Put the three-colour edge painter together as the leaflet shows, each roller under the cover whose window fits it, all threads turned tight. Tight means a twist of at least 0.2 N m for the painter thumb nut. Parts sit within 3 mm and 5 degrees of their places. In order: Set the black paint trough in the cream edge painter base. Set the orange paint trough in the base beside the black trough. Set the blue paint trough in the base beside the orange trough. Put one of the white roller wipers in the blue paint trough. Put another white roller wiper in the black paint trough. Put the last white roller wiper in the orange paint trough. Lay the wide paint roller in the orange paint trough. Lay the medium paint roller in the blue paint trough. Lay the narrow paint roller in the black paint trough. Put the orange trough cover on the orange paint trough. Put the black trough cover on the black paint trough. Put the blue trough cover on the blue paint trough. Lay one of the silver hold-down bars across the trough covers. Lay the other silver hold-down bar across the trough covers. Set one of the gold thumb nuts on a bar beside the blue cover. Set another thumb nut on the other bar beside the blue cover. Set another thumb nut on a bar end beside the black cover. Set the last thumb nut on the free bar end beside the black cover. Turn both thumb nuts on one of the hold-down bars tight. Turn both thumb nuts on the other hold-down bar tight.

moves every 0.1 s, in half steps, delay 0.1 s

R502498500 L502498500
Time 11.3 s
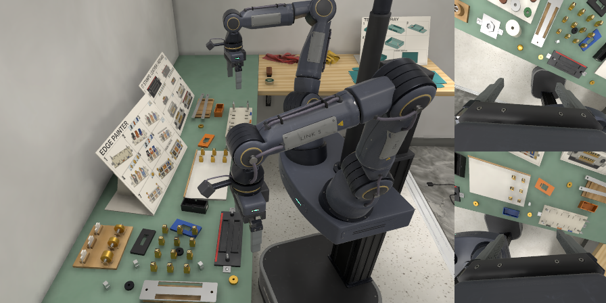C536 R501640557500600500474500597110e579578562 L505650378500600500474500597110e579573395

R499504494
R497510484500496500495
R488524466500492500500
R480538447500486500500
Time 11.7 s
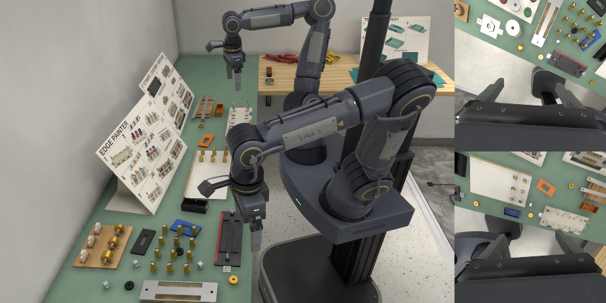C536 R500642555501600500472500596105e578578562 L505649378500600500474500597110e579573395

R469552427500480500500
R464562412500474502500
R462568404500468502500
R461572400498464500500
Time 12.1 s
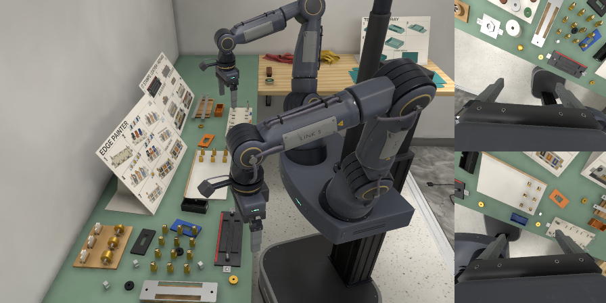C536 R493654538500600501457500590105e568574558 L505649378500600500474500597110e579573395

R460570402498464500500
R463570406498464502500
R462572404498462502500
R462572404498460502500
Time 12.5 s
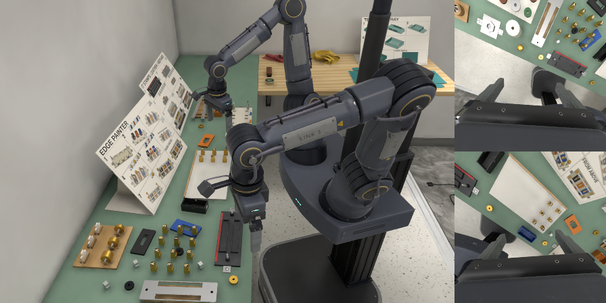C536 R485670518501600500434500576105e549571546 L505649378500600500474500597110e579573395

R460568404498460500500
R460564402500462500500 L502500502
R457558397500462502500
R456550393498464502500
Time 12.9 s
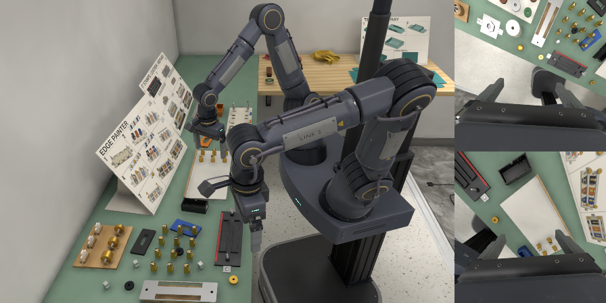C536 R476685497501600501416500554105e529574529 L505650378500600500474500597110e579573395

R454544387498464502500
R453536390498468500500
R457540397498472500500
R465552418498478502500
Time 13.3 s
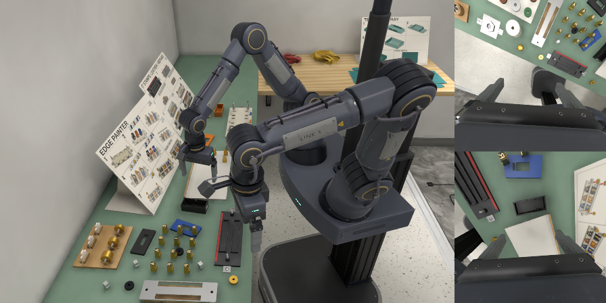C536 R466694473501600501405501531105e514583513 L505650378500600500474500597110e579573395

R478556448498486502500
R491548479498494500500
R497532497
R500516502
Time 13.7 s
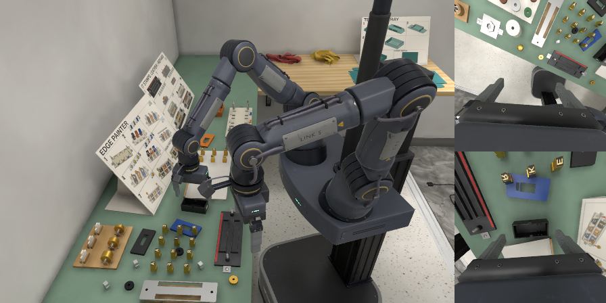C536 R462706463501600500403501522105e505593503 L505650378500600500474500597110e579573395

R500504502
hold
R500500502
hold
hold
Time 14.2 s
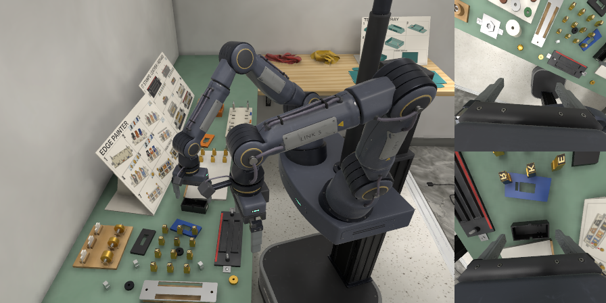C536 R462707463500600500403500523105e504594502 L505650378500600500474500597110e579573395

hold
hold
R502498502
R503496503
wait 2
R502500502
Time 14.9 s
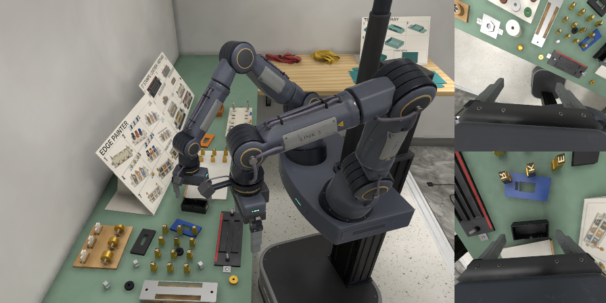C536 R462707464500600500403500523105e504594502 L505650378500600500474500597110e579573395

R503506503
R503516505
R501530504
R500540502500500502500
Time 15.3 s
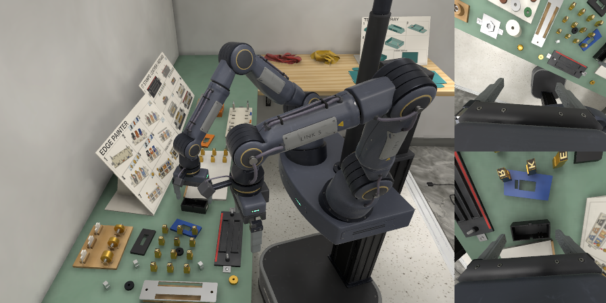C536 R462709464500600500403500523105e504595502 L505650378500600500474500597110e579573395

R500534502
R503522503500500500478
hold
hold
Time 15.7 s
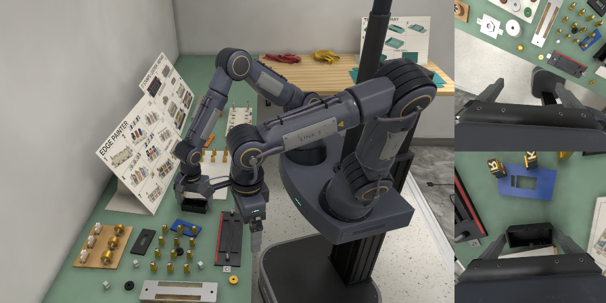C536 R462716464500600500403500523105e501598500 L505650378500600500474500597110e579573395

R502498500
hold
hold
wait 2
R500486502
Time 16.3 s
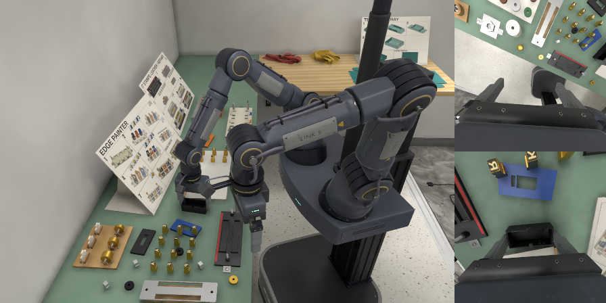C536 R462716464500600500403500523089e501598500 L505650378500600500474500597110e579573395

R500470502
R502452500
R503440503
R507424521e535456527
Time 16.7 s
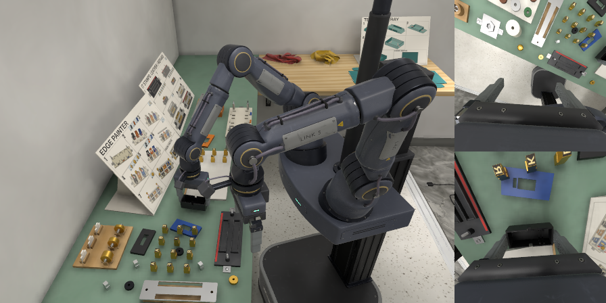C536 R462710464500600500403500523089e503595501 L505650378500600500474500597110e579573395

R516418546500498500500
R531444583
R541480618500496500500
R545496636
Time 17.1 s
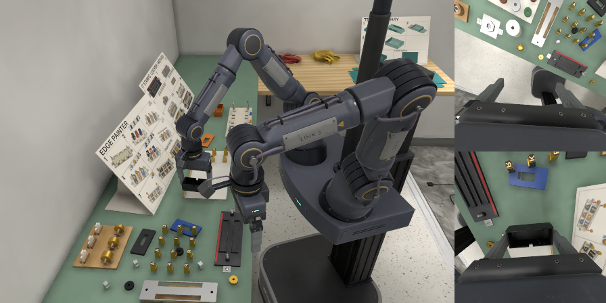C536 R466696473500600500402500522089e511585511 L505650378500600500474500597110e579573395

R547498635502496500500
R546500633502496500500
R546500635502496500500
R546498633500496500500
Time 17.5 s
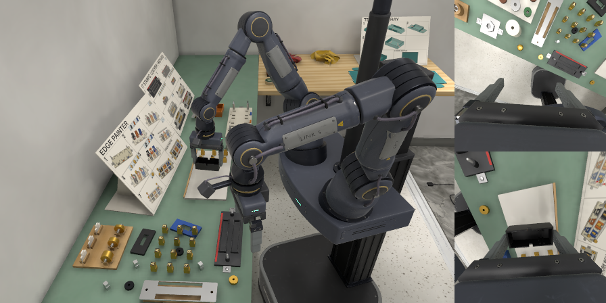C536 R475696502499600500402499519089e520578529 L505650378500600500474500597110e579573395

R546498635500496500500
R546500635502494500500
R546500631502494500500
R546498633
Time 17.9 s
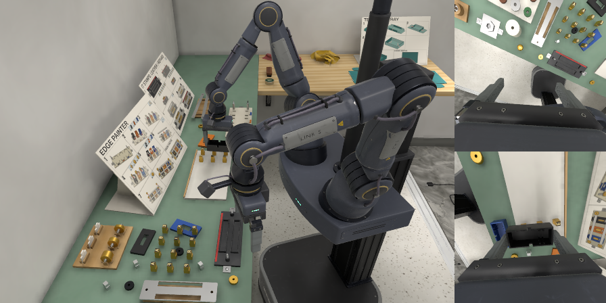C536 R485696531499600500401499515089e532575544 L505650378500600500474500597110e579573395

R546498633502496500500
R548498635502494500500
R546498633
R546500635500496500500
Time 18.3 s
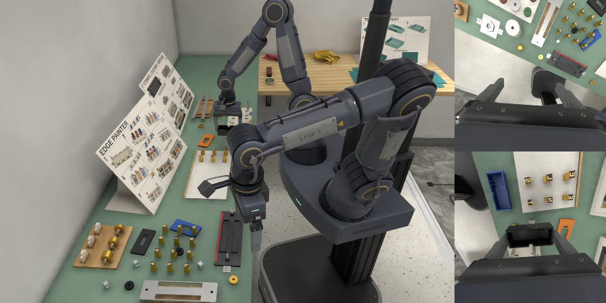C536 R494696559500600500401499512089e541574551 L505650378500600500474500597110e579573395

R543506628502496500500
R536532605502496500500
R528560578
R515562540
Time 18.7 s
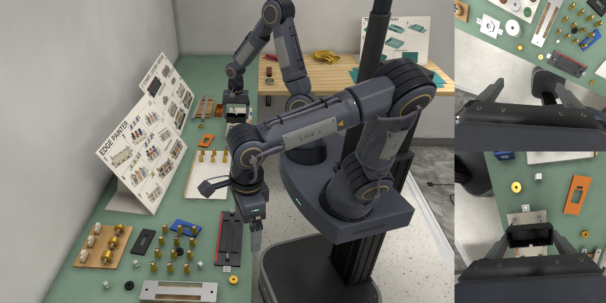C536 R503698586500600500400500510089e540577556 L505650378500600500474500597110e579573395

R507550515
R502528500
R502512498
hold
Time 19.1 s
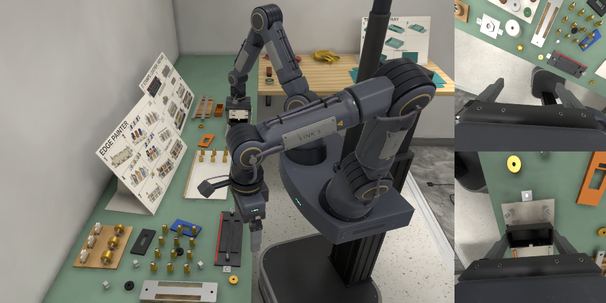C536 R505709591500600500400500509089e532583562 L505650379500600500474500597110e579573395

R502500500
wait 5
R502498498
hold
hold
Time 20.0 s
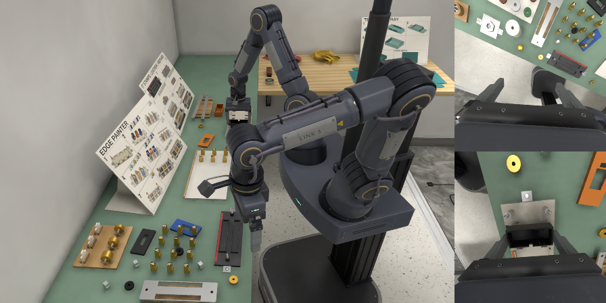C536 R505710591500600500400500509089e531583562 L505650379500600500474500597110e579573395

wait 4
R502500500500498500500
R502502500
R500506500
R500508500
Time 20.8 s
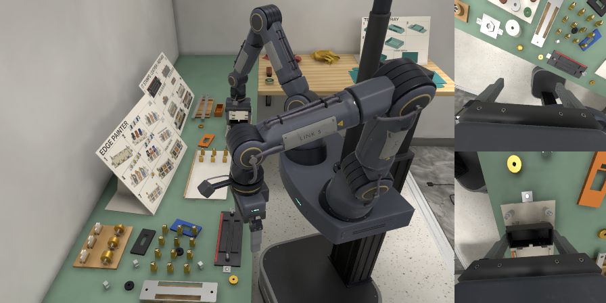C536 R505710591500600500400500508089e531583562 L505650378500600500474500597110e579573395

R502506500
R502506498
R502506498
R502508500
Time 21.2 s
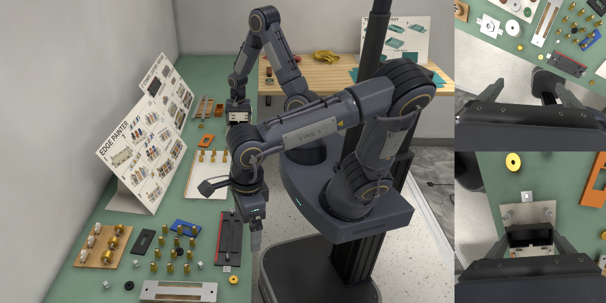C536 R505712591500600500400500508089e530584563 L505650379500600500474500597110e579573395

hold
hold
R502500500
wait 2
R502500500500500500510
R502500500500500500507
hold
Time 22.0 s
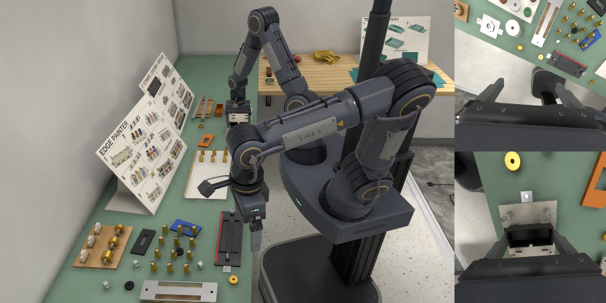C536 R505713591500600500400500508089e529585564 L505650378500600500474500597110e579573395

hold
hold
hold
hold
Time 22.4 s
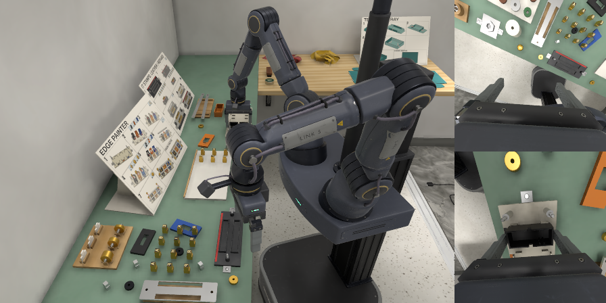C536 R505714591500600500400500508096e529585564 L505650379500600500474500597110e579573395

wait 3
R502486500
R502470500
R499444504
R495426513500502500460
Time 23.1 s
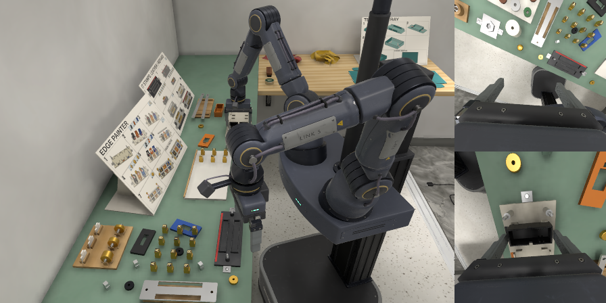C536 R505711591500600500400500508096e531584563 L505650379500600500474500597110e579573395

R476432548500502500460
R457454583500502500460
R442476609e451538529
R440492616500502500460
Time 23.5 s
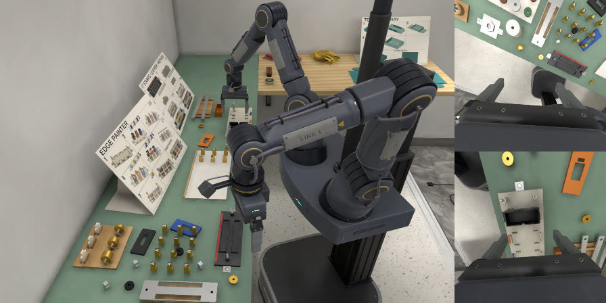C536 R499698601500600500400500510091e534581561 L505650378500600500474500597110e579573395

R438498618500502500472
R442502615500504502500
R452518597
R463536574
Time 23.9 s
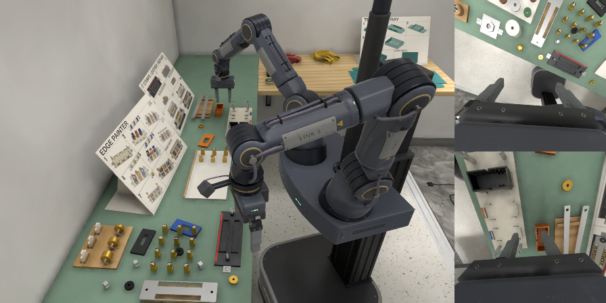C536 R486697626500600499401500511049e522595572 L505650379500600500474500597110e579573395

R479544542
R491540514
R500524502
R502510500
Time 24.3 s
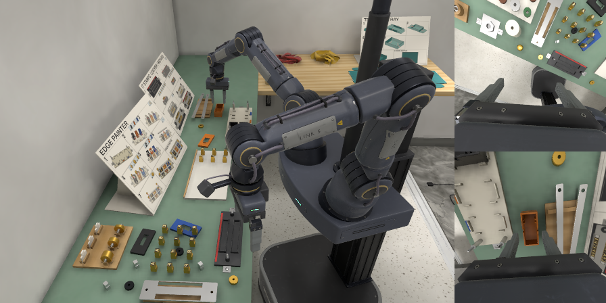C536 R480706636500600499401500512049e517608579 L505650379500600500474500597110e579573395

hold
R502500498
hold
hold
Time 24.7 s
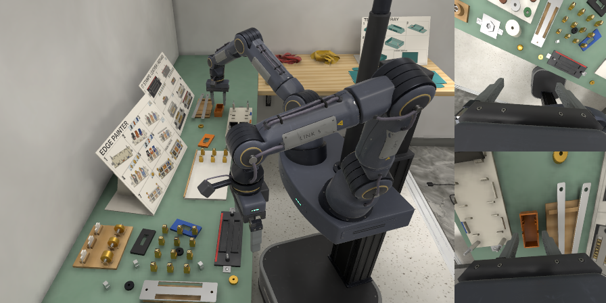C536 R480707636500600500401500512049e517608579 L505650379500600500474500597110e579573395

hold
R502506500
R502514500
R502528500
R502536500
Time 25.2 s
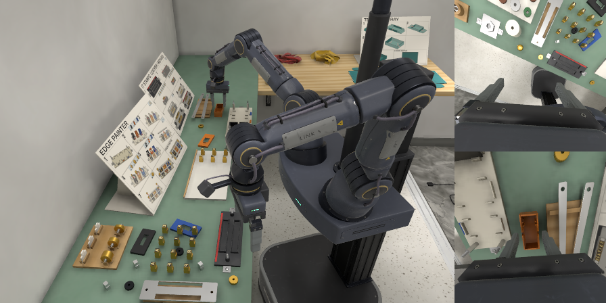C536 R480710636500600500401500512049e516609580 L505650379500600500474500597110e579573395

R502532500
R502520500500500500484
R502508500
hold
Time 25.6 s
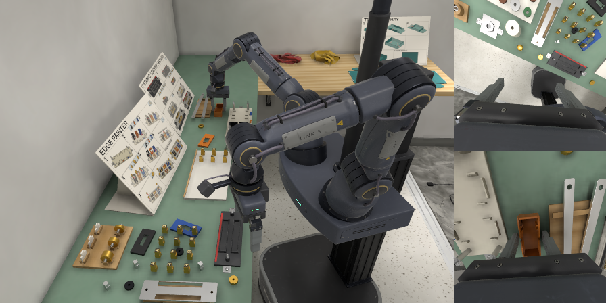C536 R480716636500600500401500512049e515613581 L505650379500600500474500597110e579573395

hold
hold
hold
hold
R502498498500500500504
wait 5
R502484500
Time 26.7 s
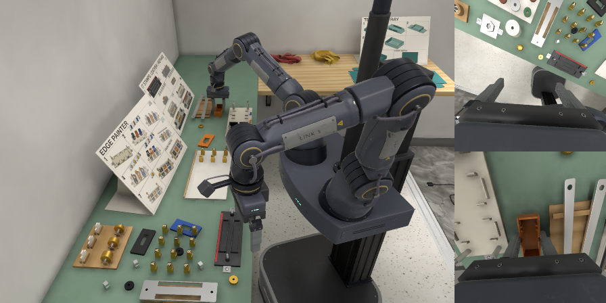C536 R480716636500600500401500512040e515613581 L505650379500600500474500597110e579573395

R502468500500504500500
R503444497502518500500
R507426494500534500500
R518420482500554500500
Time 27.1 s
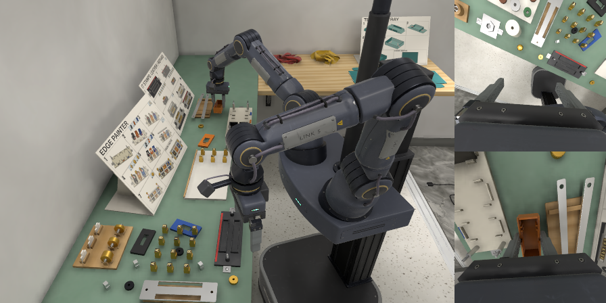C536 R480708636500600500402500521040e516610580 L505650379500600500474500597110e579573395

R532428468500570500500e515438456
R545454453500576500500e516438453
R557482442498578500500e519446457
R564496437498582500500
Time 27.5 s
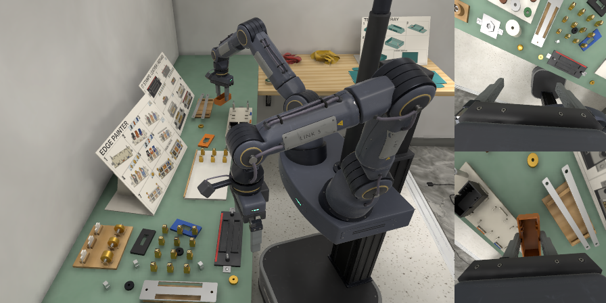C536 R488696628500600500425500566040e519597571 L505649379500600500474500597110e579573395

R561500435500582500500
R561502435500580500500
R562510437498576500500
R549534452498568500500
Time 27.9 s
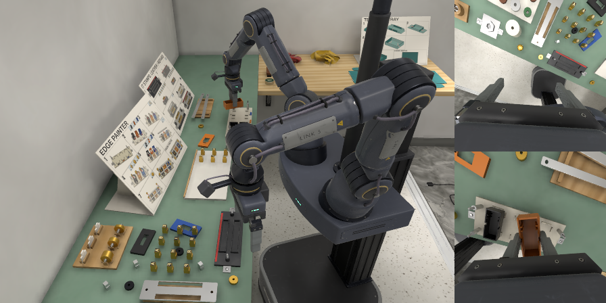C536 R501697615500600500476500597040e525587562 L505650379500600500474500597110e579573395

R528556471500554500500
R513560485500532500500
R507548494
R504528499
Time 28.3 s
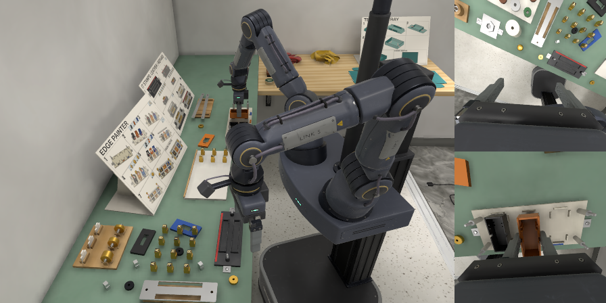C536 R506708609500600500509500600040e523587562 L504650379500600500474500597110e579573395

R502512502
R500502500500500500500
hold
hold
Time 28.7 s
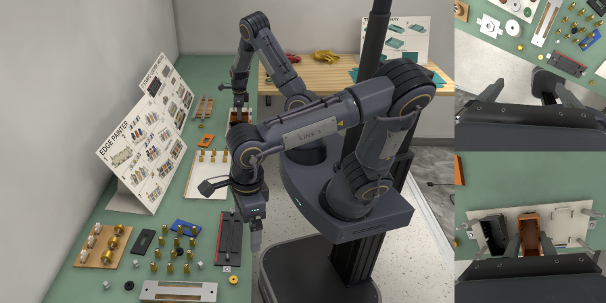C536 R506711609500600500509500600040e521590564 L505650379500600500474500597110e579573395

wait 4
R502500500
R502502500
R502506500
R502508500
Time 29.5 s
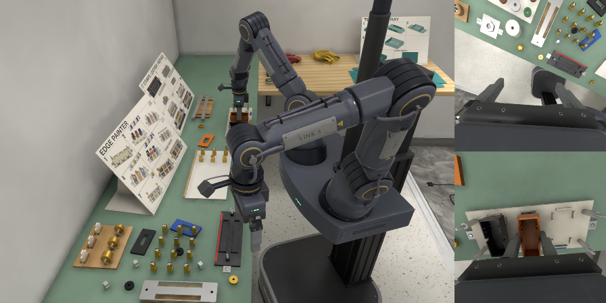C536 R506711609500600500509500600040e521590564 L505650379500600500474500597110e579573395

R502508500
R502508500
R502506500
hold
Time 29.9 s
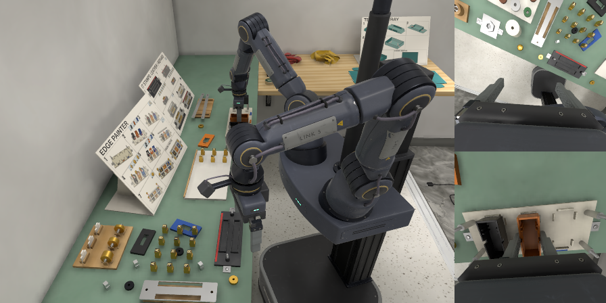C536 R506714609500600500509500600040e520591565 L505650379500600500474500597110e579573395

hold
R502500500500500500510
R502500500500500500506
hold
hold
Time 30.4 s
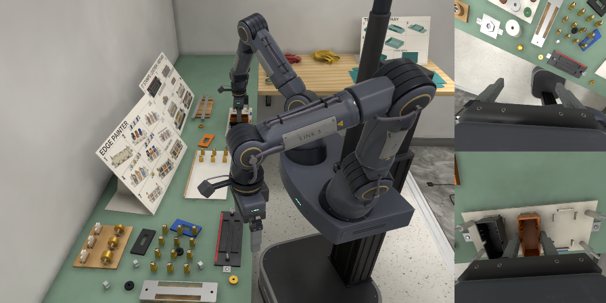C536 R506714609500600500509500600049e520592565 L505650379500600500474500597110e579573395

hold
hold
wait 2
R502486500
R502470500
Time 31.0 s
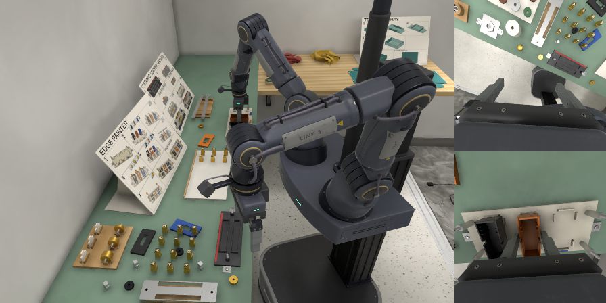C536 R506714609500600500509500600046e520592565 L505650379500600500474500597110e579573395

R503446493
R502428479500500498540
R504432444501500494540
R503448405500500490540e539448436
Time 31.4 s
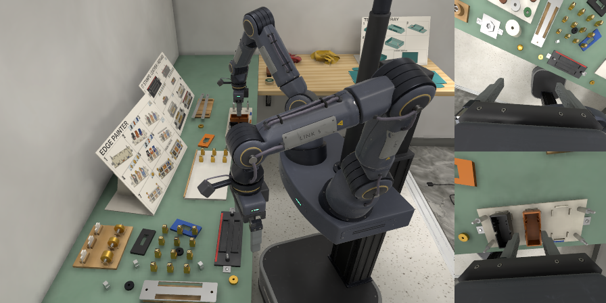C536 R506702606501600500509500600046e525585560 L505650379500600500474500597110e579573395

R502472379497500488540e536458439
R503488366497500488540e529468448
R503498368499500486540e523476458
R503500366499500486500e516482460
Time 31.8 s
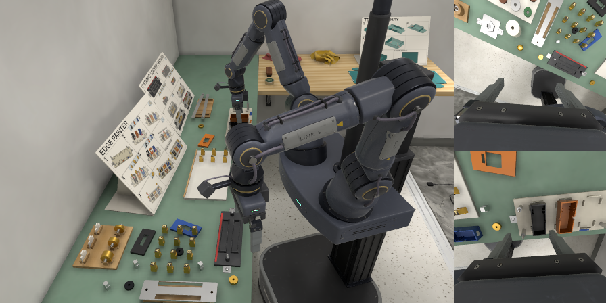C536 R507697580509600500509500600087e533576548 L505650378500600500474500597110e579573395

R503500364497502486500e507488459
R504498364497502486500e499490457 L502498500
R503498366497500488500
R502502370498500490500
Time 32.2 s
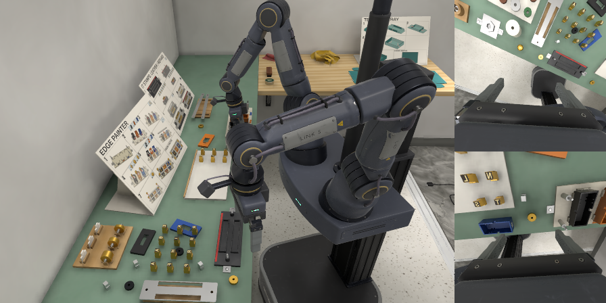C536 R507697552520598499509499600105e535573539 L505649378500600500474500597110e579573395

R502520389498500490500
R502538418496502493500
R502544452497502497500
R500540484
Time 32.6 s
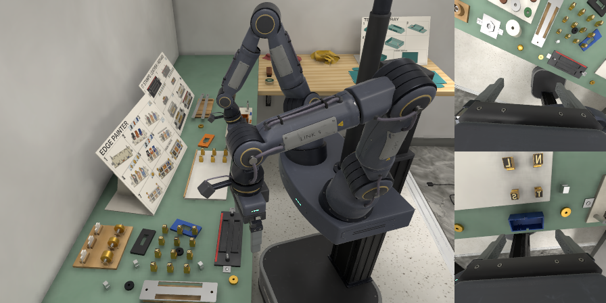C536 R508702531526597498509499600105e528574528 L505650378500600500474500597110e579573395

R500526498
R500512502
R500504502
hold
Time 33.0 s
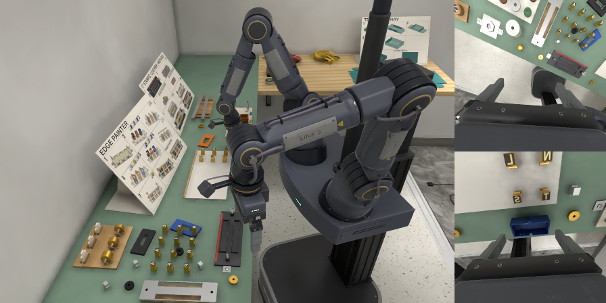C536 R508707530526597498510500600105e521577525 L505650378500600500474500597110e579573395

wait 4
R500500502
hold
hold
hold
R502506502
R502516502
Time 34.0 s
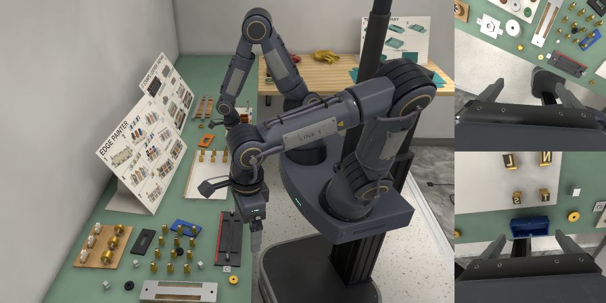C536 R507707530525597498510500600105e521578525 L505650378500600500474500597110e579573395

R502530502
R500538502
R502534502
R502522500500500500478
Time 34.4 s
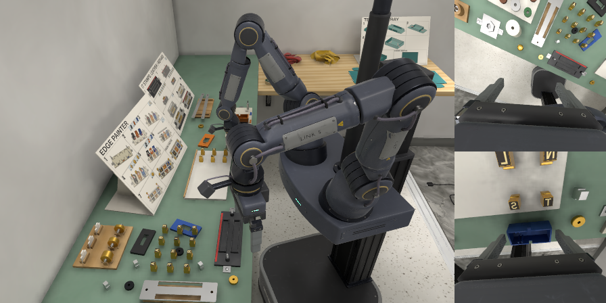C536 R507714531526597498510500600105e515582525 L505650378500600500474500597110e579573395

R502510500
hold
hold
hold
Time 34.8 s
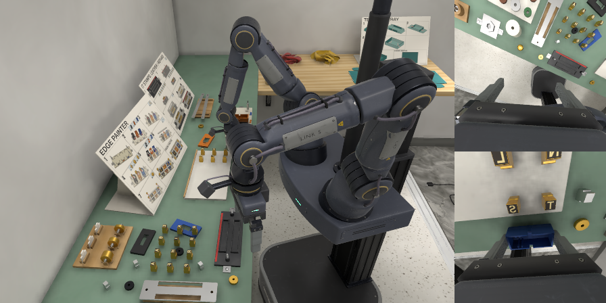C536 R507716530526597498510500600089e512584525 L505650378500600500474500597110e579573395

hold
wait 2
R502486500
R502470500
R502454500
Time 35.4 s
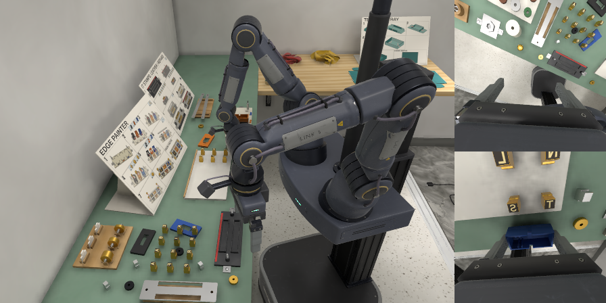C536 R507714530526597498510500600089e513583525 L505650378500600500474500597110e579573395

R501444504
R502428516500508500500
R502420534500518500500
R504444571500532500500
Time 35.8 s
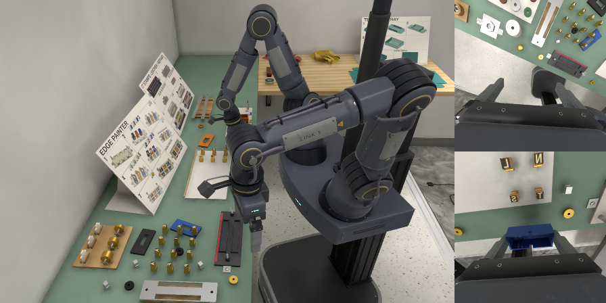C536 R507701533525597497514500599089e525575527 L505650378500600500474500597110e579573395

R505480603500542498500e513500538
R504496620500548498500e485512532
R504500620500550500500
R503500616502552502500
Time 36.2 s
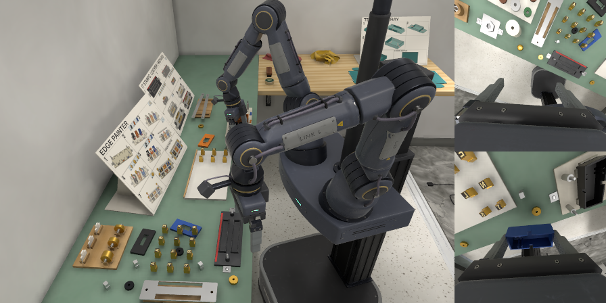C536 R508696554523596488544501590089e531574537 L504650378500600500474500597110e579573395

R503500614502554500500
R503498614502558500500
R502500612500556500500
R502498612500556500500
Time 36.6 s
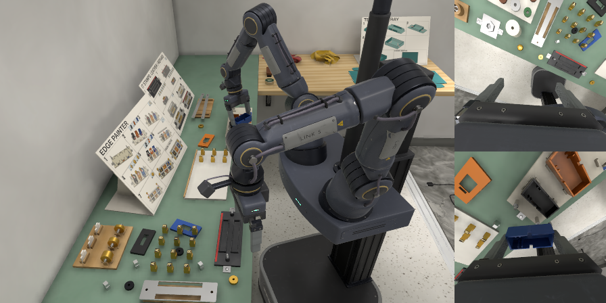C536 R508696578517597480576500565089e524579545 L505650378500600500474500597110e579573395

R503498614500556500500
R503498614502554502500
R501500616502554502500
R501502615500550500500
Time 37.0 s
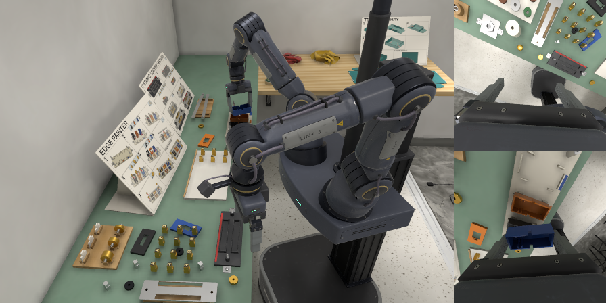C536 R508696603508597475596500529089e516589556 L505649379500600500474500597110e579573395

R501510616500548500500
R503534596502540502500e482576566
R503558567502530502500
R501560533502518500500
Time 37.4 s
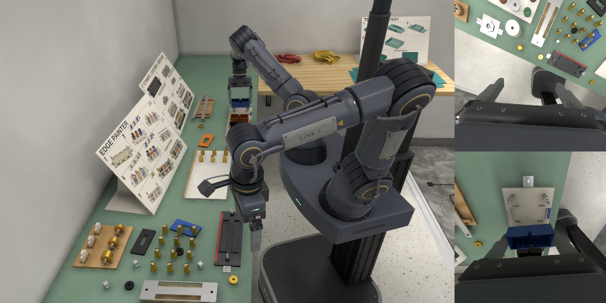C536 R508701625499596474600500497089e512604571 L505649379500600500474500597110e579573395

R500548510
R500526500
R502512500
hold
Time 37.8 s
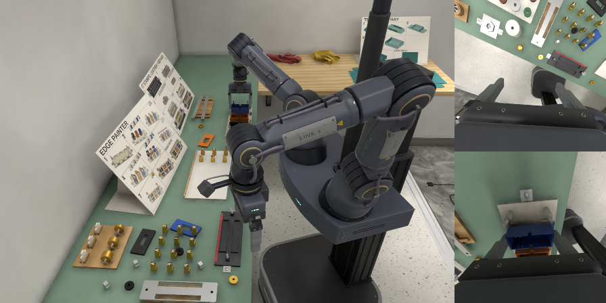C536 R508710628498597474600500491089e510613576 L505649379500600500474500597110e579573395

R502500498
hold
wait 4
R503496497
hold
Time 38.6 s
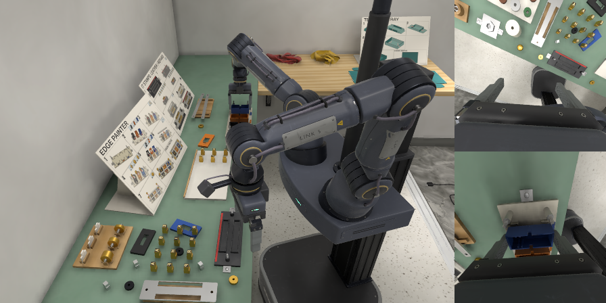C536 R508711628498597474600500491089e510613576 L505649379500600500474500597110e579573395

hold
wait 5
R502502500
R502506500
R502508500500500502500
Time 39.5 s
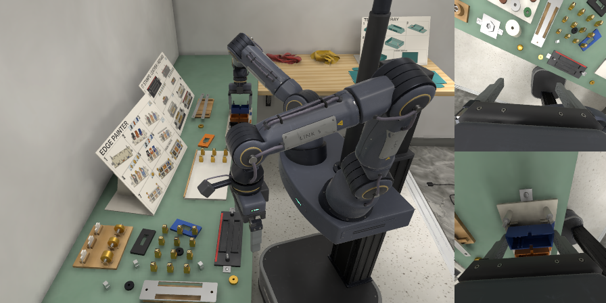C536 R508711628498597474600500491089e510613576 L505649379500600500474500597110e579573395

R502508500
R502508498
R502508498
hold
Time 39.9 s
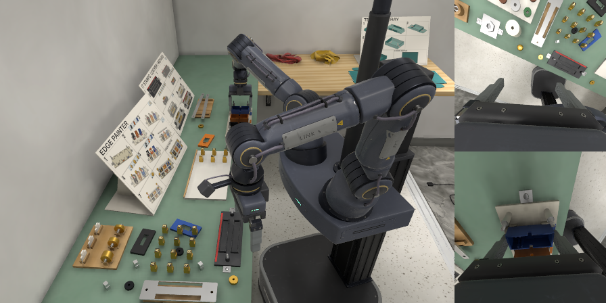C536 R508713628498597475600500491089e510614577 L505649379500600500474500597110e579573395

hold
hold
R502498500500500500510
R502498500500500500507
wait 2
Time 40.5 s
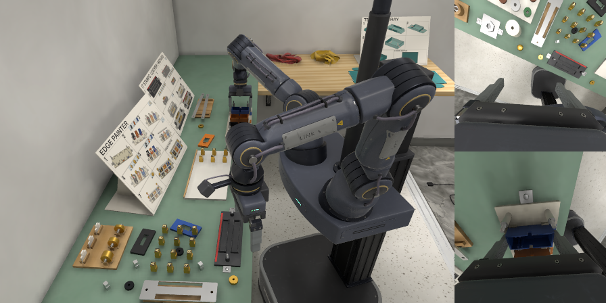C536 R508714628498597474600500491094e509615577 L505649379500600500474500597110e579573395

hold
hold
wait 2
R502486500
R502468498
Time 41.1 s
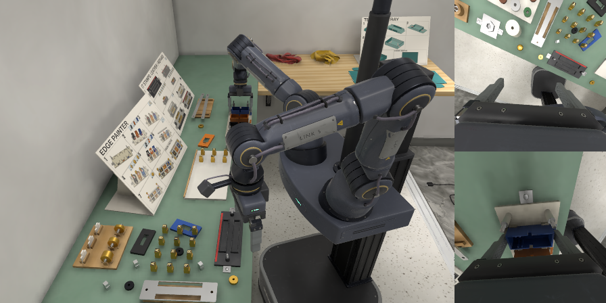C536 R508714628498597474600500491096e509615577 L505649379500600500474500597110e579573395

R503444495502494500500
R505426487506486501500
R507424457510474500500
R508434425515466501500e518404414
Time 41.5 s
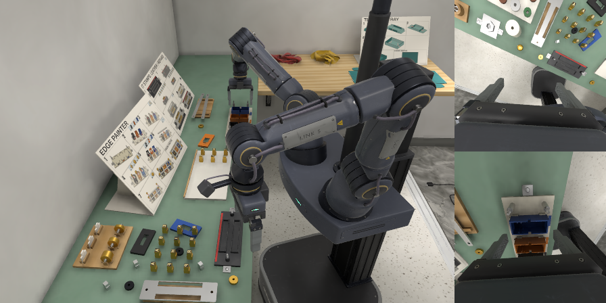C536 R508701626499597477600500499096e511607573 L505649379500600500474500597110e579573395

R507456402517460502500
R508472390517456502500
R510480387517456502500
R508480388517458504500
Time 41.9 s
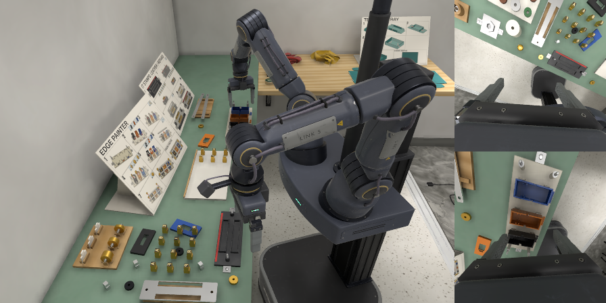C536 R510693605503599490596500528096e519586555 L505650378500600500474500597110e579572395

R506482396513464505500e609436457
R505486413507474505500e608458488
R502492436503484503500e585478504
R501494459e553490507
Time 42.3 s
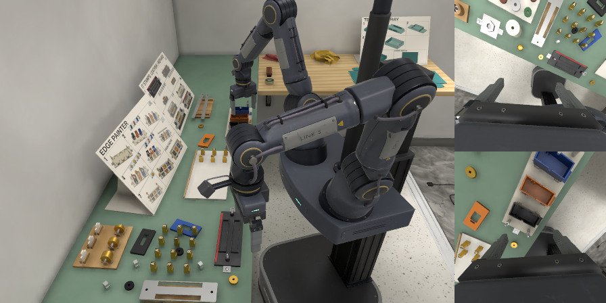C536 R511690585500600500587500550096e541572545 L505650378500600500474500597110e579573395

R502496481500498500500
hold
hold
hold
hold
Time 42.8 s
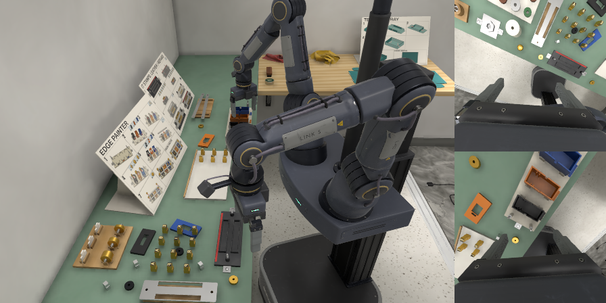C536 R511689581500600500586500551096e548571546 L505650378500600500474500597110e579573395

hold
B502498495
B504495485
B507491473
B510487463
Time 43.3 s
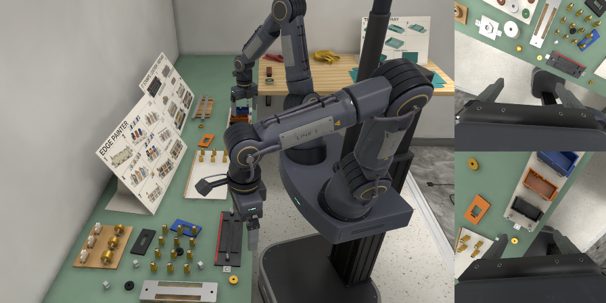C536 R512689583500600500587500550096e548571548 L502650380500600500476500597110e577573396

B512483455
B514479445
B516477438
B517474431
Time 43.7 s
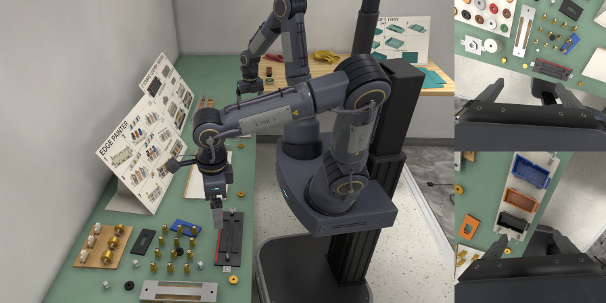C536 R520689598500600500593500538096e552571558 L483650399500600500489500599110e559573404

B519472425
B519472423
R502500499 B520470420
B520470421
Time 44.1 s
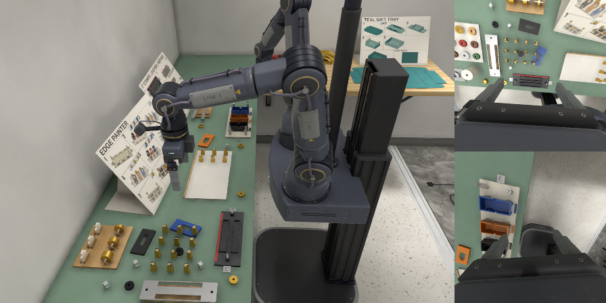C536 R538689620500600500599500517096e560571575 L458650434500600500511500599110e534573422

B520470420
B519472424
B518473428
B517475432
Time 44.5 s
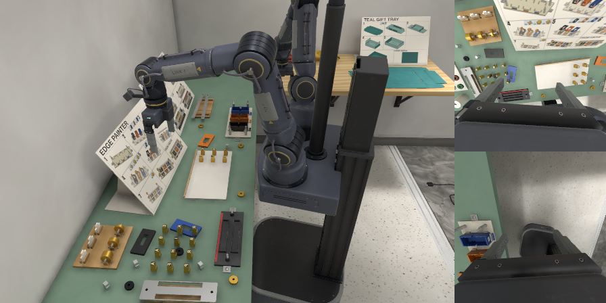C536 R561689640500600500600500493096e572571590 L441650477500600500534500594110e512573448

B515478440
B513481448
B512484455
R501498498 B509488466
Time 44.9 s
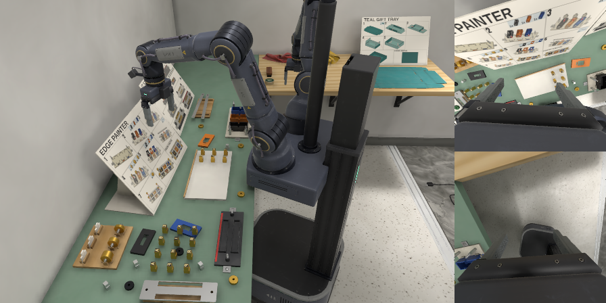C536 R583689650500600500597500475096e584571599 L435649512500600500551500586110e499573471

B506491477
B503495487
hold
hold
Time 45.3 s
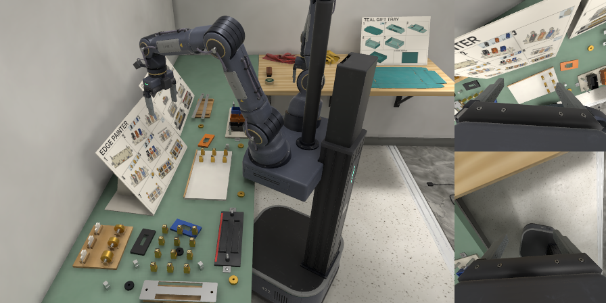C536 R593689653500600500595500468096e590571602 L434649527500600500557500582110e495573481

hold
hold
hold
L498502486
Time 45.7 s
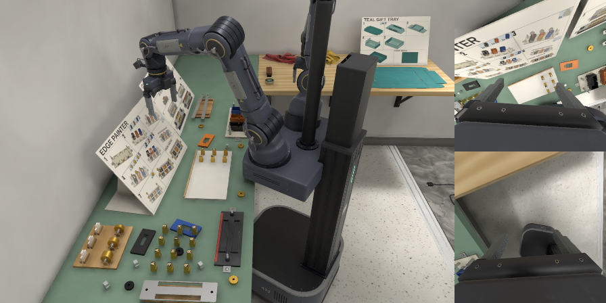C536 R593689653500600500595500468096e590571602 L434650527500600500557500582110e494573481

L493504467500500500460
L482510439500500500460
L476516413500498500460
L467522390503494504500
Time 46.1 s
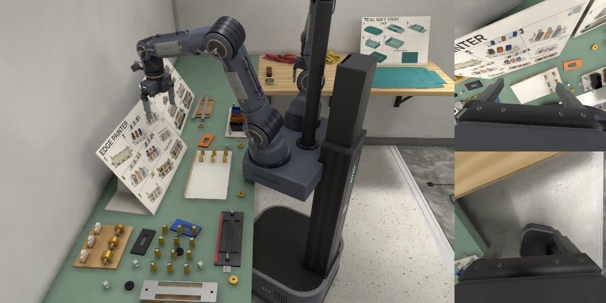C536 R593689653500600500595500468096e590571602 L432651520500600500557500582110e495573479

L459524375503488506500
L456524369503484506500
L453526369504482509500
L450528372504480509460
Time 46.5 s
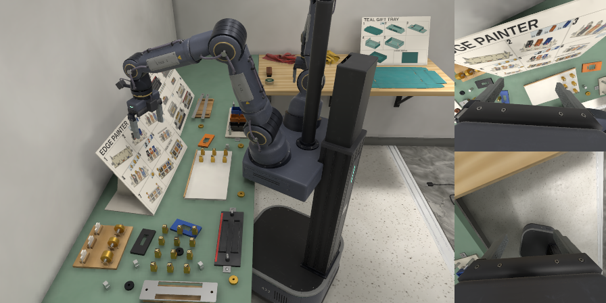C536 R593689653500600500595500468096e590571602 L423656496497600502551500586103e497573475

L450526377503478511460
L446526375503478511460
L445526376503478511470
L439526380502476513500
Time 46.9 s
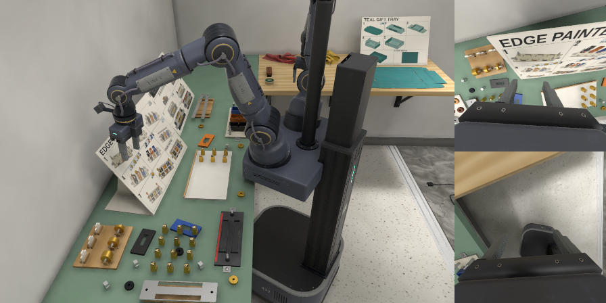C536 R593689653500600500595500468096e590571602 L412662468490599505537500593046e491576474

L431526385502476513500
L416526402502478513500
L403534422502480510500
L416568458502482510500
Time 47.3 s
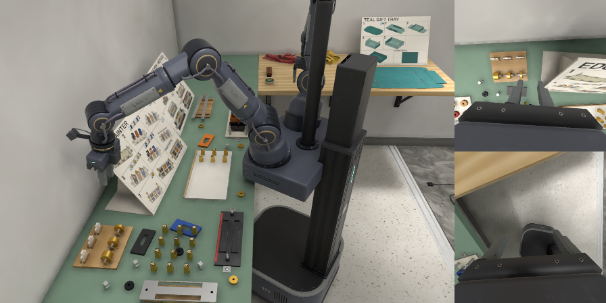C536 R593689653500600500595500468096e590571602 L397668444481598504520500598030e476585471

L440604489502484510500
L467616503501490507500
L484612505
L495582504499498502500
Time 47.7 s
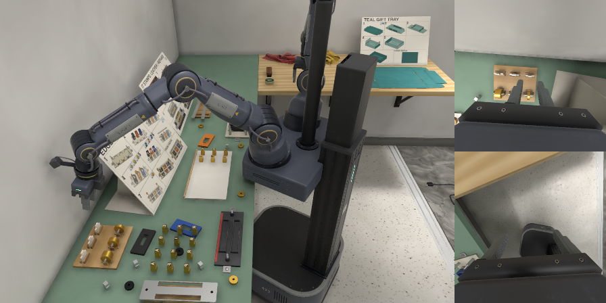C536 R592689653500600500595500468096e590571602 L383687438475597503510500600030e462599468

L501556503
L503530504
L503512504
hold
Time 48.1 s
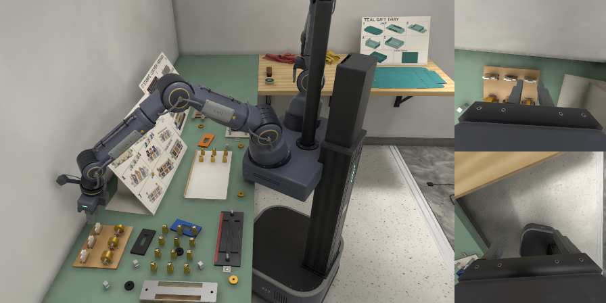C536 R592689653500600500595500468096e590571602 L382701438475597502509500600030e458605467

hold
hold
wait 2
L503496499
hold
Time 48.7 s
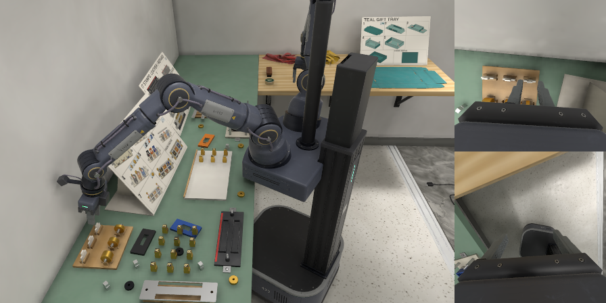C536 R592689653500600500595500468096e590571602 L382701439475597502509500600030e458605467

hold
hold
L504504500
L504512500
L503526499
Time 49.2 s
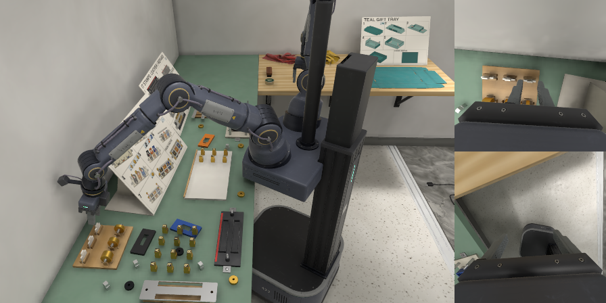C536 R592689653500600500595500468096e590571602 L382702438475597502509500600030e458605467

L503534499502500501500
L503528499
L504518497500500500478
L503508499
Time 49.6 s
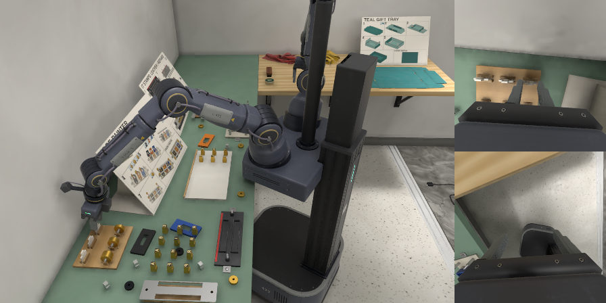C536 R592689653500600500595500468096e590571602 L382708438474597503509499600030e456608466

hold
hold
hold
hold
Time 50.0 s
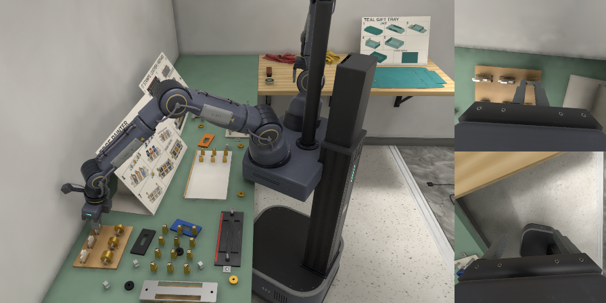C536 R592689653500600500595500468096e590571602 L383709438475597503509500600013e456609466

hold
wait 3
L503484499
L503466499
L504438502
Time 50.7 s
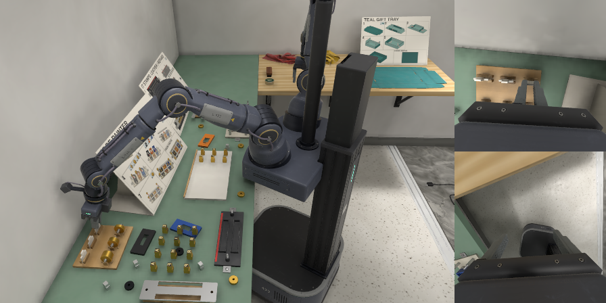C536 R592689653500600500595500468096e590571602 L382707438474597503509500600013e456609466

L504410502
L506386501
L510368503
L515356506
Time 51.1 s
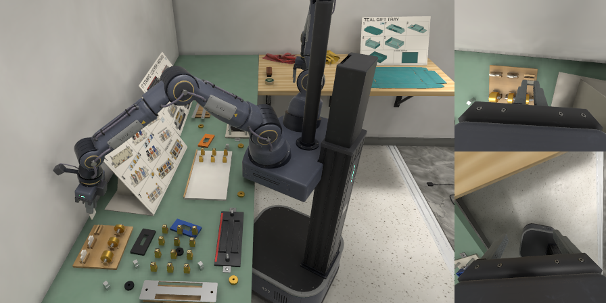C536 R592689653500600500595500468096e590571602 L383687439474597503509500600013e462600468

L524362510500502500500
L542370520500508500500
L561388530500518500500
L578422554500530500500
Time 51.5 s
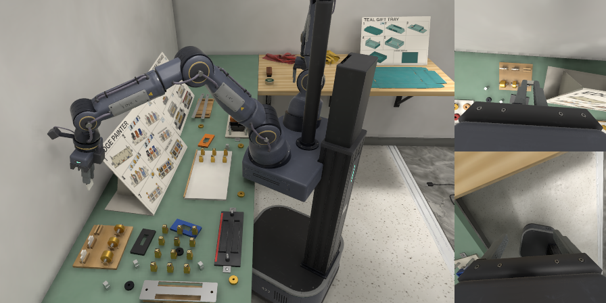C536 R592689653500600500595500468096e590571602 L390659442474597503513500599013e473588470

L584462578500538500500
L581492596501544498500
L571508605501548498500
L562518609500552500500
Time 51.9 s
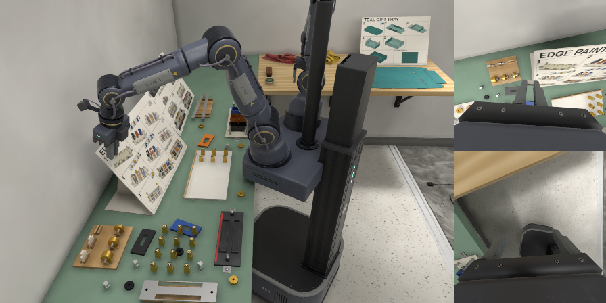C536 R593689653500600500595500468096e590571602 L407652459476597510540500591013e492576471

L559522612500554500500
L553524609501554498500
L552526608501556498500
L550528607502556501500
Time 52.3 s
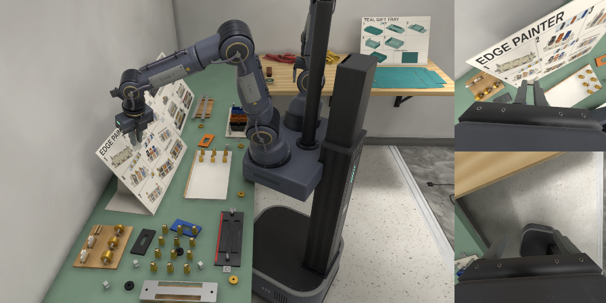C536 R593689653500600500595500468096e590571602 L418656483482597519573500568013e502572471

L549526605502556501500
L549526605500558500500
L550528603500560500500
L550528603500560500500
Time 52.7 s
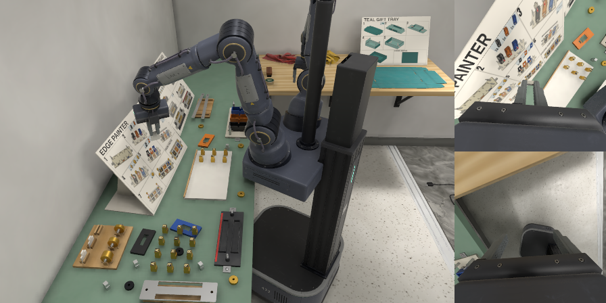C536 R593689653500600500595500468096e590571602 L429663506491597524595501532013e502572471

L551526601501560498500
L553526602501562498500
L552524599500560500500
L554524596500558500500
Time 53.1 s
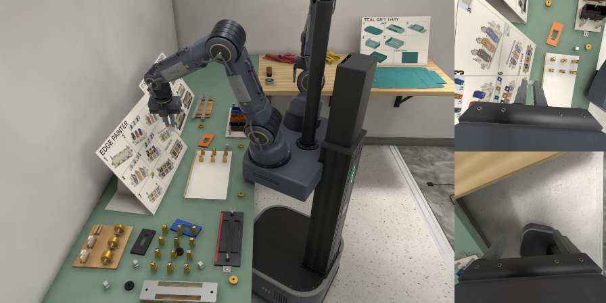C536 R593689653500600500595500468096e590571602 L440669528503597525599500486013e496573475

L555522594502558501500
L556522595502558501500
L556522595500558500500
L558522596501558498500
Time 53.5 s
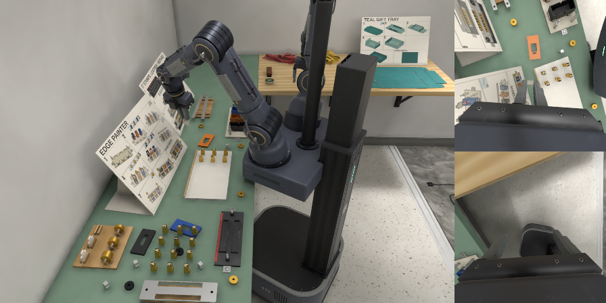C536 R593689653500600500595500468096e590571602 L451674549513597521584500445013e487576483

L559520594503558499500
L563520596502558501500
L564520594500554500500e472524584
L565520595500552500500
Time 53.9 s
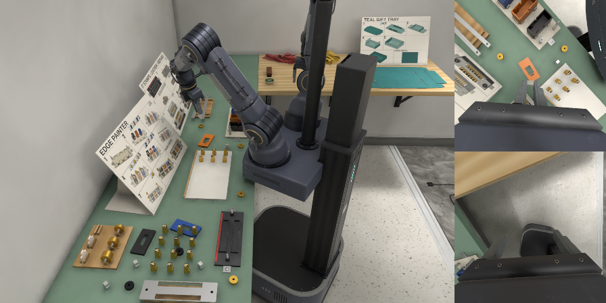C536 R593689653500600500595500468096e590571602 L464679570521597514553500415013e477581497

L566520598502552501500
L564520597502548501500
L564522597500546500500
L567522601500544500500
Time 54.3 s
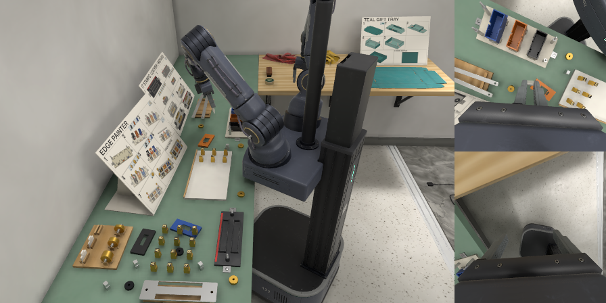C536 R593689653500600500595500468096e590571602 L478683591525597504518500402013e473588517

L566520602503538499500
L569522606502526501500
L570524607502516501500
L563530596
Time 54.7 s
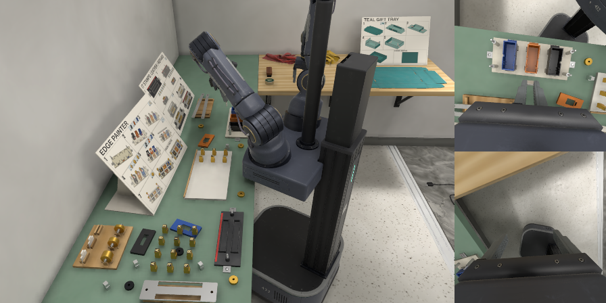C536 R593689653500600500595500468096e590571602 L493688614525597498493499400013e476600540

L550538581
L531542548
L510540516
L498526499
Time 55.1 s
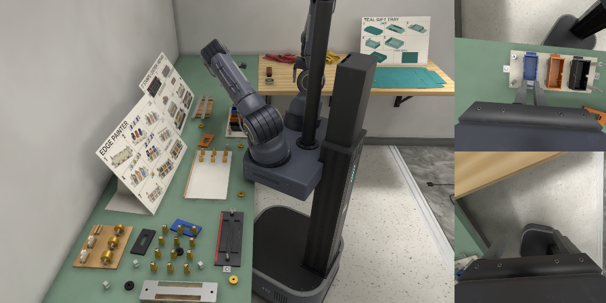C536 R593690654500600500595500468096e590571602 L502697629525597498491500400013e484612556

L497512496
L499502497500500500500
hold
hold
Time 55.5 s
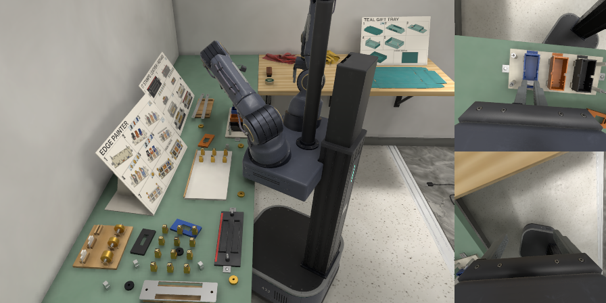C536 R593689653500600500595500468096e590571602 L502700629525597498491500400013e484613557

hold
hold
hold
L500500496
hold
hold
L499498497
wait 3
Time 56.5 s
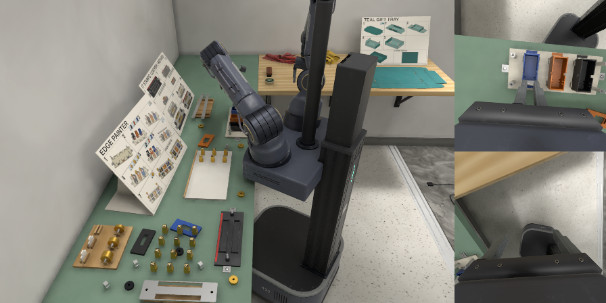C536 R593689653500600500595500468096e590571602 L502700629525597498491500400013e483613557

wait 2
L501500498
L503502499503500499500
L503506499
L502508496
L500508496
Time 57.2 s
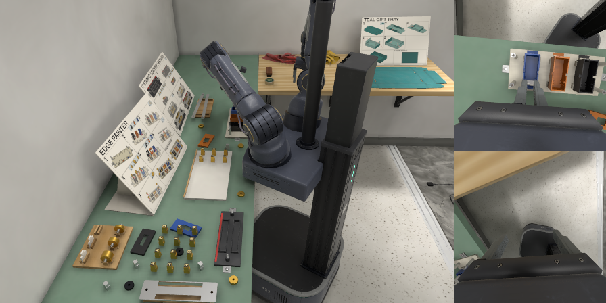C536 R593689653500600500595500468096e590571602 L502701629525597499491501400013e483614557

L499508497
L499510497
L501508498
L501508498
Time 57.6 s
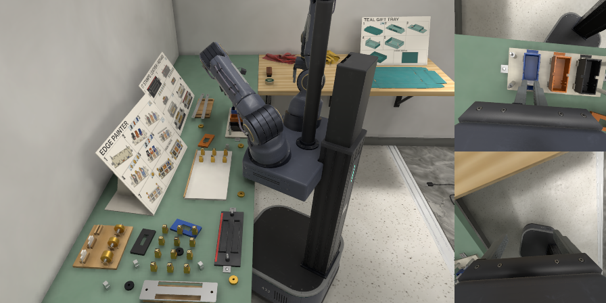C536 R593689653500600500595500468096e590571602 L502703629525597499491501400013e483615557

L499508497
L499508497
L500508496
L501508498
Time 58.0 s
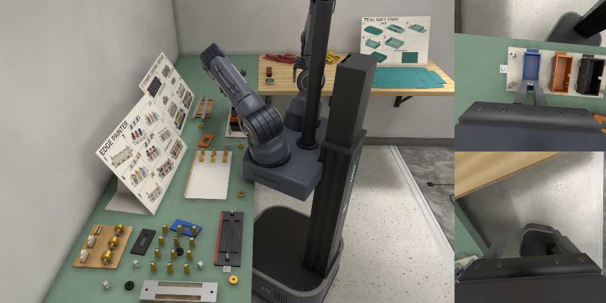C536 R593689653500600500595500468096e590571602 L502705629525597499491501400013e483616558

L501508498
L501508498
L502510496
L499508497
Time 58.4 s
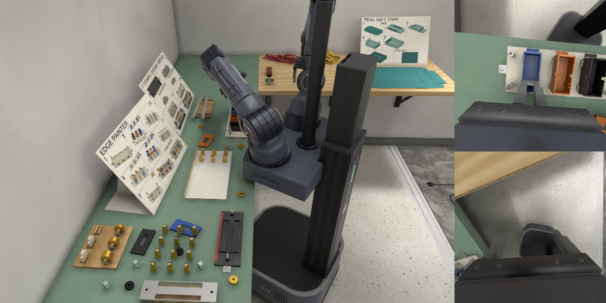C536 R593689653500600500595500468096e590571602 L502707629525597499491501400013e483617558

L499502497
hold
hold
L501498498500500500510
L501498498500500500507
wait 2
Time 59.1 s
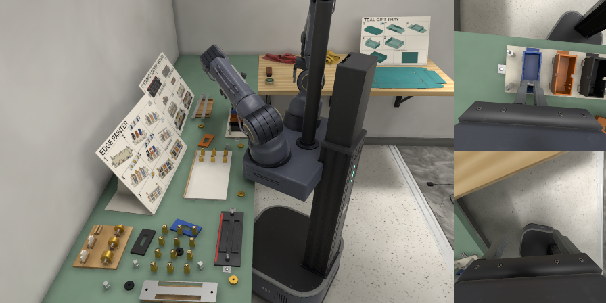C536 R593689653500600500595500468096e590571602 L502708629525597499491501400013e483617559

hold
hold
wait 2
L501484498
L500468496
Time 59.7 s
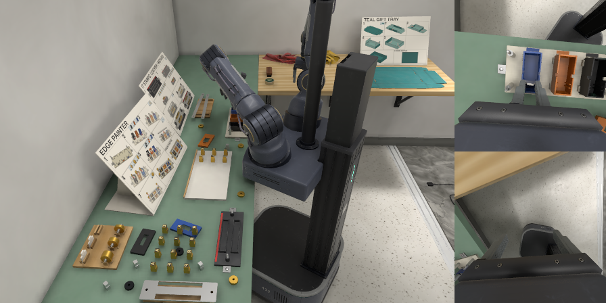C536 R593689653500600500595500468096e590571602 L502708629525597499491501400020e483617559

L496446482
L488434462500500500510
L471444426500496500500
L460468391500492500500
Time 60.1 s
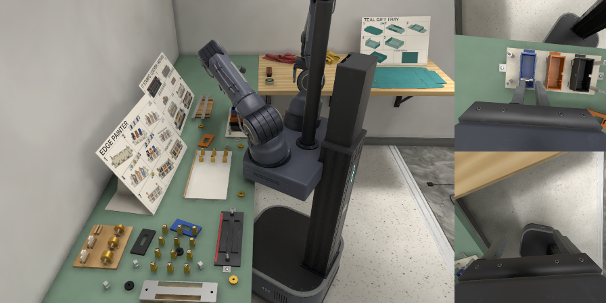C536 R593690653500600500595500468096e590571602 L500698625525597499491501400020e481610554

L454480377500482500500
L455482379500470500500
L454484377500462500500e489436392
L456484382498462499500e500444396
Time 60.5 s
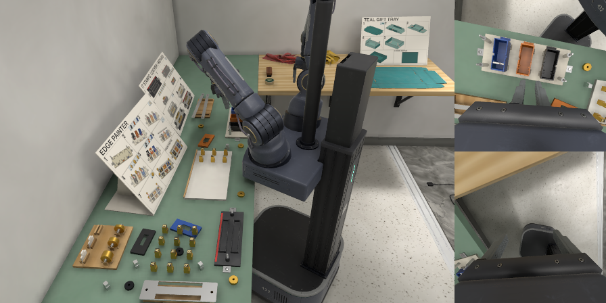C536 R593689653500600500595500468096e590571602 L491693601525597503505502400020e474595532

L454484381498458499500
L455486384498456499500
L456488386500456500500
L455490388500454500500
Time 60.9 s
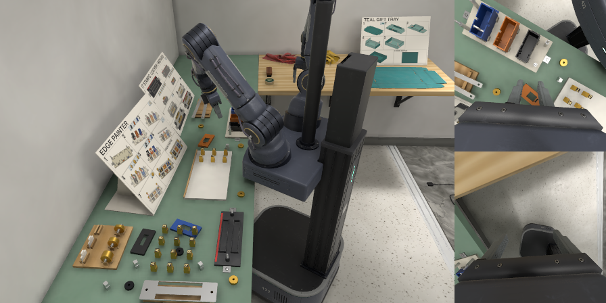C536 R593689653500600500595500468096e590571602 L481690576523597510535501406030e475584509

L456490386498452499500
L454490386498450499500
L454490390500450500500
L452492389500448500500
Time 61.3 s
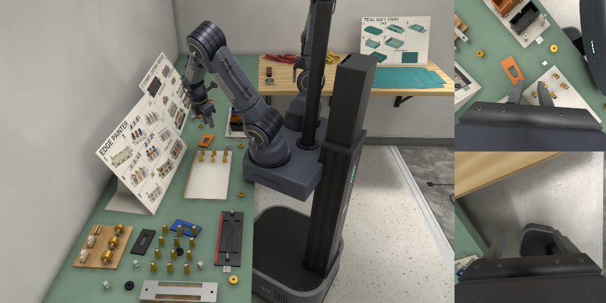C536 R593689653500600500595500468096e590571602 L472688553519597518566501424030e483577489

L454494390498448499500
L455494393498450499500
L453494392500448500500
L453494392500446500500
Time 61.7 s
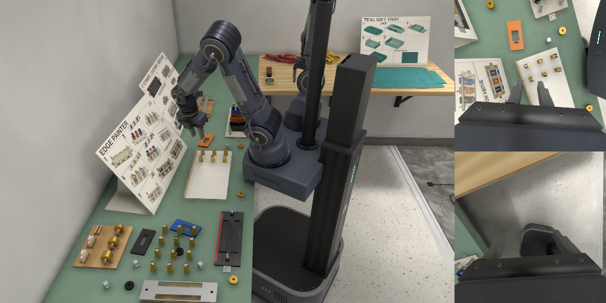C536 R593689653500600500595500468096e590571602 L461686529511597524589501455030e494574476

L453494392498448499500
L453496392498448499500
L453496392498446499500
L451496391499446502500
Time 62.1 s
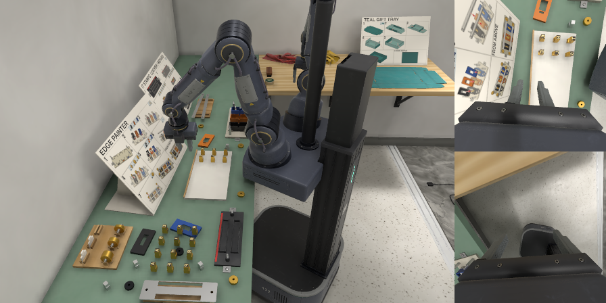C536 R593689653500600500595500468096e590571602 L451685506502596526600500493030e501573471

L450496388499446502500
L448496392500448500500
L445500394498448499500
L442502391498446499500
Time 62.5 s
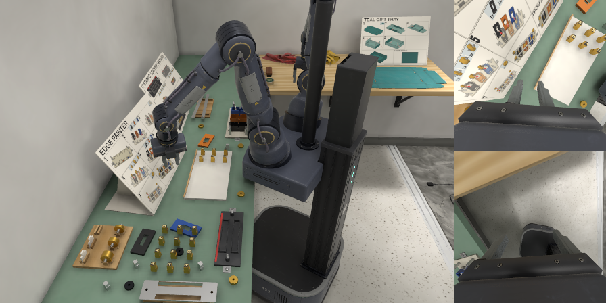C536 R593689653500600500595500468096e590571602 L441684483491596525595500532030e501573470

L439504396500450500500
L434506398500450500500
L429510399500450500500
L426514400499450502500
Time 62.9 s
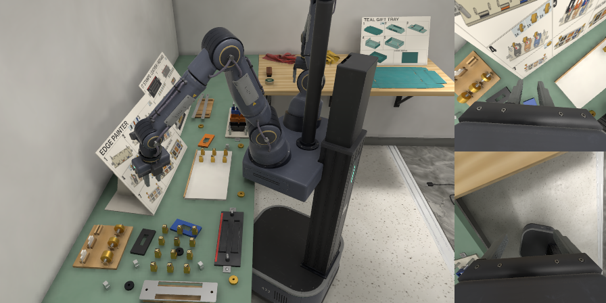C536 R593689653500600500595500468096e590571602 L427685460483597520575500566030e492577469

L421516405499454502500
L417518409500456500500
L413520412500456500500
L410522412499458502500
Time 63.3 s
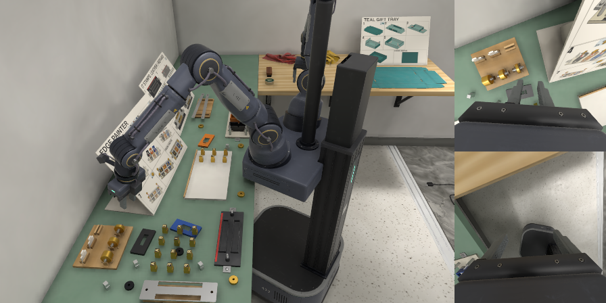C536 R592689653500600500595500468096e590571602 L410689439478597513548499588030e477586466

L408524413499460502500
L409524414500462500500
L413526421500468500500
L429528433499478502500
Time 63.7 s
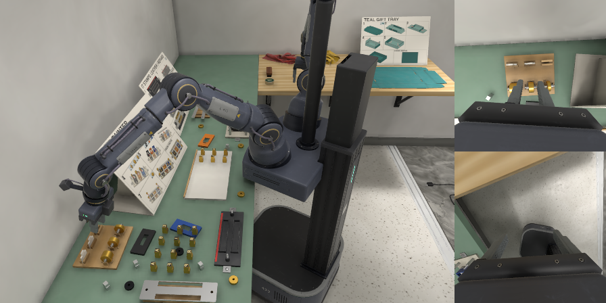C536 R592689653500600500595500468096e590571602 L390694420475597506519499598030e461605461

L458534460499488502500
L485536485
L496524498
L500510500
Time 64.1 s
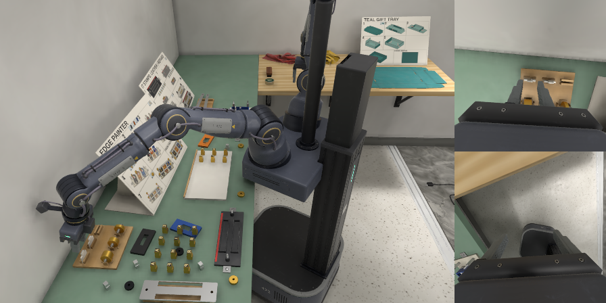C536 R592689653500600500595500468096e590571602 L380702411475597503509499600030e454623455

L502502501499500502500
hold
hold
hold
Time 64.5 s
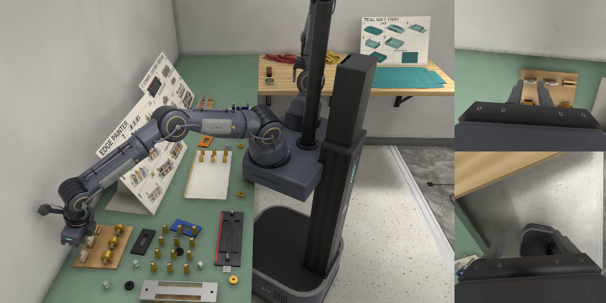C536 R592689653500600500595500468096e590571602 L380703411474597503509500600030e454623455

hold
hold
L504496502
L504496505
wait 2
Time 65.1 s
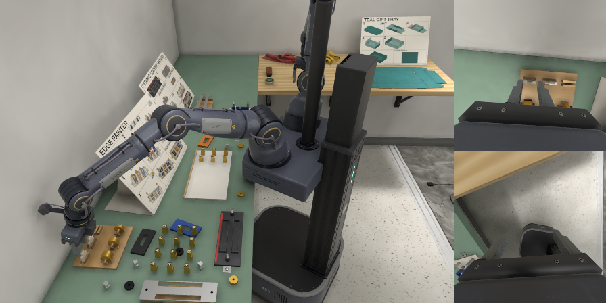C536 R592689653500600500595500468096e590571602 L380703411474597503509500600030e454622455

hold
L503510499
L504522500
L504528500
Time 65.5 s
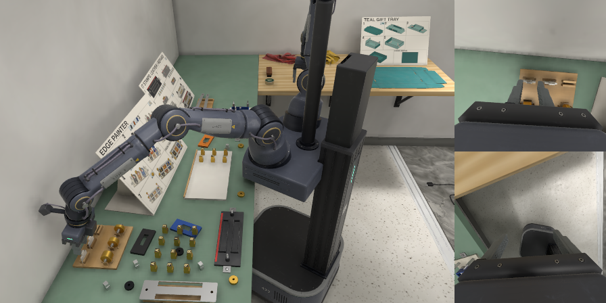C536 R592689653500600500595500468096e590571602 L380705411474597503509500600030e454623455

L502524501500500500478
L502514501
hold
hold
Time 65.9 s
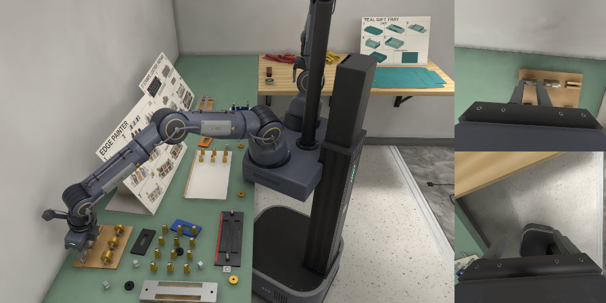C536 R592689653500600500595500468096e590571602 L380709411474597503509500600018e453625455

hold
hold
hold
L502498501500500500504
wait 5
L501484498
L503466499
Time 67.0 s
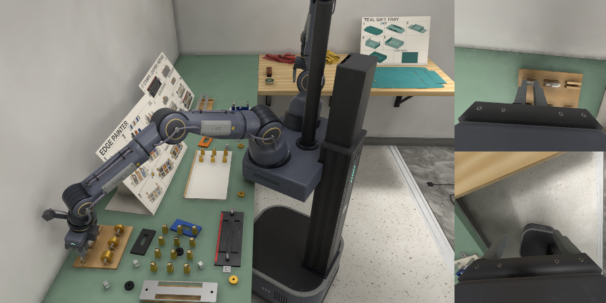C536 R592689653500600500595500468096e590571602 L380709412474597503509500600013e453625455

L507440504499504502500
L516422513500510500500e513448518
L543418534500522500500
L570428557500532500500
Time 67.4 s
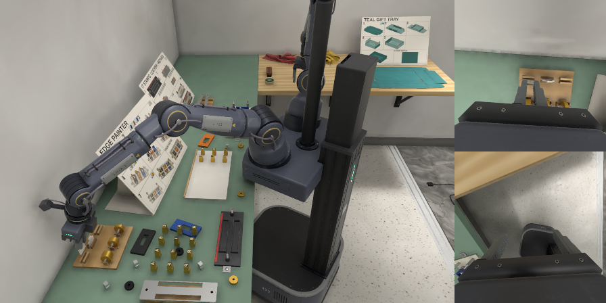C536 R592689653500600500595500468096e590571602 L381698413474597503512500599013e455618457

L589448571500538500500
L599464579501542498500
L600476584501546498500
L595480586501548498500
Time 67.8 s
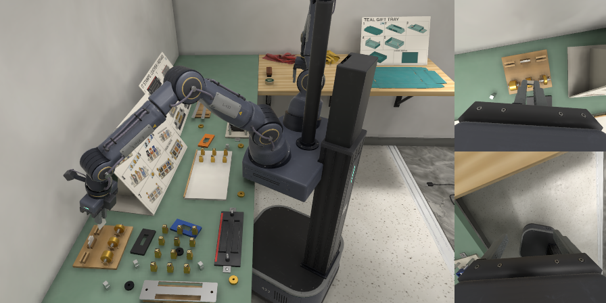C536 R592689653500600500595500468096e590571602 L398687427476596510538500592013e468595463

L590484590500550500500
L585488592500550500500
L583494595499552497500
L578498597499552497500
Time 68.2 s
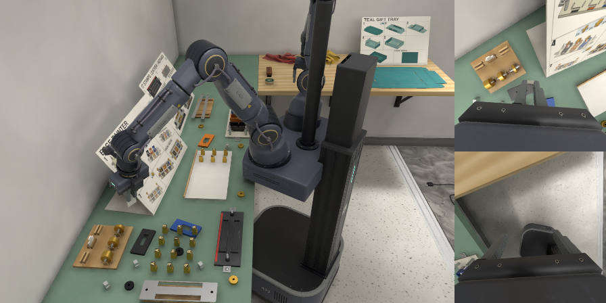C536 R592689653500600500595500468096e590571602 L417683446480596518568501573013e484581467

L571502598501554498500
L568506599500554500500
L567508601500554500500
L563510599501554498500
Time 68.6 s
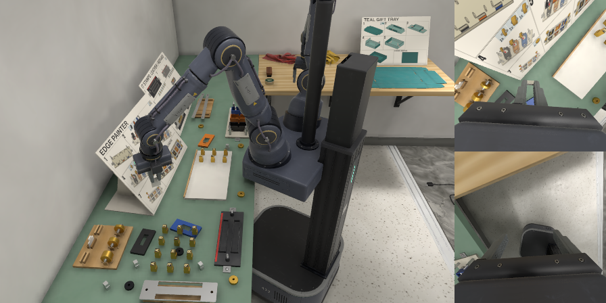C536 R593689653500600500595500468096e590571602 L433684467489597523591501541013e496575469

L563512600501556498500
L560512601501558498500
L558510600502556501500
L560512601502556501500
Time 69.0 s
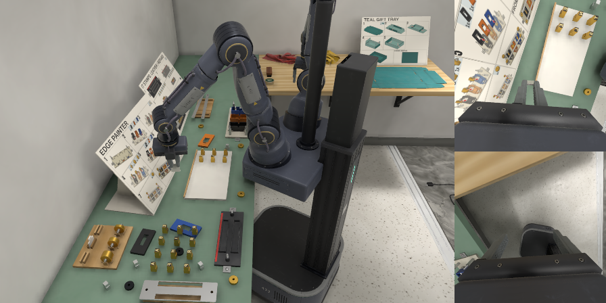C536 R593689653500600500595500468096e590571602 L446686489500597525600500500013e500573470

L559512599500554500500
L561512600501556498500
L558510600501556498500
L556508599501554498500
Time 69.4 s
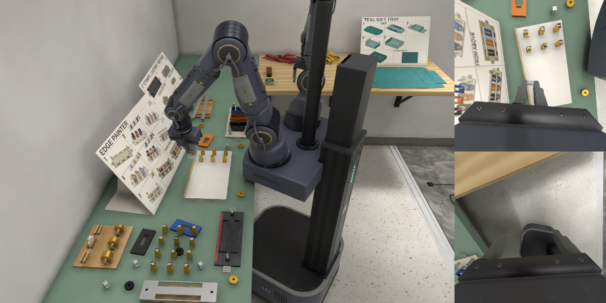C536 R593689653500600500595500468096e590571602 L459689511510597523591500459013e498573472

L557506602500554500500
L555506601502552501500
L554504603503552499500
L552502604503550499500
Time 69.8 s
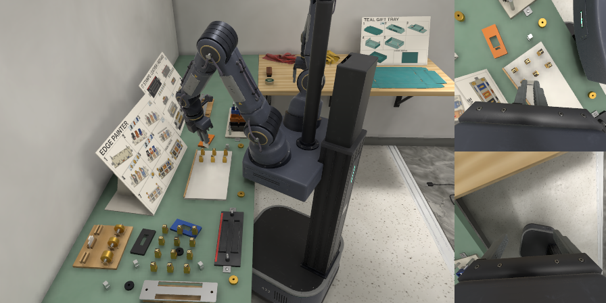C536 R593689653500600500595500468096e590571602 L471691533519597517568500427013e489575480

L554502607500550500500
L554502607500548500500
L553500609501546498500
L552500608503544499500e480526598
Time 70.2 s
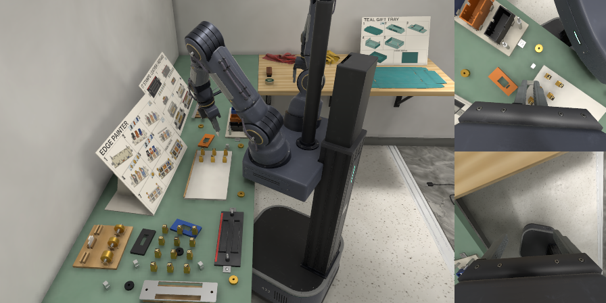C536 R593689653500600500595500468096e590571602 L482692556524597508536499407013e479580496

L552500608502542501500
L552500608502540501500
L546510598503534499500
L537522580503528499500
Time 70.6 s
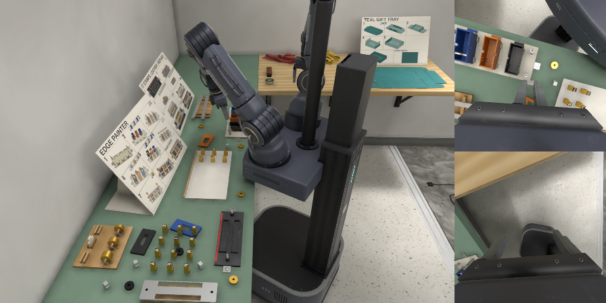C536 R593689653500600500595500468096e590571602 L494692580525597501505499400013e476586518

L522534548500516500500
L510538516
L500528500502500501500
L497512496
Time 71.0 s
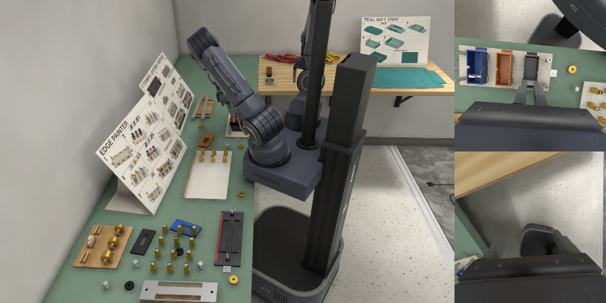C536 R593689653500600500595500468096e590571602 L499699592526597497491499400013e475594532

L499502497
hold
hold
L499500497
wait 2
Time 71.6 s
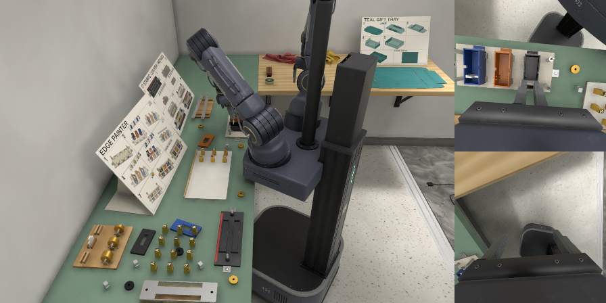C536 R593689653500600500595500468096e590571602 L499701592525597498492500400013e475595533

hold
hold
L500498496
hold
L500500496
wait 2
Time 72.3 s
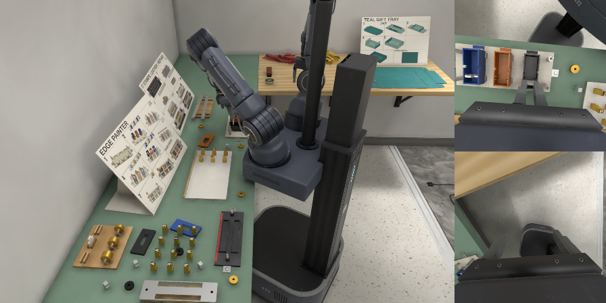C536 R593689653500600500595500468096e590571602 L499701591525597498492500400013e475595532

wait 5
L500502496498500499500
L500506496497498501500
L499510497
L501510498500500500500
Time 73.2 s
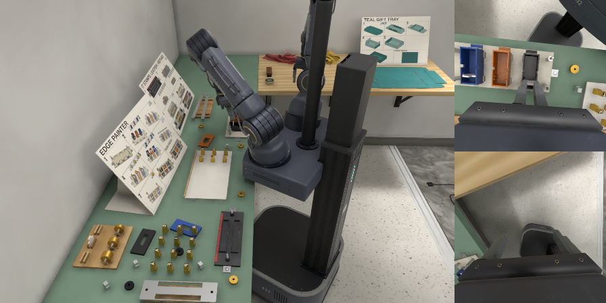C536 R593689653500600500595500468096e590571602 L498702591525597497492498400013e475595533

L501510498
L501508498
L499510497
L499510497
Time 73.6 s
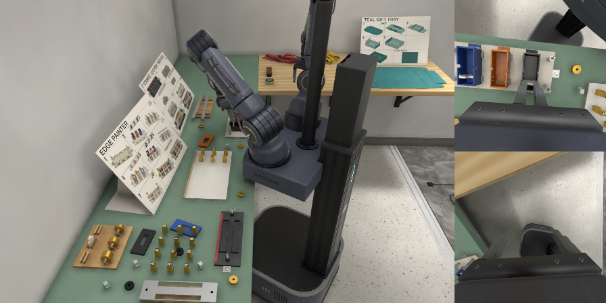C536 R593689653500600500595500468096e590571602 L499704591525597496492498400013e474596534

L499510497
L501510498
L501510498
L501510498
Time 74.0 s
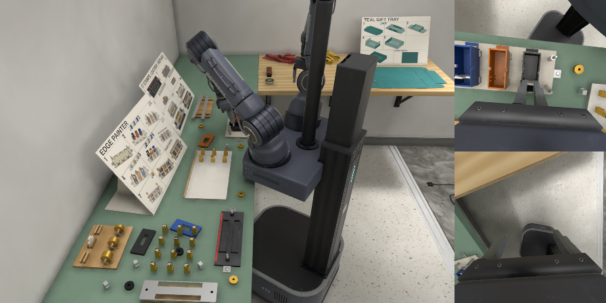C536 R593689653500600500595500468096e590571602 L498707591525597496492498400013e474597535

L499508497
L499506497
hold
hold
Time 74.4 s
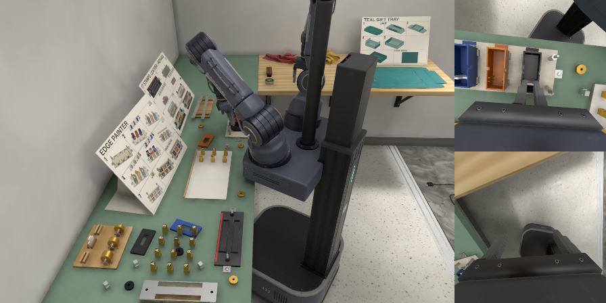C536 R593689653500600500595500468096e590571602 L498708591525597497492498400013e473599536

hold
L501498498500500500510
L501498498500500500507
hold
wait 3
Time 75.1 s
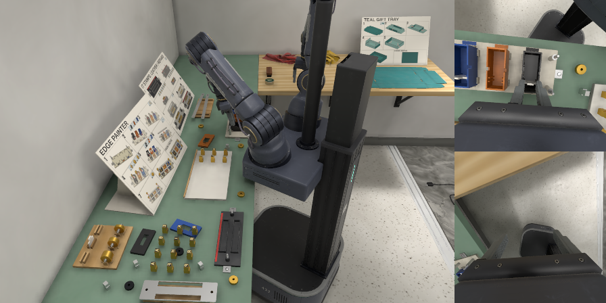C536 R593689653500600500595500468096e590571602 L498708591525597496492498400023e473599536

hold
hold
L502486496
L500470496
L494446486
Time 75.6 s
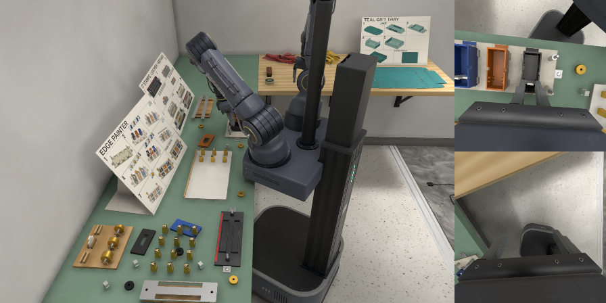C536 R593689653500600500595500468096e590571602 L498707591525597496492498400020e474598536

L485428468500500500510
L470436432
L454452399
L445464381500494500500
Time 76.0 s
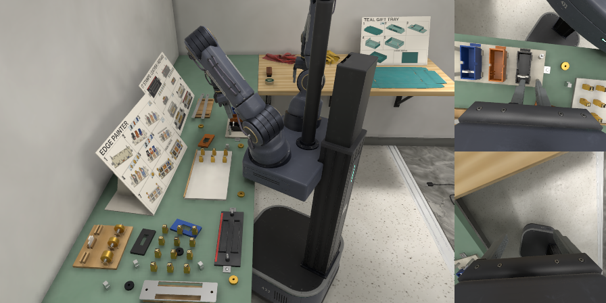C536 R593689653500600500595500468096e590571602 L495695584525597497492499400028e474590524

L444468378500488500500
L445472381498476499500e528462390
L448476387498464499500e540466401
L451480391500454500500
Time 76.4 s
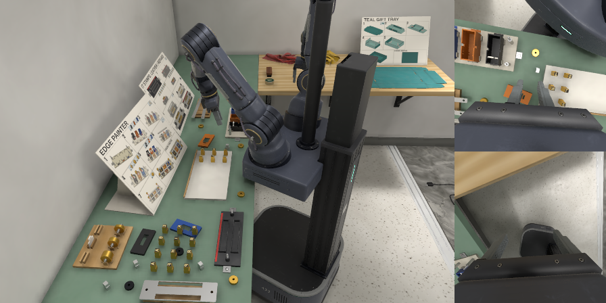C536 R593689653500600500595500468096e590571602 L483688559526597499502499400030e477581499

L451482391500450500500
L449484390498448499500
L450486393498446499500
L452490394500444500500
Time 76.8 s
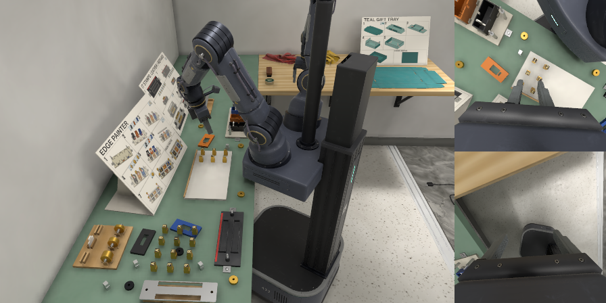C536 R593689653500600500595500468096e590571602 L472684536525597509537499407030e488575480

L453490396499442502500
L453492396499440502500
L455492400500442500500
L454492399500440500500
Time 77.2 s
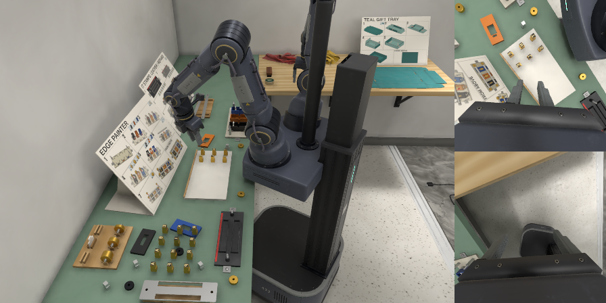C536 R593689653500600500595500468096e590571602 L462682513519597518573499431030e500573471

L452494398497438501500
L454494402497440501500
L452494398500438500500
L453492396500436500500
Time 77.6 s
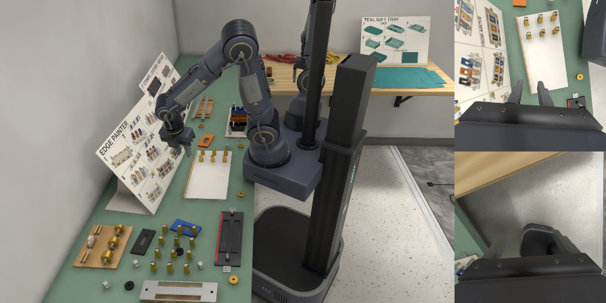C536 R593689653500600500595500468096e590571602 L452680492509597524595499470030e505572470

L452494398500438500500
L448494401499438502500
L444496401497438501500
L440498403498438499500
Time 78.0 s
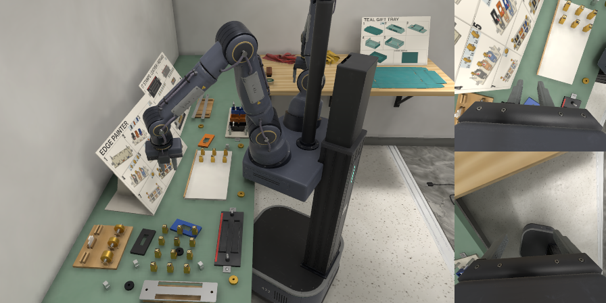C536 R593689653500600500595500468096e590571602 L441679470497596526599499516030e502573469

L435502405500440500500
L427504407499440502500
L422506416499442502500
L413510425499442502500
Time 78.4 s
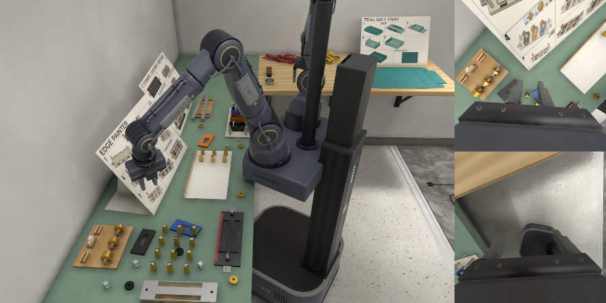C536 R592689653500600500595500468096e590571602 L427679449486597522581499558030e491577467

L404514434499444502500
L396516443497446501500
L392520452498448499500
L387528457499448502500
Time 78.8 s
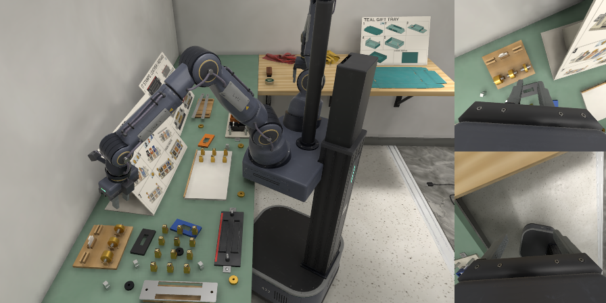C536 R592689653500600500595500468096e590571602 L407682434478597513550499586030e476587465

L394538460499454502500
L415558469499458502500
L445574480499466502500
L473568491499480502500
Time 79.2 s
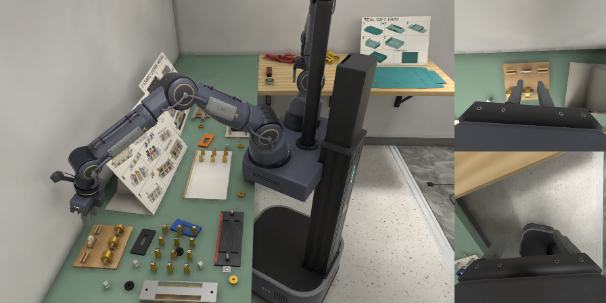C536 R592689653500600500595500468096e590571602 L385691426475597505518500598030e459605464

L492550498
L500528500
L502512501
hold
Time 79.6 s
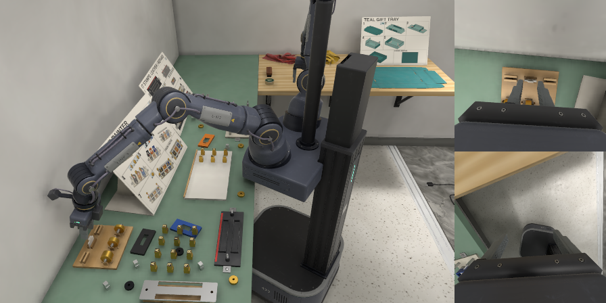C536 R592689653500600500595500468096e590571602 L381703424475597502509500600030e455613464

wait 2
L502498501
hold
L503498504
L504498505
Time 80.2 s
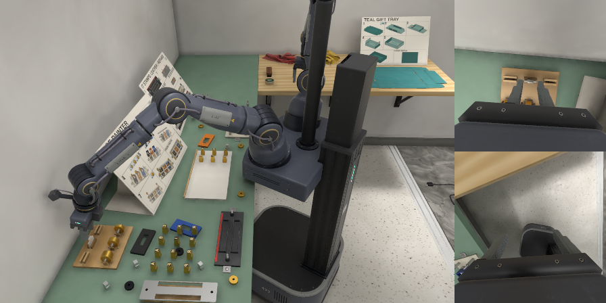C536 R592689653500600500595500468096e590571602 L381703424475597502509500600030e454613464

hold
hold
hold
L503508499
L503520499
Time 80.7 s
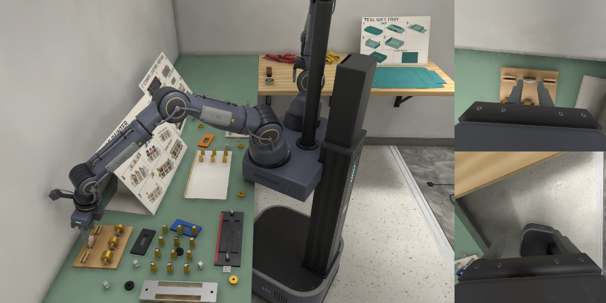C536 R592689653500600500595500468096e590571602 L381703425474597502509500600030e455613464

L503528499
L503524499500500500478
L503516499
L503502499
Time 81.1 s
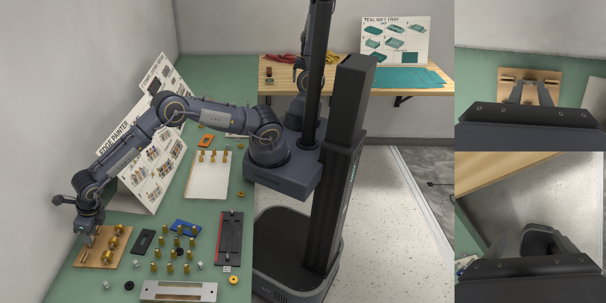C536 R592689653500600500595500468096e590571602 L381709425475597502509500600030e453615463

hold
hold
hold
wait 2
L502484501499500502504
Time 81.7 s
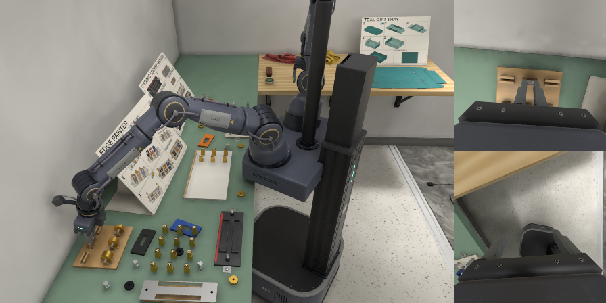C536 R592689653500600500595500468096e590571602 L382709425475597502509500600013e453616463

L503468499
L506444501500506500500
L520428506501514498500
L550424517502524501500
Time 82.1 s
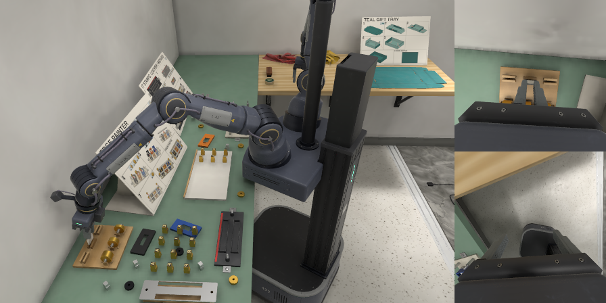C536 R592689653500600500595500468096e590571602 L382703425474597502511500599013e455612464

L583434527502532501500
L607452538500538500500
L617474543501542498500e574422509
L615484551501544498500
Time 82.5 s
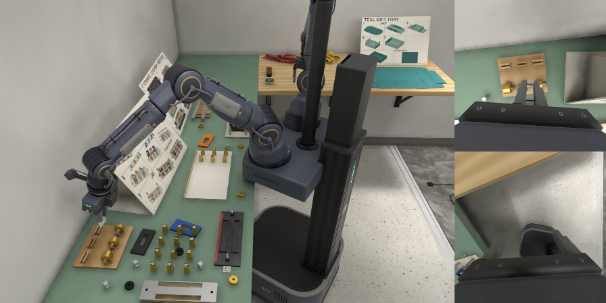C536 R593689653500600500595500468096e590571602 L397689430475596508532500595013e468595464

L612488561500546500500
L603492574500548500500
L593494585501550498500
L581496595499552497500
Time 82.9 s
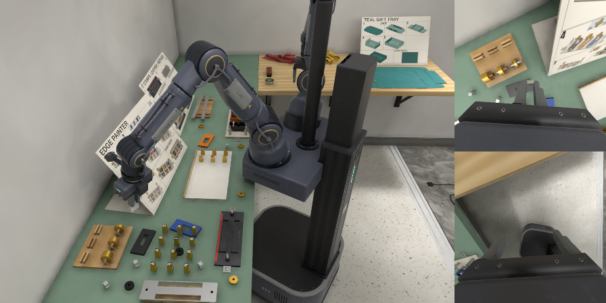C536 R593689653500600500595500468096e590571602 L420687443479596516561501579013e484581466

L572498599501552498500
L566500602500554500500
L558502605500554500500
L553502607501554498500
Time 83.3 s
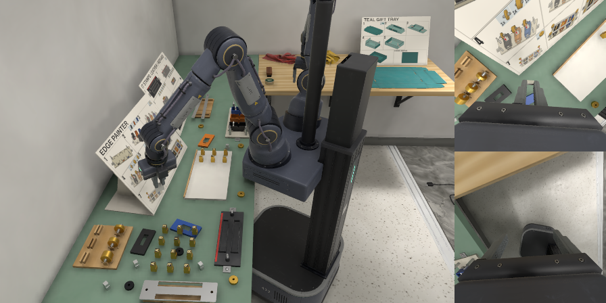C536 R593689653500600500595500468096e590571602 L436687464487597522587501550013e497575469

L549502605501554498500
L548502606500554500500
L549504609500554500500
L548504606500554500500
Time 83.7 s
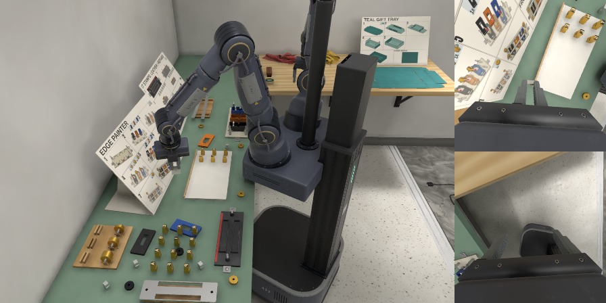C536 R593689653500600500595500468096e590571602 L447687487497597525599500512013e501573470

L547502604501554498500
L546502601501554498500
L547504604503554499500
L548504606502554501500
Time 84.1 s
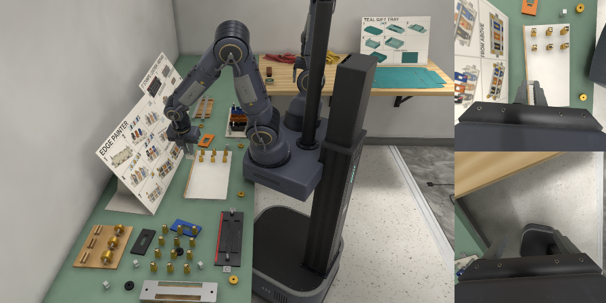C536 R593689653500600500595500468096e590571602 L457688510507597524596500472013e499573472

L548502606500554500500
L549502605500554500500
L547502604503552499500
L546502606503550499500
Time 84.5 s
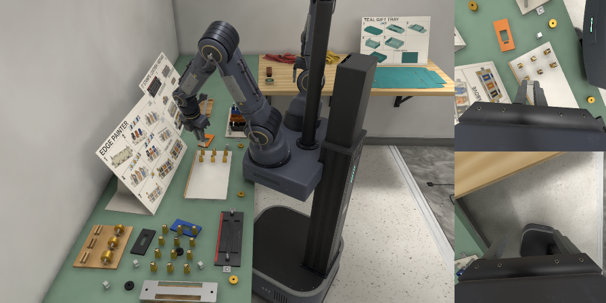C536 R593689653500600500595500468096e590571602 L467689533516597518576500436013e489575479

L546504606500550500500
L546504606500550500500
L548502606503548499500
L548502606503546499500
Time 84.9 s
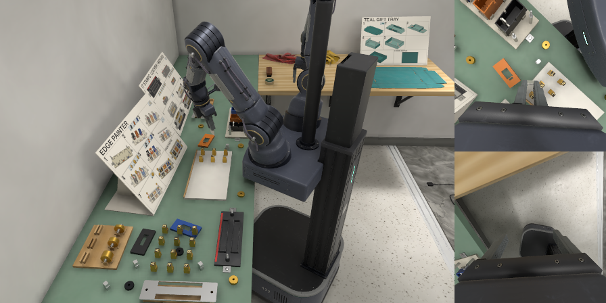C536 R593689653500600500595500468096e590571602 L477690556522597511547499412013e479579494

L549502609502544501500
L548502611500542500500
L550502612500540500500
L548502611502538501500
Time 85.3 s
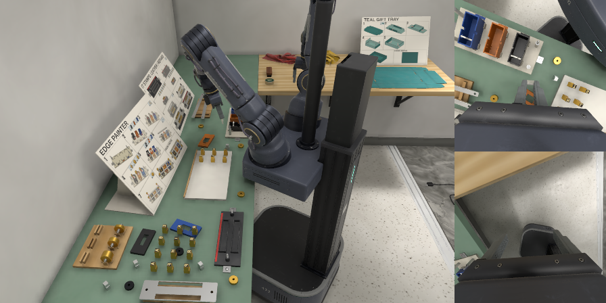C536 R593689653500600500595500468096e590571602 L487691580525597503515499401013e473587515

L548504611502534501500
L545514603503520499500e522546595
L539526586503508499500
L521534550
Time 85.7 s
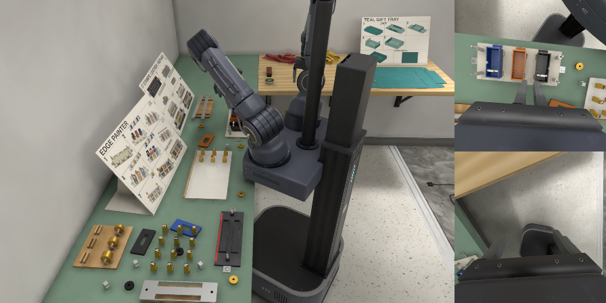C536 R593689653500600500595500468096e590571602 L497692603525597497492499400013e476597537

L507538517
L500528500
L500514496
hold
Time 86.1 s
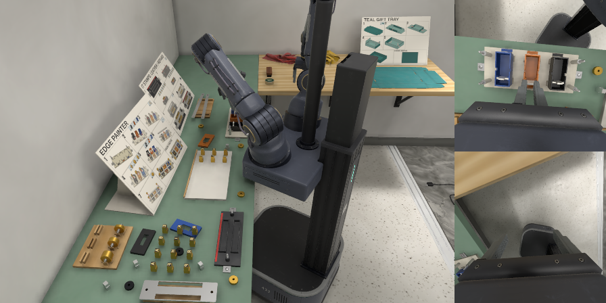C536 R593689653500600500595500468096e590571602 L500700610525597498491500400013e477603545

hold
L499498497
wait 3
L500498496
L498498495
hold
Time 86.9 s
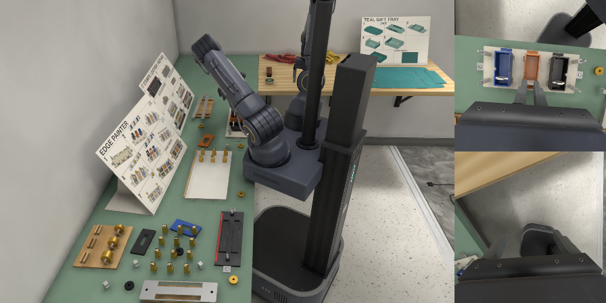C536 R593689653500600500595500468096e590571602 L500700610525597498491500400013e477603544

hold
hold
L502500496497500501500
L502504496496500503500
L501506498496500503500
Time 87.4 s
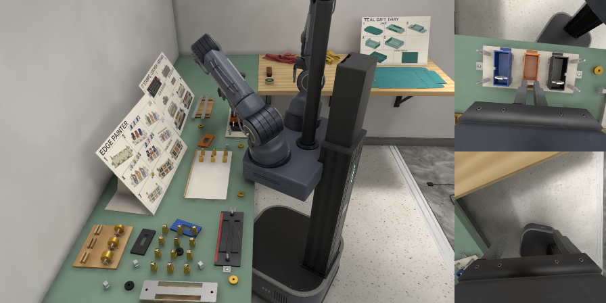C536 R593689653500600500595500468096e590571602 L500700610525597497491500400013e477603545

L501508498
L501510498
L501510498
L499510497
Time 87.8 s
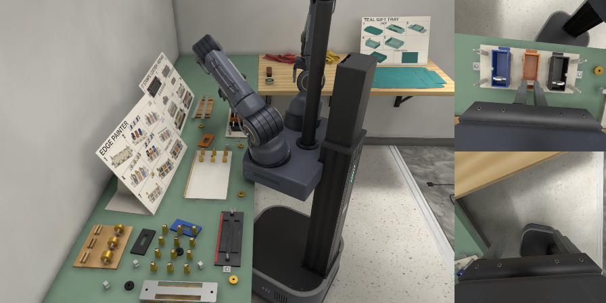C536 R593689653500600500595500468096e590571602 L500702610524597496491498400013e478604546

L500510496
L500510496
L501510498
L501510498
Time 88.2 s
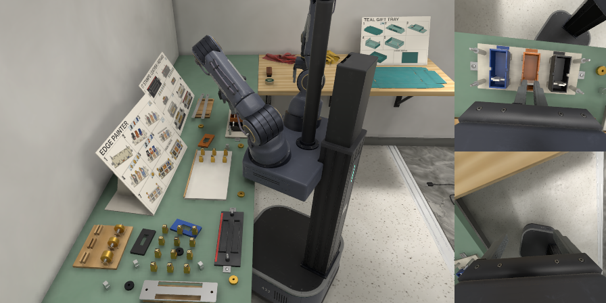C536 R593689653500600500595500468096e590571602 L500705610524597496491498400013e478605547

L501510498
L501508498
L501508498
L499506497
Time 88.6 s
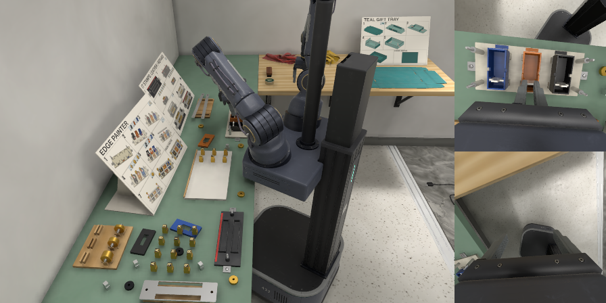C536 R593689653500600500595500468096e590571602 L500707610524597496491498400013e477606548

hold
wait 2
L501500498500500500510
L501498498500500500507
L502498496
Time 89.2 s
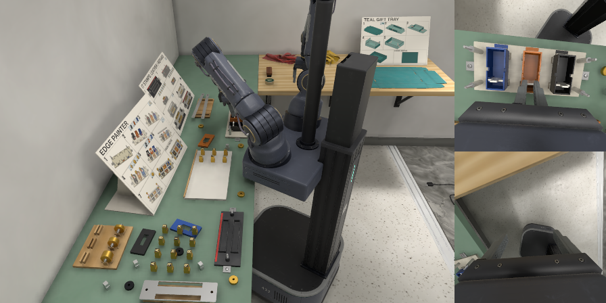C536 R593689653500600500595500468096e590571602 L500708610524597496492498400013e477607548

hold
hold
hold
hold
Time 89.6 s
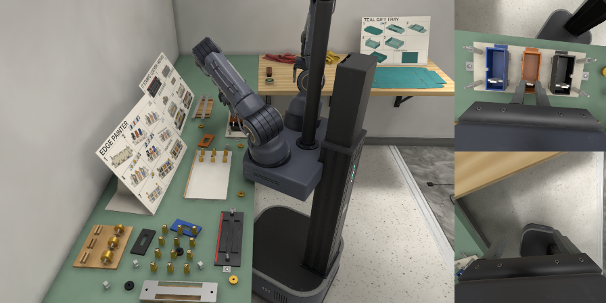C536 R593689653500600500595500468096e590571602 L500708610524597496492498400020e477607548

hold
L501486498
L499470497
L496448487502492501500
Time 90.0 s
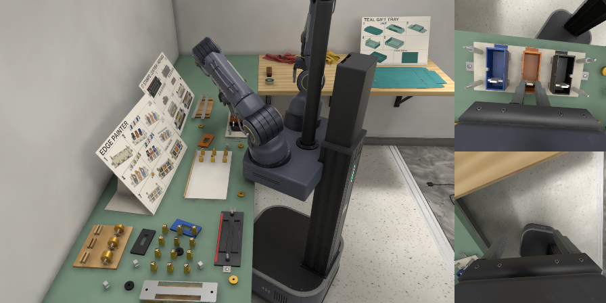C536 R593689653500600500595500468096e590571602 L500707610524597496491498400020e477606548

L489438469501484503516
L475448435501474503500
L462470404499466502500
L456484389499460502500
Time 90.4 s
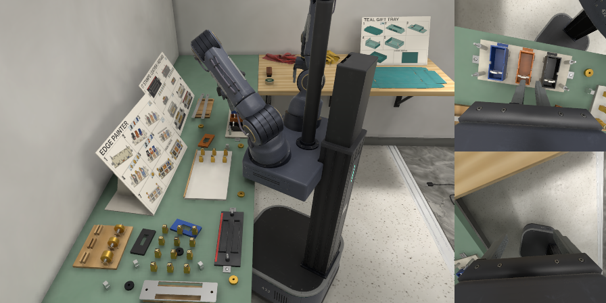C536 R593690653500600500595500468096e590571602 L497696603523597499503498400020e477597538

L459488388500456504500
L457490387498452504500
L458490390498452504500
L457490392498452504500
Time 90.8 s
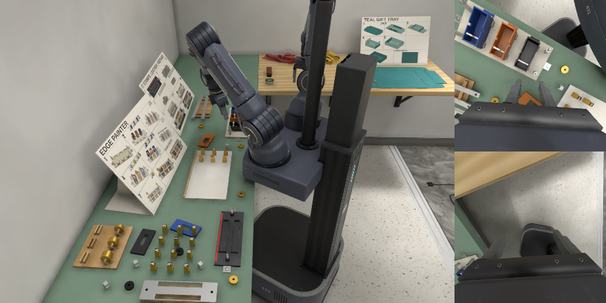C536 R593689653500600500595500468096e590571602 L488694580520598506534499406036e477585517

L459490393498450504500
L460490391496448503500
L461492394496448503500
L460492395496446503500
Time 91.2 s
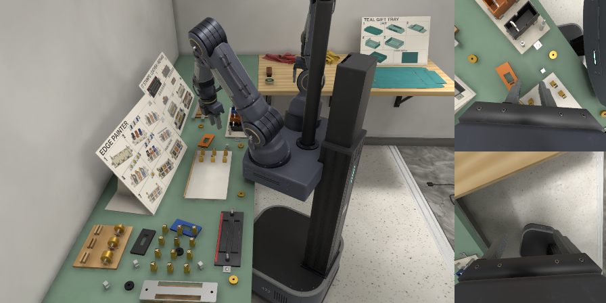C536 R593689653500600500595500468096e590571602 L479692557514598511567499426036e483577497

L462494396496446503500
L462494396494444503500
L460494395494444503500
L460492395495444502500
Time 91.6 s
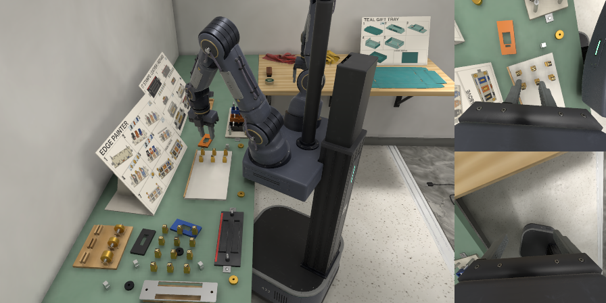C536 R593689653500600500595500468096e590571602 L471691534507599513591499459036e492573482

L462494396495446502500
L462496396495444502500
L463496395495444502500
L459496393496444500500
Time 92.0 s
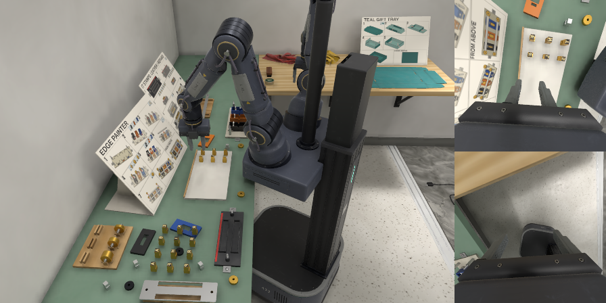C536 R593689653500600500595500468096e590571602 L462689512501599512600499500036e501572473

L456496394494444499500
L455498397494446499500
L452500398496446500500
L448502396496446498500
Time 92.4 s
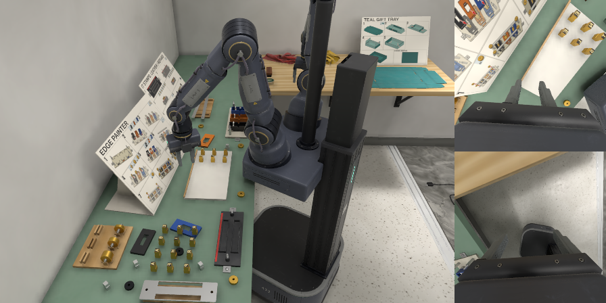C536 R593689653500600500595500468096e590571602 L453689490497600508591499541036e505572470

L446502400495448497500
L444504401495448497500
L440506399496448498500
L437508400496450498500
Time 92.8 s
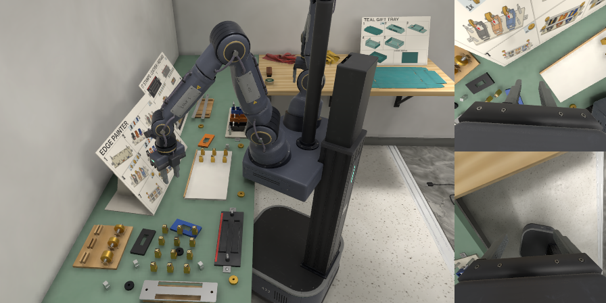C536 R593689653500600500595500468096e590571602 L442689468497600504568499573036e497574472

L435508400496452498500
L432510401497454496500
L431512403497456496500e420552498
L427512403498458499500e419564491
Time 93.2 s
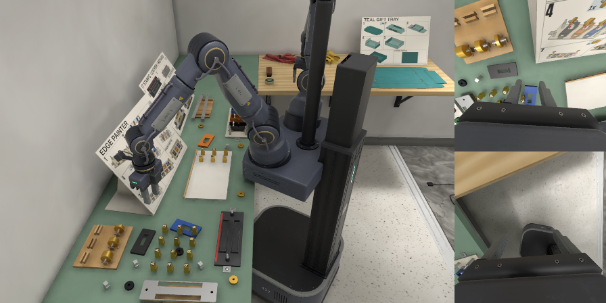C536 R592689653500600500595500468096e590571602 L428691447498600502538499592036e481581472

L425512402498462499500
L424512399498472499500
L421514400500484500500
L428518408499494502500
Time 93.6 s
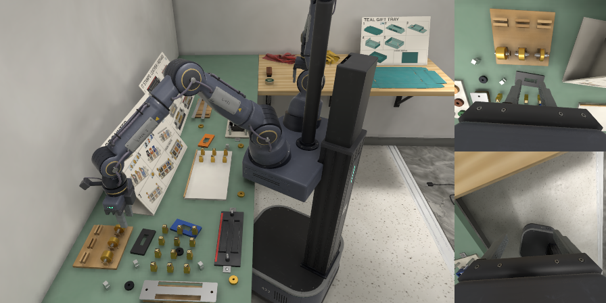C536 R592689653500600500595500468096e590571602 L412694425500600500511500599036e464597468

L440524421
L465530455
L485534481
L496522498
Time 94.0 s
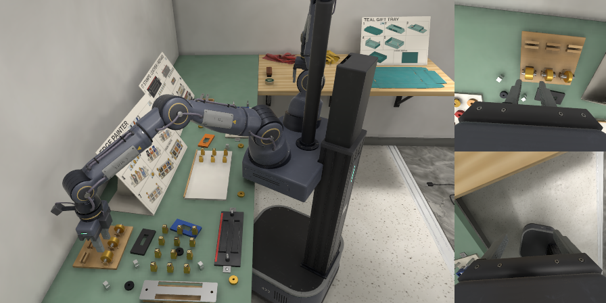C536 R592689653500600500595500468096e590571602 L399700409501600501508499600036e455617458

L502510501
hold
hold
hold
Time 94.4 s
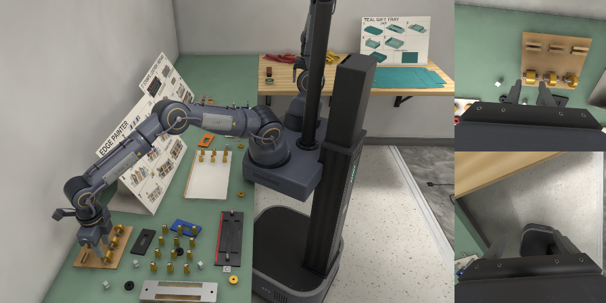C536 R592689653500600500595500468096e590571602 L399704409500600500509500600036e455619457

hold
L502498501
L504498502
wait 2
L502498501
hold
L502500501
L500510500
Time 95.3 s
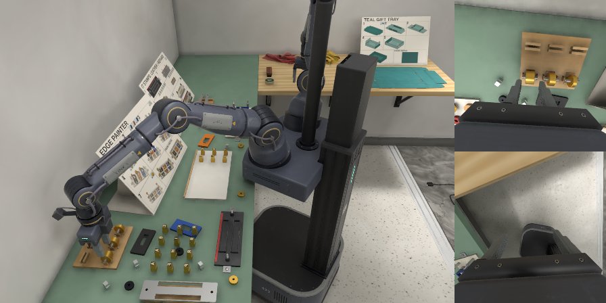C536 R592689653500600500595500468096e590571602 L399704410500600500509500600036e455618458

L500524500
L501530498
L503528499500500500478
L502516501
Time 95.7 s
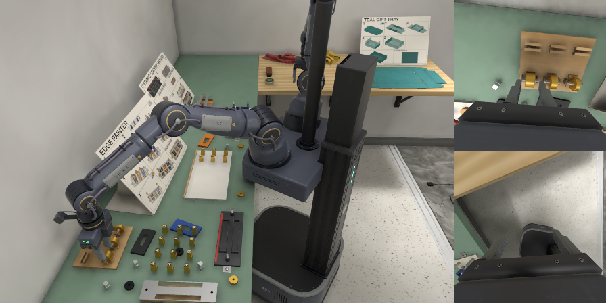C536 R592689653500600500595500468096e590571602 L399708409500600500509500600036e454621457

L502504501
hold
hold
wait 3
L502484501
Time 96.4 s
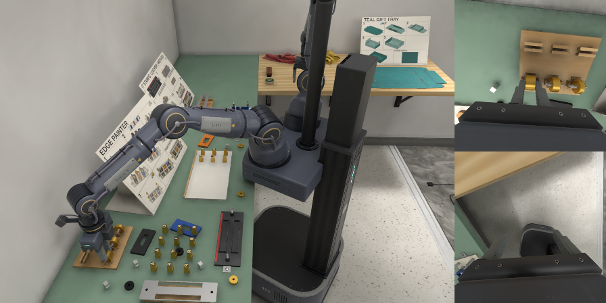C536 R592689653500600500595500468096e590571602 L398710409500600500509500600021e454622457

L504468502
L508438506
L516420517500504500500
L539418543500516500500
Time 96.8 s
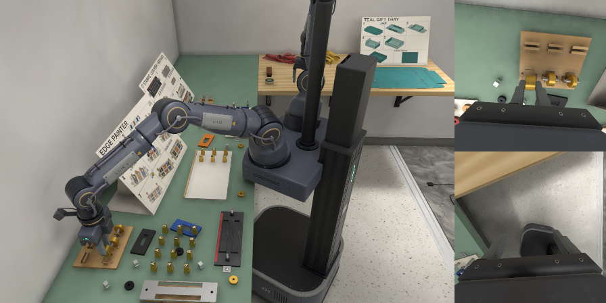C536 R592689653500600500595500468096e590571602 L399702410500600500509500600021e455618458

L562432571500528500500
L577454590500536500500
L581474595500540500500
L582484597501542498500
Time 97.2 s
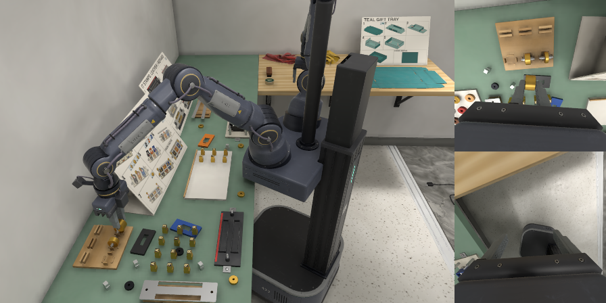C536 R592689653500600500595500468096e590571602 L412690426500600500530500595021e465597466

L579486600501544498500
L573490597500546500500
L568494599500548500500
L566496602501550498500
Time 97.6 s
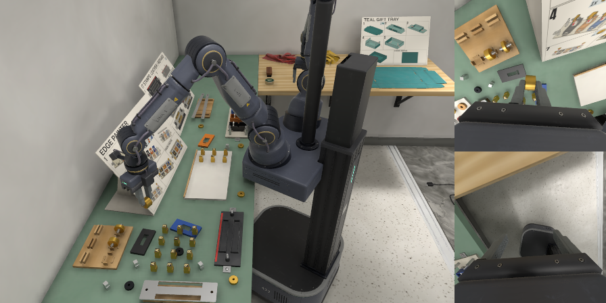C536 R592689653500600500595500468096e590571602 L428688447499600500559501580021e482581472

L562496602501550498500
L559498603501552498500
L555500601500552500500
L554502603500552500500
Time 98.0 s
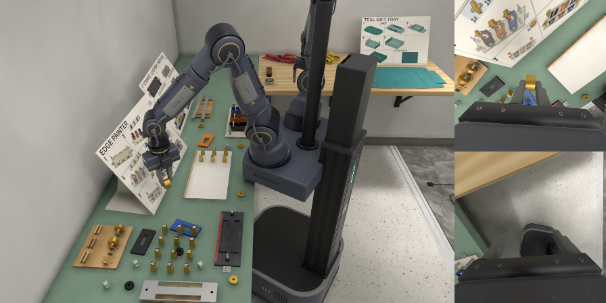C536 R593689653500600500595500468096e590571602 L441688469500600500585500552021e495574472

L553502602501552498500
L552504604501554498500
L550504603502554501500
L551504606502554501500
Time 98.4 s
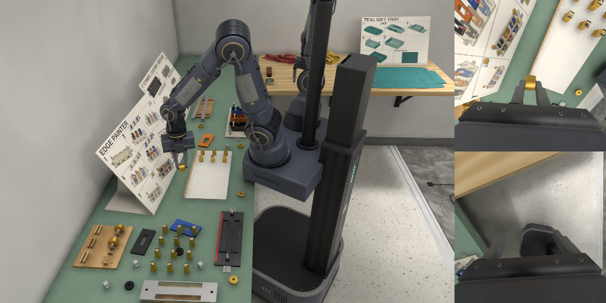C536 R593689653500600500595500468096e590571602 L452689491500600499599500515021e501573472

L549504605501556498500
L548506602501554498500
L549506600501554498500
L552504604500554500500
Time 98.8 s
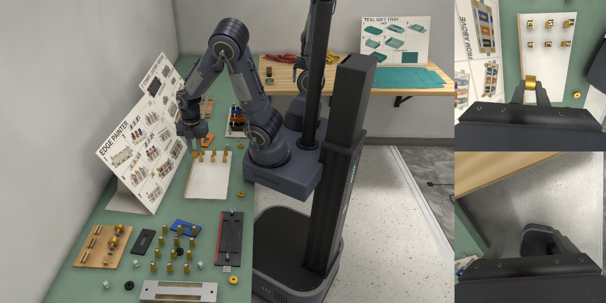C536 R593689653500600500595500468096e590571602 L462691514500600500597500475021e498573476

L547502604502554501500e470502557
L549504605503554499500
L549504605501552498500
L551502606500552500500
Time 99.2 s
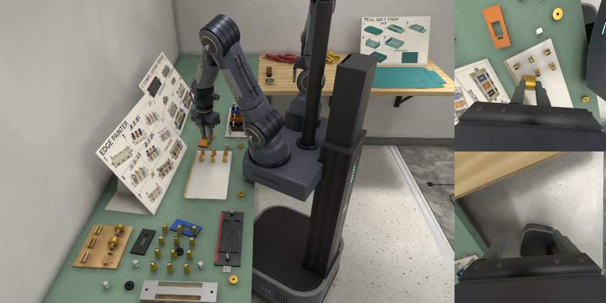C536 R593689653500600500595500468096e590571602 L473692536500600500579500439021e491573487

L550500607502552501500
L549500605503550499500
L552500608501550498500
L551500610501548498500
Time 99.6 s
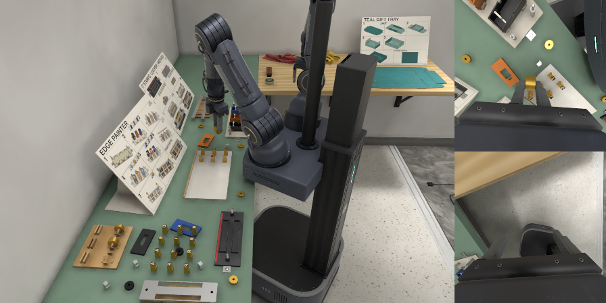C536 R593689653500600500595500468096e590571602 L483692559500600500550500413021e486576504

L551500610502546501500
L550498607502544501500
L552498611500544500500
L552498608501538498500
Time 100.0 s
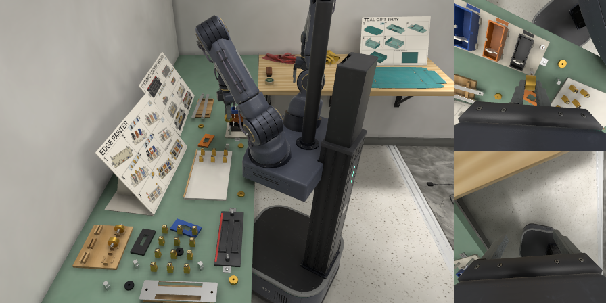C536 R593689653500600500595500468096e590571602 L494693584500600499518499402021e485582523

L552500608503536499500
L546514597502528501500
L538530579502518501500
L520540544502508501500
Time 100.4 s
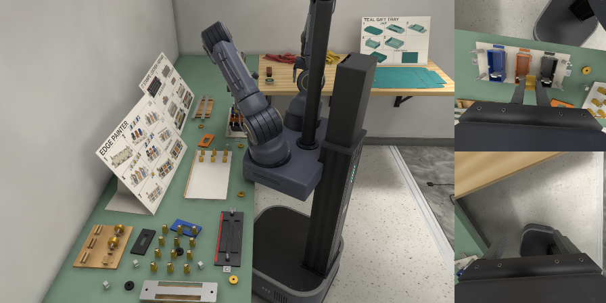C536 R593689653500600500595500468096e590571602 L505695606500600499494499400021e487592541

L506540514
L498528499
L498510495501500498500
L499502497
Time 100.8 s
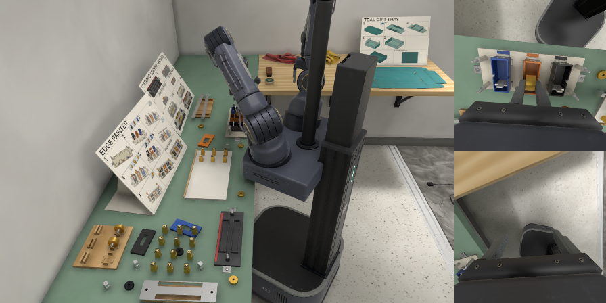C536 R593689653500600500595500468096e590571602 L506703610500600500492500400021e489598549

hold
hold
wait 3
L501498494
hold
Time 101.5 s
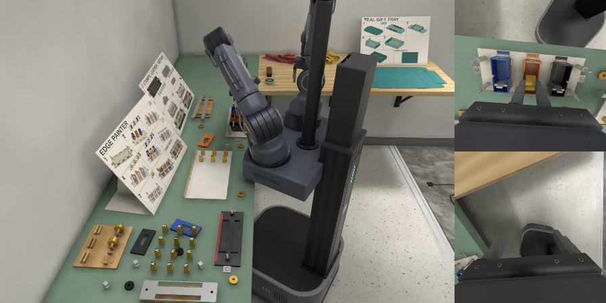C536 R593689653500600500595500468096e590571602 L506703610500600500492500400021e488598549

hold
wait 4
L499498497
L499502497
L498504499
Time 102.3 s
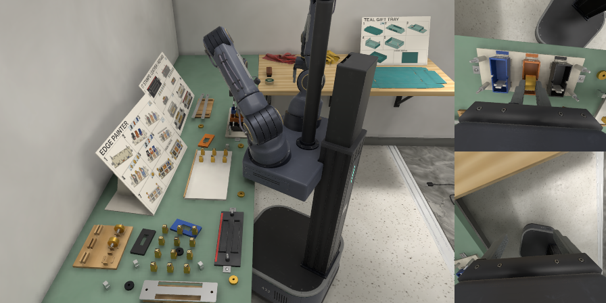C536 R593689653500600500595500468096e590571602 L506703609500600500492500400021e488598548

L499506497
L499506497
L501508498
L501506498
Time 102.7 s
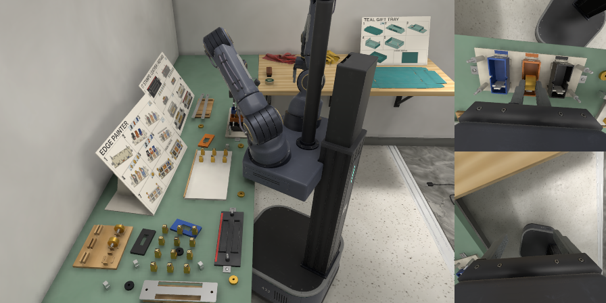C536 R593689653500600500595500468096e590571602 L506705609500600500492500400021e488599549

L501506498
L501506498
L499508497
L499508497
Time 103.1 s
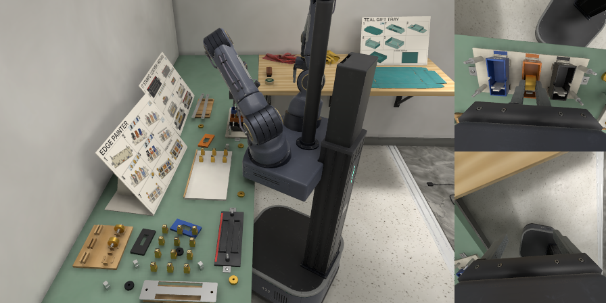C536 R593689653500600500595500468096e590571602 L506707610500600500492500400021e488600550

L501498498
hold
hold
L500498496
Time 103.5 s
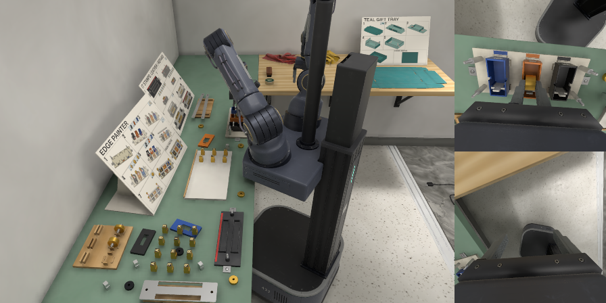C536 R593689653500600500595500468096e590571602 L506707610500600500492500400021e488600550

hold
hold
L501496498
L501488498
L501480498
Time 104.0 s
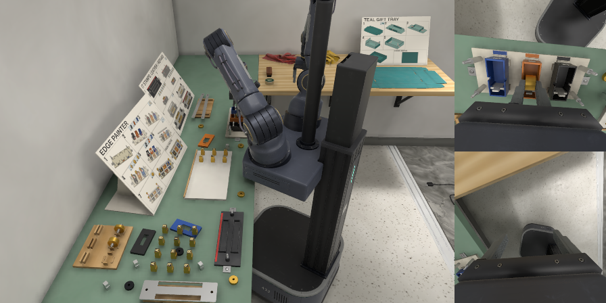C536 R593689653500600500595500468096e590571602 L506707609500600500492500400021e488600550

L501476498
L501478498
L501486498
hold
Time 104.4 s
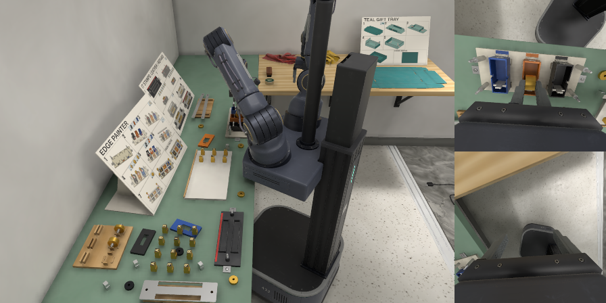C536 R593689653500600500595500468096e590571602 L506703610500600500492500400021e488598549

hold
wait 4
L502502496
L502504496
L501506498
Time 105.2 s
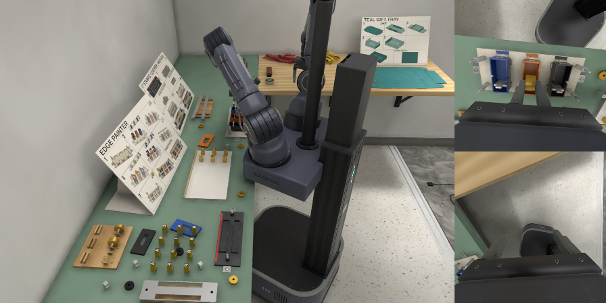C536 R593689653500600500595500468096e590571602 L506703609500600500492500400021e488598549

L499508497
L499508497
L501508498
L501508498
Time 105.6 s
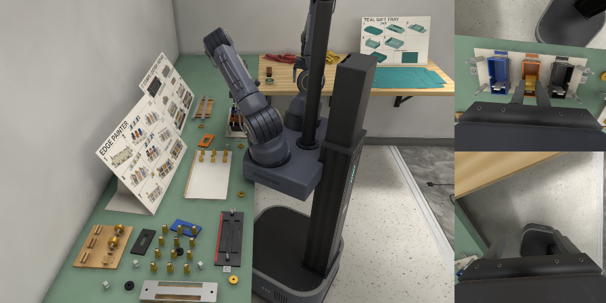C536 R593689653500600500595500468096e590571602 L506706609500600500492500400021e488599549

L501508498
L500508496
L499506497
L499506497
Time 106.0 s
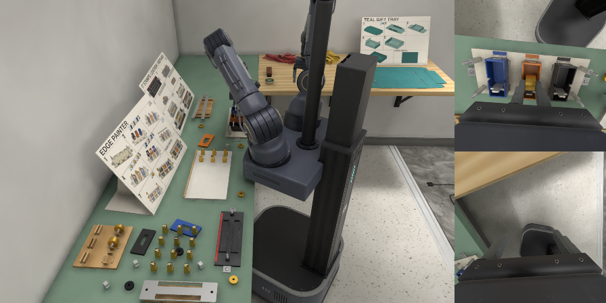C536 R593689653500600500595500468096e590571602 L506708609500600500492500400021e488600550

L501504498
hold
L501500498
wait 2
L501500498502500501510
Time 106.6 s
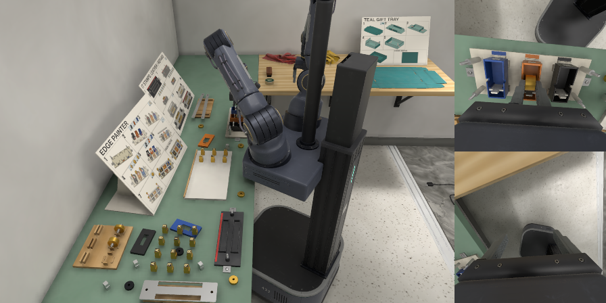C536 R593689653500600500595500468096e590571602 L506709609500600500492500400021e488601551

L501500498502500501506
hold
hold
hold
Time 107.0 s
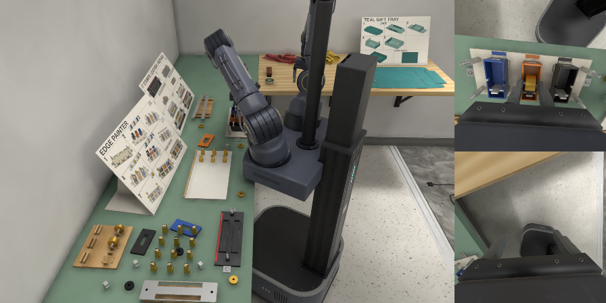C536 R593689653500600500595500468096e590571602 L506709610500600500492500400031e488601551

hold
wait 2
L499486497
L500468496
L498444483500492500500
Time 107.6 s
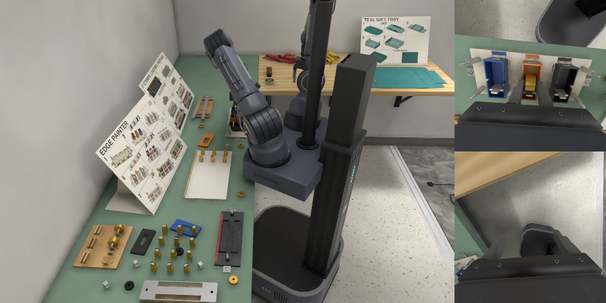C536 R593689653500600500595500468096e590571602 L506708609500600500492500400027e488600551

L492428464500484500503
L479436428500474500500
L470458394498466499500
L464470375500460500500
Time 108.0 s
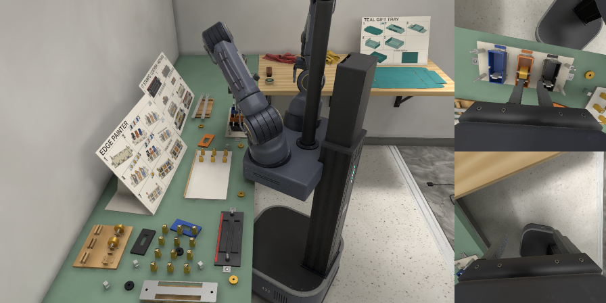C536 R593689653500600500595500468096e590571602 L504696602500600501502501400027e488591540

L464472375500458500500
L464474375498454499500
L464474379498454499500
L465474382499452502500
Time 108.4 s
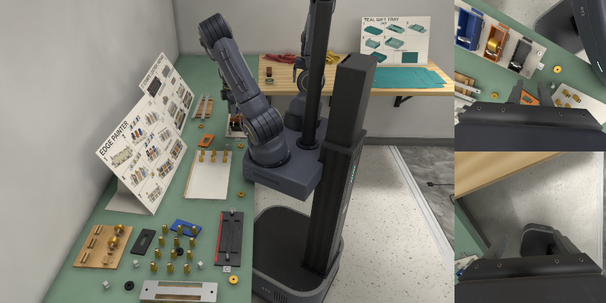C536 R593689653500600500595500468096e590571602 L496689576500600501533501406030e487579517

L466476380499450502500
L466476380498448499500
L466476383498448499500
L466474383498448499500
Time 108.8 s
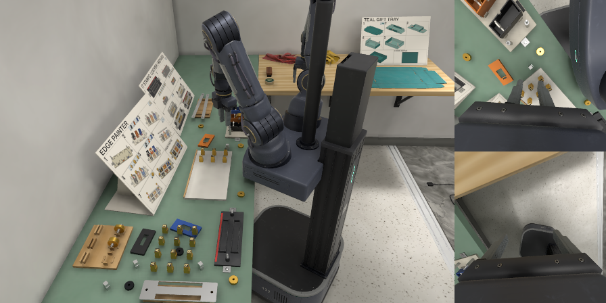C536 R593689653500600500595500468096e590571602 L489684551500600501565501424030e493572493

L465476385500448500500
L465476387500446500500
L465478385497444501500
L464480384497444501500
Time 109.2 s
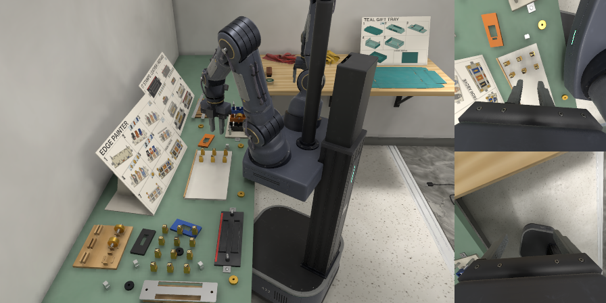C536 R593689653500600500595500468096e590571602 L481679526500600501589501455030e507571470

L460480387498446499500
L457482385498444499500
L456484386497444501500
L453488387497444501500
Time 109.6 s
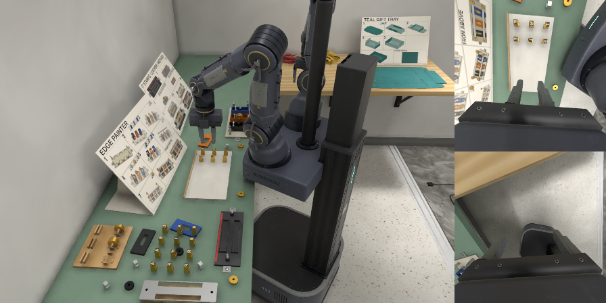C536 R593689653500600500595500468096e590571602 L474675502500600501600500494030e523573459

L449492390499446502500
L442500391497446501500
L434508393498446499500
L424514399498446499500
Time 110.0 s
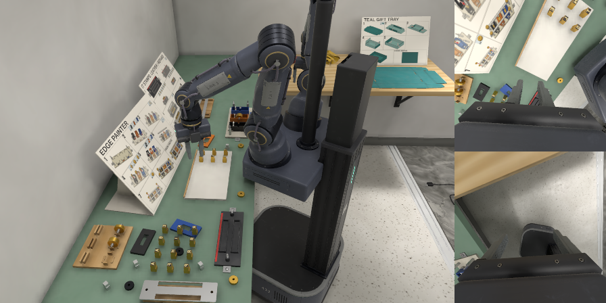C536 R593689653500600500595500468096e590571602 L464674479500600501594500535030e527573461

L419520405497448501500
L413524412497448501500
L409528414497448501500
L405534419497450501500
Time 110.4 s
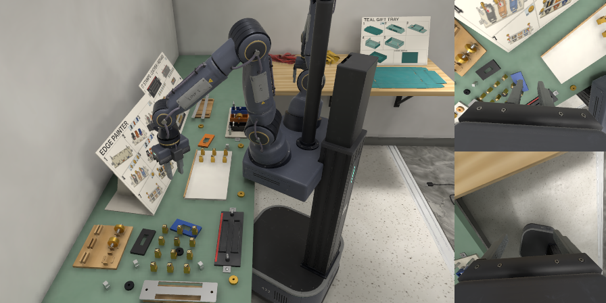C536 R593689653500600500595500468096e590571602 L447678459500600501573499568030e508571469

L403536422499452502500
L399538422499454502500
L398540424499456502500
L398540427499458502500
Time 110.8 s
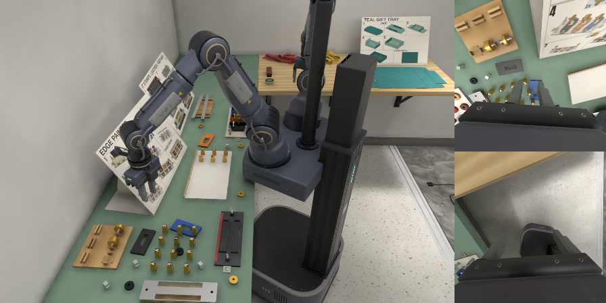C536 R592689653500600500595500468096e590571602 L427685443500600501544499590030e481580475

L400540427499462502500
L408544434499466502500
L421546445500472500500
L451546465500484500500
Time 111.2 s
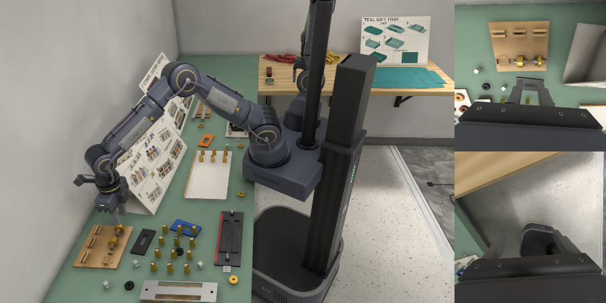C536 R592689653500600500595500468096e590571602 L406694427500600500516500599030e461600471

L480544487
L496530498
L499512502
L500502500499500502500
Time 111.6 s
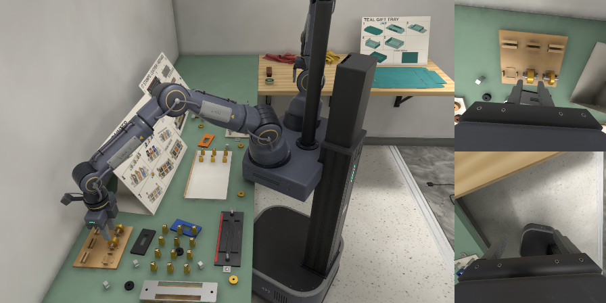C536 R592689653500600500595500468096e590571602 L400703423500600501509499600030e454611467

L500500500
L502500501
hold
hold
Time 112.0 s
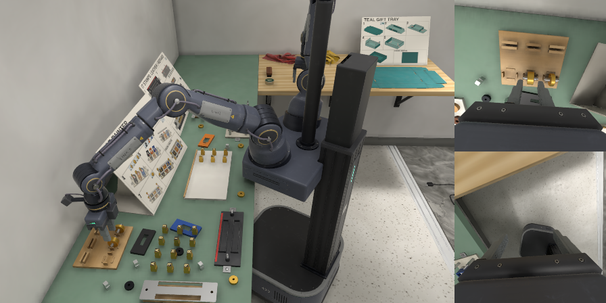C536 R592689653500600500595500468096e590571602 L400704423500600500509500600030e454611467

hold
hold
hold
L504498502
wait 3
L503510499
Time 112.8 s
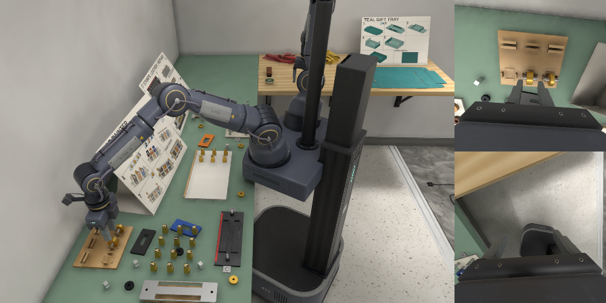C536 R592689653500600500595500468096e590571602 L400704423500600500509500600030e454610468

L504524500
L504532500
L503528499500500500478e489518503
L501516498
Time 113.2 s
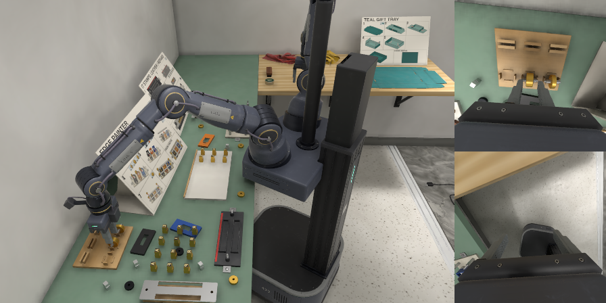C536 R592689653500600500595500468096e590571602 L400708423500600500509500600030e453612467

hold
hold
hold
hold
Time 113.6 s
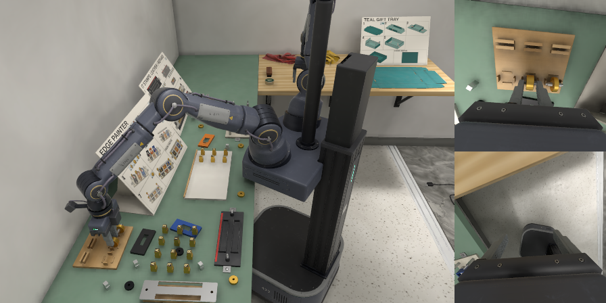C536 R592689653500600500595500468096e590571602 L400710423500600500509500600018e452614468

hold
hold
L502484501
L504466502
L509438505500508500500
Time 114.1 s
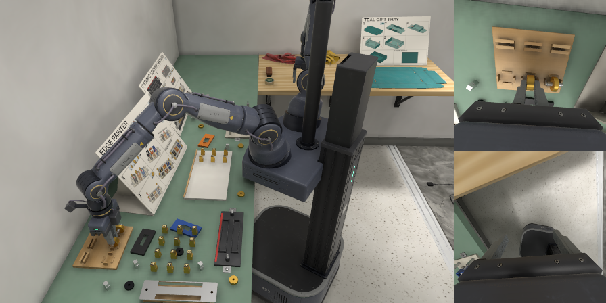C536 R592689653500600500595500468096e590571602 L400710423500600500509500600015e453614468

L520418513500518500500
L546412533500530500500
L571426553500538500500
L589444571500542500500
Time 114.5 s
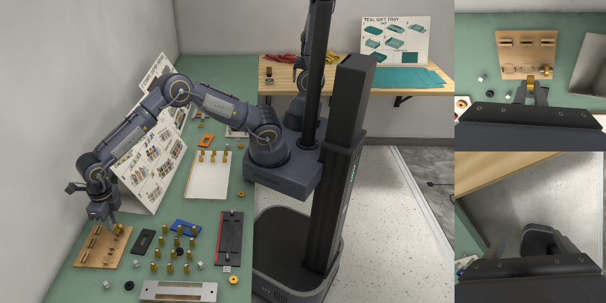C536 R592689653500600500595500468096e590571602 L404695427500600500521500598015e459601471

L592464578500544500500
L587478588501548498500
L579486595501550498500
L570492600500550500500
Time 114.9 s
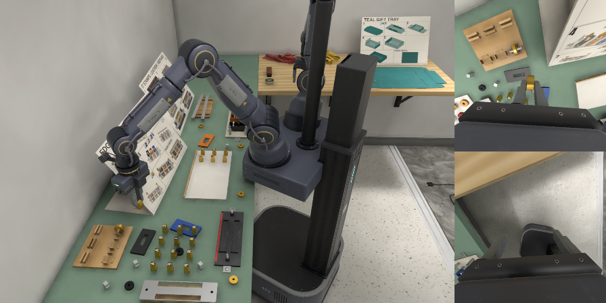C536 R592689653500600500595500468096e590571602 L423686443499600500552500585015e478582475

L565496604500552500500
L560498606501554498500
L556500608501556498500
L553502607500554500500
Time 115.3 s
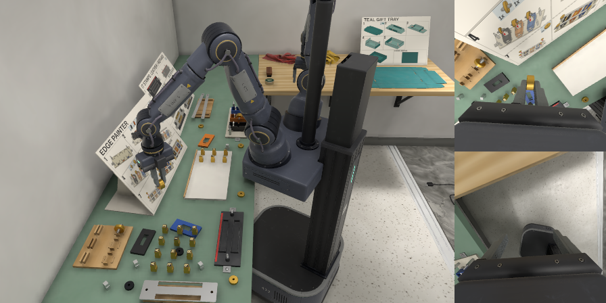C536 R593689653500600500595500468096e590571602 L437685465500600500581500559015e494574475

L551504606500554500500
L548504606501556498500
L547504604501556498500
L549504605502558501500
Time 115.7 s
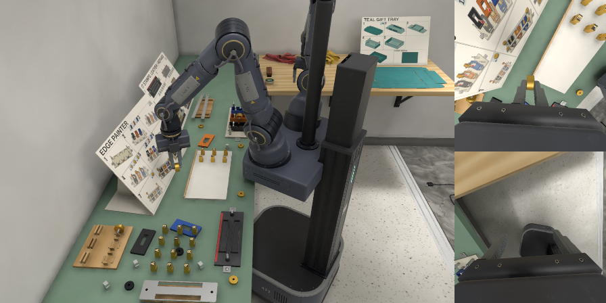C536 R593689653500600500595500468096e590571602 L448686489500600500598500521015e500572474

L549504605502558501500
L550506607501558498500
L549506605501556498500
L547504604500556500500
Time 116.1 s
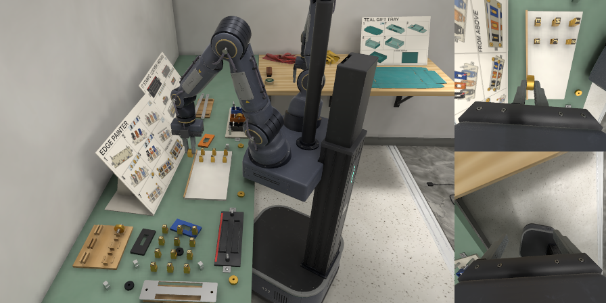C536 R593689653500600500595500468096e590571602 L458688512500600500598500478015e499572477

L547504604500556500500e477500556
L549504609503556499500e476502567
L549504609503554499500e477506569
L547504608501554498500e478510572
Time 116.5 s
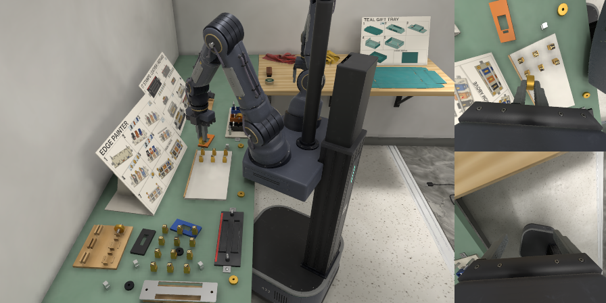C536 R593689653500600500595500468096e589571603 L468689535500600500580500440015e493572489

L548504606500554500500
L549502609502552501500
L549502609503550499500
L549504614501550498500
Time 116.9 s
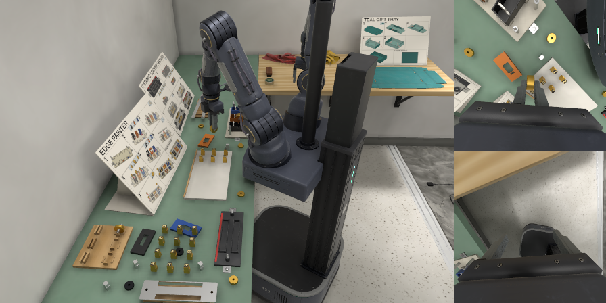C536 R593689653500600500595500468096e590571602 L478690558499600500551500414015e490575505

L547504613500546500500
L550502616502546501500
L551502615503544499500
L551502617501540498500
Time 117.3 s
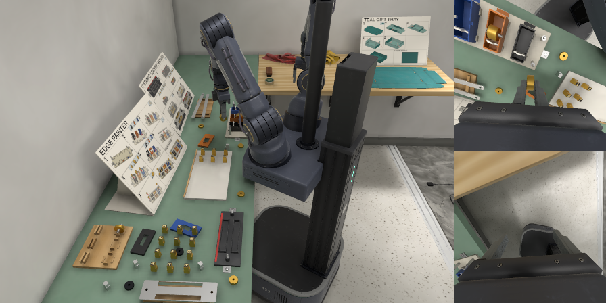C536 R593689653500600500595500468096e590571602 L489691583500600499517500401015e488581524

L550502616500534500500
L551502619502522501500
L551504619
L545518607
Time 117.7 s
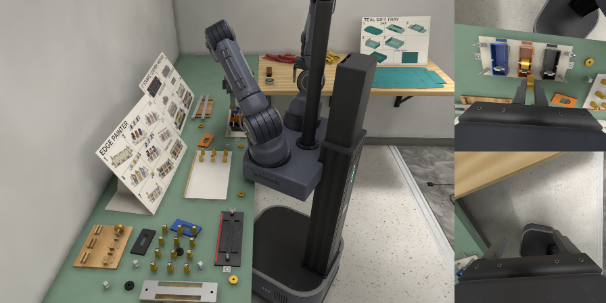C536 R593689653500600500595500468096e590571602 L500692609500600499492499400015e491592544

L538532587
L521542550
L507540517
L497528501
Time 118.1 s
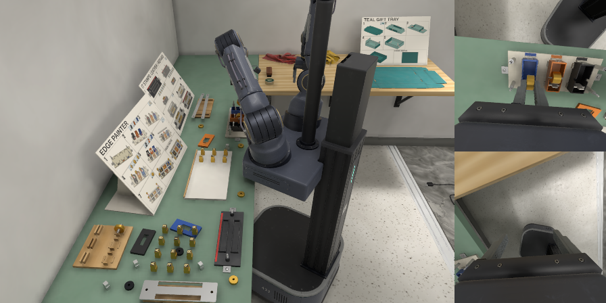C536 R593690654500600500595500468096e590571602 L508699628500600499491499400015e498605559

L497512496e506504505
L499502497
hold
hold
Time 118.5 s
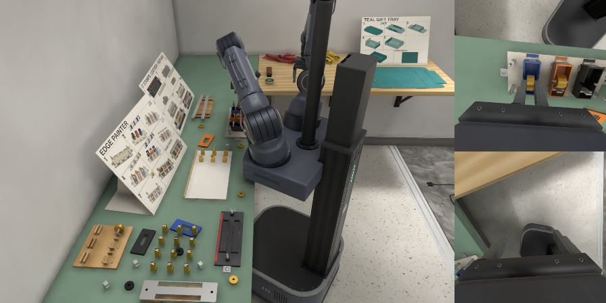C536 R593689653500600500595500468096e590571602 L508703629500600500491500400015e498606560

hold
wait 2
L498498495
hold
hold
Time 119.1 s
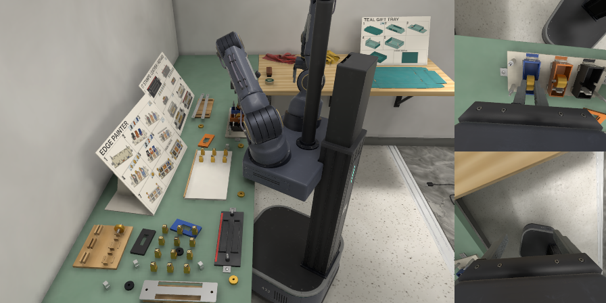C536 R593689653500600500595500468096e590571602 L508703628500600500492500400015e498606560

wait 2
L501500498
L501502498
L499506497
L500506496
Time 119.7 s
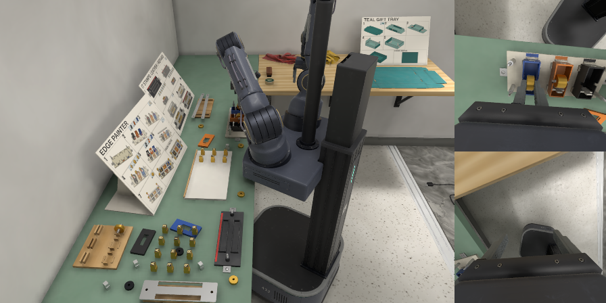C536 R593689653500600500595500468096e590571602 L508704628500600500492500400015e498607560

L500508496
L501508498
L501508498
L501506498
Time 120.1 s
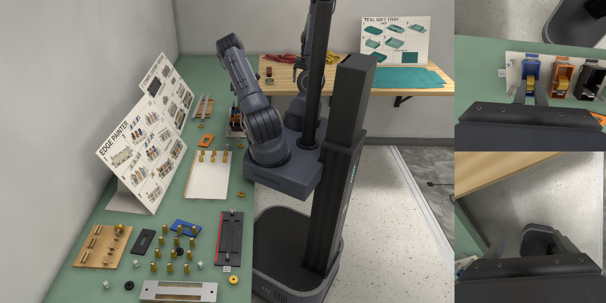C536 R593689653500600500595500468096e590571602 L508706628500600500492500400015e498608561

L501506498
L499506497
L499506497
L502506496
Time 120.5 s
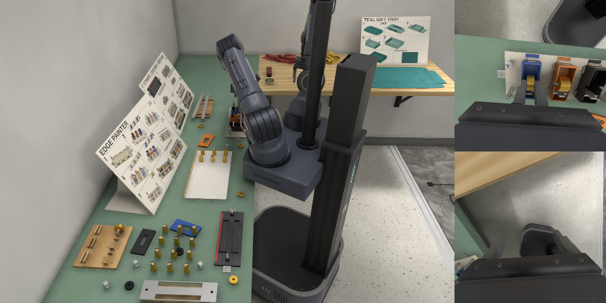C536 R593689653500600500595500468096e590571602 L508708628500600500492500400015e498609561

L502504496
L501500498
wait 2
L501500498500500500510
L501500498500500500507
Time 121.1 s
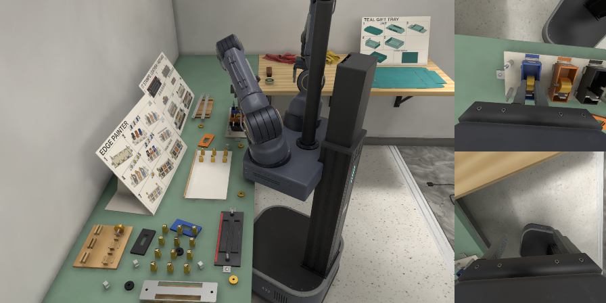C536 R593689653500600500595500468096e590571602 L508709628500600500492500400015e498609562

hold
hold
hold
hold
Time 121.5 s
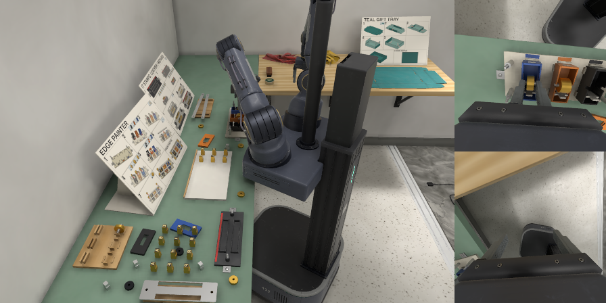C536 R593690653500600500595500468096e590571602 L508709628500600499492499400022e498609562

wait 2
L499484497
L500468496
L498444486
L491428470
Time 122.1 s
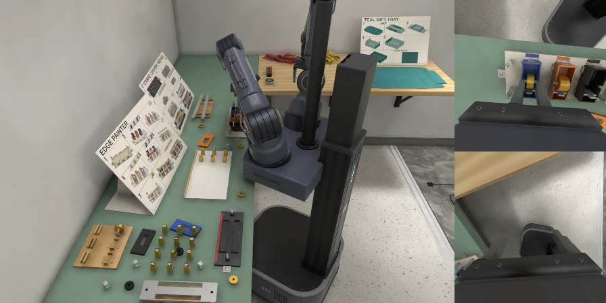C536 R593689653500600500595500468096e590571602 L508706628500600500492500400022e498608561

L477436432
L466452396500498500500
L461462380500488500500
L458466377500478500500
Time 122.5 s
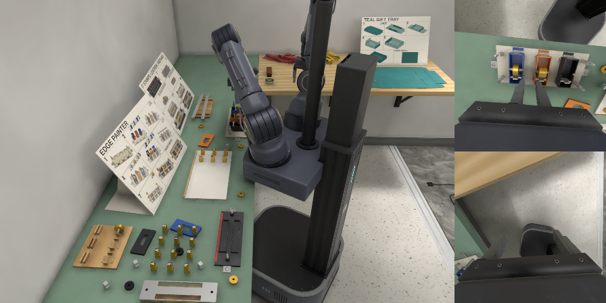C536 R593690653500600500595500468096e590571602 L503693615500600500492500400022e494594548

L459470379500468500500
L461472385498462499500
L463472386498456499500
L463474386498454499500
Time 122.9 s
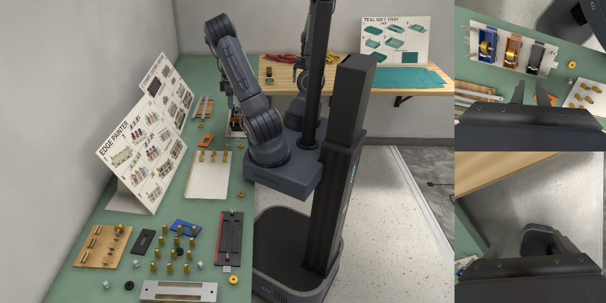C536 R593689653500600500595500468096e590571602 L495687590500600501514501401022e490581527

L461474385498452499500
L461476389500450500500
L459478393500448500500
L458480390497446501500
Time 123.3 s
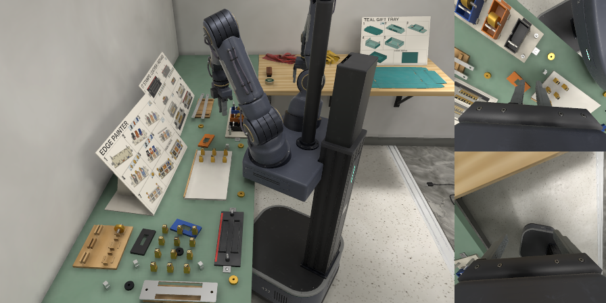C536 R593689653500600500595500468096e590571602 L487681566500600501547501412022e492573505

L459482393497448501500
L457482392500446500500
L456484394500444500500
L456486394498444499500
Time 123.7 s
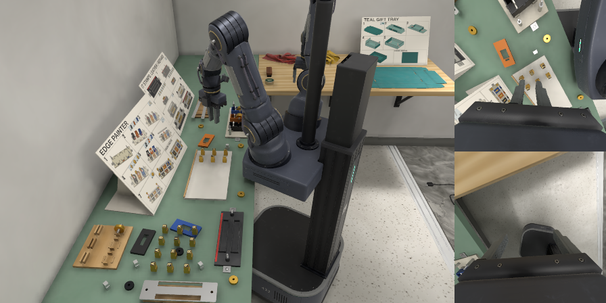C536 R593689653500600500595500468096e590571602 L478677544500600501577500436022e498571485

L457490396497444501500
L455490397497444501500
L455492397500444500500
L451492395500442500500
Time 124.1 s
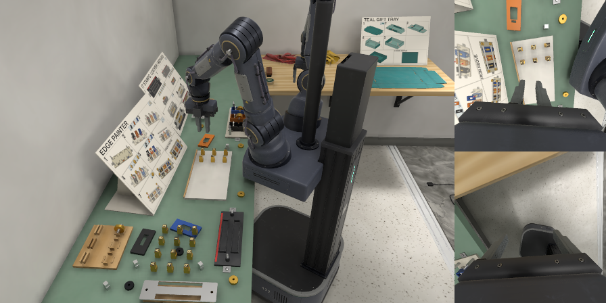C536 R593689653500600500595500468096e590571602 L468675522500600500596500473022e507571470

L450494397497442501500
L450494397497442501500
L452494398497444501500
L451492400499444502500
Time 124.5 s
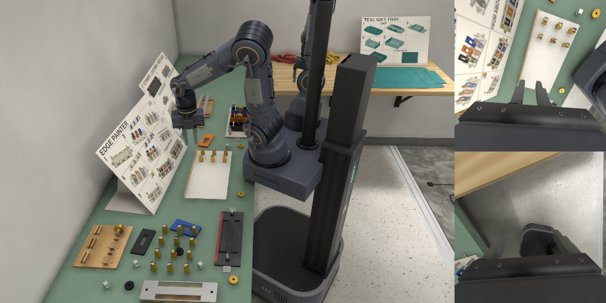C536 R593689653500600500595500468096e590571602 L458674500500600501599499516022e513572464

L448492396499444502500
L448494396500444500500
L446496400498446499500
L443498402498448499500
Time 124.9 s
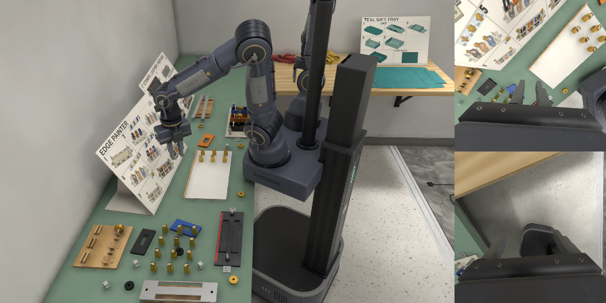C536 R593689653500600500595500468096e590571602 L448672478500600501584499555022e513571466

L437502401499448502500
L430504405499450502500
L422508412497450501500e399524542
L415512421498452499500
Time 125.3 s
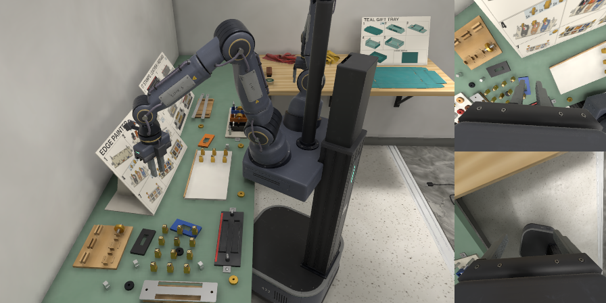C536 R593689653500600500595500468096e590571602 L434673457500600501557499582022e499573473

L405520435500456500500
L401534444499458502500
L405558457499460502500
L420576467499466502500
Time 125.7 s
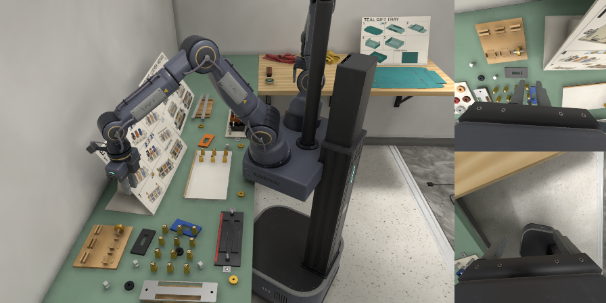C536 R592689653500600500595500468096e590571603 L414677442501600500526500597022e474584479

L444592477499478502500
L468596488
L488574496
L498552499
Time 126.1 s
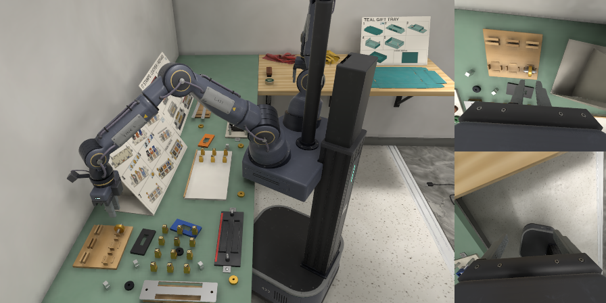C536 R592689653500600500595500468096e590571602 L401696437501600500509500600022e458601477

L502526501
L502510501
L502502501
hold
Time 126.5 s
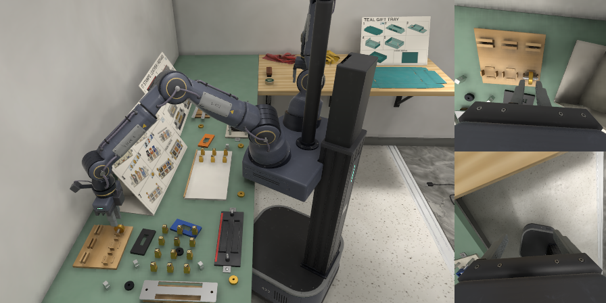C536 R592689653500600500595500468096e590571602 L401704437500600500509500600022e455605476

hold
L502498501
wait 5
L504498502
hold
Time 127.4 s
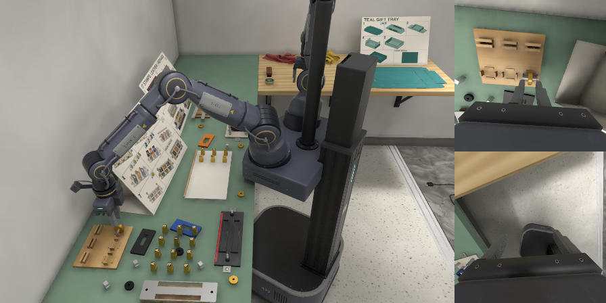C536 R592689653500600500595500468096e590571602 L401704437500600500509500600022e455605476

hold
hold
L503510499
L505524498502498501500
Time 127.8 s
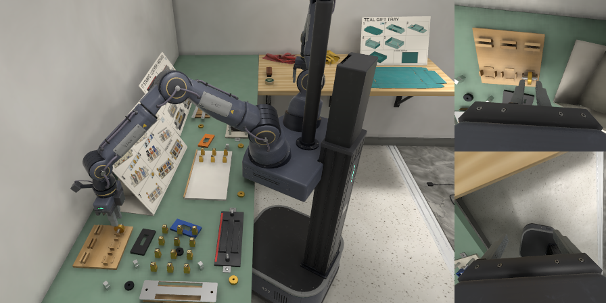C536 R592689653500600500595500468096e590571603 L401704437500600500509500600022e455605476

L504530500
L503528499500500500478
L503516499
hold
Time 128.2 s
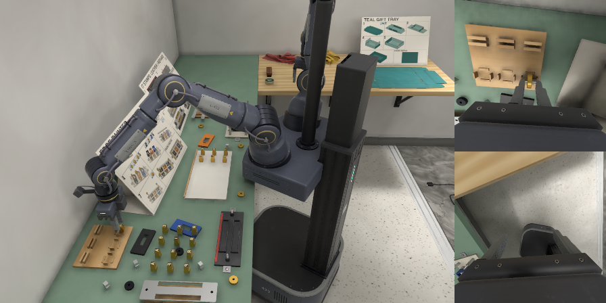C536 R592689653500600500595500468096e590571603 L401710437500600500509500600022e454607475

hold
L502498501
hold
hold
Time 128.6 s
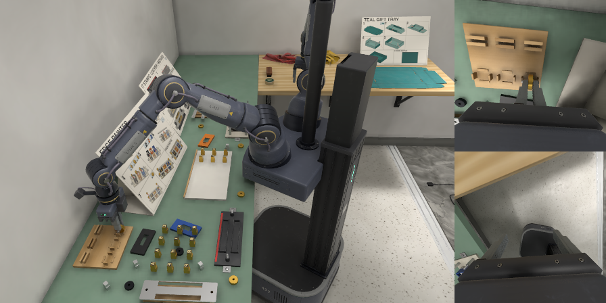C536 R592689653500600500595500468096e590571602 L401710437500600500509500600009e454608475

hold
L500484500
L502466501
L503434499e517470511
L506408501
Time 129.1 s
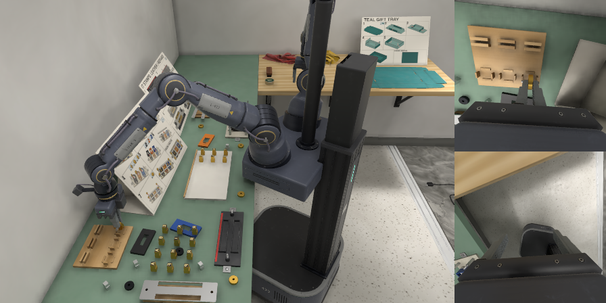C536 R592689653500600500595500468096e590571603 L401706437500600500509500600009e455606476

L509382505
L518366509
L530366520
L548374534
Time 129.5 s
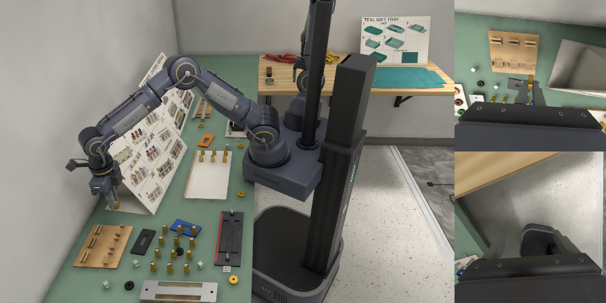C536 R592689653500600500595500468096e590571602 L404680439500600500509500600009e463594478

L574414552501506498500
L594458567501514498500
L600502573500528500500
L594532574500542500500
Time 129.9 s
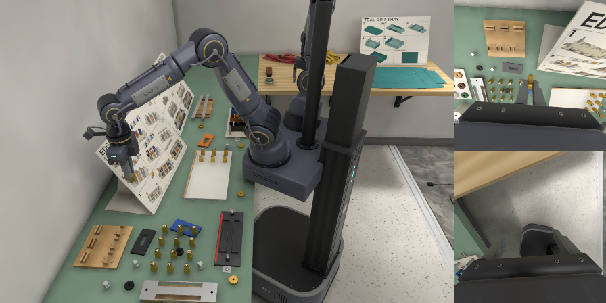C536 R593689653500600500595500468096e590571602 L420665450499600500516500599009e483578480

L588542578501550498500
L584540580501554498500
L577534581500556500500
L574530586500560500500
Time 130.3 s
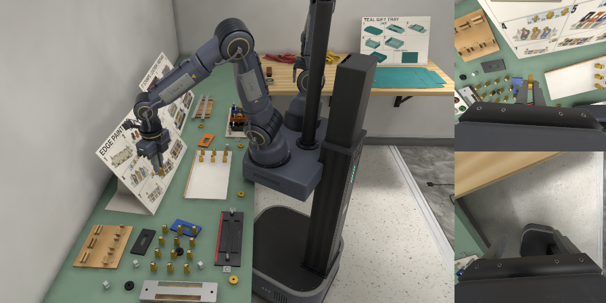C536 R592689653500600500595500468096e590571602 L438674467500600500551500586009e501572473

L569526588500562500500
L565522591501562498500
L562520593501562498500
L559518594500564500500
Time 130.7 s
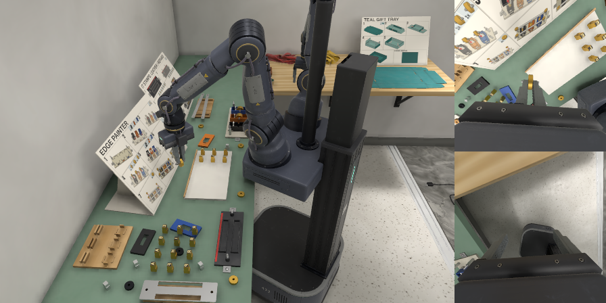C536 R593689653500600500595500468096e590571602 L452680486500600500584500555009e510571468

L554514591502564501500
L551512592503564499500
L550512594501566498500
L550512594501566498500
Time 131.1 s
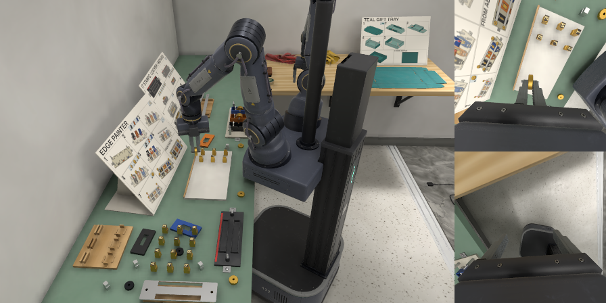C536 R593689653500600500595500468096e590571602 L464683507499600500600501509009e508571468

L551512597501566498500
L550510598500566500500
L550510598500566500500e474496572
L548510598503566499500
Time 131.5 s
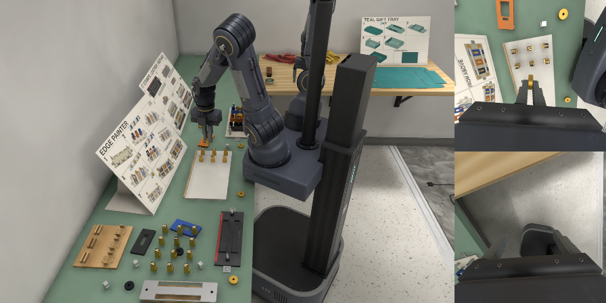C536 R593689653500600500595500468096e590571602 L475686527499600499592500460009e502571479

L546510597503564499500
L549510600501564498500
L550510603501564498500
L549510605501562498500
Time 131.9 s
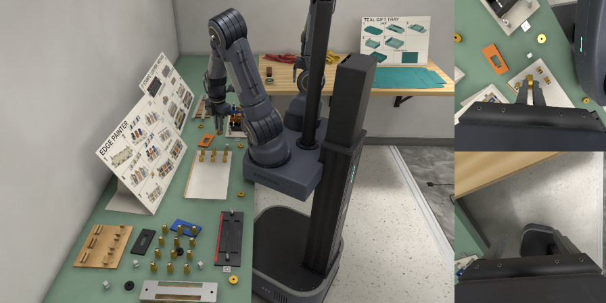C536 R593689653500600500595500468096e590571602 L485688549500600499563500422009e497571496

L547508604503558499500
L548508606502558501500
L550510607502554501500
L549512605501550498500
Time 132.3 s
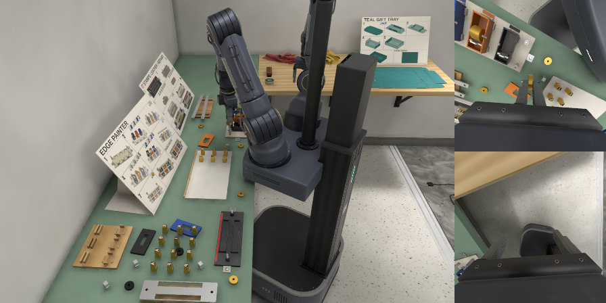C536 R593689653500600500595500468096e590571602 L495691571499600499523500403009e494575515

L544524593501544498500
L536538578502536501500e507538582
L521544542502520501500e508530558
L508542515503508499500e503522538
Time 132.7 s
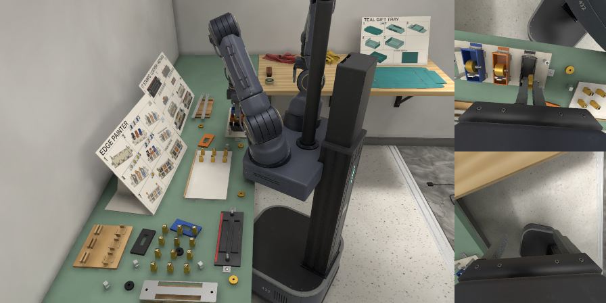C536 R593689653500600500595500468096e590571602 L504697590500600499494499400009e494583533

L500528500e500514518
L497514496e500506509
Le499502502
hold
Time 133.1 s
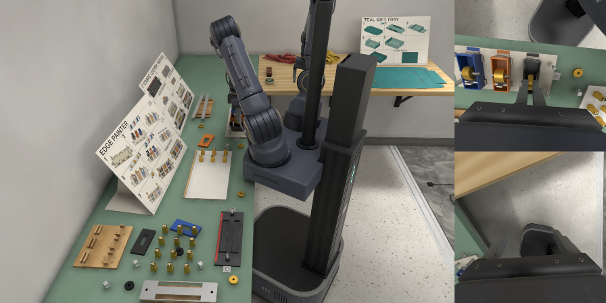C536 R593689653500600500595500468096e590571602 L504703591500600500492500400009e494586539

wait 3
L500498496
hold
L499498497
hold
hold
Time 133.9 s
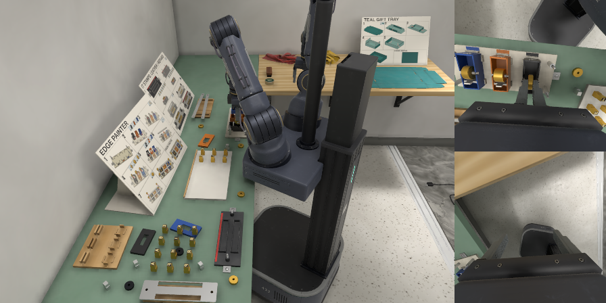C536 R593689653500600500595500468096e590571602 L504703591500600500492500400009e494586539

hold
L502500496
L502504496
L500508496
L499508497
L501508498
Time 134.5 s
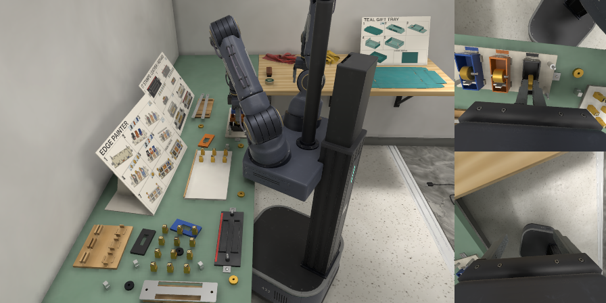C536 R593689653500600500595500468096e590571602 L504704591500600500492500400009e494587539

L501508498
L501508498
L499508497
L499508497
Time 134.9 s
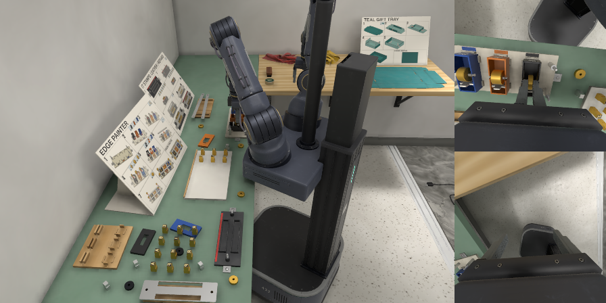C536 R593689653500600500595500468096e590571602 L504706591500600500492500400009e494588541

L502508496
L502508496
L501506498
L499504497
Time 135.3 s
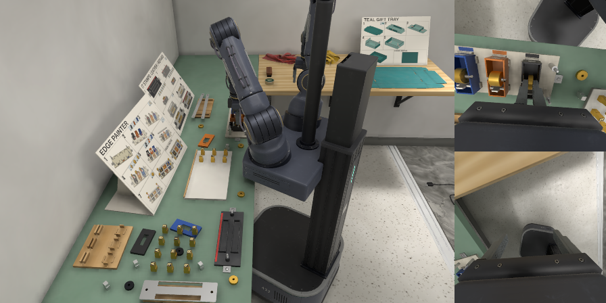C536 R593689653500600500595500468096e590571602 L504708591500600500492500400009e494589542

hold
hold
hold
L501500498499500502510
L501500498499500502507
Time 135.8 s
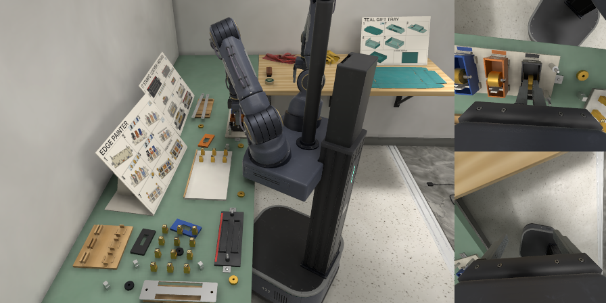C536 R593689653500600500595500468096e590571602 L504709591500600500492500400009e494589542

hold
hold
hold
hold
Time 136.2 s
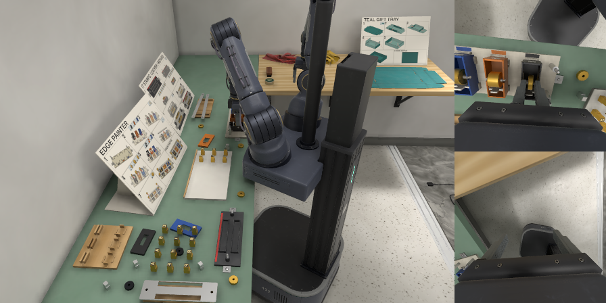C536 R593689653500600500595500468096e590571602 L504709591499600500492500400016e495589543

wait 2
L501486498
L499470497
L492452494501490498500
L481442488501474498540
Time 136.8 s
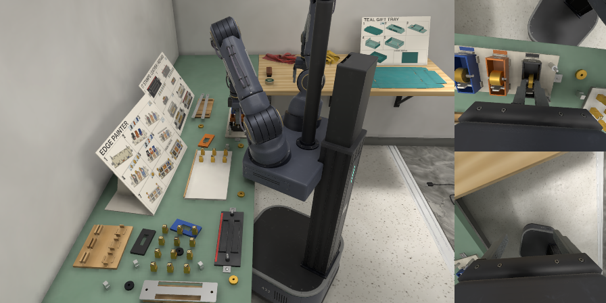C536 R593689653500600500595500468096e590571602 L504706591499600500492500400016e495588541

L458452473500456500540
L435474461500440500540
L421490456500430500539
L419496456500426500500
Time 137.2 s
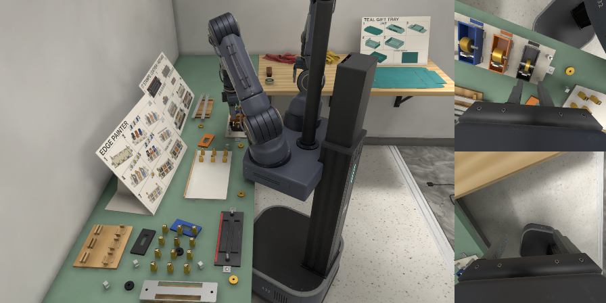C536 R593689653500600500595500468096e590571602 L496697586500600500522500402037e493582531

L423500457500428500500
L423500457500426500500
L423508457500428500500
L428520460499432502500
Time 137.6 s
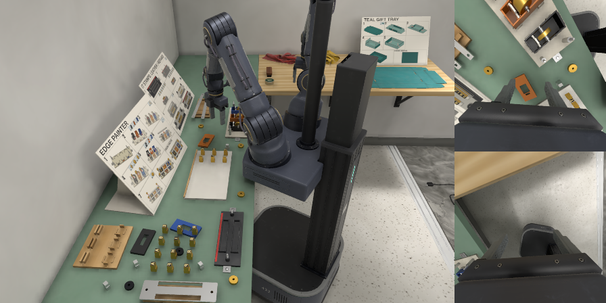C536 R593689653500600500595500468096e590571602 L479697577500600500570500429062e490580525

L450542471499442502500
L473560483500454500500
L488560489500474500500
L496548495500490500500e493524535
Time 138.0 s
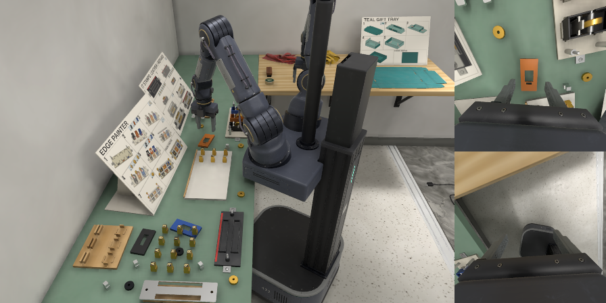C536 R593689653500600500595500468096e590571602 L467705571500600500594500465062e486584528

L501526498
L501510498
L501502498
hold
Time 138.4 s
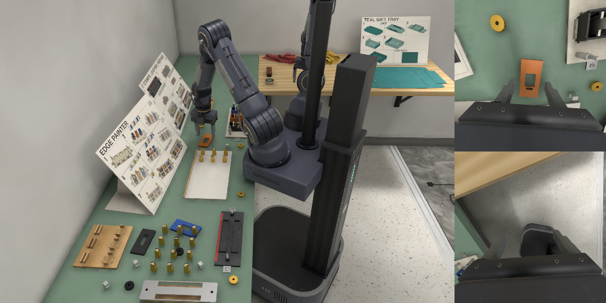C536 R593689653500600500595500468096e590571602 L467712571500600500595500470062e485587533

hold
L501500498
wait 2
L501510498
L501522498
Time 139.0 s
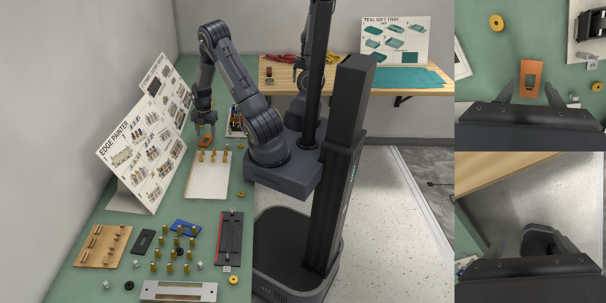C536 R593689653500600500595500468096e590571602 L467713571500600500595500469062e485588533

L499528497
L499526497500500500479
L501516498
hold
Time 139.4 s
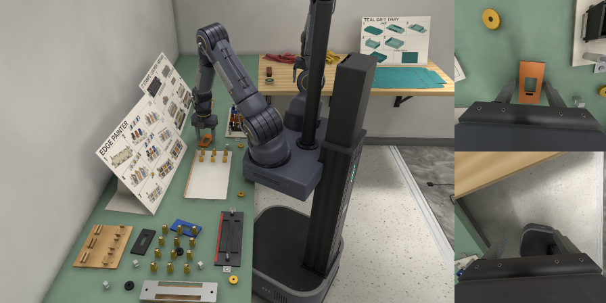C536 R593689653500600500595500468096e590571602 L467718571500600500595500469062e483591536

hold
hold
hold
hold
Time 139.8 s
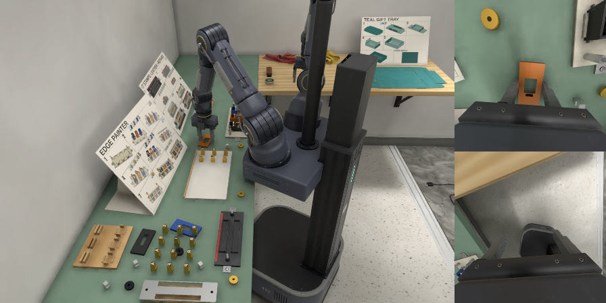C536 R593689653500600500595500468096e590571602 L467719571500600500595500469047e483591537

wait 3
L499488497
L499472497500502500500
L503450499500510500500
L506432501500522500500
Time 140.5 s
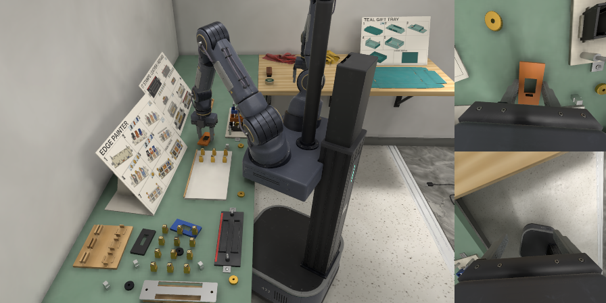C536 R593689653500600500595500468096e590571602 L467715571500600500595500468047e484590535

L514418512500536500500
L529416526500550500500
L548442543500558500500
L562472558500560500500
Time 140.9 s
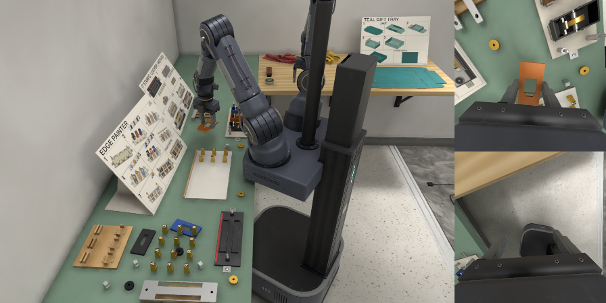C536 R593689653500600500595500468096e590571602 L471698575500600500581500441047e488582526

L568492565500562500500
L571498567500564500500
L569500566501562498500
L569500566503562499500
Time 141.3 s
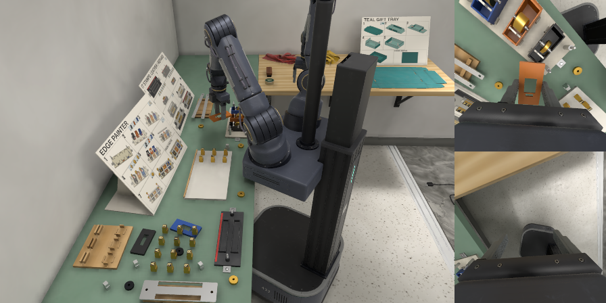C536 R593689653500600500595500468096e590571602 L486696589500600499546499411047e491584532

L571500567502560501500
L572500565500556500500e525524551
L564512558501546498500
L552524547503536499500
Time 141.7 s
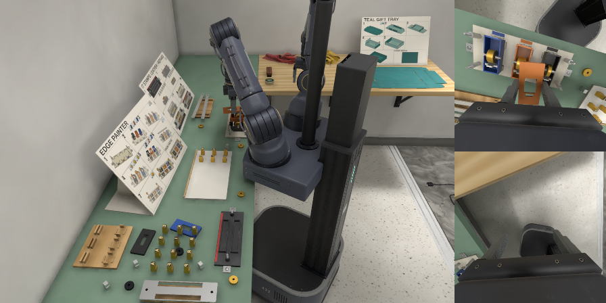C536 R593689653500600500595500468096e590571602 L501697604500600499504499400047e494589542

L531534527502520501500
L511534508
L500524500
L499512497
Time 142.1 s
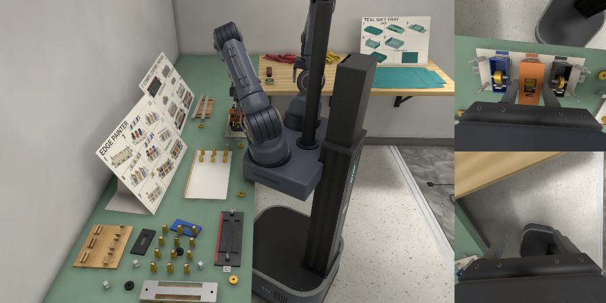C536 R593689653500600500595500468096e590571602 L506704609499600500492500400047e497594550

hold
hold
hold
L499500497
L499504497
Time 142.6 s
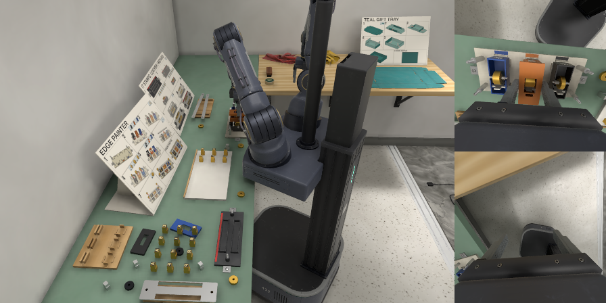C536 R593689653500600500595500468096e590571602 L506705609499600500492500400047e496595551

L501506498
L501508498
L501508498
L499508497
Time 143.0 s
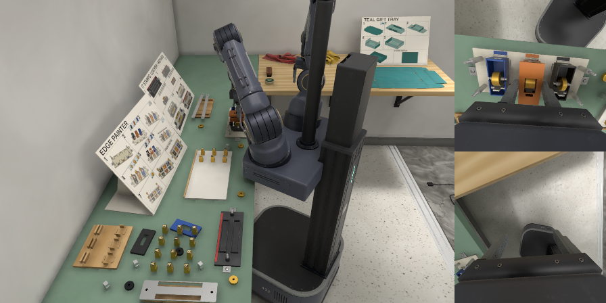C536 R593689653500600500595500468096e590571602 L506707609499600500492500400047e496596551

L499508497
L499508497
L501508498
L502508496
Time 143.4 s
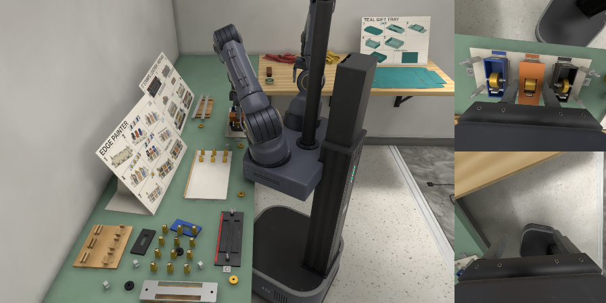C536 R593689653500600500595500468096e590571602 L506709609500600500492500400047e496597552

L502510496
hold
hold
hold
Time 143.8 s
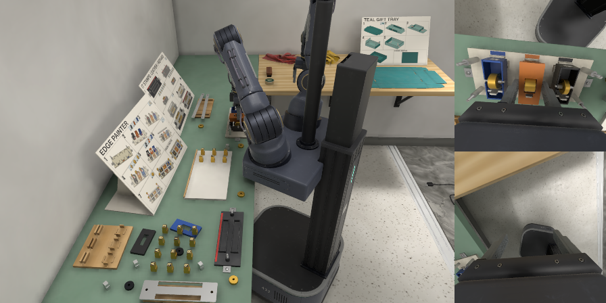C536 R593689653500600500595500468096e590571603 L506710609499600500492500400047e497598553

L501500498501502498510
L501500498501500498507
hold
hold
hold
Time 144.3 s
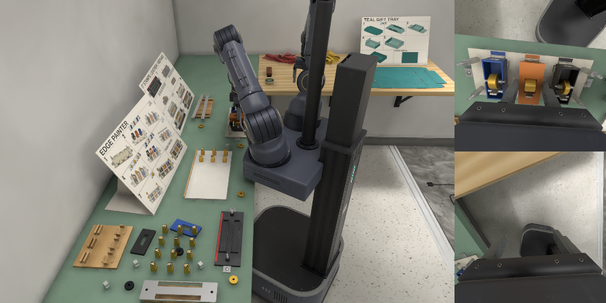C536 R593689653500600500595500468096e590571602 L506710609499600500492500400052e496598553

hold
hold
hold
L499484497
L498468495
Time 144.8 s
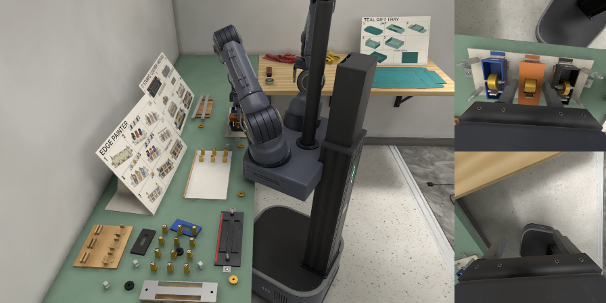C536 R593689653500600500595500468096e590571602 L506710609500600500492500400054e496598553

L494444486500496500500
L486430466500492500503
L470446428500488500500
L450474393500482500500
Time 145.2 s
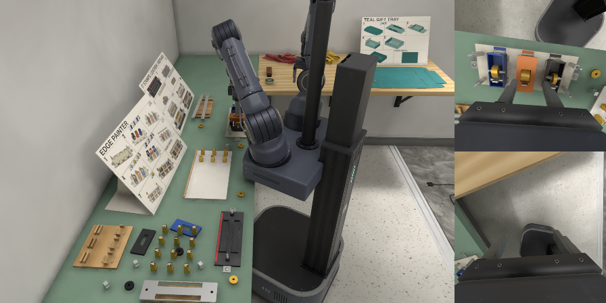C536 R593689653500600500595500468096e590571602 L504698605500600501496501400054e495591546

L442494375498478499500
L441498372498476499500
L442498373500474500500
L444498374499474502500e495468414
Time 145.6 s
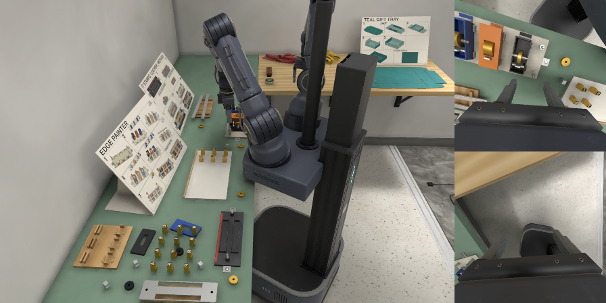C536 R593689653500600500595500468096e589571603 L492697579500600500512500401057e490581527

L446500375499474502500e499474416
L445500376500472500500e497480415
L442500377498470499500
L442498377498470499500
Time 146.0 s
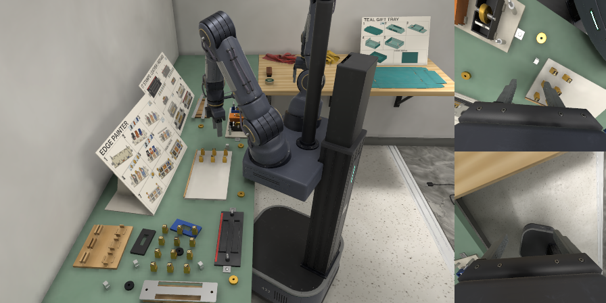C536 R593689653500600500595500468096e590571602 L480697552500600501532501405057e489575508

L442498373500470500500
L445498376499470502500
L444500378497468501500
L444500378497468501500
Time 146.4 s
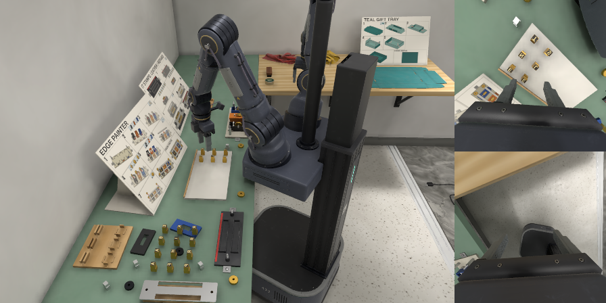C536 R593689653500600500595500468096e589571603 L467697526500600501553500415057e490573490

L444500378500470500500
L442498377500470500500
L442498375499468502500
L443500375497470501500
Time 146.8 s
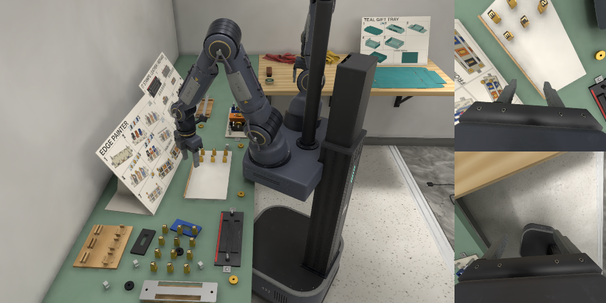C536 R593689653500600500595500468096e589571603 L455697499500600501571500430057e494573478

L441500376497470501500
L442500377500472500500
L442498375500472500500
L442498377499472502500
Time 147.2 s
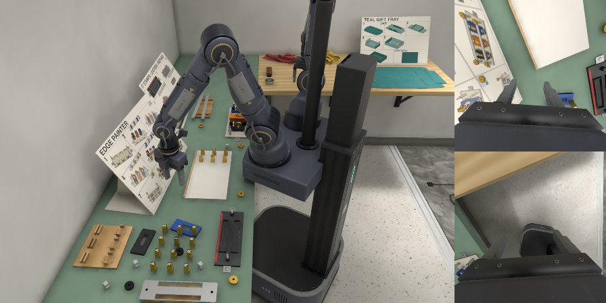C536 R593689653500600500595500468096e590571603 L443697473500600501585500447057e491575474

L442500377499474502500
L442500377498476499500
L442502375498476499500e440544480
L446510384499478502500e441550476
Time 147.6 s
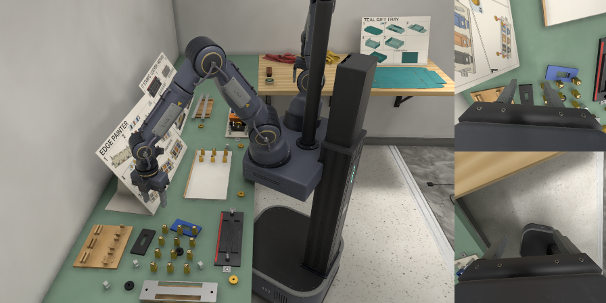C536 R592689653500600500595500468096e590571603 L430697446501600500594499465057e481581470

L456540403499482502500e439560470
L472566433499486502500e443564470
L486568466499492502500
L497552489
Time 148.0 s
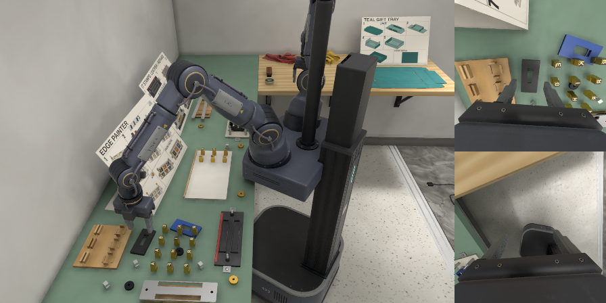C536 R592689653500600500595500468096e589571603 L422707427500600500597500477057e469594464

L500528500
L501512503
hold
L502500501
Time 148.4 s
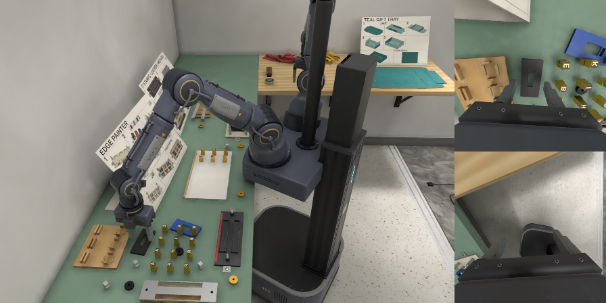C536 R592689653500600500595500468096e590571602 L422712427500600500597500477057e465599462

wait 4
L503500504
hold
hold
hold
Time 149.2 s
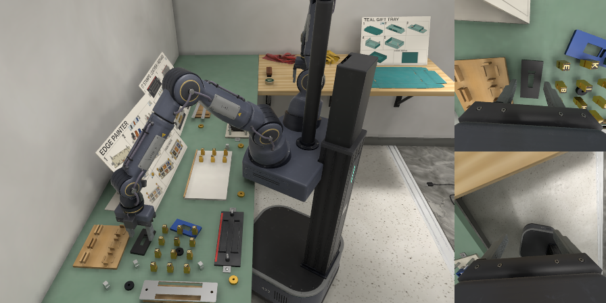C536 R592689653500600500595500468096e590571602 L422713428500600500597500477057e465599462

L504510500500498500500
L506520501
L504528500
L501526498500500500484
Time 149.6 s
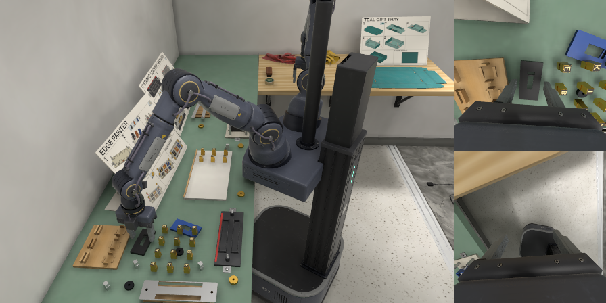C536 R592689653500600500595500468096e590571602 L422715428500600500598500478057e464600462

L500516500
hold
hold
hold
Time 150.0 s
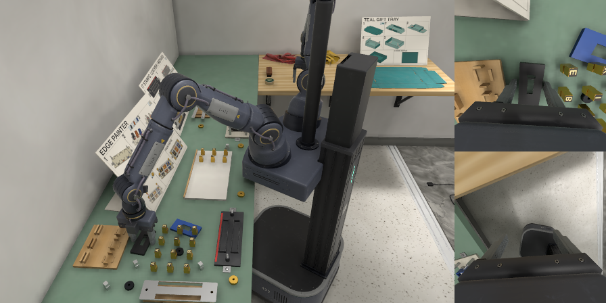C536 R592689653500600500595500468096e590571602 L422719428500600500597500478055e463602461

L503498499
hold
hold
L503484499
L503470499
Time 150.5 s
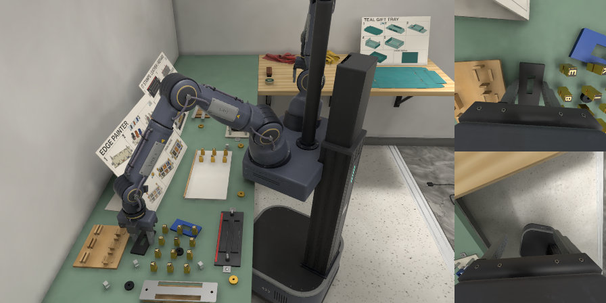C536 R592689653500600500595500468096e590571602 L422719428500600500598500478047e463602461

L502452501
L503440504
L507420513500494500500
L516412529500488500500
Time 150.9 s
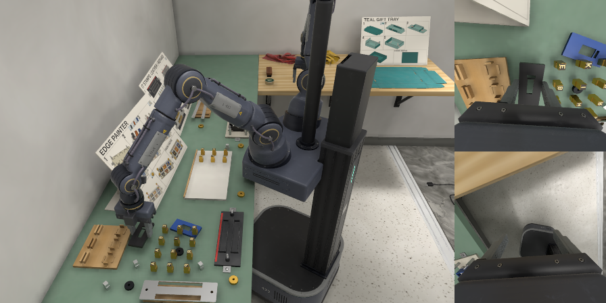C536 R592689653500600500595500468096e590571602 L423708428500600500598500478047e467596463

L535434568500480500500
L553468602500474500500
L562492618501472498500
L560498617501470498500
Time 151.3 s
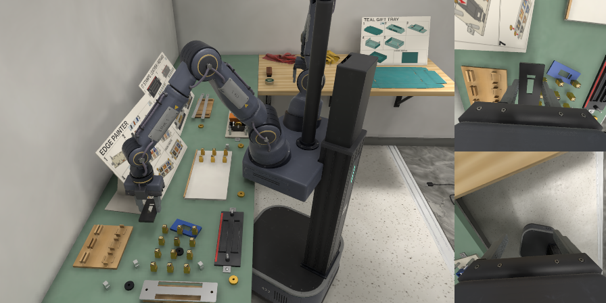C536 R593689653500600500595500468096e590571602 L431696444499600499600501494047e478584470

L560500617501466498500
L560500615500464500500e544470528
L560500615500464500500e542476524
L559498616500462500500e537480519
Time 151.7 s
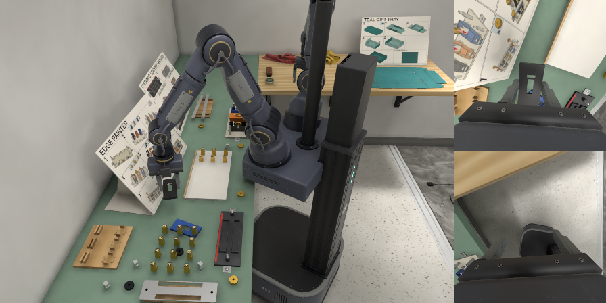C536 R592689653500600500595500468096e590571602 L443697470500600499598500519047e489576476

L558498614503462499500e530484516
L559498616503460499500
L560500615501460498500
L558498614500458500500
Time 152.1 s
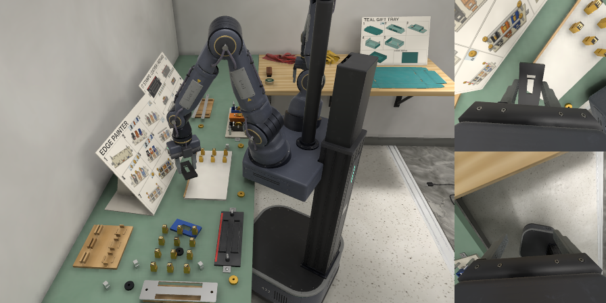C536 R593689653500600500595500468096e589571603 L456697494500600500589500545047e495572480

L560498615500458500500
L558498614503460499500
L558500614503460499500
L558500614501460498500
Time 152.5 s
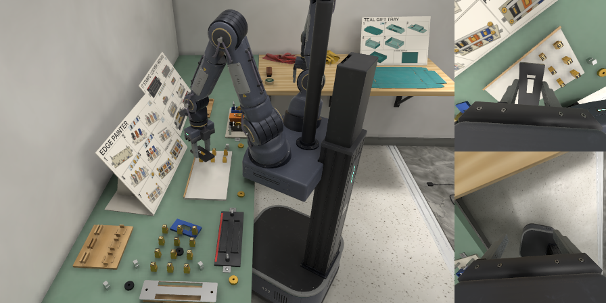C536 R593689653500600500595500468096e589571603 L468696519500600500572500570047e497571490

L557500616500460500500e529500592
L558498618502460501500e538504595
L560498617503460499500e544508588
L560498617503462499500
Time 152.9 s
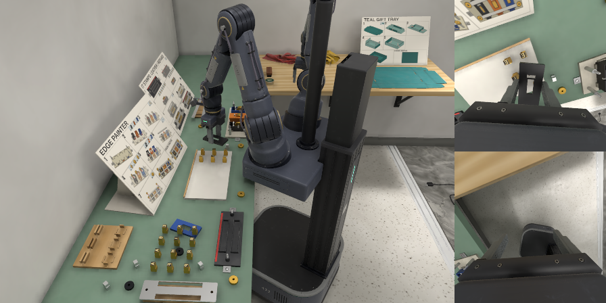C536 R593689653500600500595500468096e590571602 L480696544499600499549501587047e503571509

L558500618503466499500
L560500622503466499500
L560500622501468498500
L559500616501470498500
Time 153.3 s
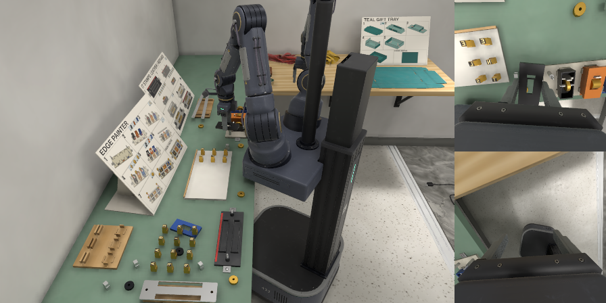C536 R593689653500600500595500468096e590571602 L493697569499600499525501597047e514574527

L554510605503474499500
L545520587503480499500
L529532553
L510538519
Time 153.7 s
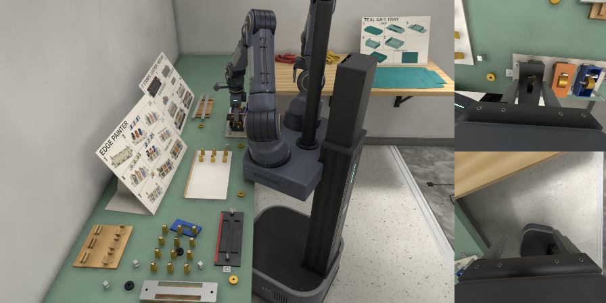C536 R593689653500600500595500468096e590571602 L504700590500600499509501600047e524581541

L501528503
L498514499
L499502497500498500500
L499500497
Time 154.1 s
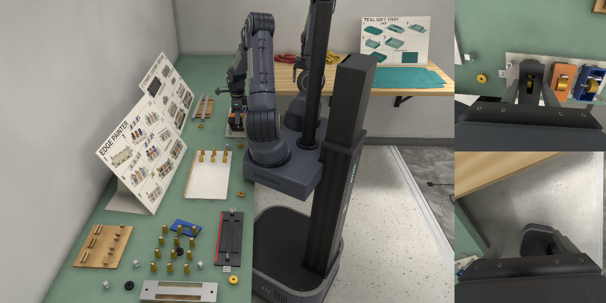C536 R593689653500600500595500468096e590571602 L504705591500600500508500600047e524585546

hold
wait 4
L500498496
hold
hold
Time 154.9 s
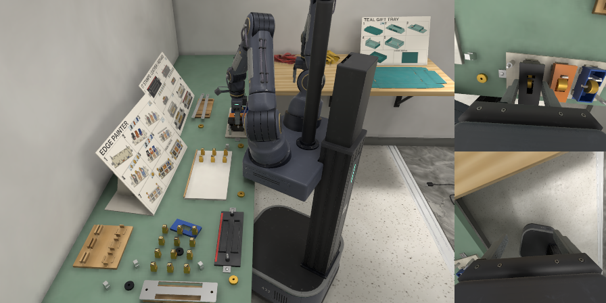C536 R593689653500600500595500468096e590571602 L504705591500600500507500600047e524585546

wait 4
L499500497
L500504496
L502506496502500501500
L501508498
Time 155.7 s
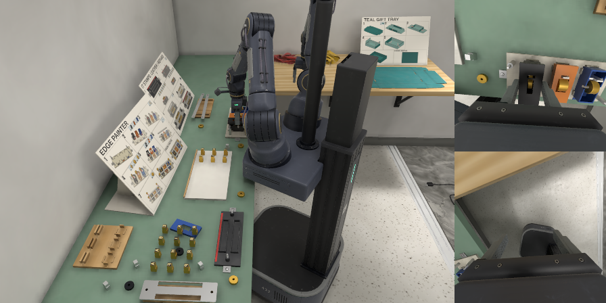C536 R593689653500600500595500468096e590571602 L504706591500600500508500600047e524585547

L501510498
L499510497
L499508497
L501508498
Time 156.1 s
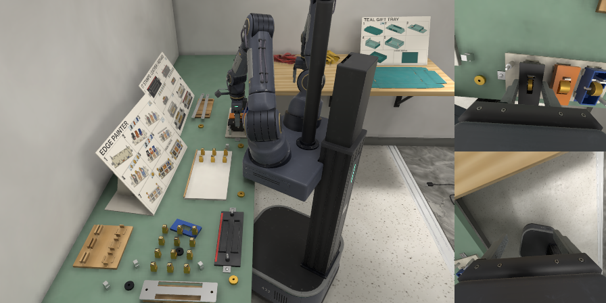C536 R593689653500600500595500468096e590571602 L504708591500600500508500600047e524586548

L502508496
L502510496
hold
L501502498
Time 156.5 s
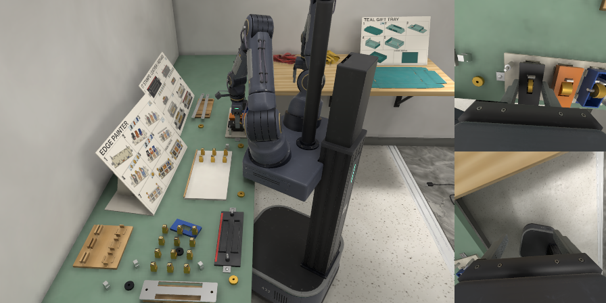C536 R593689653500600500595500468096e590571602 L504710591500600500508500600047e523587549

hold
hold
L499500497500500500510
L499500497500500500507
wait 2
L501498498
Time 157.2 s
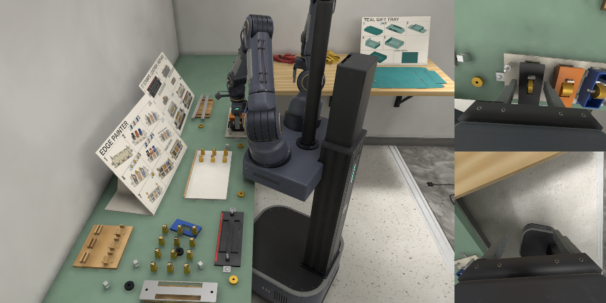C536 R593689653500600500595500468096e590571602 L504710591500600500507500600057e523588549

hold
hold
hold
hold
L501486498
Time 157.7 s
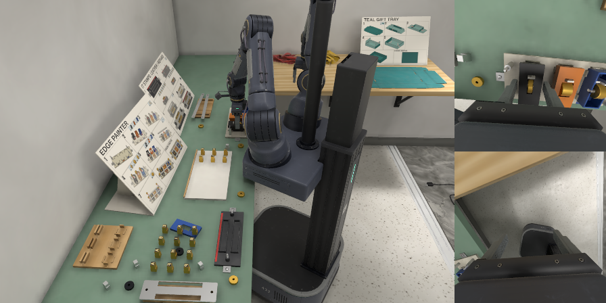C536 R593689653500600500595500468096e590571602 L504710591500600500507500600054e523588549

L500470496
L496446487
L488432471500500500540
L473446434500502500540
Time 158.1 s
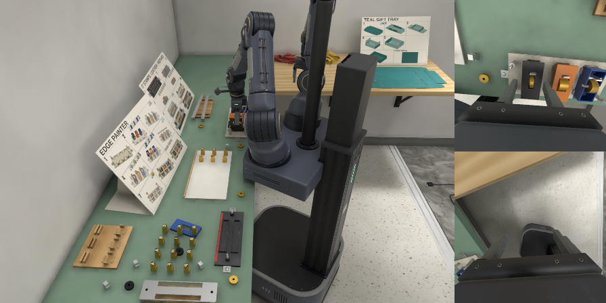C536 R593689653500600500595500468096e590571602 L503702589500600500507500600054e524584545

L459472397500500500540
L449490378500498500540
L449496374500496500540
L449500374500488500540
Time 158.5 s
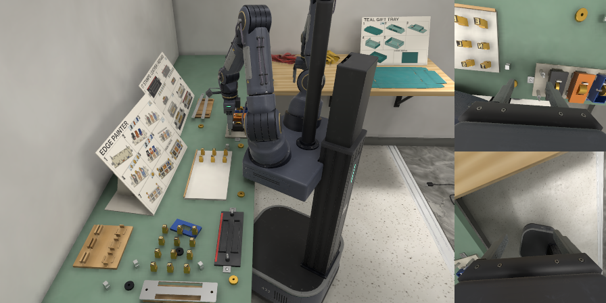C536 R593689653500600500595500468096e590571602 L494697568500600501507499600073e519575530

L450500376499478502529
L451500382497472501500
L450500379497468501500
L449500378500464500500
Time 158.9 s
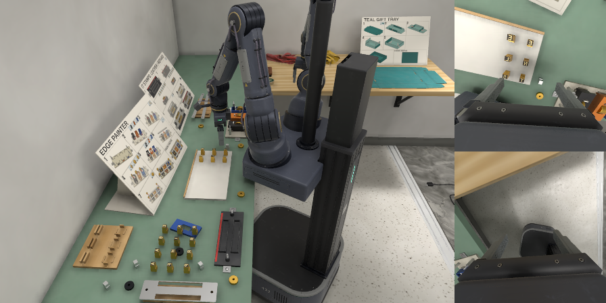C536 R593689653500600500595500468096e590571602 L483697542500600500490500600110e511570516

L450500384500464500500
L451500382499462502500
L453498383497462501500e487498452
L457498380497460501500
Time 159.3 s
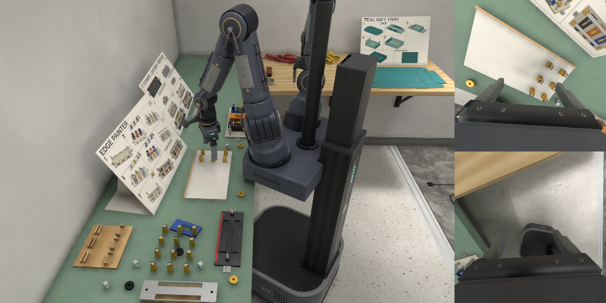C536 R593689653500600500595500468096e590571602 L473697517500600501464499593110e505569501

L463500381497460501500
L466500379499460502500
L469500378499460502500
L471498374497462501500
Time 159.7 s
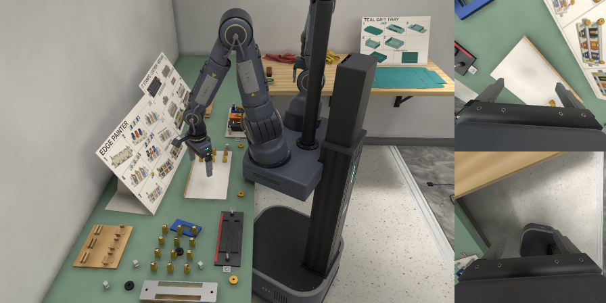C536 R593689653500600500595500468096e590571602 L466697492500600501439499579110e503569489

L471498374497462501500
L471498374497464501500
L472500372497466501500
L475506379498470499500
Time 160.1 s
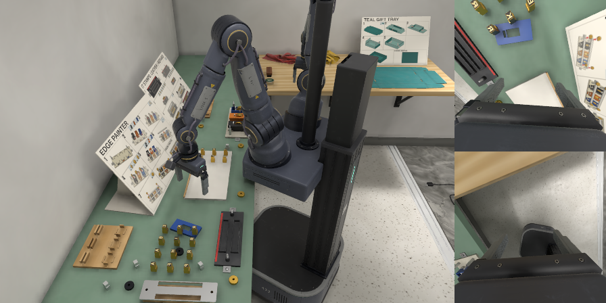C536 R593689653500600500595500468096e590571602 L460697465500600501419500559110e499571480

L477512384500472500500e426530500
L480534404499478502500
L487562430497486501500
L496568460
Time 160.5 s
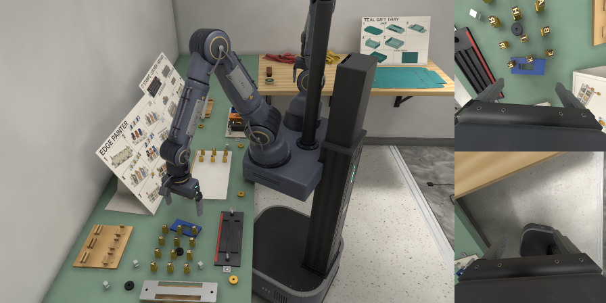C536 R593689653500600500595500468096e590571603 L456702443500600501410500544110e484577479

L500556482500498500500
L502530496
L502512501
L502504501
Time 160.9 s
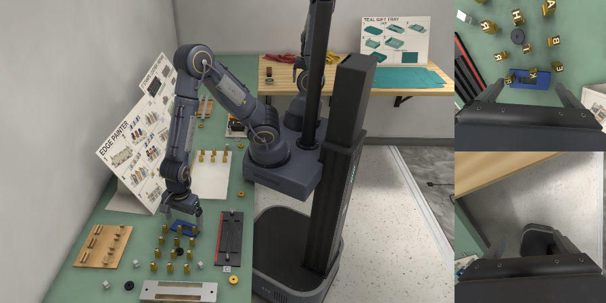C536 R592689653500600500595500468096e590571603 L455712440500600500409500542110e473586475

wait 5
L502500501
hold
L502498501
L502498501
hold
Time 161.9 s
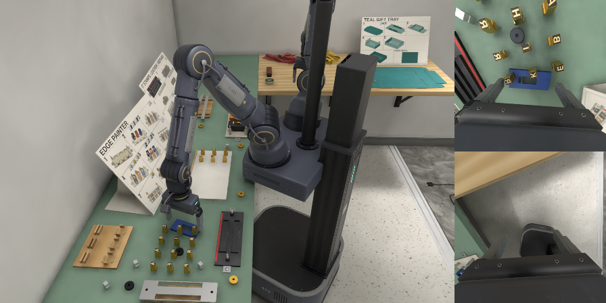C536 R592689653500600500595500468096e590571602 L455712440500600500409500542110e473586475

hold
L503510499
L504520497
L504526497
L501528498500498500481
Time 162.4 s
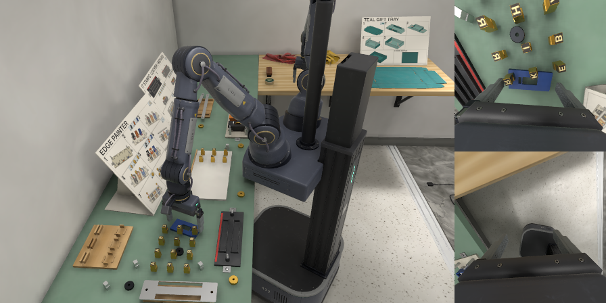C536 R593689653500600500595500468096e590571603 L456715440500600500409500542110e472587474

L501518498
L501506498
hold
hold
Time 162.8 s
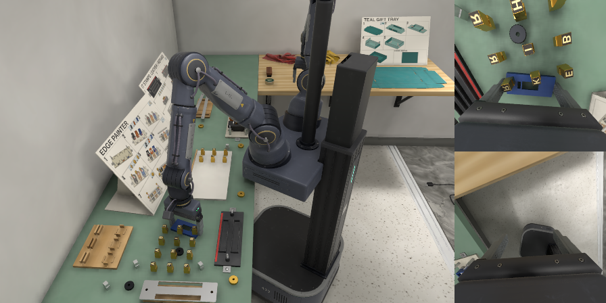C536 R592689653500600500595500468096e589571603 L456719440501600500409501541097e469590472

hold
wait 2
L496486503
L496470503
L497450501
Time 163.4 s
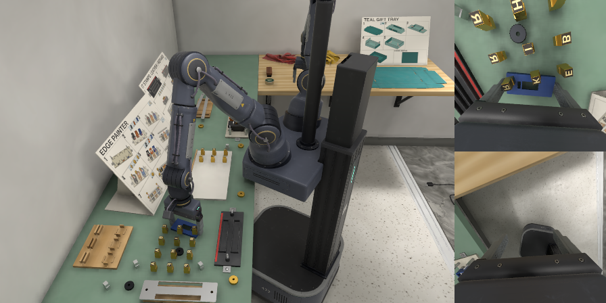C536 R592689653500600500595500468096e590571603 L456718440501600501409500541098e469590472

L499426502497502501504
L497408514497512501500
L501422519498514499500
L505462512
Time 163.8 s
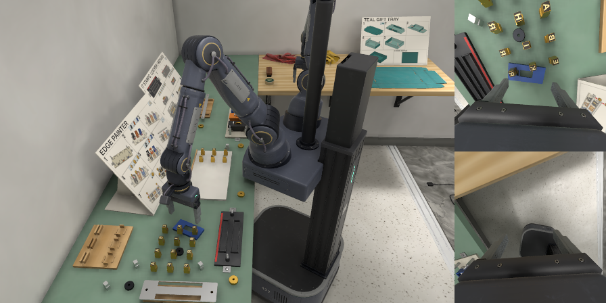C536 R593689653500600500595500468096e590571602 L456703442500600500411500546092e479581477

hold
hold
L505502494500500500518
L510508489500502500500
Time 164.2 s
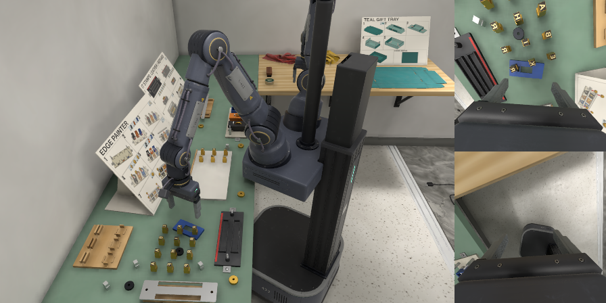C536 R592689653500600500595500468096e589571603 L457701443500600500412500547098e484578478

L511520488500504500500
L511532488502504501500
L508542493
L505542496
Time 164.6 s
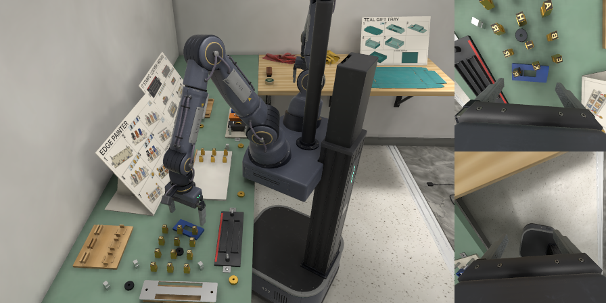C536 R592689653500600500595500468096e589571603 L459706440500600500413500549110e481580476

L501532498
L500520500
hold
L502502501
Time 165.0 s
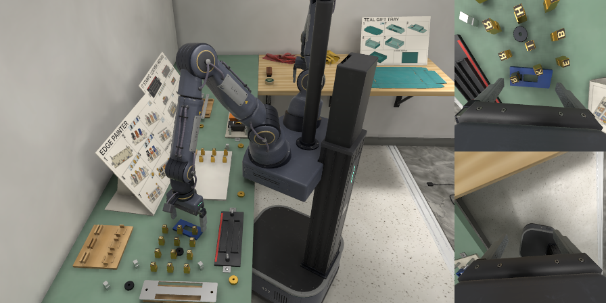C536 R592689653500600500595500468096e590571602 L459712440500600500413500549110e475585473

hold
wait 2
L499510497
L497522496
L499530497
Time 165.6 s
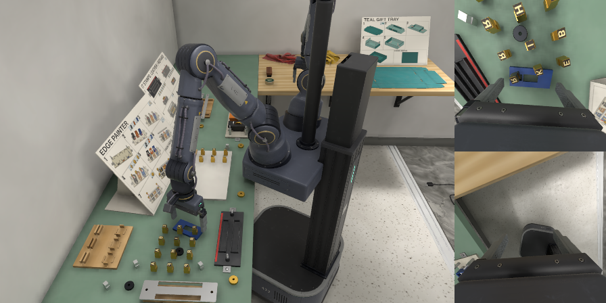C536 R593689653500600500595500468096e590571602 L459713440500600500413500549110e474585473

L501528498500498500481
L503516499
hold
hold
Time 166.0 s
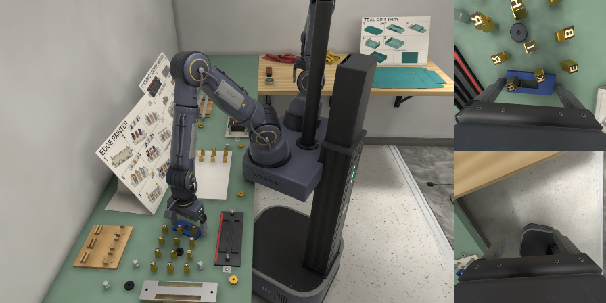C536 R592689653500600500595500468096e590571603 L458719440500600500412500548108e471589470

hold
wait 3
L502498501
L503498506
L506498510
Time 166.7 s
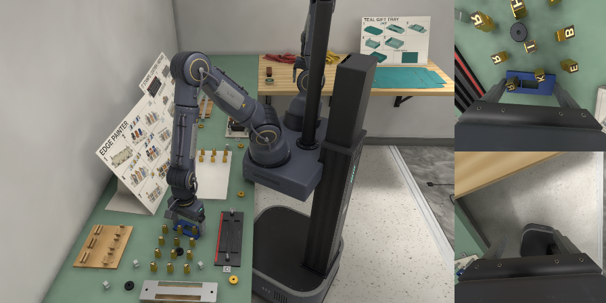C536 R592689653500600500595500468096e590571603 L459719440500600500412500548097e471589470

L506500510
L507500508
L507498508
L506498510
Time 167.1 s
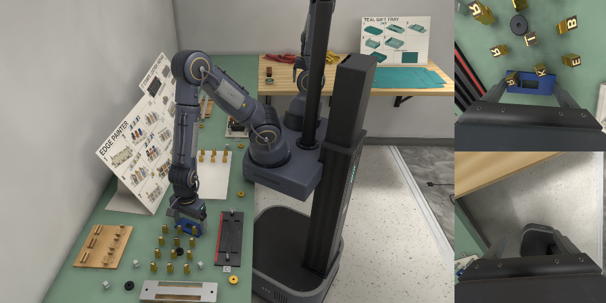C536 R592689653500600500595500468096e590571603 L460719442500600500412500548097e471589471

L506500510
L506500510
L507498508
L507498508
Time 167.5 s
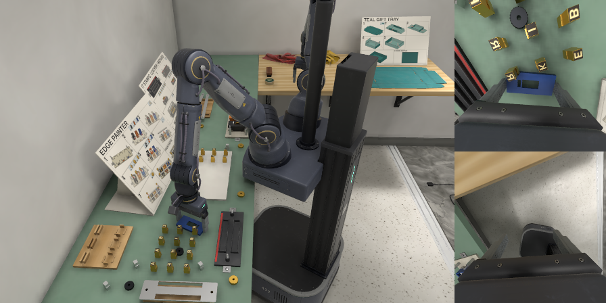C536 R592689653500600500595500468096e590571602 L461719444500600500412500548097e472588471

L507500508
L506500510
L506498510
L506498510
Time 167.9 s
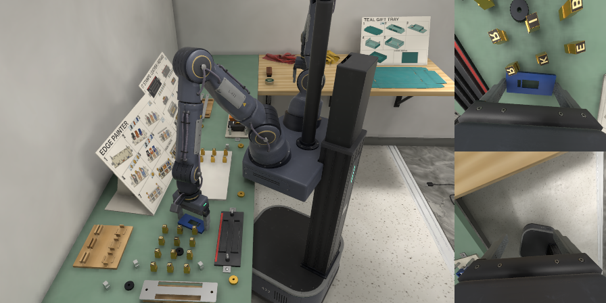C536 R592689653500600500595500468096e590571602 L462719446500600500412500548097e473587472

L506500510
L505500507
hold
hold
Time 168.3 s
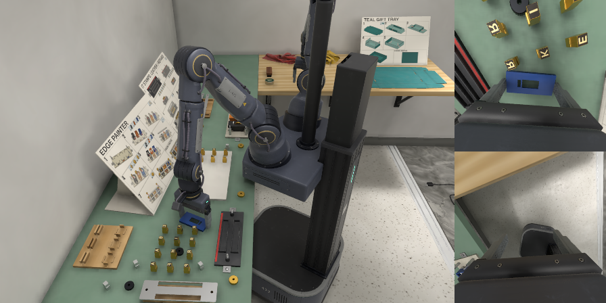C536 R592689653500600500595500468096e590571602 L463719448500600500412500548097e473587472

hold
L501486498
L501470498
L502452501
L503440504500502500500
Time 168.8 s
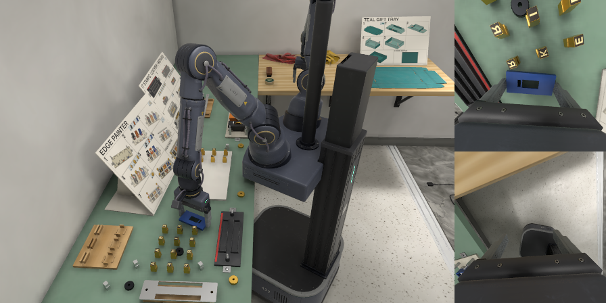C536 R592689653500600500595500468096e590571602 L463716448500600500412500548097e475584474

L504426513500508500500e577450520
L507418526500516500500e615444497
L518438557498526499500e624456470
L528468594499534497500e610478449
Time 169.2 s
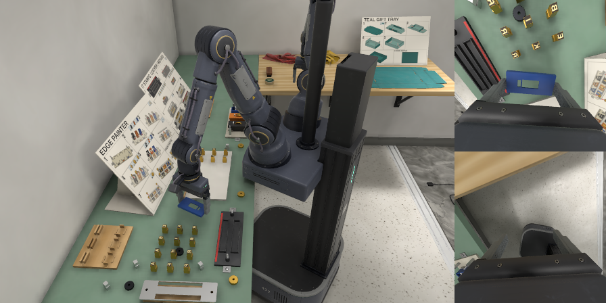C536 R592689653500600500595500468096e589571602 L463701451499600500416499554097e493574477

L531490618500542500500
L530498620500546500500
L530498620500548500500
L531498622500550500500
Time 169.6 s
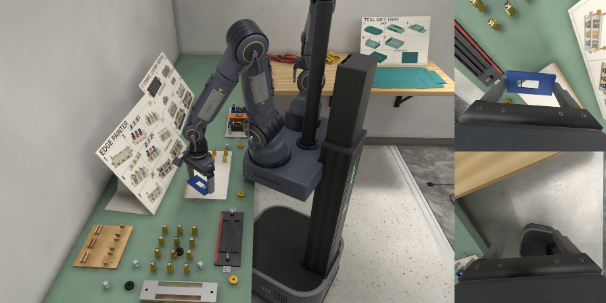C536 R593689653500600500595500468096e590571602 L469697473500600500435500576097e510572467

L532498620503552499500
L533500619503554499500
L531500618501556498500
L531500618501558498500
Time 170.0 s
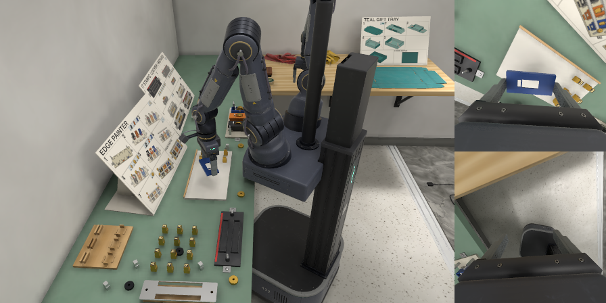C536 R593689653500600500595500468096e590571602 L476697499500600499467501594097e506571472

L529500617503556499500
L530500615503556499500e482498590
L530500615503558499500
L530500615501558498500
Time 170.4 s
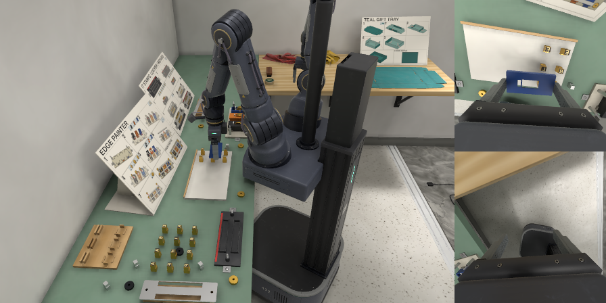C536 R593689653500600500595500468096e590571602 L482697524499600499509501600097e500570490

L528500614501558498500
L529500617501558498500e495514583
L530500615503558499500e496518581
L531500618501558498500e493522578
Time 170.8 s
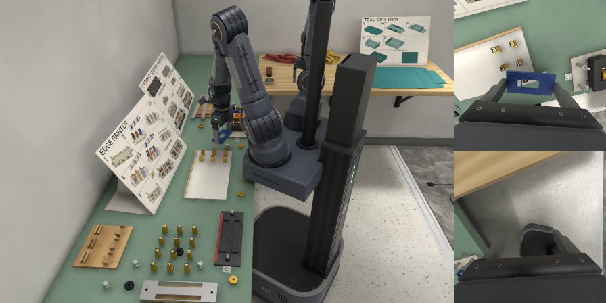C536 R593689653500600500595500468096e590571602 L488697548499600499549501587097e498572508

L528500614501556498500e491526574
L528500614501554498500
L530500615503554499500
L531500618503552499500
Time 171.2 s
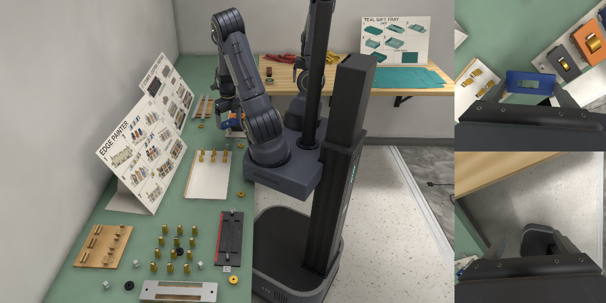C536 R593689653500600500595500468096e589571603 L494697573500600499581501559097e497577525

L531498618503550499500
L531498618501550498500
L531500618500546500500
L532500620502544501500
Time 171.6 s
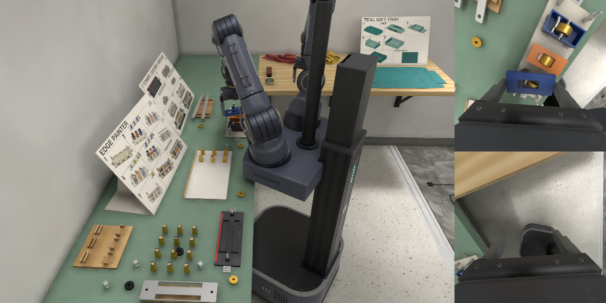C536 R593689653500600500595500468096e589571603 L501697599500600499597500524097e496587540

L529506612502538501500
L524516596503532499500
L516530565503520499500
L507540531502508501500
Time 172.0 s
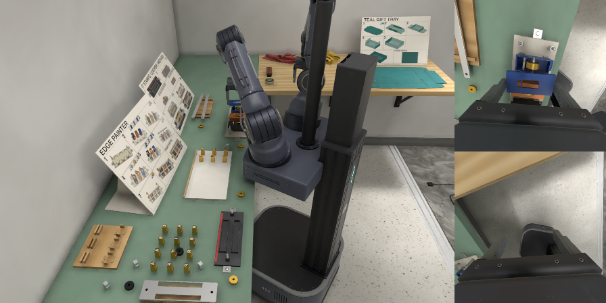C536 R593689653500600500595500468096e590571602 L507699623500600499600500495097e499601556

L502532505502502501500
L501514498
L499504497
hold
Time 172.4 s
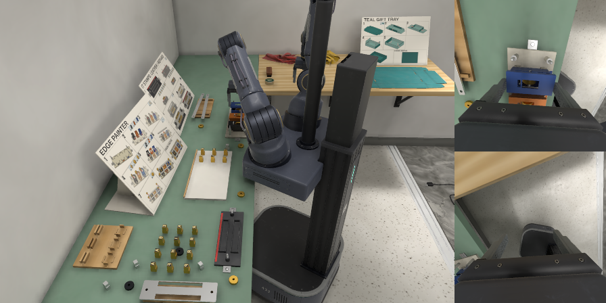C536 R593689653500600500595500468096e590571602 L508705627500600500600500491097e500606561

hold
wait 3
L500498496
hold
hold
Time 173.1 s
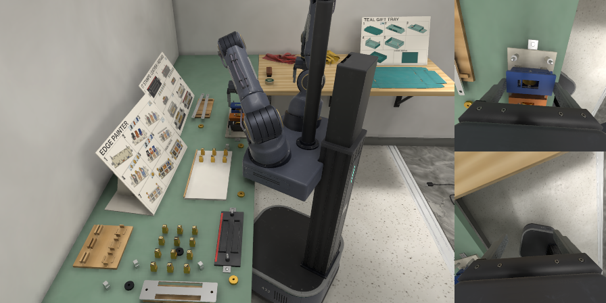C536 R593689653500600500595500468096e590571602 L508706627500600500600500491097e500606561

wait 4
L499500497
L499502497
L499506497
L499508497
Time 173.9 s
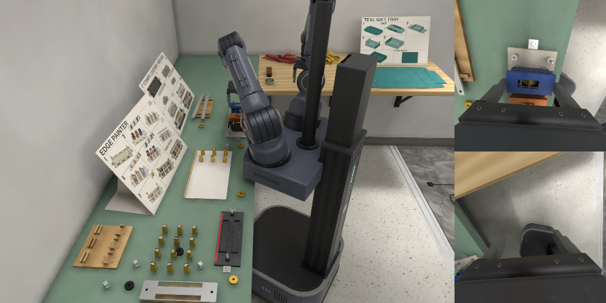C536 R593689653500600500595500468096e590571602 L508706627500600500600500491097e500606561

L499508497
L499508497
L501508498
L501508498
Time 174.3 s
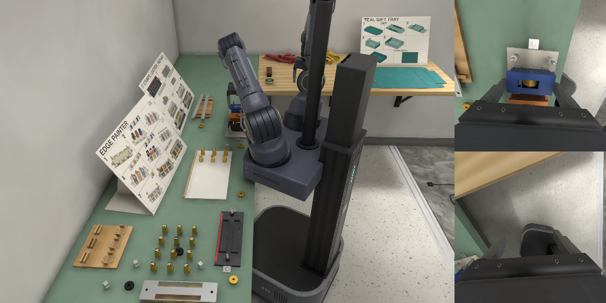C536 R593689653500600500595500468096e590571602 L508708627500600500600500491097e499607561

L501506498
L499506497
L499506497
hold
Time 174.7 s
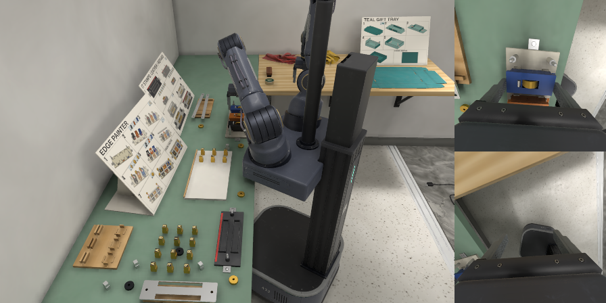C536 R593689653500600500595500468096e590571602 L508710627500600500600500491097e499608562

hold
hold
L501498498500498500510
L501498498500498500507
hold
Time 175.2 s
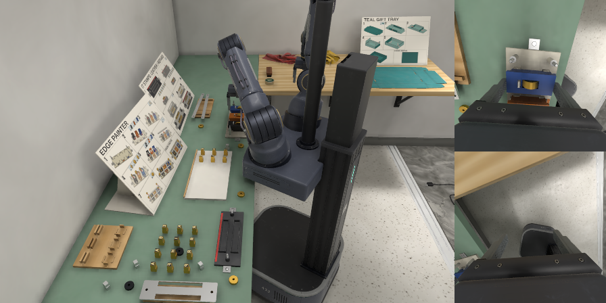C536 R593689653500600500595500468096e590571602 L508710627500600500600500492097e499609562

hold
hold
hold
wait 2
L499488497
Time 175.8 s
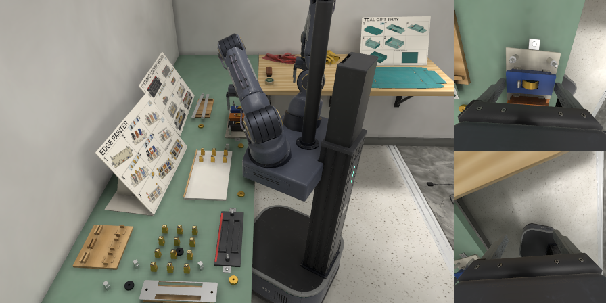C536 R593689653500600500595500468096e590571602 L508710627500600499600500492104e500609562

L499472497
L496450498
L483436502500500500460
L444446511500500500460
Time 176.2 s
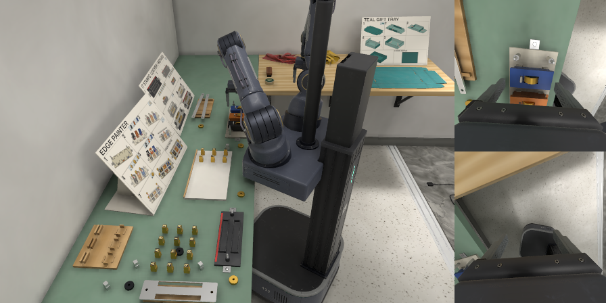C536 R593689653500600500595500468096e590571602 L507703627500600500600500492104e499606560

L406464521500498500460
L383484525500498500460
L375494527500498500460
L372500528502498501460
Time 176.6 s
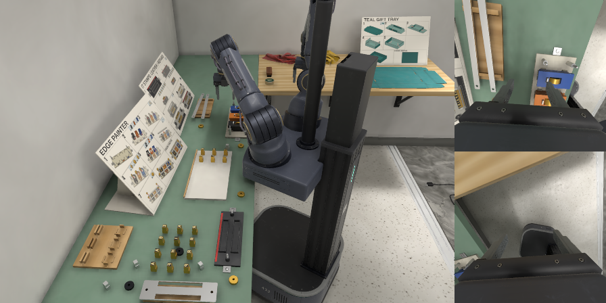C536 R593689653500600500595500468096e590571602 L486696632500600499600500493064e493608559

L382506526502498501464
L404528520
L440550511500498500500
L470552505
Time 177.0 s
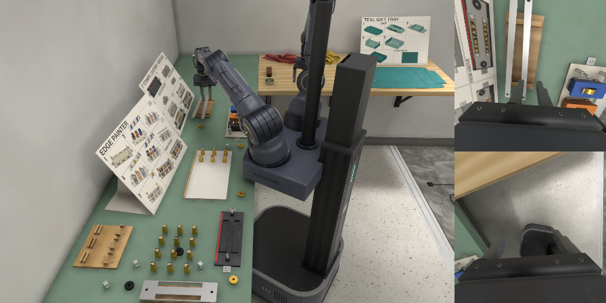C536 R593689653500600500595500468096e590571602 L464701637500600499600499494026e485624563

L490542502
L498524499
L501510498
hold
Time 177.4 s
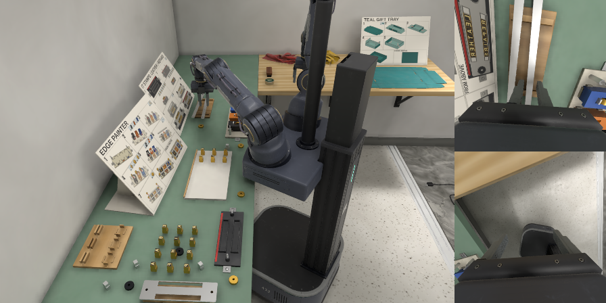C536 R593689653500600500595500468096e590571602 L461709638500600499600500495026e484633565

hold
hold
L501510498
L501522498
L501528498
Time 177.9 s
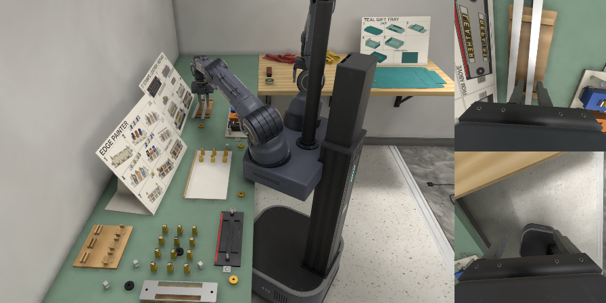C536 R593689653500600500595500468096e590571602 L461711638500600500600500495026e484633566

L501526498502500501482
L499514497
L500504496
hold
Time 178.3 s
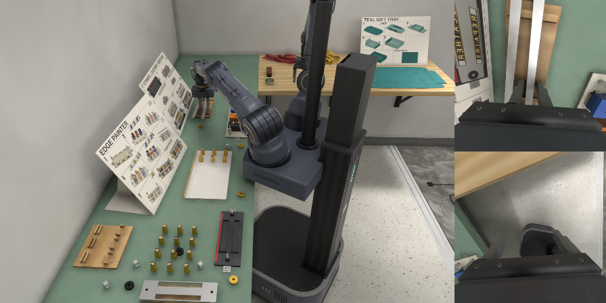C536 R593689653500600500595500468096e590571602 L461715638500600500600500495026e484636566

hold
L501498498
hold
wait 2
L501484498
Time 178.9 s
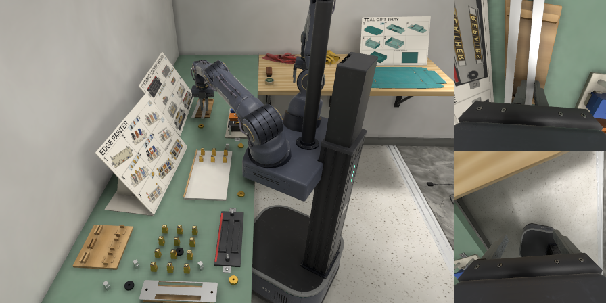C536 R593689653500600500595500468096e590571602 L461715639500600500600500495015e484636566

L501468498
L502448496
L506436492
L528428476
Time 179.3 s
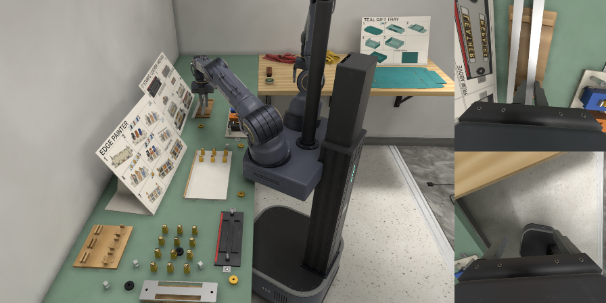C536 R593689653500600500595500468096e590571602 L462708638500600500600500495015e484632565

L554432456500502500500
L583454437
L600482426
L609496417498502499500
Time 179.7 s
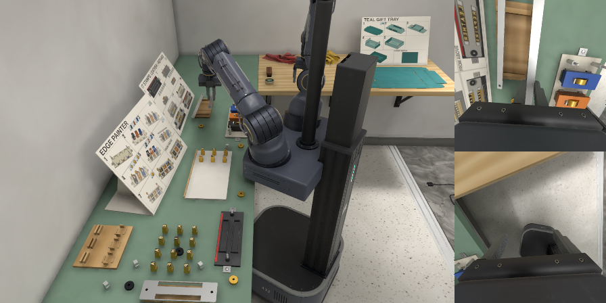C536 R593689653500600500595500468096e590571602 L475697629499600501600501494015e486612557

L613500414
L611500413499504497500e529438458
L610500415e531446462
L603504421498502499500e537456472
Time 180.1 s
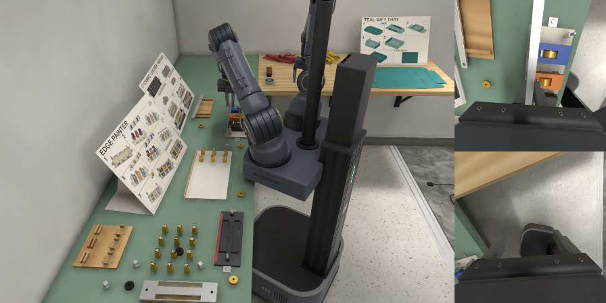C536 R593689653500600500595500468096e590571602 L498696611500600501600500492015e492595548

L592510428
L562522451
L527534478
L505530494
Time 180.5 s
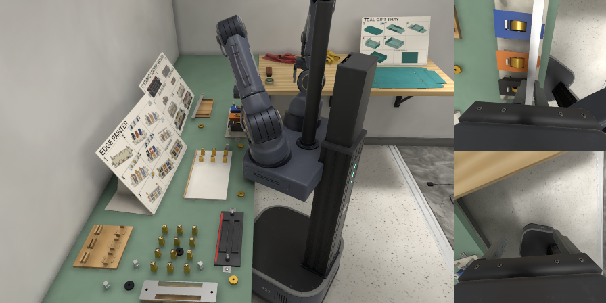C536 R593689653500600500595500468096e590571602 L514700599500600500600500492015e500587543

L501516498
hold
L499500497
hold
hold
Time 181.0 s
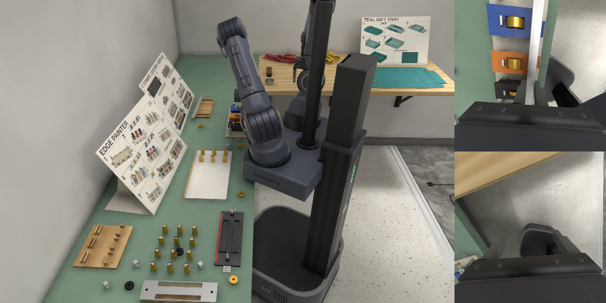C536 R593689653500600500595500468096e590571602 L515704599500600500600500492015e500589546

L501498498
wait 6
L501502498
L501506498
L501508498502500501500
L502508496
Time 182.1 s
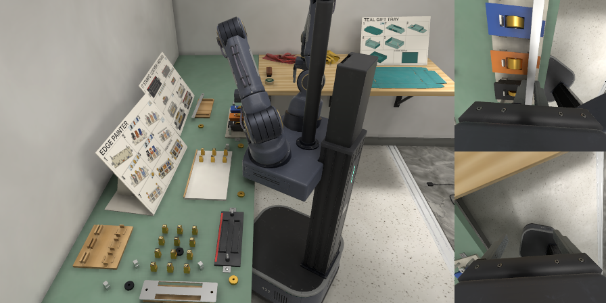C536 R593689653500600500595500468096e590571602 L515704599500600500600500492015e500590546

L502510496
L499510497
L499510497
L499510497
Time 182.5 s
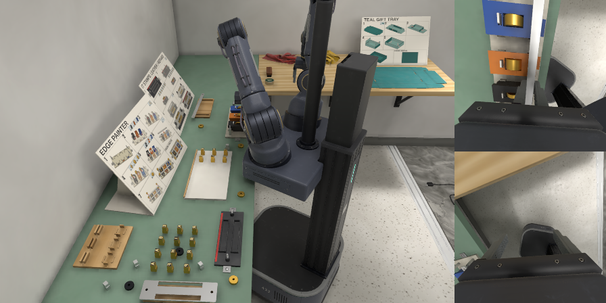C536 R593689653500600500595500468096e590571602 L515707599500600500600500492015e501590547

L501510498
L501508498
hold
hold
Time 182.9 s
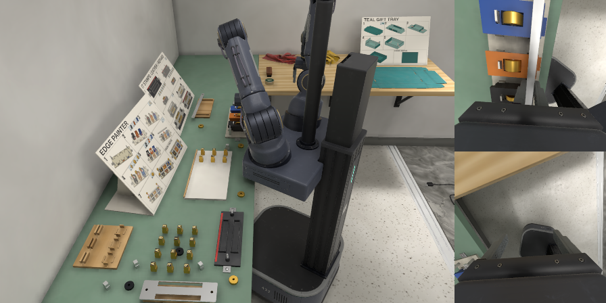C536 R593689653500600500595500468096e590571602 L515709599500600500600500492015e501592549

L501500498500500500510
L501500498500500500507
hold
hold
L499498497
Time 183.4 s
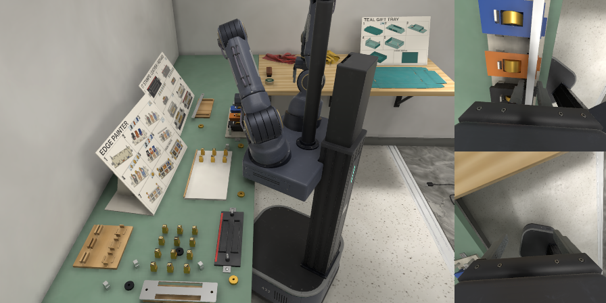C536 R593689653500600500595500468096e590571602 L515709599500600500600500492024e501592549

hold
hold
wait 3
R487498495 L501486498
R469500495500500500460 L500470496
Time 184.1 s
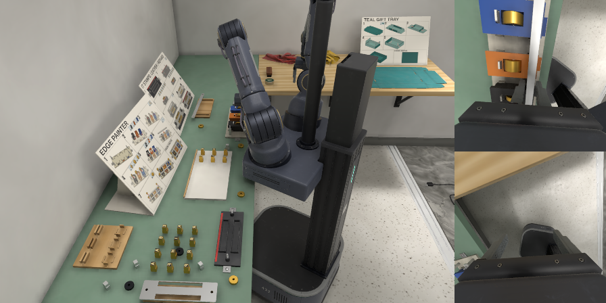C536 R592689653500600500595500468096e590571602 L515709599500600500600500492022e501592549

R439502491500498500460 L495448488500496500500
R413504489500496500460 L486436475500490500500
R387504488 L467444442500482500500
R370504486502496501460 L446466409500474500500
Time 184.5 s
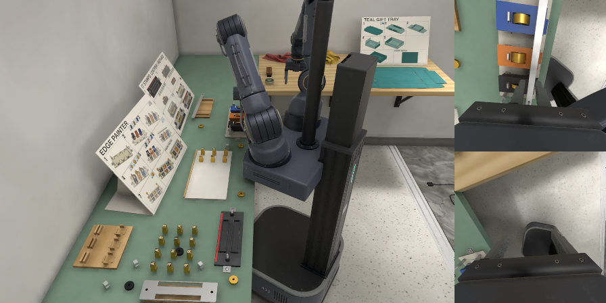C536 R578691652500600500595500469081e584571603 L513698596500600500600500496022e500586542

R361506486502494501460 L436480390500468500500
R361506486499494502467 L437486388500466500500
R361506486499494502500 L438488391500462500500
R361506486501494503500 L437488392500462500500
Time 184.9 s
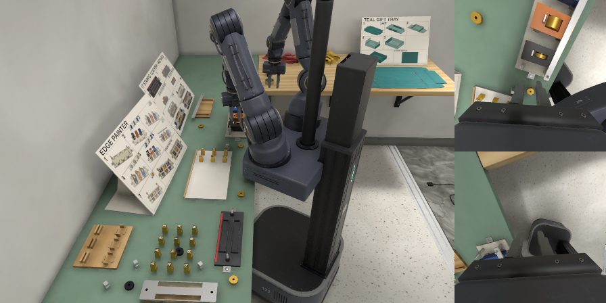C536 R548692649500600500596500473026e566572603 L499694573500600501598500520022e496577524

R362506487501494503500 L438488393498464499500
R360508488500494500500 L438488391498464499500
R362508488500494500500 L438488391499466502500
R362506487501494503500 L438488393499468502500
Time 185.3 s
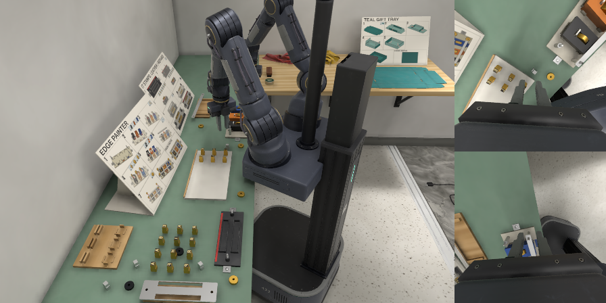C536 R519694647501600500597499477026e547578600 L486691550501600501589499546022e494572504

R360504488501494503500e421546483 L445490403497474501500
R362504488499494502500e422552484 L453492421498482499500
R362504488499494502500 L466494444500490500500
R363502489501494503500 L479494467499496502500
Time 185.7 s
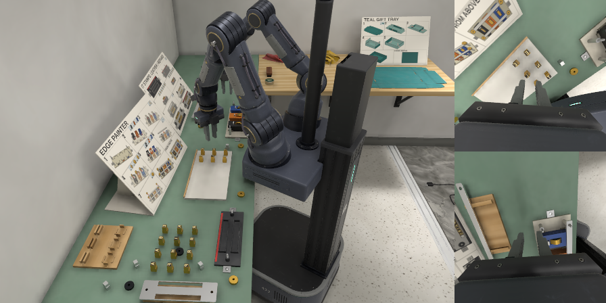C536 R488696644501600500598499482026e530587596 L475690531501600501579499561022e496571487

R363502489501494503500 L492496485
R370506490
R387526491500496500500
R417546495
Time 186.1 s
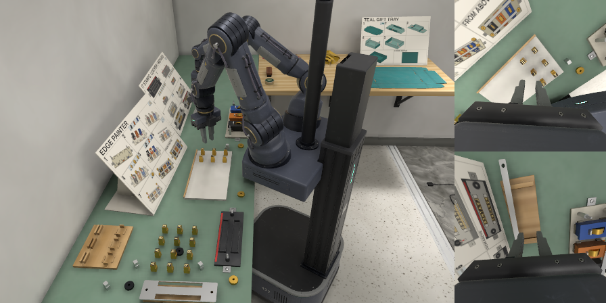C536 R460697641500600500599500485026e516602596 L473689528500600500579500561022e498571484

R452554497501498503500
R486544502
R501526503
R504512502
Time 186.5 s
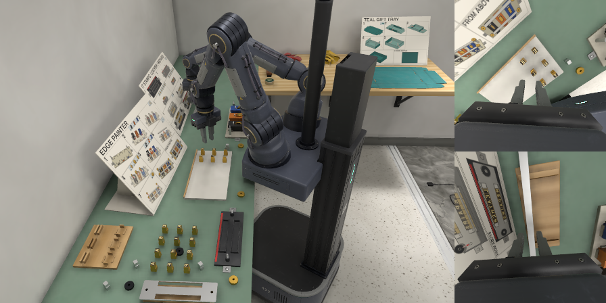C536 R451708641500600500599500486026e508616598 L473689528500600500579500561022e498571484

hold
hold
R502498501
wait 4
L504498502
R504500502
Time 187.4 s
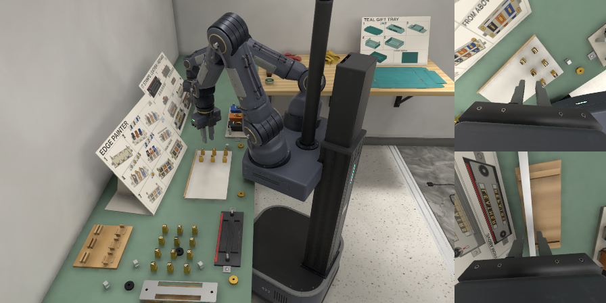C536 R451709641500600500599500486026e508616598 L473689528500600500579500561022e498571484

L502500501
L502500501
hold
hold
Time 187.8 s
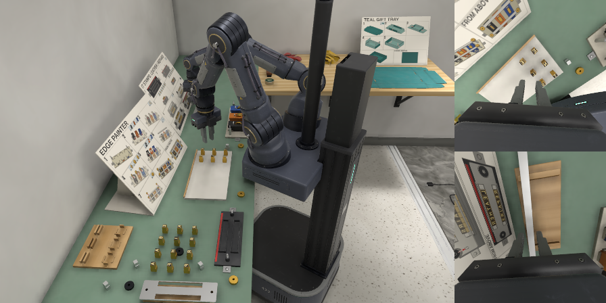C536 R451709641500600500599500486026e508616599 L473689529500600500579500561022e497571484

R503510499
R504520497500498500500
R502528496
R501524498500500500482
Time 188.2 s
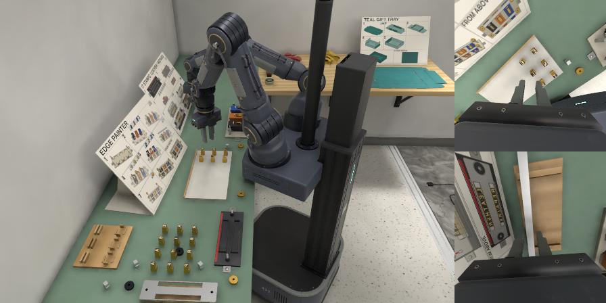C536 R451712641500600500599500487026e508617599 L473689529500600500579500561022e497571484

R502514501
hold
R503498499
hold
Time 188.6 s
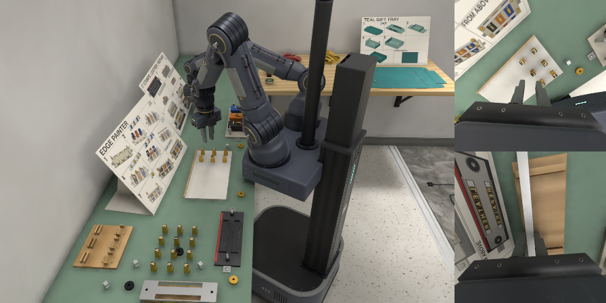C536 R451715641500600500599500487016e507620599 L473689529500600500579500561022e498571484

hold
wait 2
R502486501
R502472501
R501454498
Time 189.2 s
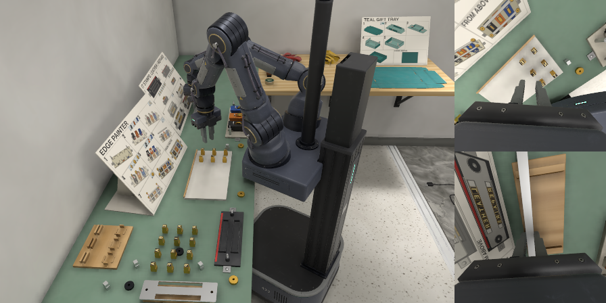C536 R451713641500600500599500487015e507619599 L473689529500600500579500561022e498571484

R505442496
R518428487
R536428469500498500500e527432465
R557452451e534426452
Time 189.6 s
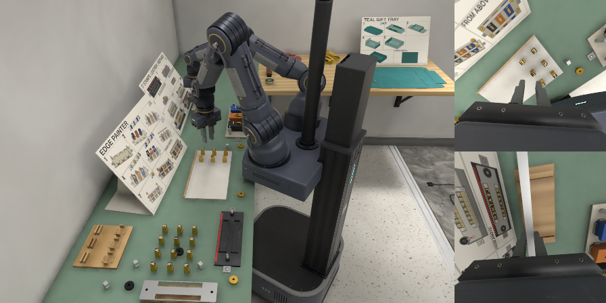C536 R453701639500600500599500487015e510611597 L473689529500600500579500561022e498571484

R571480438500498500500e539430451
R580496434e542436454
R581498432498498499500
R581500432499496497500
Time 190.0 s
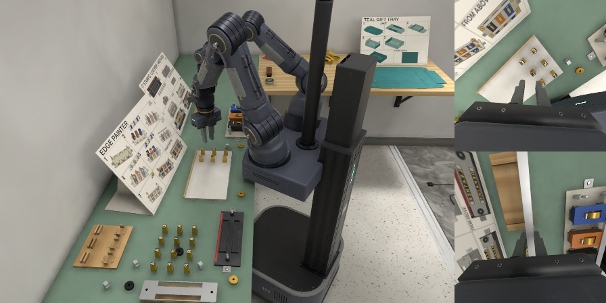C536 R468696626499600500599501488015e519595587 L473689529500600500579500561022e497571484

R579500431
R579498431500498500500
R580500434500498500500
R575506438
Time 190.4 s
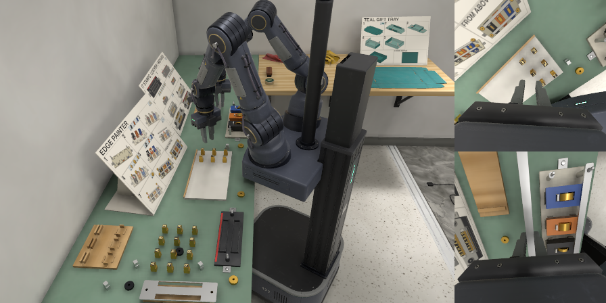C536 R485697611499600500600501491015e530584579 L473689529500600500579500561022e497571484

R565514444
R541524465
R516530486
R504524497
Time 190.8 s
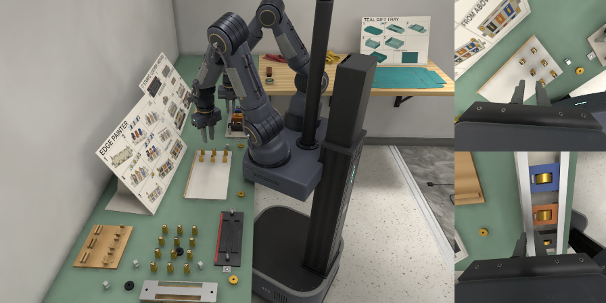C536 R496701601500600500600500491015e536579574 L473689529500600500579500561022e497571484

R502512501
hold
hold
hold
hold
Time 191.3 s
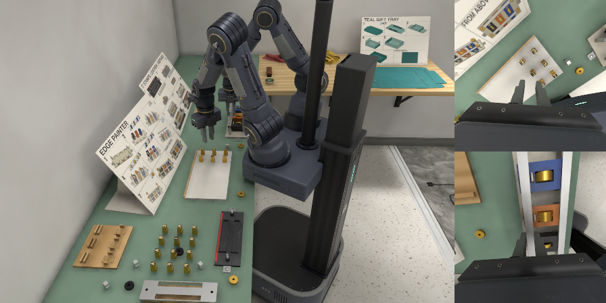C536 R496703601500600500600500491015e534581575 L473689529500600500579500561022e497571484

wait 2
R501500498500498500500
R502504496
R504508497
R504508497
R503510499
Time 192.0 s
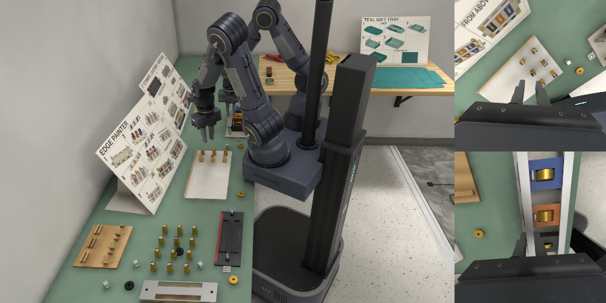C536 R496704601500600500600500492015e533581575 L473689529500600500579500561022e497571484

R502510501
R502510501
R502510501
R503510499
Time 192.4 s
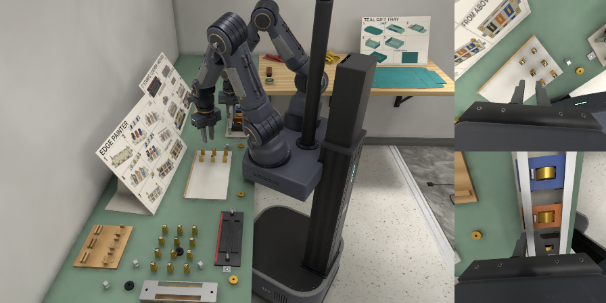C536 R496707601500600500600500492015e532583575 L473689529500600500579500561022e497571484

R501510498
R501506498
R502502501
hold
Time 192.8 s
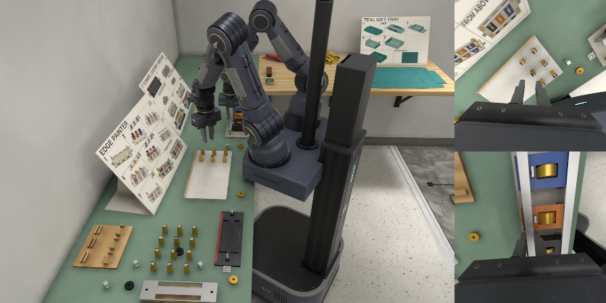C536 R496709601500600500600500492015e530584576 L473689529500600500579500561022e497571484

hold
R502498501
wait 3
R503500499500500500510
R503500499500500500507
hold
hold
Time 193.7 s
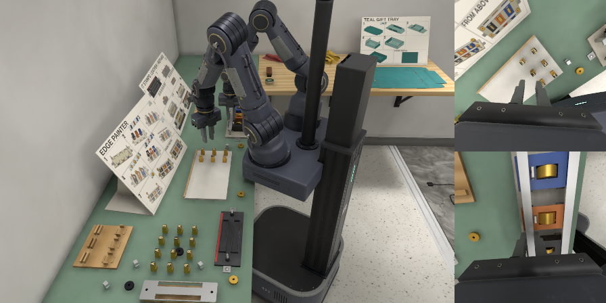C536 R496709601500600500600500492021e530584576 L473689529500600500579500561022e497571484

hold
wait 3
R502486501
R500470500
R488448501
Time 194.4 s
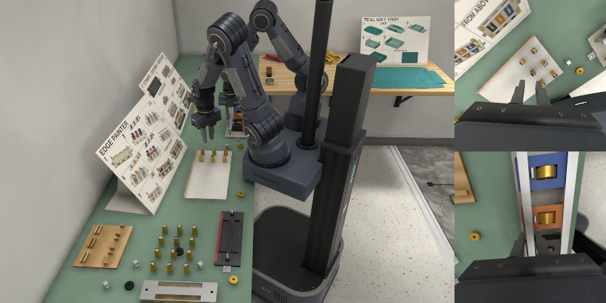C536 R497707601500600500600500492022e531583576 L473689529500600500579500561022e497571484

R468434501500500500518
R427452502
R387480504
R367498505500498500500
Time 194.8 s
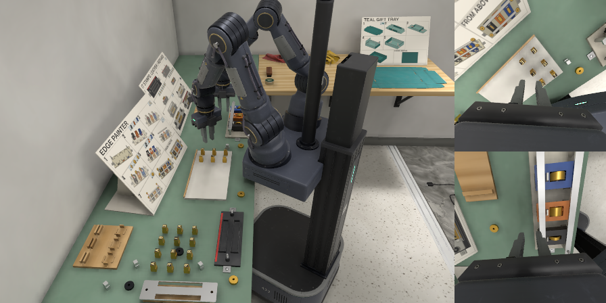C536 R485697601500600500600500492032e534581573 L473689529500600500579500561022e497571484

R369506504
R402536503
R441568501
R473570500501498503500
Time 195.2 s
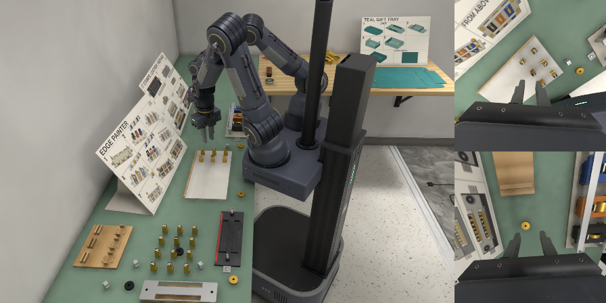C536 R461702602501600500600499493040e518595573 L473689529500600500579500561022e497571484

R493550501
R502528501
R502514501
hold
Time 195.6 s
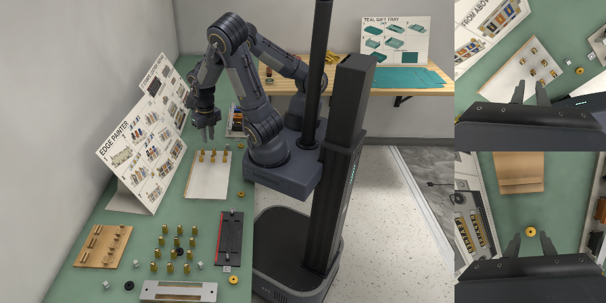C536 R458712602500600500600500494040e512602574 L473689529500600500579500561022e497571484

R503500499
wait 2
R502498501
hold
R502500501
R503512499
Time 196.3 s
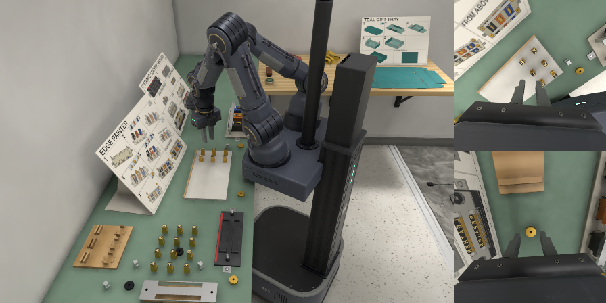C536 R458712602500600500600500494040e512603574 L473689529500600500579500561022e497571484

R504524497
R503530499
R503528499500500500479
R502516501
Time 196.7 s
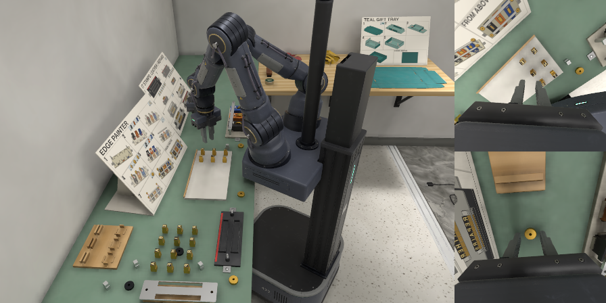C536 R459716602500600500600500494040e511605575 L473689529500600500579500561022e497571484

R502504501
hold
hold
hold
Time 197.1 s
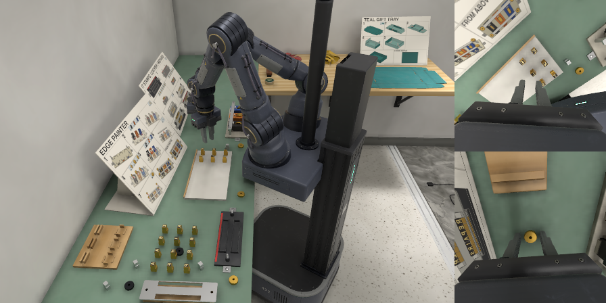C536 R458719602500600500600500494040e510606575 L473689529500600500579500561022e497571484

hold
hold
hold
hold
R503484499500500500504
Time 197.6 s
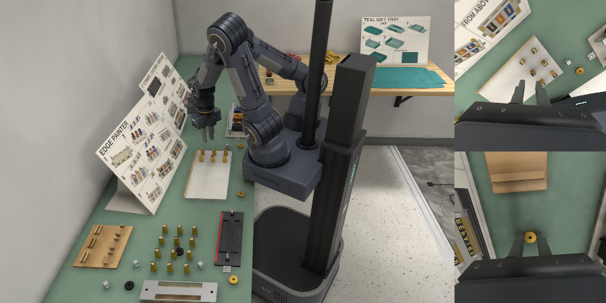C536 R459719602500600500600500494026e510606575 L473689529500600500579500561022e497571484

R503466499500502500500
R505434503500504500500
R514412512500508500500
R540410537500512500500e545442505
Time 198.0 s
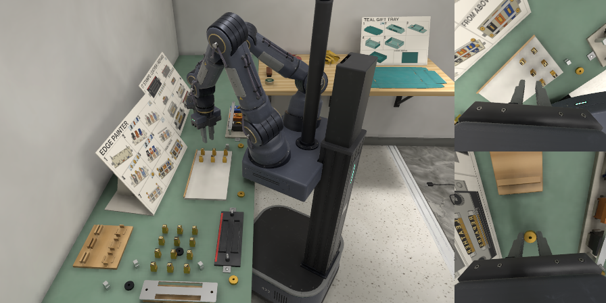C536 R459709602500600500600500492026e512602574 L473689529500600500579500561022e497571484

R569430563500516500500e547446518
R588460582498518499500
R600484593500520500500
R608498600500520500500
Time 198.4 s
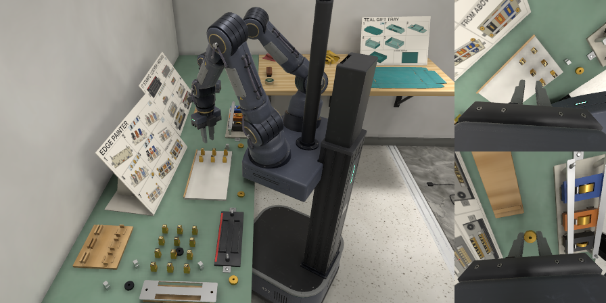C536 R474697616500600500598500480026e523590578 L473689529500600500579500561022e497571484

R604500595500518500500
R597502591501514498500
R584504578501512498500
R555518549
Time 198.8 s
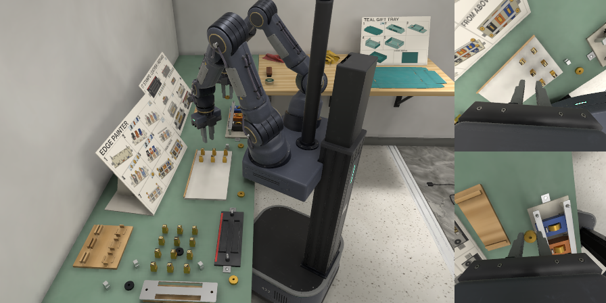C536 R495697636500600500595500468026e531585591 L473689529500600500579500561022e497571484

R526532520
R507526504
R502512501
R500502500
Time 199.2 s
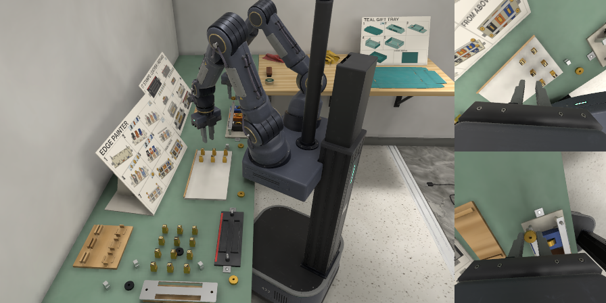C536 R500702641500600500594500466026e531586597 L473689529500600500579500561022e497571484

R501500498
hold
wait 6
R503500499
R502504496
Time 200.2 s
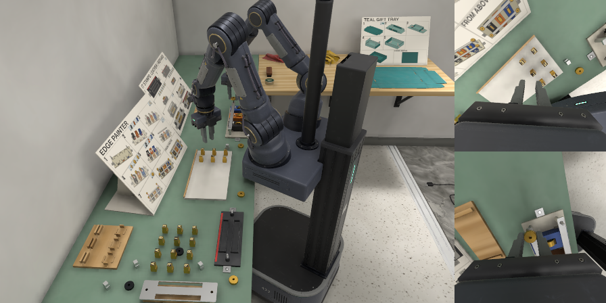C536 R500702641500600500594500466026e531587597 L473689529500600500579500561022e497571484

R502506496
R501506498
R503508499
R503508499
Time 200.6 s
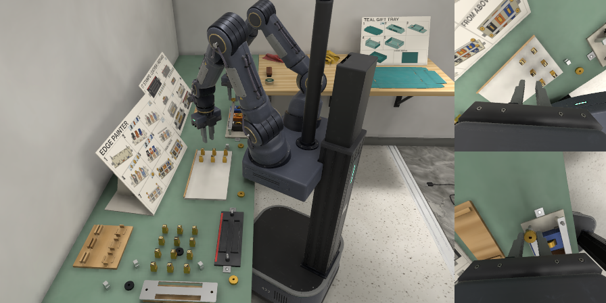C536 R500704640500600500594500466026e530587597 L473689529500600500579500561022e497571484

R501508498
R500508500
hold
hold
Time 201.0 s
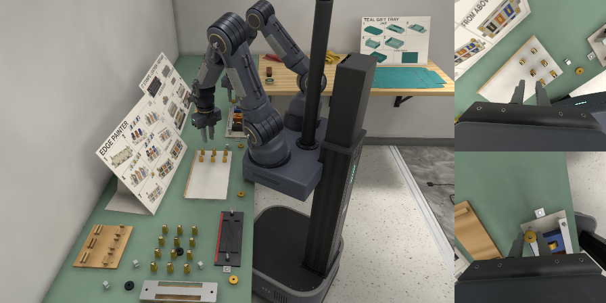C536 R500706640500600500594500466026e529588598 L473689529500600500579500561022e497571484

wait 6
R502498501502500501510
R502498501502500501506
hold
hold
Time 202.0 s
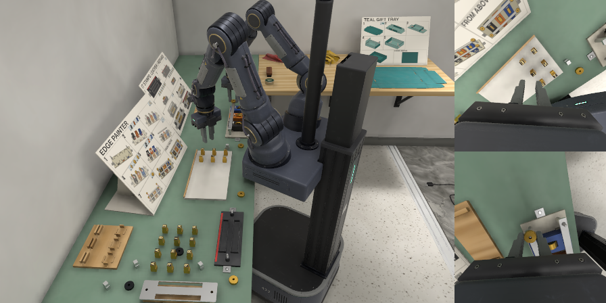C536 R500706640500600500594500466026e529588597 L473689529500600500579500561022e497571484

hold
hold
hold
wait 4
R503488499
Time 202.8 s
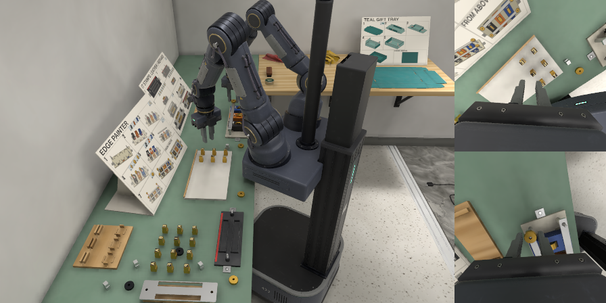C536 R500706641500600501594500466032e529588597 L473689529500600500579500561022e497571484

R502474496
R503458481500492500500
R505452460500484500503
R508466425500472500500
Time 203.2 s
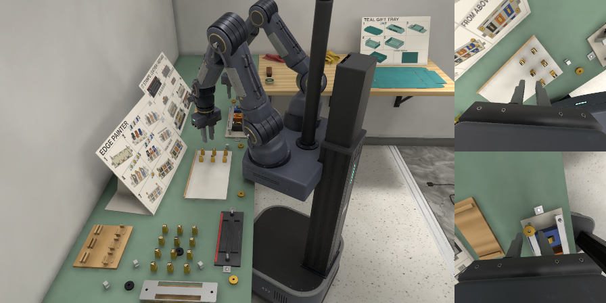C536 R500701639500600501595500468032e532585595 L473689529500600500579500561022e497571484

R509486396500462500500
R508498385498454499500
R510500386498450499500
R511500388500446500500
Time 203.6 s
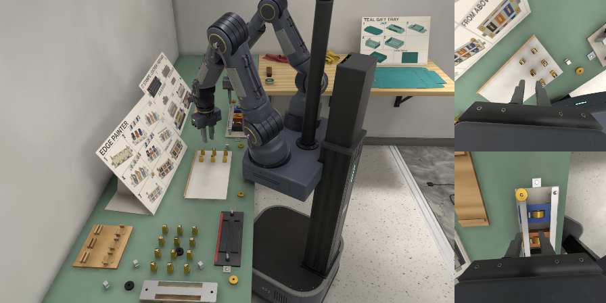C536 R502697617500600500600500499035e540578586 L473689529500600500579500561022e497571484

R509498387500444500500
R509498387500444500500
R509500387500446500500
R512500387498446499500
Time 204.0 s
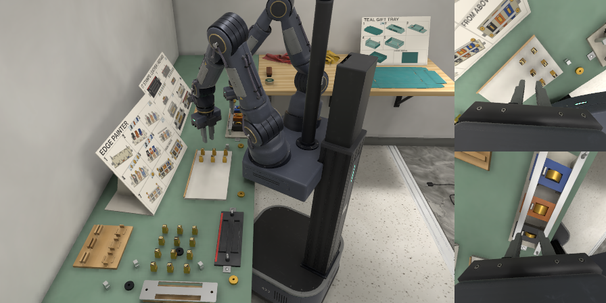C536 R503697593500600501592500539035e546574577 L473689529500600500579500561022e497571484

R510500386498446499500
R509504387500450500500
R510514390500454500500
R508540412498460499500
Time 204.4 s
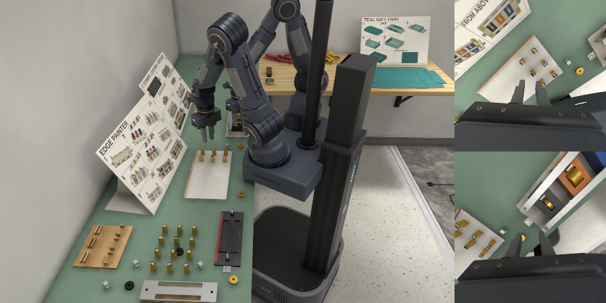C536 R505698568500600501571499571035e549573568 L473689529500600500579500561022e497571484

R506562442497470501500
R503562472497484501500
R503546490
R501528498
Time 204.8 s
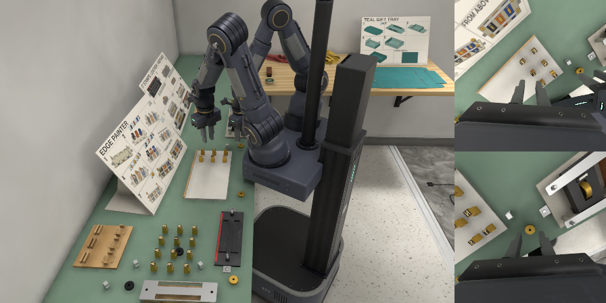C536 R506709557500600500556500583035e540579561 L473689529500600500579500561022e497571484

R502512501500500500500
hold
R502500501
R502500501
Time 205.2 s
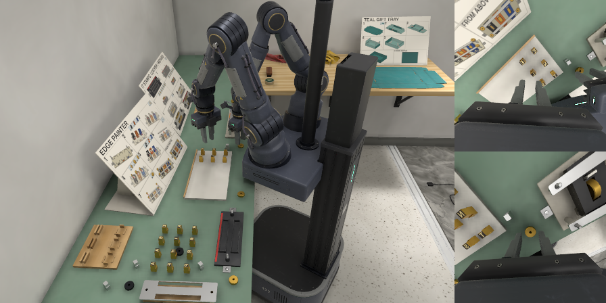C536 R506712557500600500556500583035e537581560 L473689529500600500579500561022e497571484

hold
hold
R504512500
R504524500
R503530499
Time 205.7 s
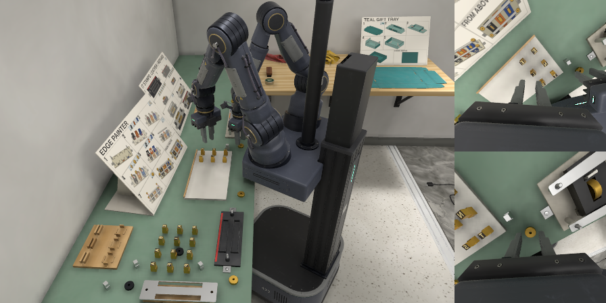C536 R506713557500600500556500583035e536582560 L473689529500600500579500561022e497571484

R503528499499500502484
R503518499
hold
hold
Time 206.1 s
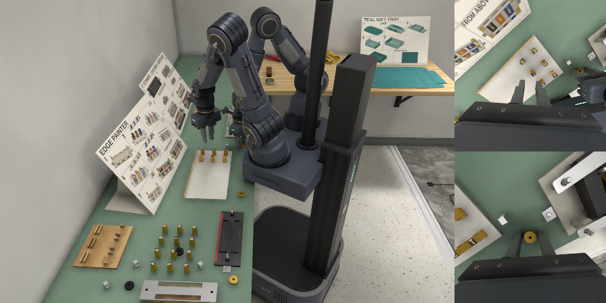C536 R506719557500600500556500583035e531585560 L473689529500600500579500561022e497571484

R502498501
hold
hold
hold
R502486501 L495498506
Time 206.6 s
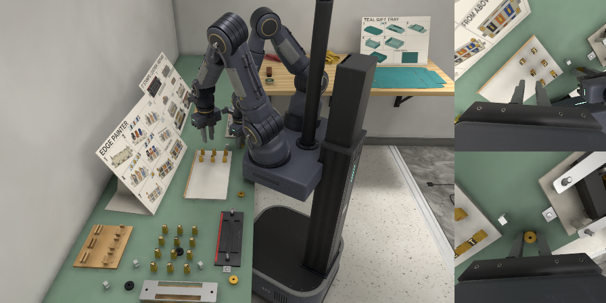C536 R506719557500600500556500583026e531585560 L473689529500600500579500561022e497571484

R502474501 L484498514500498500500
R503458499 L468498526500494500500
R504446502 L459498531500492500500
R503428506500506500500 L464498526500494500500
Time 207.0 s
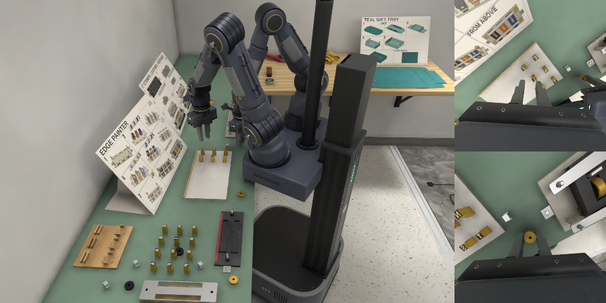C536 R506712557500600500556501583026e535582560 L467689533500600500577500563022e495572487

R504420518501516498500 L476498519
R511434553501528498500 L490498511
R515458587500540500500
R519482607500548500500
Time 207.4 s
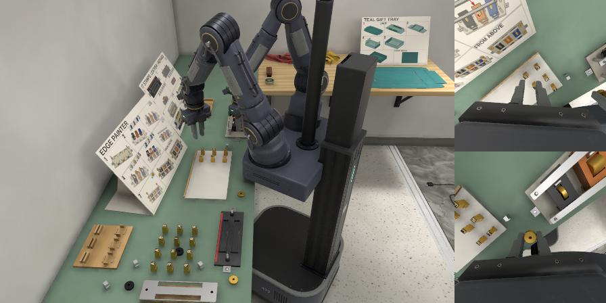C536 R508698565500600500568500573026e549574565 L463689536500600500576500565022e492573492

R518496609502550501500
R519500607502552501500
R518500609500556500500e493502530
R517500606501556498500e489504530
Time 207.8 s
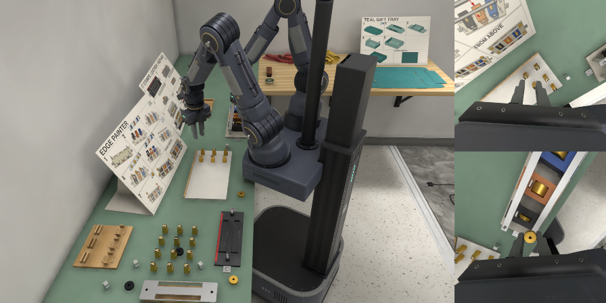C536 R511697588500600499591501542026e552572575 L463689536500600500576500565022e492573492

R517500606503556499500e489506535
R518500609502556501500e487508538
R519498607500552500500
R519498610500550500500
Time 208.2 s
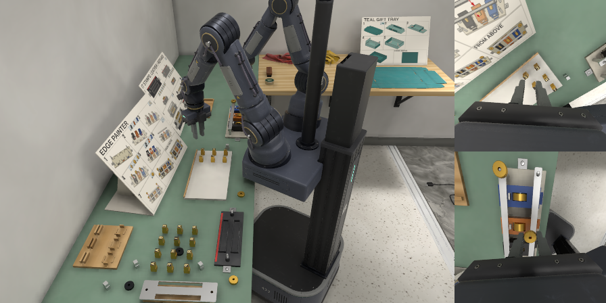C536 R514697611500600500600500502026e549573583 L463689536500600500576500565022e492573492

R517500610502548501500
R515502600503538499500
R514506586500528500500
R510520550500516500500
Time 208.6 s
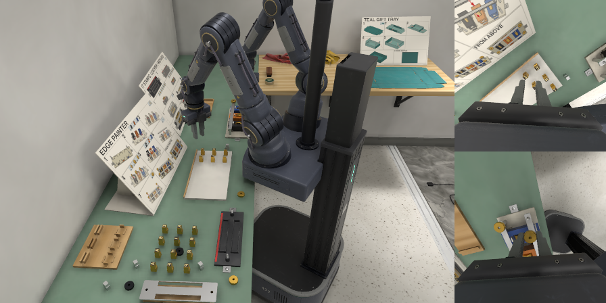C536 R517697634500600500596500470026e545576593 L463689536500600500576500565022e492573492

R505530521
R501524503
R501512498
hold
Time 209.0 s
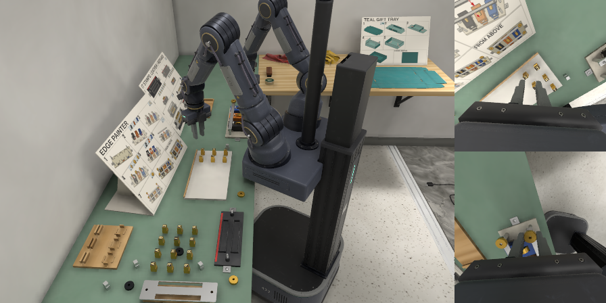C536 R518702639500600500594500466026e541580599 L463689536500600500576500565022e492573492

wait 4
R501500498
hold
hold
R501498498
hold
hold
R503502499
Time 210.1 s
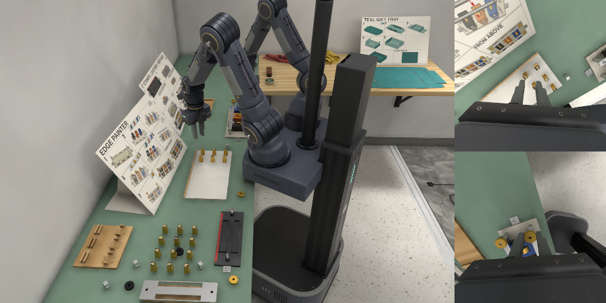C536 R518703639500600500594500466026e541580599 L463689536500600500576500565022e492573492

R503504499
R503506499
R501506498
R501508498
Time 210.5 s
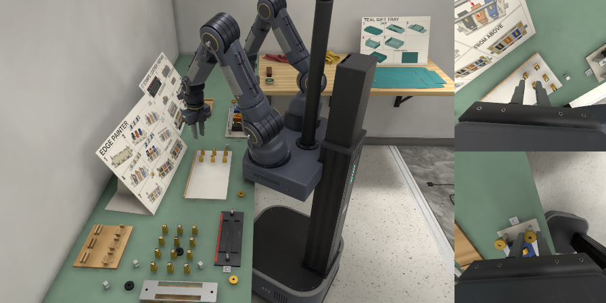C536 R518704639500600500594500466026e541581599 L463689536500600500576500565022e492573492

R501508498
R501508498
R501506498
hold
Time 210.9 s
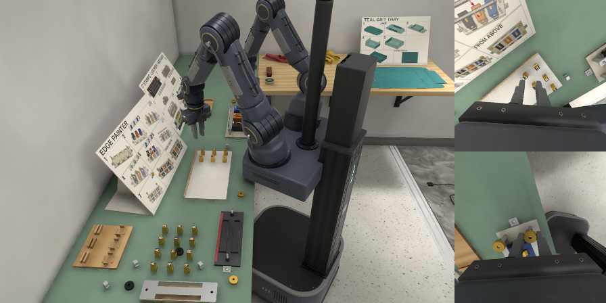C536 R518706639500600500594500466026e539582600 L463689536500600500576500565022e492573492

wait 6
R501498498500500500510
R501498498500500500507
hold
hold
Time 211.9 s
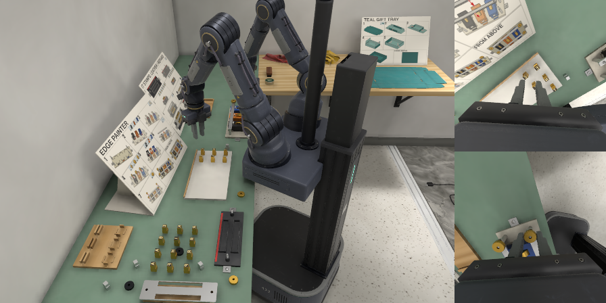C536 R518706638500600500594500466034e539582600 L463689536500600500576500565022e492573492

hold
hold
hold
hold
R503488499 L503500486
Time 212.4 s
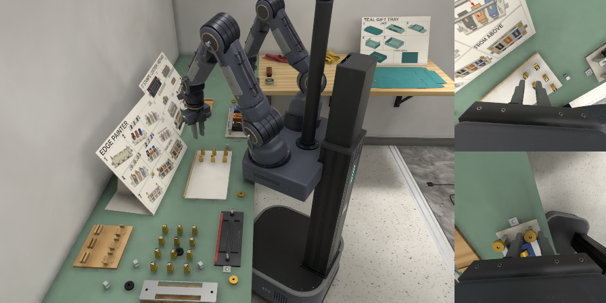C536 R518706638500600500594500466033e539582600 L463689536500600500576500565022e492573492

R504474500 L504502471500500500514
R512456504500498500500 L508504446500496500500
R524446515500492500500 L512506421500492500500
R554452535500486500500 L514506399500480500500
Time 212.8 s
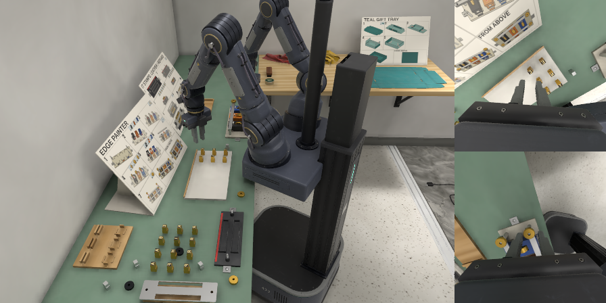C536 R520699639500600500594500467033e543579598 L464690528500600500575500566024e493572488

R583466557500478500500 L516508384500464500500
R597476564500474500500 L515510381500456500500
R594478565500474500500 L515510386499452502500
R583482557500480500500 L515508388497448501500
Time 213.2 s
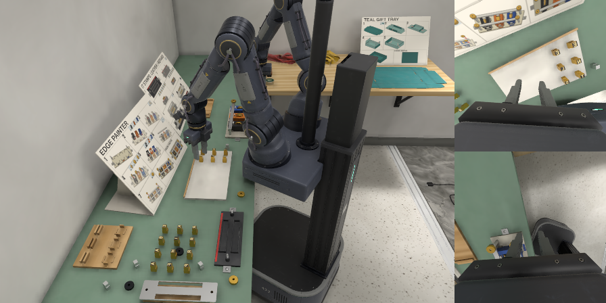C536 R536692651499600500599500483033e557575603 L467692504500600501556499583036e502571474

R572484547501484498500 L516508387498444499500
R548488530 L516508388498444499500
R527492517 L515508390498444499500
R513496509 L516508391498442499500
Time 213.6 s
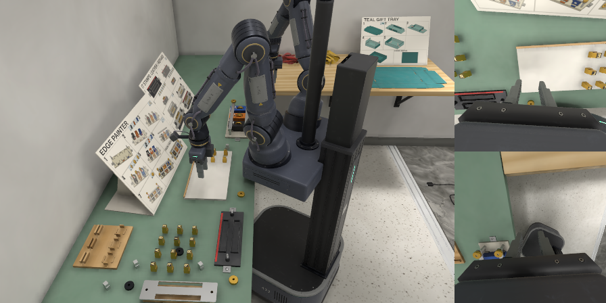C536 R549689660500600500600500493033e566574608 L470694480501600501518499598036e512571467

L519506390499440502500
L521506391499438502500
L524506390498438499500
L524504393498440499500
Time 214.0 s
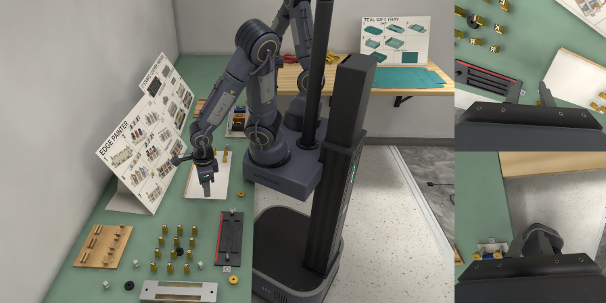C536 R550689661500600500600500492033e566574608 L474696458500600501474499596036e516571466

L526502394498440499500
L531502394498440499500
L530502396498442499500
L530502396498442499500
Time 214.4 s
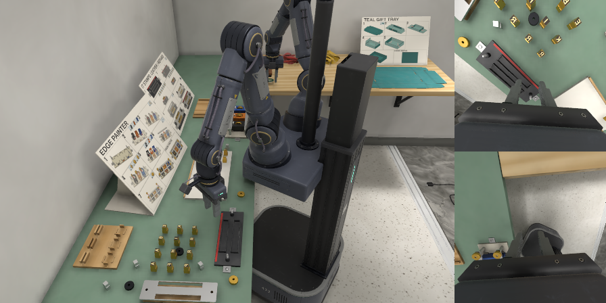C536 R550689661500600500600500492033e566574608 L480696435500600501434500575036e506572470

L532502395500444500500
L533502393499446502500
L535502390499446502500
L534506392500450500500
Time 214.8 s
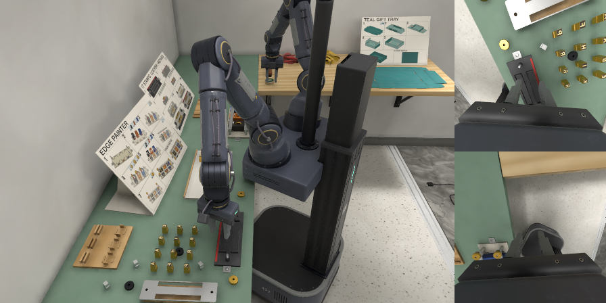C536 R550689661500600500600500492033e566574608 L487697412500600500410500543036e486580467

L536516392498452499500
L528540416498460499500
L521562443499468502500
L513562471499480502500
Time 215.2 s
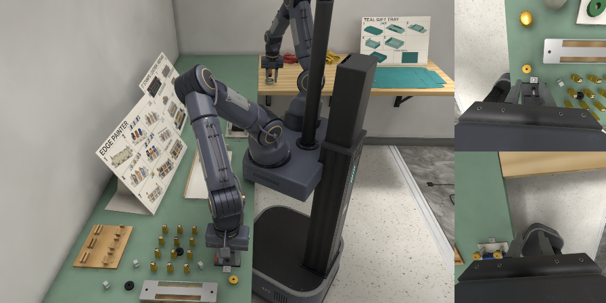C536 R550689660500600500600500492033e566574608 L493703392501600501401501512036e476594453

L505546491
L500526500
L502510501
L502502501
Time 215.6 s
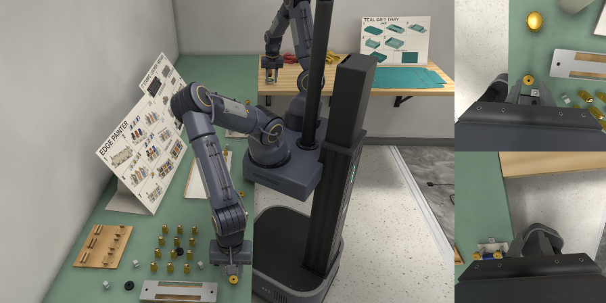C536 R550689660500600500600500492033e566574608 L494712390500600500400500506036e473603446

hold
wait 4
R503500504
hold
hold
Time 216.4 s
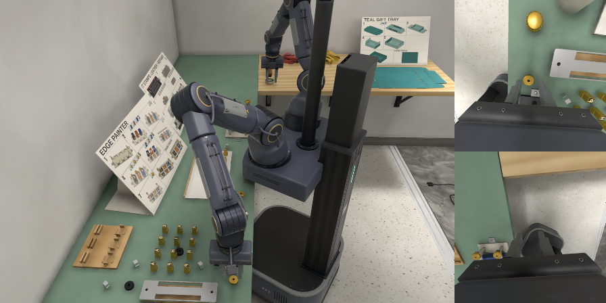C536 R550689661500600500600500492033e566575608 L494712390500600500400500506036e473603446

hold
L504504500
L508510502
L508518502
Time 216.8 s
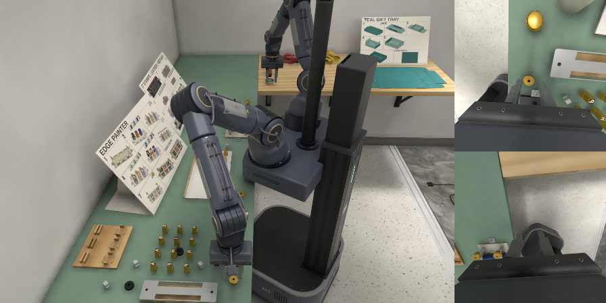C536 R550689661500600500600500492033e566575609 L495713390500600500400500506036e473603445

L504522500
L503524499
L500520500500500500483e489518494
L502512501
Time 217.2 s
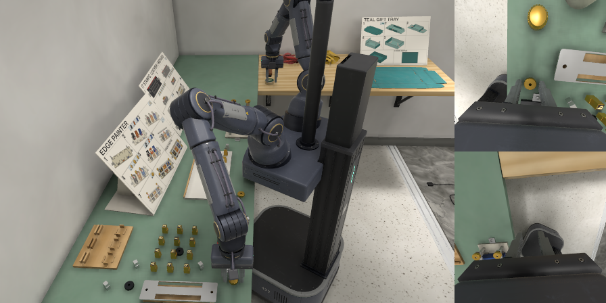C536 R550689661500600500600500492033e566575609 L495718390500600500400500506036e473606443

hold
hold
hold
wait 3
L500486500
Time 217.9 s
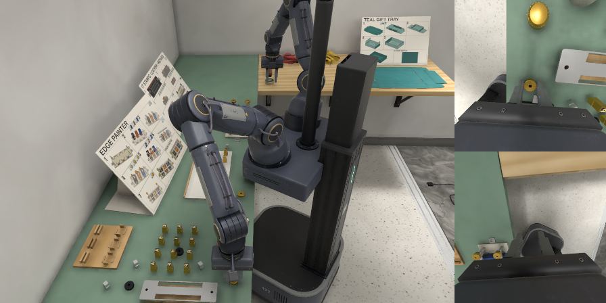C536 R550689661500600500600500492033e566575609 L495719390500600500400500506025e471608443

L500472500
L502454501
L504440502
L498420512
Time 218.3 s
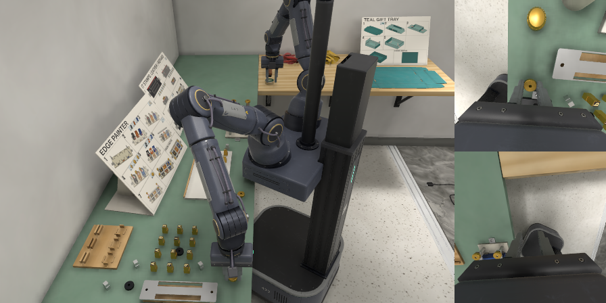C536 R550689661500600500600500492033e566575609 L495713390500600500400500506025e472604445

L490410531500502500500
R502500501499498502500 L477434569500512500500
L468468605500524500500
R502500501500500500500 L462488620500536500500
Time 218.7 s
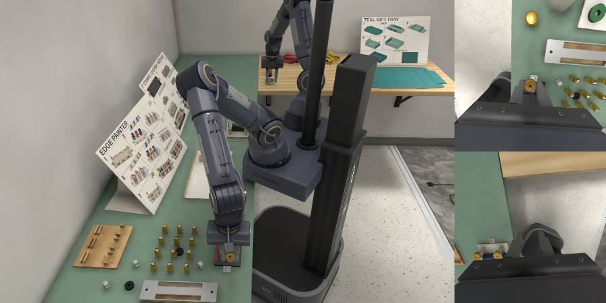C536 R550689661500600500600500493033e566574609 L493697397500600500400500509025e477590457

L463494618501542498500e560438567
L463496614501544498500e573448550
L464498612503548499500e605452519
L464498608502550501500e625464486
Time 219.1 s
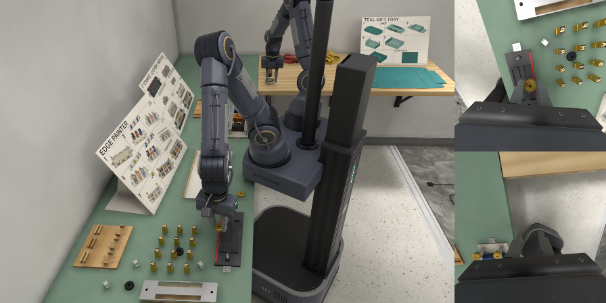C536 R550689661500600500600500493033e566575609 L484696423501600499407501537025e491576471

L465496606502552501500e613480469
L465496606500554500500e576494472
L465496606500554500500
L467498607500556500500
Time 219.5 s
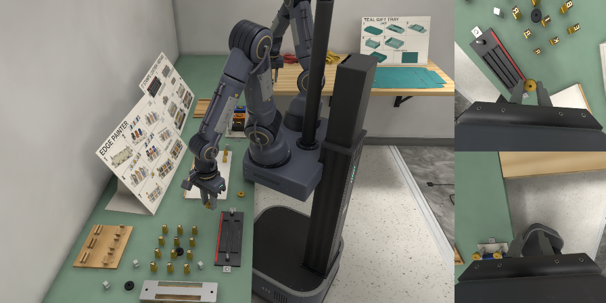C536 R551689661500600500600500493033e566575609 L476695446500600500428500570025e513571467

L468500609500558500500
L468502608500560500500
L468502608502560501500
L473502608503560499500
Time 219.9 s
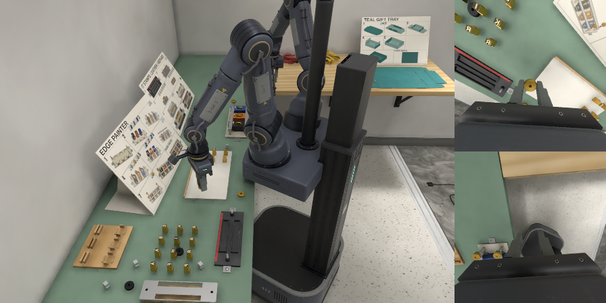C536 R550689661500600500600500493033e566575609 L469696469500600499463501593025e512571467

L481502610503560499500
L495504608502560501500
L510504611500560500500
L522502609501558498500
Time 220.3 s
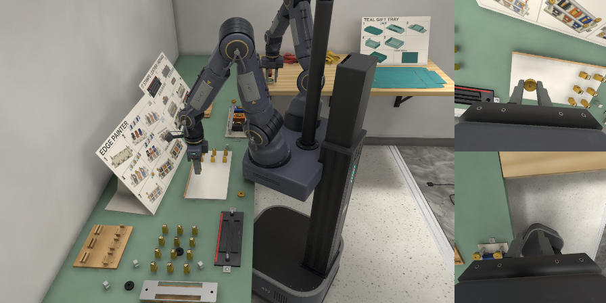C536 R550689661500600500600500493033e566575609 L465696493500600499507501600025e502572474

L535500606501558498500
L545500603503558499500
L552502599503558499500
L559502599501556498500
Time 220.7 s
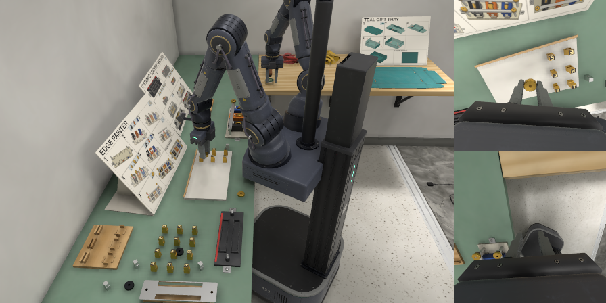C536 R550689661500600500600500493033e566575609 L471697516500600499549501587025e496572483

L564500597501556498500
L567500596501554498500
L569500597501552498500e504504579
L571500598500548500500e508506583
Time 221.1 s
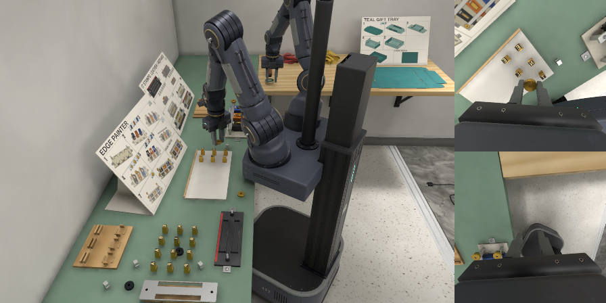C536 R550689661500600500600500493033e566575609 L482697535500600499577500564025e494572497

L572500599500546500500e509510582
L573500602501544498500e509514582
L574500604501540498500
L569500597501526498500
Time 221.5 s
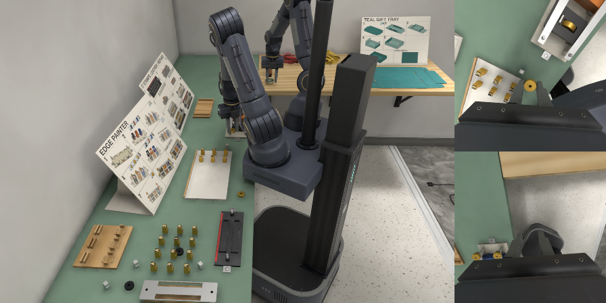C536 R550689661500600500600500493033e566575609 L499697559500600499596501529025e496574515

L565502591
L544516559
L520532526
L503528506
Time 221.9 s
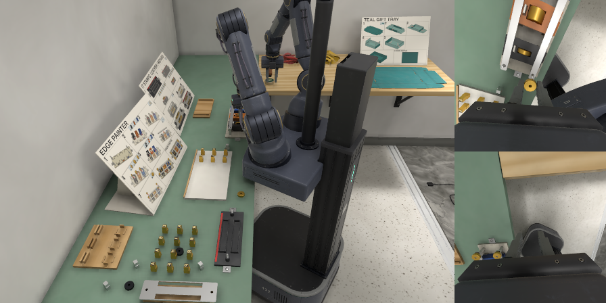C536 R551689661500600500600500493033e566575609 L513699577500600498598500517025e501579531

L498514499
L499504497
hold
hold
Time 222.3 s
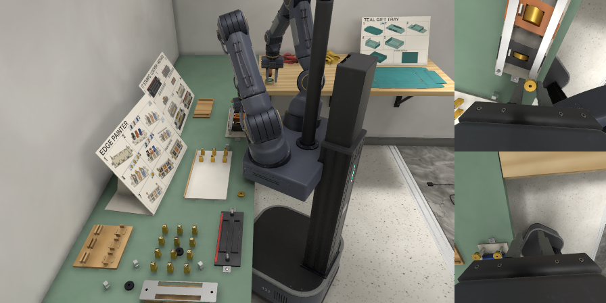C536 R550689661500600500600500493033e566574609 L513703578500600499598500518025e501581534

hold
hold
hold
L498498495
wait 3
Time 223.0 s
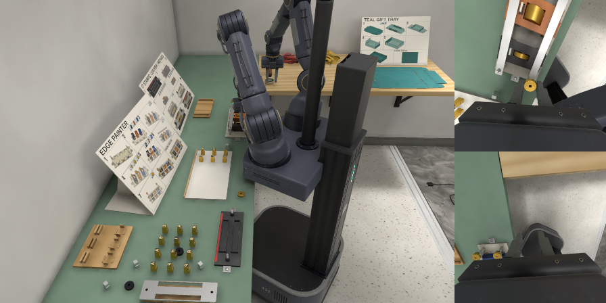C536 R551689661500600500600500493033e566575609 L513703578500600499598500518025e501581534

L501500498
L501504498
L501506498
L501508498
L501508498
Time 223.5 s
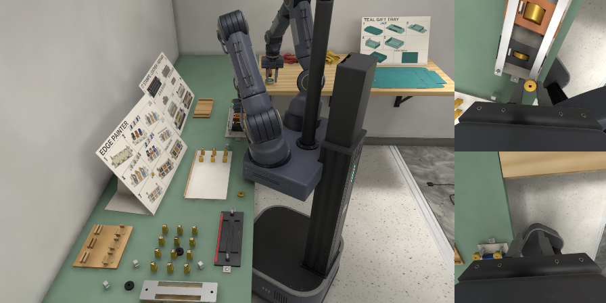C536 R551689661500600500600500493033e566575609 L513704578500600499598500518025e501581535

L501510498
L501508498502502501500
L500504496
L501498498500500500500
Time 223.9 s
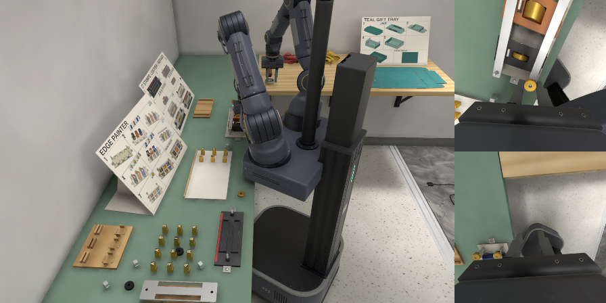C536 R550689661500600500600500493033e566575609 L513706578500600500599500517025e502582537

hold
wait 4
L502498496500500500510
L502498496500500500507
hold
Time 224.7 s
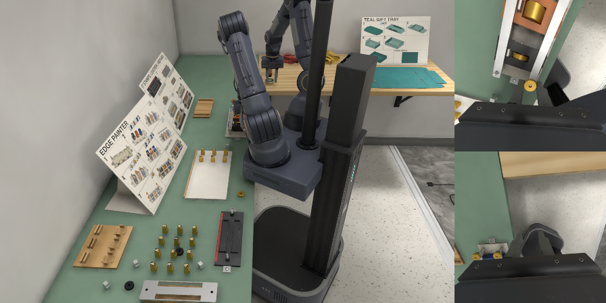C536 R550689661500600500600500493033e566575609 L513706578500600499598500517025e502582537

hold
L499500497
hold
hold
hold
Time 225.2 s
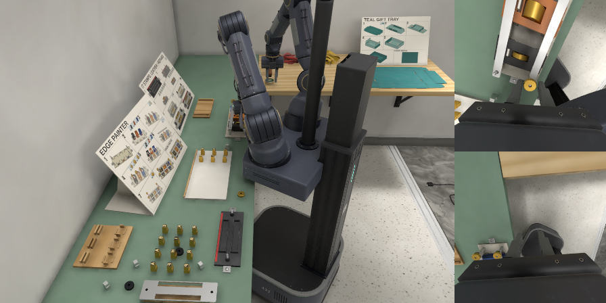C536 R551689661500600500600500493033e566575609 L513706578500600499598500517032e502582537

hold
L501486498
L498470495502500501500
L487452482504504500500
L472446463506510501508
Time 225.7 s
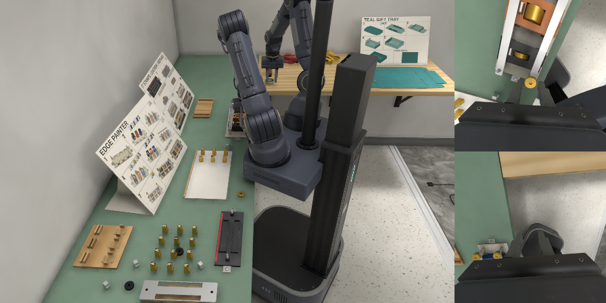C536 R551689661500600500600500493033e566575609 L512702578500600500599500517032e502580534

L448456436511518501500
L427472415517526502500
L418480403521532499500
L424482404521534499500
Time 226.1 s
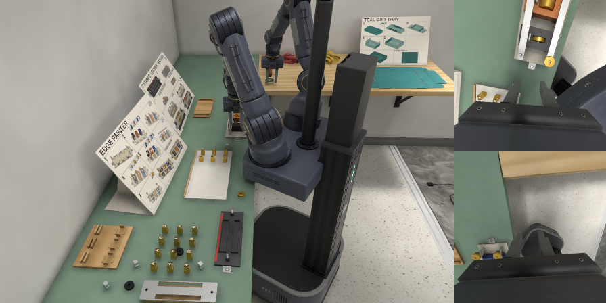C536 R550689661500600500600500493033e566575609 L500694563500600510600500502040e496574513

L434486411519532499500
L443488418519530499500
L451490425517528498500
L459494422515526497500
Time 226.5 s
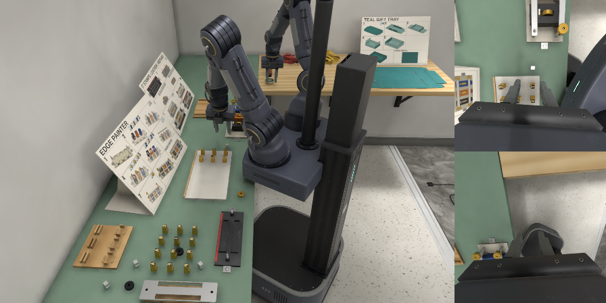C536 R550689661500600500600500493033e566575609 L486691545505597524598500479040e492573485

L464496422515526497500
L469500416514528494500
L476504408514528494500
L486508402514528494500
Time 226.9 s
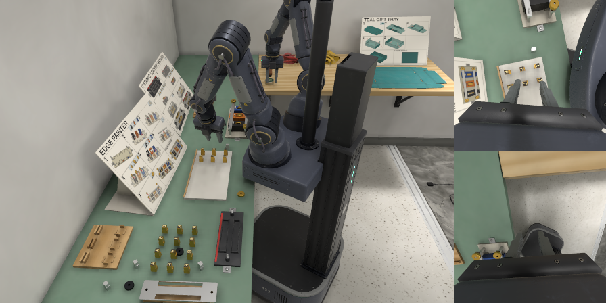C536 R550689661500600500600500493033e566575609 L479690528515593533592499461040e498573472

L499512389517530493500
L514518379515530492500
L536520375511524492500
L559518379507516495500
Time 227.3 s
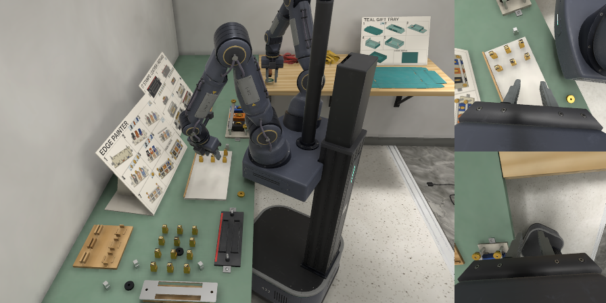C536 R550689661500600500600500493033e566575609 L479693504527588540582500443040e500574469

L587514390
L601514411
L580520442
L545530470
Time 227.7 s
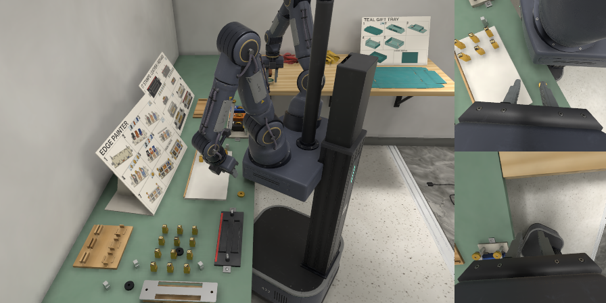C536 R551689661500600500600500493033e566575609 L497697483529586541580501440040e504573468

L526536480
L524536483e470522466
L521536486498502499500e478526455
L511538492e474530455
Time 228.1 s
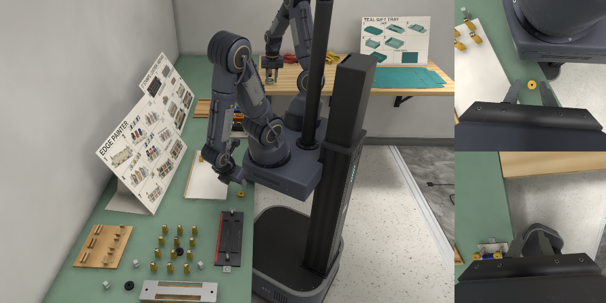C536 R550689661500600500600500493033e566575609 L503704479530586540580500439040e498576463

L505538496e469532461
L503524499e479522475
L500508500e497508489
L502502501e504502493
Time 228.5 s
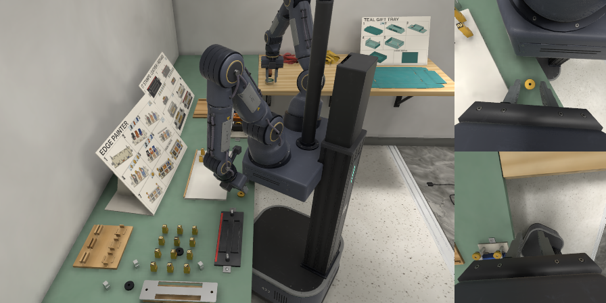C536 R550689661500600500600500493033e566575609 L503711479531586540579500439040e493582455

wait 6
L502500501
hold
hold
hold
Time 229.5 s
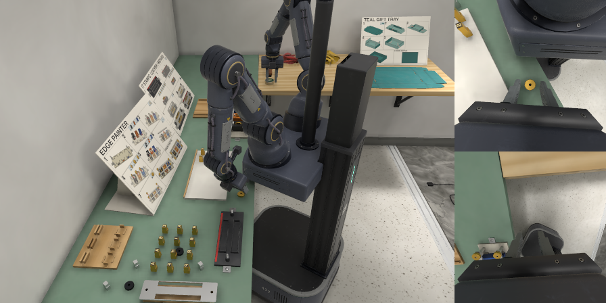C536 R550689661500600500600500493033e566575609 L504711479531587540579500439040e493582454

L503512499
L503526499e488526467
L503530499e488532458
L501528498500500500479e488530462
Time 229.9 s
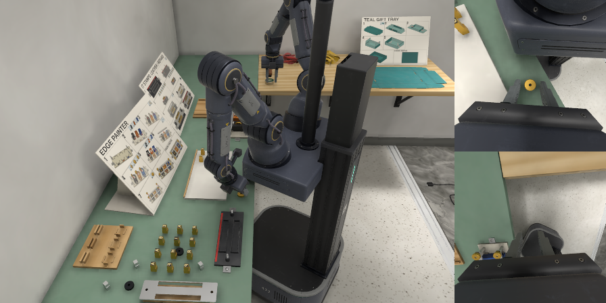C536 R550689661500600500600500493033e566575609 L504715479531586540579500439040e492585451

L501516498
hold
L502500501499500502500
L502500501
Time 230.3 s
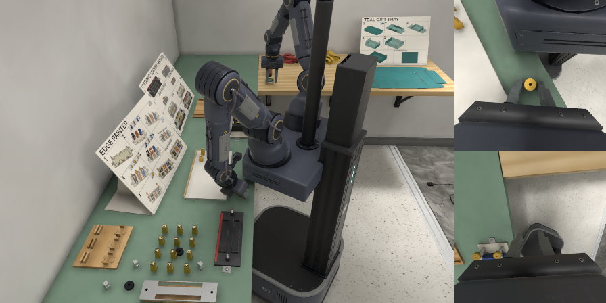C536 R550689661500600500600500493033e566575609 L504718479531586540579500439027e490589446

hold
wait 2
L501486498
L501470498e532472517
L502452501
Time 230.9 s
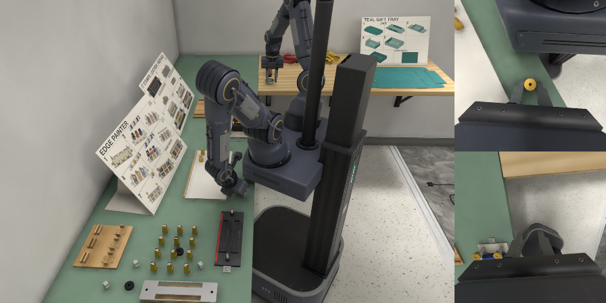C536 R550689661500600500600500493033e566575609 L504717479531587539579500439026e491588447

L501438503
L487422511502502501500
L469414524502504501500
L437438551501506498500
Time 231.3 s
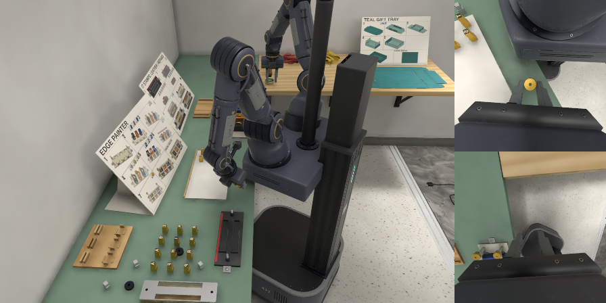C536 R550689661500600500600500493033e566575609 L503704480530587539579500439026e502576460

L414474579501508498500
L426492608503510499500
L454496627502510501500
L487496638501510503500
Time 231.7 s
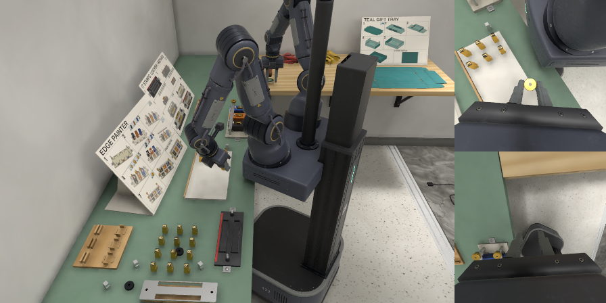C536 R550689661500600500600500493033e566575609 L488695496534587537575499434026e502575464

L507494641502510501500
L520494644502510501500
L524494644502508501500
L525496642503508499500
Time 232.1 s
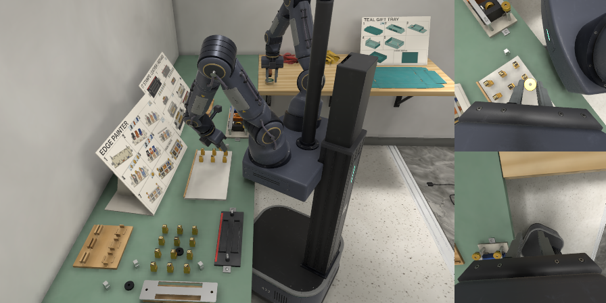C536 R550689661500600500600500493033e566575609 L487694525536587533569499428026e488580464

L524500644503508499500
L523504645503506499500
L521506644502504501500
L517508635
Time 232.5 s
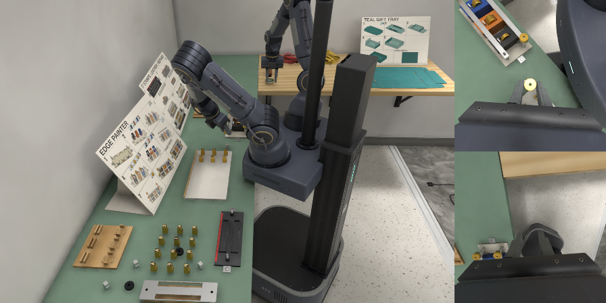C536 R550689661500600500600500493033e566574609 L492694555538587532565499424026e469588481

L515510614
L510524575
L506536532
L503528508
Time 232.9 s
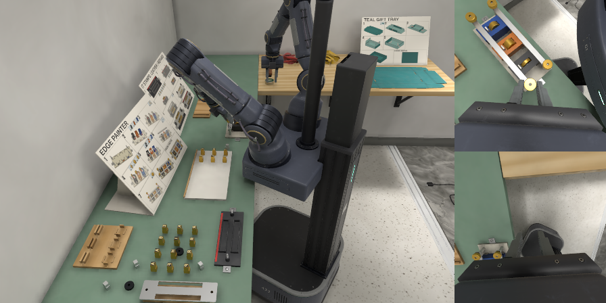C536 R550689661500600500600500493033e566574609 L495697579538587531564500423026e463593503

L502512501
L501504498
L501502498
hold
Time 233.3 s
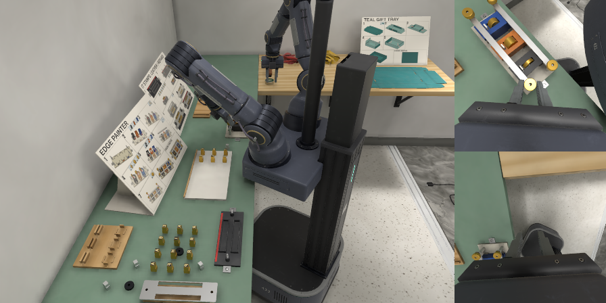C536 R551689661500600500600500493033e566574609 L495701580538587532564500423026e461596506

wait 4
L501500498
L500502500
L500506500
L500508500
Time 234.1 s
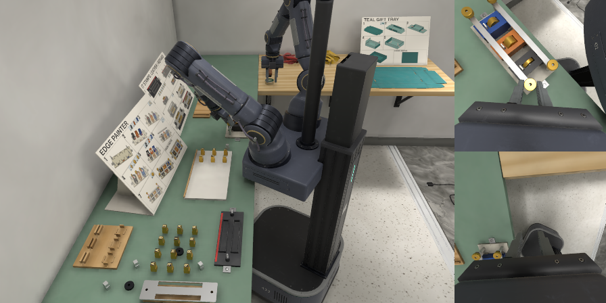C536 R550689661500600500600500493033e566574609 L495702580538587532564500423026e461596506

L499508497
L499508497
L501508498
L503506499
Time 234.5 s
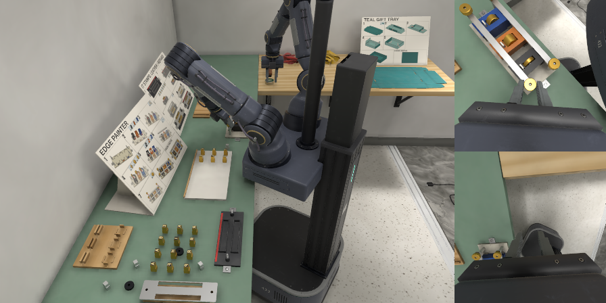C536 R550689661500600500600500493033e566574609 L494704580538587532564500423026e460597507

L501504498
L501502498
hold
hold
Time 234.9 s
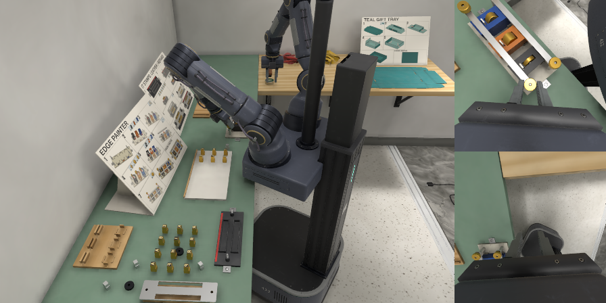C536 R550689661500600500600500493033e566574609 L494705580538587532564500423026e460598508

L503500499500500500510
L503500499500500500507
hold
hold
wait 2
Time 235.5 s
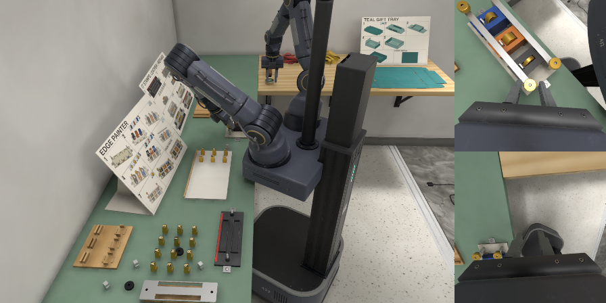C536 R550689661500600500600500493033e566574609 L495705580538587532564500423035e460598508

hold
hold
R496500495500492500504 L498500499499478502500
R488500494500482500500 L501500498495454504500
R482502491500470500500 L504500497490438506500
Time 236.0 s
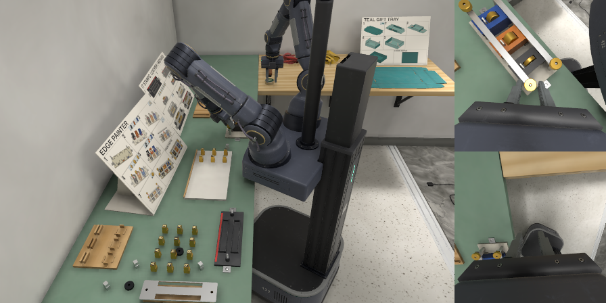C536 R550689661500600500600500495033e566574609 L494705580536587534569500428033e461597508

R477504488500460500500 L501500498487428507500
R475504487500452500500 L500500500488422505500
R471504487500440500500 L501500498488420505500
R467504485500432500500 L501500498487420502500
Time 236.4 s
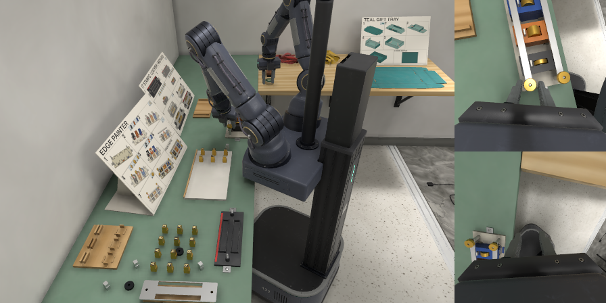C536 R545690659500600500597500523037e566575609 L495705580513591539596499470033e480584519

R464504483500424500500 L501498498486414502500
R462504482500412500500 L499500497483404498500
R460506481500402500500 L501498498483394493500e654508556
R460506481500400500500 L501498498485392490500
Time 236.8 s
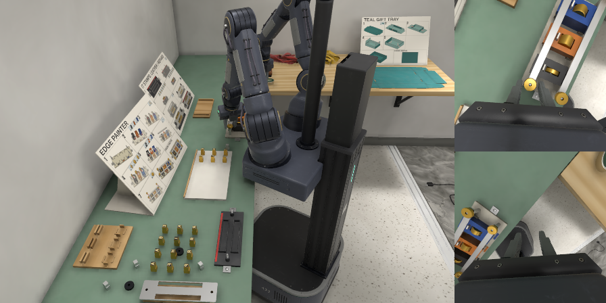C536 R537692656501600500569500572037e566576611 L494706580490595530594500535033e512578534

R460506481500398500500 L499500497488392489500
R462506482500398500500 L501500498489390487500
R462506482502398501500 L501500498492392485500
R462504482502398501500 L501500498498392483500
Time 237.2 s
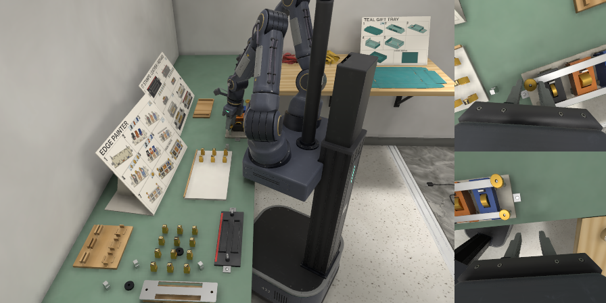C536 R529693653501600500501500600037e566577614 L494706580483598507539500592033e536584543

R463504481500398500500 L500502496502390483500
R464504483500398500500e488510514 L502502496505392482500
R464504483500400500500 L501500498506406485500
R460504481500398500500 L499500497506424489500
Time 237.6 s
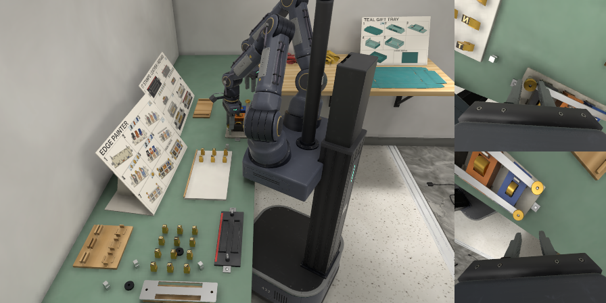C536 R521695649500600500432500574037e565579617 L495706580494600498462500592033e541590549

R460504481500400500500 L499500497505454494500
R459504479500398500500 L501498498504480497500
R457502480500400500500 L501498498
R457502480500402500500
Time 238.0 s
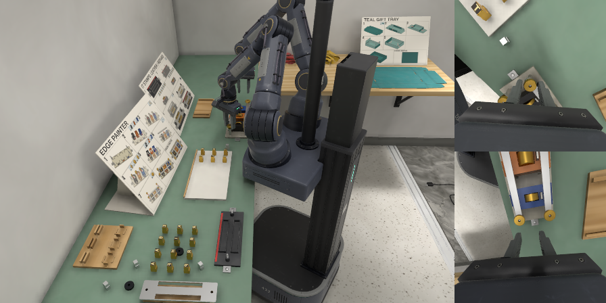C536 R512696646500600500400500506037e562582621 L494706580500600500430500571033e540591551

R457504480500408500500
R458510480500418500500
R465518484499438502500
R481526490499466502500
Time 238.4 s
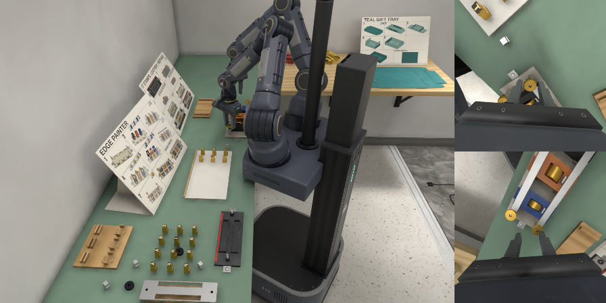C536 R503698642501600500418501442037e558586625 L494706580500600500430500571033e540591551

R492524494502486501500
R497514496502496501500
hold
R501500498
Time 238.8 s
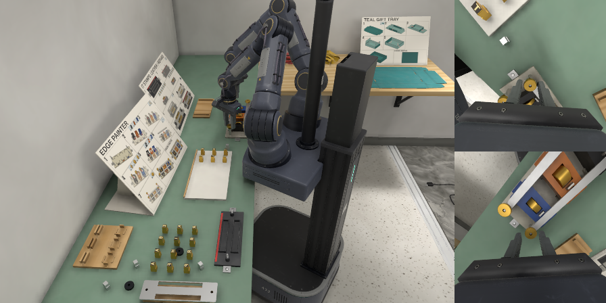C536 R500702641500600500429500430037e555589627 L494706580500600500430500571033e540591551

R501500498
hold
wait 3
R498496495 L500500496
hold
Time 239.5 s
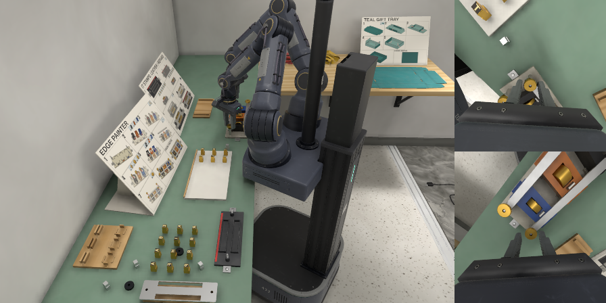C536 R500703641500600500429500430037e555590628 L494706580500600500430500571033e540591551

hold
L499498497
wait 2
R501506498 L501498498
R501514498
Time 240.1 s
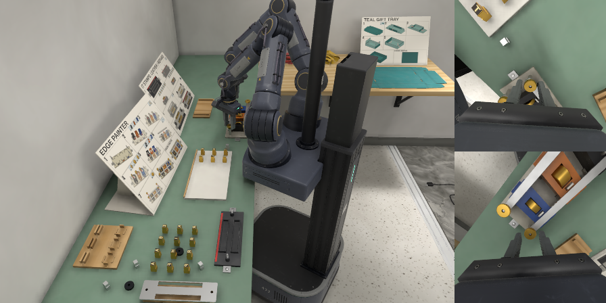C536 R500703640500600500429500430037e555589627 L494706580500600500430500571033e540591551

R501516498
R502512496500500500483 L501500498500500500487
hold
R499500497
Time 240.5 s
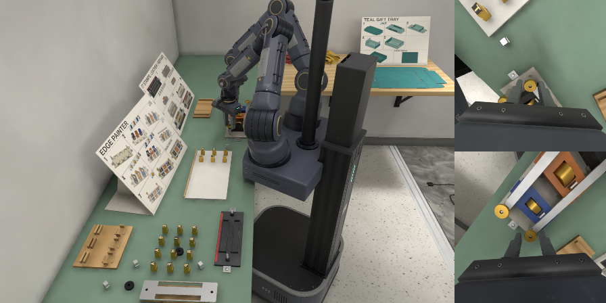C536 R500706640500600500429500430037e554591628 L494706580500600500430500571033e540591551

hold
hold
hold
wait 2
R500498500500550500500e486494484 L499498497500550500500
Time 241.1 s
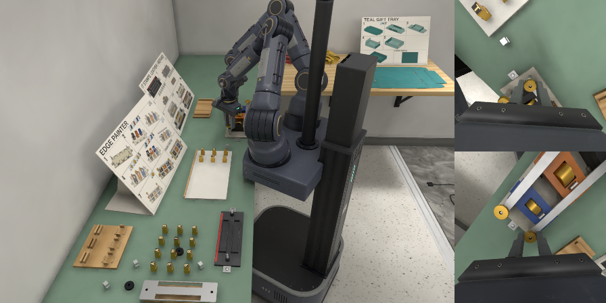C536 R500706640500600500429500430026e554591628 L494706580500600500430500571026e540591551

R500498500500598500500 L499498497500598500500
R500498500502618501500 L499498497500616500500e453476482
R500498500502622501500 L499498497500620500500
R500498500500620500500 L499498497500620500500
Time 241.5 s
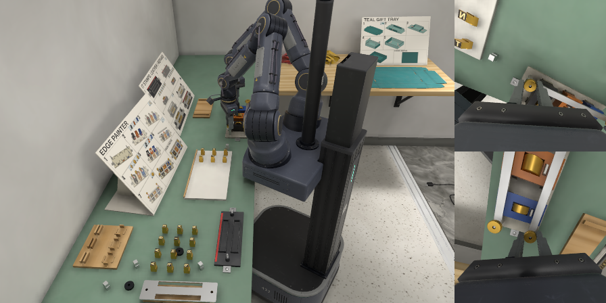C536 R500706640500600500402500479026e550589624 L494706580500600500480500598026e534587548

R500498500500622500500 L500498496500622500500
R500498500500624500500 L500498496500622500500
R500498500500622500500e468494463 L500498496500620500500e449488485
R501498498500622500500 L500498496500620500500
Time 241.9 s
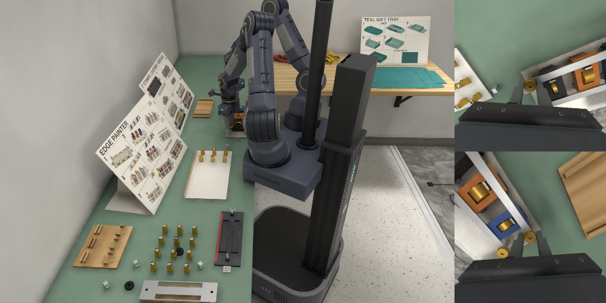C536 R500706640500600499422500563026e545587618 L494706580500600500563500577026e522583544

R501498498501620498500 L500498496500620500500
R501498498501622498500 L500498496498622499500
R501498498500620500500 L499498497498620499500
R501498498500622500500 L499498497500620500500e452502484
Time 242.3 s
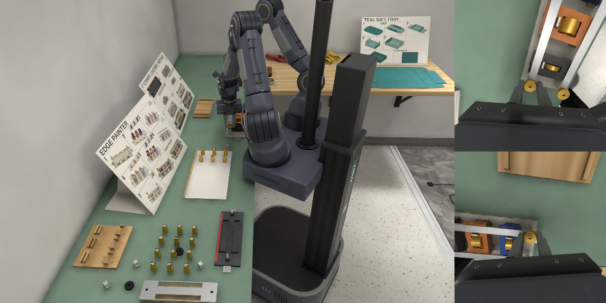C536 R500706640500600500500500600026e539586610 L494706580500600500600500499026e511582540

R501498498500620500500 L499498497501618498500
R501498498500620500500 L499498497500618500500
R501498498500622500500e462510455 L499498497500622500500
R501498498500618500500 L499498497500618500500
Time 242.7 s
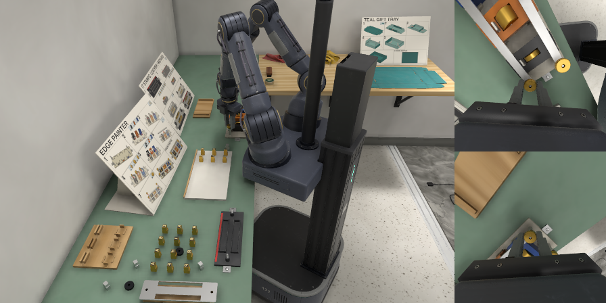C536 R500706640500600500578500562026e533587602 L494706580500600500562500422025e501582537

R501498498500620500500 L499498497500620500500e456510486
R501498498500622500500 L499498497500620500500
R501498498500620500500 L499498497500620500500
R501498498500618500500 L499498497500620500500
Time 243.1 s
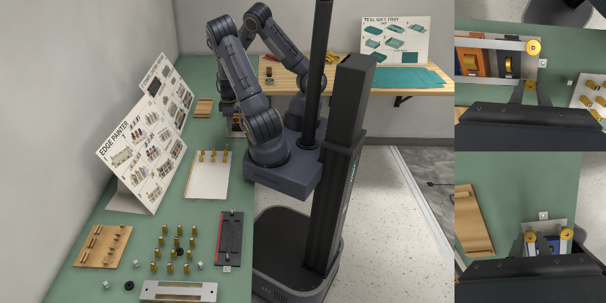C536 R500706640500600499598500478026e525590593 L494706580500600500478500402025e491584533

R501498498501614498510 L499498497500614500510e460516486
R499498497501570498506 L499498497500568500506
L499498497500526500500
hold
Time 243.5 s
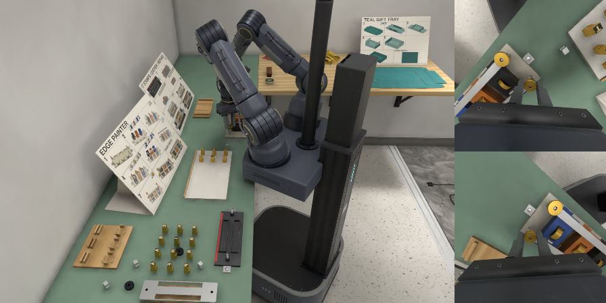C536 R500706640500600500557500418026e520595586 L494706580500600500418500443025e483587531

R503500499500500500500
hold
R503500499500492500500 L501498498500492500500
R501498498500450500500 L501498498500450500500
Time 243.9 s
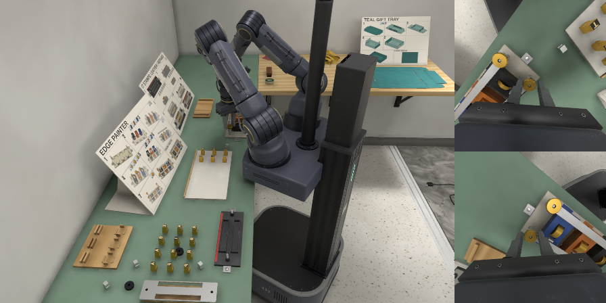C536 R500706640500600500556500417032e519595586 L494706580500600500417500444031e483587531

R501498498500406500500e522482527 L503500499500406500500
R503498499500382500500 L503500499500382500500
R503498499500380500500 L503498499500380500500
R501498498500382500500 L501498498500382500500e548486516
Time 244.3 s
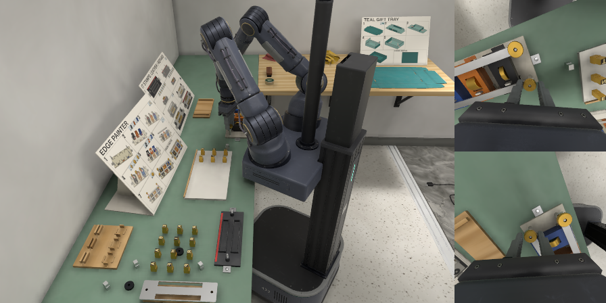C536 R500706640500600500592500461032e524591591 L494706580500600500462500408031e489585533

R501498498500382500500 L501498498500382500500
R501498498500380500500 L501500498500380500500
R501498498500380500500 L501500498500380500500
R501498498500380500500e526494536 L502498496499382502500
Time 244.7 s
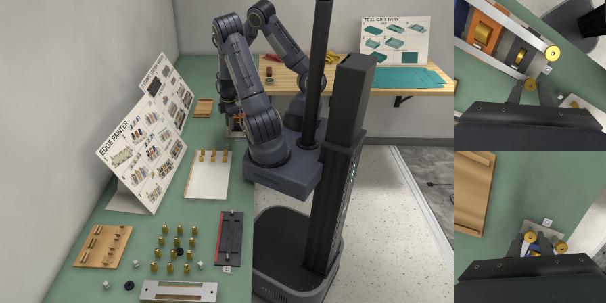C536 R500706640500600500588500547032e531588600 L494706580500600500547500412031e499583536

R501498498500378500500 L502498496500380500500
R501498498500382500500 L501500498500380500500
R500498500500382500500 L501500498498380499500e552504521
R501498498500382500500 L503498499500382500500
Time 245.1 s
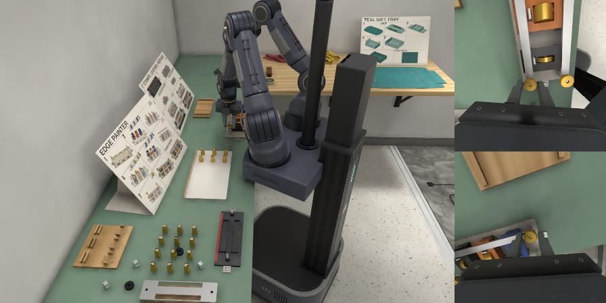C536 R500706640500600500518500598032e538586608 L494706580500600500598500482031e509582539

R501498498502380501500 L501498498500382500500
R502500496502378501500 L501500498500380500500
R501500498500382500500e522506532 L501500498500382500500
R501498498500380500500 L501498498500380500500
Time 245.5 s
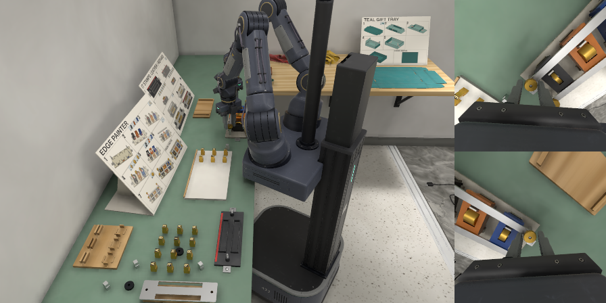C536 R500706640500600500436500577032e544587616 L494706580500600500577500564031e520583543

R501498498500382500500 L501498498500382500500
R501498498500382500500 L501500498500382500500e558524523
R501498498500380500500 L501500498500380500500
R501498498502382501500 L501498498500382500500
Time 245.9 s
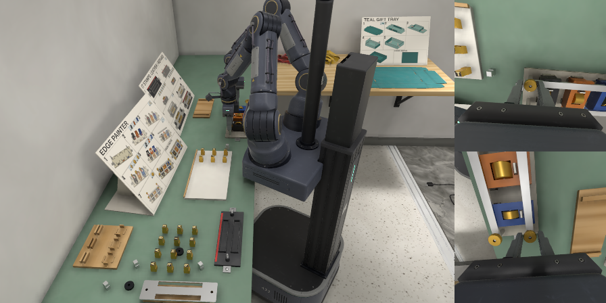C536 R500706640500600500400500498032e549589623 L494706580500600500498500600031e531586547

R499498497502388501488 L499498497500388500488
R501498498500430500500 L499500497500430500500
R501498498500474500500 L501500498500474500500
hold
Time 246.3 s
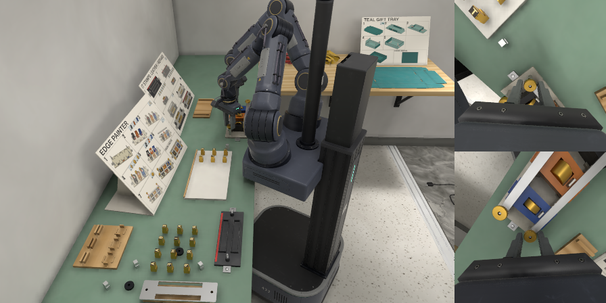C536 R500706640500600500428500431026e554591629 L494706580500600500431500572031e540591551

hold
hold
R501498498500508500500 L501498498500510500500
R501498498500550500500e484492483 L501498498500550500500
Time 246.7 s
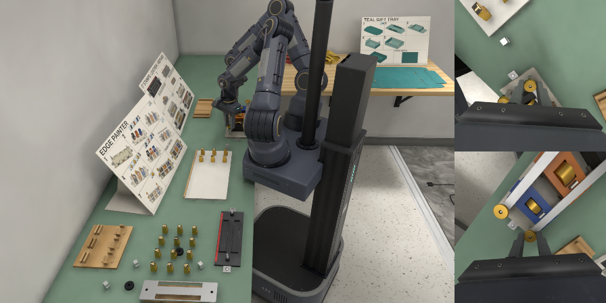C536 R500706640500600500428500430026e554591629 L494706580500600500430500572026e541591551

R501498498500594500500 L501498498500594500500
R501498498500614500500 L499498497500614500500
R501498498500622500500 L499498497501622498500e447476481
R501498498500622500500 L502498496501620498500
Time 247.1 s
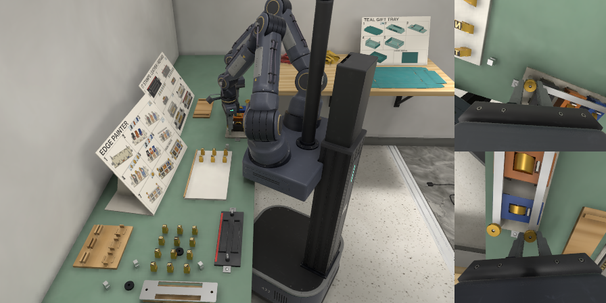C536 R500706640500600500400500491026e550589624 L494706580500600500491500600026e534587548

R499498497500620500500 L502498496500620500500
R499500497500618500500 L502498496500620500500
R499500497500620500500 L500498496501620498500
R499498497500618500500e468496463 L500498496501618498500
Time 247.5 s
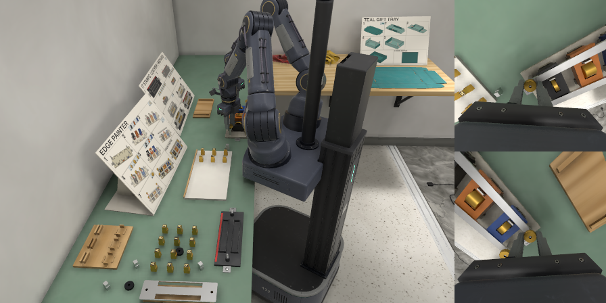C536 R500706640500600500430500571026e545587618 L494706580499600500572500570025e522584544

R499498497500622500500 L500498496500622500500
R499498497500618500500 L500498496500618500500
R499498497500620500500 L500498496500618500500e454500485
R499500497500622500500 L500498496500620500500
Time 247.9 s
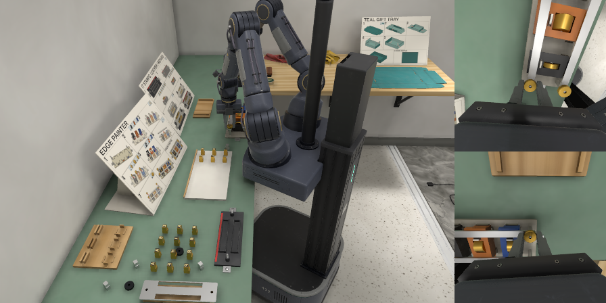C536 R500706640500600500511500599026e539586610 L494706580500600500599500489025e511582540

R500500500500622500500 L500498496500622500500
R500500500500622500500 L498498495500622500500
R500498500500620500500e463512458 L498498495500620500500
R500498500500620500500 L498498495499620502500
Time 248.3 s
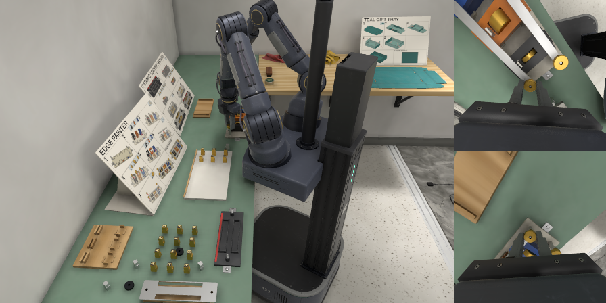C536 R500706640500600500584500554026e533587602 L494706580500600501553500415025e500582537

R500500500502620501500 L497498496499620502500e457510487
R500500500502620501500 L497498496500618500500
R500500500500622500500 L497498496500622500500
R501500498500622500500 L497498496500622500500
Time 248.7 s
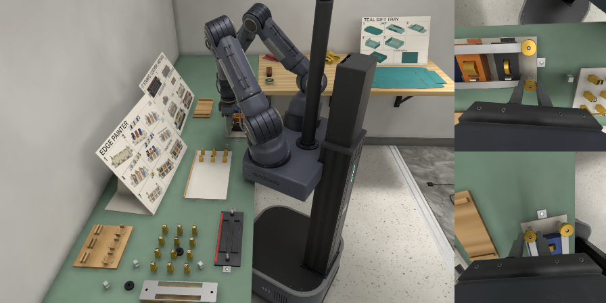C536 R500706640500600500595500468026e525590593 L495706580500600500468500405025e491585533

R501500498500612500500e463528458 L497498496500612500500e464514488
R503498499500570500500 L497498496500570500500
R503498499501526498500
hold
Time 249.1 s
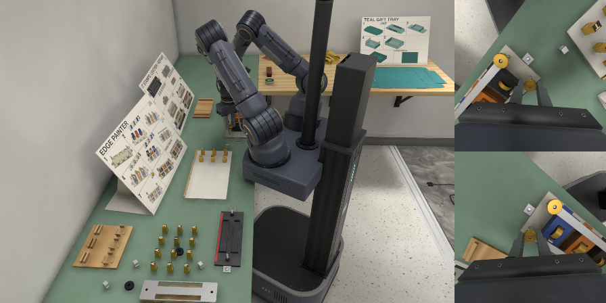C536 R500706640500600500557500418026e519595586 L494706580500600500417500444025e483587531

hold
L501498498500500500500
hold
hold
hold
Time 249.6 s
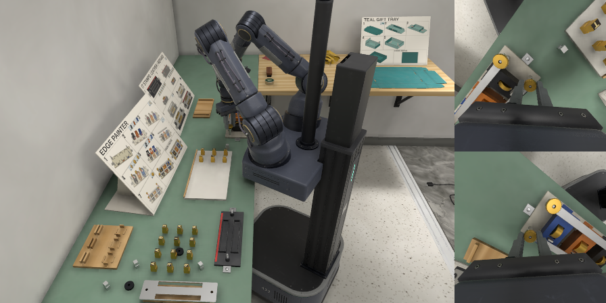C536 R500706640500600500556500417026e519595585 L494706580500600500417500445025e483587531

L501498498500500500500
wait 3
R501498498500500500510 L501498498500500500510
R501498498500500500506 L501498498500500500506
L499498497500498500500
hold
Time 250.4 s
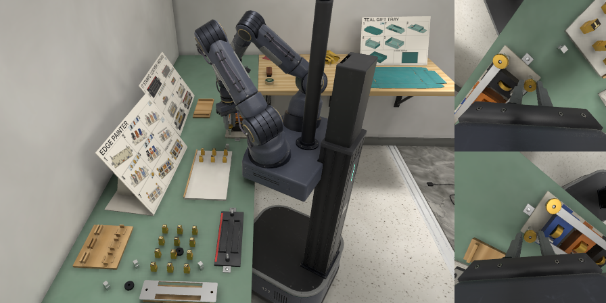C536 R500706640500600500556500417036e519595585 L494706580501600500417500445025e483587531

L498498499501498503500
hold
L501500498500500500500
R503500499500470500500 L502500496500470500500
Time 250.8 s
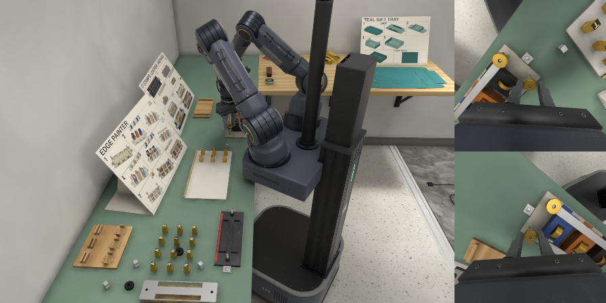C536 R500706640500600500556500417032e519595585 L494706580500600500417500444031e483587531

R503500499500422500500 L501498498500422500500
R503498499502390501500 L503498499500390500500
R501498498500380500500 L503498499500380500500
R501498498500378500500 L503498499500378500500e548486516
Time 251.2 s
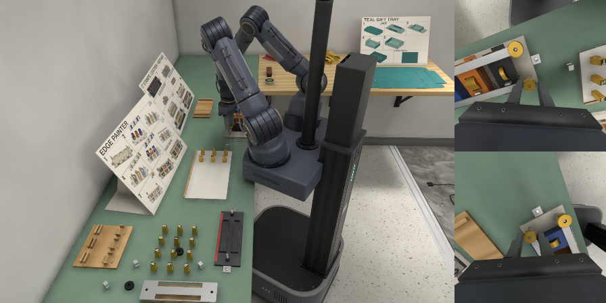C536 R500706640500600500593500463032e523592590 L494706580500600500463500407031e488585532

R500498500500380500500 L500498500500380500500
R501498498500380500500e528488537 L501500498500380500500
R501498498500380500500 L501500498500382500500
R501498498500380500500 L501498498500382500500
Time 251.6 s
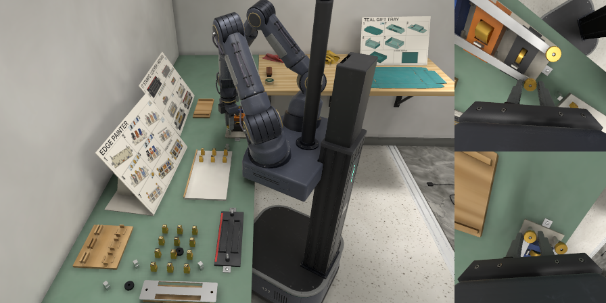C536 R500706640500600500587500549032e530588599 L494706580500600500549500413031e498583536

R500498500500380500500 L501498498499380502500
R501498498500382500500 L501500498499380502500e554500522
R501498498500384500500 L501500498500382500500
R501498498500382500500 L501498498500382500500
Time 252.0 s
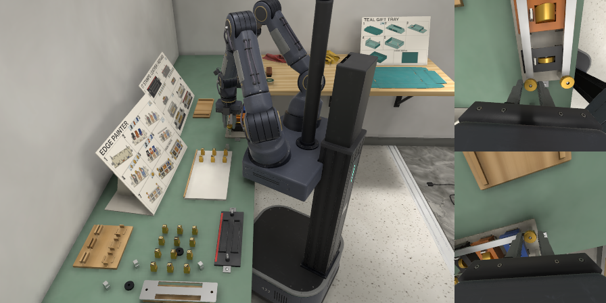C536 R500706640500600500517500599032e537587608 L494706580499600500599501483031e508582539

R501498498502378501500 L501498498500380500500e553506519
R501498498502380501500 L503498499500380500500
R501498498500378500500e521506529 L502500496500378500500
R501498498501380498500 L501500498500380500500
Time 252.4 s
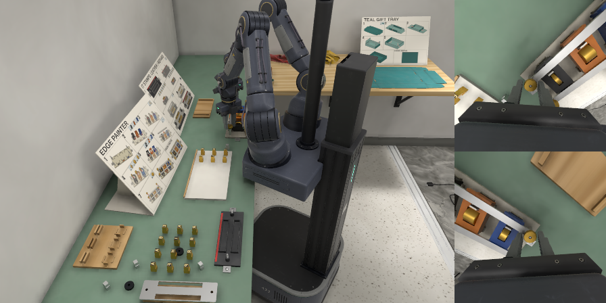C536 R500706640500600500435500576032e543587616 L494706580500600500575500566031e519583543

R501500498501378498500 L501500498500380500500
R501500498500378500500 L501498498500378500500
R501498498500378500500 L501498498500378500500e557524521
R502498496500382500500 L501500498500382500500
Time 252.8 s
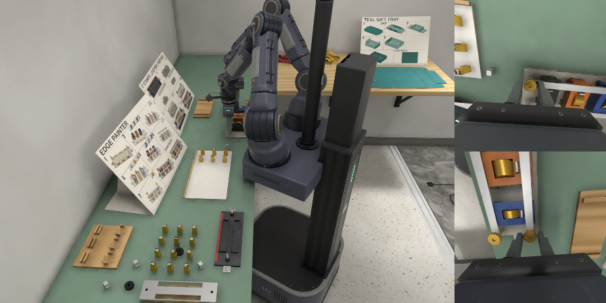C536 R500707641500600500400500496032e548589622 L494706580500600500496500600031e530586547

R499498497500380500488 L499500497500380500488
R499498497500412500500 L499498497500412500500
R499498497500458500500 L501498498500458500500
hold
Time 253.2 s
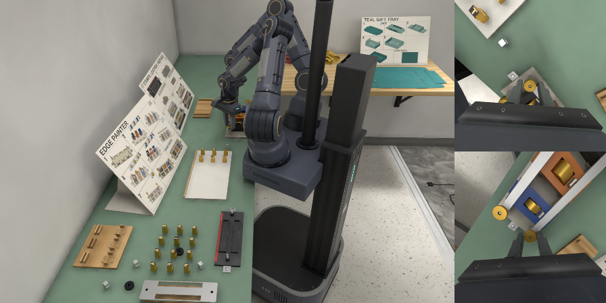C536 R500706640500600500428500431026e553591628 L494706580500600500430500572031e540591551

hold
hold
hold
hold
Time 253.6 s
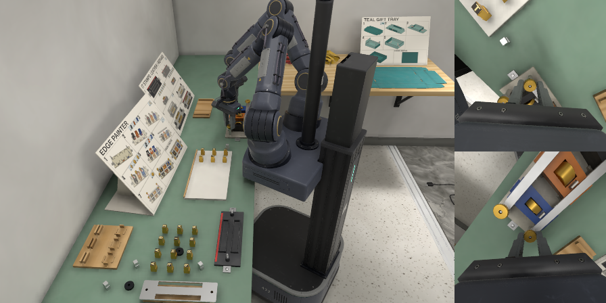C536 R500706640500600500429500430026e553591628 L494706580500600500430500571026e541592551

hold
R501498498500530500500 L499500497502532501500
R501498498500578500500 L499500497502580501500e471482491
R501498498500612500500 L499500497500610500500
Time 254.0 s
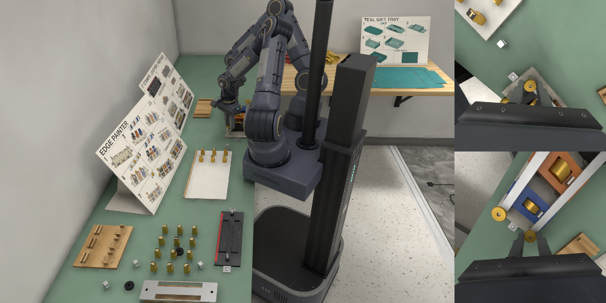C536 R500706640500600500419500442026e553591628 L494706580500600500443500582026e540591550

R501498498502620501500 L499500497500618500500
R501498498502620501500e474488464 L500500496500618500500
R501498498500620500500 L500500496500622500500
R501498498500620500500 L500500496500622500500
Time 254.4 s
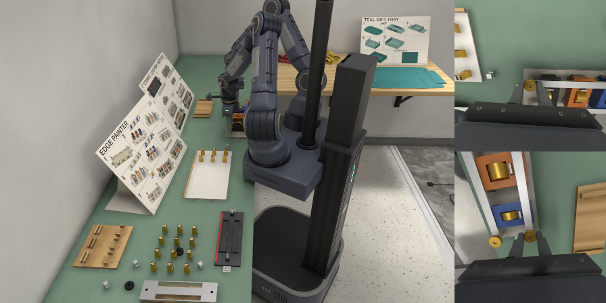C536 R500706640500600500404500527026e548588622 L494706580500600500526500596026e530586547

R499498497500618500500 L500500496501618498500
R499498497500620500500 L500500496501618498500
R499498497500620500500e467496460 L500498496500620500500e451494486
R499498497500618500500 L500498496500618500500
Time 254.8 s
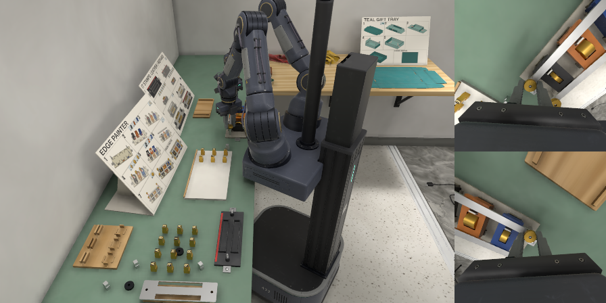C536 R500706640500600500460500592026e543587615 L494706580500600500592500540026e517583543

R499498497500620500500 L500498496500618500500
R501498498500618500500 L500498496500618500500
R500498500500622500500 L500498496500622500500
R500498500500620500500 L500498496500620500500
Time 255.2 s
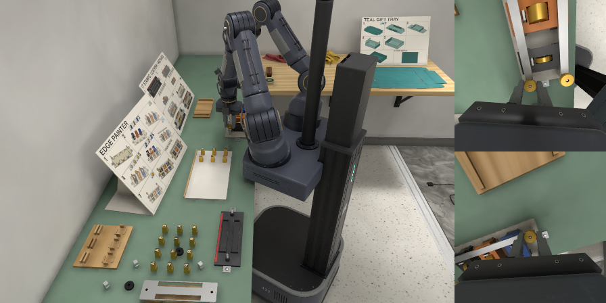C536 R500707640500600499546501589026e536587607 L494706580500600500589500454026e507582539

R501498498500620500500 L500498496500620500500e456506486
R501498498500618500500 L499498497500618500500
R501498498501622498500e460518452 L499498497499620502500
R501498498501618498500 L499498497499618502500
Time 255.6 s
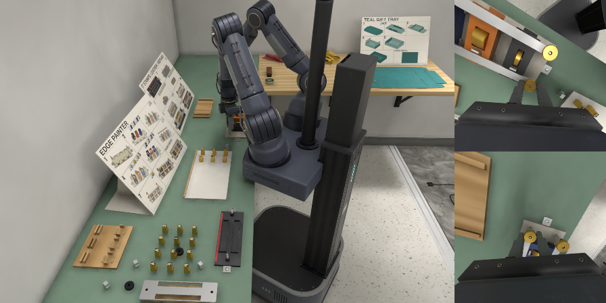C536 R500707640500600499598500520026e530588599 L494707580500600500520500402026e497583536

R501498498500618500500 L499498497500620500500
R501498498500618500500 L499498497500618500500
R501498498501618498510 L499498497500618500510e457516487
R501498498501590498506 L499498497500590500505
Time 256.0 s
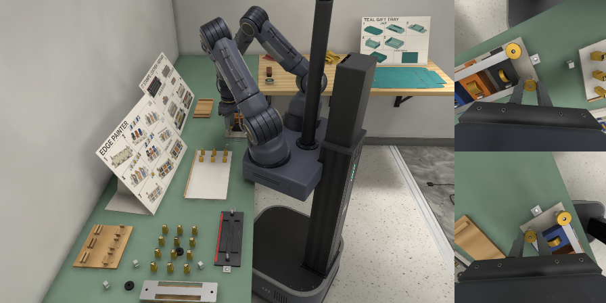C536 R500707640500600499578500438026e523592590 L494707580500600500438500422026e487586532

R501498498502544501500 L499498497500544500500
R503500499
R503500499
R503500499501468498500 L501500498500468500500
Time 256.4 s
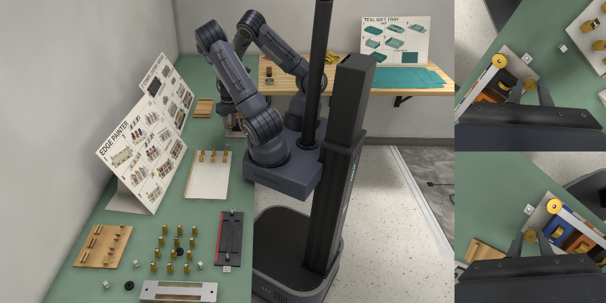C536 R500706640499600500556501417032e520594586 L494706580500600500417500445031e483587531

R501500498501420498500e515488524 L501500498500420500500
R503498499500390500500 L503500499500390500500
R503498499500382500500 L503500499500382500500
R501498498500382500500 L503498499500382500500
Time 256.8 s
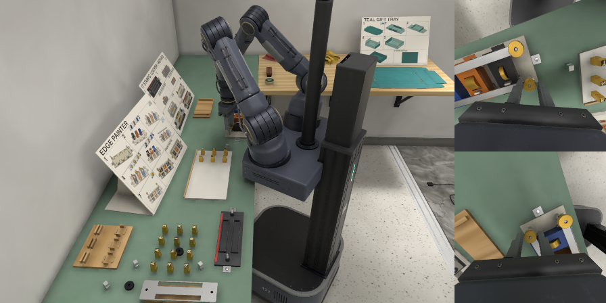C536 R500707640500600500593500463032e523592590 L494707580500600500463500407031e488585533

R501498498500380500500e528488537 L501498498500380500500e551488515
R500498500500382500500 L501498498500380500500
R501498498501382498500 L501498498500380500500
R501498498501382498500 L501500498499382502500
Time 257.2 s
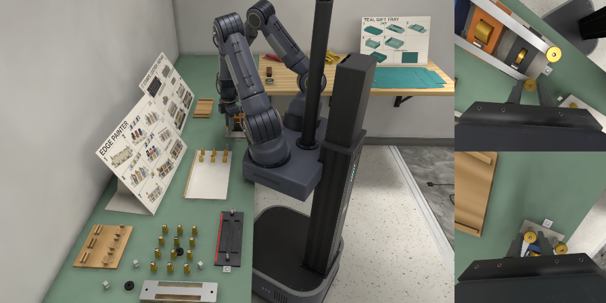C536 R500707640500600500587500549032e530588599 L494706580500600500549500413031e498583536

R501498498500380500500 L501500498499382502500
R501498498500380500500 L501498498500382500500
R501498498500380500500 L501498498500380500500e549500519
R501498498500382500500 L501500498500382500500
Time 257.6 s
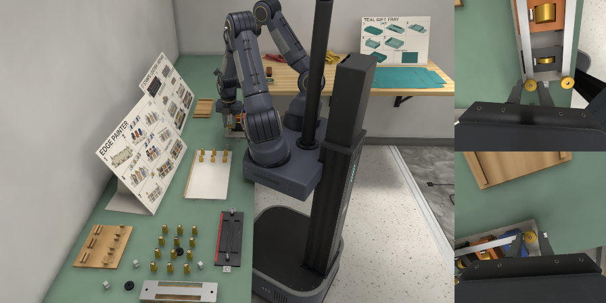C536 R500707640500600500516500599032e537587608 L494706580500600500599500484031e508582539

R501498498500382500500 L501500498500382500500
R501498498500382500500 L502500496500380500500
R501498498500380500500e523506530 L501498498500380500500e557512521
R501498498500378500500 L501498498500378500500
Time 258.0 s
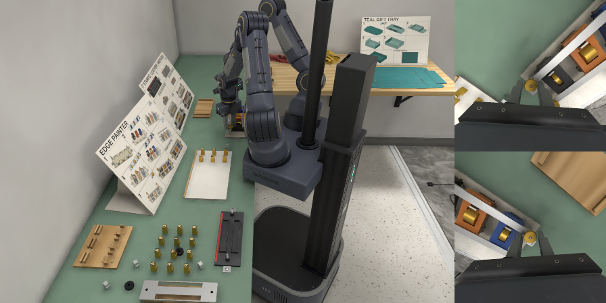C536 R500707640500600500434500575032e543587616 L494707580500600500575500566031e518583543

R501498498502380501500 L501498498500380500500
R501500498502378501500 L501500498500380500500
R501500498500378500500 L501500498500380500500
R501498498500382500500 L501500498500380500500
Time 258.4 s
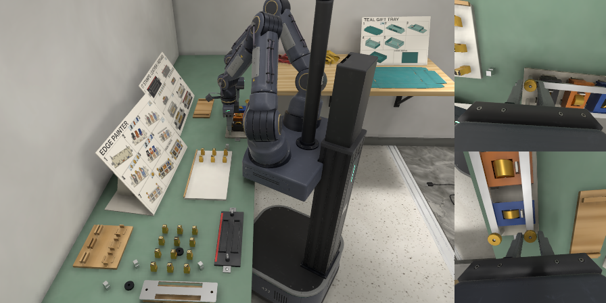C536 R500707640500600500400500495032e548589622 L494707580500600500496500600031e530586547

R499498497500382500500 L501498498500382500500e557530521
R500498496500412500500 L501498498500412500500
R501498498500458500500 L501500498500460500500
L499500497
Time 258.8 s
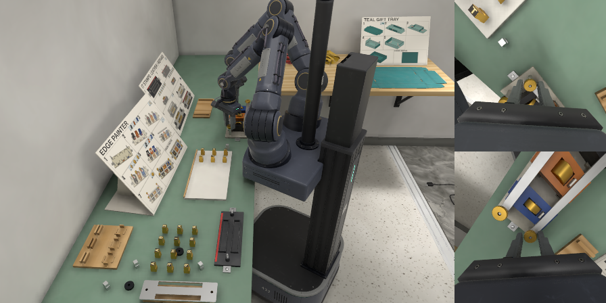C536 R500707640500600500428500431032e553591629 L494707580500600500430500572031e541592551

hold
R500498496502502501483 L502498496500500500484
L502498496
hold
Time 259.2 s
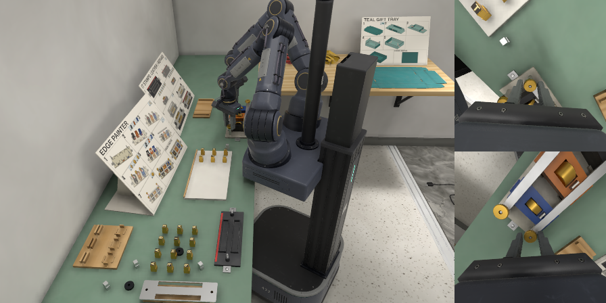C536 R500707640500600500429500430032e553591629 L494707580500600500430500571031e541592551

hold
hold
R501498498500530500500 L499500497500532500500
R501498498500578500500e480492478 L499500497500578500500
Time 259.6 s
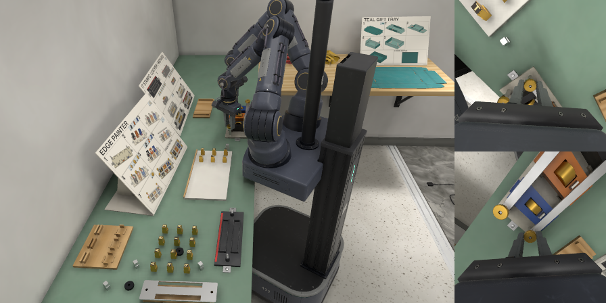C536 R500707640500600500427500431026e553591629 L494707580500600500431500573026e541592551

R501498498500610500500 L499500497500610500500
R501498498500616500500 L499500497500616500500
R501498498500620500500 L499500497501620498500
R501498498500618500500 L499500497501618498500
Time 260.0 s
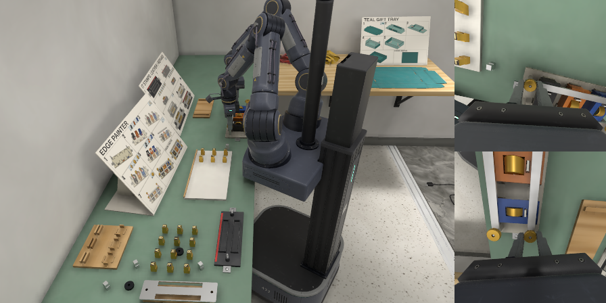C536 R500707640500600500400500492026e549589623 L494707580500600500492500600026e533587548

R501498498500620500500e472492467 L500500496500620500500e450484483
R501498498500620500500 L500500496502618501500
R501498498500618500500 L500500496501618498500
R501498498500618500500 L500500496500618500500
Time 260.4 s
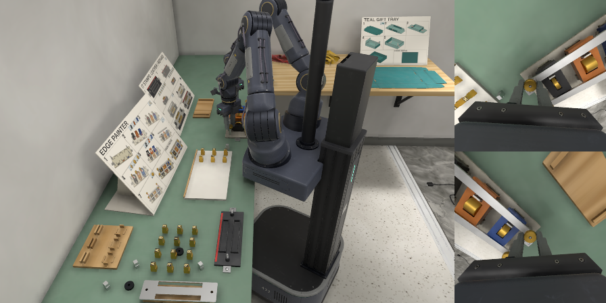C536 R500707640500600500439500579026e544587617 L494707580499600500579500562026e521583544

R501498498500616500500e468498463 L500498496500618500500
R501498498500618500500 L500498496500618500500
R501498498500618500500 L500498496500618500500e454500485
R501498498500618500500 L500498496500618500500
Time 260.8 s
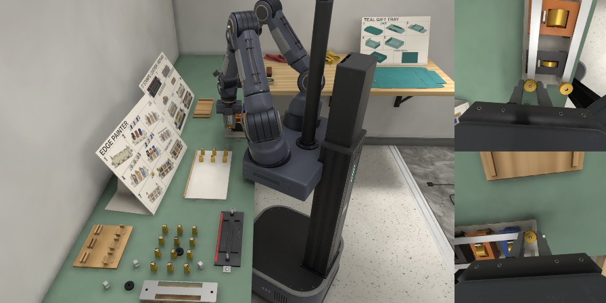C536 R500707640500600500521500598026e538586609 L494707580500600500598500479026e510582540

R501500498500618500500 L500498496500618500500
R501500498500620500500 L499498497500620500500
R501500498500616500500 L499498497500616500500
R501500498500618500500e461516457 L499498497500618500500e457510487
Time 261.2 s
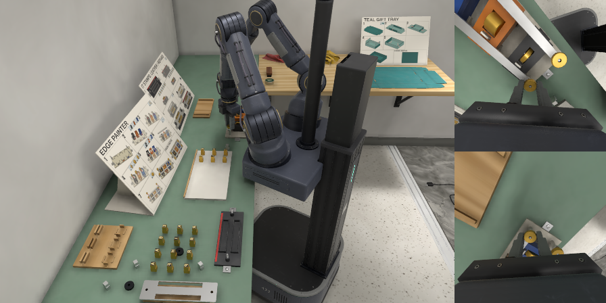C536 R500707640500600500589500546026e532588601 L494707580500600500546500411026e500583537

R501500498500618500500 L499498497500616500500
R501500498500618500500 L499498497500618500500
R501500498500616500500 L499498497500618500500
R501498498500618500500 L499498497500620500500
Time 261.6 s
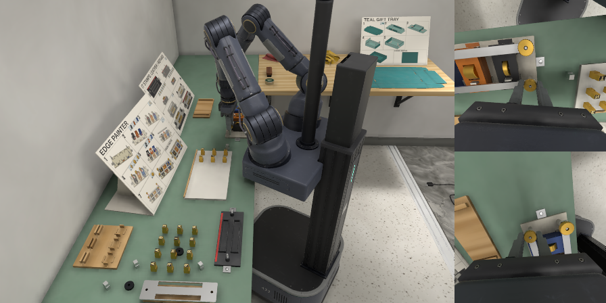C536 R500707640500600500593500462025e525591592 L494707580500600500462500407026e490585534

R501498498500606500500 L499498497500604500500
R501498498500582500500 L500498496500580500500
R501498498500560500500e480520478 L500500496500558500500
R501500498500546500500 L500500496499546502500e490506497
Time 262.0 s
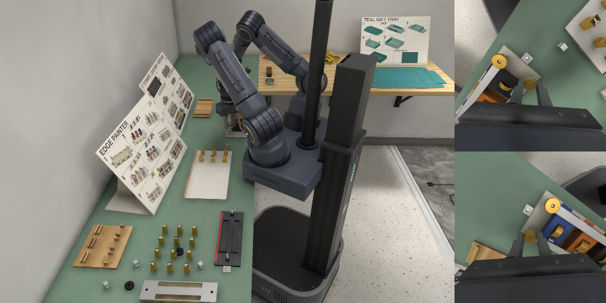C536 R500707640500600500547500412026e519595586 L494707580500600500412501452026e482588531

R501500498502528501500 L501500494499530502500
hold
hold
R501500498500504500500
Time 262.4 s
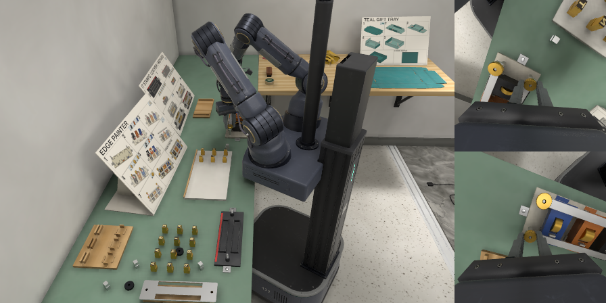C536 R500707640500600500532500405026e517597583 L494707580500600501405500468026e480589530

R501500498500520500500
R501500498500534500500
R501500498500524500500
R503500499500510500500
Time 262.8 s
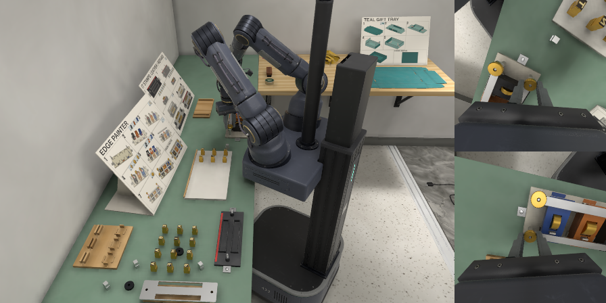C536 R500707640500600500517500402026e516598582 L494707580500600501405500468026e480589530

hold
hold
L501498498500500500500
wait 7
R501498498500502500510 L501498498500500500510
R501498498500502500508 L501498498500500500507
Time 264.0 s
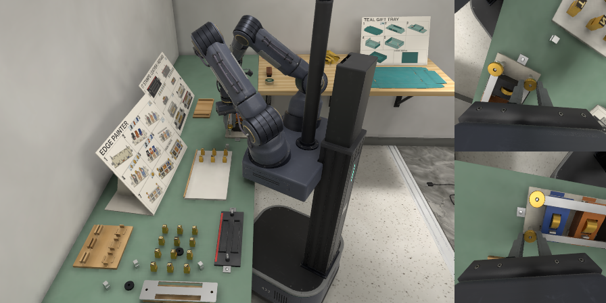C536 R500707640500600500516500401025e516598582 L494707580500600501405500469026e480589530

hold
hold
L503500499
hold
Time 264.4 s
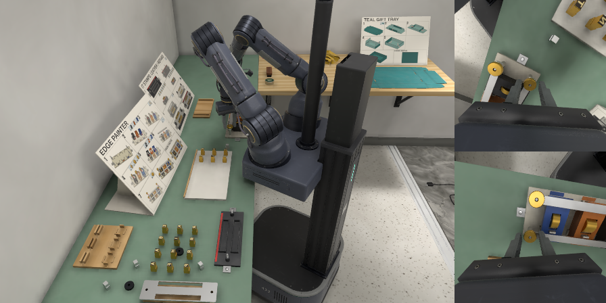C536 R500707640500600500515500401035e516598582 L494706580500600501405500469033e480589530

hold
hold
hold
R503486499 L500486496498498499500
R503474499500494500504 L501474494498492499504
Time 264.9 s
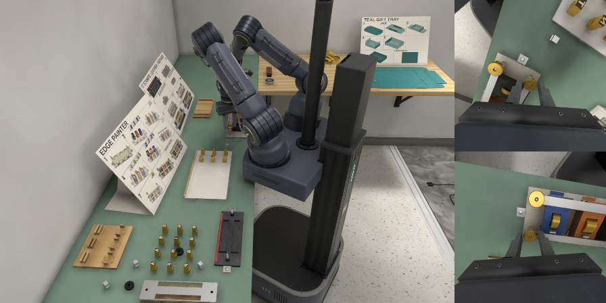C536 R500706640500600500515500401033e516598582 L494706580500600501405500469033e480589530

R505474498500468500500 L505476496499468502500
R511484497501438498500 L511486497499438502500
R514494498500412500500 L514494498500412500500
R514498498500396500500 L514496498500396500500
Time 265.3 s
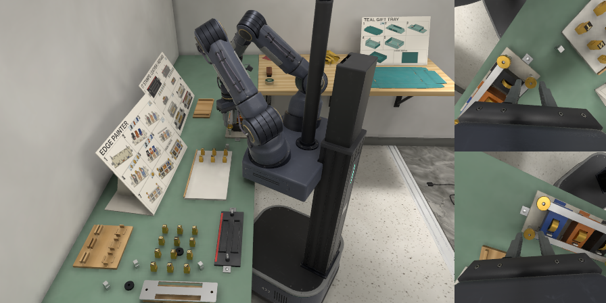C536 R501702640500600500544500410037e520594582 L495702579500600500419500441037e483586528

R514498498500386500500 L514498498500386500500
R513496498500386500500e534476534 L515498497500384500500e552482516
R513498498500388500500 L513498496500386500500
R513498498500386500500 L513498498499386502500
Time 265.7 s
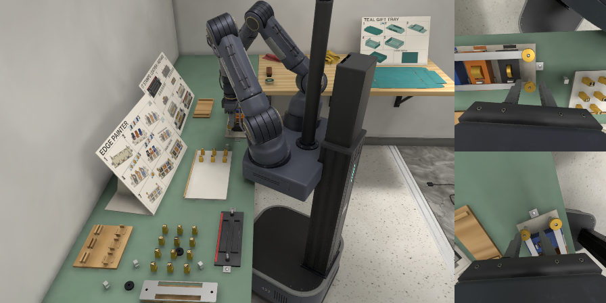C536 R504702640500600500596500472037e528588590 L498702579500600500490500401037e493582531

R513498498500384500500 L513500498499386502500
R511498497500386500500 L512500499500386500500
R511498497500386500500 L513498498500384500500
R510498498500386500500 L513498498500384500500e556494514
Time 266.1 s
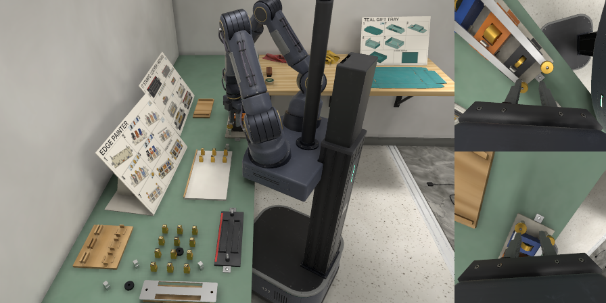C536 R506702640500600500584500554037e536583599 L501702579500600500568500427037e503580534

R510498498502388501500 L513498498500388500500e559496513
R511498497502386501500 L511498497500386500500
R511498497501386498500 L511498497500386500500
R511498497501388498500 L511500497500388500500
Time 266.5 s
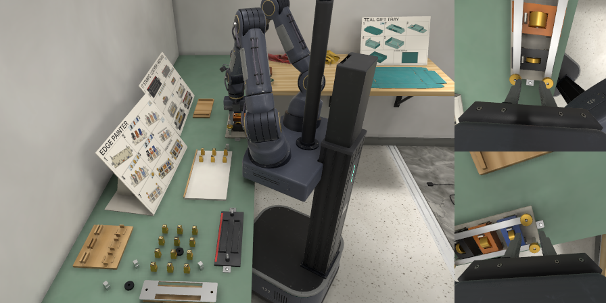C536 R508702640500600500516500599037e545582607 L503702579500600500600500503037e516579536

R511498497500386500500e528500528 L513500498500386500500
R511498497500388500500 L513498498499388502500
R511498497500386500500 L513498498500386500500
R511498497500388500500 L513498498500388500500
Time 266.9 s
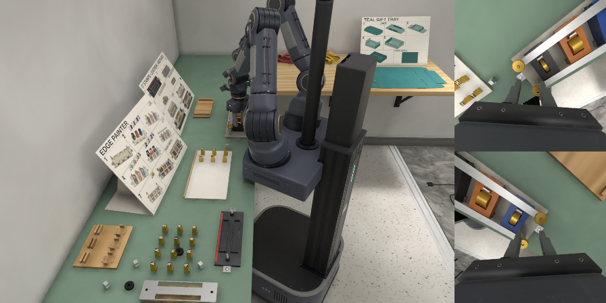C536 R510702639500600500436500577037e551582613 L506702579500600500564500577037e528580538

R511498497500386500500 L513500496500386500500e564518511
R513498498500386500500 L513498496500388500500e567520510
R513498498500388500500 L513498496500398500500
R513498498502388501500 L515498497500408500500
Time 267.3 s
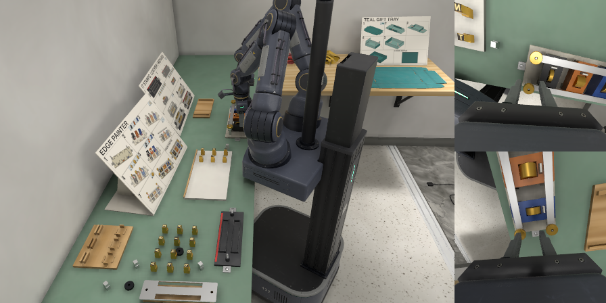C536 R513702639500600500400500504037e558582619 L508702579500600500486500599037e541583540

R513498496502396501500 L521500495500438500500
R513498496500410500500 L523502494500470500500
R518498496500438500500 L516504495500488500500
R522500496500468500500 L506504497
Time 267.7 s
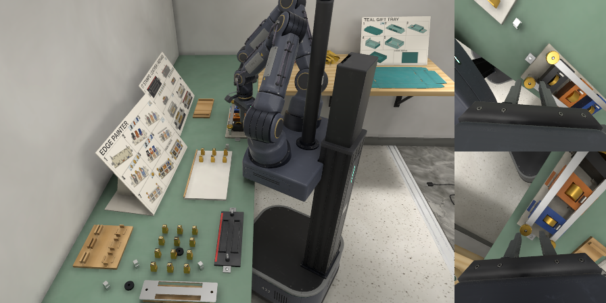C536 R516702639500600500422500437037e564584624 L512702578500600500449500586037e550586540

R516502495500488500500 L501502498
R506504497
hold
hold
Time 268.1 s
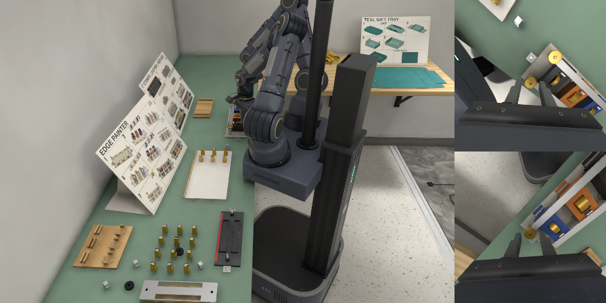C536 R518703639500600500428500430037e567583624 L513703578500600500449500586037e550586541

hold
R501506498 L501508498
R500514500 L500516500
R500516500 L498516499
R498512499500500500482e485504499 L499512497500500500483
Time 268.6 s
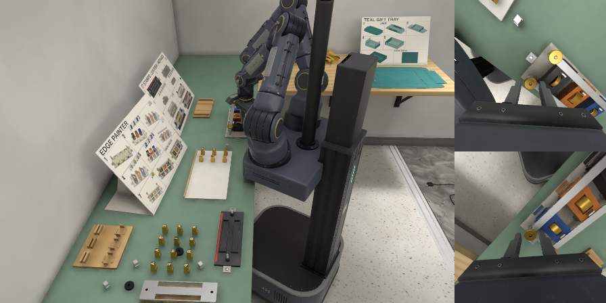C536 R518704639500600500428500431037e565584625 L513704578500600500449500586037e550587542

Re488502496
hold
R502498496 L501498498
hold
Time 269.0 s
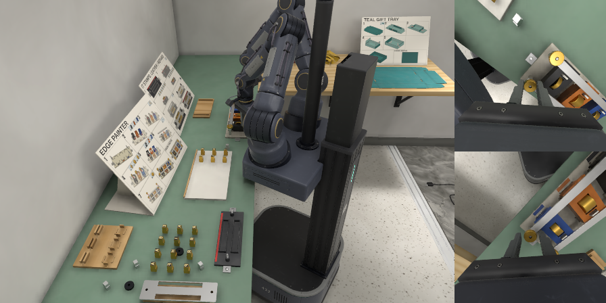C536 R518706639500600500428500431031e564585625 L513706578500600500449500586026e549588543

hold
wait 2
R502500496500548500500 L501498498502550501500
R502500496500598500500 L501498498502598501500
R502500496501618498500 L501498498501618498500
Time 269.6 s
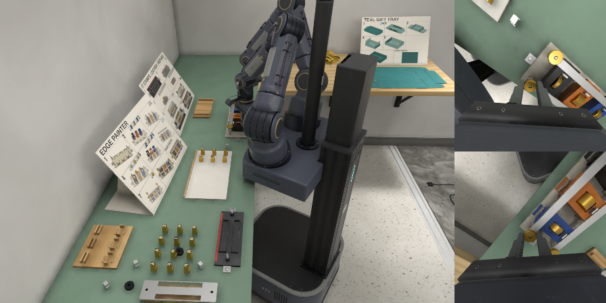C536 R518706639500600500420499441026e563584624 L513706578500600500461500592026e548587543

R502500496500620500500 L502498496501620498500e445480494
R502500496500622500500 L502498496501620498500
R500500496500622500500 L502498496500622500500
R500500496500620500500 L502498496498620499500
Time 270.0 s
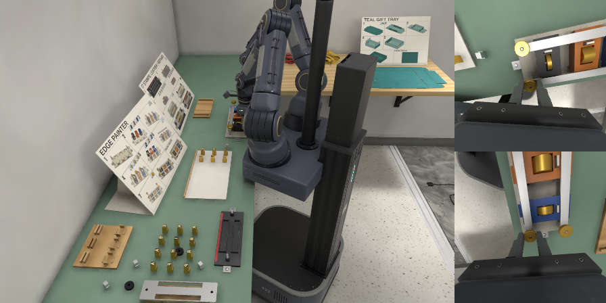C536 R518706639500600500403500525026e558582619 L513706578500600500546500589026e536582541

R499500497500620500500 L500498496498620499500
R499500497500620500500e466498466 L500498496500620500500
R499500497500618500500 L500498496500618500500
R499500497500620500500 L500498496498618499500
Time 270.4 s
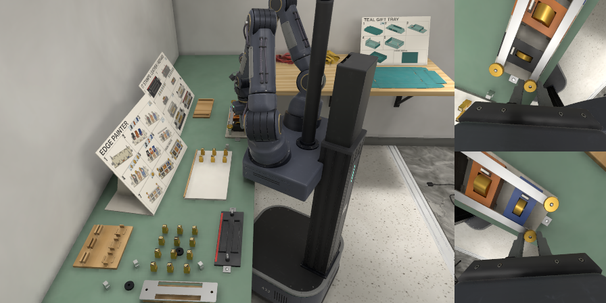C536 R519706639500600500458500591026e552581613 L513706579500600500598500519026e524580539

R499500497499620502500 L500498496498620499500
R498500499500622500500 L498498495500622500500
R498500499500620500500e459504463 L498498495500620500500e451502495
R498500499502622501500 L498498495500620500500
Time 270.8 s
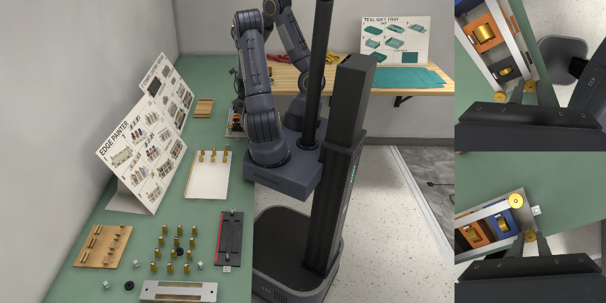C536 R519706639500600500544500590026e545581606 L513706578500600500577500436026e513580538

R500500500502620501500 L497498496500620500500
R500500500502620501500 L497498496500620500500
R500500500500620500500 L497498496500620500500e454512494
R500500500500620500500 L497498496499620502500
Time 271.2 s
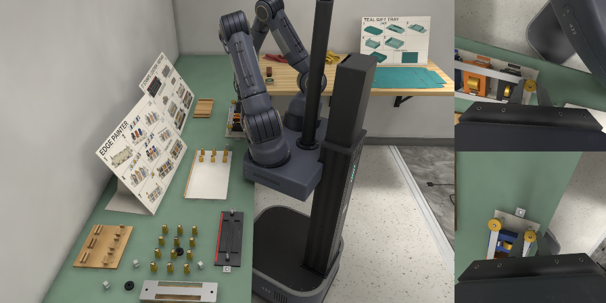C536 R518706638500600500597500522026e537583598 L513706578500600500499500400026e501582536

R502500501501620498500 L497498496499618502500
R502500501501620498500e452528454 L499498497500618500500
R502500501503610499510 L499498497500610500510
R502500501503572499506 L499498497500572500506
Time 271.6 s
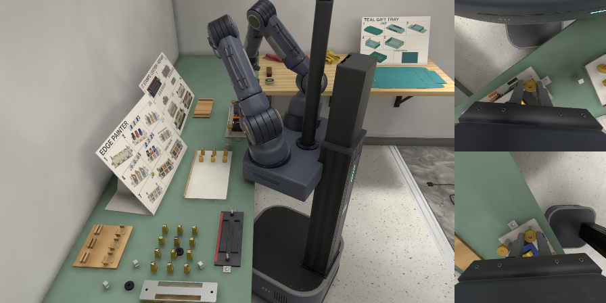C536 R518706638500600499579500439026e529587590 L513706578500600500422500437025e492585535

R503500499500526500500 L499498497500526500500
hold
R503498499500492500500 L501500498500490500500
R501498498501450498500 L501500498500448500500
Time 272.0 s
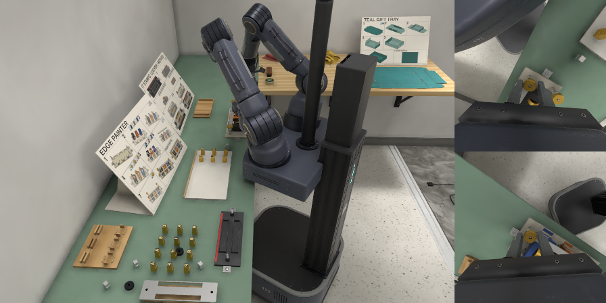C536 R518706639500600500555500417032e525589587 L513706578500600500406500466031e488587535

R501498498501406498500 L501500498500406500500
R501500498500384500500 L503498499500386500500e548480507
R501498498500382500500 L501498498500382500500
R501498498500380500500e537484537 L501500498500378500500
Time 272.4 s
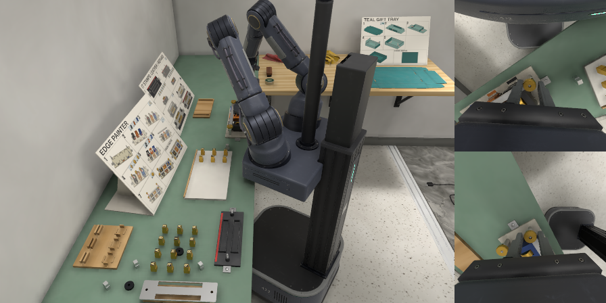C536 R518706639500600500592500460032e531586592 L513706578500600500440500420031e494584536

R501498498500380500500 L501500498500378500500
R501498498500378500500 L501498498499378502500
R501498498500382500500 L501498498499382502500
R501498498500380500500 L501500498500382500500e552494509
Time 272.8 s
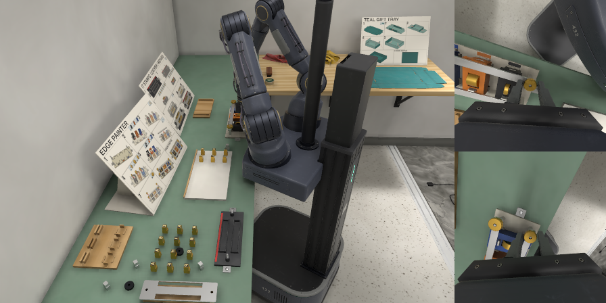C536 R518706639500600500588500547032e539582600 L513706578500600500525500403031e505581537

R501498498500382500500 L501500498500382500500
R501498498500382500500 L501498498500382500500
R501498498500382500500e527500530 L501498498500382500500
R501498498500380500500 L501500498500380500500
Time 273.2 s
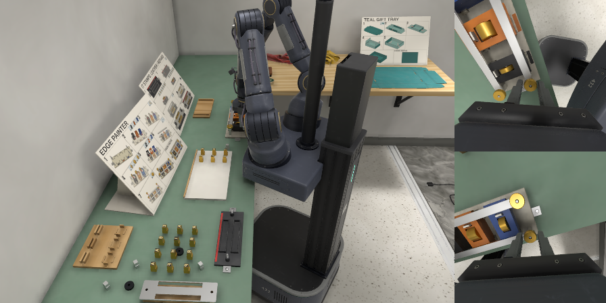C536 R518706639500600500520500598032e548581609 L513706578500600500591500458031e516580538

R501500498501380498500 L502500496500380500500
R501500498501382498500 L502498496500382500500
R499498497500380500500 L499498497500380500500e559508508
R501498498499378502500 L499500497500380500500
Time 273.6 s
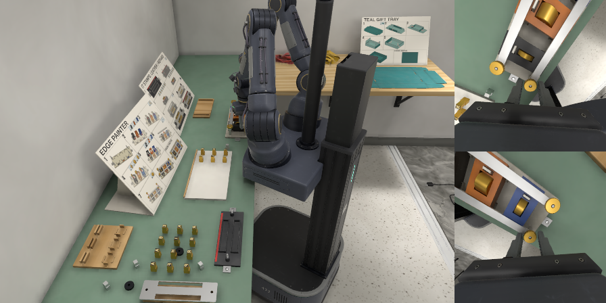C536 R518706639501600500437501577032e553582615 L513706578500600500590500544031e526580540

R501498498500380500500 L501500498500380500500
R501498498502380501500 L501500498500378500500
R499498497502380501500e521508520 L501498498500380500500
R502498496500382500500 L501498498500382500500
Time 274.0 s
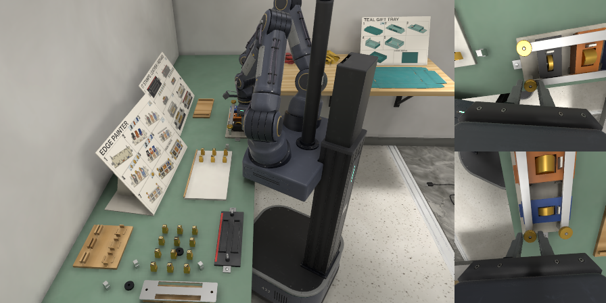C536 R518706639500600500400500498032e560583621 L513706578500600500521500598031e539583542

R500498496500388500488 L499500497500388500488
R501498498500432500500 L501500498500432500500
R499498497500474500500 L501498498500474500500
R499498497
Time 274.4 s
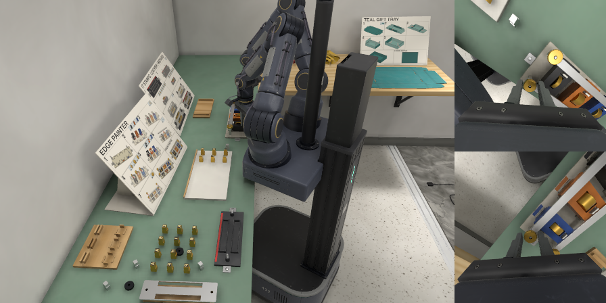C536 R518706639500600500427500432032e564585625 L513706578500600500450500587031e549588543

L499498497
hold
R501498498500508500500 L499498497500510500500
R501498498500550500500 L499498497500550500500
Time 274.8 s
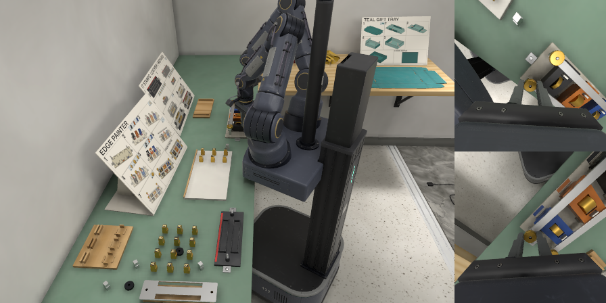C536 R518706639500600500428500431026e564585625 L513706578500600500449500586026e549588543

R501498498500594500500 L499498497500594500500e463482494
R501500498500616500500 L499498497500616500500
R501500498500618500500 L499498497500618500500
R501500498500618500500e468490470 L499498497500618500500
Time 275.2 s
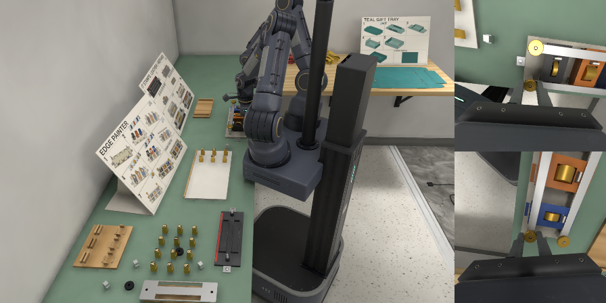C536 R518706639500600500400500492026e561584622 L513706578500600500516500599025e542585542

R501500498500620500500 L499498497500618500500
R501500498500622500500 L499498497501622498500
R501500498500620500500 L499498497501620498500
R501500498501620498500 L499498497500620500500
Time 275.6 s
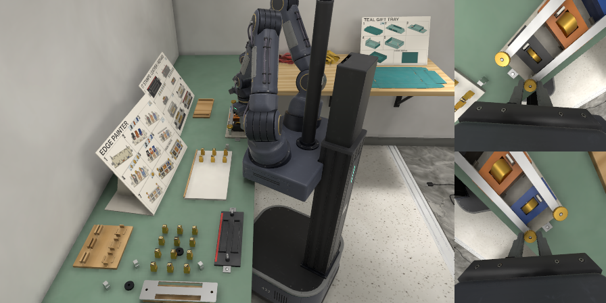C536 R518706639499600500431500572026e555582616 L513706578500600500586500551025e529581540

R501500498501620498500 L499498497500620500500e452496493
R501500498500622500500 L499498497500622500500
R501500498500622500500 L499498497500622500500
R501500498500620500500e462502464 L499498497501620498500
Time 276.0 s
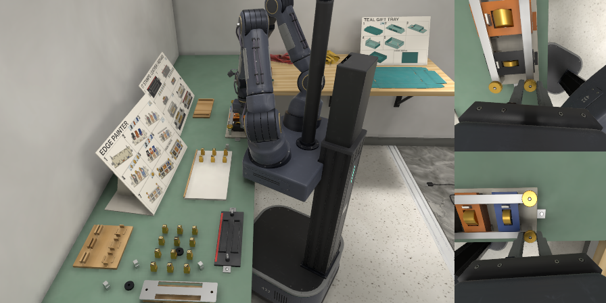C536 R518706639500600500513500599026e549581610 L513706578500600500593500464025e519580539

R501500498500618500500 L499498497501618498500
R501500498500620500500 L499498497500620500500
R501500498500620500500 L499498497500620500500e454508494
R501500498500618500500 L499498497500618500500
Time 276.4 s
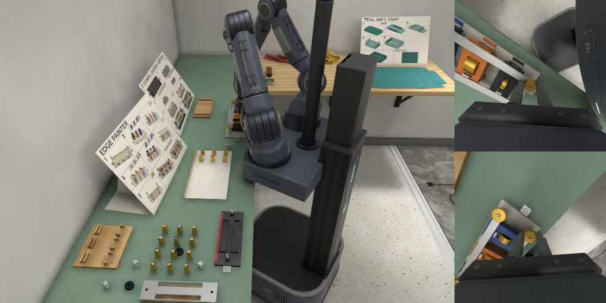C536 R518706639500600500585500552026e541582602 L513706578500600500531500405025e507581537

R501500498500618500500 L499498497500618500500
R501500498500620500500e452520457 L499498497500620500500
R501500498500620500500 L499498497500620500500
R501500498501622498500 L499498497500622500500
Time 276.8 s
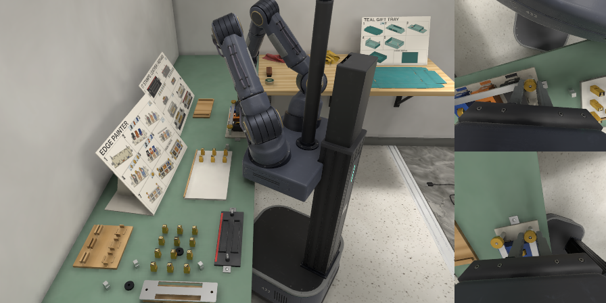C536 R518706639500600500594500467026e533585594 L513706578500600500446500416025e497584536

R501500498501612498500 L499498497500612500500
R501500498500570500500 L499498497500570500500
R501498498500526500500 L499498497500526500500
hold
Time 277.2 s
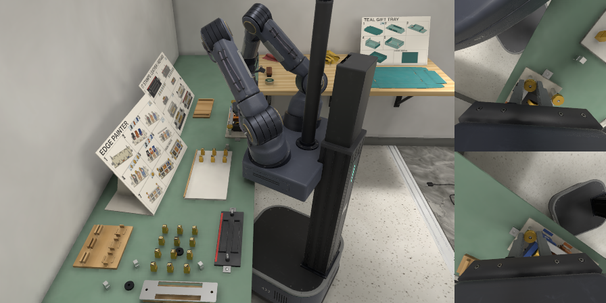C536 R518706639500600500556500417026e525589587 L513707578500600500406500465025e488587535

hold
L501498498500500500500
hold
hold
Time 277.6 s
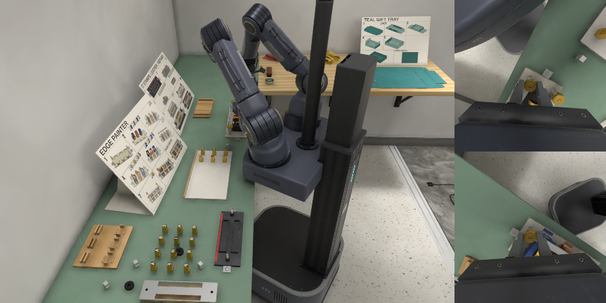C536 R518706639500600500555500417026e525589587 L513707578500600500406500467025e487588535

hold
L501498498500500500500
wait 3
R501498498500500500510 L501498498500498500510
R501498498500500500506 L501498498500498500506
hold
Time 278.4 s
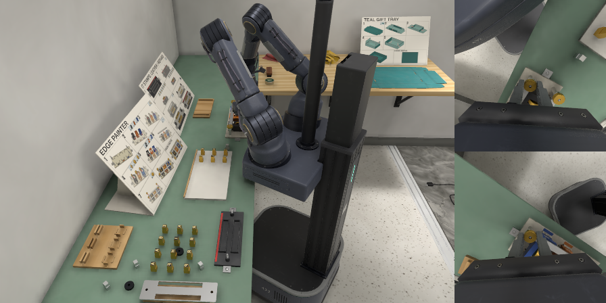C536 R518706639500600500555500417026e525589587 L513707578500600500405500468025e487588535

hold
hold
hold
hold
R503500499500468500500 L502500496500466500500
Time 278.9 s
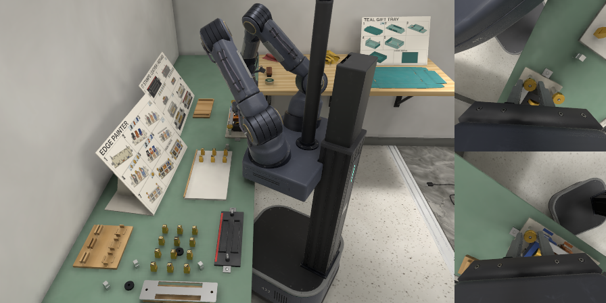C536 R518706639500600500555500417032e525589587 L513706578500600500405500467031e487588535

R501500498500420500500 L499500497500416500500
R501498498500392500500 L499498497500388500500
R501498498502380501500 L501498498500380500500
R503498499502380501500 L501498498500380500500
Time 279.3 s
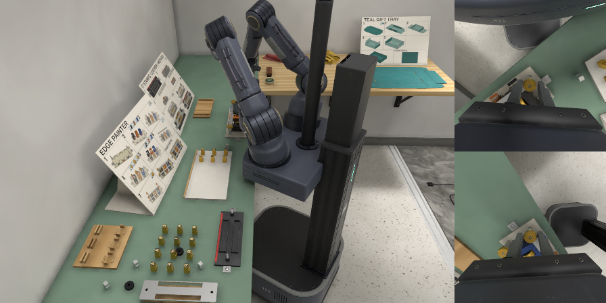C536 R518706639500600500588500452032e530586592 L512706578500600500433500425031e492585535

R501498498500382500500 L501500498499382502500e554484508
R501498498501380498500 L501500498499378502500
R501498498501378498500e530492534 L501498498500378500500
R501498498500380500500 L501498498500380500500
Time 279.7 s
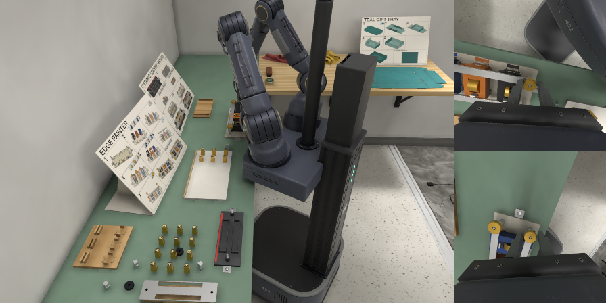C536 R518706639500600500592500538032e539582600 L513707578500600500516500401031e503582537

R500498500500380500500 L501500498500382500500
R501500498500380500500 L501500498499380502500
R499498497500382500500 L501498498499380502500
R501498498500382500500 L501498498500382500500e555500506
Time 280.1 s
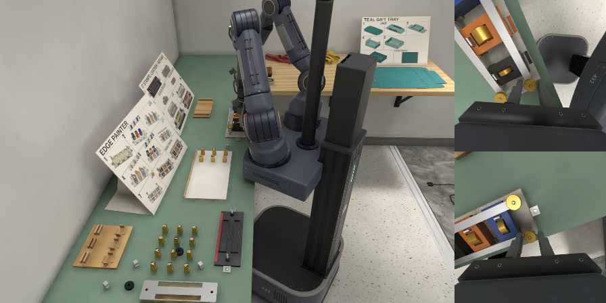C536 R518707639500600500527500596032e547581608 L513707578500600500587500451031e513580538

R501498498501380498500e525504525 L501500498500382500500
R501498498501380498500 L502500496500380500500
R499498497500382500500 L501498498500382500500
R501498498500380500500 L501498498500380500500
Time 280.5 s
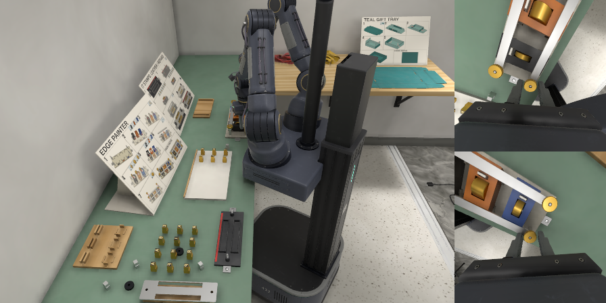C536 R518706639501600500444500583032e553582614 L513706578500600500593500535031e525581540

R502498496500378500500 L501500498500378500500
R502498496500380500500 L500500496500378500500
R501498498500382500500e519508524 L499500497500382500500
R499500497500380500500 L501498498499380502500
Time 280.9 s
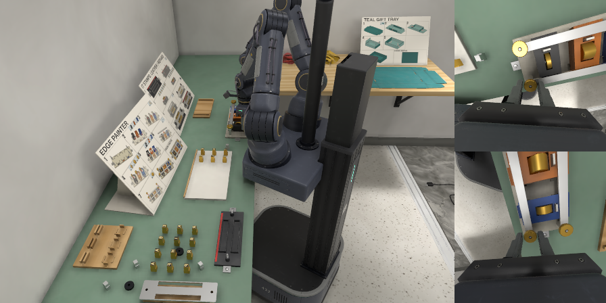C536 R518706639500600500400500508032e559583621 L513706578500600500531500595031e536583541

R499500497500380500488 L501498498499380502488
R501498498500408500500 L501498498500410500500e548522507
R501498498500458500500 L499500497502458501500
L499500497
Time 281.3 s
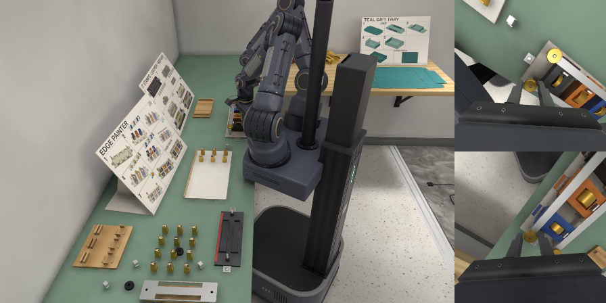C536 R518706639500600500425500434032e564585626 L513706578500600500453500588031e548587543

R499498497500500500500
R501498498
L499498497500502500500
R501498498502532501500 L499498497500532500500
R501498498502580501500 L499500497500580500500
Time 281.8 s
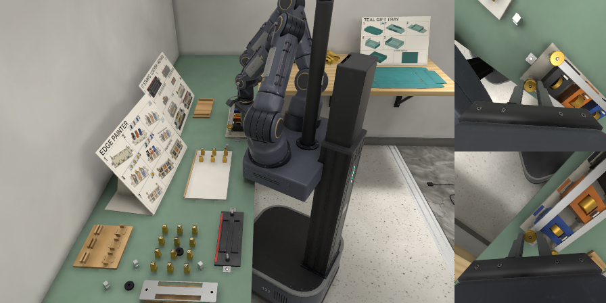C536 R518706639500600500428500430026e564585626 L513706578500600500449500586026e549588543

R501498498500610500500 L499500497500610500500
R501498498500618500500 L499500497501618498500
R501498498500620500500e472490472 L500500496498620499500
R501498498500620500500 L500498496500620500500
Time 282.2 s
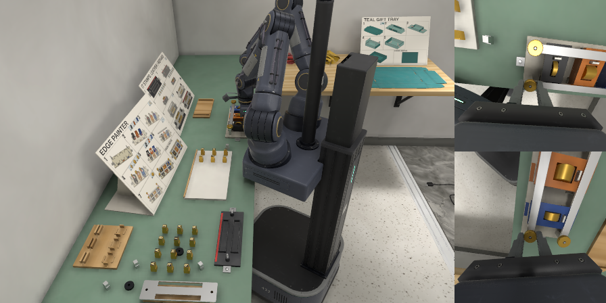C536 R518706639500600500400500493026e560584622 L513706578500600500517500599026e538583542

R501498498500620500500 L500498496500620500500
R501498498500620500500 L500498496500620500500
R499498497500620500500 L500498496500620500500
R499498497500618500500e464496465 L500498496498618499500e451498495
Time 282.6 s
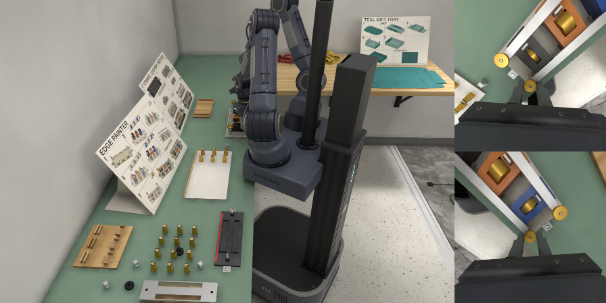C536 R518707639500600500433500574026e555582616 L513707578500600500588500548026e526581540

R499498497500620500500 L500498496498620499500
R499498497500622500500 L500498496500622500500
R501498498500620500500 L500498496500620500500
R501498498500618500500 L499498497500618500500
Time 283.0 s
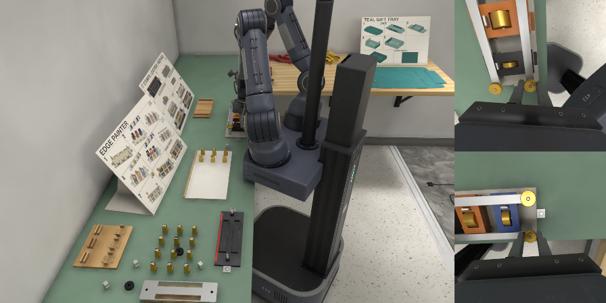C536 R518707639500600500516500599026e547581609 L513707578500600500592500462026e515580539

R500498500500618500500 L499498497500618500500
R500498500500618500500 L497498496500618500500e453508496
R500498500500620500500 L497498496500620500500
R500498500500620500500e455514456 L497498496500620500500
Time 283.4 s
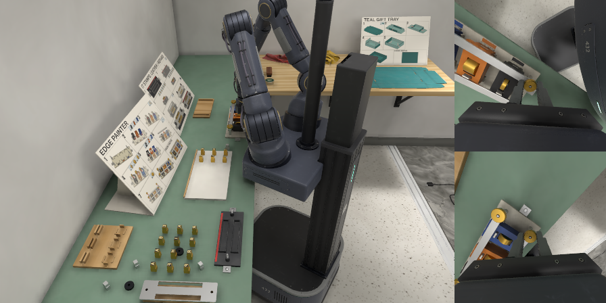C536 R518707639500600500586500551026e540582602 L513707578500600500529500404026e505582537

R500498500501618498500 L497498496500618500500
R501498498501620498500 L497498496500620500500
R501498498503618499500 L497498496500618500500
R503500499502620501510 L499498497502620501510e457518496
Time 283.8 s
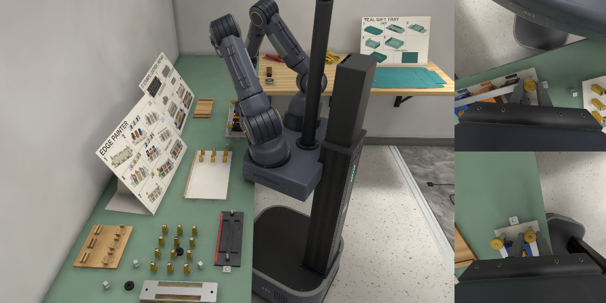C536 R518707639500600499594500465026e531585593 L513707578501600500444500417026e493585536

R503498499500588500506 L499498497502586501505
R503498499500542500500 L499498497500542500500
hold
hold
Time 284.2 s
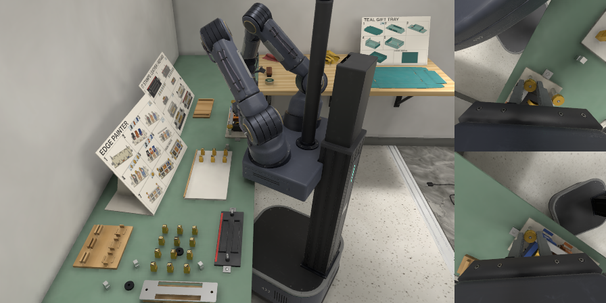C536 R518706639500600500556500417033e525589587 L513707578500600500406500465033e487588535

R502500496501468498500 L501500498500468500500
R501500498501422498500 L501500498499422502500
R501500498500390500500 L501500498499390502500
R501498498500382500500 L503498499500382500500
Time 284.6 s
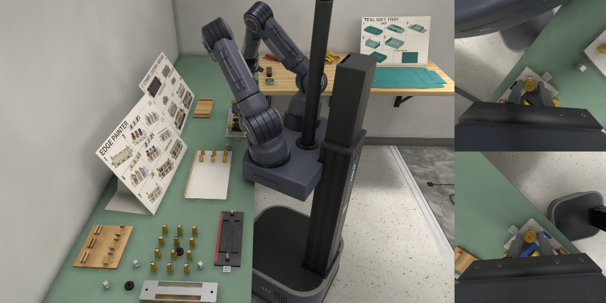C536 R518707639500600500576500435032e528587590 L512707578500600500419500442031e490586536

R501498498500378500500e537484537 L501498498500378500500e552482505
R501498498500380500500 L501498498500380500500
R501498498500380500500 L501500498500380500500
R501498498501382498500 L501500498499382502500
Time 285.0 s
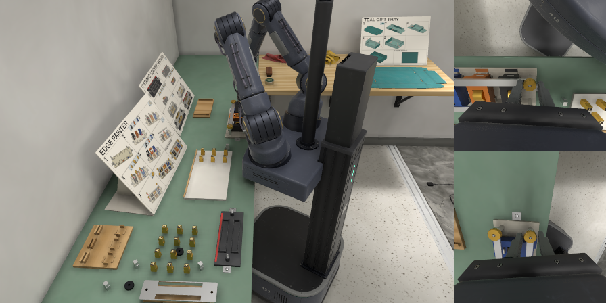C536 R518707639500600500598500518032e537583598 L513707578500600500494500400031e500583537

R501498498501378498500 L501500498499378502500
R501498498500382500500 L501498498500382500500
R501498498500380500500 L501498498500380500500
R501498498500380500500 L501498498500380500500e557496507
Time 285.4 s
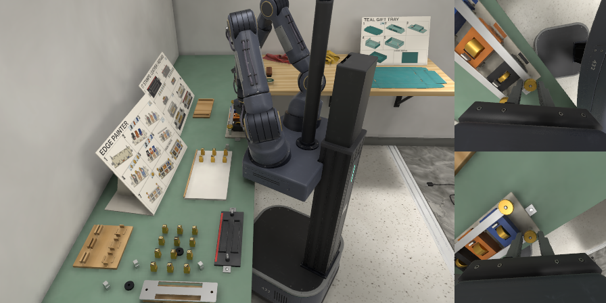C536 R518707639500600500549500587032e545581606 L513707578500600500573500432031e510581538

R501498498500380500500 L501500498500380500500
R501498498500380500500e526504527 L502500496500378500500
R501500498501380498500 L502500496499380502500
R499498497501378498500 L499498497499380502500
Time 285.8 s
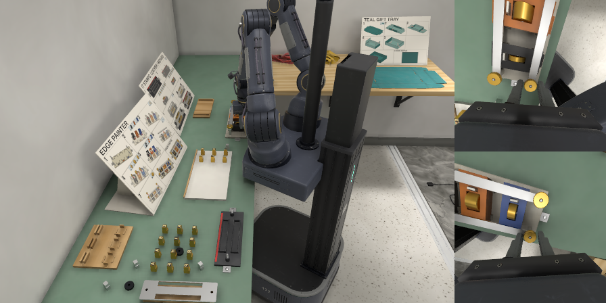C536 R518707639500600500464500593032e552582613 L513707578500600500599500514031e522580540

R501498498500380500500 L501498498500382500500
R501498498500382500500 L501498498500382500500
R499498497500382500500 L501500498500382500500
R499498497500380500500 L501500498500380500500
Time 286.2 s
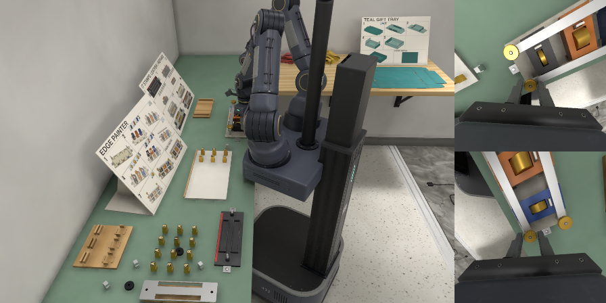C536 R518707639500600500404500530032e558583619 L513707578500600500551500586031e533582541

R501498498500380500500 L499500497500380500500
R502498496500382500500e518508521 L499498497502380501500e562524510
R500498496500412500500 L501498498502412501500
R499500497500460500500 L502498496500460500500
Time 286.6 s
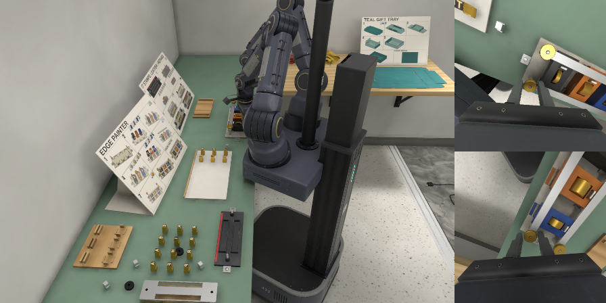C536 R518707639500600500417500444032e563585625 L512707578500600500465500594031e546586543

R499500497500490500500 L499500497
hold
R501498498500502500483 L501500498500502500484
hold
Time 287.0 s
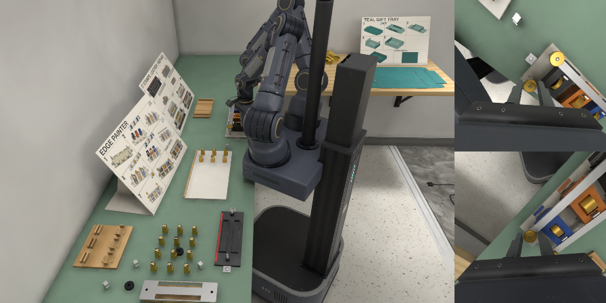C536 R518707639500600500429500430032e563585626 L512707578500600500448500586031e548588544

hold
hold
hold
hold
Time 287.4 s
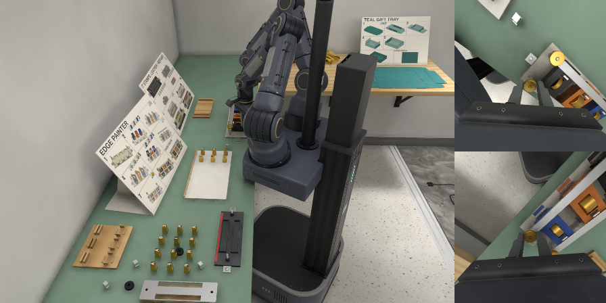C536 R518707639500600500428500431025e563585626 L513707578500600500449500586026e548588544

hold
R501498498502530501500 L501498498500530500500
R502498496502576501500 L499498497500578500500
R502498496500608500500 L499498497500608500500
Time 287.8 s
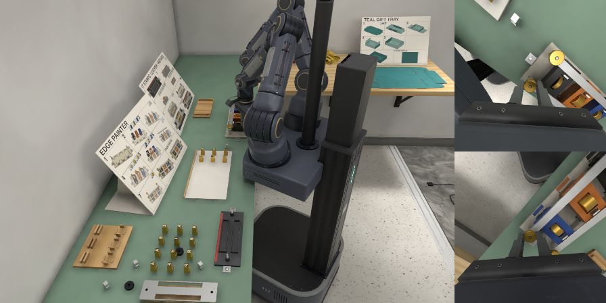C536 R518707639500600500423500437025e563585625 L513707578500600500456500590025e547587543

R502498496500616500500 L499498497500616500500
R502498496500618500500 L500498496501618498500
R501498498500618500500 L500498496501618498500
R499498497500618500500e471492469 L500498496500618500500
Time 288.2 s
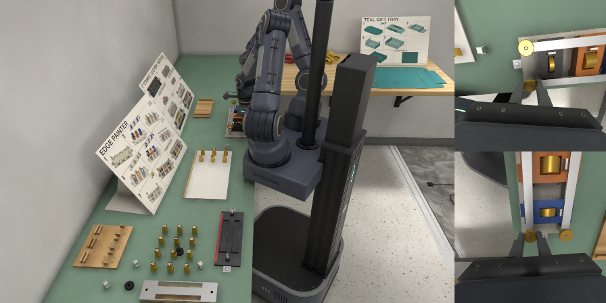C536 R518707639500600500401500514025e559583621 L513707578500600500537500593025e535583542

R499498497500618500500 L500498496500616500500
R499498497500618500500 L500498496500618500500
R499498497500618500500 L500498496500620500500e451496495
R499498497500618500500 L500498496500618500500
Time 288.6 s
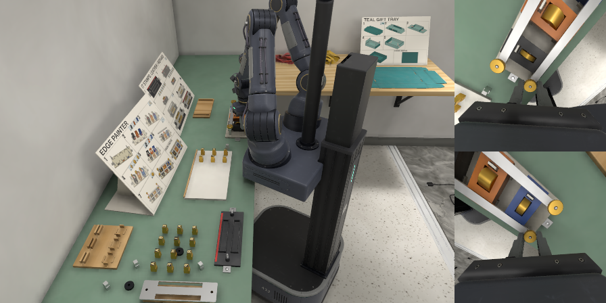C536 R518707639500600500448500585025e553582614 L513707578500600500595500531025e524581540

R499498497502620501500 L500498496500618500500
R499498497502618501500e464500465 L500498496498616499500
R498498499500618500500 L500498496498618499500
R500498500500616500500 L497498496500616500500
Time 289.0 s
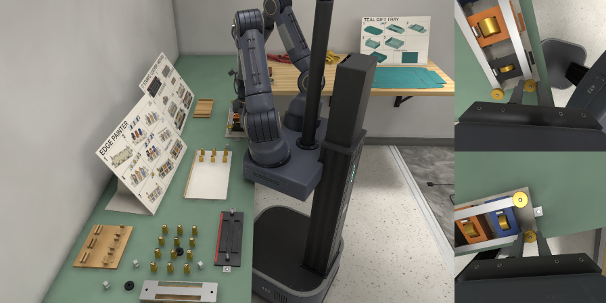C536 R518707639500600500533500594025e546581608 L513707578500600500584500446025e513581539

R500498500502616501500 L497498496500618500500
R500498500502616501500e461510459 L497498496500618500500e454510494
R500498500500618500500 L497498496500616500500
R500498500500620500500 L497498496500618500500
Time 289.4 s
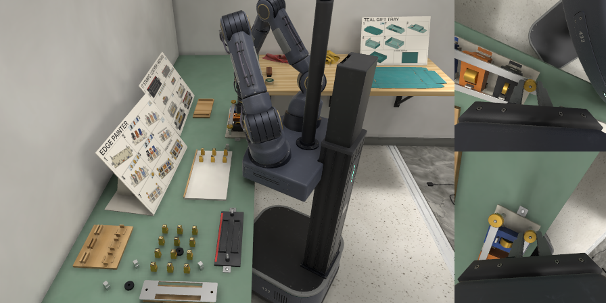C536 R518707639500600500593500537025e539583600 L513707578500600500513500401025e502582537

R500498500500616500500 L497498496500616500500
R502498501503616499500 L497498496500616500500
R503498499503618499500 L499498497500618500500
R503498499500606500500e458526460 L499498497500606500500e464516495
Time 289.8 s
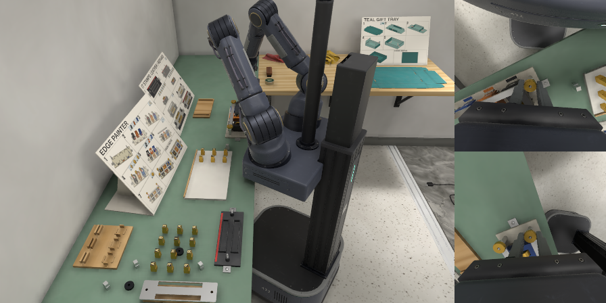C536 R518707639500600500588500453025e530586592 L513707578500600500433500425026e492586536

R501498498500586500500 L500498496500584500500
R501498498500562500500 L500498496500560500500
R501500498500542500500 L500500496499546502500
R501500498500528500500 L498500495499528502500
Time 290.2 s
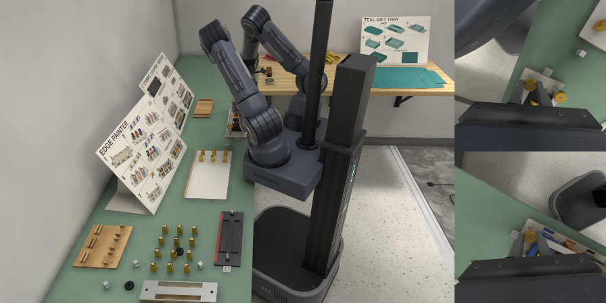C536 R518707639500600500543500410026e523591585 L513707579500600500402501479026e485589535

hold
hold
L498500495500508500500
L498500495500548500500
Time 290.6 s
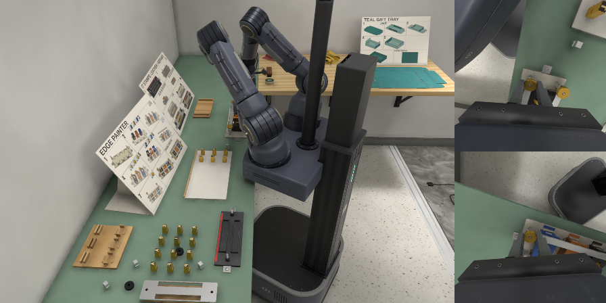C536 R518707639500600500532500405026e522591584 L513707578500600501400500492026e484589535

L497500496497584501500
L499500497497566501500
L499500497499528502500
hold
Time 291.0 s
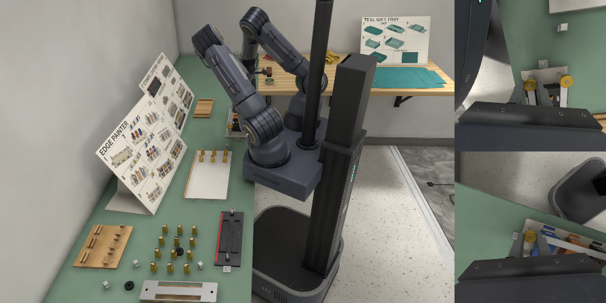C536 R518707639500600500532500405026e522591584 L513707578500600500405500532026e480592534

hold
R501500498500502500510 L497500496500500500510
R501500498500502500507 L497500496500500500507
hold
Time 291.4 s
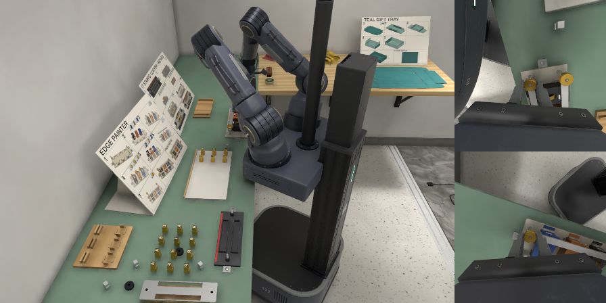C536 R518707639500600500532500405026e522592584 L513707578500600500406500535026e479592534

hold
hold
hold
hold
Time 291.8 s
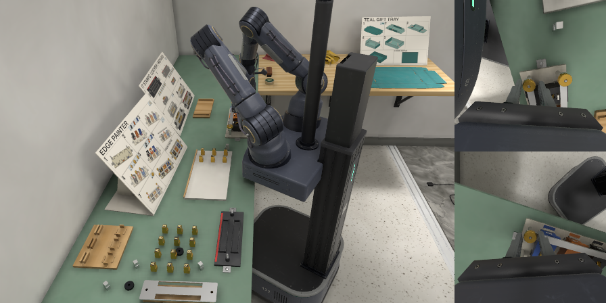C536 R518707639500600500531500405033e522592585 L512707578500600500406500535033e479592534

hold
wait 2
R501484498 L503488499
R502466501 L504474497500498500500
R507440513502494501500 L503460495500484500500
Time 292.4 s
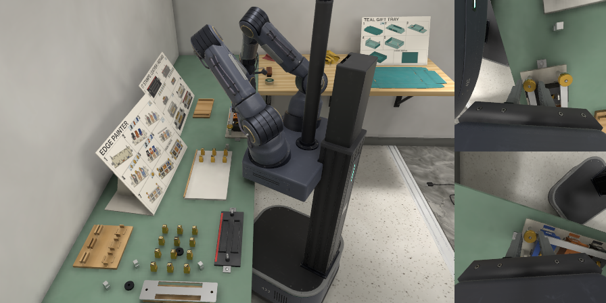C536 R518706639500600500531500405033e523591584 L513706578500600500406500535033e479592534

R514420530502490501500 L503450490500468500500
R523418551500486500500 L506446480500448500500
R530432563498486499500 L508450468500430500500
R527454552 L511458458499420502500
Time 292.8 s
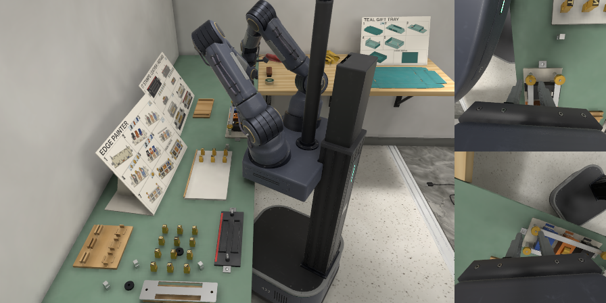C536 R521691645500600500537501407033e530585583 L513696576500600500401500513033e482586526

R516472531500496500500 L512462456499422502500
R507486513 L511466458500434500500
L509472462500450500500
L508478468498468499500
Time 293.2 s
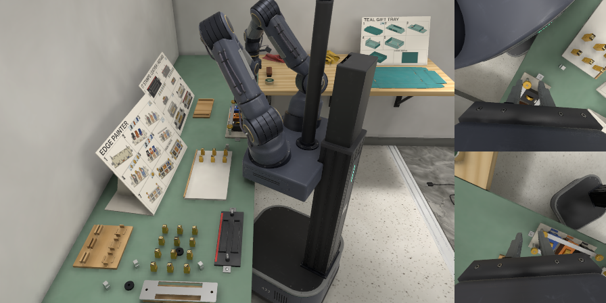C536 R524684653500600500541500409033e533583588 L515688568500600500409500459033e489577515

L505484478498486499500
L502490488
hold
hold
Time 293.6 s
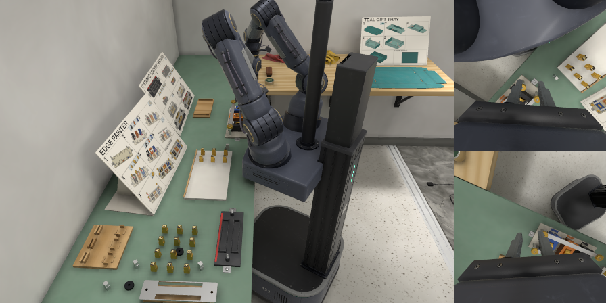C536 R524684653500600500541500409033e533583588 L516684563500600500416500445033e491575509

hold
hold
hold
hold
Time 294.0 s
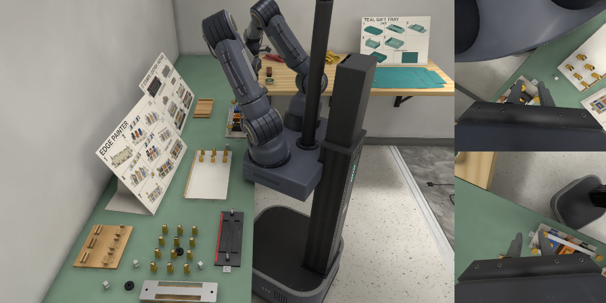C536 R524684653500600500541500409033e533583588 L516684563500600500416500446033e491575509

hold
hold
hold
hold
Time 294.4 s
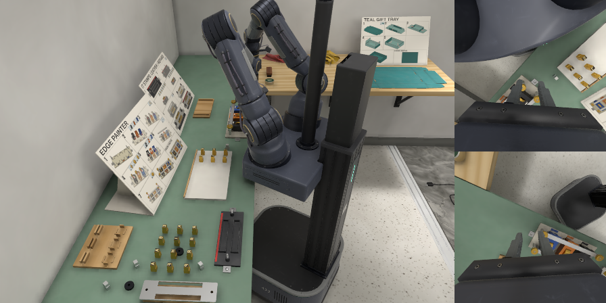C536 R524684653500600500541500409033e533583588 L516684563500600500416500446033e491575509

done
